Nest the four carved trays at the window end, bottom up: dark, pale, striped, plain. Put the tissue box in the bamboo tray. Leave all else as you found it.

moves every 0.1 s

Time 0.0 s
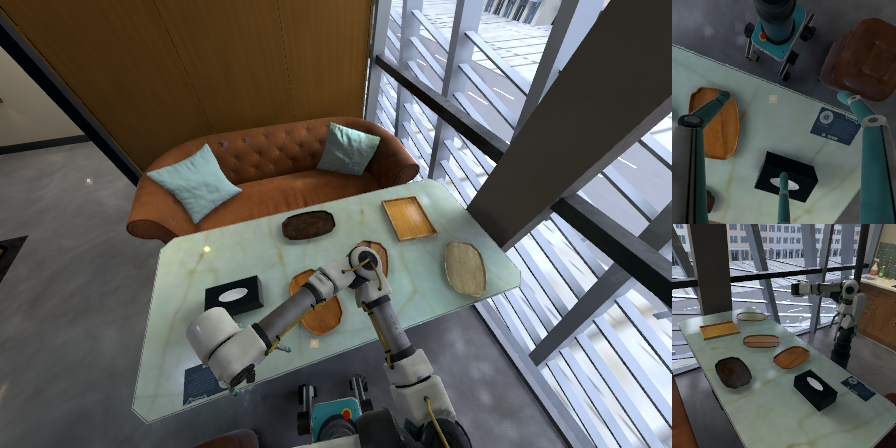C552 R444688279500600500401500485175t500404700i583548700m417548700e520638325

R499499499
Rt500498499i502501499m498501499
Rt500490495i509505495m491505495
Rt500480489i517510489m483510489
Rt500476486i520512485m480512485
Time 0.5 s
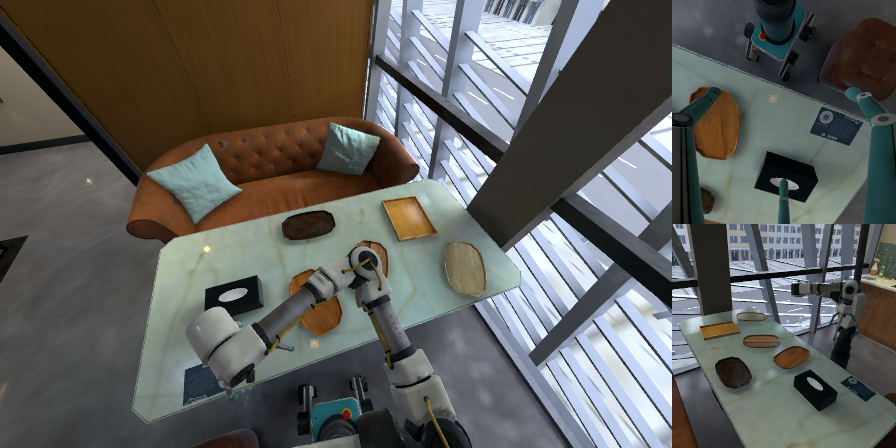C552 R444688279500600499401500485175t500388691i595555692m405555692e520638325

Rt500482488i516509487m484509487
Rt500491494
hold
hold
hold
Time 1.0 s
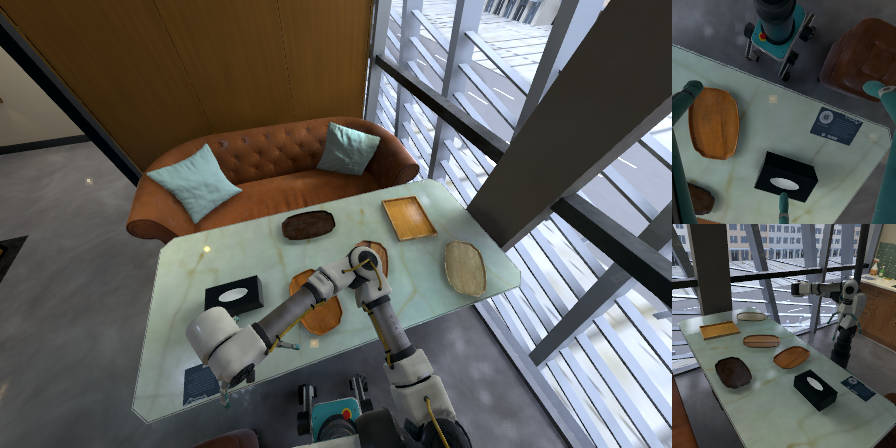C552 R444688279500600499401500485175t500375683i607561682m393561682e520638325

B502499504
B507498515
B513496529
B520494543
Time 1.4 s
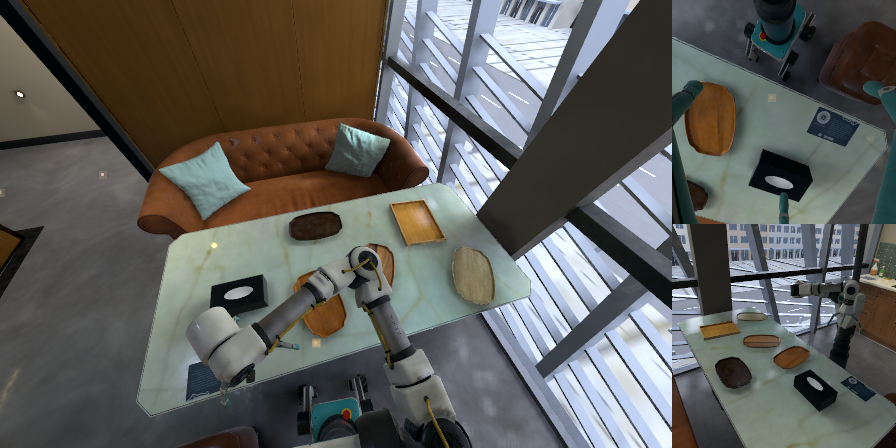C552 R444688279500600500401500485175t500375683i607561682m393561682e521638324

B526492555
B530491564
B533491570
B535491573
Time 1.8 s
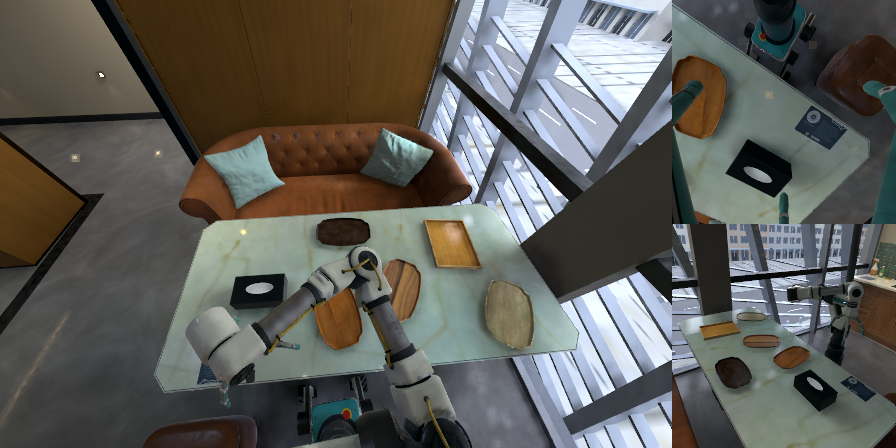C552 R443688279500600500401500485175t500375683i607561682m393561682e522638322

B535491573
B533491570
B529492563
B525493554
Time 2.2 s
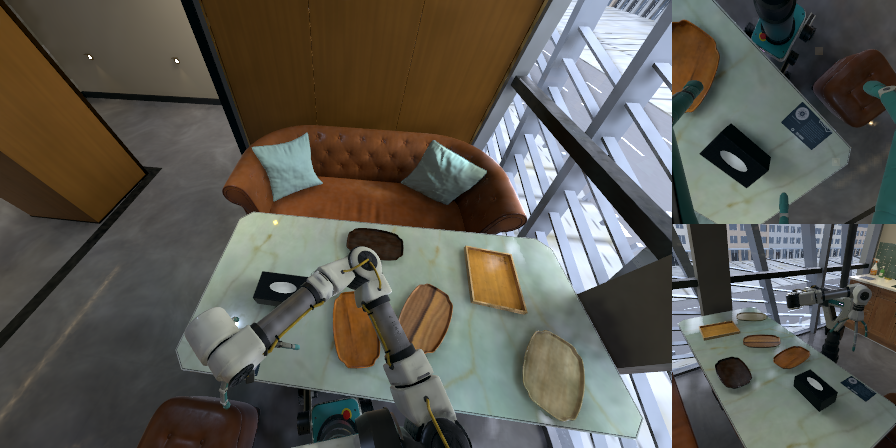C552 R443688279500600499401500485175t500375683i607561682m393561682e521638322

B519494542
B513496528
B506498513
hold
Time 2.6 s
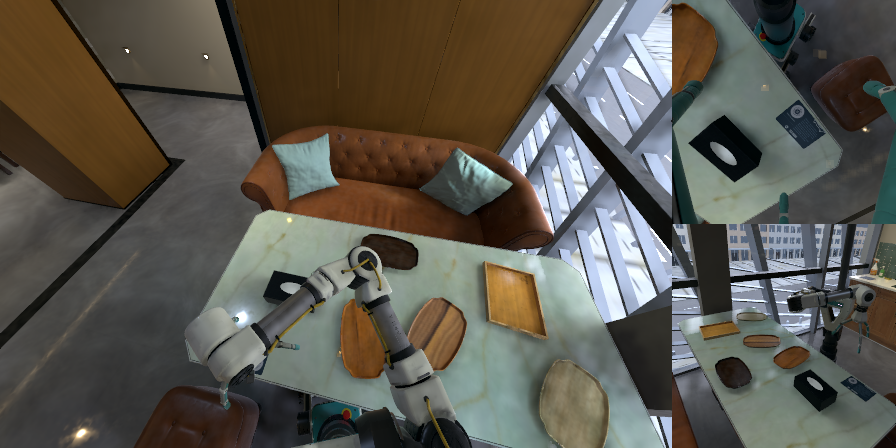C552 R443688279500600499401500485175t500375683i607561682m393561682e519638324

hold
hold
hold
R505501503500502500500e510492502
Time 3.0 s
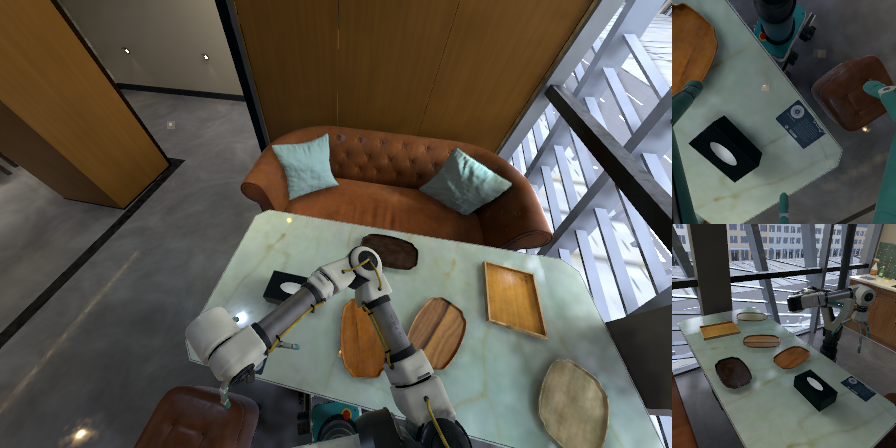C552 R444688279500600499401500485175t500375683i607561682m393561682e520638325

R513502507500504499500e522481504
R526505515500507499500e540470506
R538508523500510498500e551477509
R553511531500514498500e564491512
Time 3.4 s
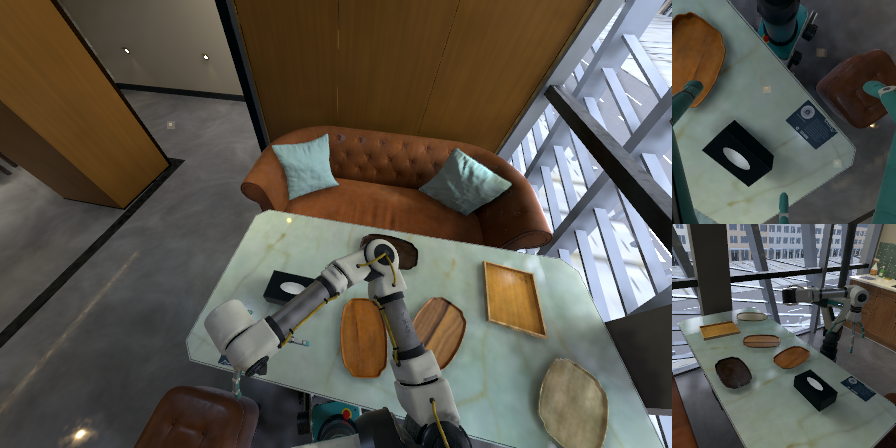C552 R453690285501600500400501493175t500375683i607561682m393561682e530631326

R564514538500517497500e575506514
R574517545500520497500e587512511
R580518548500522496500
R583518550500523496500
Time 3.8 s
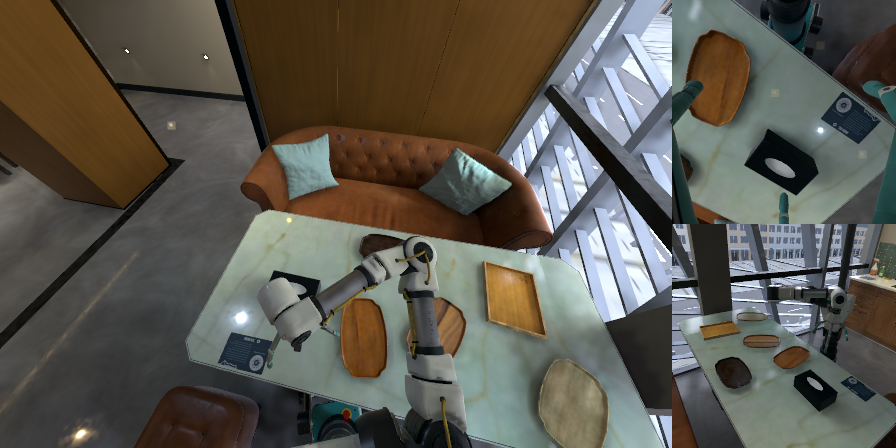C552 R477696299504600499401504516175t500375683i607561682m393561682e556633330

R584519550500522496500
R583519550499522496500
R583519550499522496500
R583519550499523496500
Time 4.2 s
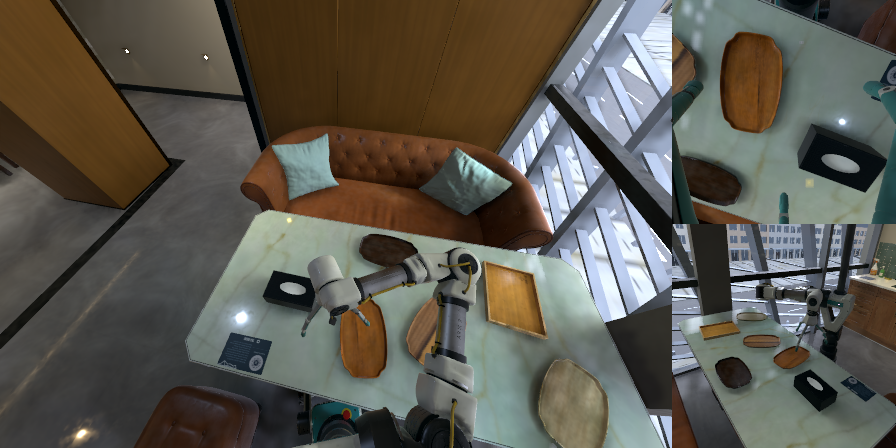C552 R504702316506600496409507540175t500375683i607561682m393561682e586640325

R583519549499523496500
R585518547499523496500e570518460
R588518543498523496500e565515456
R590517537499523496500e562514452
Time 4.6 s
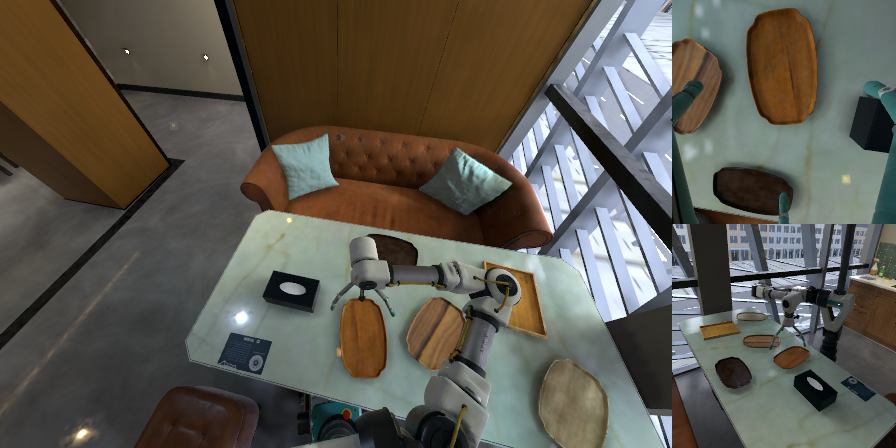C552 R532709332508599491423512562175t500375683i607561682m393561682e610646313

R593517530498522496500e558514449
R596516520498522496500e554512445
R598514510498522497500
R598512498498523497500
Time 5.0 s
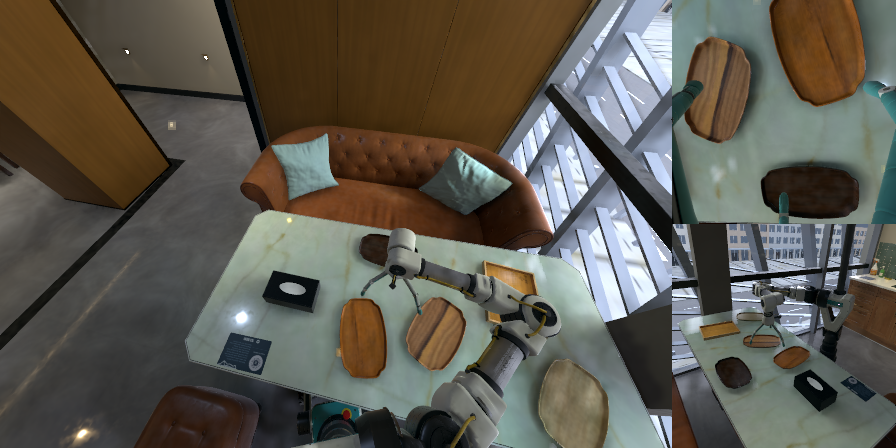C552 R563714338508599486441516579175t500375683i607561682m393561682e628650295

R598510487498523497500
R596508475498523497500
R593506465497522497500
R589504455497522498500
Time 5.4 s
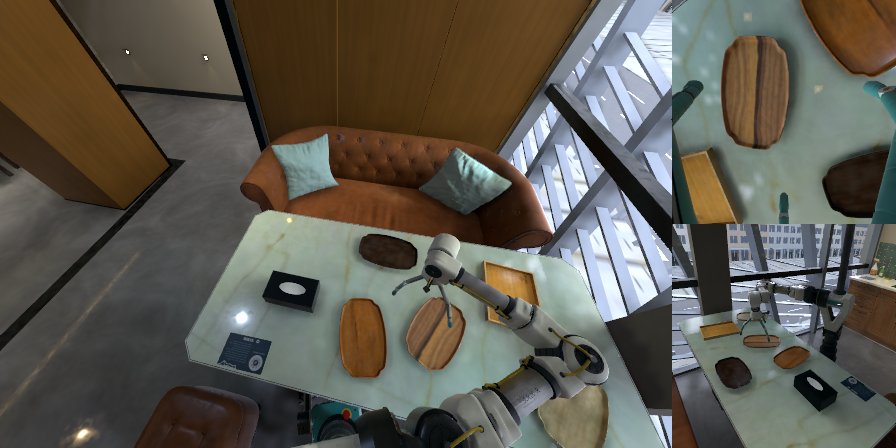C552 R594717330506598481464519591175t500375683i607561682m393561682e641653272

R585502448497522498500
R581501441497523498500
R578500436497523498500e511502414
R576499434496523499500e504498419
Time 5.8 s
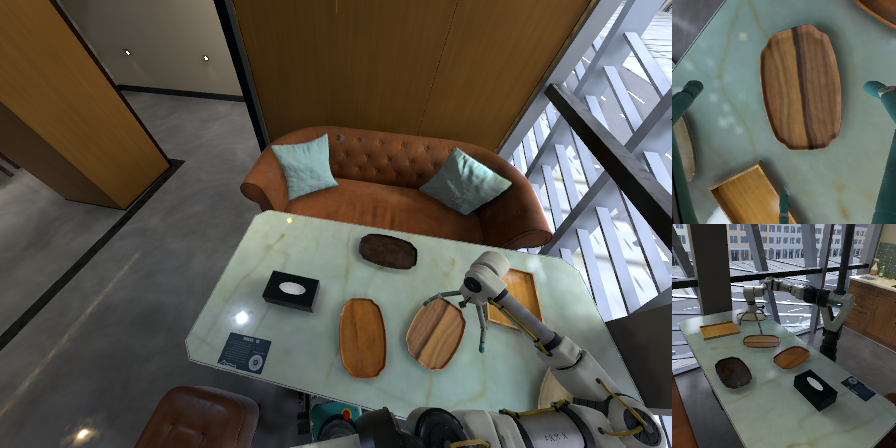C552 R621718312502597477489523597175t500375683i607561682m393561682e648653244

R575499433496522499500e498486423
R575500432496522500500e492467428
R576498432496522499500e488460436
R576497432496523499500e486463446
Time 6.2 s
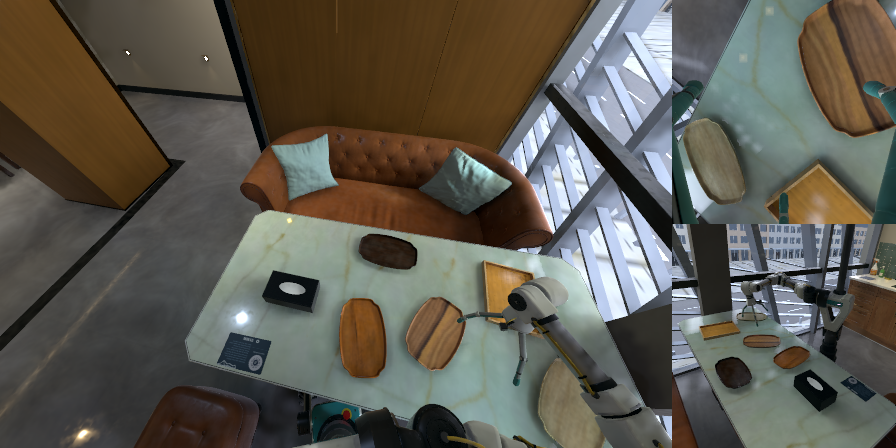C552 R646719290495596473513527595175t500375683i607561682m393561682e646645219

R576497432496523499500e485465458
R576498433497523500500
R577498432497522500500
R577499432497522500500
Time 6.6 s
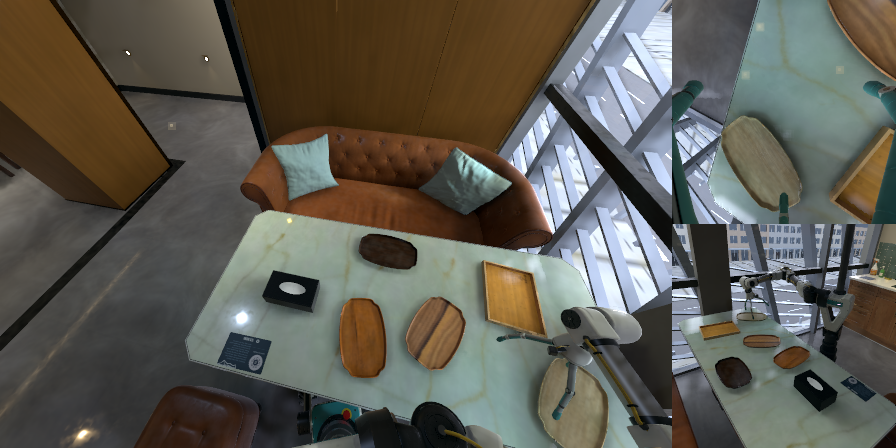C552 R671718268487595472537531587175t500375683i607561682m393561682e641636206

R576502432497522500500e498499494
R572510435497522501500e503507504
R566520439497521501500e508515514
R551531452497518500500
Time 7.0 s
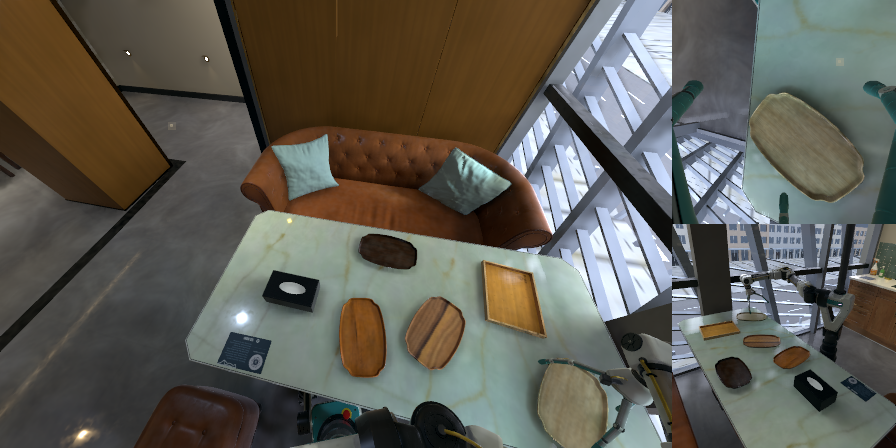C552 R693722248477594474557535575175t500375683i607561682m393561682e641636205

R536538467497514500500
R519536482498509499500
R508529492
R502517497
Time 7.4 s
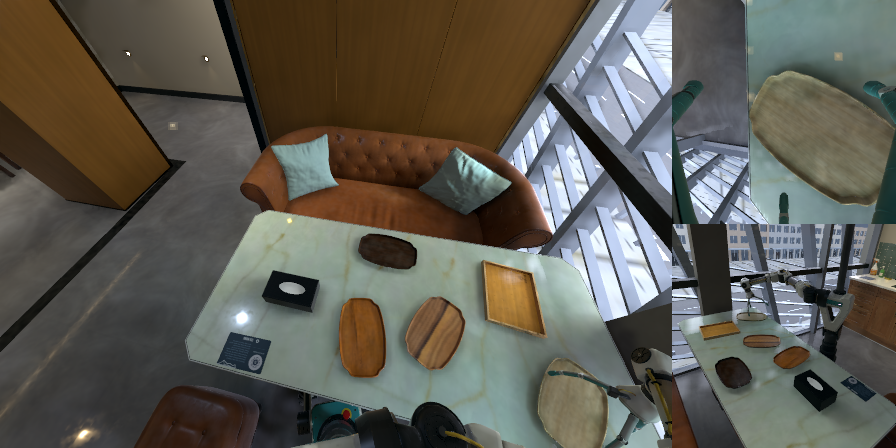C552 R700734241475593474564536567175t500375683i607561682m393561682e642641210

hold
hold
hold
R498499500
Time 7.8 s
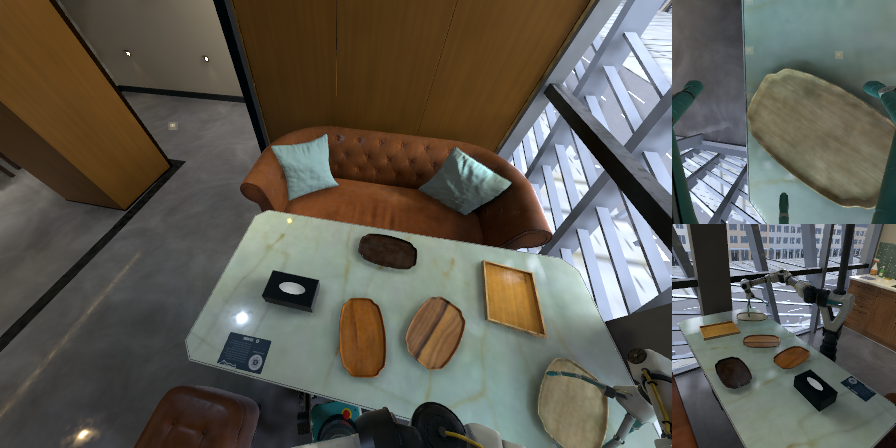C552 R700735241475593474565536567175t500375683i607561682m393561682e643642210

hold
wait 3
R497498500
R497497500
hold
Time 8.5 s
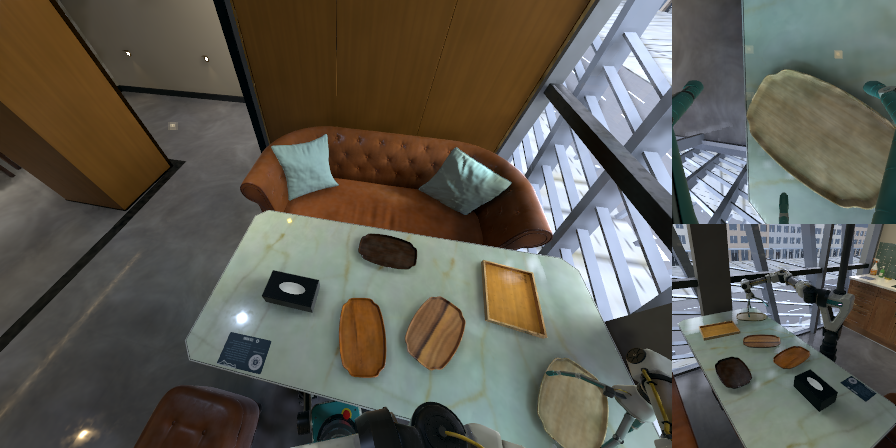C552 R700735241475593474565536567175t500375683i607561682m393561682e643641210

R498498499
hold
hold
R499499499
R499499498
hold
hold
R499499499
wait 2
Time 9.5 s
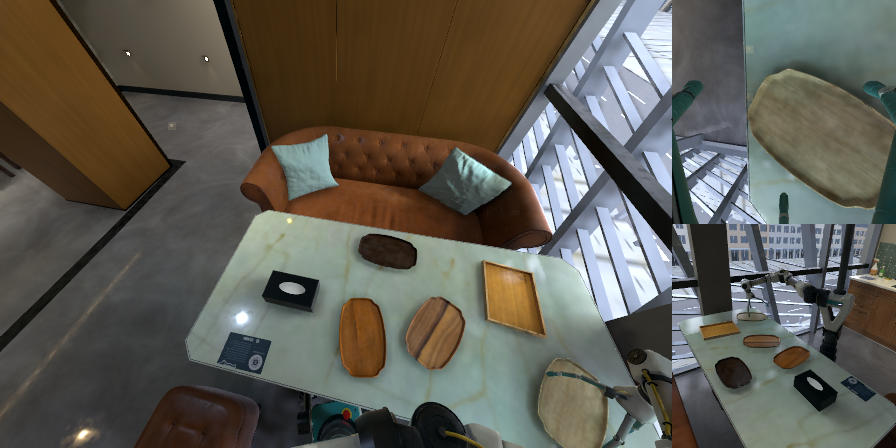C552 R700735241475593474565536567175t500375683i607561682m393561682e643641209

R496505498
R494511496
R493520496
R494525496500501500500
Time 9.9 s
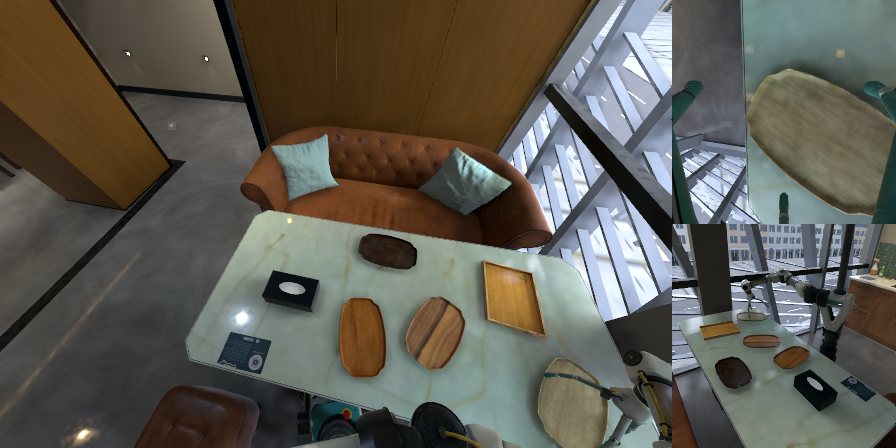C552 R699738240475593474565536567175t500375683i607561682m393561682e642642209

R496525498
R497522499t500504501i497498501m503499501
R498518499t500510504i492496505m508496505
R498515499t500513507i489494508m511494508
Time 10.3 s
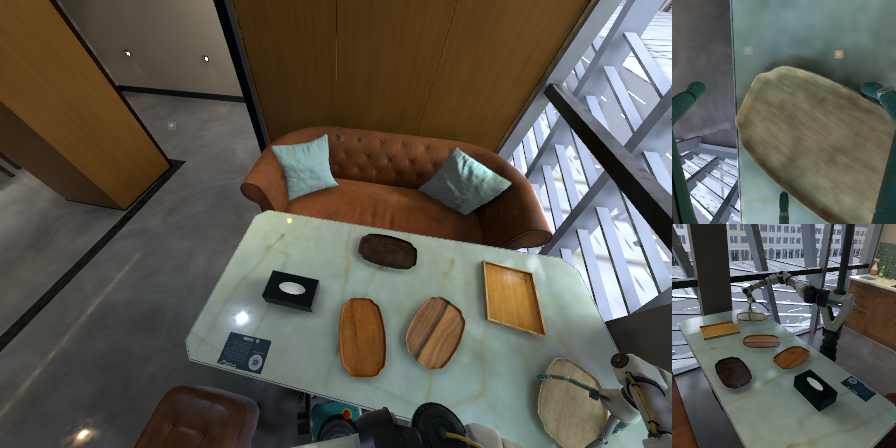C552 R698747240475593474565536567175t500380684i604560684m396560684e643644211

R499510499t500513508i489494509m510494508
Rt500511508i499500500m499501498
Rt500512508
Rt500511507i498501499m500502498
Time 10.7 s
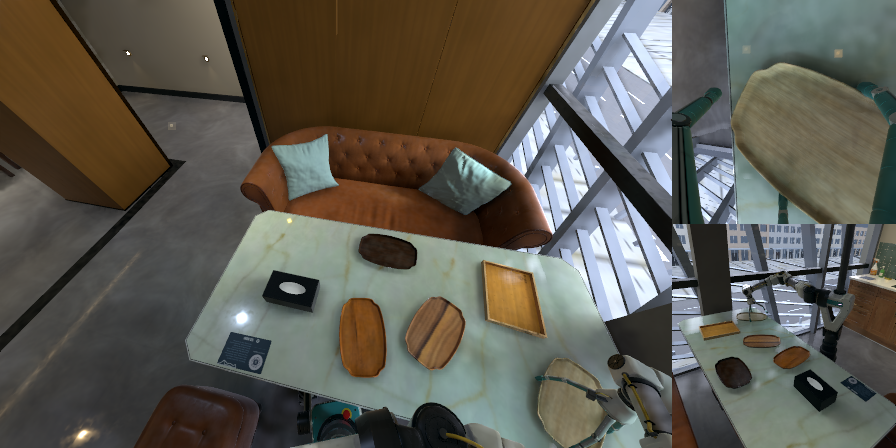C552 R699749240475594475565535567175t500396695i603557685m396558684e644645211

Rt500512505m499502499
Rt500501500i496500502m503500502
Rt500505501i487495506m512495506
Rt500514503i474487511m525487511
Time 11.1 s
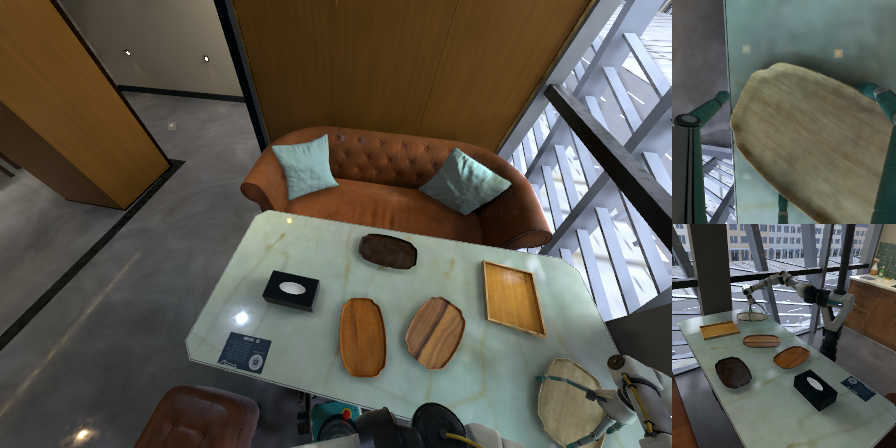C552 R699749240476594476566535567175t500404699i603557685m396558684e644645211

Rt500528506i460479514m539480514
Rt500525505i459480514m540480514
R497498498i460483513
R497494498i460487512
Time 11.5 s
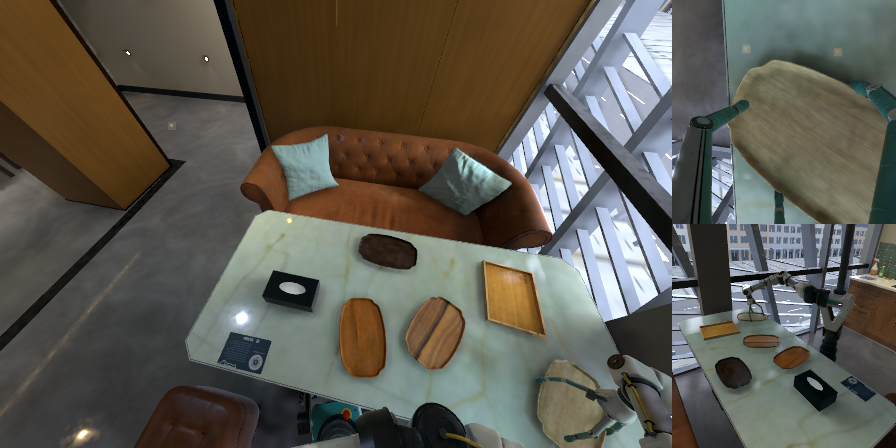C552 R699749240476594476566534567175t500434705i600546688m399547687e644645211

R497490498t500502500
R498486499i460490511m539490511
R499478499
R499472499
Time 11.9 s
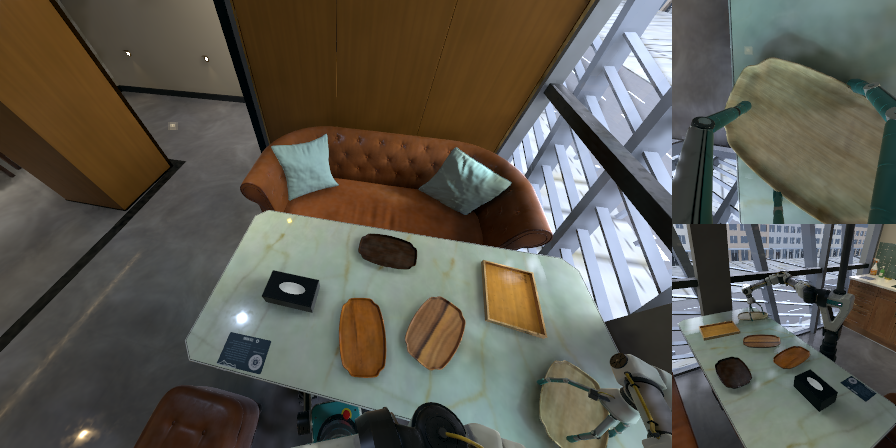C552 R698746240475593474565536567175t500436705i600544689m399545688e643644210

R499471499
R498474500e500500500
R498483499
R498490499
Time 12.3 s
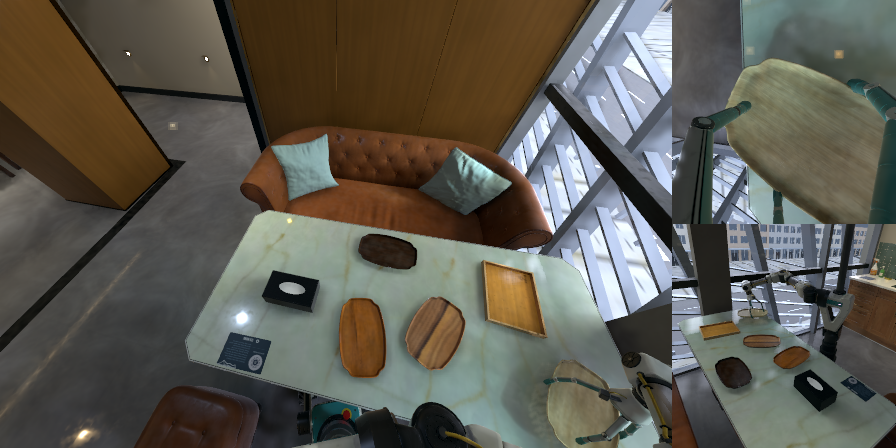C552 R698738239475593474565536567175t500436705i600544689m399545688e642641208

hold
hold
hold
hold
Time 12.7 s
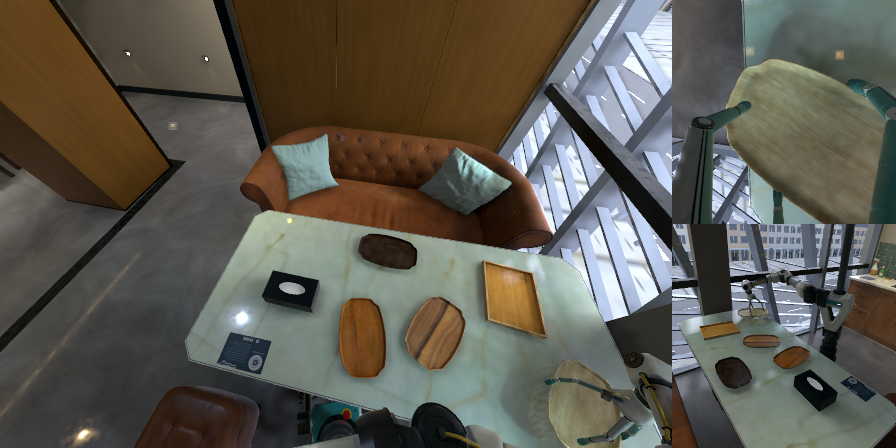C552 R698737239475593474565536567175t500436705i600544689m399545688e642641207

hold
hold
hold
hold
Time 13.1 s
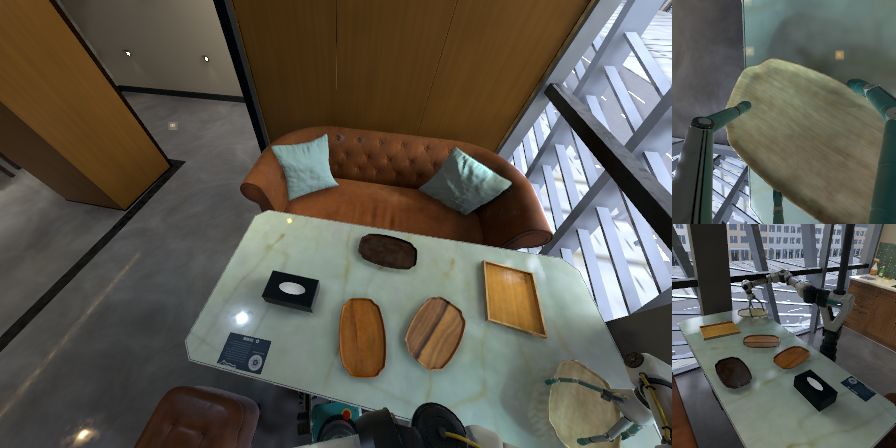C552 R698737239475593474565536567175t500436705i600544689m399545688e642641207

hold
hold
hold
hold
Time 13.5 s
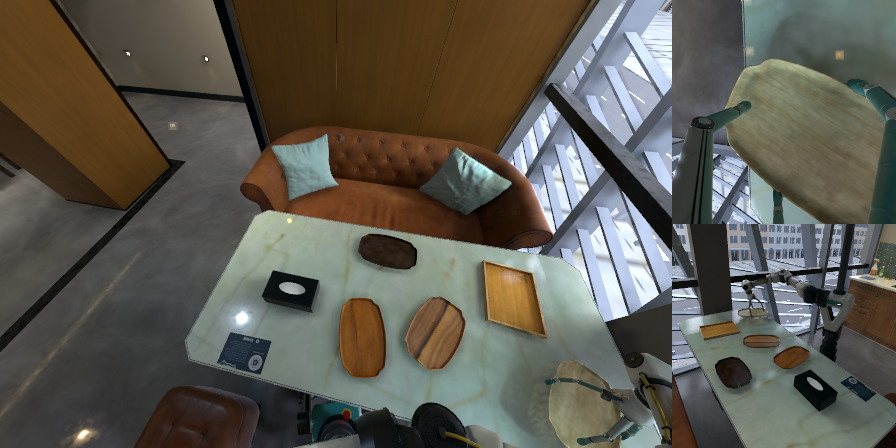C552 R698737239475593474565536567175t500436705i600544689m399545688e642641207

hold
hold
hold
hold
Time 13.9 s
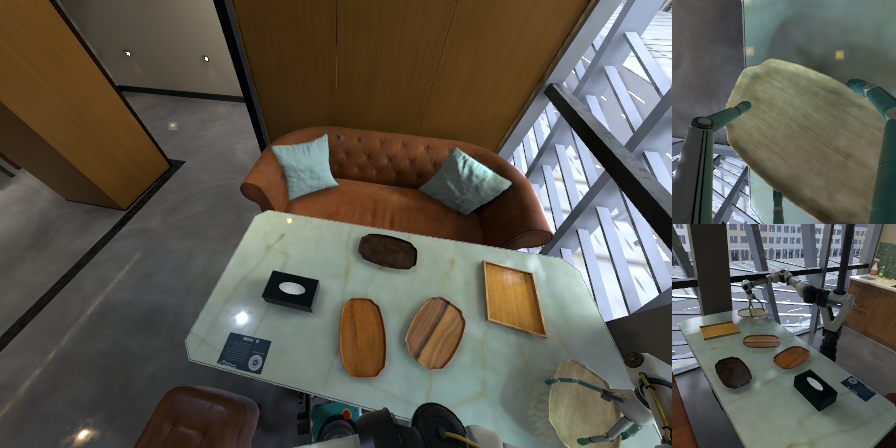C552 R698737239475593474565536567175t500436705i600544689m399545688e642641207

hold
hold
hold
hold
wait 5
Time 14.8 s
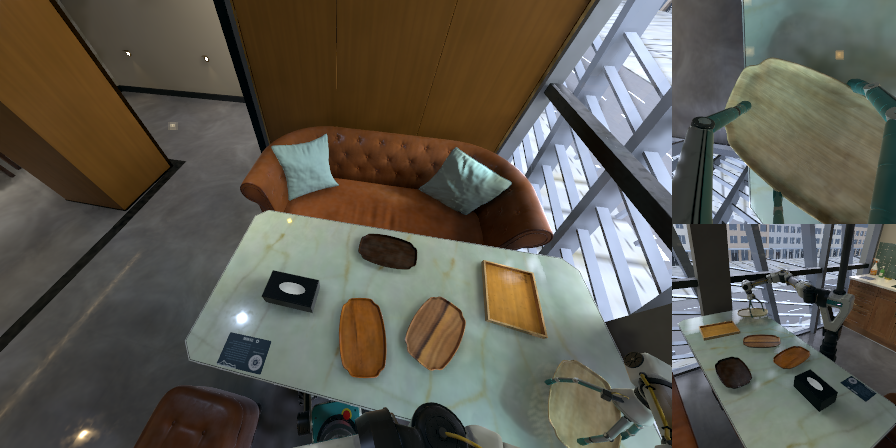C552 R698737239475593474565536567175t500436705i600544689m399545688e642641207

R492497503
R484497506
R471497512501499499500
R460497517
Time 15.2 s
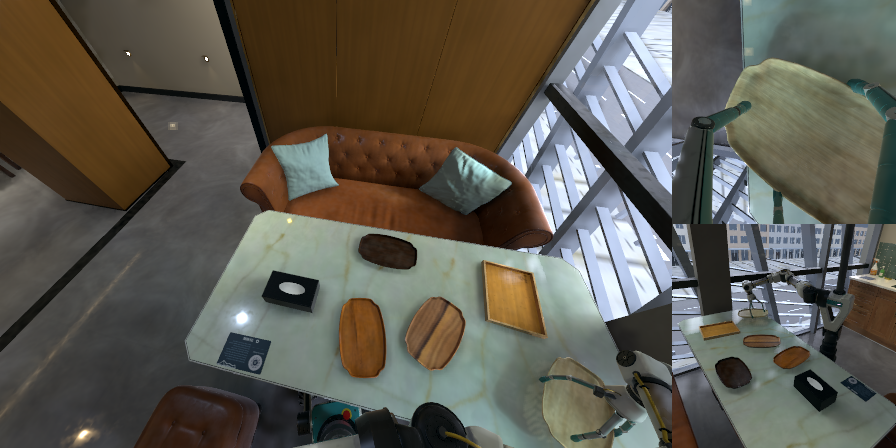C552 R693737242475593474565536567175t500436705i600544689m399545688e641640205

R448497522501499499500
R440496525501499499500
R436496527502499499500e493494485
R434496527502499499500e495497488
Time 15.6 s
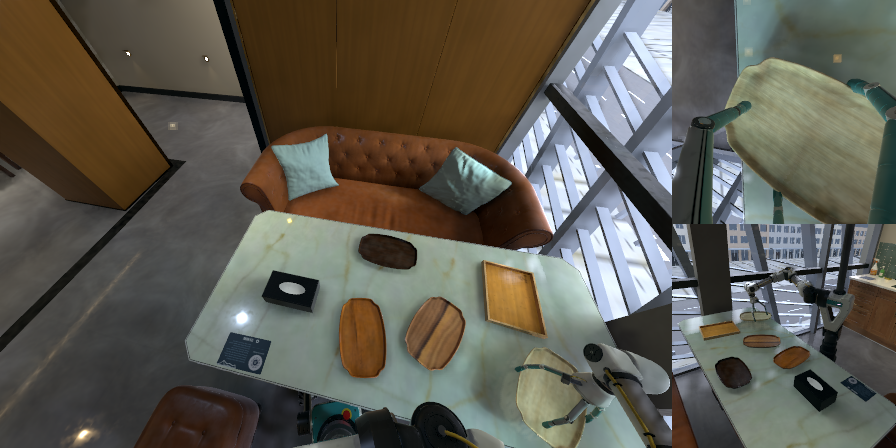C552 R674736250477594474565534568175t500436705i600544689m399545688e638636199

R434498528502499500500e497499493
R435501528502499500500e499500498
R437507527502499500500e502503504
R440513526502499499500e504504507
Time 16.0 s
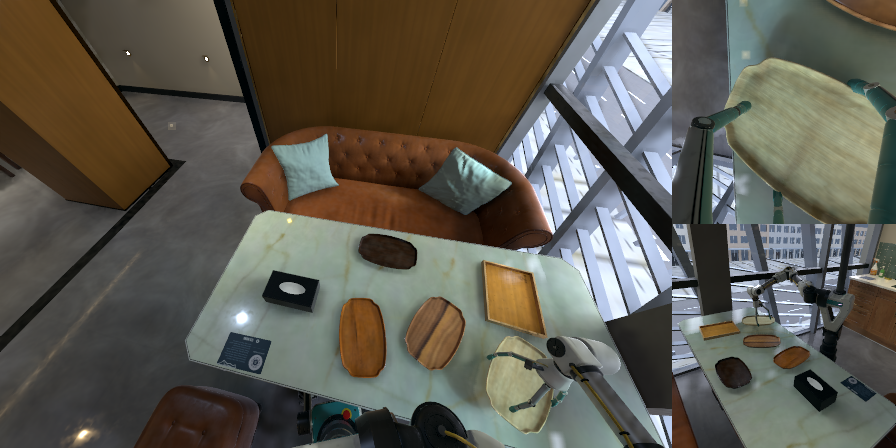C552 R654738260479595475564533570175t500436705i600544689m399545688e637635197

R451519520e506506511
R464523515501499500500e507506513
R479522508e506507511
R489518504
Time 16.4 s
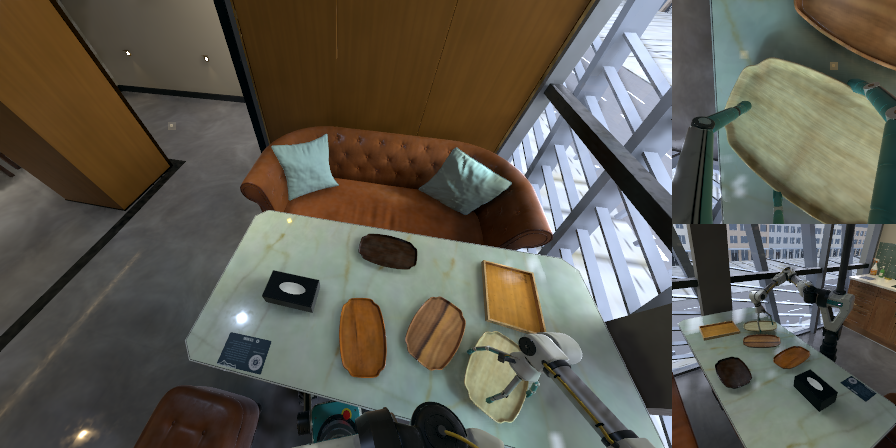C552 R643746264479595476563532570175t500436705i600544689m399545688e639637200

R495513501
R498510500
hold
R499502499
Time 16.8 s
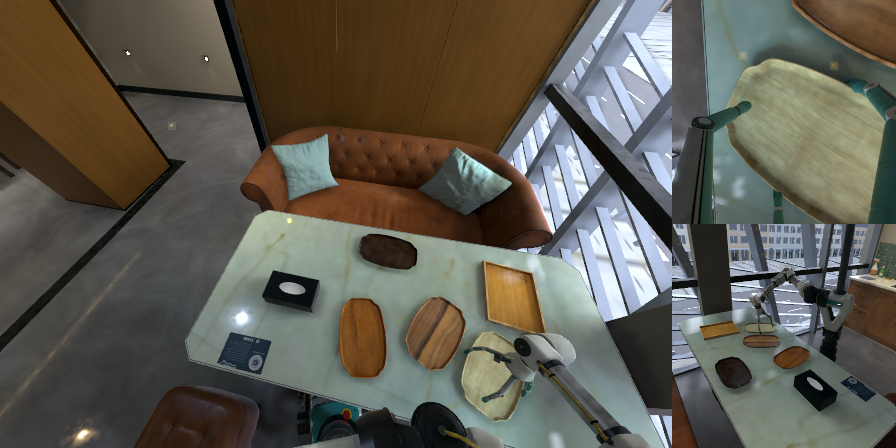C552 R642749265479595476563532571175t500436705i600543689m399545688e640638202

hold
hold
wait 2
Rt500494499i468487510m531487511
Rt500471493i486497506m514497506
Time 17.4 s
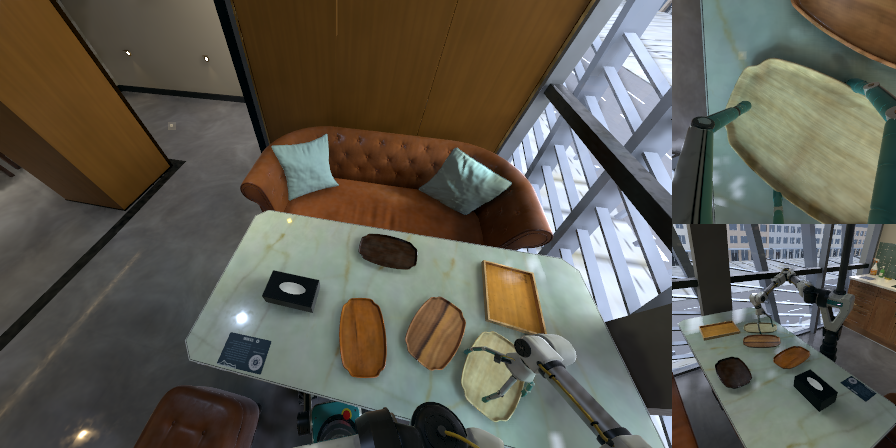C552 R642749265479595477563532571175t500434705i600543689m399545688e640637201

Rt500449482i505509497m497508498
Rt500450479i511515493m491514494
Ri512516492m490514493
Ri505515494m495514495
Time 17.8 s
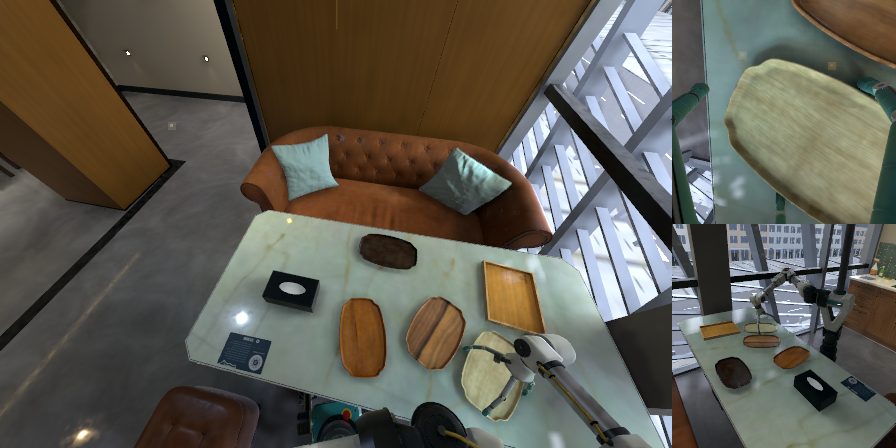C552 R642749265479595476563532571175t500378684i610555683m391556683e640637201

Ri498508499m501507499
hold
Ri498499501m502499501
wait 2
R499491499m500499500
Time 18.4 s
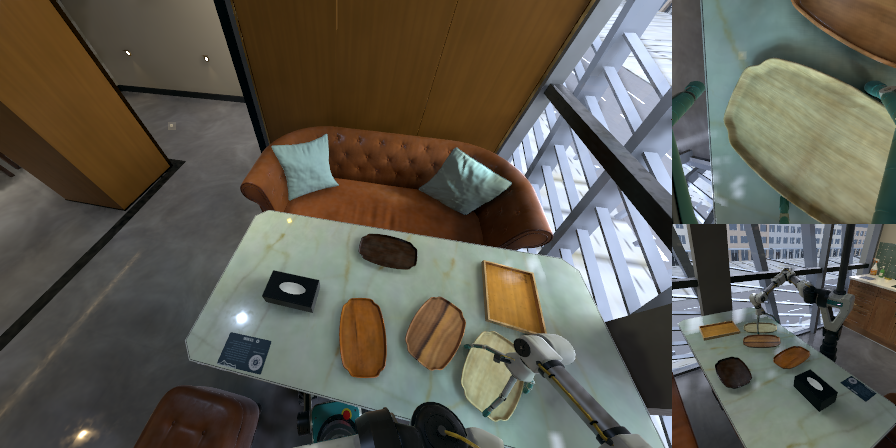C552 R642749265479595476563532571175t500377683i608562682m392563682e640637201

R499482500
R497470504500496500500
R493462511500491500500e501499502
R486463527500485500500e507504516
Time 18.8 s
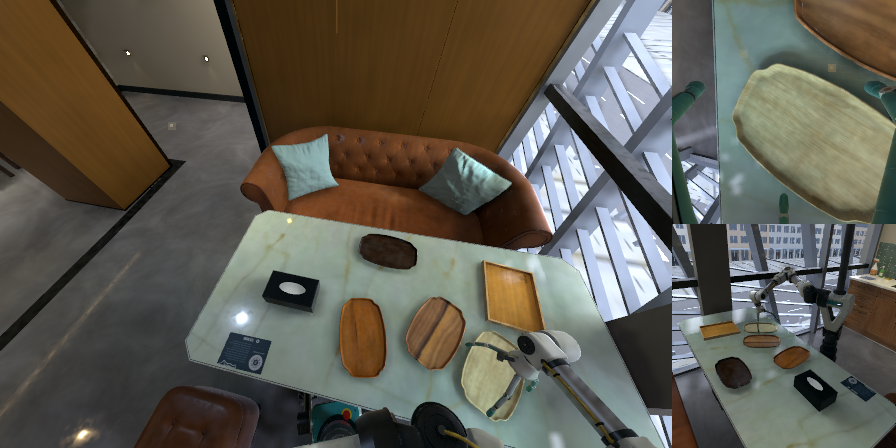C552 R642742266480595476561532573175t500377683i608562682m392562682e639636200

R480470541500480500500e514509534
R475481552499477500500e518512550
R473488557499475500500e519516560
R471493558499475500500e517520564
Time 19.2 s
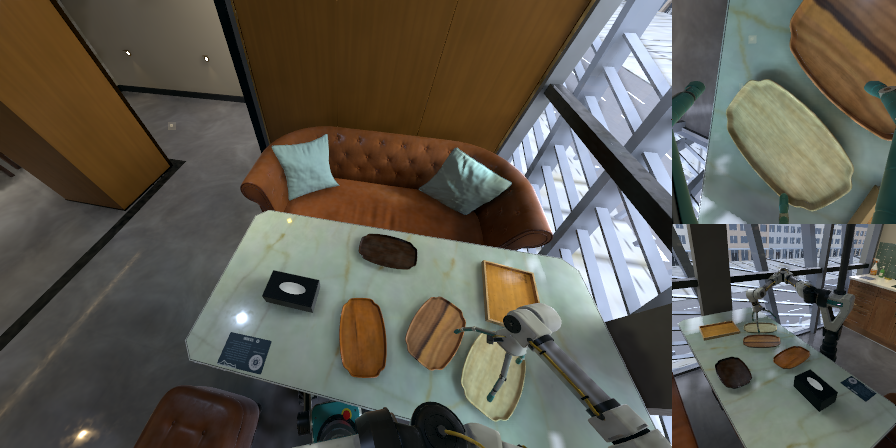C552 R635734281487595471541532585175t500377683i608562682m392562682e644639213

R471496558499475501500
R471497558499475501500
R471498558500476500500
R471499558500475500500
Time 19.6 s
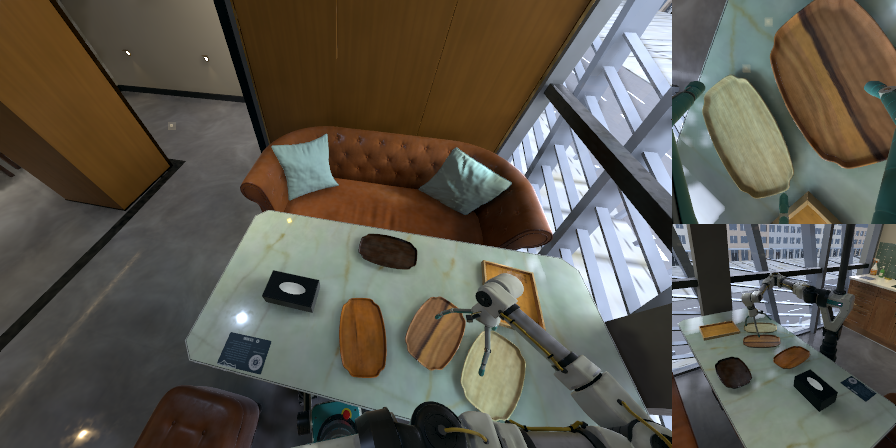C552 R627733300495594467516533593175t500377683i608562682m392562682e647646235

R471499557500475500500
R470499557500475500500
R470498557500476500500
R471498557500476500500
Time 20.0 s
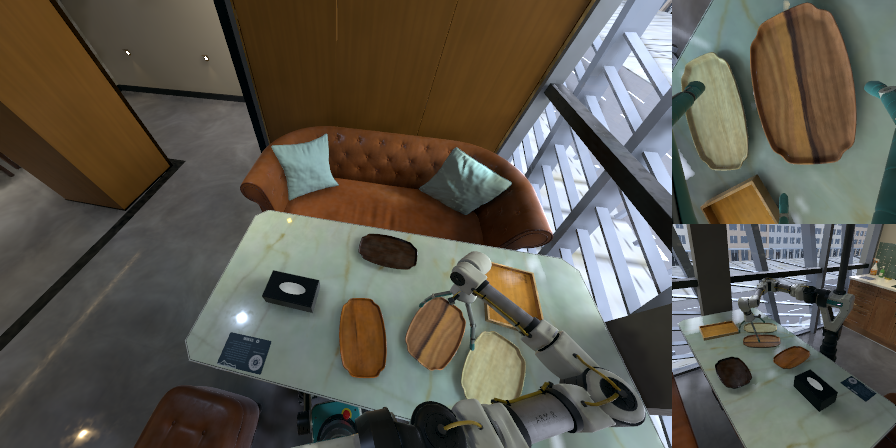C552 R618733319504594466489534593175t500377683i608562682m392562682e645654257

R471498557500475500500
R471499557500475499500e476518562
R471499557500475499500e473516559
R471498557500475499500
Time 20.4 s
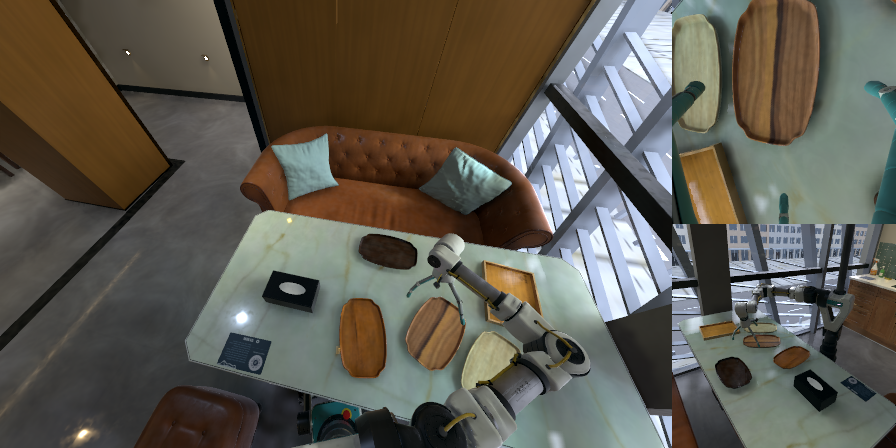C552 R610733338513594468463535586175t500377683i608562682m392562682e638660277

R471498556501475500500
R471498556500475499500
R471499555500475499500e464503548
R471499556500475499500e462498546
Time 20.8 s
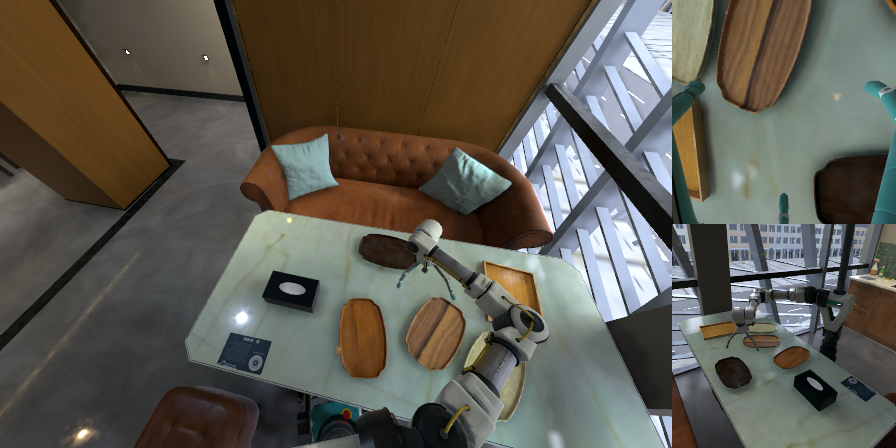C552 R601734357522594472441535572175t500377683i608562682m392562682e627664294

R471498556501475499500e461489544
R472497556501475499500e459490542
R472497556501475499500e457493539
R472498556501475499500
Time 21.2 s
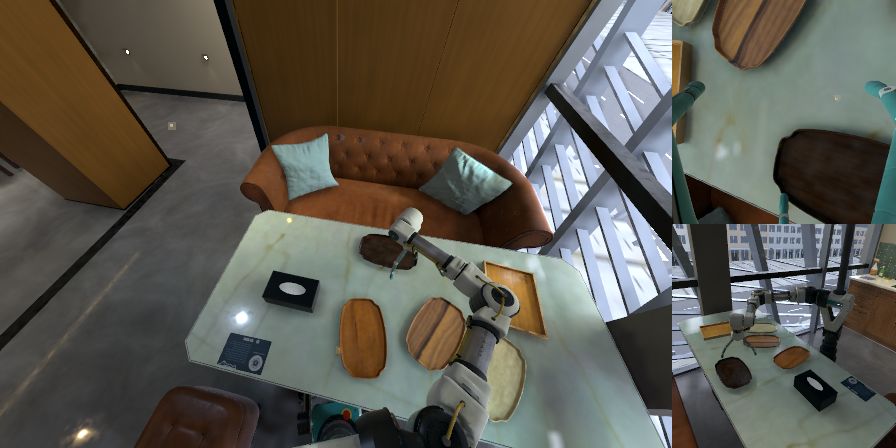C552 R593733376529593479423536553175t500377683i608562682m392562682e614661309

R472499555501475500500
R474499552501477500500
R477501546501479499500
R483505534501485499500
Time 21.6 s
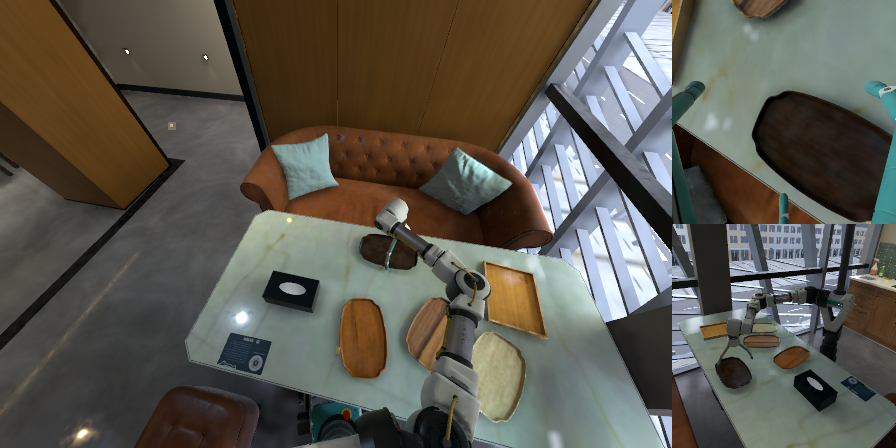C552 R585734394533593487412536530175t500377683i608562682m392562682e599661319

R488508522
R494507510
hold
hold
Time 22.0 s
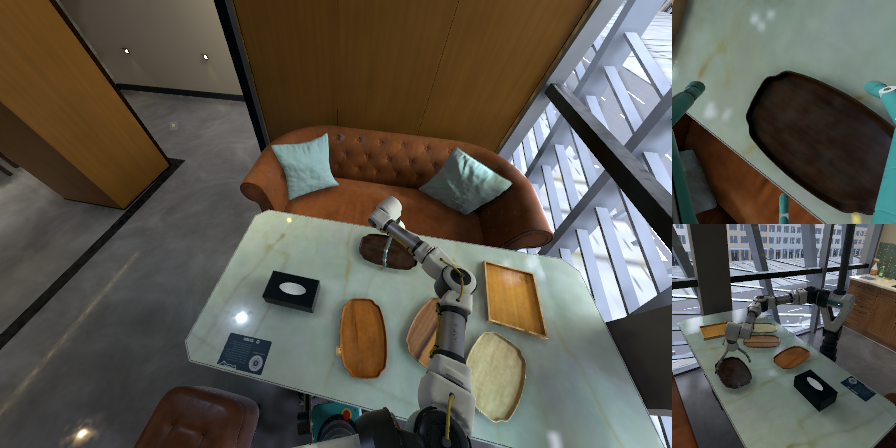C552 R583736400535593490410536524175t500377683i608562682m392562682e593662322

hold
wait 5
R499498498
hold
hold
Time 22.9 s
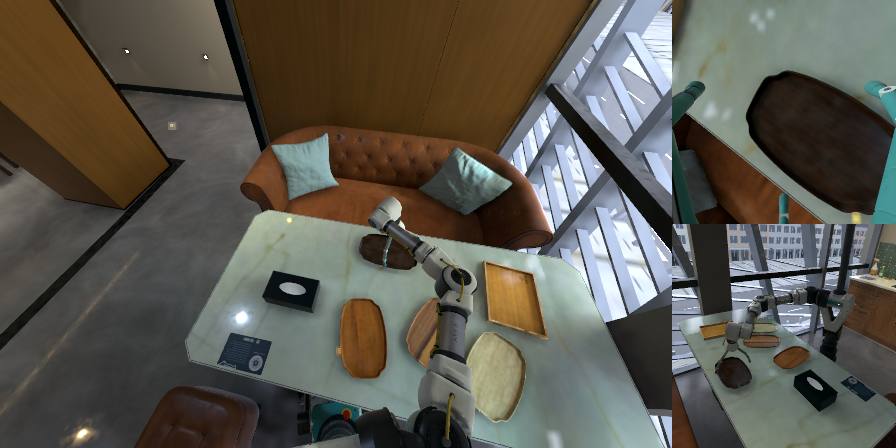C552 R583736400535593491410536524175t500377683i608562682m392562682e594663322

hold
R502504498
R504510498500501500500
R505517498
R504521498
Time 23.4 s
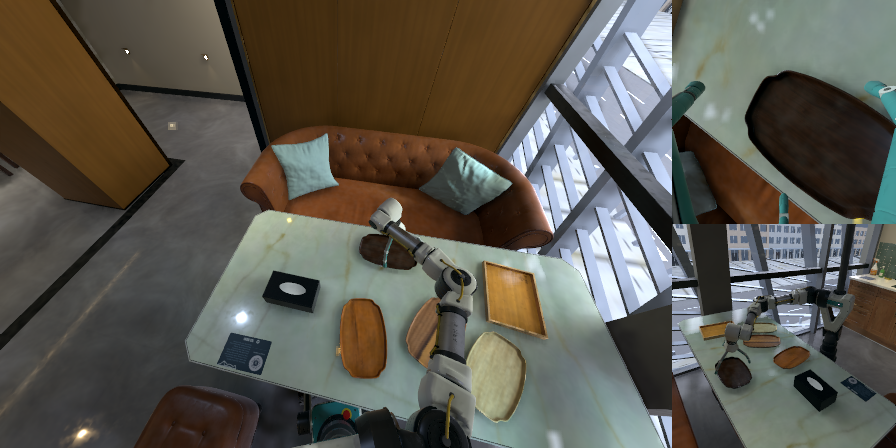C552 R584739400535593490410536525175t500377683i608562682m392562682e594664321

R502521498e496508501
R500519498t500503501i497498501m503499501
R500516499t500510505i492495505m508496505
R499515499t500513508i489494508m511494508
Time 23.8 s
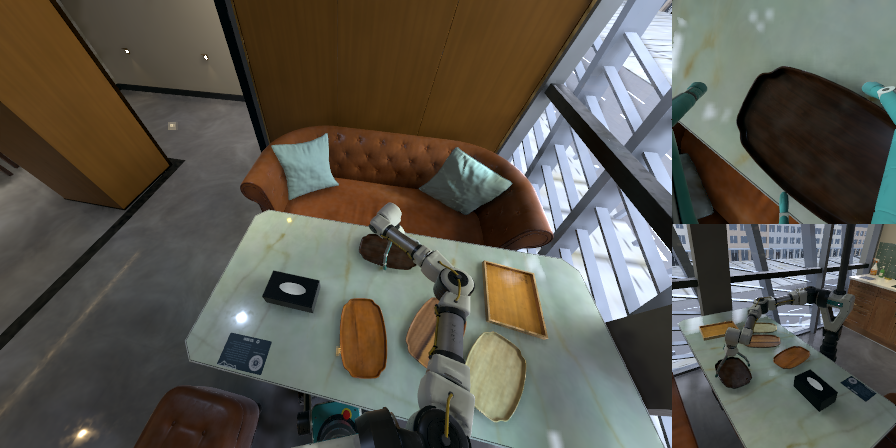C552 R584746400535593490410536525175t500381685i604560684m395560684e593666321

Rt500512508i490494508m510494508
R499505498t500511508i498499501m497502498
Rt500512508
Rt500513506
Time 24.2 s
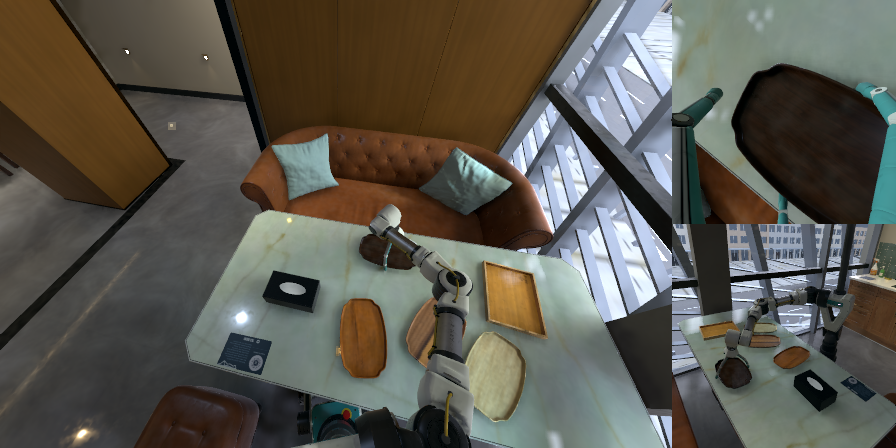C552 R584749400534594490410535525175t500397696i602557686m394560684e593667322

Rt500513503m498502498
R499500499501500499500t500505501i489495505m507497503
Rt500512504i476487511m520490510
R500500499t500522505i462479513m533482514
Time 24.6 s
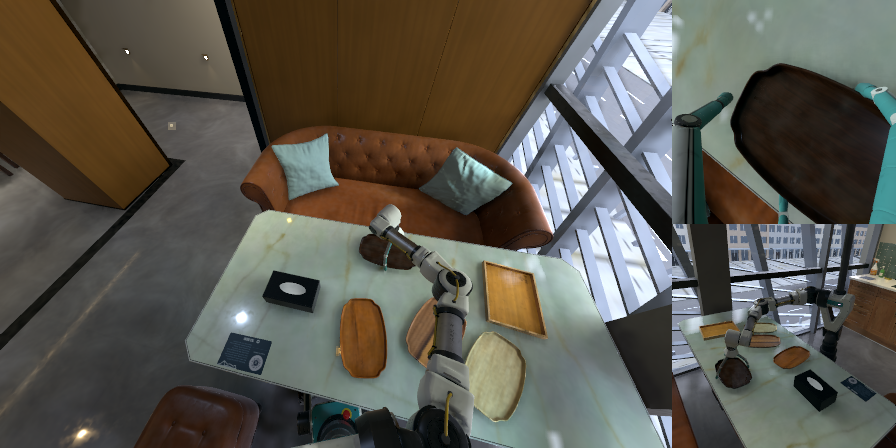C552 R584749400533594490410535525175t500410700i601555687m396559684e593667322

Rt500525505i458479514m536481515
Rt500517502i459482512m535484513
R501497498
R501494498i460489511m536490512
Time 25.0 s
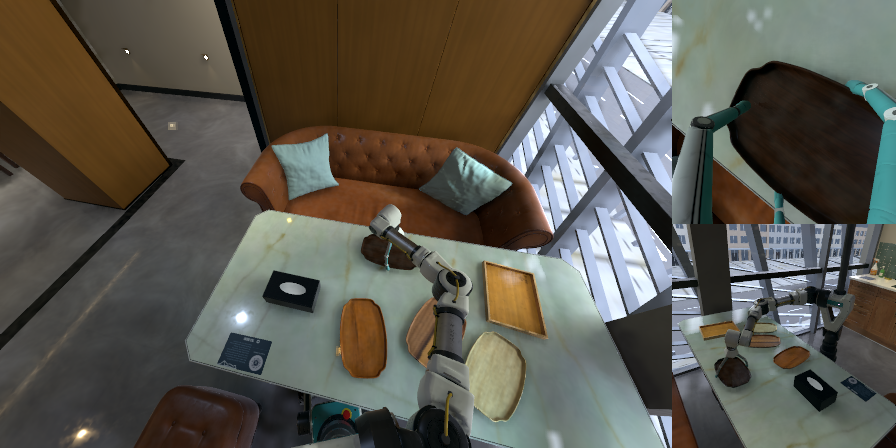C552 R584749400534594490410535525175t500436705i598544690m396549687e593667322

R501490498m536490512
R500486499
R499478499i461491510
R498471499
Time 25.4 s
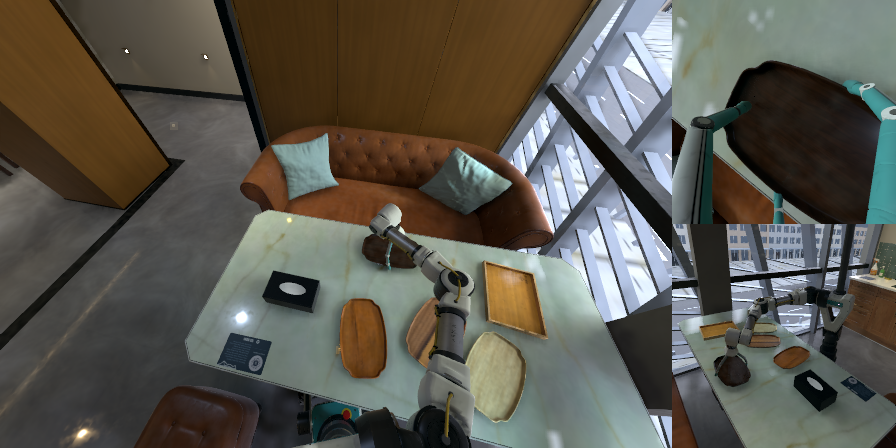C552 R585746400535593490410536525175t500436705i597541691m396548687e594666321

R498460498
R498451498
R499447498
R499449498e499478502
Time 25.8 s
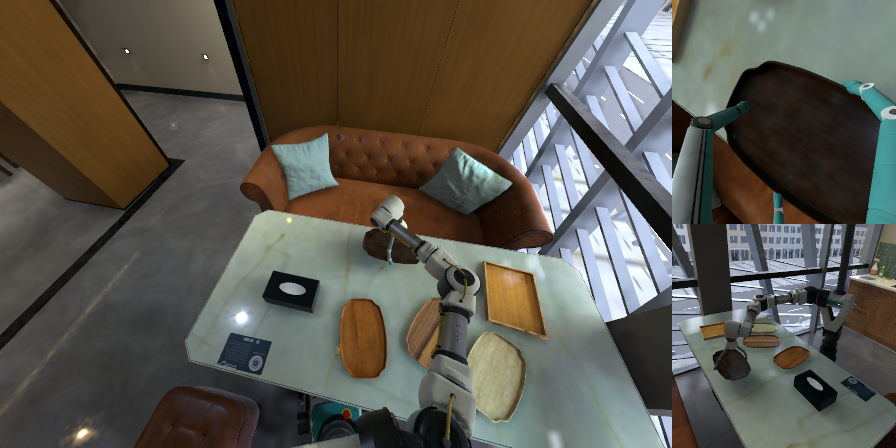C552 R584732400535593491410536525175t500436705i597541691m396548687e595661321

R499459499e497481503
R499469499
R499481498
hold
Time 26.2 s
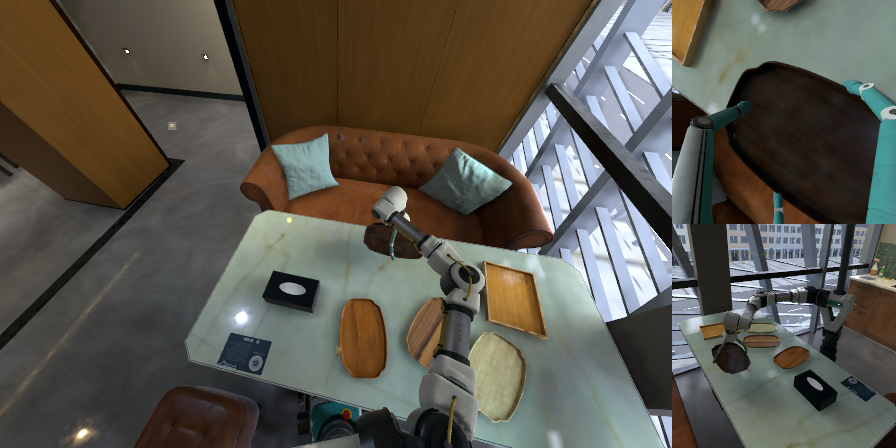C552 R584721400535593490410536525175t500436705i597541691m396548687e595655321

hold
hold
hold
hold
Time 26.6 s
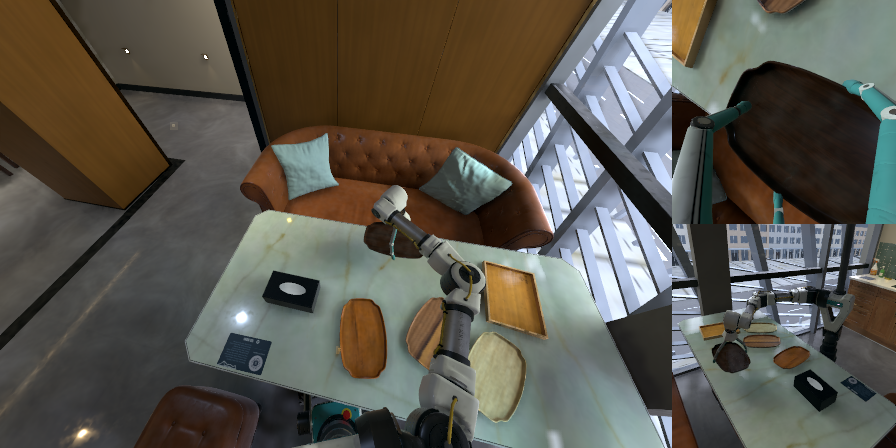C552 R584720399535593490410536525175t500436705i597541691m396548687e595655321

hold
hold
hold
hold
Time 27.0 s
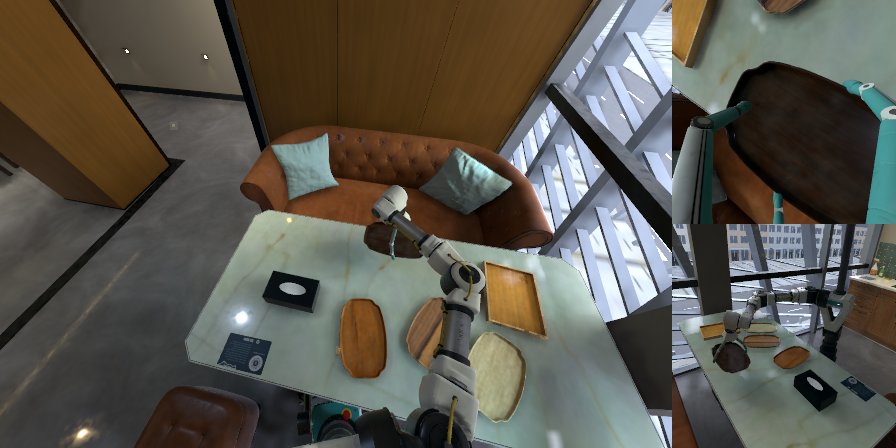C552 R584720400535593490410536525175t500436705i597541691m396548687e595655321

hold
hold
hold
hold
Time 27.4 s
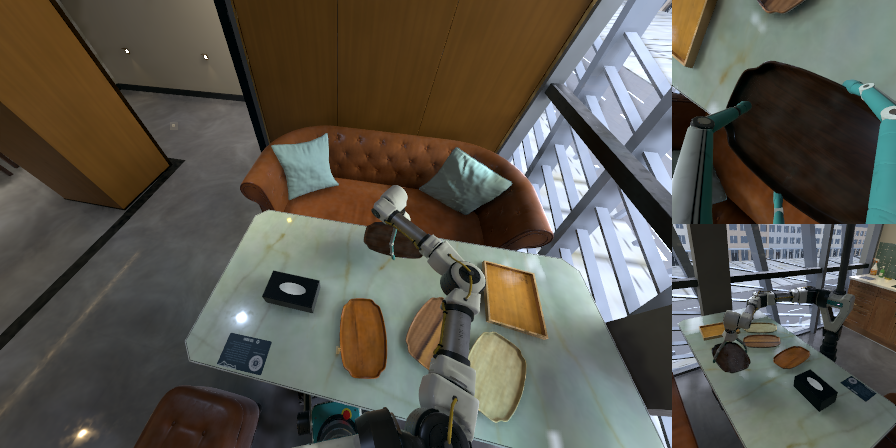C552 R584720400535593490410536525175t500436705i597541691m396548687e595655321

hold
hold
hold
hold
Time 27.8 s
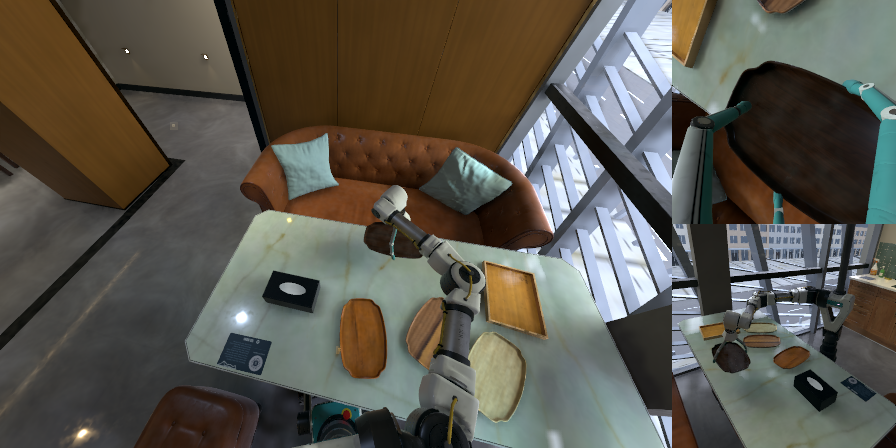C552 R584720400535593490410536525175t500436705i597541691m396548687e595655321

hold
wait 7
B500500501
B493499505
B479498514
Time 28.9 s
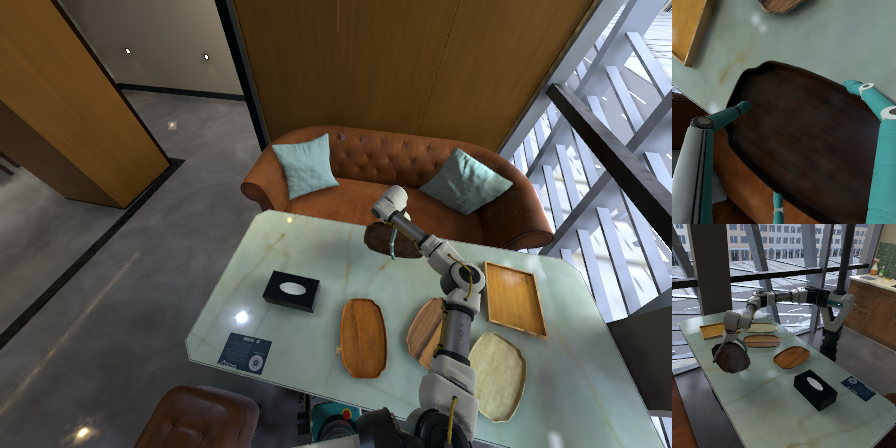C552 R584721399535593490410536525175t500436705i597541691m396548687e596655320

B464497524
B452496531
B445494535
B444494536
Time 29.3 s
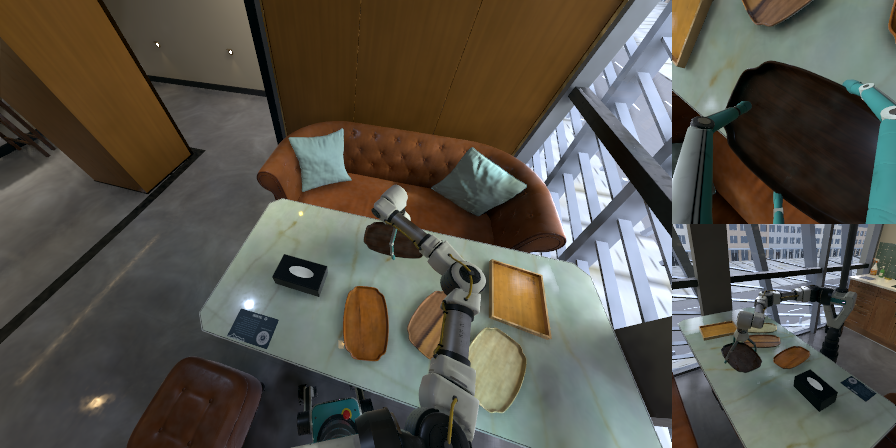C552 R585720399535593490410536525175t500436705i597541691m396548687e596655321

B450495533
B460496527
B473497517
B489499507
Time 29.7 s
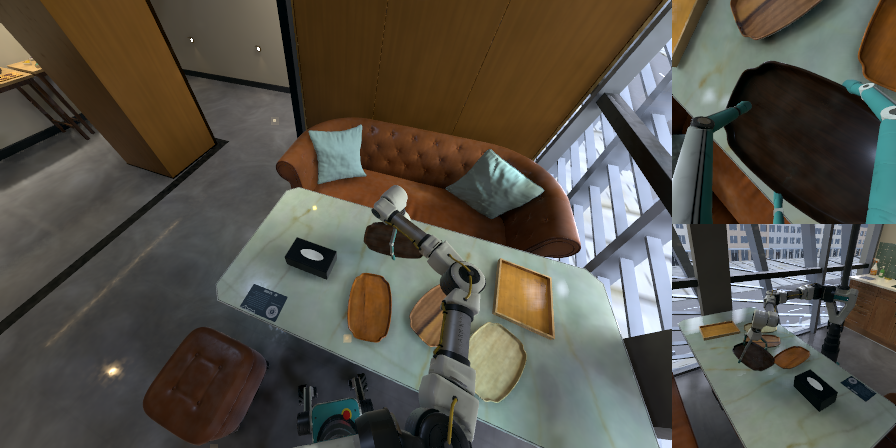C552 R585720400535593490410536525175t500436705i597541691m396548687e596655322

hold
hold
hold
hold
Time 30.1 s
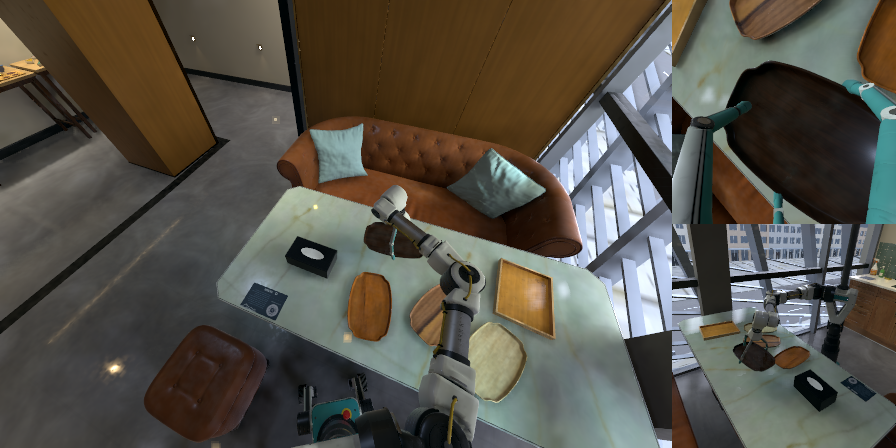C552 R584721400535593490410536525175t500436705i597541691m396548687e595655321

hold
hold
hold
R499498498
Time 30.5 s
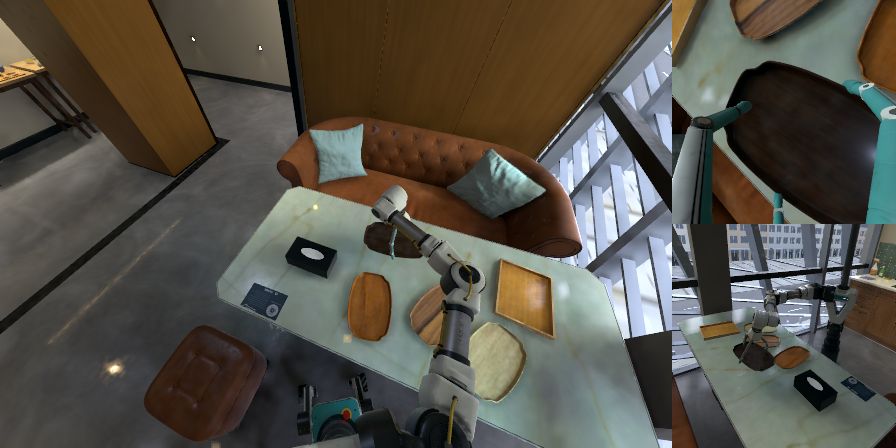C552 R584721400535593490410536525175t500436705i597541691m396548687e595655321

hold
hold
hold
hold
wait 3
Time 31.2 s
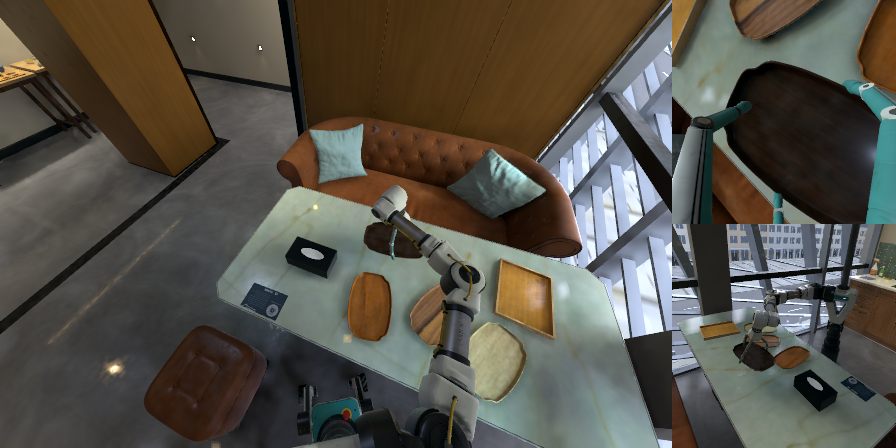C552 R584721399535593490410536525175t500436705i597541691m396548687e595655321

hold
hold
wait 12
R503498493500502500500
R509499487500505500500
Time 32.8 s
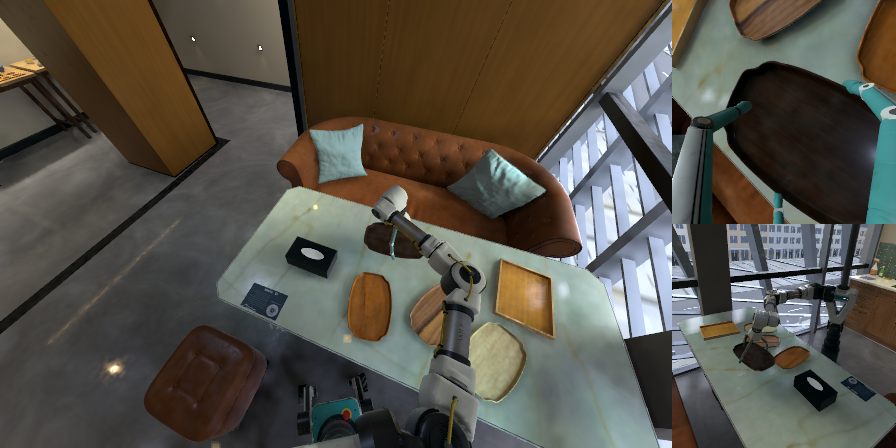C552 R585721399535593490411536526175t500436705i597541691m396548687e596655321

R518500477500511500500e520500489
R526500468500515500500e530494482
R533501459501519501500e539494476
R538502453501522501500e544497469
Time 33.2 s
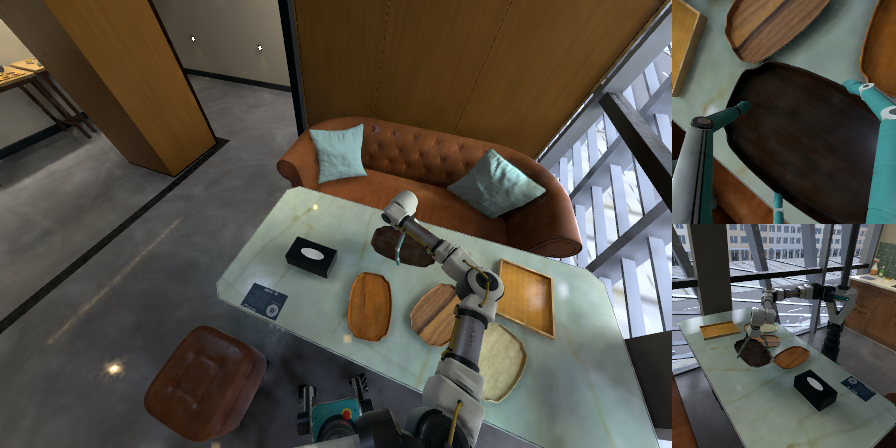C552 R594722388533593485416536541175t500436705i597541691m396548687e605654315

R541503449500524501500
R542503448500524501500
R542503449500524501500
R542502449500524501500
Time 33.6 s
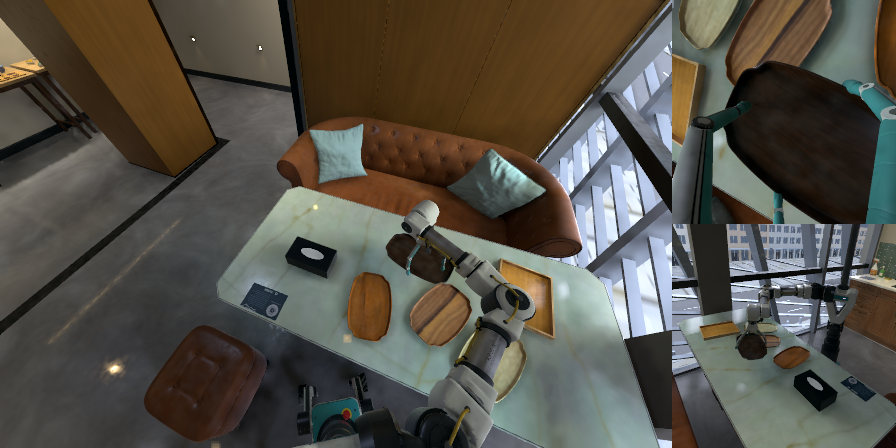C552 R607724372527594477430535562175t500436705i597541691m396548687e620654303

R542502448500524501500
R542502448500524501500
R542503448500524501500
R543503448500525501500
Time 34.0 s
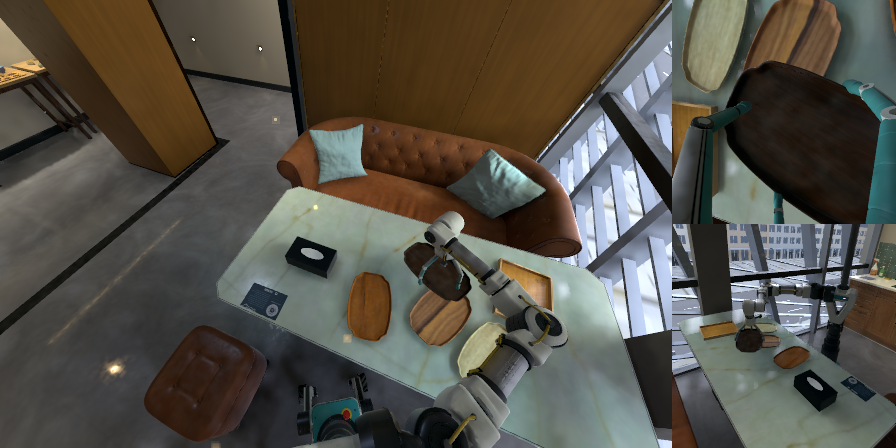C552 R620725355519594471449535579175t500436705i597541691m396548687e632655289

R543503448500525501500
R543502448500524500500
R542502448500524500500
R542502448501524500500
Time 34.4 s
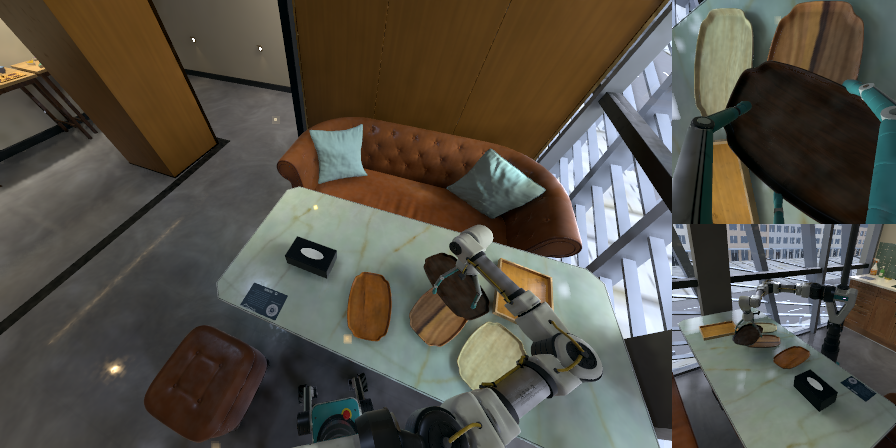C552 R634727338510594467473534590175t500436705i597541691m396548687e640655272

R542502448501524500500
R542503447501524500500
R543503447501524500500
R543502447501524500500
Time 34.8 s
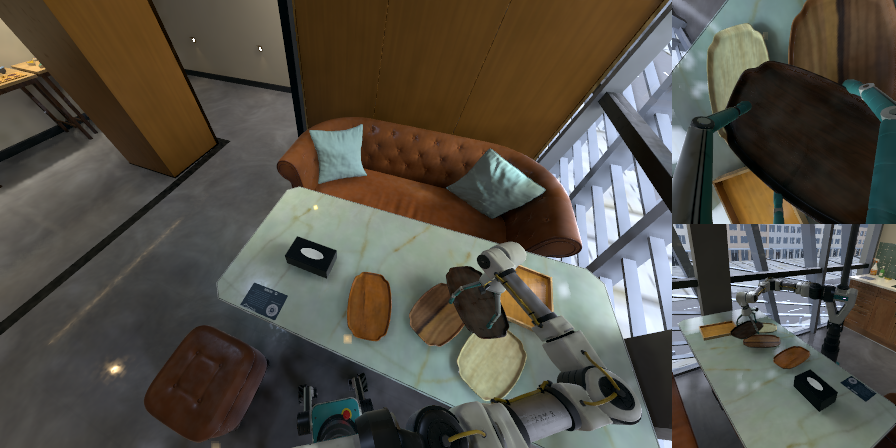C552 R647729321501594467498533594175t500436705i597541691m396548687e646654255

R543502447501524500500e507496452
R542502447501524500500e505498456
R542503447501524500500e502498456
R542503447501524500500e501497461
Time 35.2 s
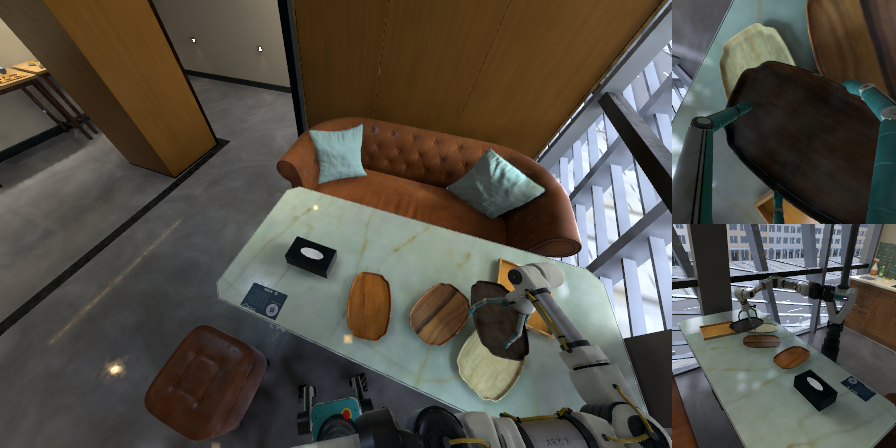C552 R661730305491595468524533591175t500436705i597541691m396548687e647652239

R542503446500524500500e499498462
R542502447501524500500e498499464
R542503446501524500500
R543503446501524499500
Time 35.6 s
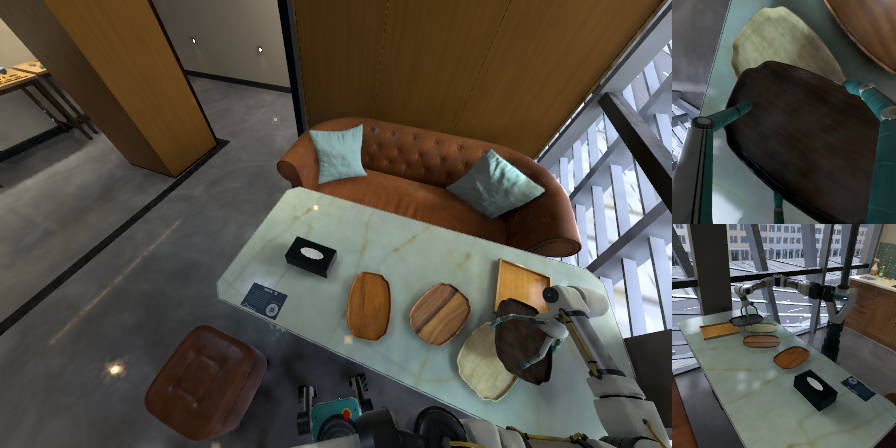C552 R674732288482595473548533581175t500436705i597541691m396548687e647652226

R542503446500524499500
R542503446501524499500
R541505447501524499500e498502485
R541508447501524499500e499505490
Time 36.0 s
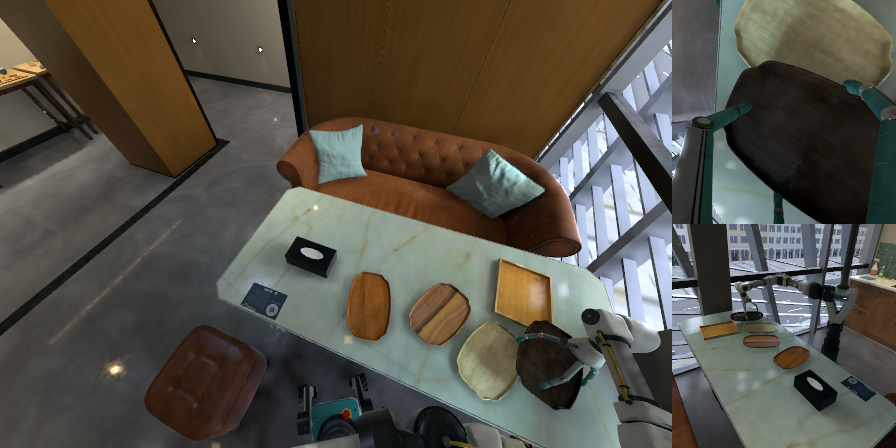C552 R688734271476595479569532565175t500436705i597541691m396548687e645651217

R539513449500524499500e498507494
R537518452500522499500
R530523461500517498500
R521526471500512498500
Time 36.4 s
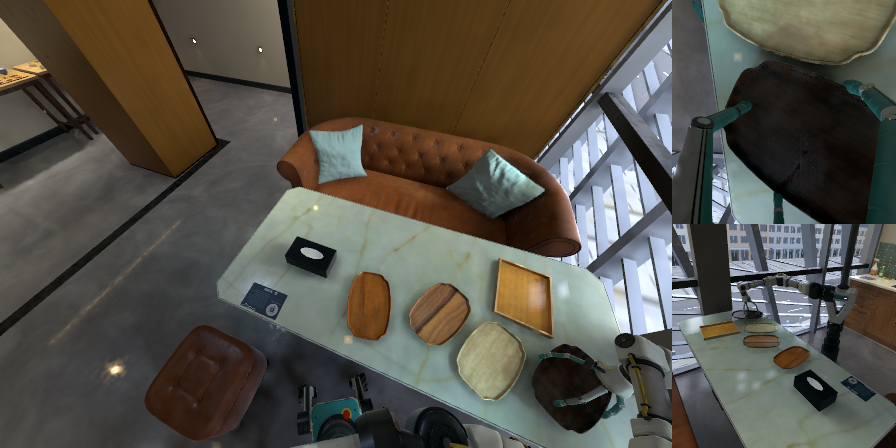C552 R700741257471595485582532547175t500436705i596541691m396548687e645653215

R512523483
R505518491
R501512496
R499509499
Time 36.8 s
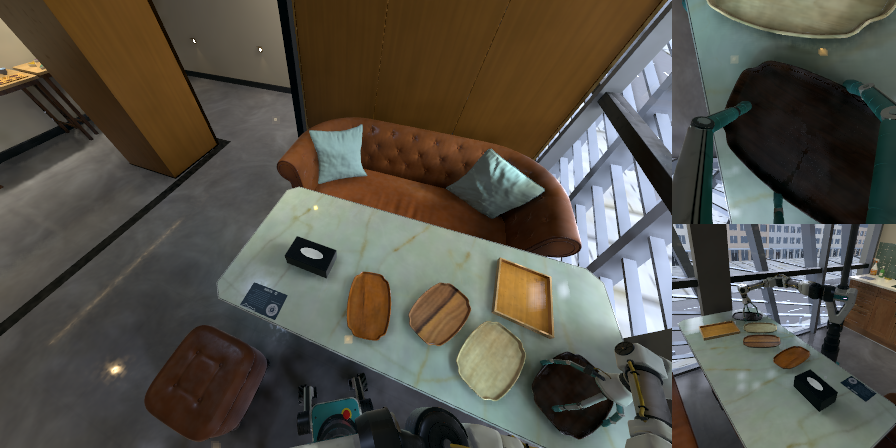C552 R702748254472595486584532544175t500436705i597541691m396548687e645654217

R498505499
hold
hold
hold
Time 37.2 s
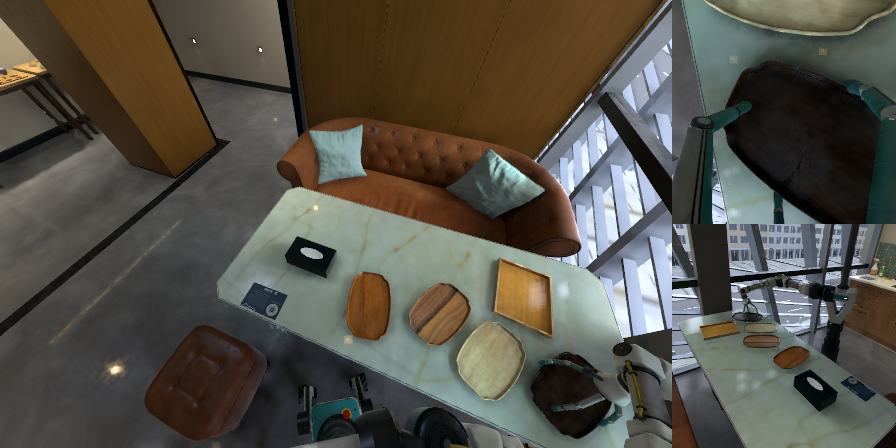C552 R702749254472595486584531544175t500436705i597540691m396548687e645655217

R498499500500500500500
hold
hold
Rt500496500i466491509m533491512
Rt500474494i483501505m519499507
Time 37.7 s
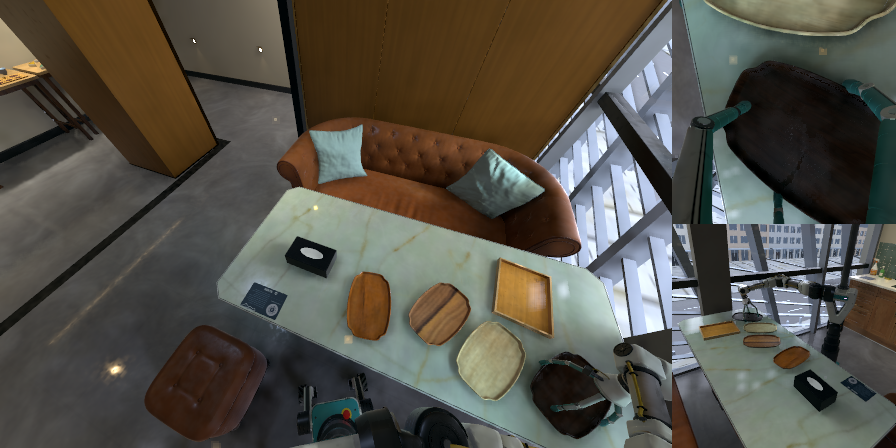C552 R702749254472595487584531544175t500433705i597540691m396548687e645655217

Rt500450484i504513497m503508500
Rt500448479i512519491m496512496
Rt500467484i513519490m496513495
Ri510514491m495510495
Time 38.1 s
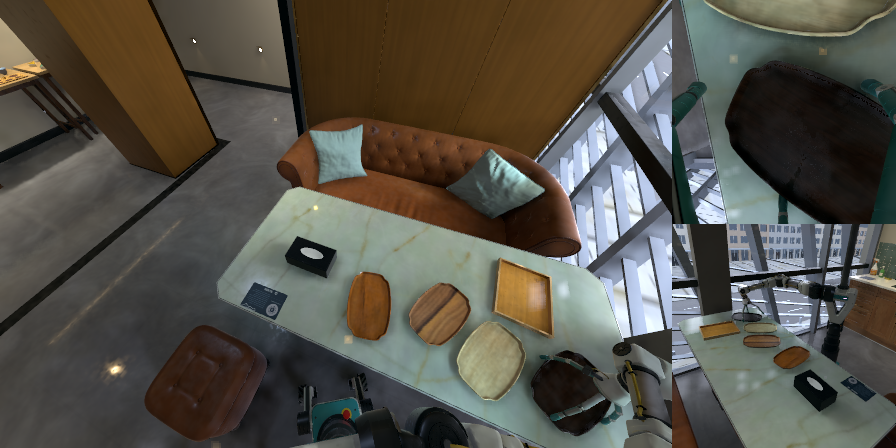C552 R702749255472595486584531544175t500376684i609560682m393561682e645655217

Ri502506497m499504498
Ri499501500m499500500
Ri499499500m500499500
Rm500499500
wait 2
R498492499
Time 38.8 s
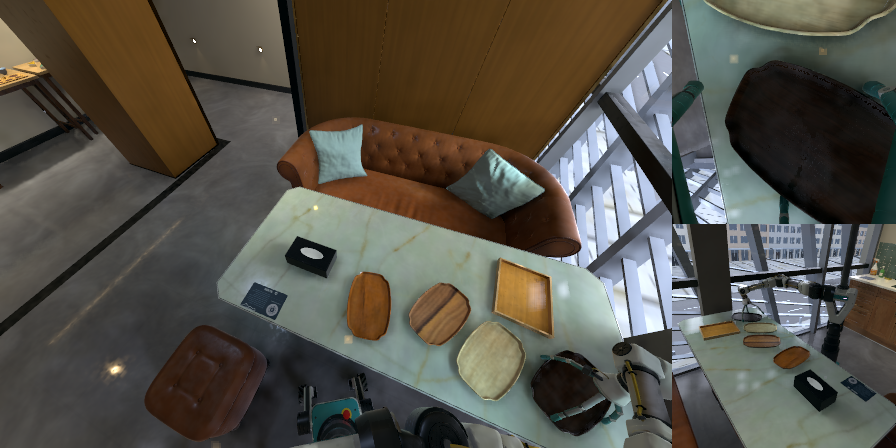C552 R702749254472595486584531544175t500375683i606561683m393562682e645655217

R498484499
R495472500500499500500
R489463502
R473463507500497501500e496493484
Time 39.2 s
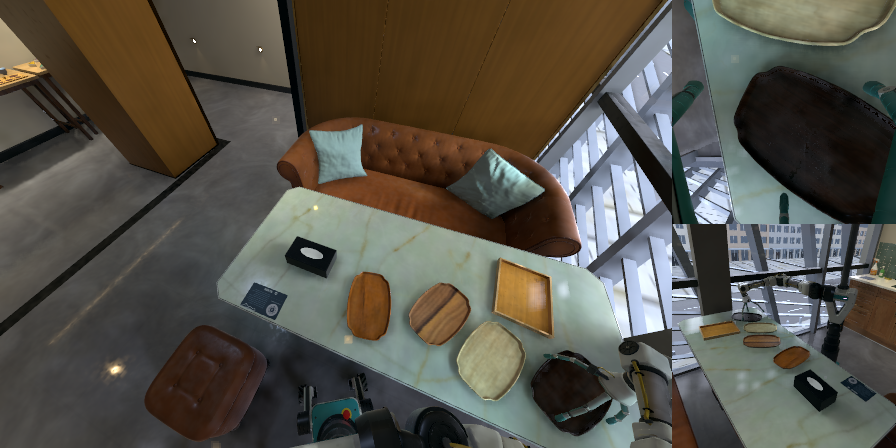C552 R701742255472595486584531545175t500375683i606561683m393562682e644653214

R457469513499496501500e493494477
R445479518499494501500
R439486521499494501500
R436492521499494502500
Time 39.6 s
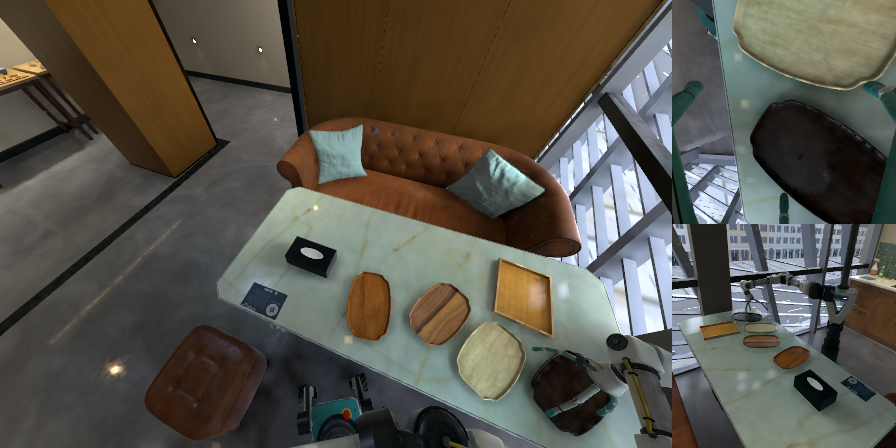C552 R686734260473595484581532549175t500375683i606561683m393562682e642650205

R435495522499494502500e496499490
R435497522499494502500e498501495
R435499522499494502500e499502498
R435499522500494502500e501501502
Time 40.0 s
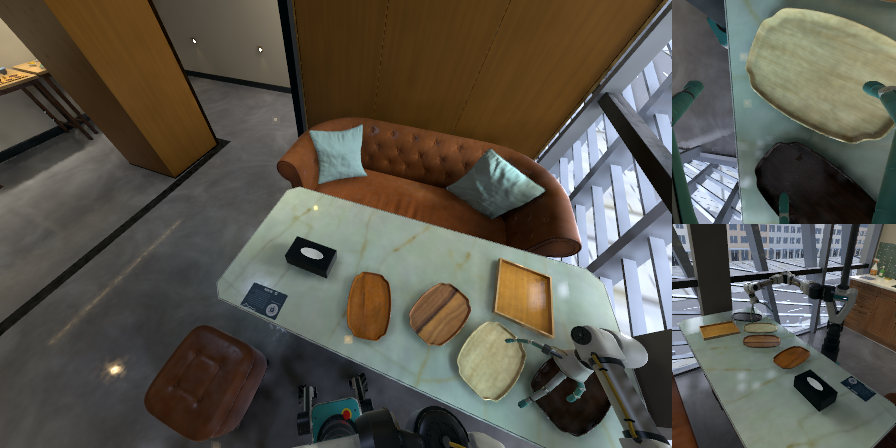C552 R665733267473594480577533554175t500375683i606561683m393562682e640649201

R436500522500494502500e502501505
R440500520500495502500e503502508
R448502517499496502500e504502510
R462505512
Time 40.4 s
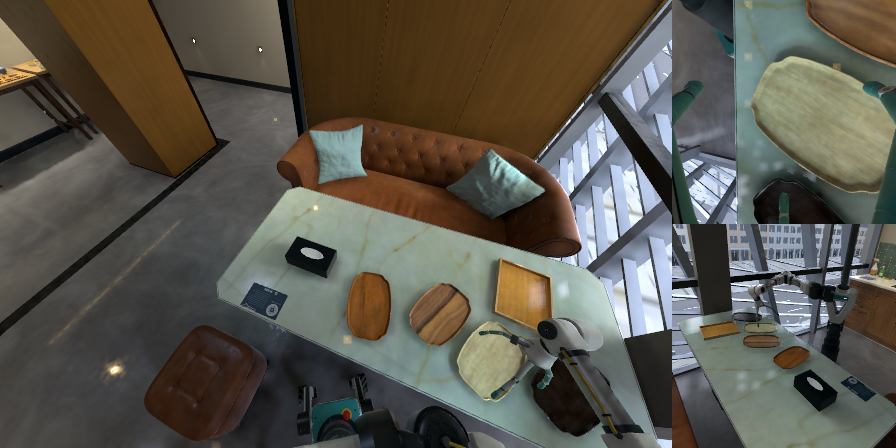C552 R646734274473594478573535559175t500375683i606561683m393562682e641649202

R477508507500498501500
R489507503
hold
hold
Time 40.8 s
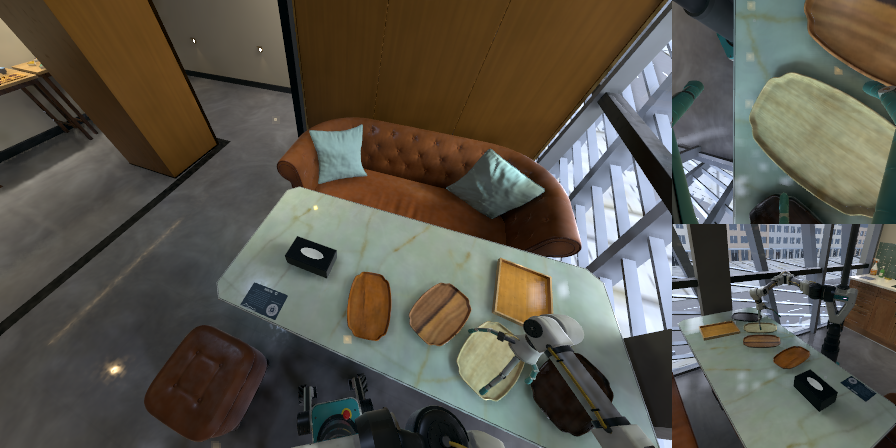C552 R640736276473593477572536560175t500375683i606561683m393562682e642649204

R499499499
hold
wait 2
R500504500500501500500
R502510500500502500500
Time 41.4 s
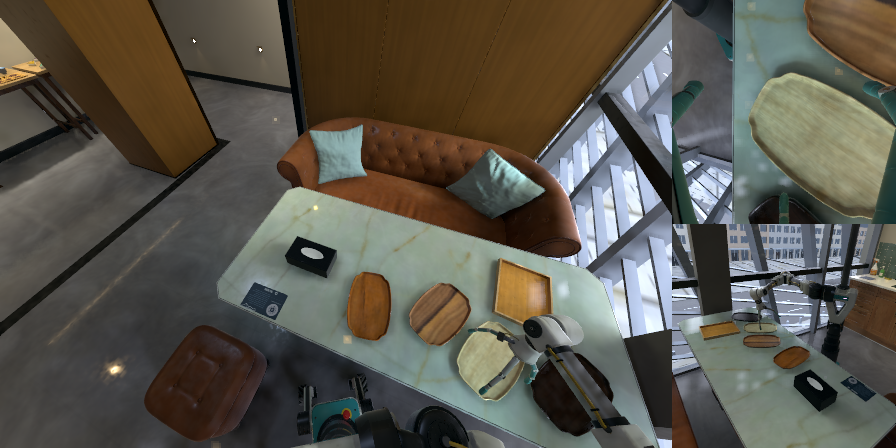C552 R641737276473593477572536560175t500375683i606561683m393562682e642649204

R502518500500502500500
R502522500500502500500
R500522499e502505505
R500519499t500503501i497499501m503498501
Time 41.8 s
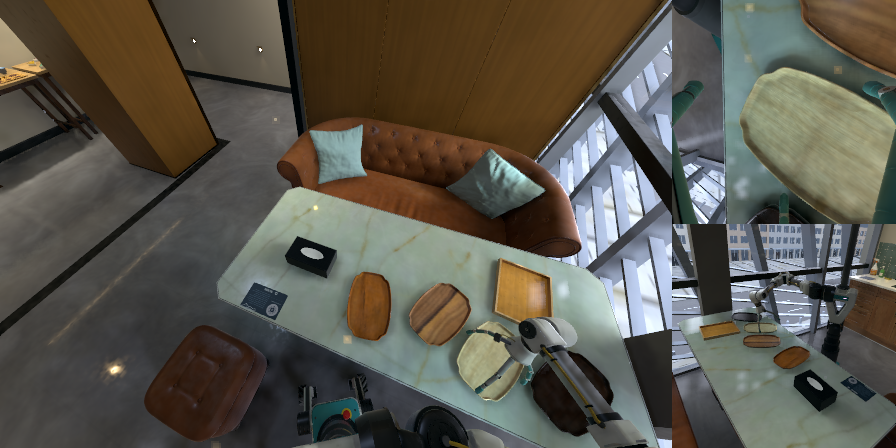C552 R641744276472593477573536558175t500375683i606561683m393562682e642649205

R499516499t500510504i492496505m508495505
R499514499t500513507i489494508m511493508
R499509499t500512508i490494509m510494509
R499505499t500511508i499500500m500501499
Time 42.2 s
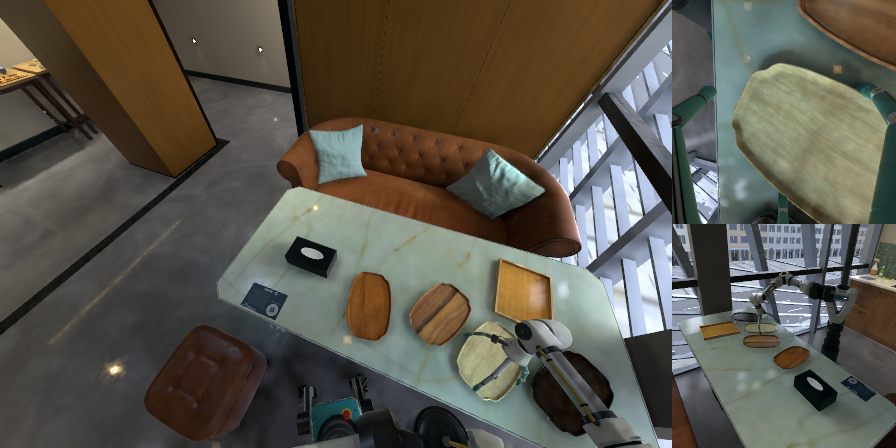C552 R642748276472594478573535558175t500390691i603557687m397557687e643650206

Rt500512508
Rt500513507
Rt500513504m499503498
Rt500502501i495499503m504500502
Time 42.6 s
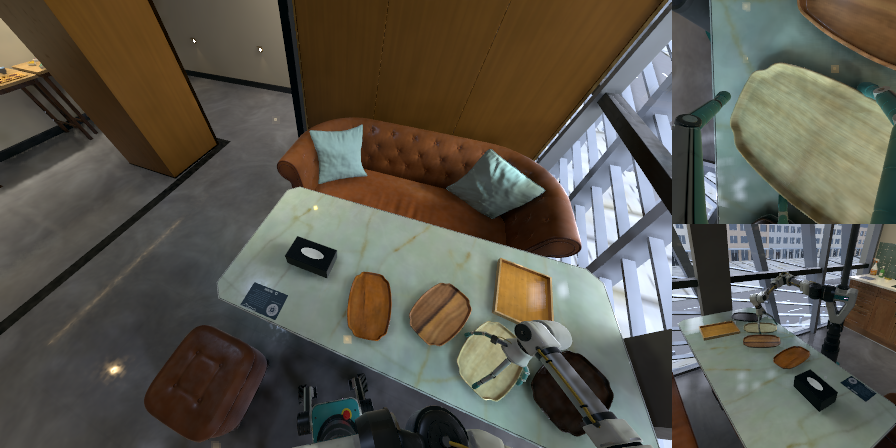C552 R642749276472594479573535558175t500407699i603557685m395559684e643650206

Rt500507502i483493508m515493508
Rt500518504i470485512m529485512
Rt500529506i459479514m540479515
Rt500522504i460480513m539481513
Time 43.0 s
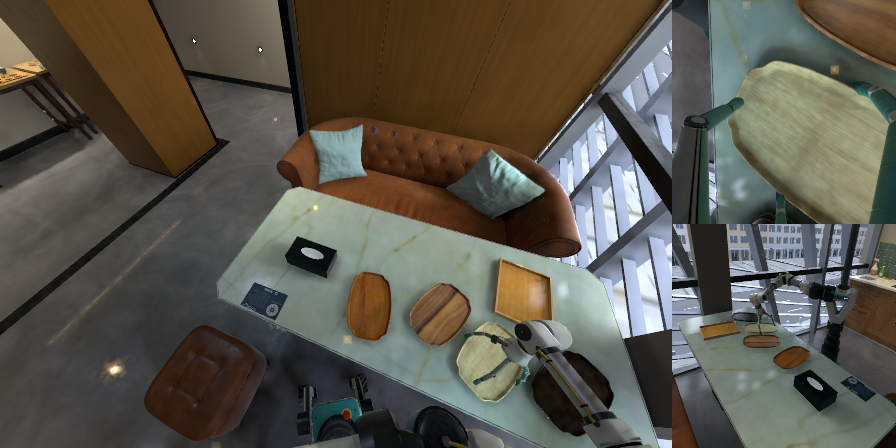C552 R642749277473594479574534558175t500429704i600548688m399549687e643650206

R497497498i460484512
R497494498499500501500
R498490498t500501500i460489511
R499485499
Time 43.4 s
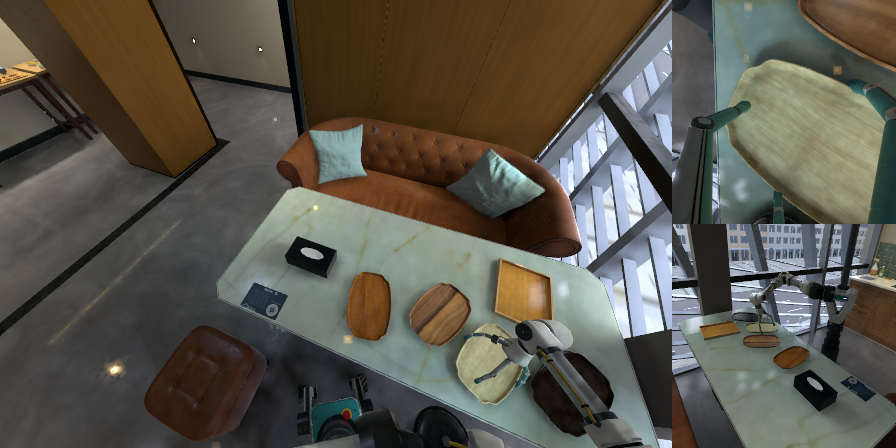C552 R641747276472593478573536558175t500435705i599544689m399546687e643650206

R499479499
R499473499e499500497
R499471499e499501497
R499474499
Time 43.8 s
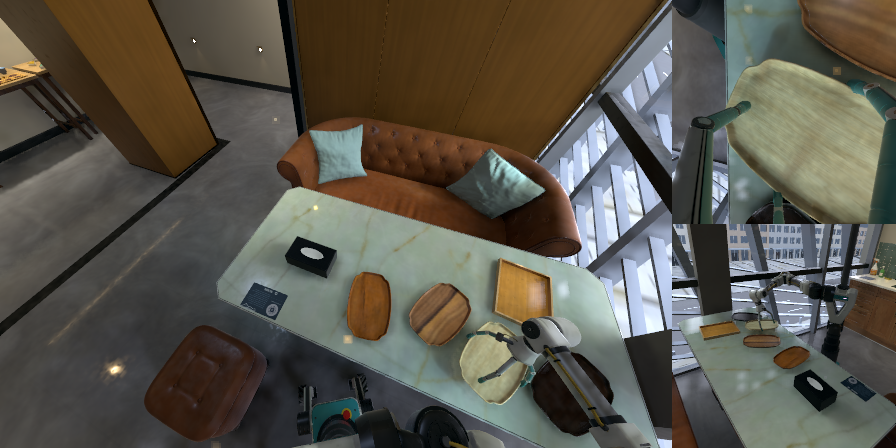C552 R641740276472593478573536558175t500435705i599544689m398546687e642649204

R499482499
hold
hold
hold
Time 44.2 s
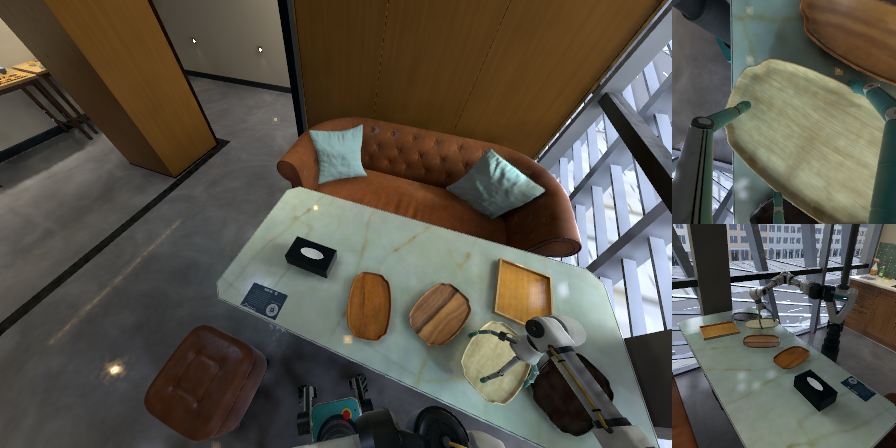C552 R641737276472593478573536558175t500435705i599544689m398546687e642649203

hold
hold
hold
hold
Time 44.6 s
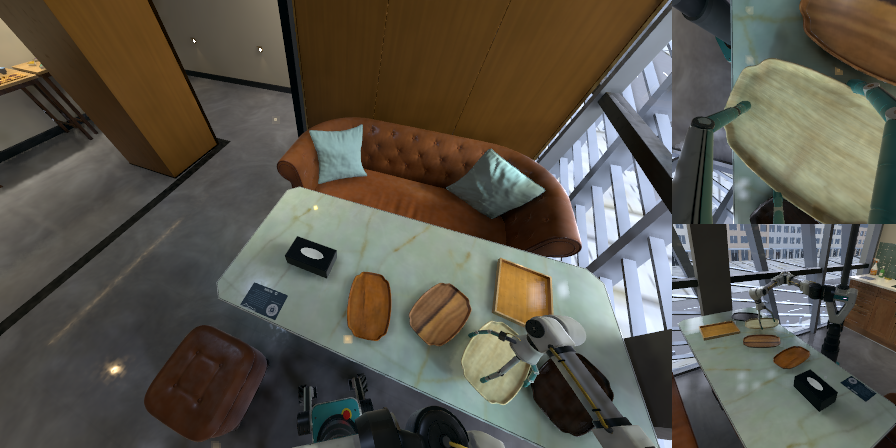C552 R641737276472593478573536558175t500435705i599544689m398546687e642649203

hold
hold
hold
hold
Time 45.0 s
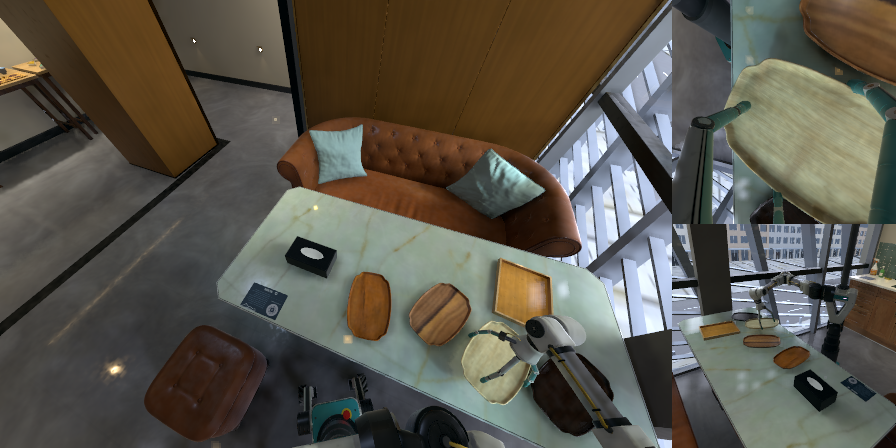C552 R641737276472593478573536558175t500435705i599544689m398546687e642649203

hold
hold
hold
hold
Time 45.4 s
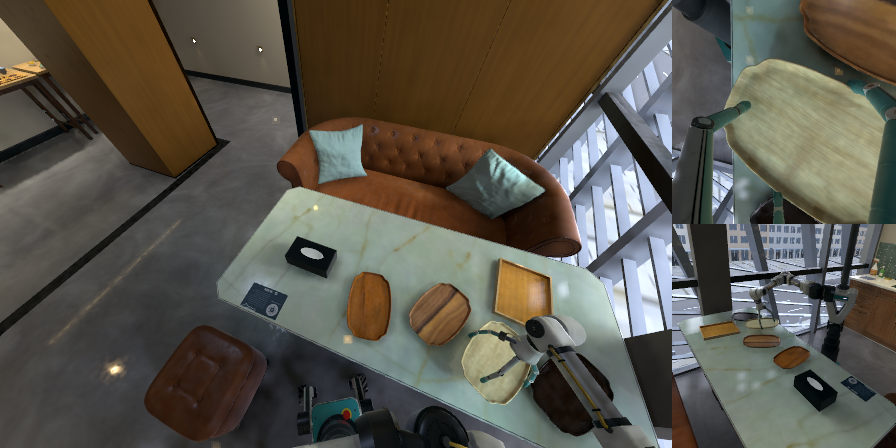C552 R641737276472593478573536558175t500435705i599544689m398546687e642649203

hold
hold
hold
hold
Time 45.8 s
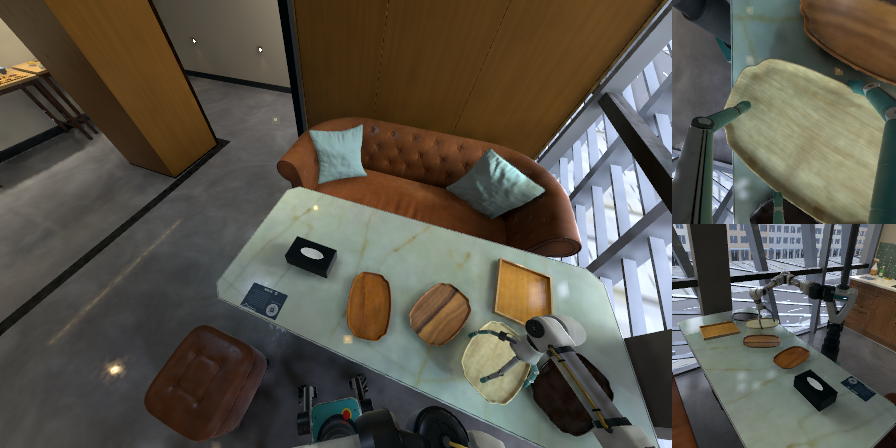C552 R641737276472593478573536558175t500435705i599544689m398546687e642649203

hold
hold
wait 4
R506498497
R514498494500501499500
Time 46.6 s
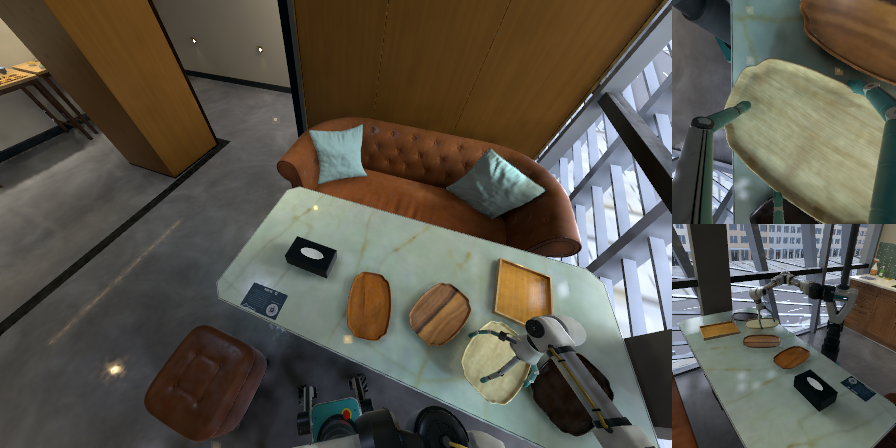C552 R641737276472593478573536558175t500435705i599544689m398546687e642649203

R527497490501503499500
R538497486501504499500e499502497
R549497482501505499500e499504497
R557497479501505499500
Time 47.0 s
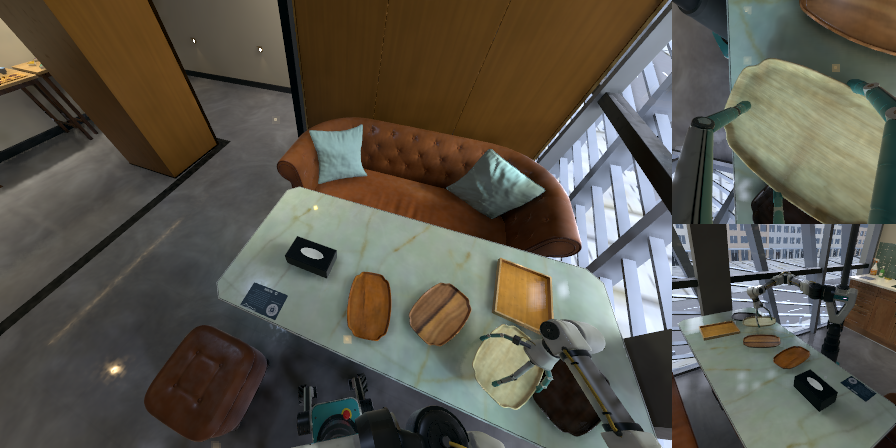C552 R653737272471593479575536555175t500435705i599544689m398546687e641649202

R562497477501505498500
R564497476501505498500
R564497477501505498500e505503514
R564497477501506498500e507506519
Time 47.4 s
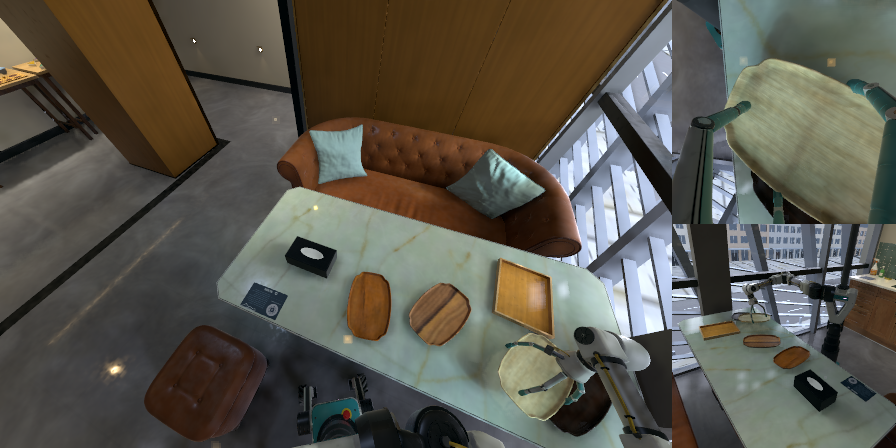C552 R673736265470594482579535551175t500435705i599544689m398546687e642649204

R564498477501506497500e508507523
R563499477500506497500e509507530
R558502479500505497500
R550506482500504498500
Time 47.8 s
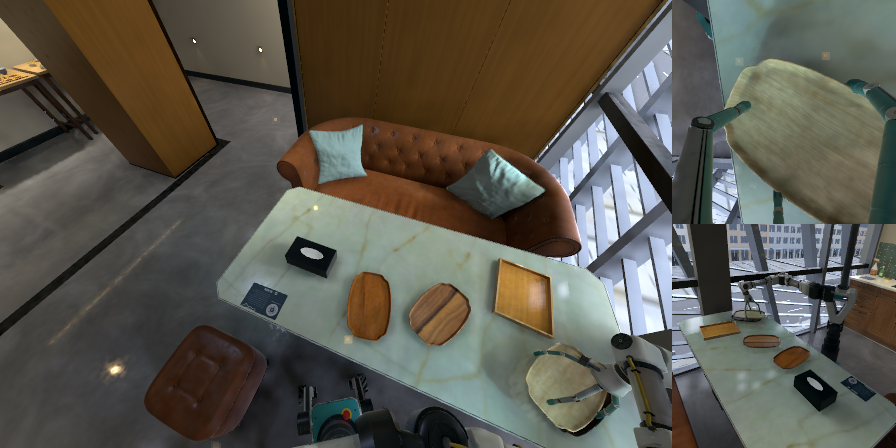C552 R694737258470594485583533546175t500435705i599544689m398546687e644651211

R535510486
R520512492
R508509496500500498500
hold
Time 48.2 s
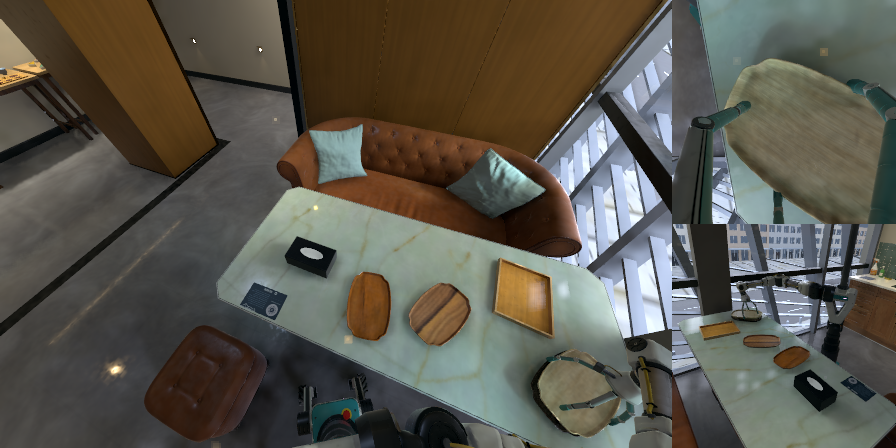C552 R703741255470594486584533544175t500435705i599544689m398546687e645653219

hold
hold
hold
hold
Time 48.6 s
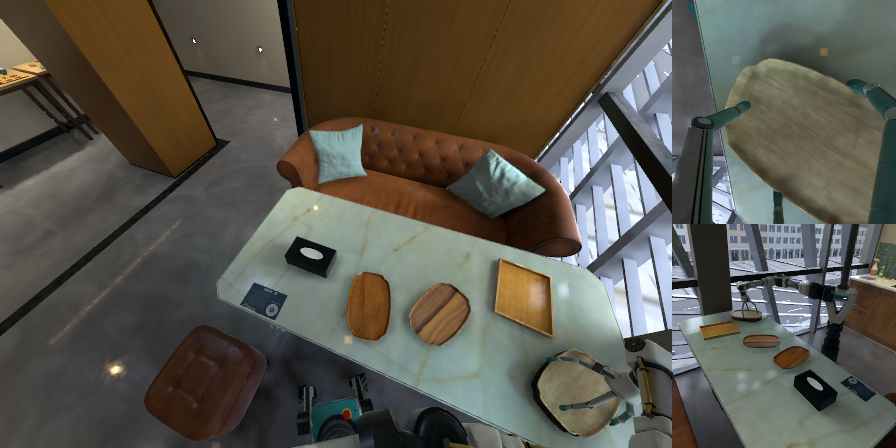C552 R704742255471595485584532544175t500435705i599544689m398546687e645653218

hold
hold
hold
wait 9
R497499499
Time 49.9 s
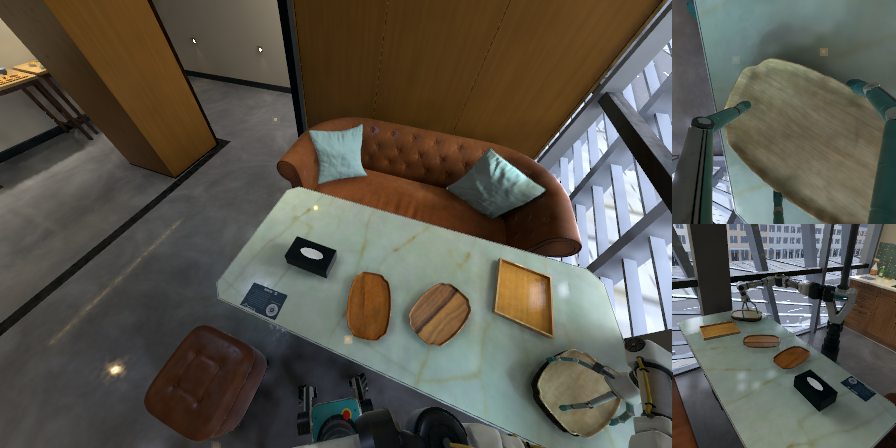C552 R704742255471595485584532544175t500435705i599544689m398546687e645653218

R496501499501500499500
R496503499
R496504499501500498500
R497505499
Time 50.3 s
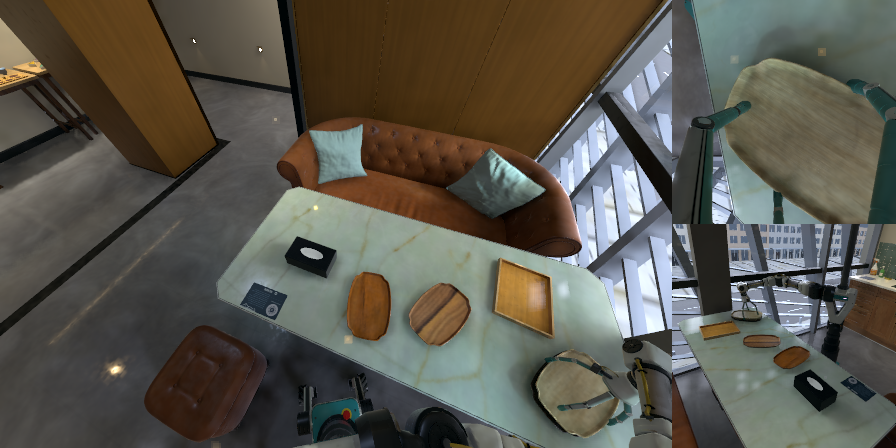C552 R703743255472595486584531544175t500435705i599544689m398546687e645653217

R497505499
R498505499501500499500
R498505499
R498505499
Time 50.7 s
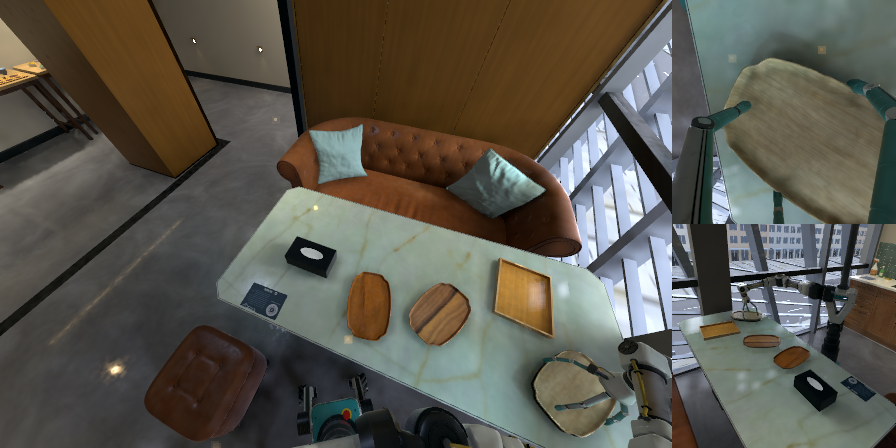C552 R703746255473595486584530544175t500435705i599544689m398546687e645653217

R498505499
R498504499
hold
R498501499
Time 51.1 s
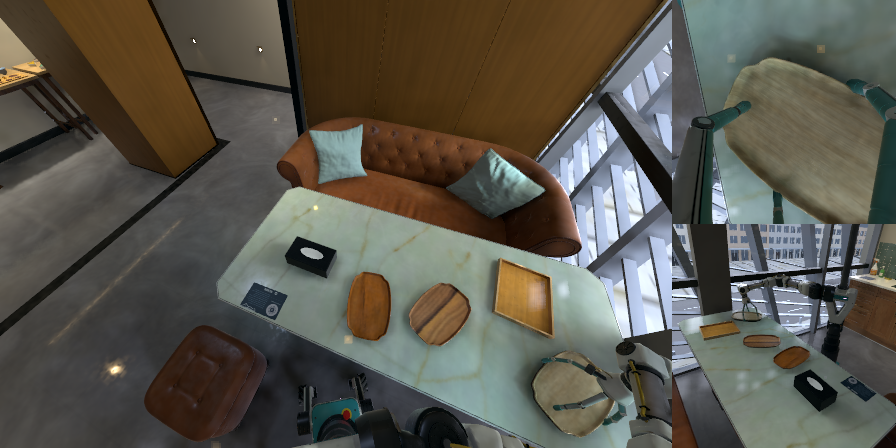C552 R703747255473595487585530544175t500435705i599543689m398546687e645654217

hold
hold
hold
R499498499500500500500
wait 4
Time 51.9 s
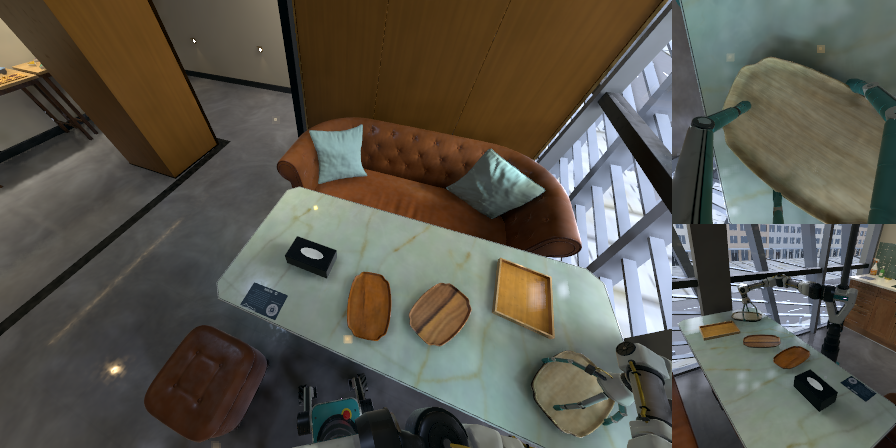C552 R704747255474596487585529544175t500435705i599543689m398545687e645654216

Rt500496499i465490510m534490511
Rt500474494i482499507m519499508
Rt500451483i501511498m501510499
Rt500448479i510517493m493515495
Ri510517492m492515494
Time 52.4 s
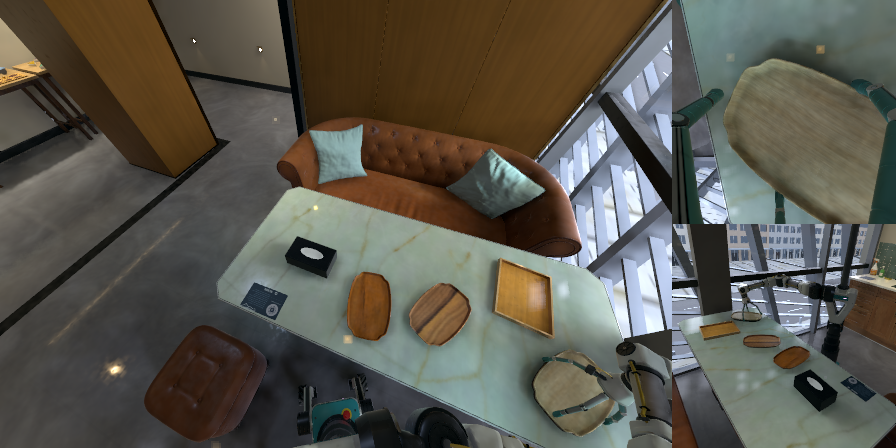C552 R704747255474596487585529544175t500388690i603552687m396554686e645654217

R498499500i508513493m493512494
Ri501505498m499504498
Ri499501500
Ri499499501m501498501
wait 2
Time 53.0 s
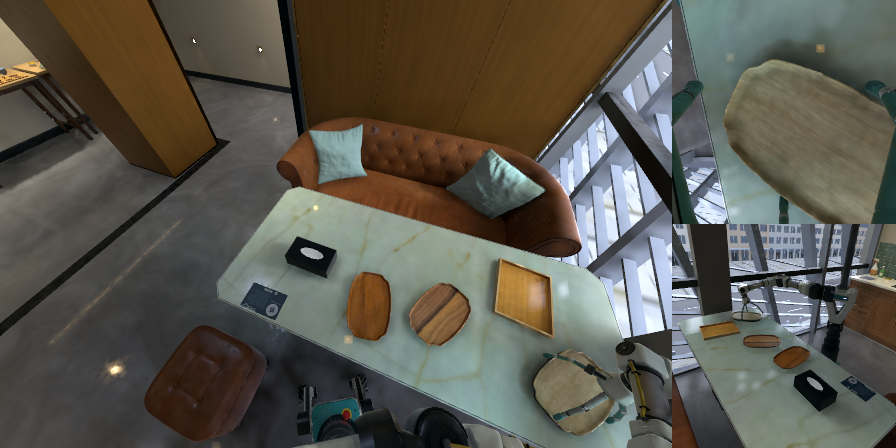C552 R704747255474596487585529544175t500375683i608562682m392562682e645654217

R498492499
R497484499
R492471502
R486462506499499501500
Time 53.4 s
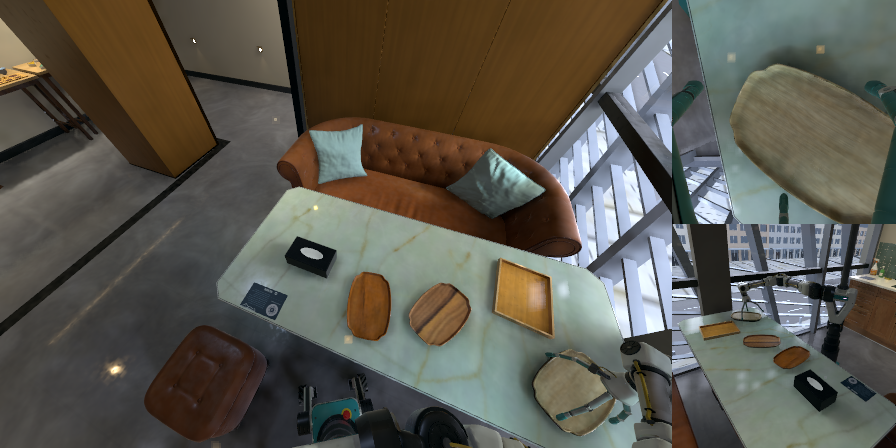C552 R703742256474596487585529545175t500375683i608562682m392562682e645652215

R471463516499498501500
R456471526499497501500
R445481533500497501500
R440488536500497501500e499499494
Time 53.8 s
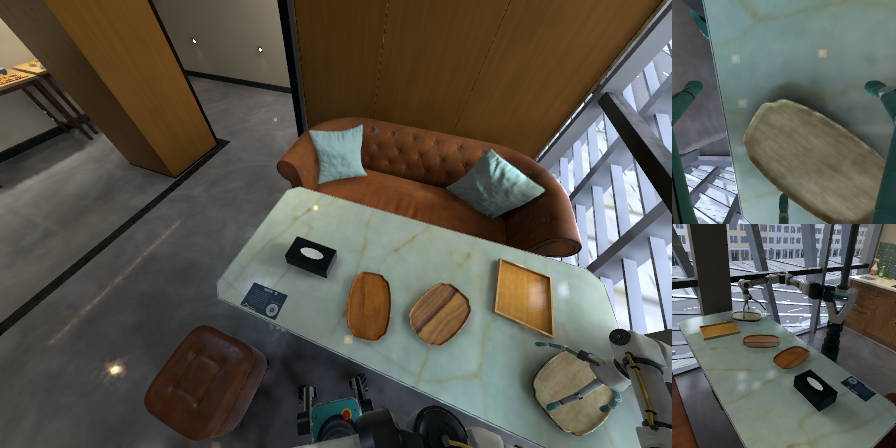C552 R689733264474595485583530547175t500375683i608562682m392562682e643649209

R439493537500497502500e500502499
R438496538500496502500e501503503
R438498538499496502500e502502508
R437498538499496502500e504504513
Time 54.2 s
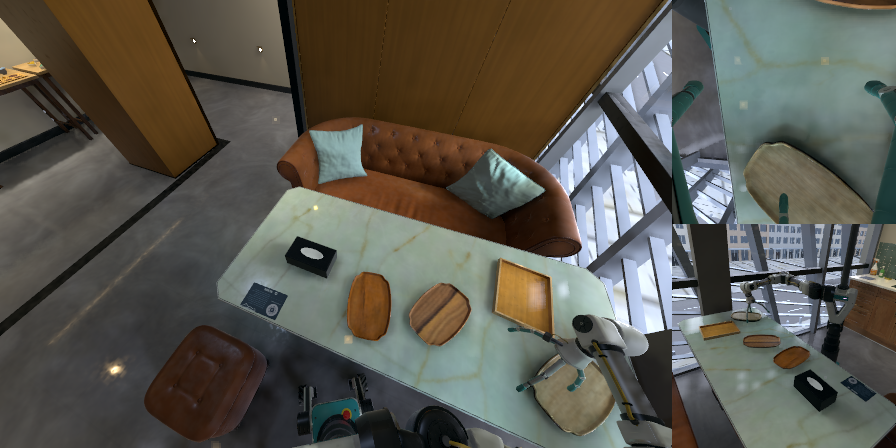C552 R670732276474595483581531550175t500375683i608562682m392562682e643648208

R438498538
R438498538500497502500
R438498537500497502500
R438499537500496502500
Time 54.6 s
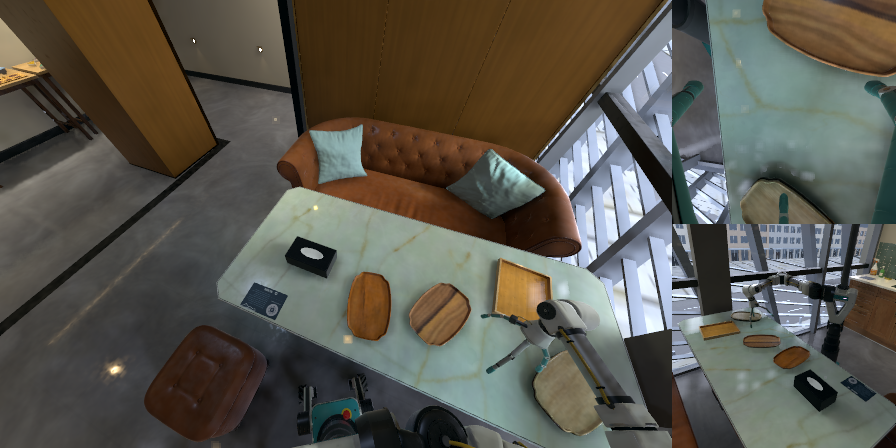C552 R649732289473594481578533553175t500375683i608562682m392562682e644649213

R438499537500496501500e506505529
R438499537500496501500e506506533
R438498538500497501500e506507538
R438498538500497502500e505506541
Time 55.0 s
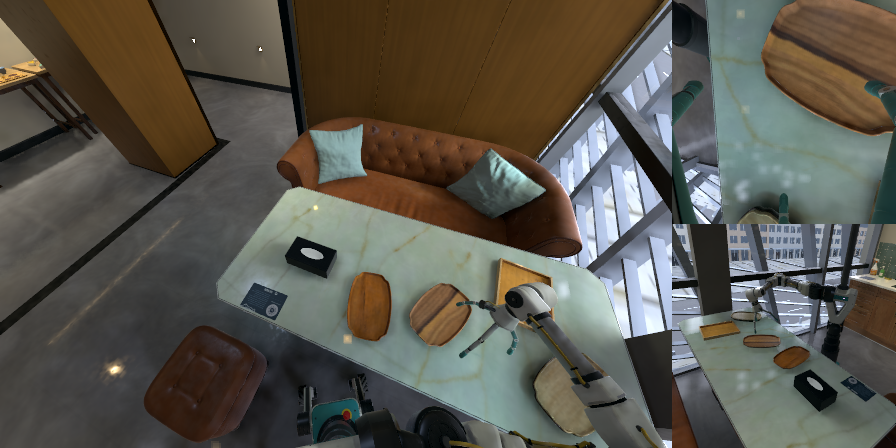C552 R630731301473594480576534556175t500375683i608562682m392562682e647650222

R438499538500497502500
R439501537500496502500
R443502535
R449504530500497501500
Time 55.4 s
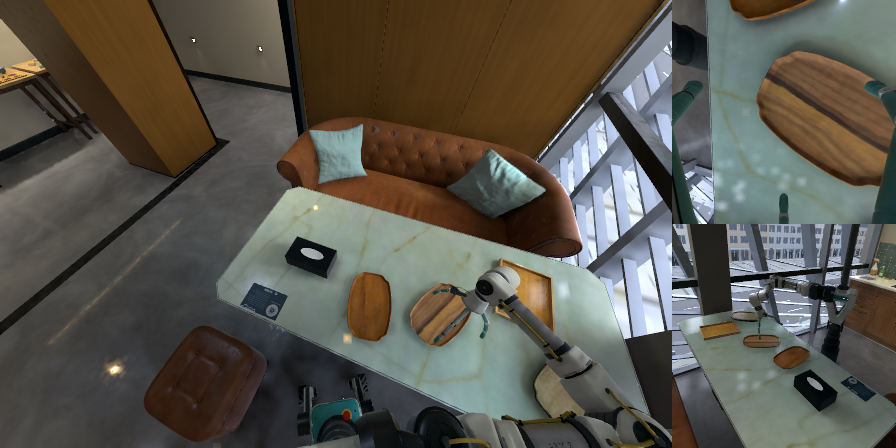C552 R611732313473594478573535559175t500375683i608562682m392562682e648651237

R463508521
R476511513
R489509506
hold
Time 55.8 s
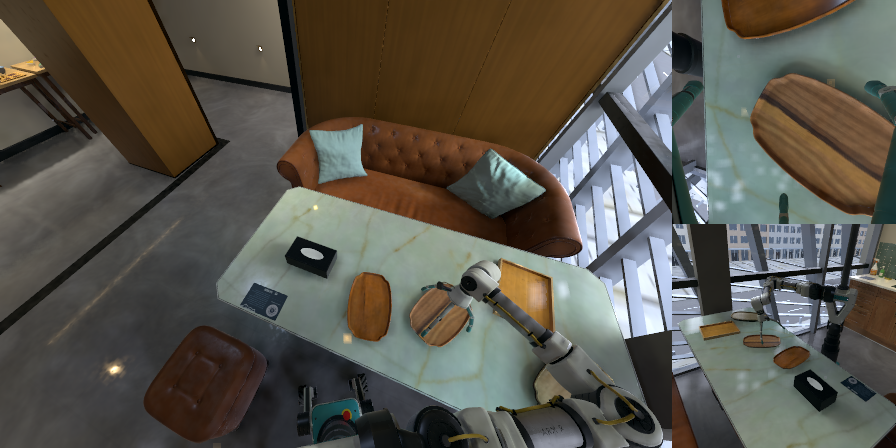C552 R603735318473593477572536559175t500375683i608562682m392562682e647653246

hold
R499499499
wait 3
R501505499
R502511498500501500500
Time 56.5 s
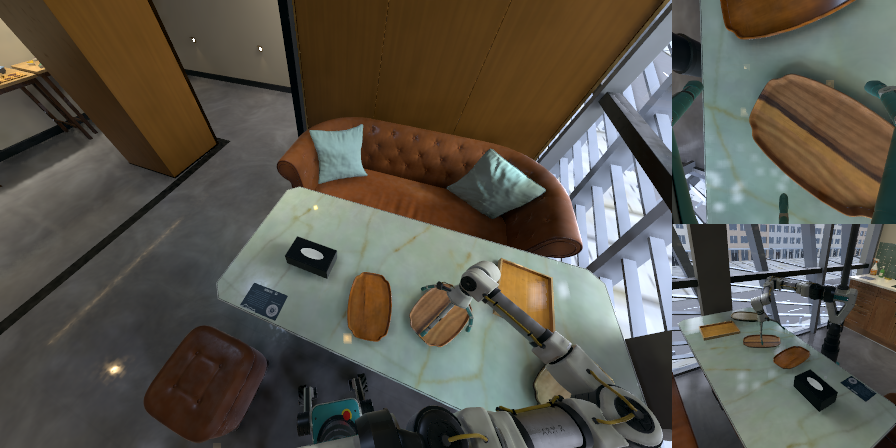C552 R603736318472593478572536559175t500375683i608562682m392562682e647653246

R503518498
R502522499
R501522499
R500520499t500504501i497498501m503499501
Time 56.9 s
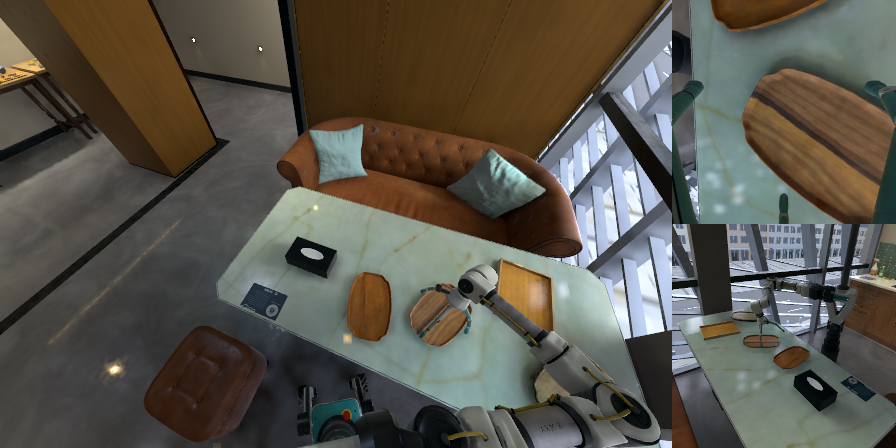C552 R604743318472593478573536559175t500375683i608562682m392562682e647653247

R500517499t500510505i492495505m508496505
R499514499t500513507i489494507m511494507
R499510499t500512508i490495507m510494507
Rt500510507i503502497m497502497
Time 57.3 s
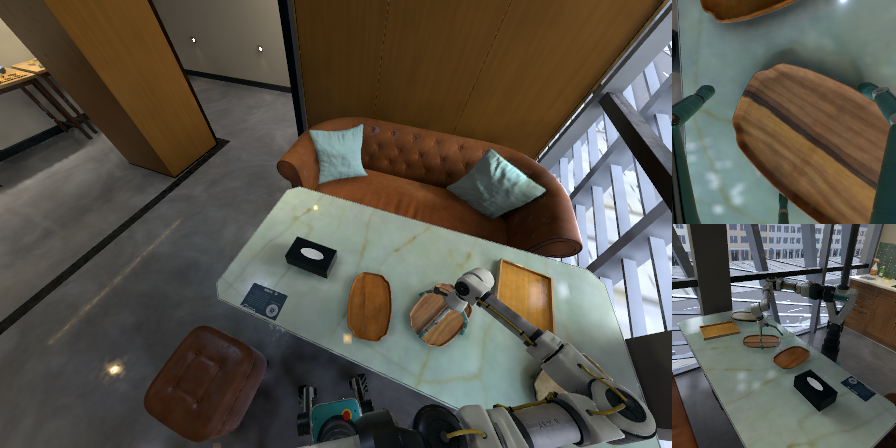C552 R604748318472593478573536559175t500389690i603558686m397558686e647653248

Rt500512508
Rt500513507
Rt500513505
Rt500502500i496499502m505500502
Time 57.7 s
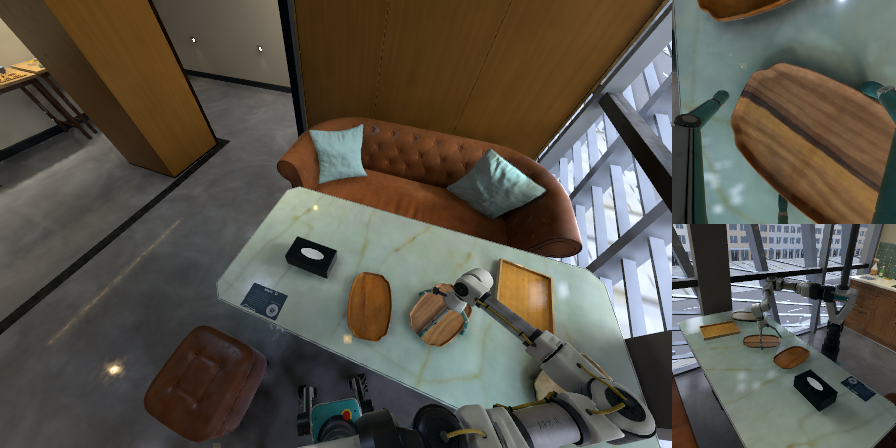C552 R604748318473594478573535559175t500404699i605559683m395559683e647653248

Rt500511503i482491509m518492509
Rt500522506i468483514m532483514
R499500498t500532507i457477516m543477516
Rt500523504i459480513m542479514
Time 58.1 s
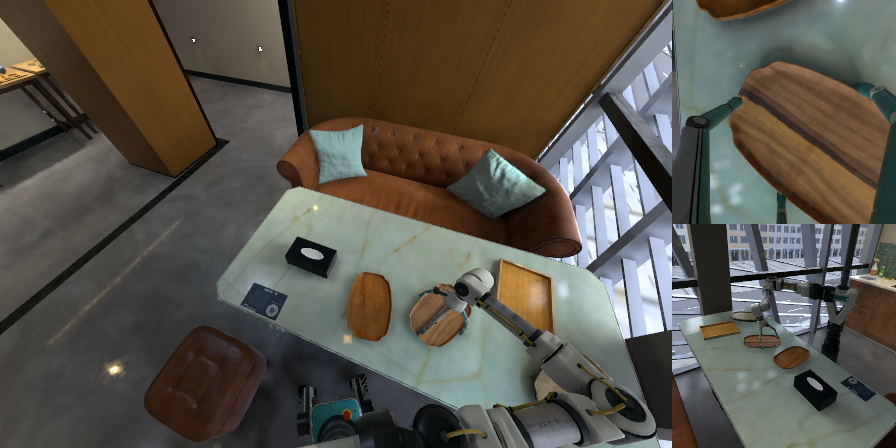C552 R605748318473594479573534559175t500428705i600551687m399551687e647653248

R498497497t500512501i459484512
R498494497m542488512
R498490498
R499485499
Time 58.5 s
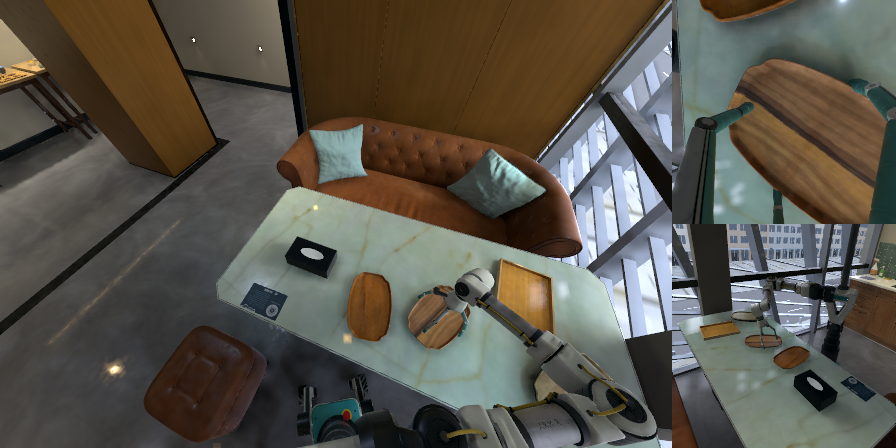C552 R604747317472593478573536559174t500440706i600545688m400545688e647653248

R499478500
R499472499
R499471499
R499475499
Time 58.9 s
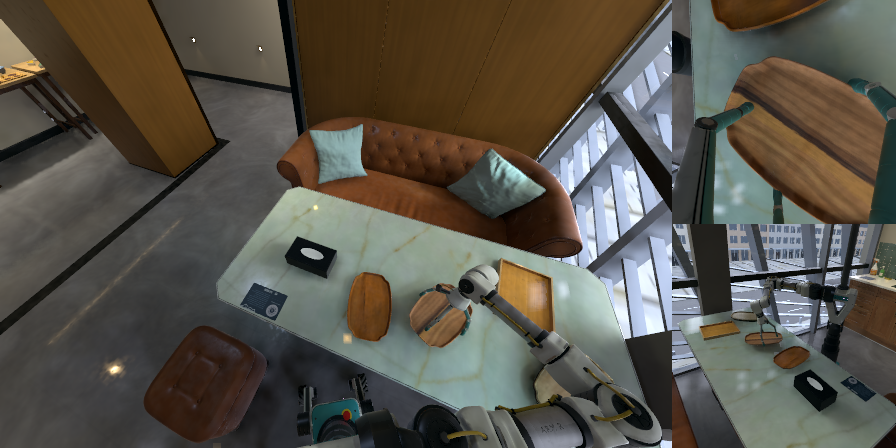C552 R604740318472593478573536559174t500440706i601544688m400545689e647652246

R499483499
hold
hold
hold
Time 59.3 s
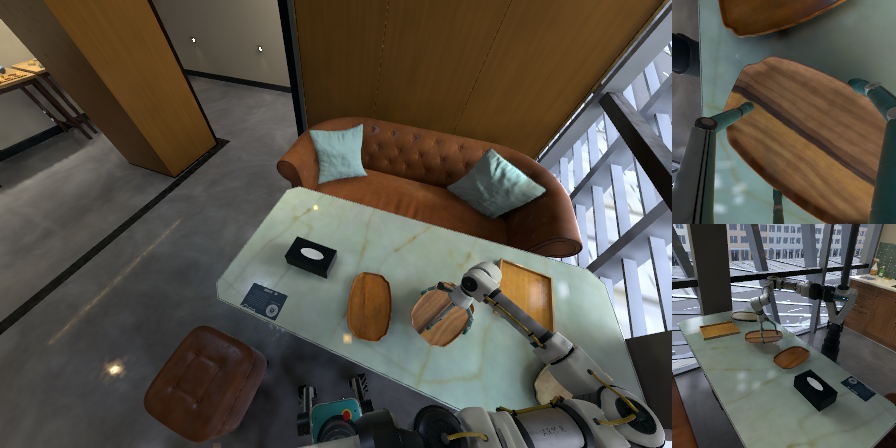C552 R604736317472593478573536559174t500440706i601544688m400545689e647652246

hold
hold
hold
hold
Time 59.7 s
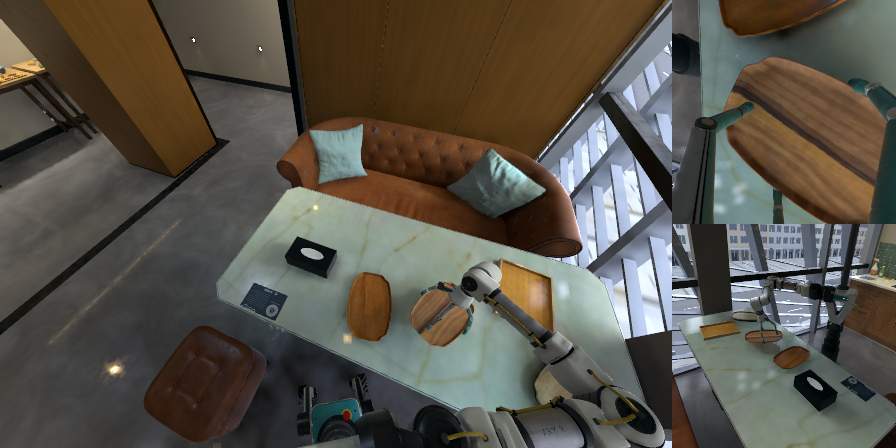C552 R604736318472593478573536559174t500440706i601544688m400545689e647652246

hold
hold
hold
hold
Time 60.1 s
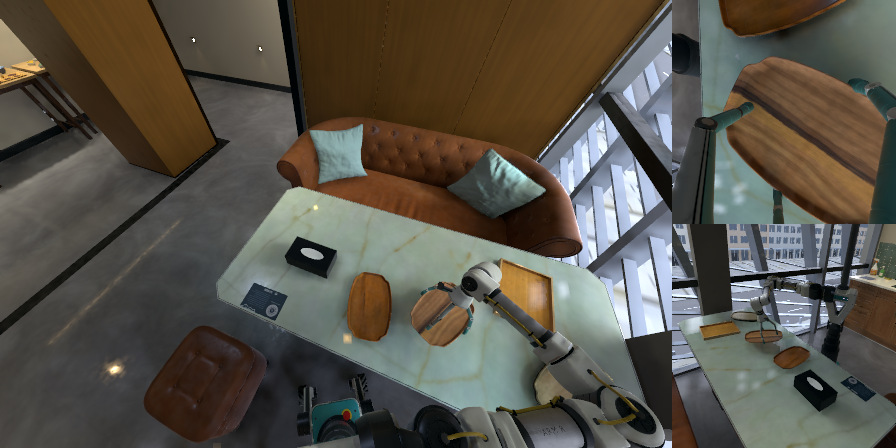C552 R604736318472593478573536559174t500440706i601544688m400545689e647652246

hold
hold
hold
hold
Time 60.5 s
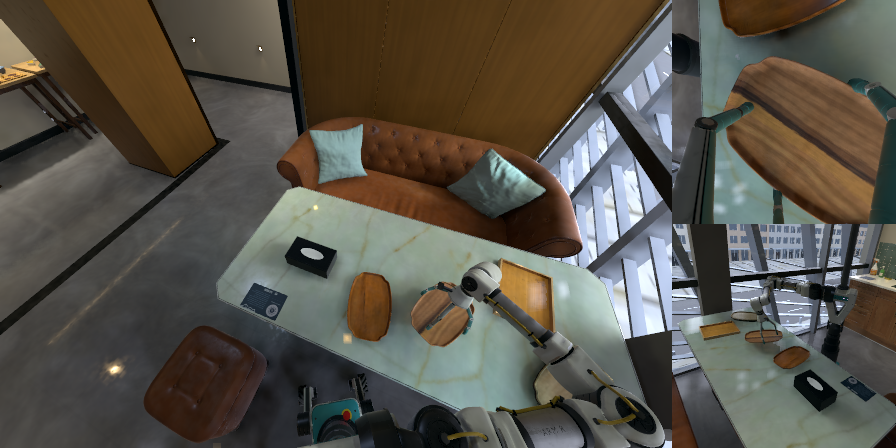C552 R604736318472593478573536559174t500440706i601544688m400545689e647652246

hold
hold
hold
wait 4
R504494496500501499500
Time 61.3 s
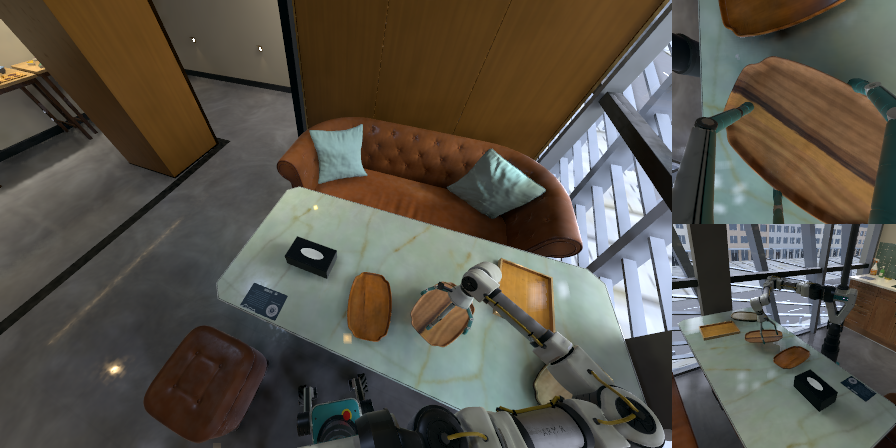C552 R604736317472593478573536559174t500440706i601544688m400545689e647652246

R511490491
R524488483501502499500m541490511e502499477
R537489475501502499500e502500465
R548492468501503499500e501499458
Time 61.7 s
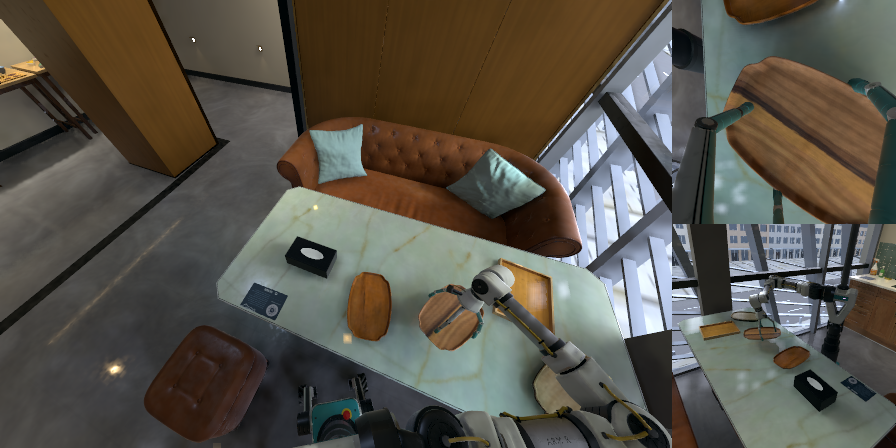C552 R612734313472594479574535557174t500440706i601544688m400545689e648652240

R556495463500503499500
R559496461500503499500
R561497460500503499500
R561497459501503499500
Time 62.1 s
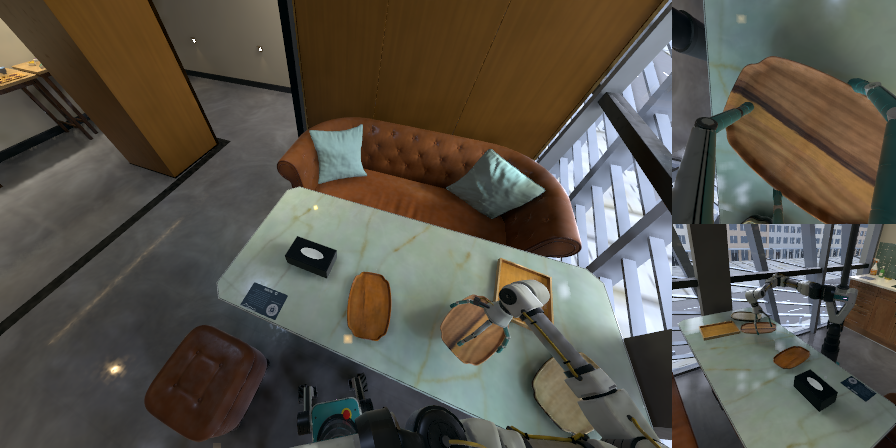C552 R632734301471594480576535555174t500440706i600544688m400544689e647651226

R561497460501503498500e495497468
R561497459501503498500
R561498460500503498500
R561498460500503498500
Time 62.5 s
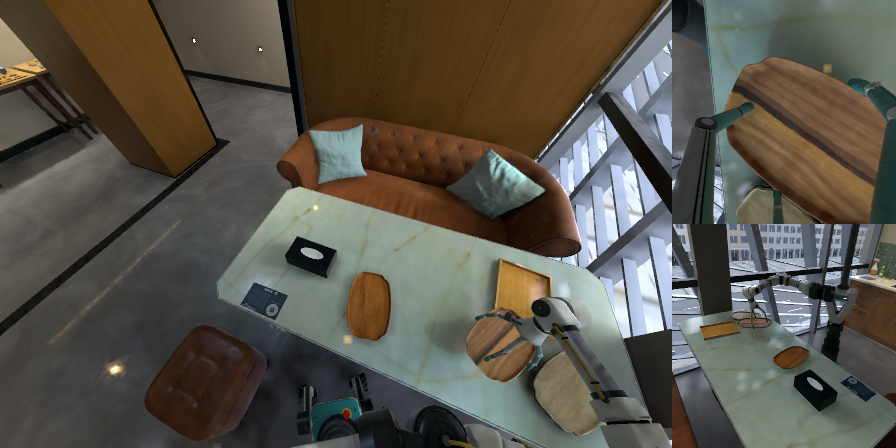C552 R652734288472594482578534552174t500440706i601544688m400544689e645649215

R561498460500503498500e496498486
R561497459500503498500e497502489
R561497459500503498500
R561498460501503498500
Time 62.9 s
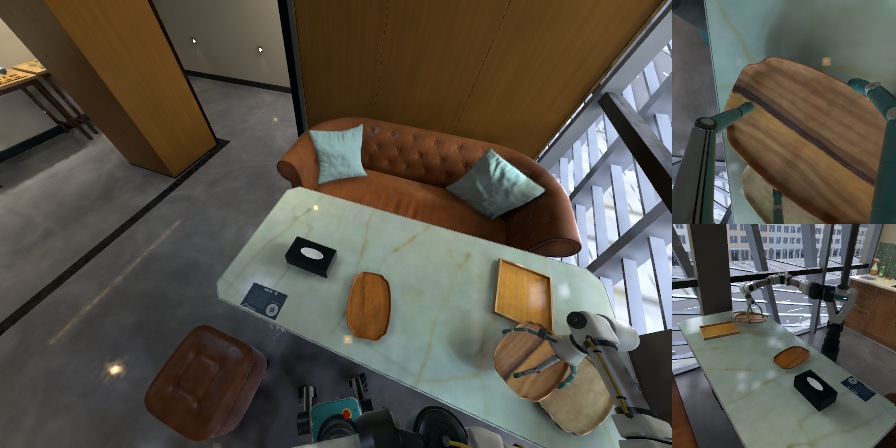C552 R672734276472594483580533549174t500440706i601544688m400544689e644649210

R561498460500503498500
R561499459500503498500
R560500460500503498500
R556503463501503498500
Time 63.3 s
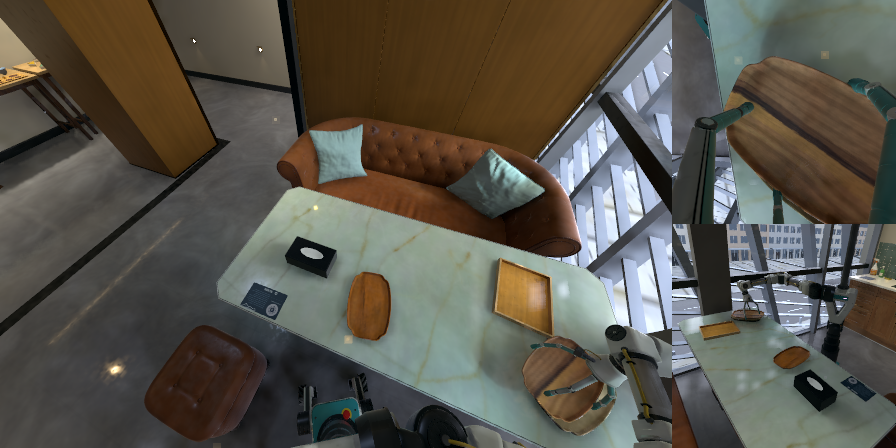C552 R693734263472595484582532546174t500440706i600544688m400544689e644649212

R550507467501503498500
R535511476
R521513486e504511521
R508510494
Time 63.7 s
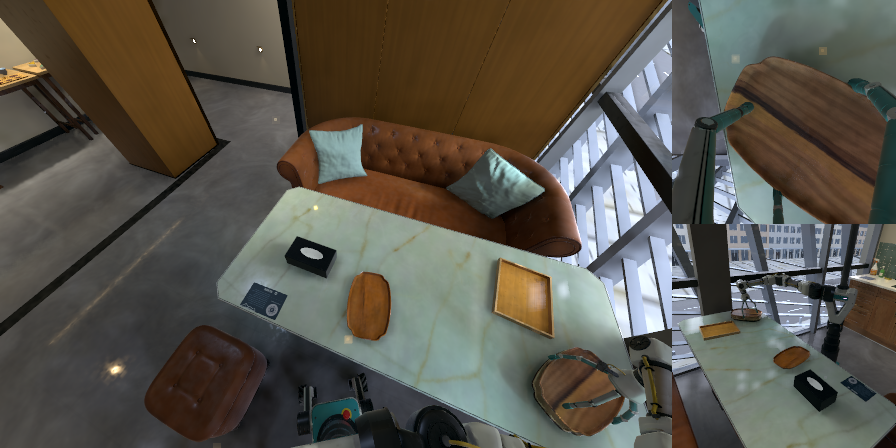C552 R704738256472595486584531545174t500440706i600544688m400544689e645651218

R502504497499500498500
R499500498
hold
hold
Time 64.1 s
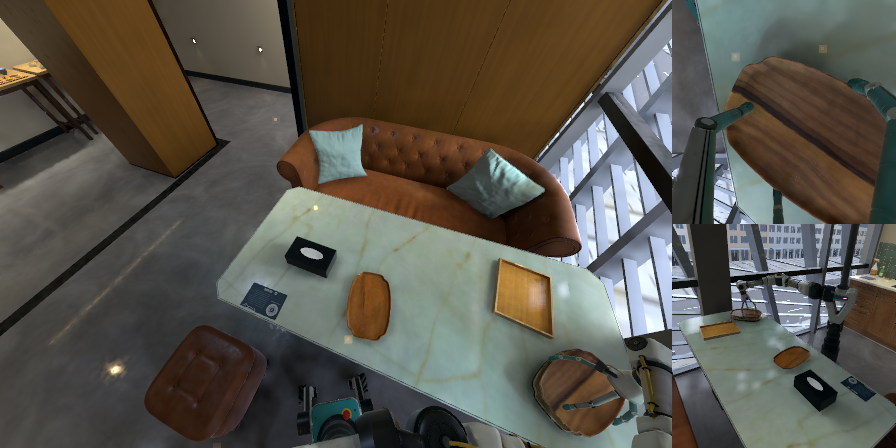C552 R705740255473595485584531544174t500440706i600544688m400544689e645651218

hold
hold
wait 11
R498499500
R498502500
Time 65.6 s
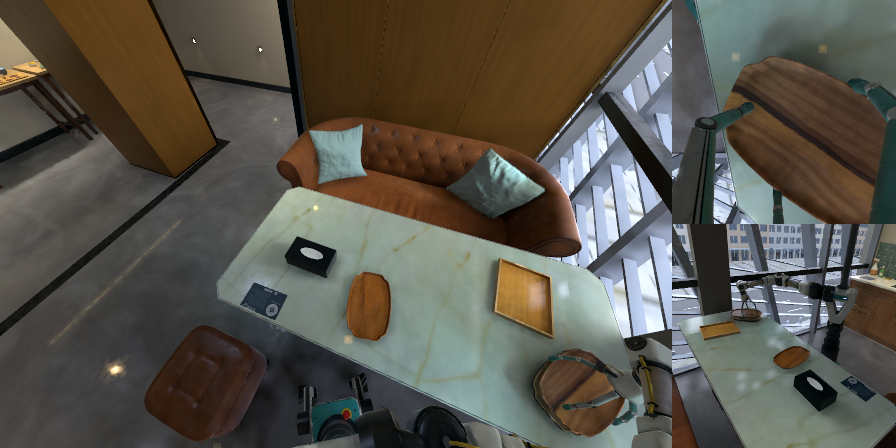C552 R705740255473595485584531544174t500440706i600544688m400544689e645651218

R498504500
R498505500
R498505500501499499500
R497505499
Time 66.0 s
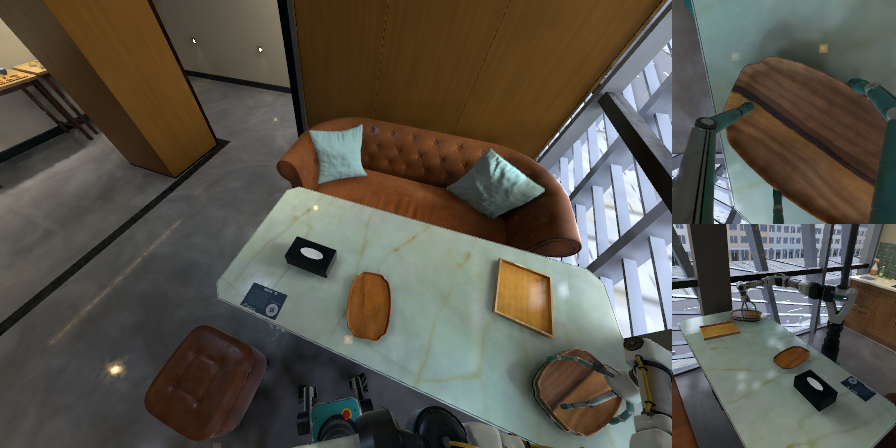C552 R705742255473595485584531545174t500440706i600544688m400544689e645652219

R497505499
R498505499
R499505499
R498504499
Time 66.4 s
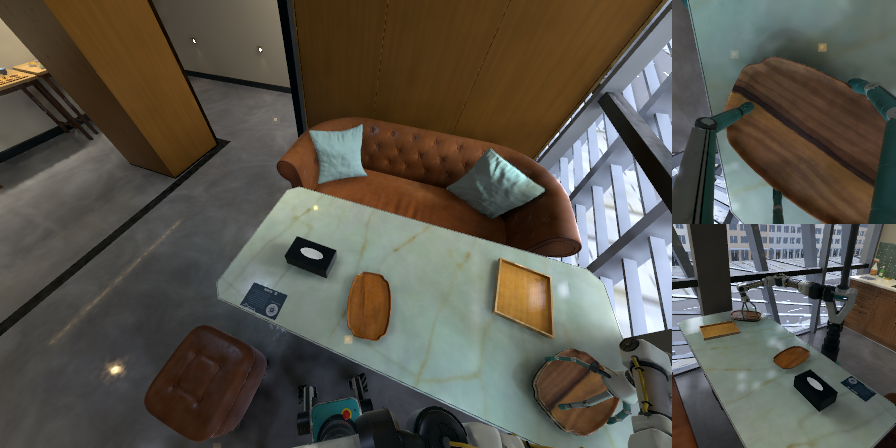C552 R705744255474595485584530545174t500440706i600544688m399544689e645652219

R498502499
hold
R498501500
hold
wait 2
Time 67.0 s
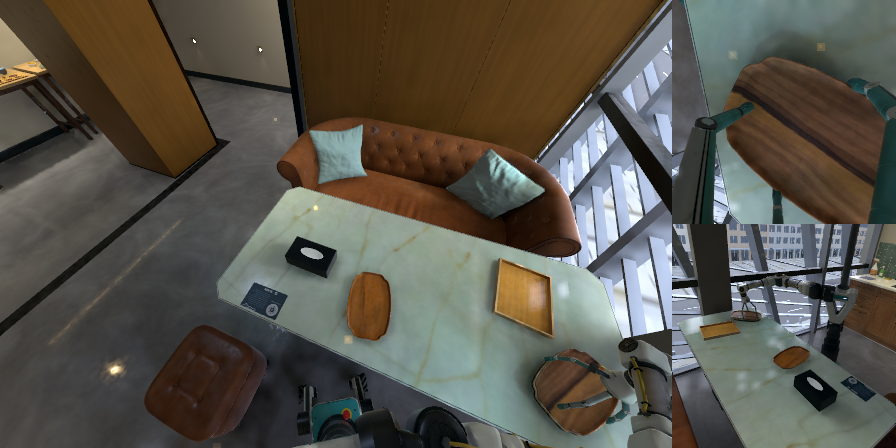C552 R705745256474596486584529545173t500440706i600543688m399544688e646653219

R499498499500500500500
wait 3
Rm541491511
Rt500495500i464489511m536489511
R498499500t500472494i480499507m520498507
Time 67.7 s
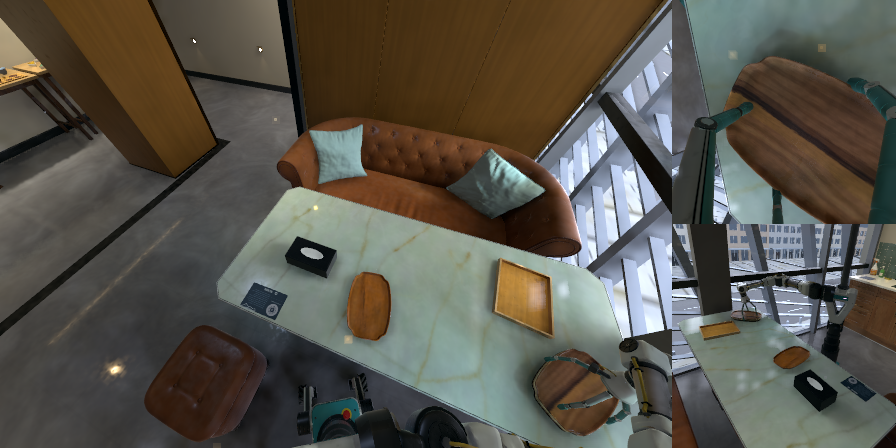C552 R706745255474596486584529545175t500436706i601542689m400543689e646653219

Rt500447483i500511499m500511499
Rt500445478i508516494m491516494
Ri510517492m491517492
Ri508513493m492513493
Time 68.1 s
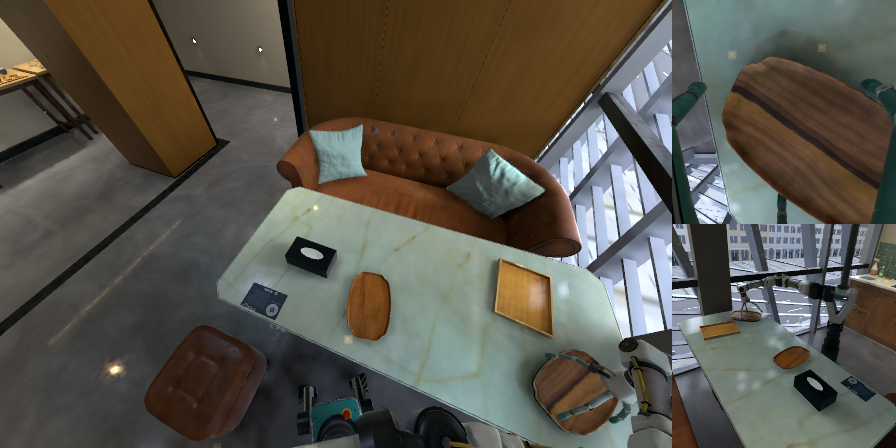C552 R705745256474596486584529545175t500377684i609559682m391559682e646653219

Ri501506498m499506498
Ri499502500m501502500
Rm502499501
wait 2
R498492499
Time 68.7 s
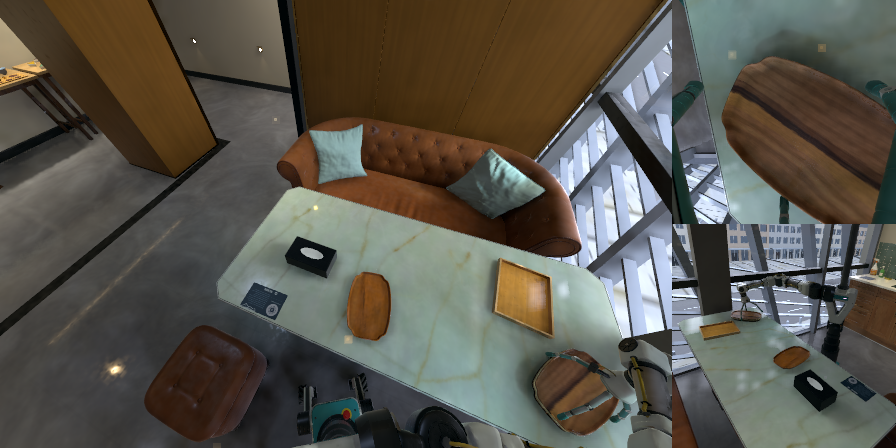C552 R705745256474596486584529545175t500376683i608563682m392563682e646653219

R497484499500500501500m500499500
R492472501500499501500
R485463505500497501500
R470464514500495500500
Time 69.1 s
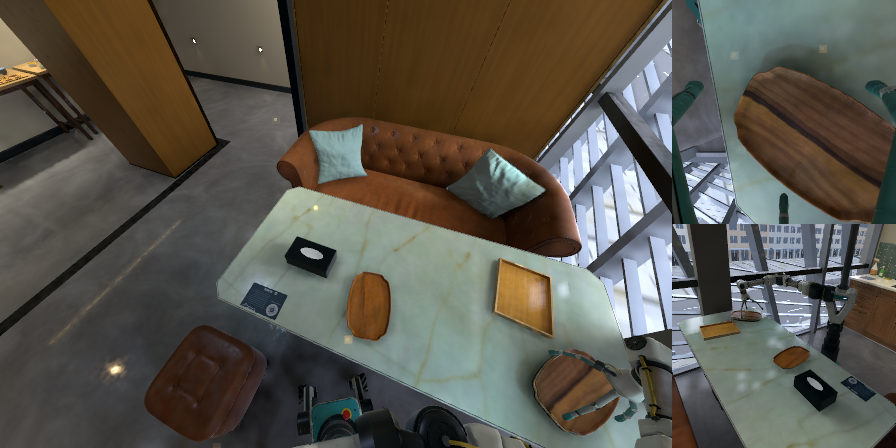C552 R703736257474595485583530547175t500376683i608563682m392562682e645650216

R456470523500493500500
R444480529499491501500
R439487533499490501500e498498492
R437493534499490501500e499501496
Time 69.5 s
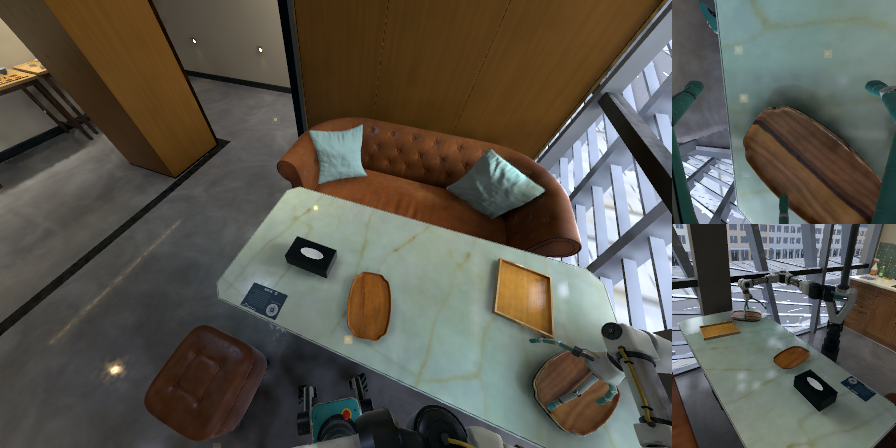C552 R686730266476595482578530555175t500376683i608563682m392562682e643647210

R437496534500491501500e500504499
R437498534500491502500
R436499534500491502500
R436499535500490502500
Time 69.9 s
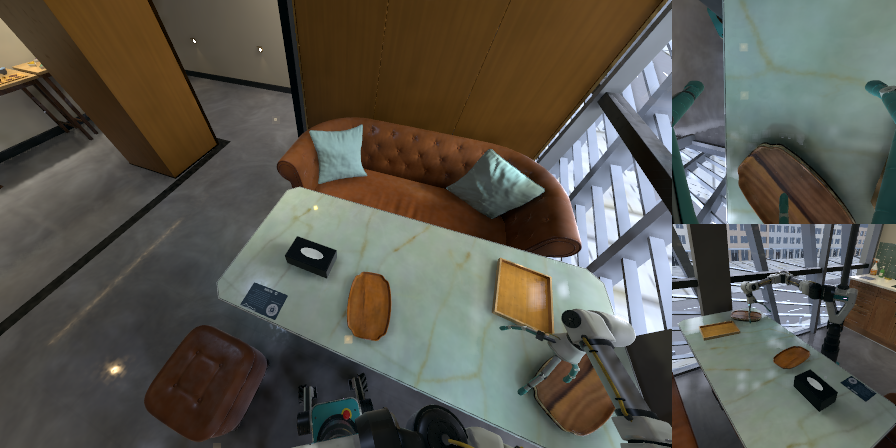C552 R666730278477595479572531563175t500376683i608563682m392562682e643647209

R436499534500490501500
R437498534500490501500e506505522
R437499534500491501500e506505524
R437498534500491502500e507508530
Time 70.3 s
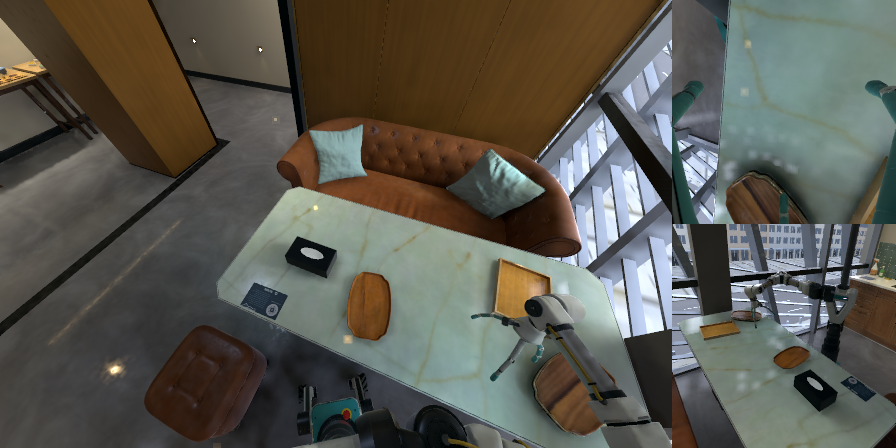C552 R645730289480595476564532570175t500376683i608563682m392562682e645648215

R437499533500491502500
R436498533500490501500
R436498532500490501500
R435498532500490501500
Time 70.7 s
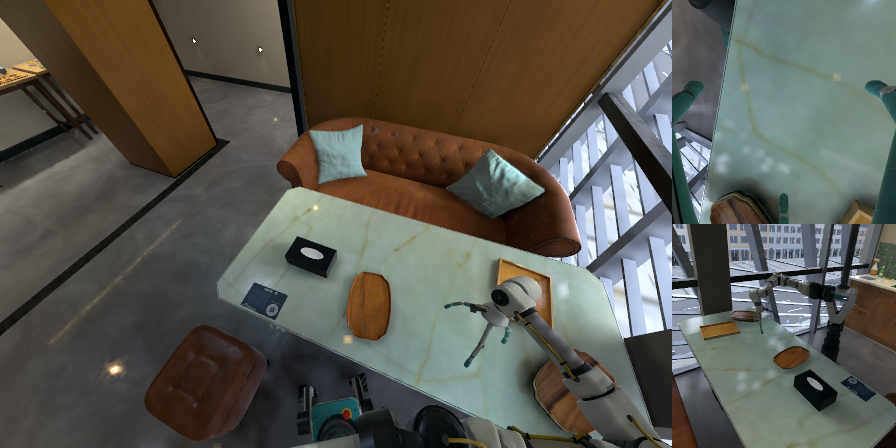C552 R625730300482595473555533577175t500376683i608563682m392562682e647649226

R435499530500491501500
R435499529500491501500
R434499528500491501500
R434499527500490501500
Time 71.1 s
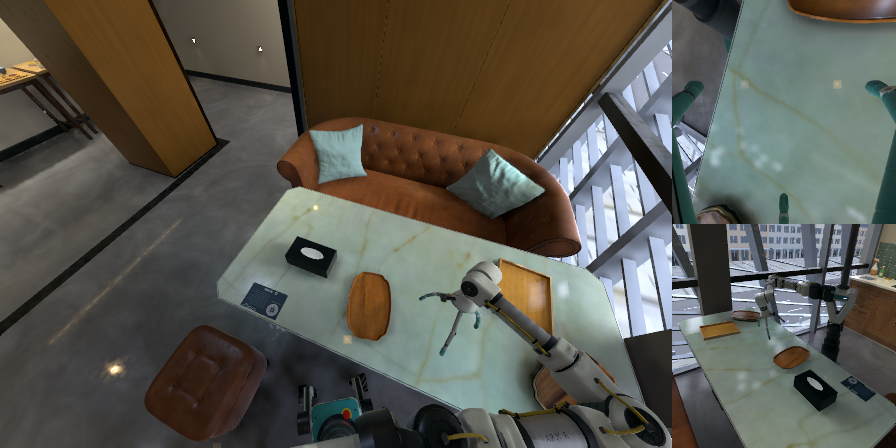C552 R604730310484594471547533582175t500376683i608563682m392562682e647651243

R433499526500490501500
R432499524500490501500
R431499522500491501500
R431498519500491501500
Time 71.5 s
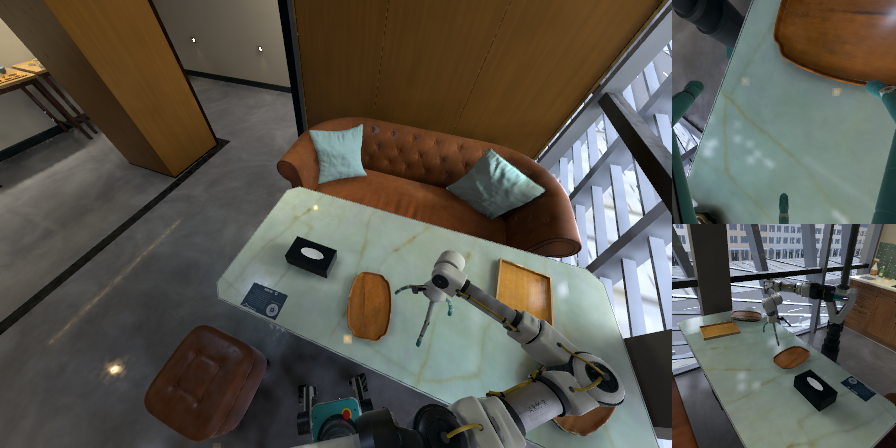C552 R582730318487594469537534586175t500376683i608563682m392562682e644655262

R430498515499491501500e478507559
R429499511499491501500e474506558
R428499507500490500500e471504557
R428500503500490500500
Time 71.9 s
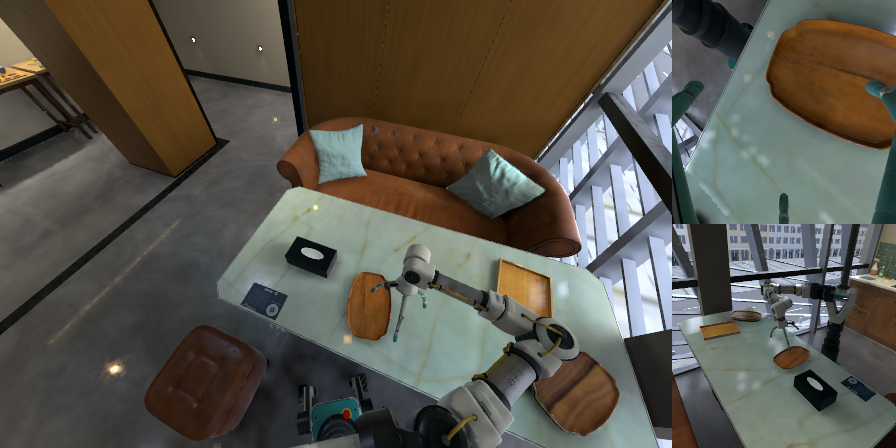C552 R560730322490594466527535590175t500376683i608563682m392562682e636657282

R429502500500490500500
R434506500500491501500
R442510499500493501500
R459514499500495501500
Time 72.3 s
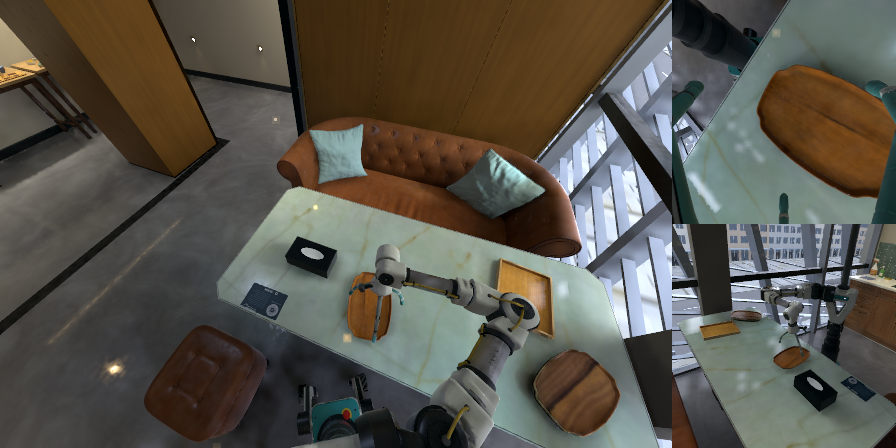C552 R540732321494593465518536592175t500376683i608563682m392562682e624660299

R476516499
R490512499
hold
hold
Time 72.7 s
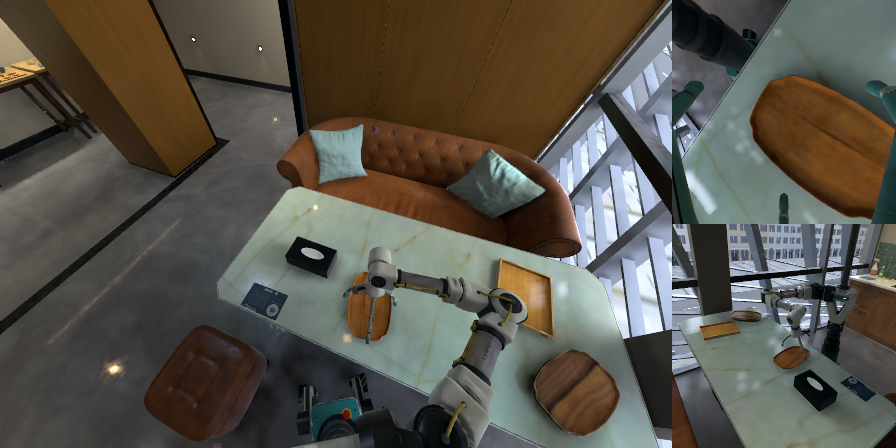C552 R536736321494593465516536592175t500376683i608563682m392562682e620663303

hold
hold
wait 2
R502504501500501500500
R504511502
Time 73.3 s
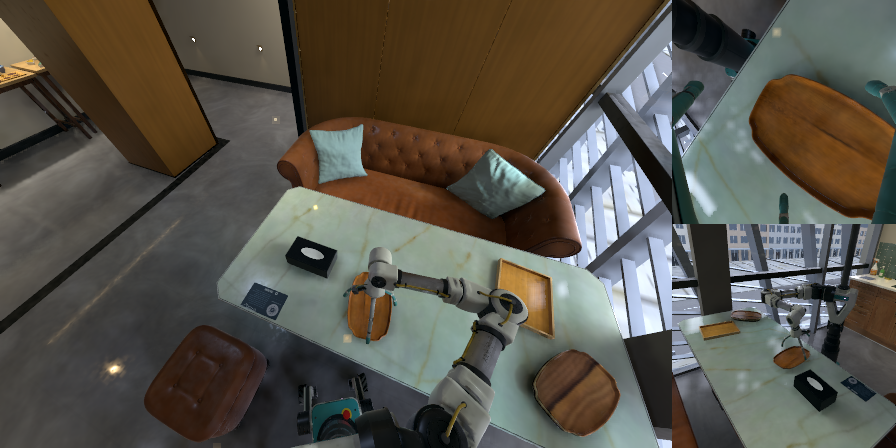C552 R536737322494593465517536592175t500376683i608563682m392562682e621663303

R504518502500502500500
R503522501e502506497
R502522500
R500520499t500503501i496498501m503499501
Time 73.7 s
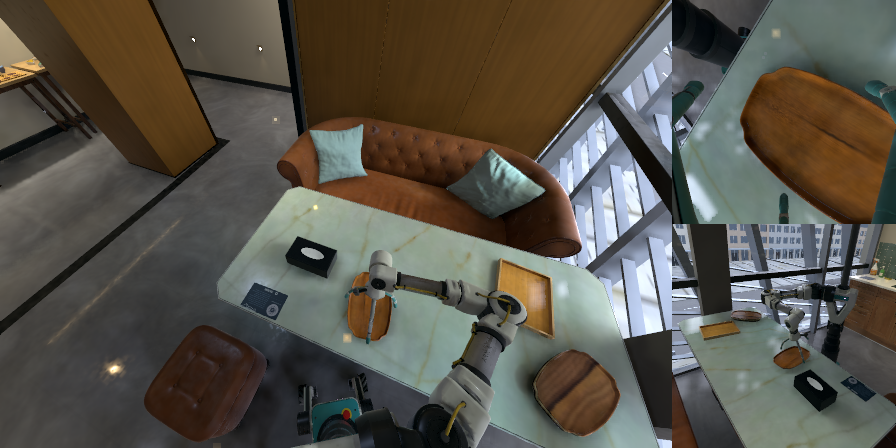C552 R537744322493593465518536592175t500376683i608563682m392562682e621665302

R500518499t500509504i491495505m508496505
R499515499t500512506i489493508m511494508
R499510499t500512507i489494509m510494508
Rt500510507i500501499m502499501
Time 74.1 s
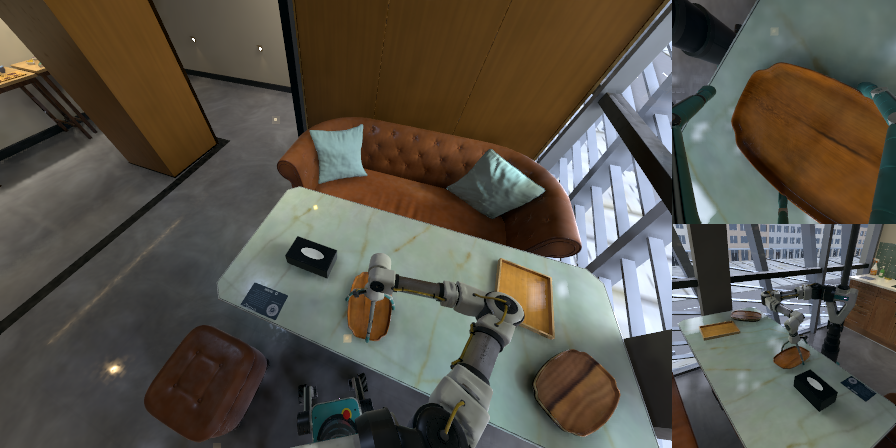C552 R537748323493594466518535592175t500390691i603557687m397557687e621667302

Rt500512508
Rt500512507
Rt500512505
R500501499t500511503
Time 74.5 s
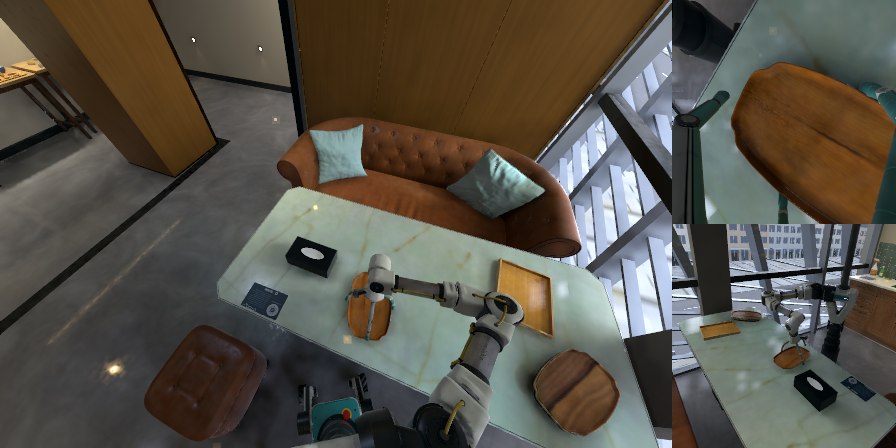C552 R537749323494594466518535592175t500405699i604559684m397558685e621667303

Rt500503501i490496505m512495506
Rt500511503i478489510m525488511
Rt500522505i464481514m539480514
Rt500525505i461480514m542479514
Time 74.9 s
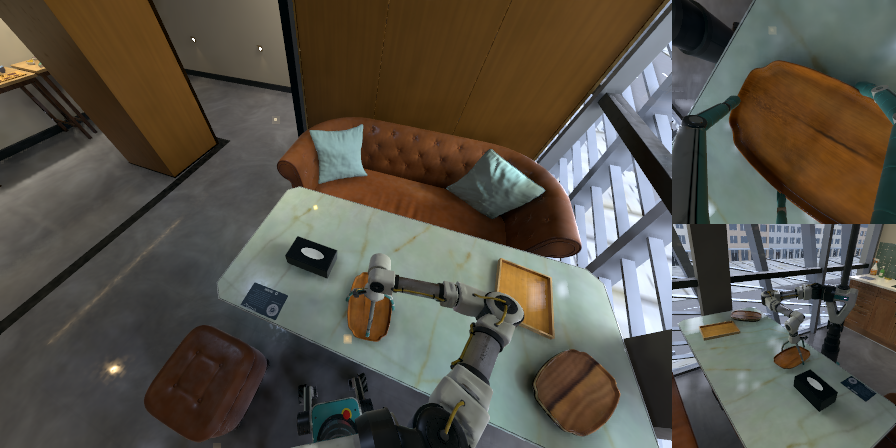C552 R538749323494594466518534592175t500424704i601551686m400550688e621667302

R499498497i461483513m542481513
R499494497t500506501i461487512
R499490498t500502500
R499486499
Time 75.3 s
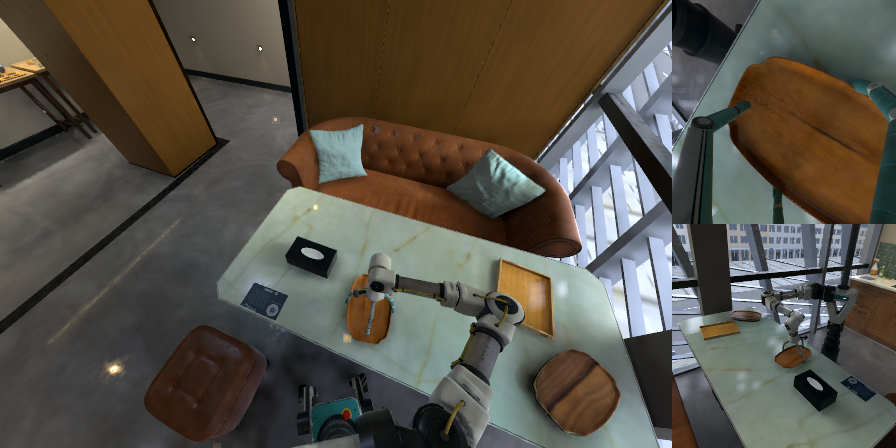C552 R537747322493593465518536592175t500435705i602546687m401543690e621667302

R499478499
R499473499
R499471499
R499475499
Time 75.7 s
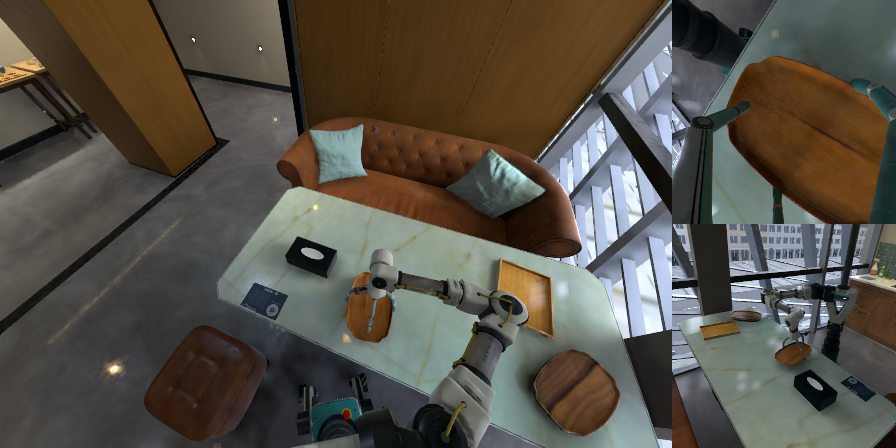C552 R537740322493593465518536592175t500435705i602546687m401543690e621664302

R499482499
hold
hold
hold
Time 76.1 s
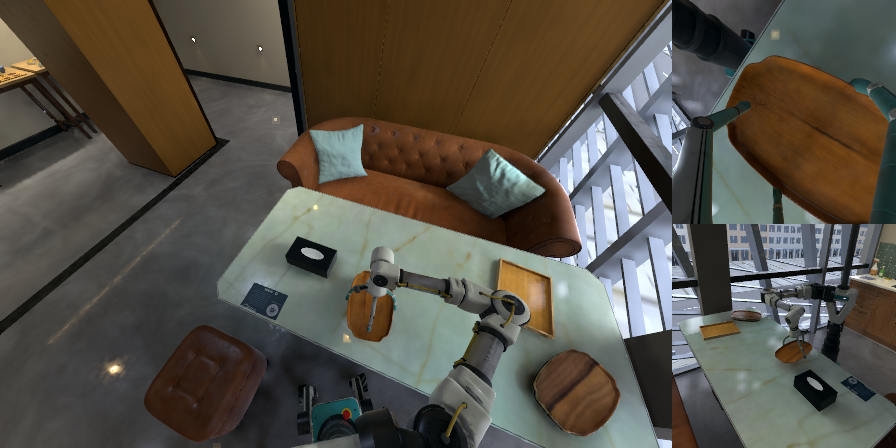C552 R537737322493593465518536592175t500435705i602546687m401543690e621663302

hold
hold
hold
hold
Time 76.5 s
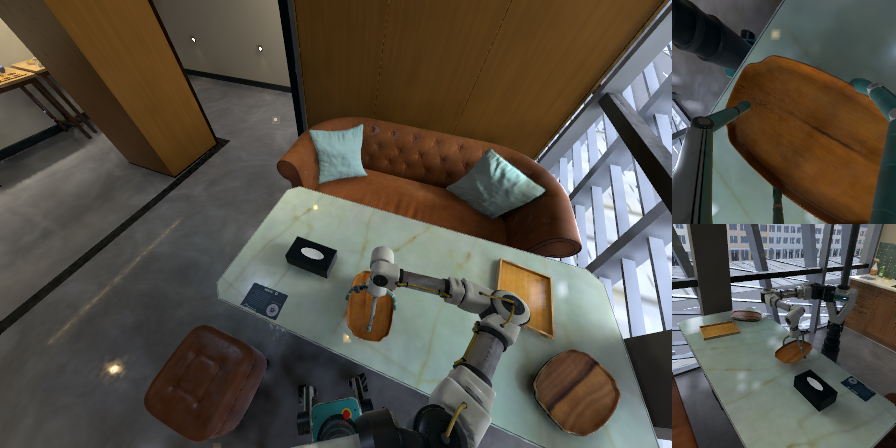C552 R537737322493593465518536592175t500435705i602546687m401543690e621663302

hold
hold
hold
hold
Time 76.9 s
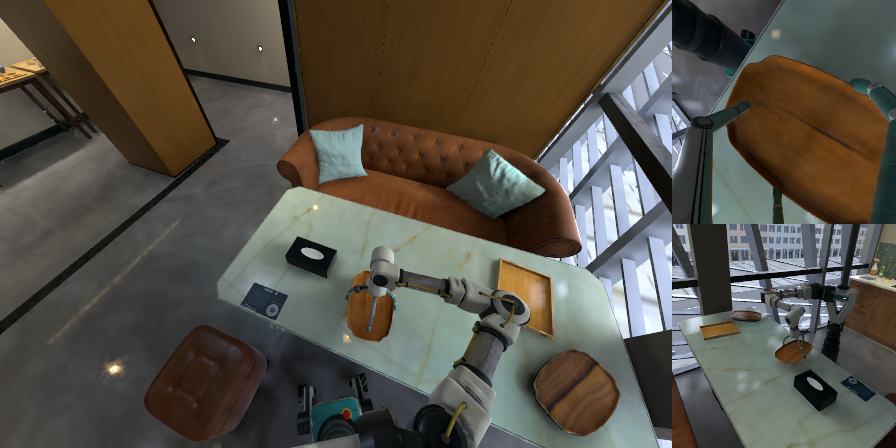C552 R537737322493593465518536592175t500435705i602546687m401543690e621663302

hold
hold
hold
hold
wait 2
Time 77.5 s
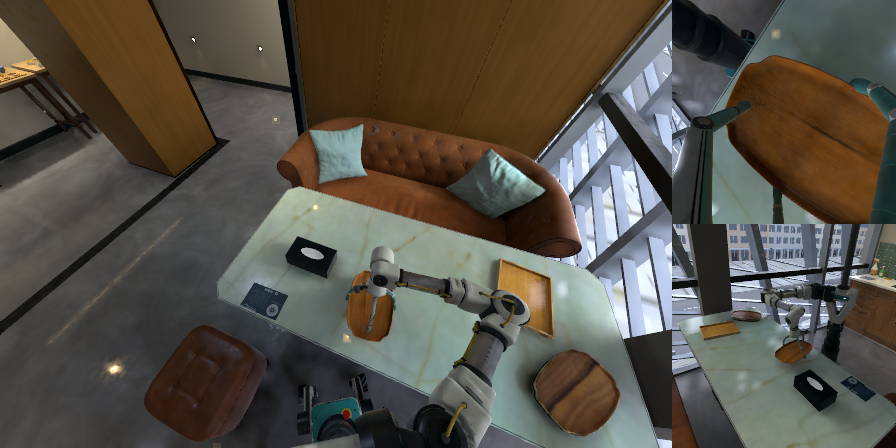C552 R537737322493593465518536592175t500435705i602546687m401543690e621663302

hold
hold
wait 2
R503493499501501500500
R509487499501502500500
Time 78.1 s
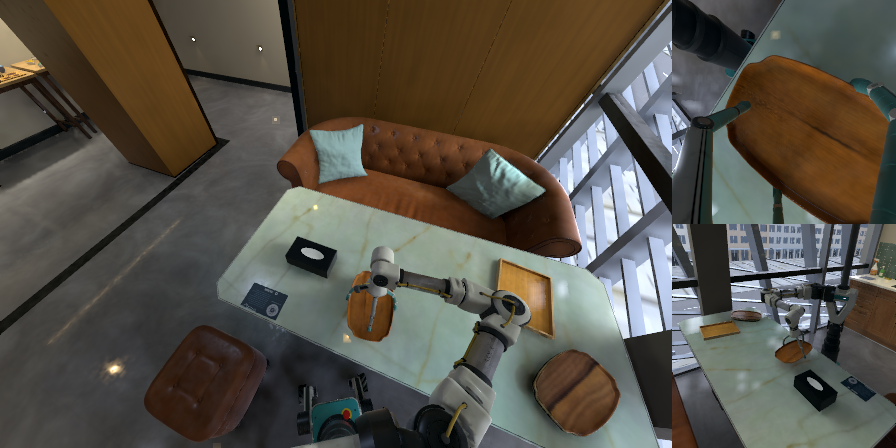C552 R538736322493593465519536591175t500435705i602546687m401543690e622662302

R524483498501504500500
R539483498500506499500
R554486497500508499500
R564490497500509499500
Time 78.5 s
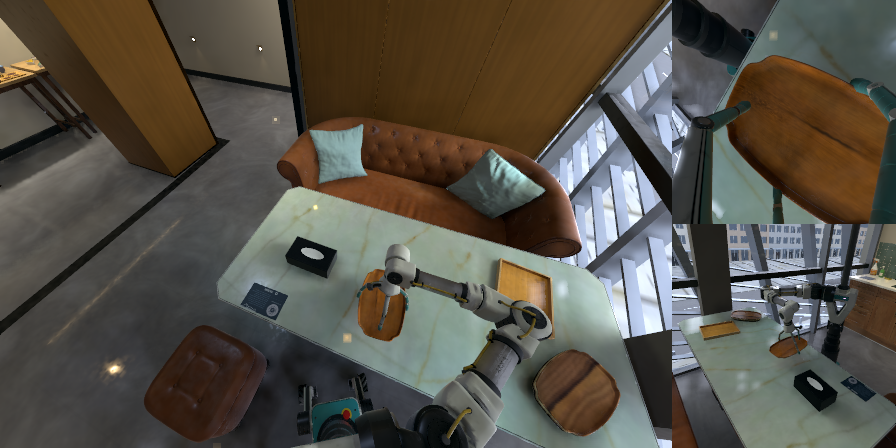C552 R551732322491593466525536590175t500435705i602546687m401543690e629660293

R569493495501509500500
R570496493501509500500
R570497488501509499500
R570498485501509499500
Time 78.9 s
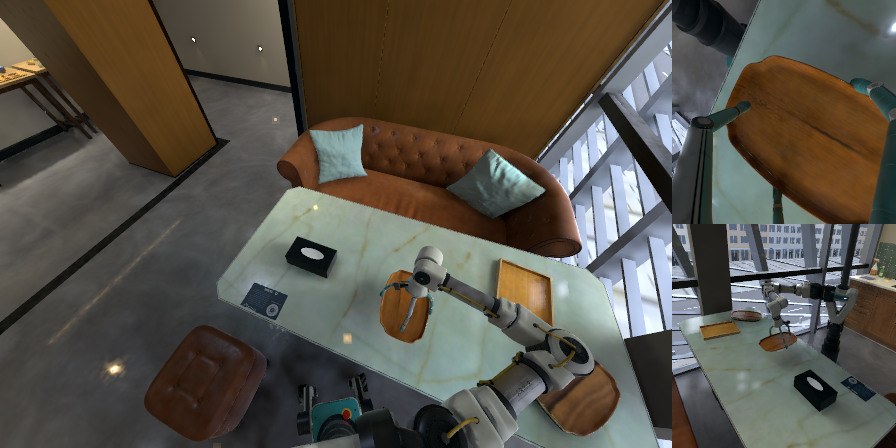C552 R573731320487594467534535587175t500435705i602546687m401543690e640657275

R569498481501510499500
R568498477501510499500
R567497474500510498500
R566497472500509498500e511491442
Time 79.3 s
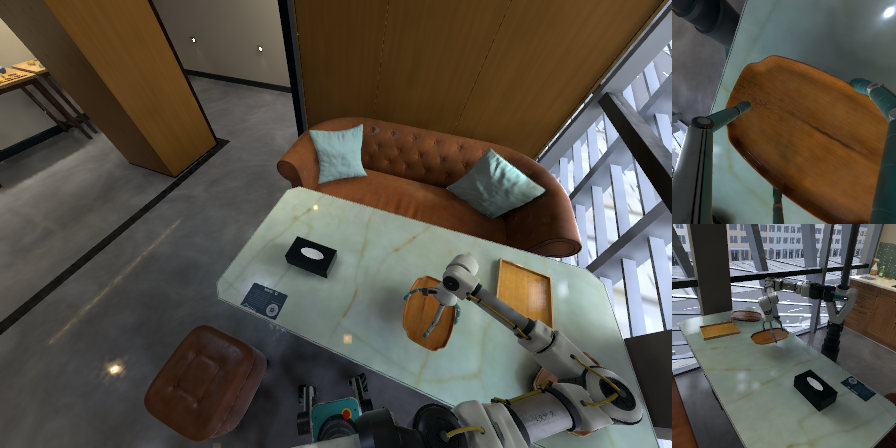C552 R596731313484594470544535583175t500435705i602546687m401543690e646653255

R565498471500509499500e507493444
R564498469501509499500e504495445
R564498468501509499500
R563498467501509499500
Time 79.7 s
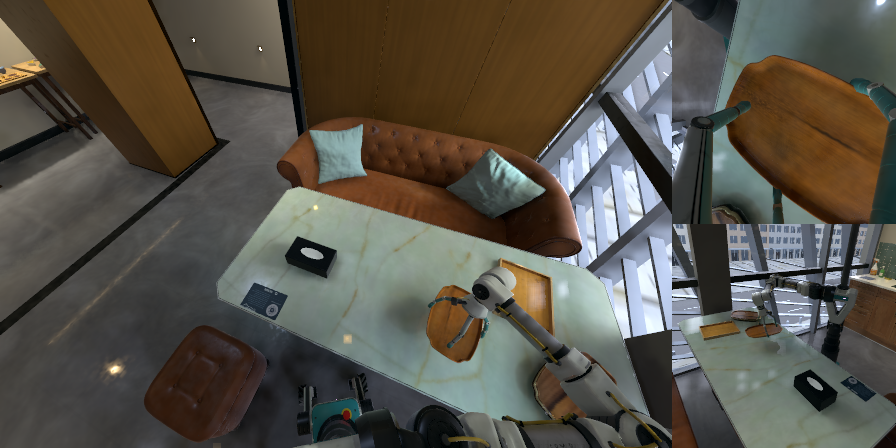C552 R617731304481594472553534578175t500435705i602546687m401543690e648651236

R563498466501510499500
R563498465500510498500e496494459
R563497464500510498500e495496463
R562497464500509498500e495498468
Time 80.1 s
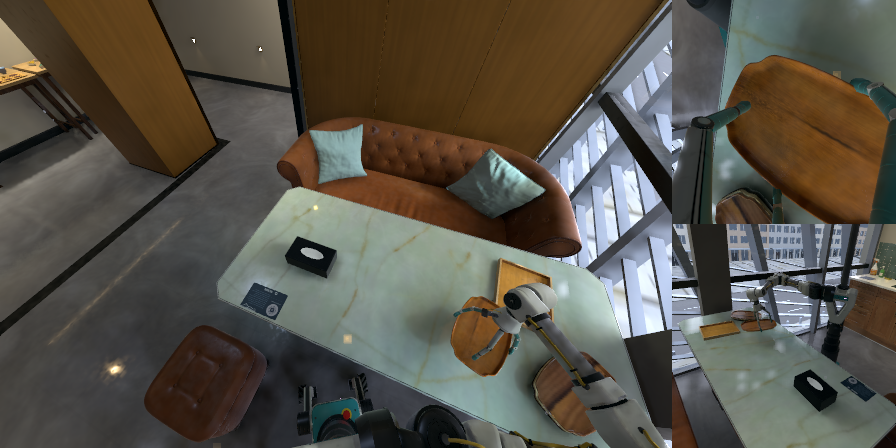C552 R638731293478594474561533571175t500435705i602546687m401543690e646649222

R561498463501509499500
R561498463501509499500
R562498463501509499500
R562497463500509498500e496498486
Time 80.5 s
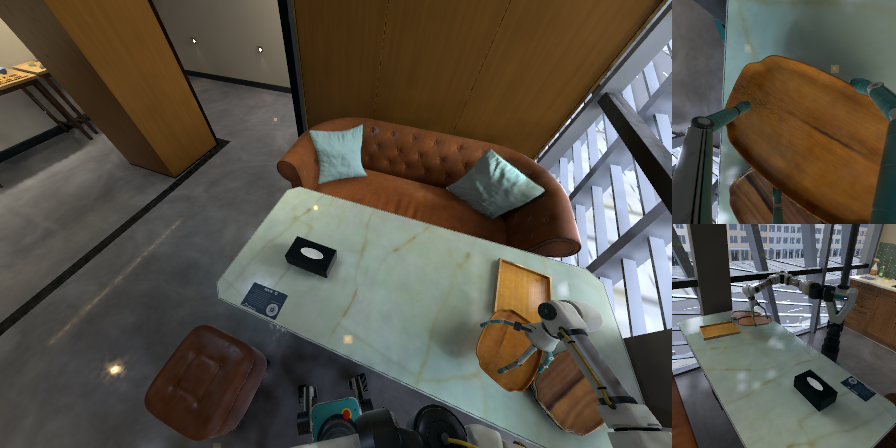C552 R658731282476594478568533565175t500435705i602546687m401543690e644647213

R562497463500510498500e497500490
R561497463500510498500e499502496
R561498463500510498500e501502502
R561499463500509499500e501503506
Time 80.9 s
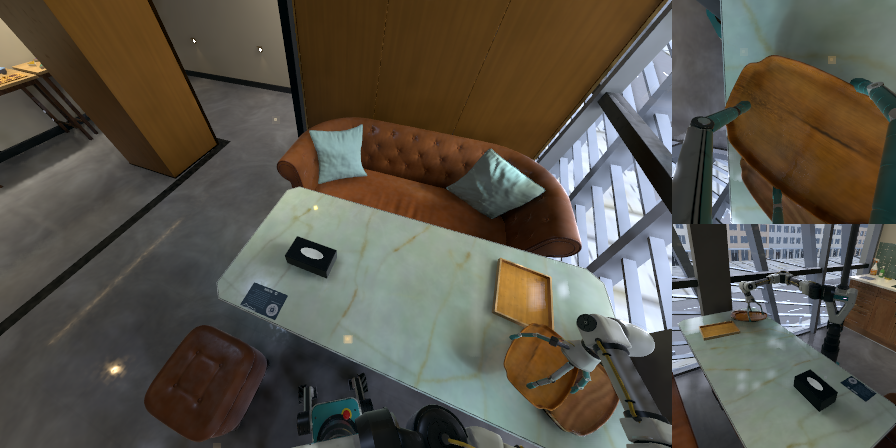C552 R678731270474595480576533557175t500435705i602546687m401543690e643647209

R561499463500509499500
R560500464501509498500
R556503466500509498500
R549507470500507498500
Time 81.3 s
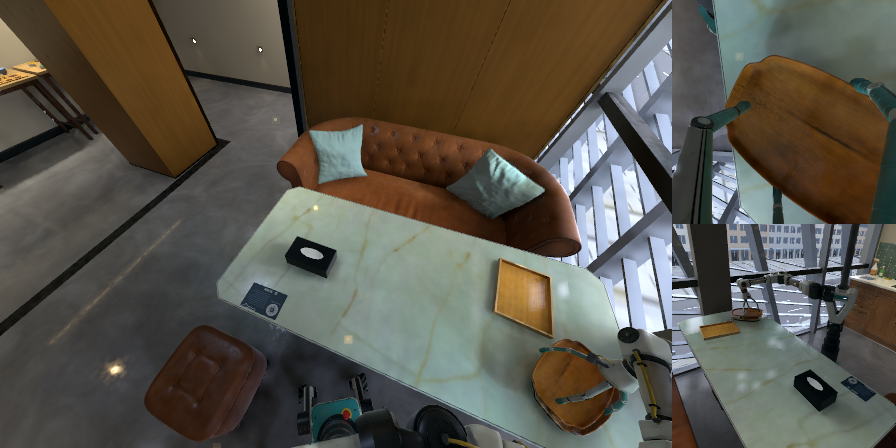C552 R698732259472595483581532548175t500435705i602546687m401543690e644648213

R535511479500505498500
R520513488
R508510494
hold
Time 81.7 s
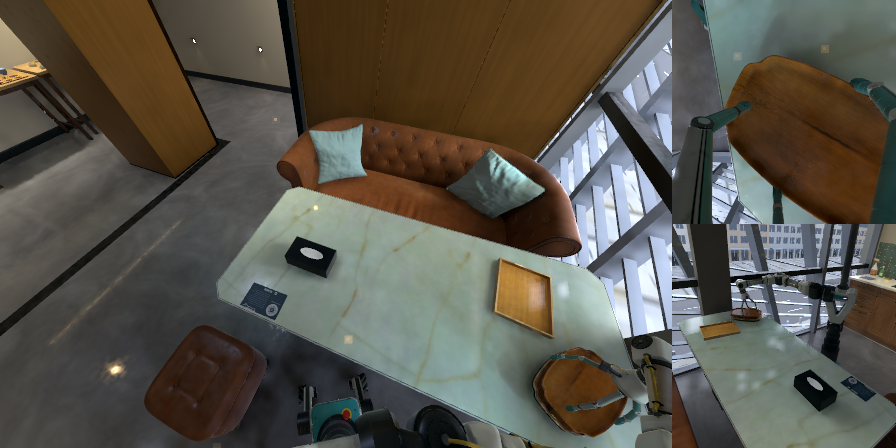C552 R705737255472595484583532546175t500435705i602546687m401543690e645650219

hold
hold
hold
hold
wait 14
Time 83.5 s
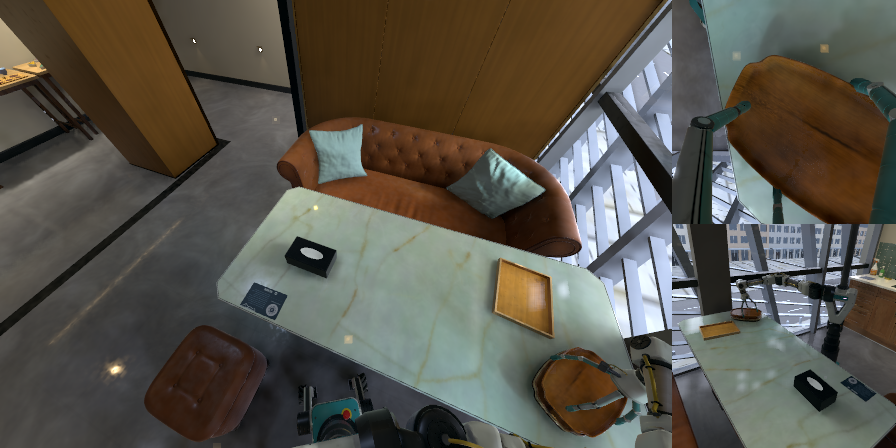C552 R705737255473595484583531546175t500435705i602546687m401543690e645650219

R498499499
R497502499
R497504499
R497505499501500499500
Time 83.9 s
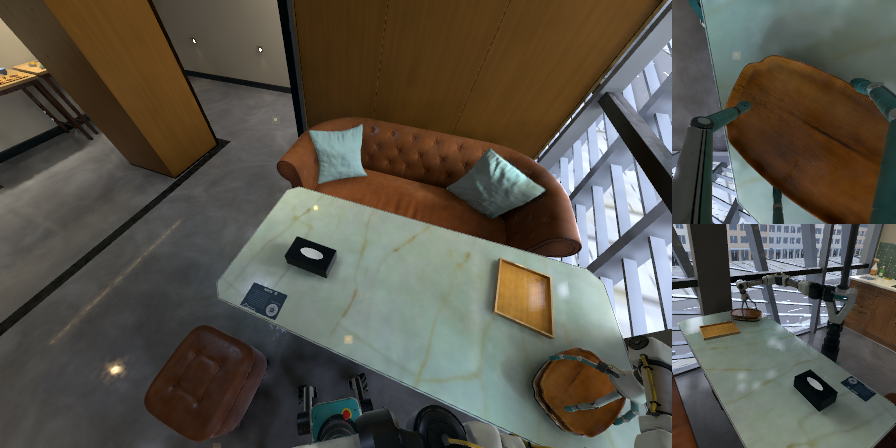C552 R705738255473595484583531546175t500435705i602546687m401543690e645650219

R498505499
R498505499
R498505499
R498505499500500499500
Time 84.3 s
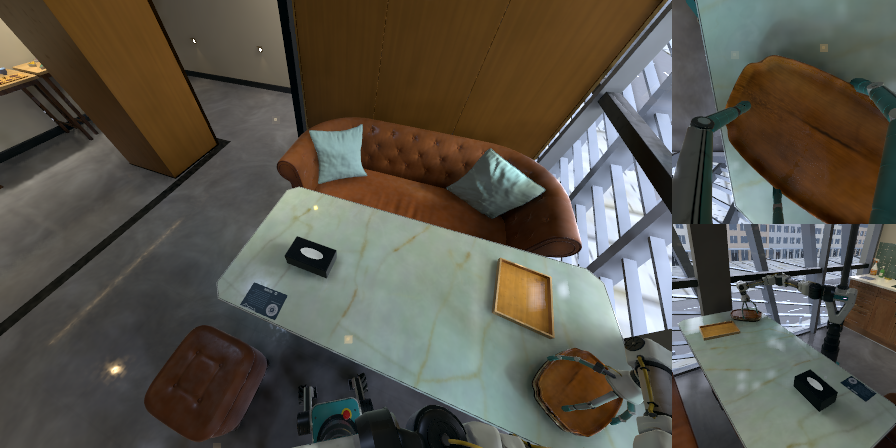C552 R705741255473595484583531546175t500435705i602546687m401543690e645650219

R498504499
R498504500
hold
R498501500
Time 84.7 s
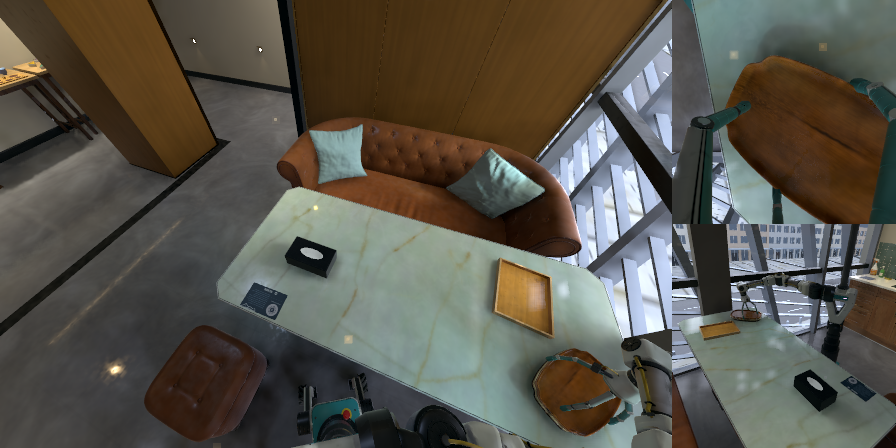C552 R705742255474595485584530546175t500435705i601546687m401543690e645651219

hold
hold
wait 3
Rt500496499i465489511m536489510
Rt500474494i480498508m520499507
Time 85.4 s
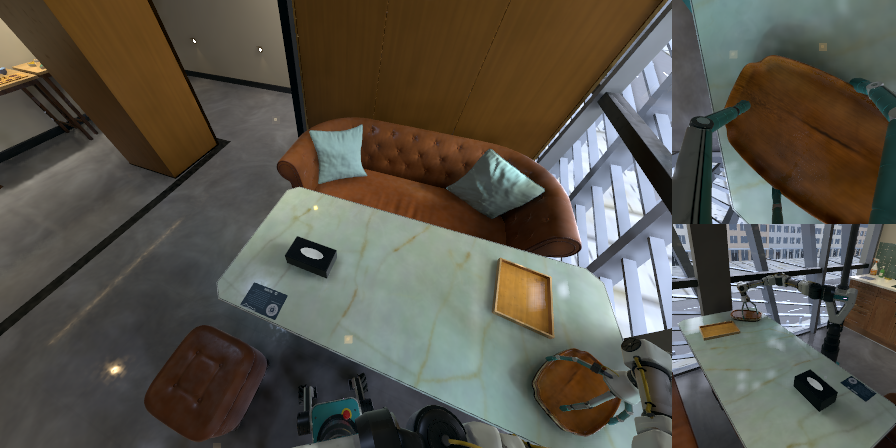C552 R705742255474596485584530546175t500432704i601545688m400542689e646651219

Rt500451483i499510499m499511498
R498499499t500449480i507515495m491517493
Rt500468485i508516494m490518492
Ri507512494m492513492
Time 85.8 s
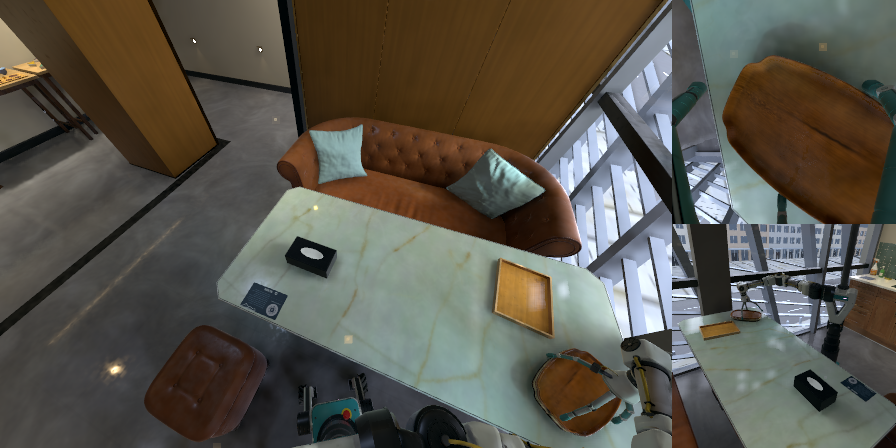C552 R705743255474595485584530546175t500377684i608561682m391560682e646651219

Rt500497498i501504498m499506498
Ri499500500m502501500
hold
Ri500499500m500499500
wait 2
R498491499
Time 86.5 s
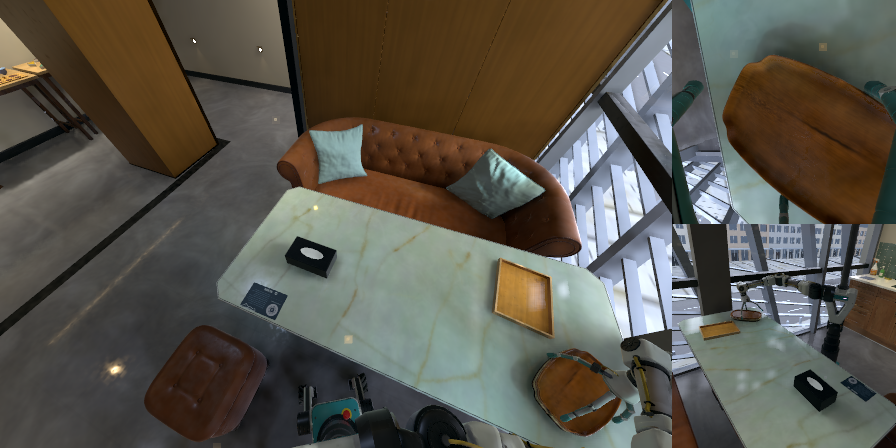C552 R705743255474595484584530546175t500375683i607562682m393562682e646651219

R498481499
R498465499
R495454502e499495498
R480453516501498499500
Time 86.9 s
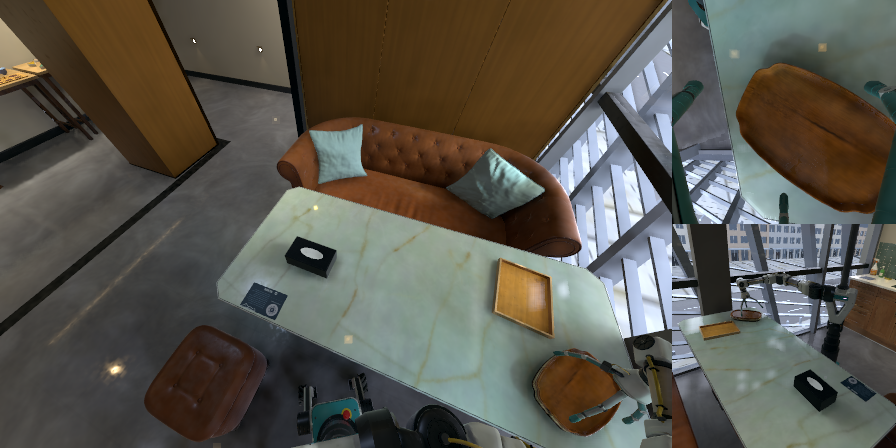C552 R705732256475595485584530546175t500375683i607562682m393562682e645649217

R462459533501496499500
R445472550501495498500
R434483559501494498500
R430492564502494498500e502502507
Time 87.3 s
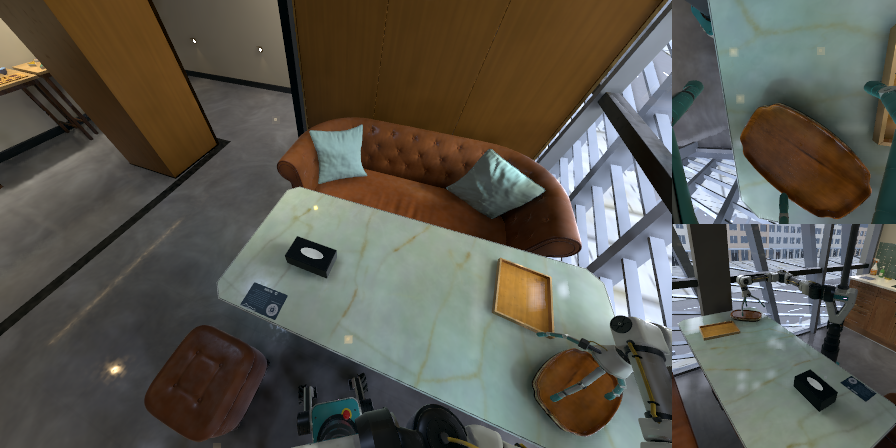C552 R688723272478596484582527551175t500375683i607562682m393562682e644646212

R428496565502493499500e504505515
R428498566503493499500e506507523
R428499566502493499500e507506530
R427498565503493498500e507505535
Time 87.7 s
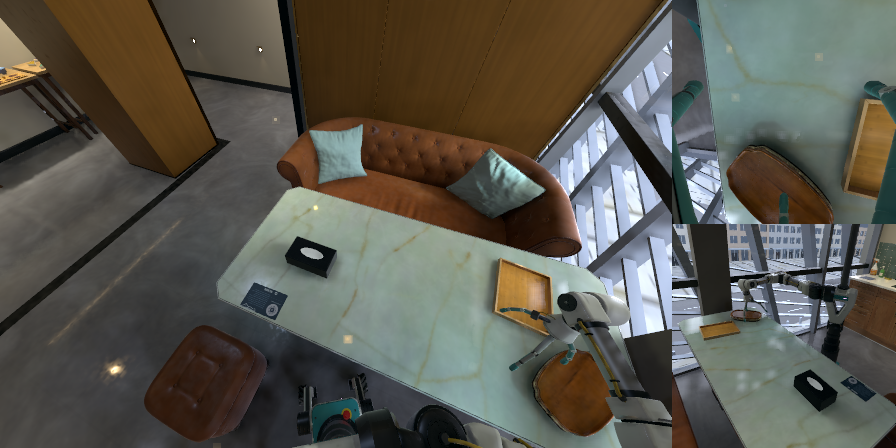C552 R665723293482597484578524558175t500375683i607562682m393562682e645647216

R427498565503493498500e507507542
R426498563503493498500
R425498562503494499500
R423498559503494499500
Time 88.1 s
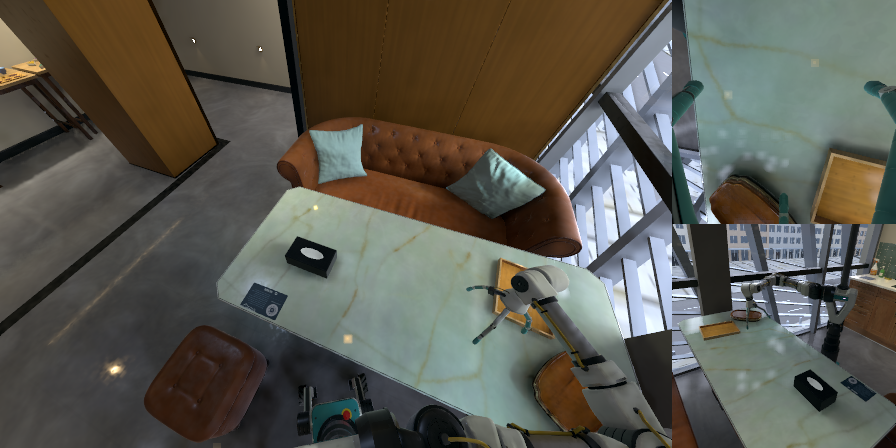C552 R642723314486598486574520565175t500375683i607562682m393562682e647649230

R421499557502494499500
R420499555503493499500
R419499553503493498500
R418498551503493498500
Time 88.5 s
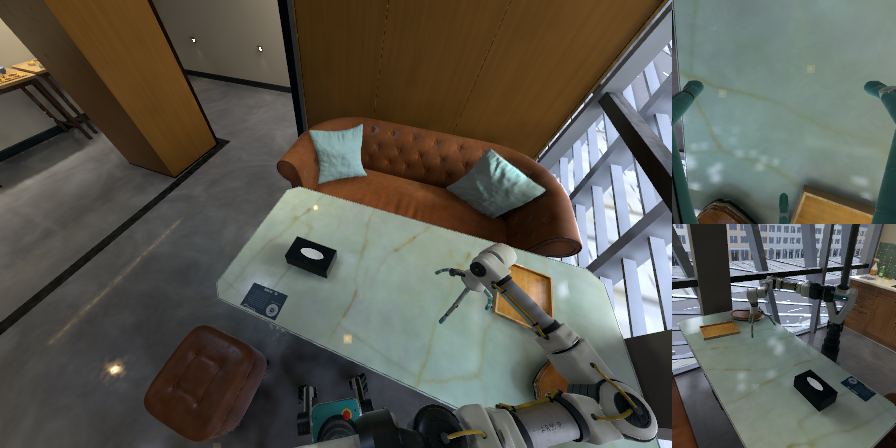C552 R616723333489599487569517571175t500375683i607562682m393562682e647652250

R416498548503493498500
R414498547503493499500e478509571
R413498544503493499500e473508570
R413498542503493499500
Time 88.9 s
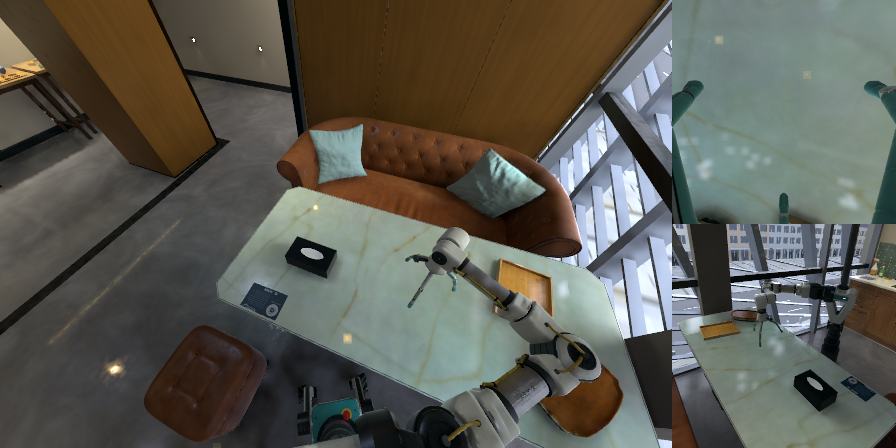C552 R589723349492599489563514576175t500375683i607562682m393562682e640655273

R412498540503493498500
R411499538503493498500
R410498536503494499500
R409499534504494499500e445505562
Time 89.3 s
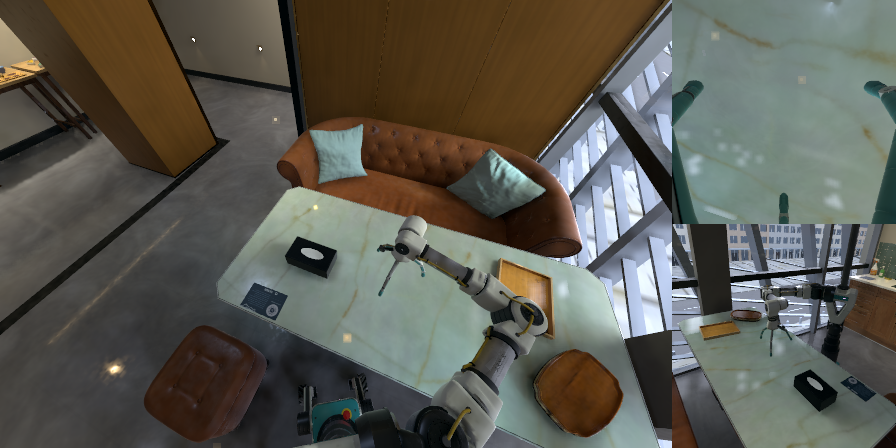C552 R560723362495599491558511581175t500375683i607562682m393562682e626658296

R408499533504493499500e440504558
R408499533504493499500e435501555
R408498533504493499500
R409498533504493499500
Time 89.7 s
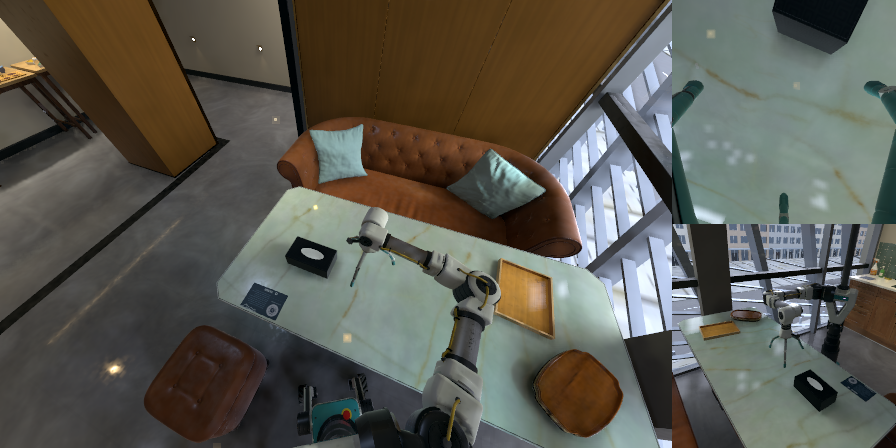C552 R531723373497600494551507586175t500375683i607562682m393562682e605659315

R409498532503493499500
R409498532504493499500
R409498532504493499500e411496528
R410499532504493499500e407494521
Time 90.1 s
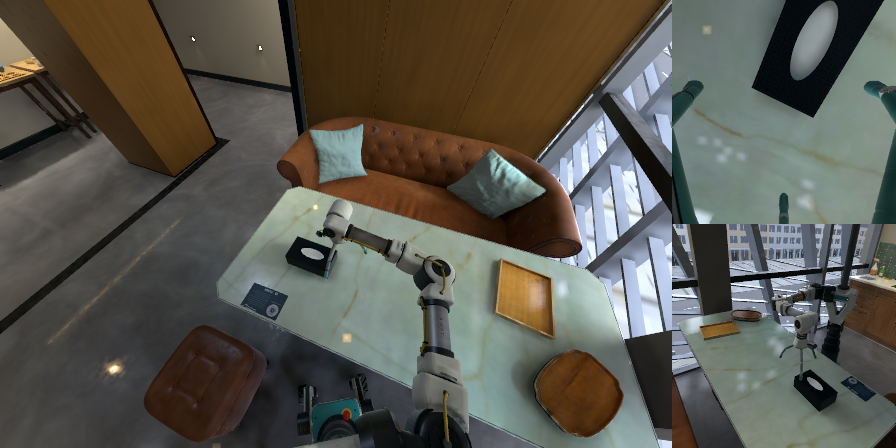C552 R502723384499600496544504590175t500375683i607562682m393562682e578659328

R413499531504494499500e404493513
R422501527504495499500e409495506
R434503523504495499500
R455507516
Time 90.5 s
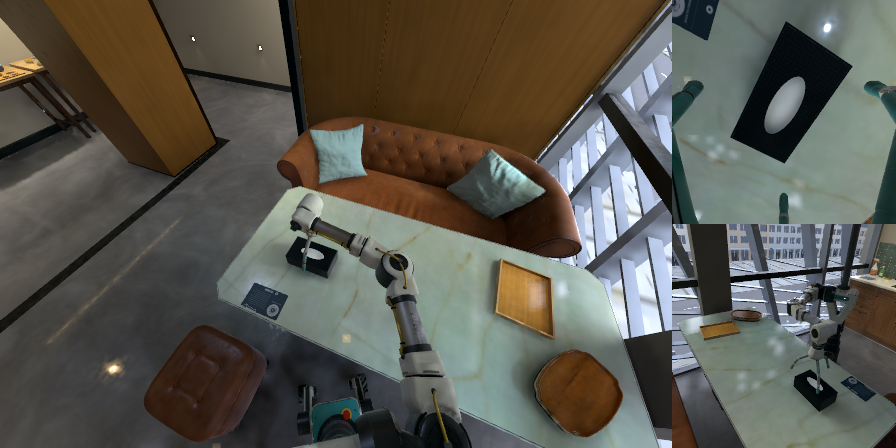C552 R478724394501600499539501592175t500375683i607562682m393562682e548656331

R473510509
R488508504
hold
hold
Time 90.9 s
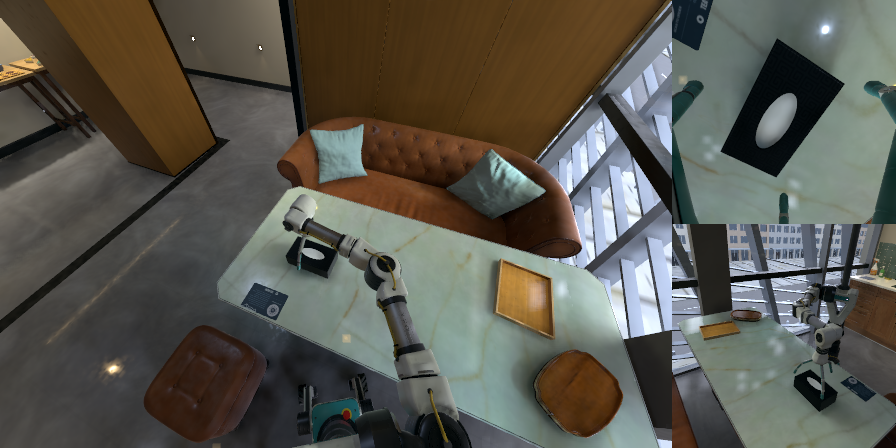C552 R473727396501600500538500593175t500375683i607562682m393562682e539657330

hold
R500499499
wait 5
R500499498
hold
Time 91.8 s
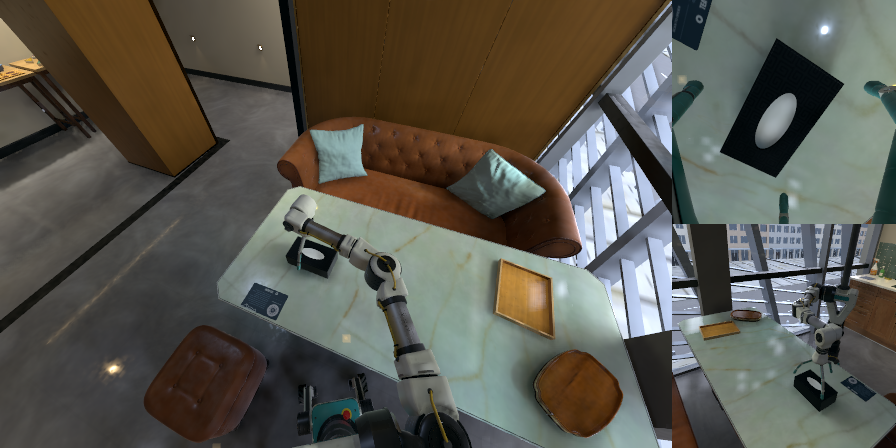C552 R473727396500600500538500593175t500375683i607562682m393562682e539657330

hold
R500499498
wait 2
R503505501
R507512503500501500500t500504501i497498501m503499501
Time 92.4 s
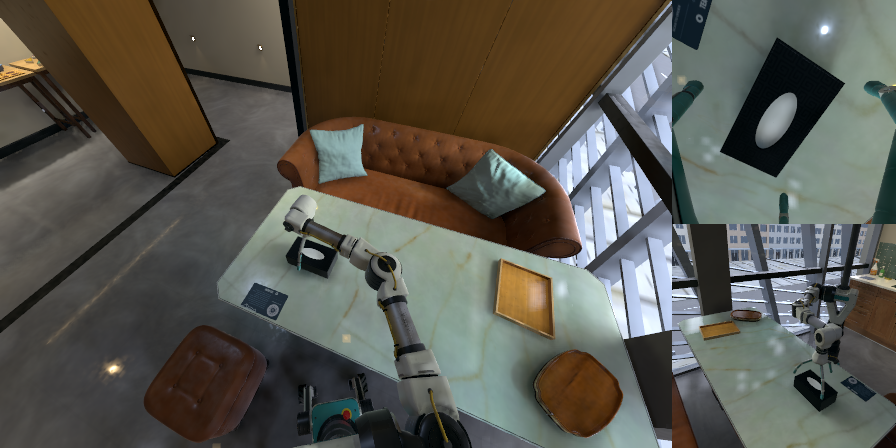C552 R474727396500600500538500593175t500375683i607562682m393562682e539658330

R507523504t500510504i492495505m508496505
R505531502t500513507i489494508m511494508
R502532500t500512508i489494509m510494508
R500527499t500512509i489494509m510494508
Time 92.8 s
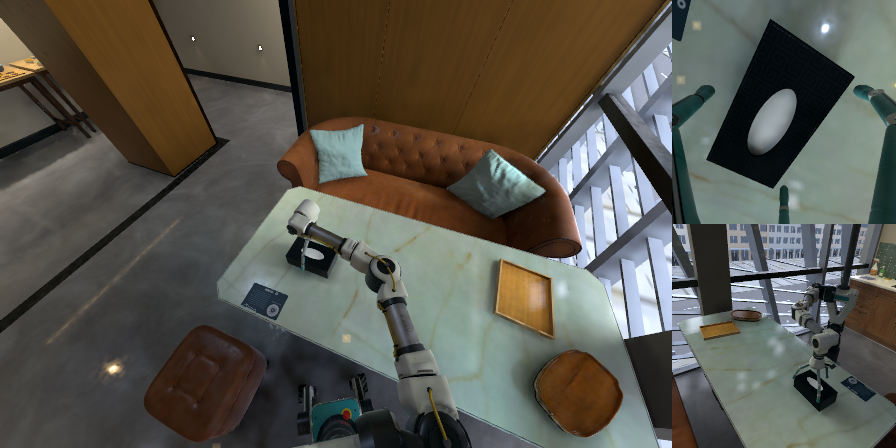C552 R476736397500600500539500592175t500389690i597556690m403556690e540663330

R500517499t500502501i497498502m504498502
Rt500509503i488493505m513493506
Rt500503502i498499502m503498502
Rt500505503i496497503m503498502
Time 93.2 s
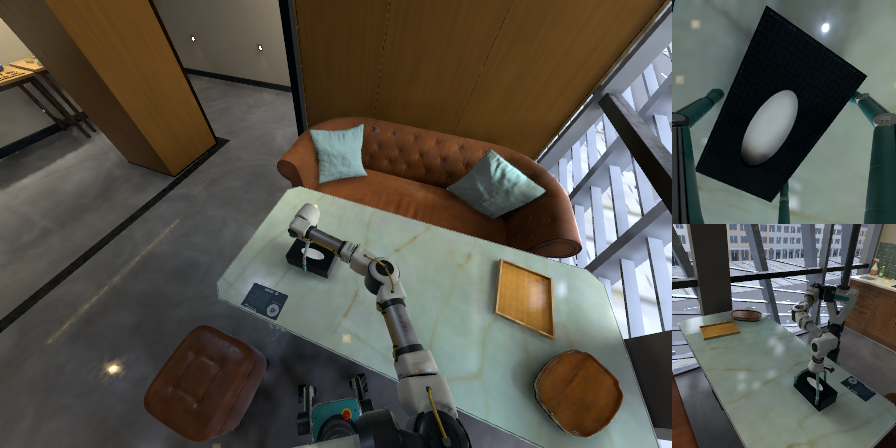C552 R476740397500600500538500592175t500398695i586550696m414550696e539665330

Rt500508503i490494504m508495503
Rt500501501i499499501m499500501
Rt500500501i500500501m498501501
Rt500502502i498499501m500500502
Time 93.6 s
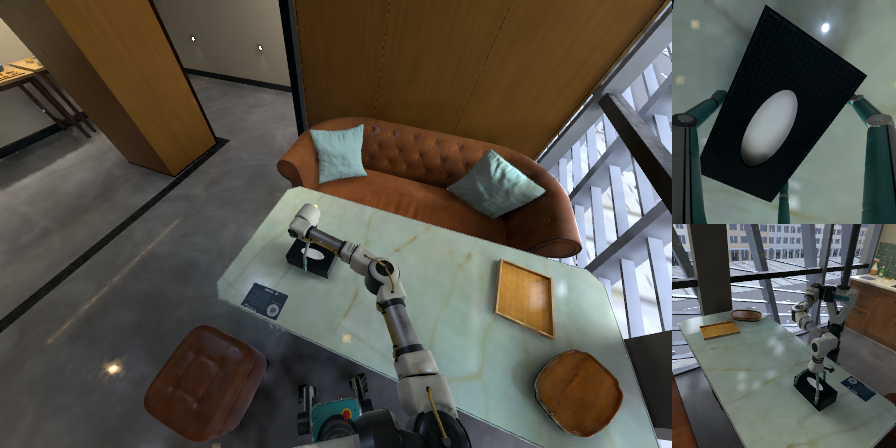C552 R476741397500600500539500592175t500400697i585549698m413550697e539665330

Rt500503502m503499502
Rt500503502i498499501m504498502
Rt500502501i495497501m504498501
Rt500499500i494496501
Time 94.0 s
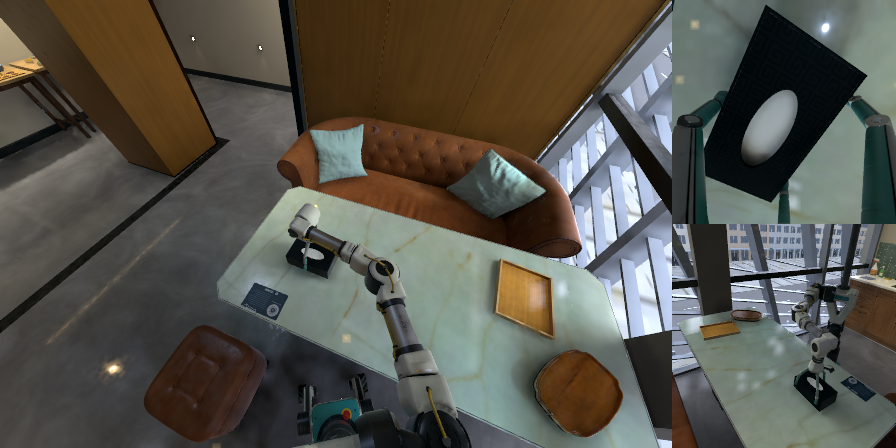C552 R476740397500600500539500592175t500404699i580547699m418548699e539665330

Rm501499500
Ri495496500
Rt500506502i495496502m505496502
Rt500516504i485490504m517490505
Rt500525506i475484505m528484506
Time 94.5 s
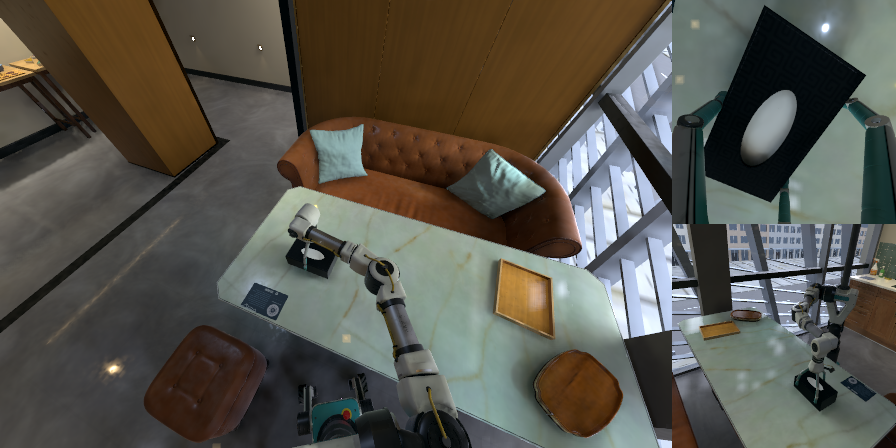C552 R476740397500600500538500592165t500406700i572545700m426546701e539665330

R500498498t500525506i472481505m526483505
R500495499t500524506i479479504m517482504
R500489499t500522505i486478503m510481503
R500479498i488477502m509481503e498487501
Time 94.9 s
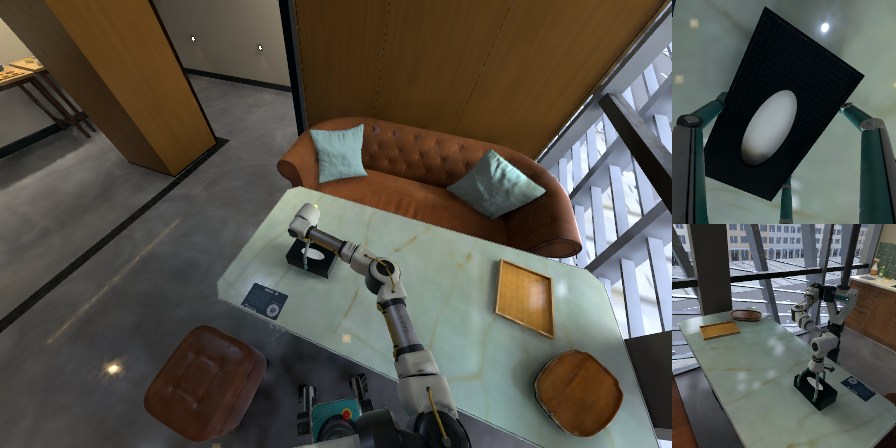C552 R476739397500600500539500592154t500407700i564544702m433544703e540665330

R499468498i489477503m508480503
R499458498t500523506i490477502m507480503
R499453498i491477502
R500457498t500523506i481483502m519485503
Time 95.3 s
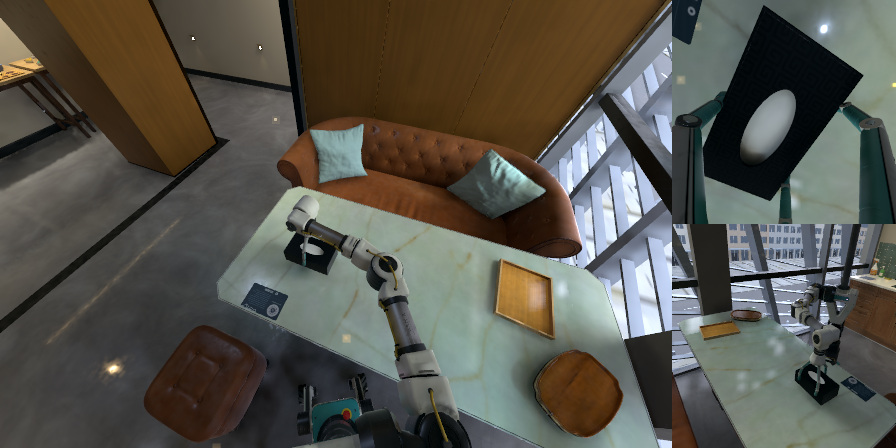C552 R476727397500600500538499592155t500405699i564542702m433543703e540658330

R500466498
R500479498
Ri485481502m510485502
Ri486480502m508484502
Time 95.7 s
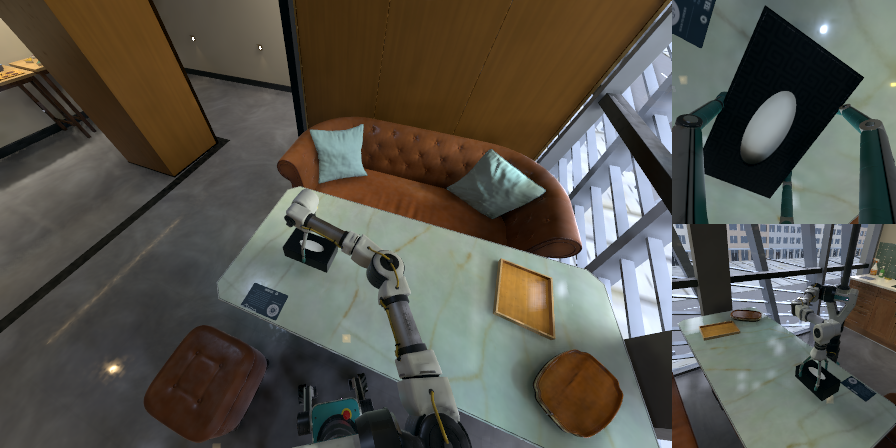C552 R476721397500600500539500592149t500406700i560544702m439543704e540655330

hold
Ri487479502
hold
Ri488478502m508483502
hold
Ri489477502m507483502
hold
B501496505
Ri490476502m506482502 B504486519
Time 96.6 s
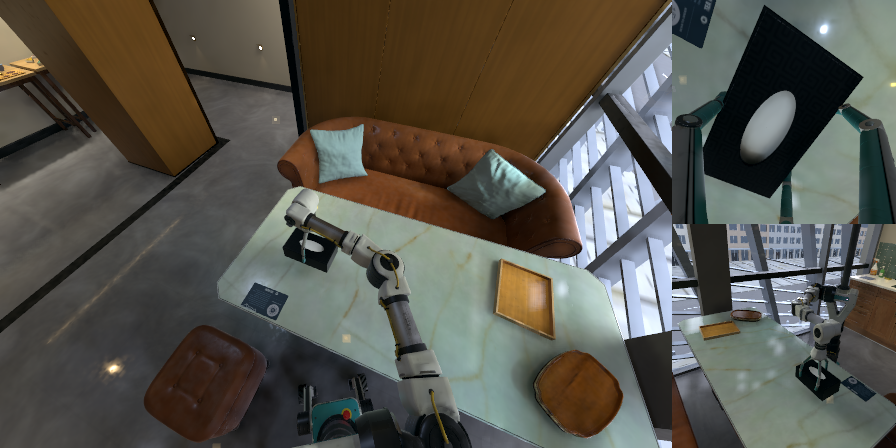C552 R476720397501600500539499592149t500406699i561543703m439542704e541655331

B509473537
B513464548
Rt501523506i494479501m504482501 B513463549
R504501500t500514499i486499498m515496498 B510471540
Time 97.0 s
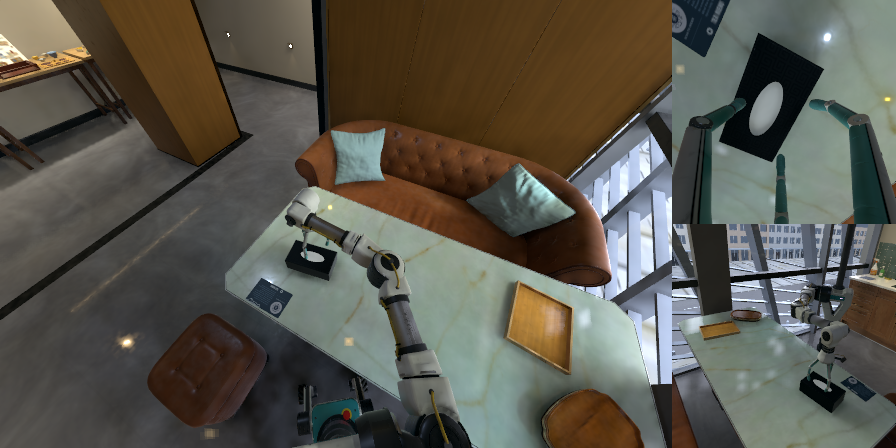C552 R477720397500600500538500592113t500428705i552520704m444525706e542654331

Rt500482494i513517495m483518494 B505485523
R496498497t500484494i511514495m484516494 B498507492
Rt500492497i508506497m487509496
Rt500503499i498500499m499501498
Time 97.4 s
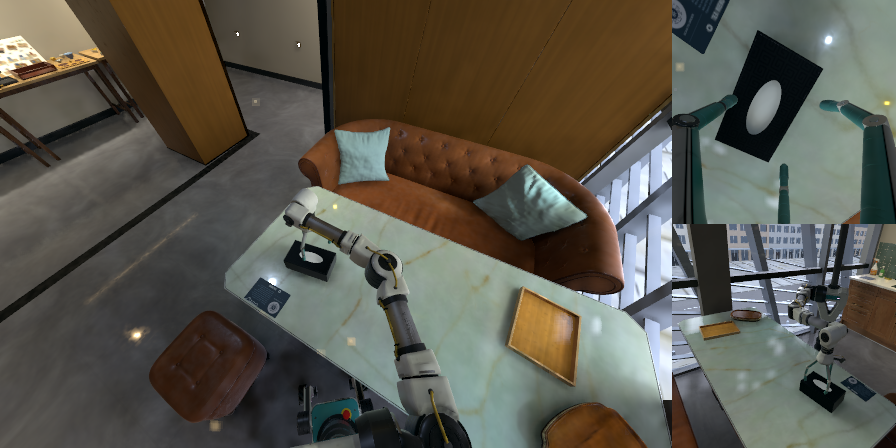C552 R473720397500600500539500592140t500416700i558533700m433539700e535654330

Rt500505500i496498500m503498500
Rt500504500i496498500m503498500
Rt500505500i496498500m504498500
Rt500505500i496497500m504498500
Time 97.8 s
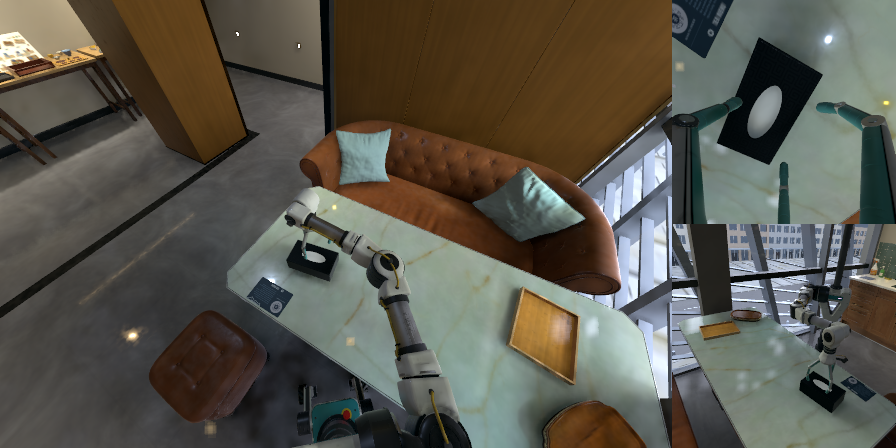C552 R477720397500600500539500592128t500423700i553531700m437536700e541654331

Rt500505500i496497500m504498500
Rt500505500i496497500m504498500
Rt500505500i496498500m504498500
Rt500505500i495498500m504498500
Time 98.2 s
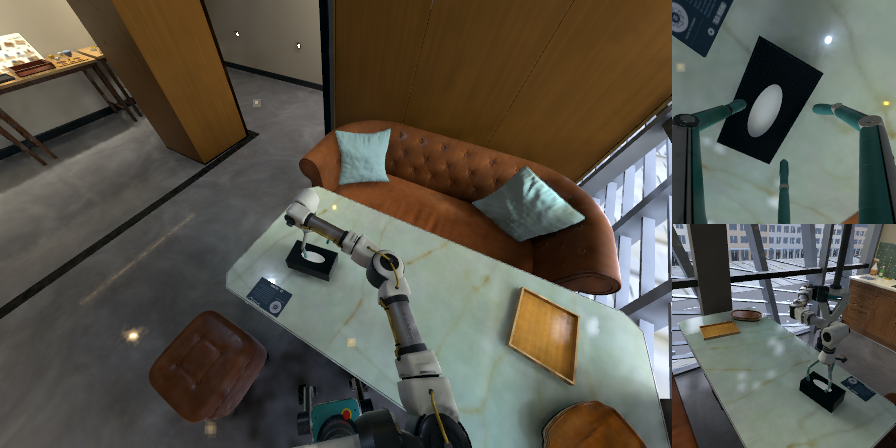C552 R476720397500600500538500592116t500429700i548527700m442534700e540654331

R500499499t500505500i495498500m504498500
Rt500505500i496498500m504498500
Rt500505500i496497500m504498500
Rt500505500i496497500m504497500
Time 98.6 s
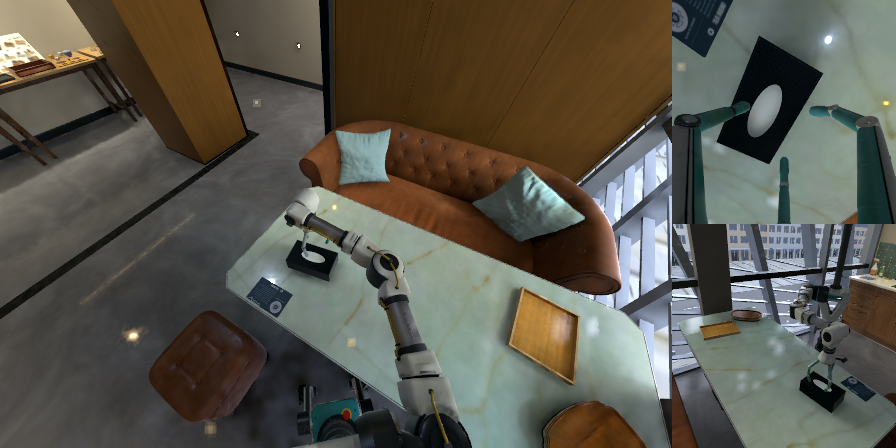C552 R476720397500600500538500592105t500436700i543525699m446531700e540654331

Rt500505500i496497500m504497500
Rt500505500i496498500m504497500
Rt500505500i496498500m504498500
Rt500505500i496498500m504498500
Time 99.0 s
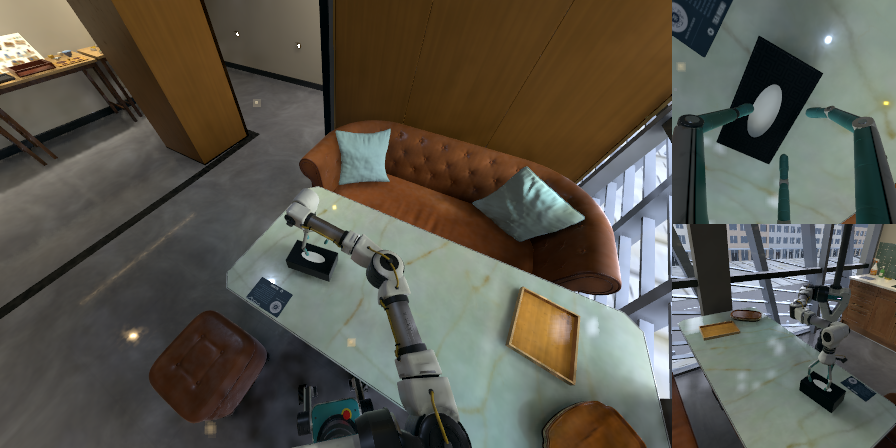C552 R476720397500600500538500592093t500442700i538522700m451528700e540654331

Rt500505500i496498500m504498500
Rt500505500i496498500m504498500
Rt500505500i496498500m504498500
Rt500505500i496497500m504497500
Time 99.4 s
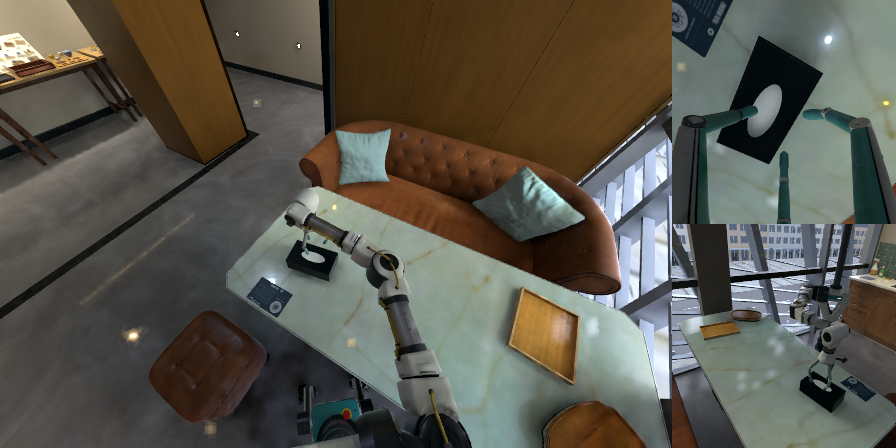C552 R476720397500600500538500592081t500449700i534519700m456526700e540654331

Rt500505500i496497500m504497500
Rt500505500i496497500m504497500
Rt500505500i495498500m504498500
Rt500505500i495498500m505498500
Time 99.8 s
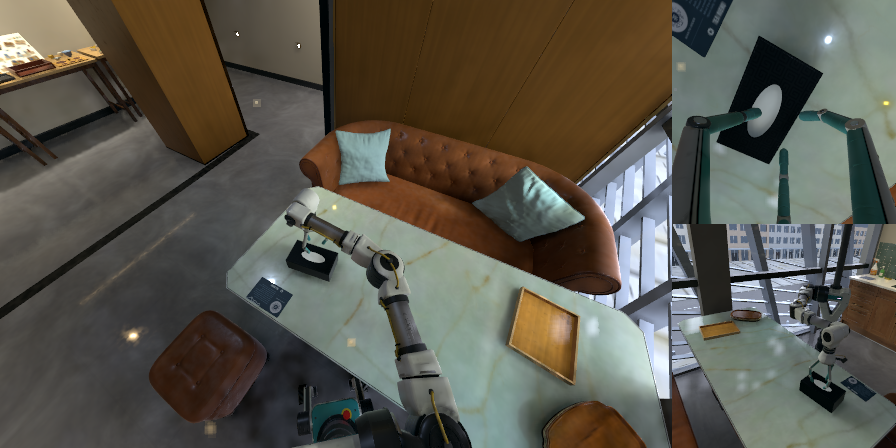C552 R476720397500600500538500592069t500455700i529516700m461522700e540654331

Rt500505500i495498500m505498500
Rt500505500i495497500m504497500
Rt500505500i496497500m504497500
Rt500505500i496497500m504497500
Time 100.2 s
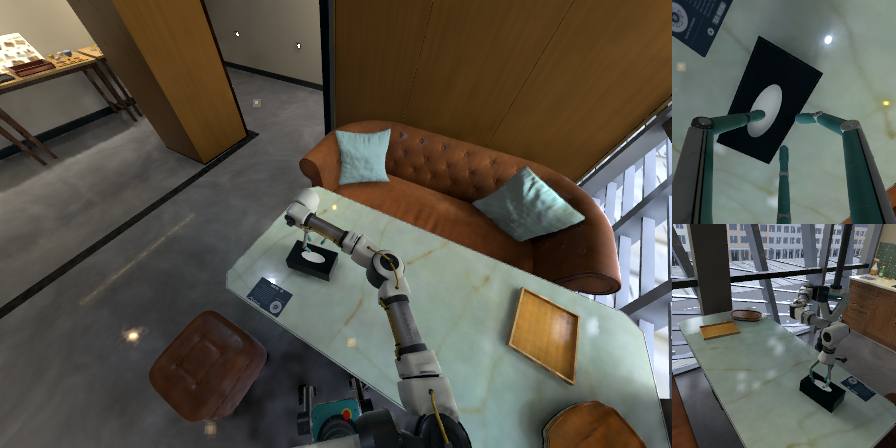C552 R476720397500600500538500592056t500462700i522513700m466519700e540654331

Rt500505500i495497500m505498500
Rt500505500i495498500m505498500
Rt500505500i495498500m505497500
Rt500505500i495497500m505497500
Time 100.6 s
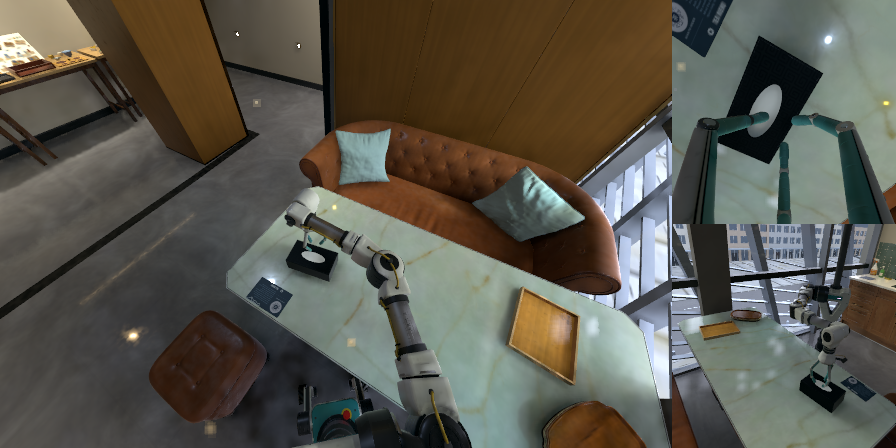C552 R476720397500600500538500592043t500468700i517510700m472517700e540654331

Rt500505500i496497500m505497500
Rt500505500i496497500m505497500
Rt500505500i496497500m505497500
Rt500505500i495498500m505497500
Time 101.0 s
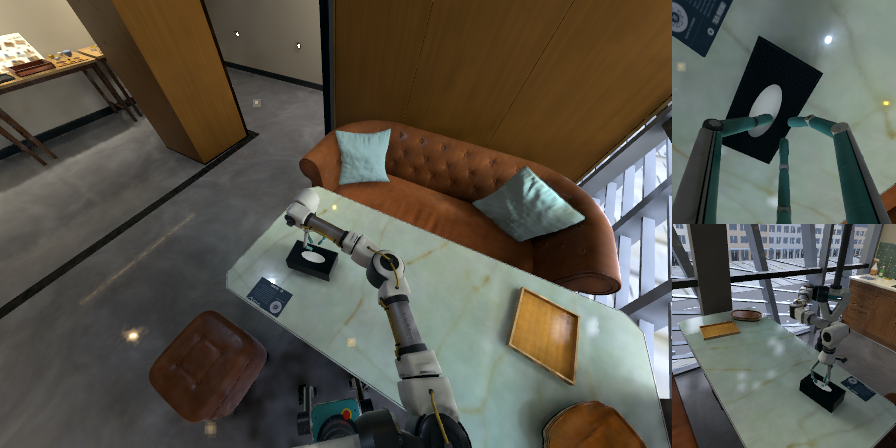C552 R476720397500600500539500592030t500475700i511506700m478513700e540654331

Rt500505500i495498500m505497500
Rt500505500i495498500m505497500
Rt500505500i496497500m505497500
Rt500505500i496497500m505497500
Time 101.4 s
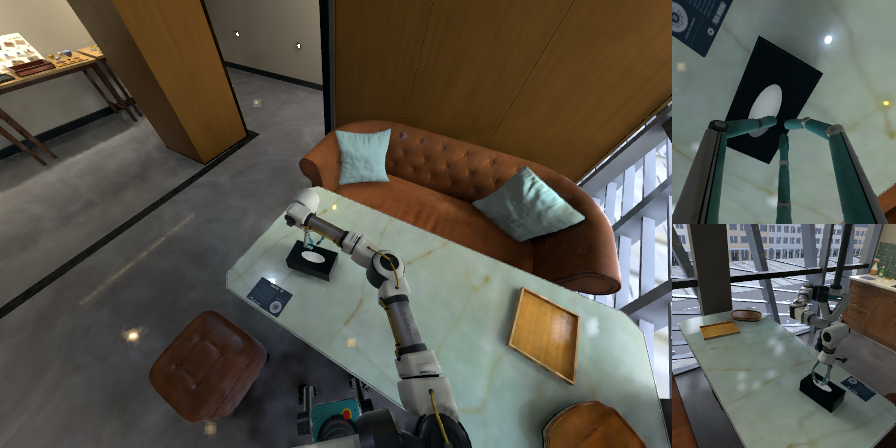C552 R476720397500600500539500592016t500481700i506504700m484509700e540654331

Rt500499500i512507500m498501500
Rt500491500i518510500m492505500
Rt500485500i521512500m487508500
Rt500483500i518510500m485509500
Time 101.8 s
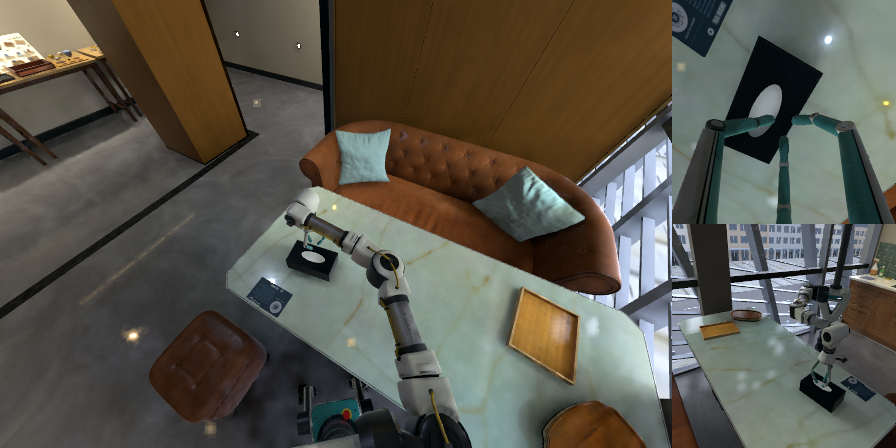C552 R476720397500600500538500592037t500474700i521512700m479513700e540654331

Rt500483500i516509500m485509500
Rt500484500i515509500m484509500
Rt500484500i515509500m484509500
Rt500483500i515509500m484509500
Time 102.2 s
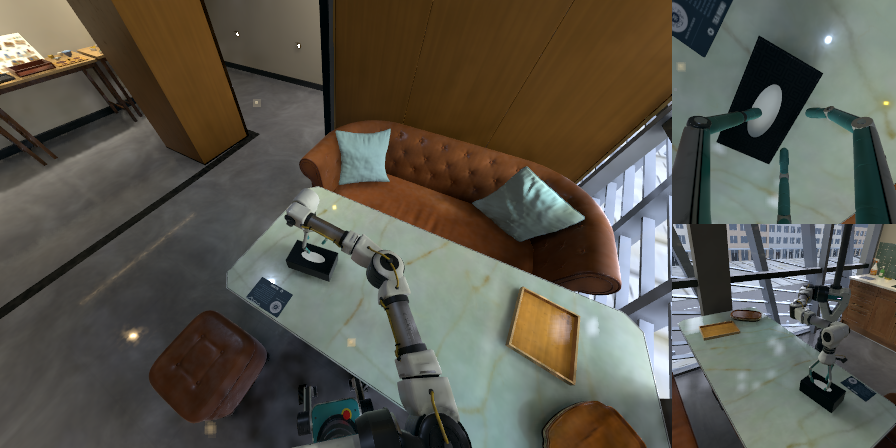C552 R476720397500600500538500592082t500452700i541524700m459524700e540654331

Rt500483500i516509500m485508500
Rt500483500i516509500m485508500
Rt500483500i515509500m485508500
Rt500483499i515509499m485509499
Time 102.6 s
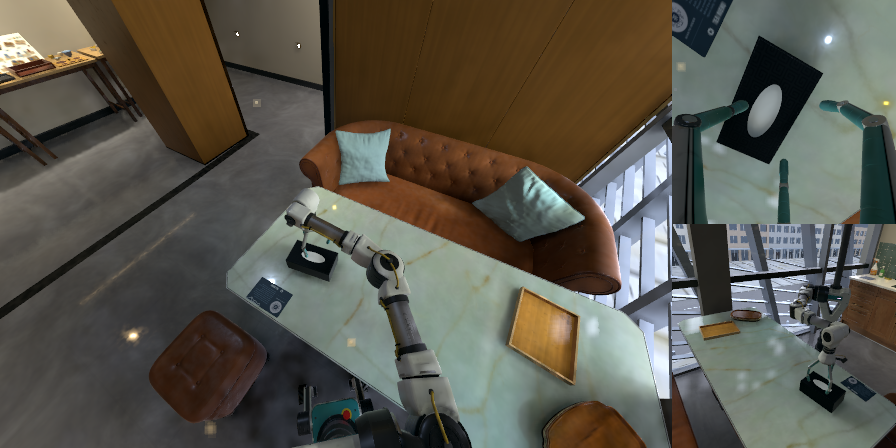C552 R476720397500600500538500592128t500429700i561535700m439535700e540654331

Rt500484499i515509499m485509499
Rt500488500i515508499m485509499
Rt500488500i514508499m486508499
Rt500482496i514508496m485508496
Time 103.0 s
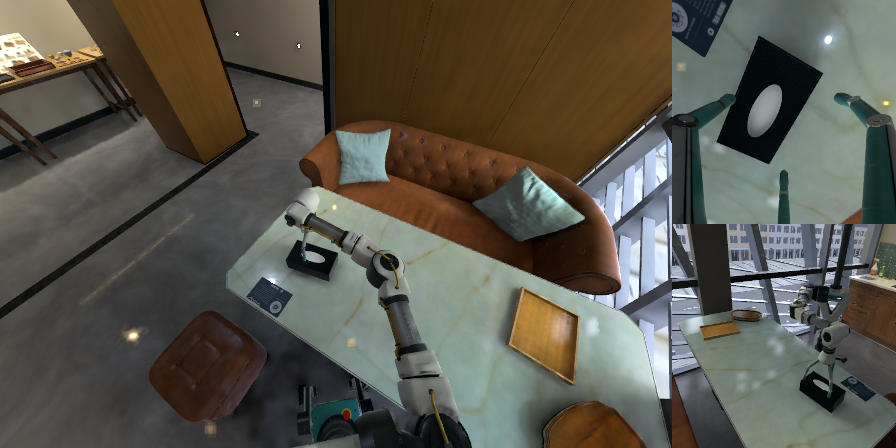C552 R476720397500600500538500592171t500410699i581546699m419547699e540654331

Rt500480492i514508492m486508492
Rt500481490i515509489m485509489
Rt500482489i516509488m484509488
Rt500485491i514508490m486508490
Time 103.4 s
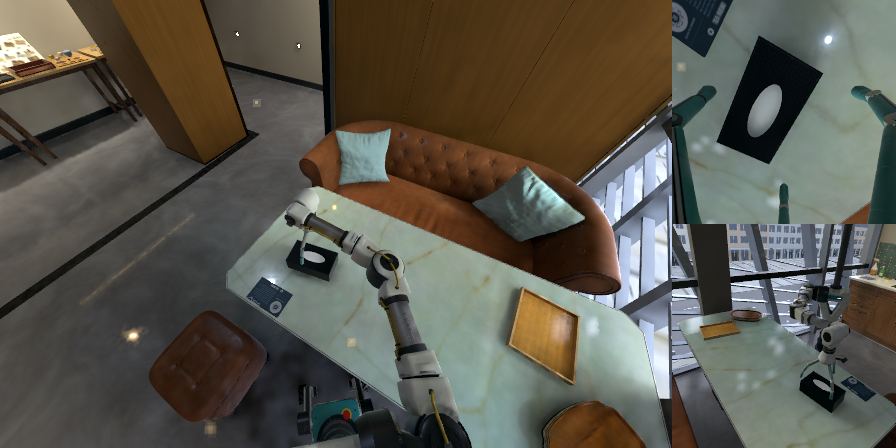C552 R476720397500600500538500592175t500385688i599557688m401557688e540654331

hold
Rt500496498
hold
R499500496
R497501492500498500500
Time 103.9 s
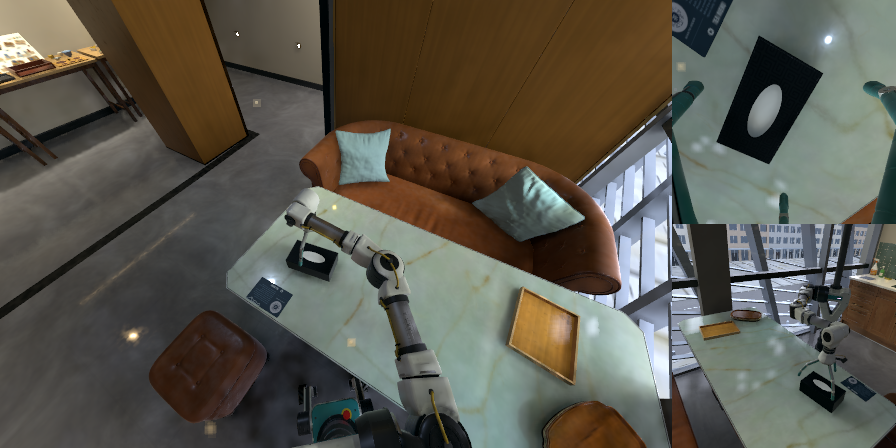C552 R476720397500600500539500592175t500375683i607561683m393562682e540654331

R496505486500497500500
R494510481500496500500
R495514481500496500500
R496515486
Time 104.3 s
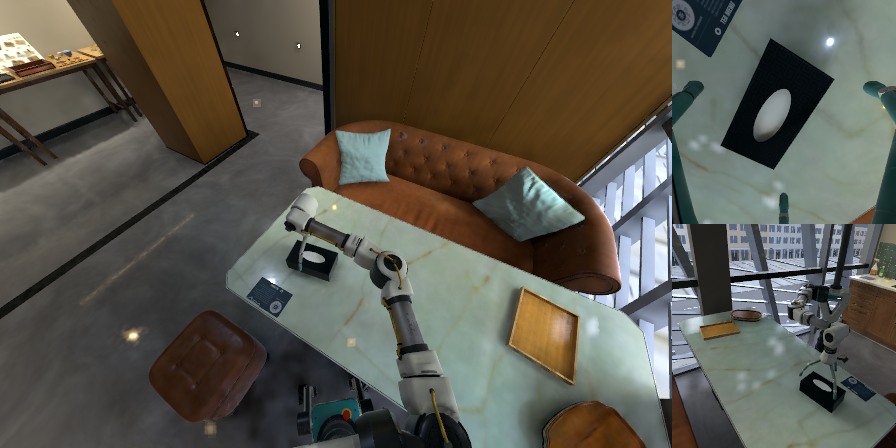C552 R475723392500600500535500594175t500375683i607561683m393562682e544657331

R498512492
R499507497
hold
hold
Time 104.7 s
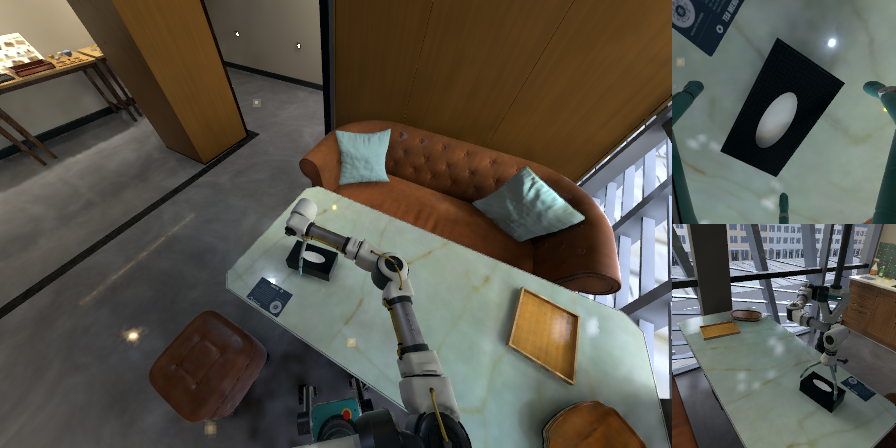C552 R474727391500600500534500594175t500375683i607561683m393562682e544659331

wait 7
R500499499
hold
hold
R504504501
R507512504500501500500t500503501i497498501m503499501
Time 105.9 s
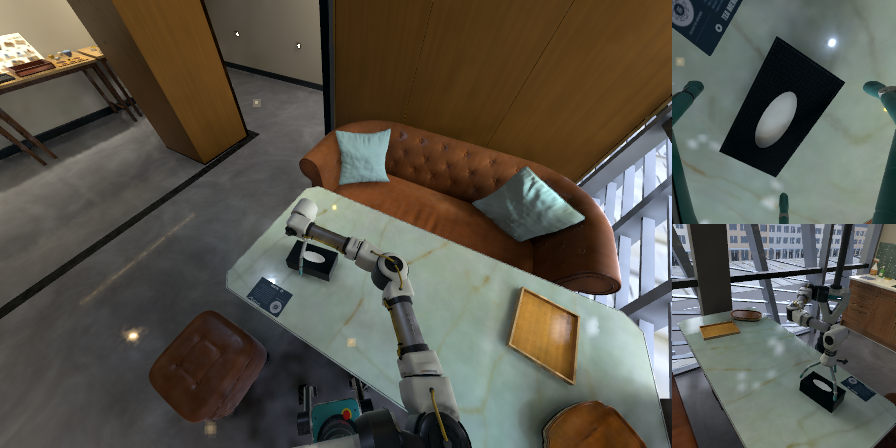C552 R475728391500600500534500594175t500375683i607561683m393562682e545659331

R507523504t500510504i492495505m508496505
R504531503t500513507i489494508m511494508
R501531500t500512508i489494509m510494508
R500527499t500512509i490494509m510494509
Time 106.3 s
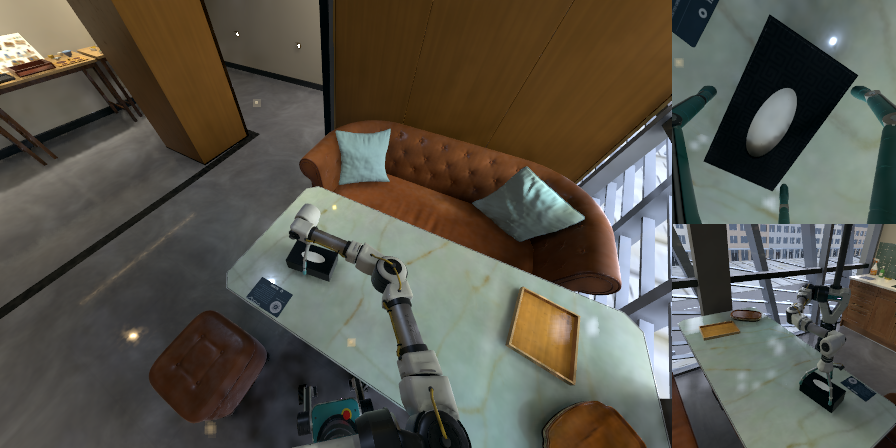C552 R477737392500600500535500594175t500390691i595555691m404555691e545664331

R499516499t500503501i497498501m505497502
Rt500511504i487493506m514492507e498502499
Rt500503502i498499502m503498502
Rt500506503i494496503m506497503
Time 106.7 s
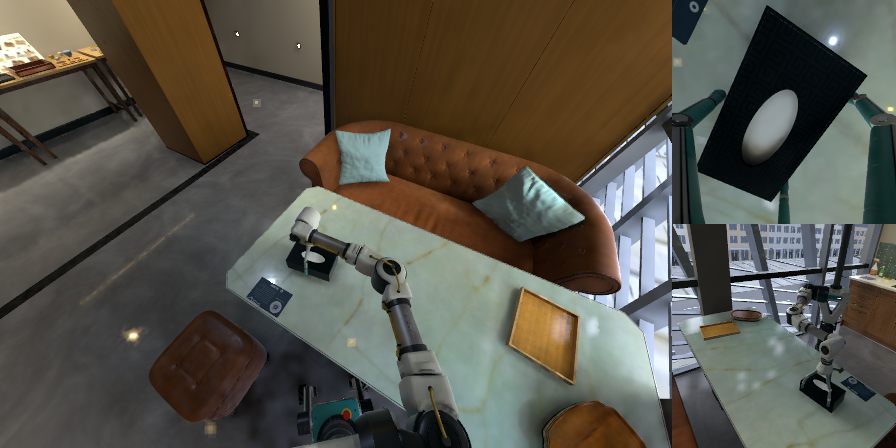C552 R476740393500600500535500594175t500399696i587550697m414550697e545666330

Rt500495499i505503499m508495503
Rt500501501i499499501m500500501
Ri500500501m500500502
Rt500504503i496498503m500500501
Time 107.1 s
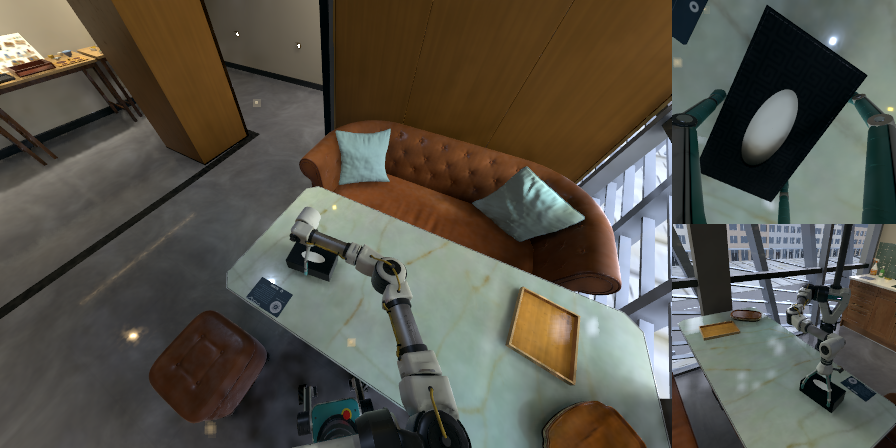C552 R476740393500600500535500594175t500399697i586550697m416549699e545666330

R500499499500501500500t500504502i497498502
Rt500504502i496498502m497501499
Rt500506501i495497501
Rt500504501
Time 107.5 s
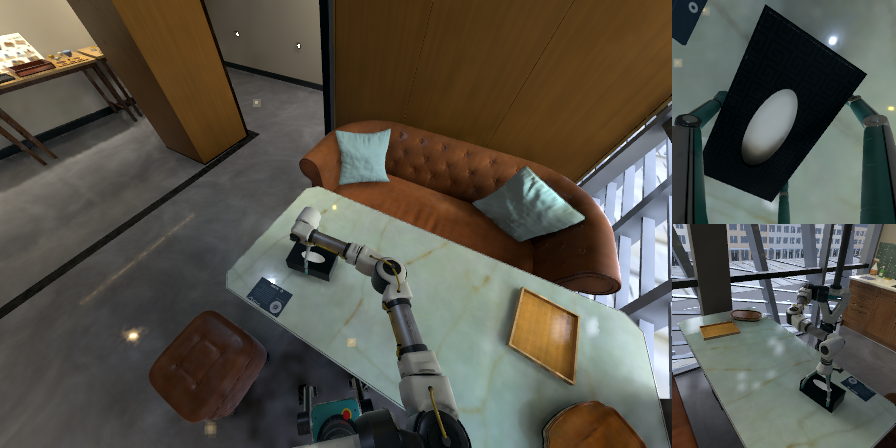C552 R477740393500600500535500594175t500405699i581547699m414549698e545666330

Rt500501500i496497500
Rt500509503i491494504m510494504
Rt500518505i480488506m522488507
R499498498t500526506i472483507m530483508
R500495499t500526505i477482505m521484505
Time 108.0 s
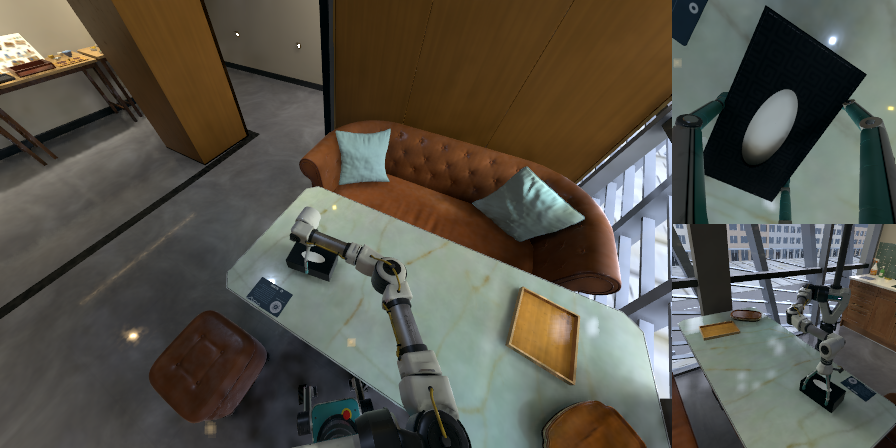C552 R476740393500600500535500594161t500408700i570545702m428546702e545666331

R500489499t500523505i485481504m511484503
R500479499i489479503m506483503
R499468498i490477503m505481503
R499458498
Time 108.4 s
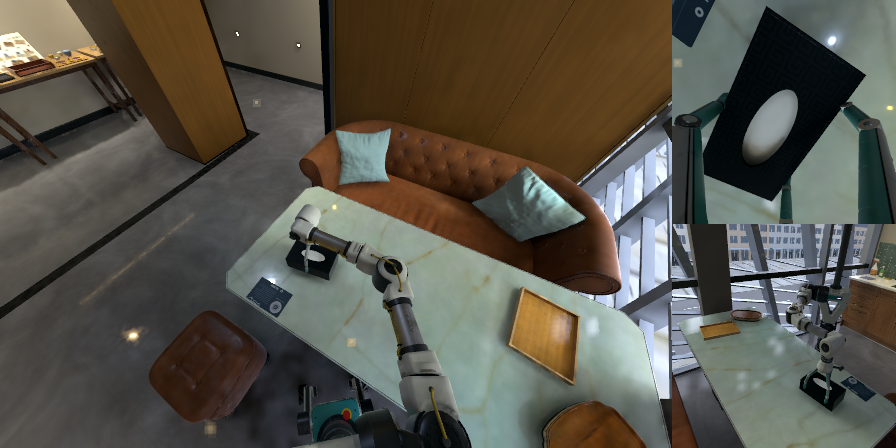C552 R477736392500600500535500594158t500409700i567545703m430546703e546663330

R499453498i493477503m505482503
R499457498t500524505i494477502m504482502
R499467498
R499480498t500525506i495477502m502482502
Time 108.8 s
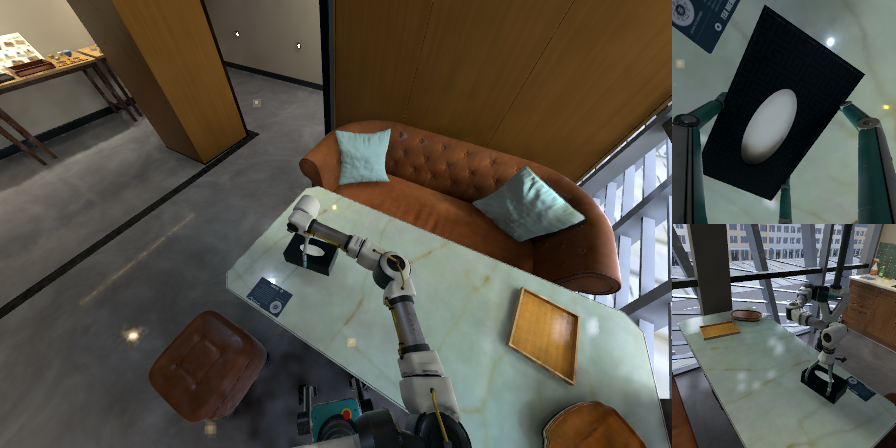C552 R477723392500600500535500594158t500407699i568543703m430544703e546657331

R499489499i496477502m500483501
hold
Ri497477502m498482501
hold
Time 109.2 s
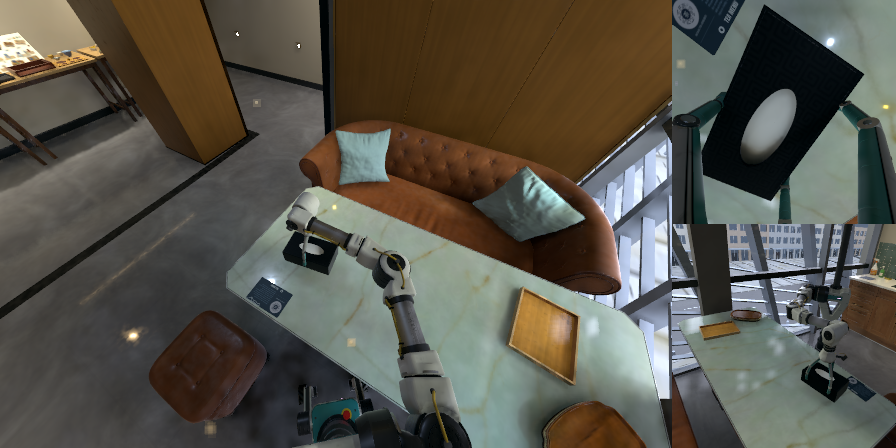C552 R476720392500600500535500594159t500406699i568543703m429543703e545656331

hold
R507498496500499500500t501528506i498478501e509498500
R516498493500497500500
R532498488500495500500
R545498484499493501500t500524506i482486503m518487504
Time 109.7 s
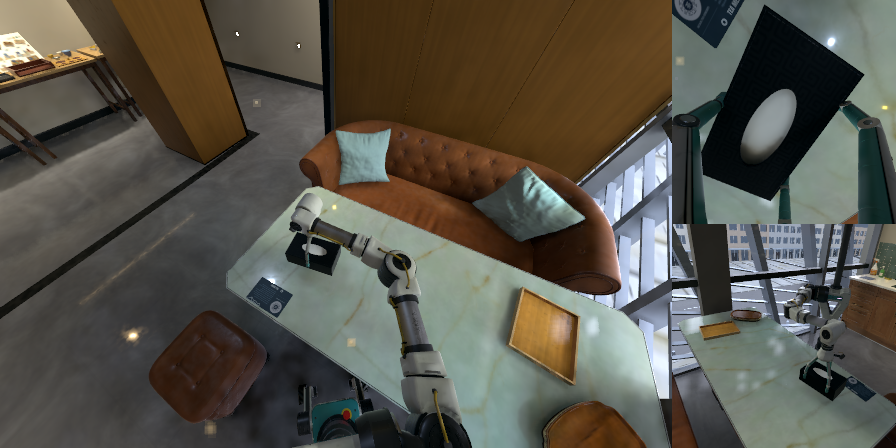C552 R481720391500600500533499594159t500407699i568543703m429543703e552656331

R559498479499491501500
R569498476499489500500e575504490
R575498473499488500500i485481503m512485503e578503484
R577498472499488500500i488480503m509484502e576502479
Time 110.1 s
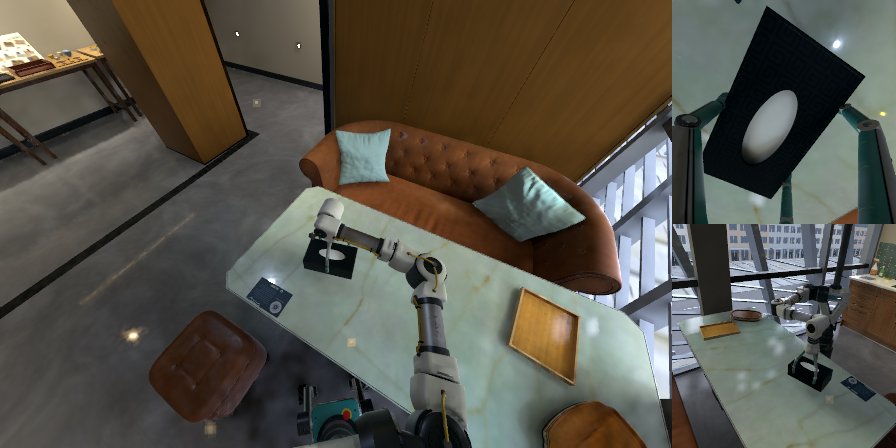C552 R502721384500600501522499598153t500408700i563545703m435545704e576658328

R577498472499488500500e573503474
R576498472499488499500i489479503m508483502e570502470
R576498473499488499500e567501466
R576497473499488499500i489478503m508482503e564500462
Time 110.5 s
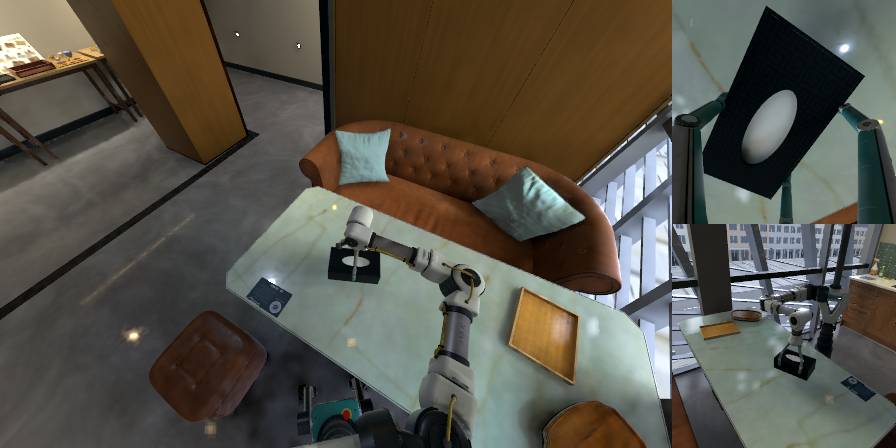C552 R527721376499600501508499600153t500408700i563544703m435544703e599658319

R576497473499488500500e561499458
R576498473499488500500i490478503m507483503e558499454
R576498473499488499500e554498451
R576498473499488499500i491478503e550497449
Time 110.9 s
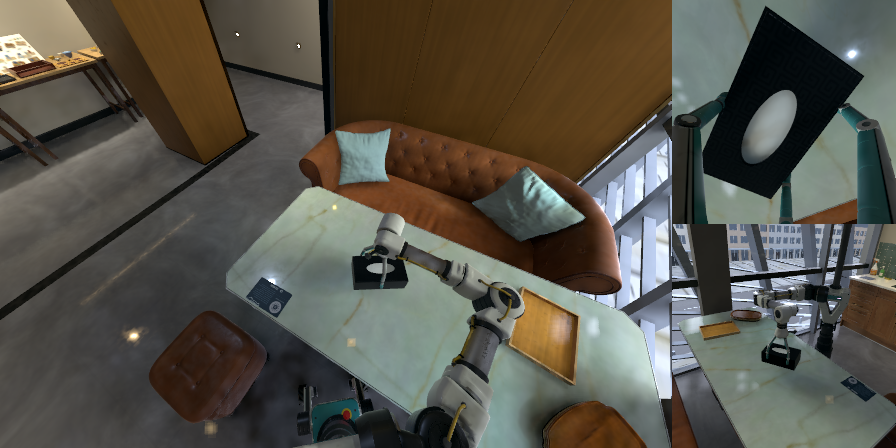C552 R552721367499600501494499600153t500408699i563544704m434544704e619658304

R576498472499488499500m506482502e546496447
R576498472499489499500e543496444
R576498473499489500500i492478502m505482502e538495444
R576497473499488500500
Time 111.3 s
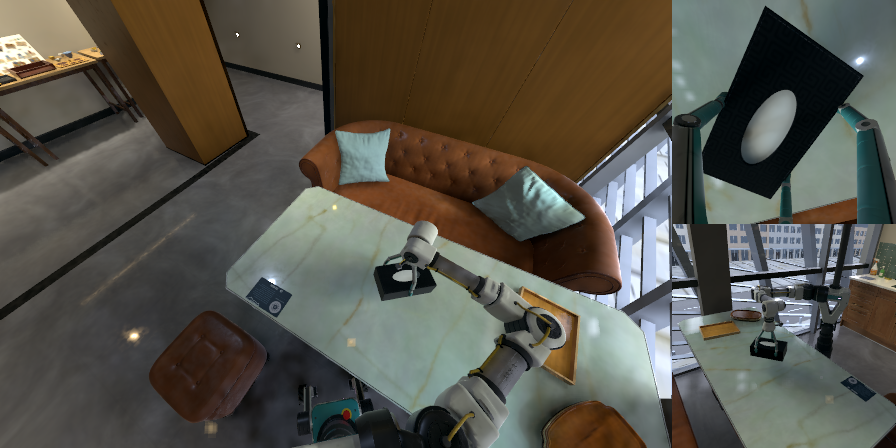C552 R577721359499600500481499598153t500407699i563544704m434543704e634657286

R576497473499488500500
R577498473499488499500i493477502m504483502
R577498473500488499500
R577498473500488499500
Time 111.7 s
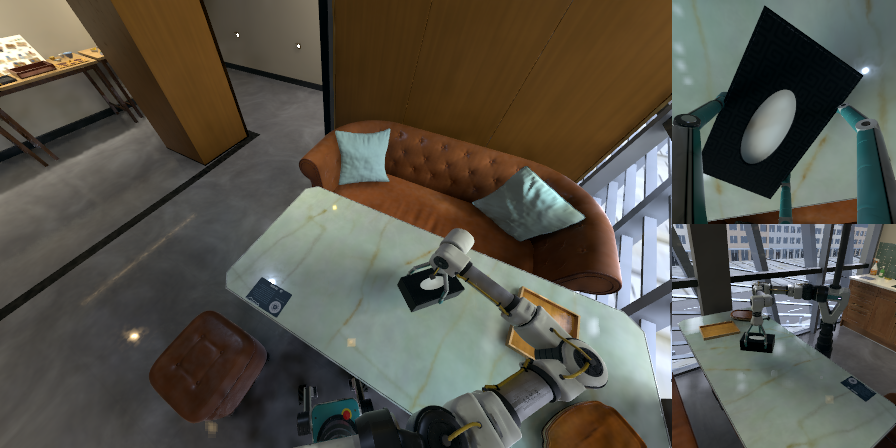C552 R602721351499600500467500595153t500407699i563543704m434543704e642655268

R576497473500488499500i494477502m503483502
R576497473499488499500
R576498473499488499500t500525506i495477502m502483501
R576498473500488499500
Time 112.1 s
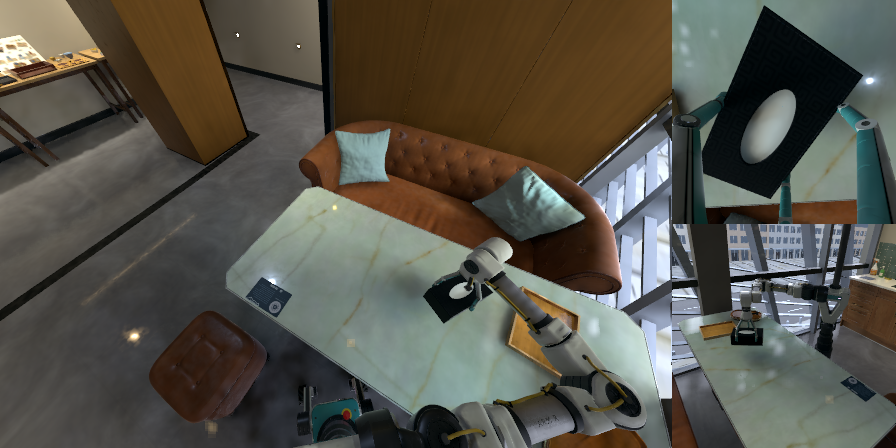C552 R627721343499600500455500589153t500406699i564543704m434543704e646652252

R577497472500488499500
R577497472500488499500i496477502m501482502e503498471
R577497473500488499500
R576498473500488499500m500482502
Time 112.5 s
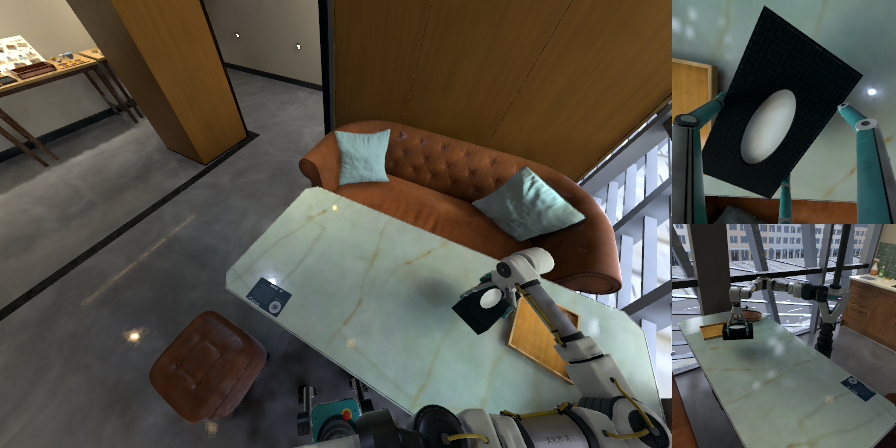C552 R653721334499600500443499582154t500406699i564543704m433543704e647651241

R576498473500488499500
R576497472500488499500
R576497472500488499500
R576498473500488499500
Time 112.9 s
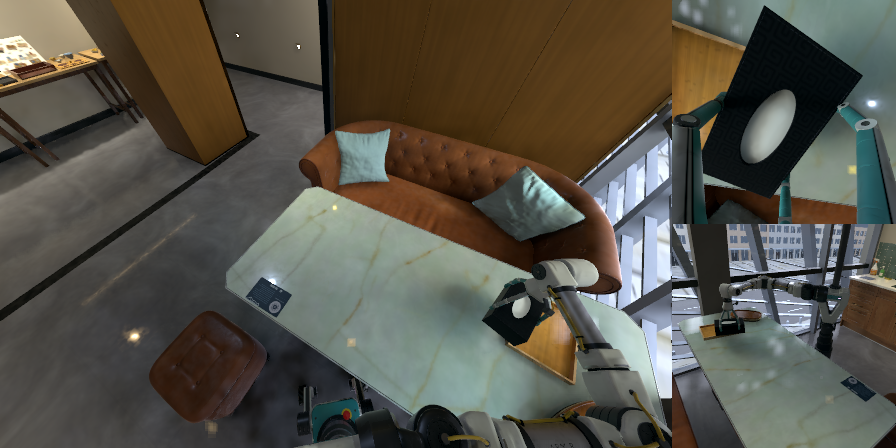C552 R678722326499600500432499573154t500406699i564543704m433542704e647650237

R576500473500488499500
R574503474500488499500
R567509475500489498500
R556515479499491498500
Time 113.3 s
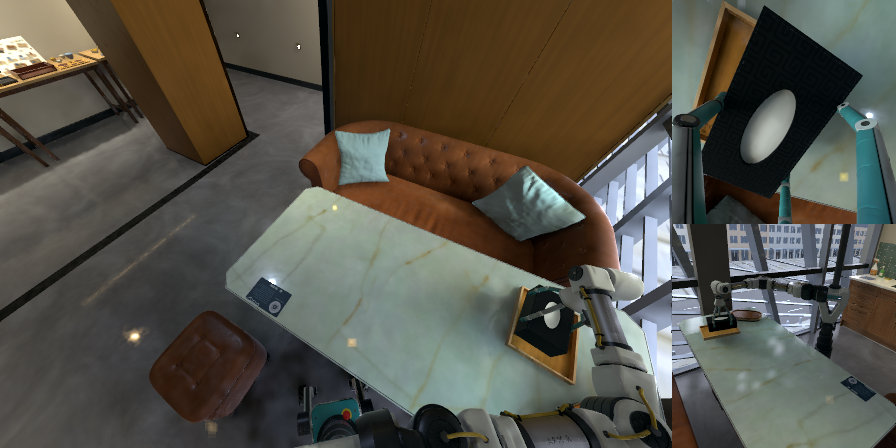C552 R702723318498600500423498564154t500406699i564542704m433542704e647650243

R538519485499494498500
R520519492
R507512496
R501505497
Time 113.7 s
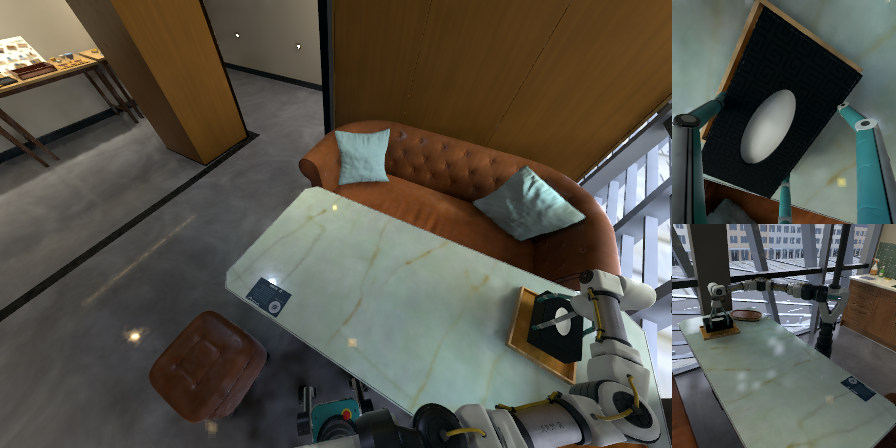C552 R712730314499600500419499559154t500406699i564542704m433542704e646652248

hold
hold
R498497499500500499500
hold
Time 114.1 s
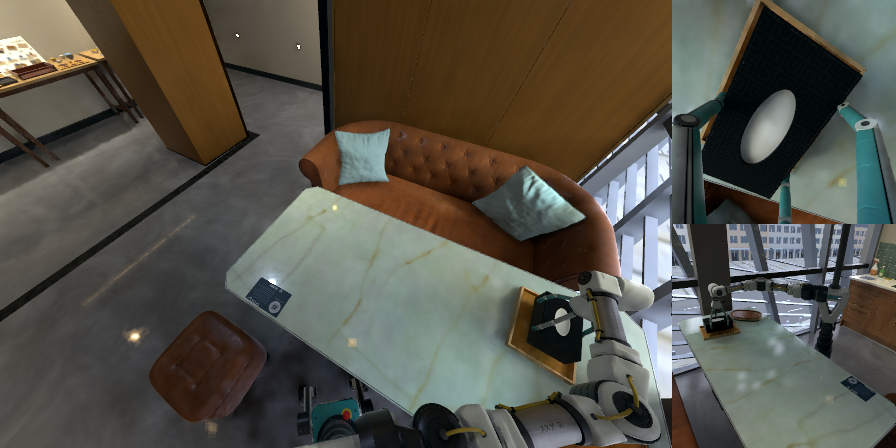C552 R713731314499600500419500559154t500406699i564542704m433542704e646652248

hold
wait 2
R497496498t501527507i497478502m500482501
R496496498
hold
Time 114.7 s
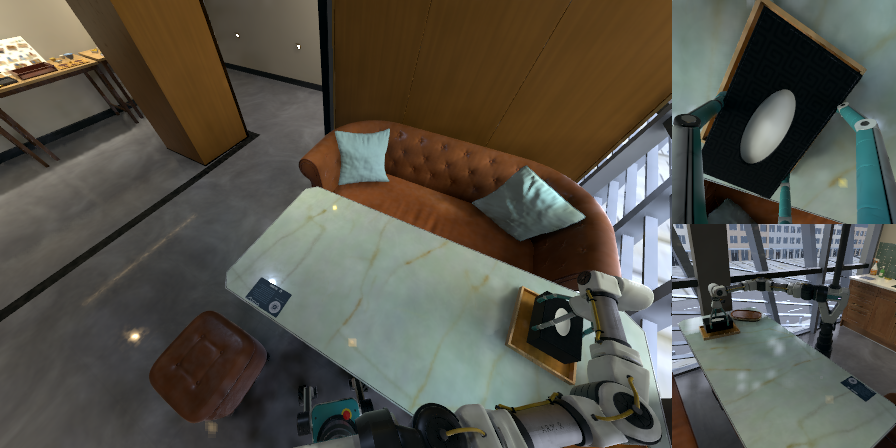C552 R713731314500600500419500559154t500405699i564542704m433542704e646651247

hold
hold
R497502500500499500500
R496507500
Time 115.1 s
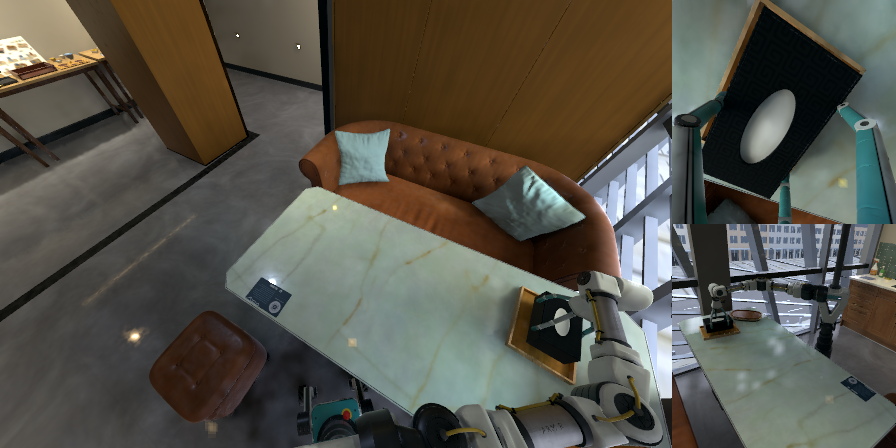C552 R712731314500600500419500559154t500405699i564542704m433542704e646651247

R496512500500498500500
R497513500
R497512499
R497509499
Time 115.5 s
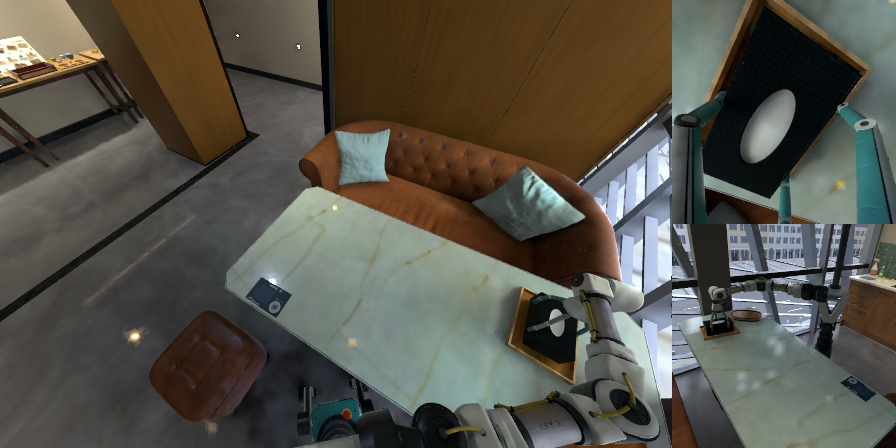C552 R712736314499600500418500558154t500405699i564542704m433542704e646652248

R498507498500500499500
R498505499
R498504498
hold
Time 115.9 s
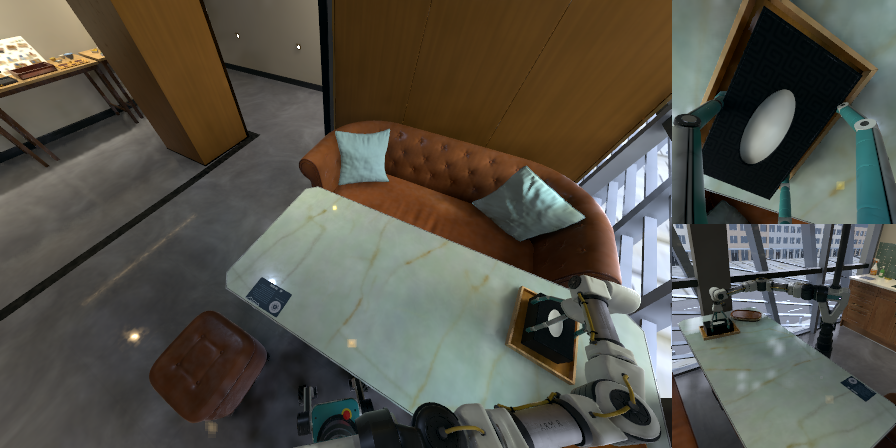C552 R712738315500600501418500558154t500405699i564542704m432542704e647652248

hold
hold
R499498499500500500500
hold
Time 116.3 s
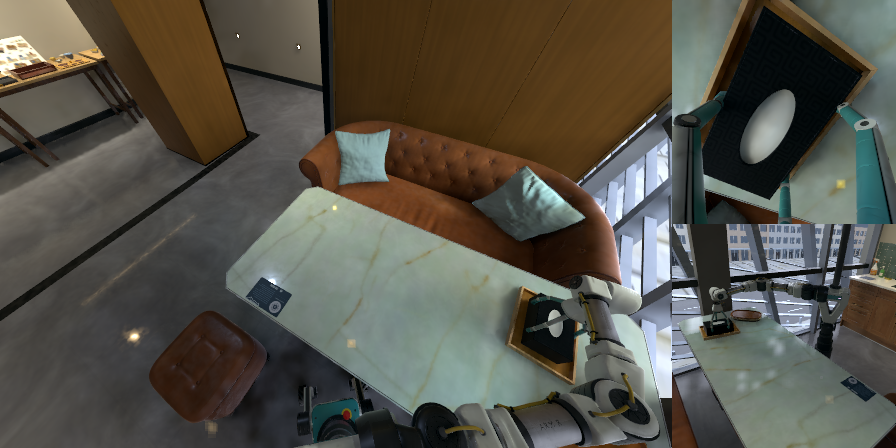C552 R712738315499600501418499558154t500405699i564542704m432542704e647652248

hold
hold
R498497499500500500500
hold
hold
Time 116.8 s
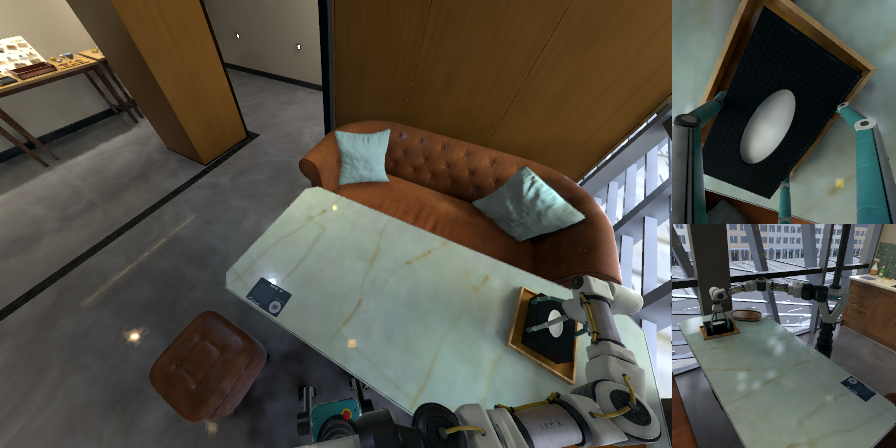C552 R712738314499600502418498558154t500405699i564542704m433542704e647652248

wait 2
R498497498
Rt501529506i498479501m500483501
hold
R498498498500500500500t500523505i496487501m503491501
Rt500508503i499493501m500495501
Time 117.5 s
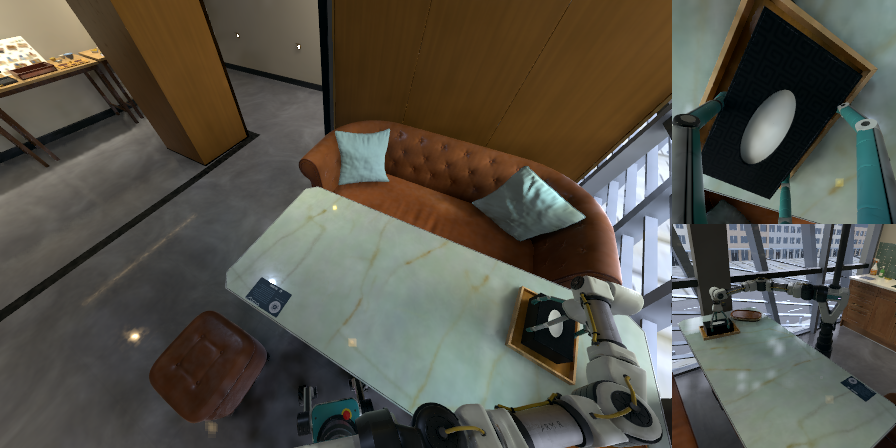C552 R712738314499600502418498558154t500407699i563543704m433543704e646652247

Rt500499500i501500500m499500500
Rt500497500i501499501
Rt500498501i502500501m498500501
Rt500498500i502500501m497500501
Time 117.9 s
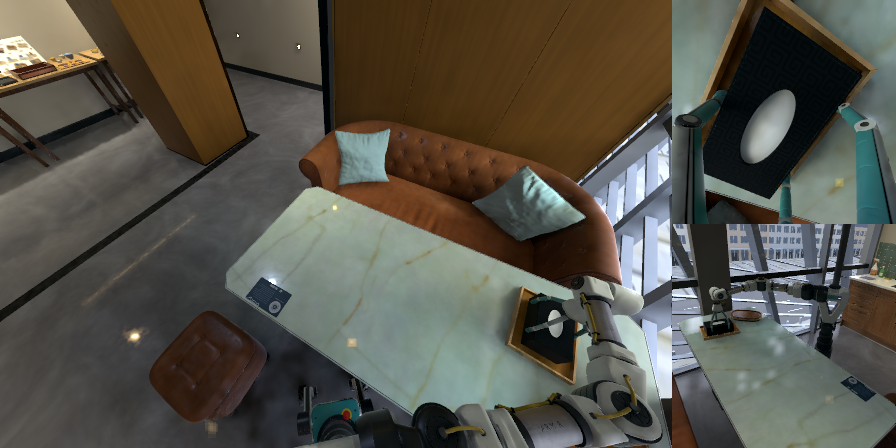C552 R712738314499600502418498558161t500401699i566545704m431545704e646652247

Rt500497499i507502499m493502499
Rt500493495i519505493m484505493
Rt500494496i524506490m480507490
Rt500498499m486505493
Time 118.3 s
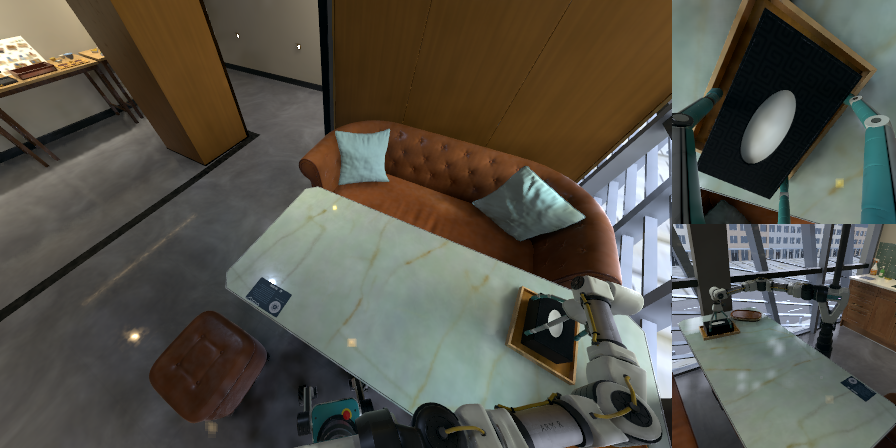C552 R712738314499600502418498558175t500395694i586550697m413550697e646652247

Ri507502497m495502498
Rt500502501
R498498499t500498499i501501499m498501499
R498494500499500499500t500492494i506504495m493504494
R499489500t500487490i511507490m488507489
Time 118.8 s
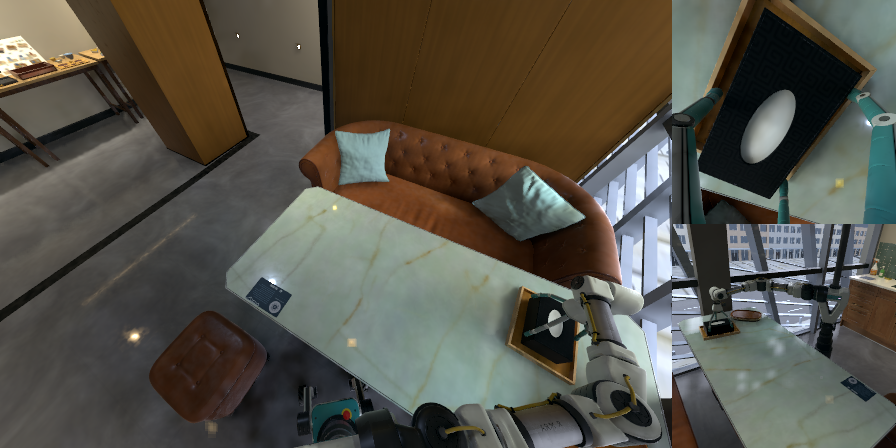C552 R712737314499600501418498558175t500393694i591553694m408552694e646652248

R499479500499500499500t500483489i515509488m485509488
R498468499t500487493i512507492m488507492
R495454497i508504496
R490444495
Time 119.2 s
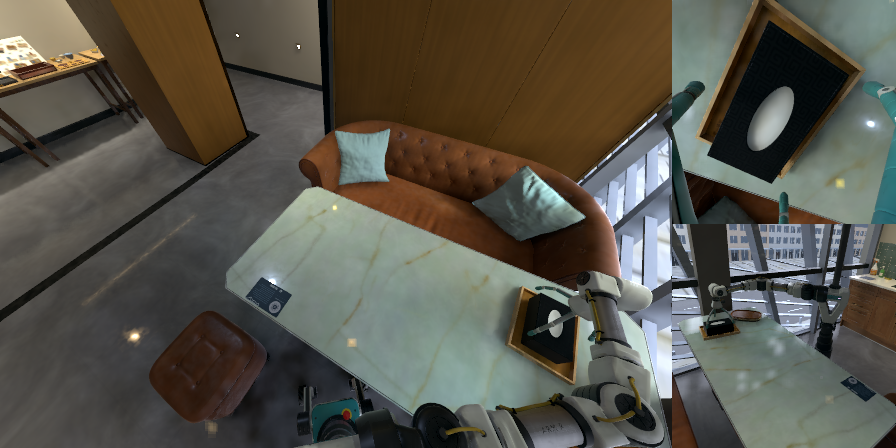C552 R712729314500600500418500558175t500376683i607562683m393561683e646651247

R478444488
R464452481
R451467474e500491449
R443481471
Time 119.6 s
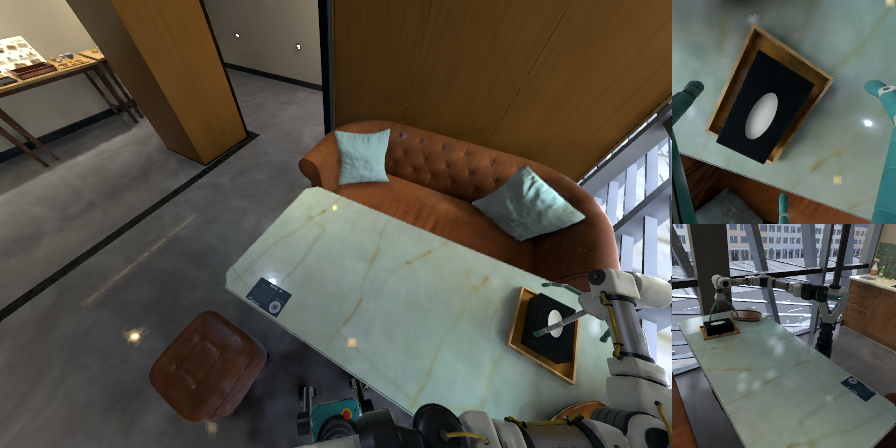C552 R703713310501600501418500558175t500376683i608562683m393562682e647647234

R442493471
R445498473
R455500478
R467500484
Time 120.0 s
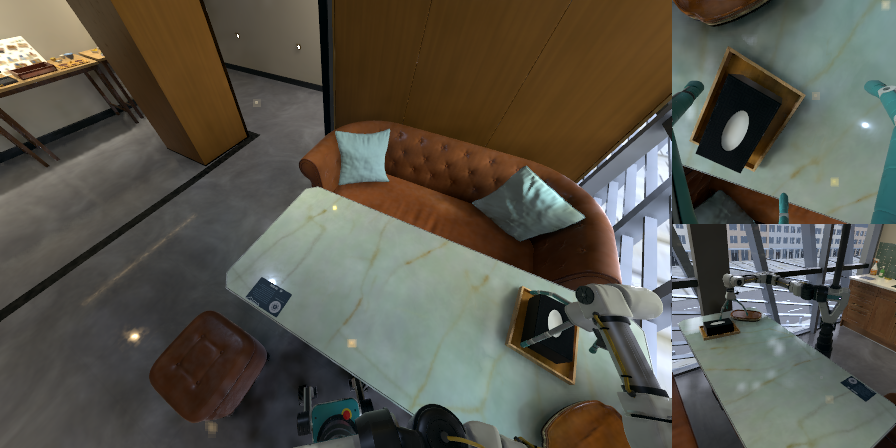C552 R685711302501600501418501558175t500376683i608562683m393562682e645645217

R480500490
hold
hold
hold
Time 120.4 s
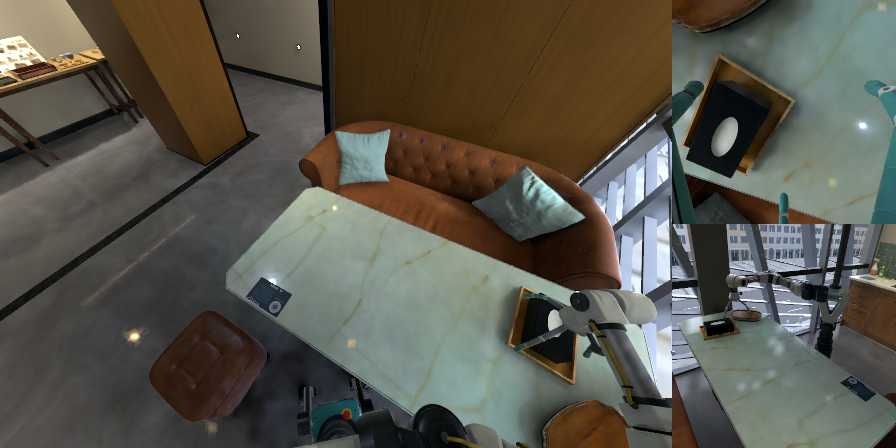C552 R681712300500600500418500558175t500376683i608562683m393562682e644644214

hold
hold
R499498499
hold
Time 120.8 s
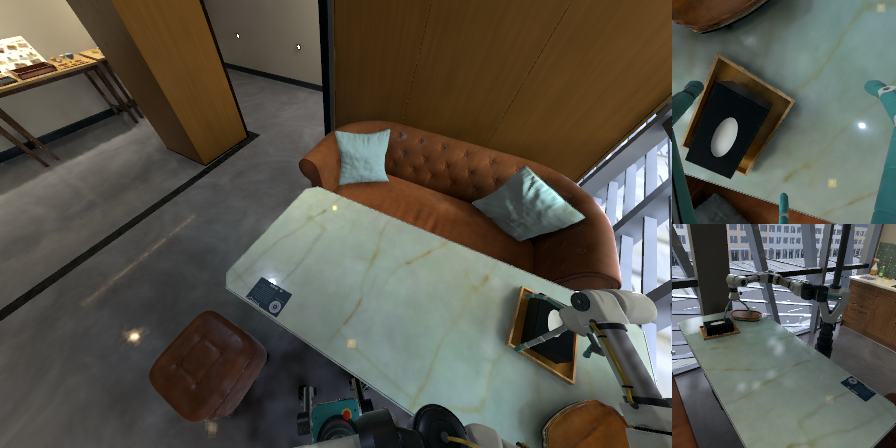C552 R681712300500600500418500558175t500376683i608562683m393562682e644644214

hold
hold
hold
hold
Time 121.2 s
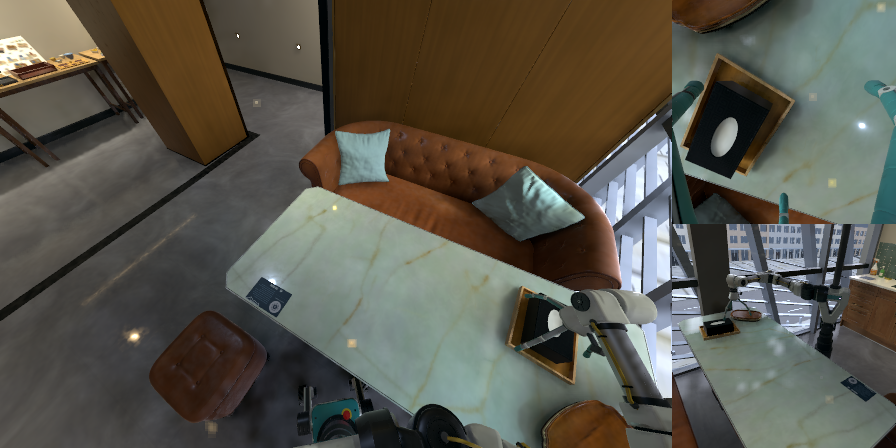C552 R681712300500600500418500558175t500376683i608562683m393562682e644644214

done
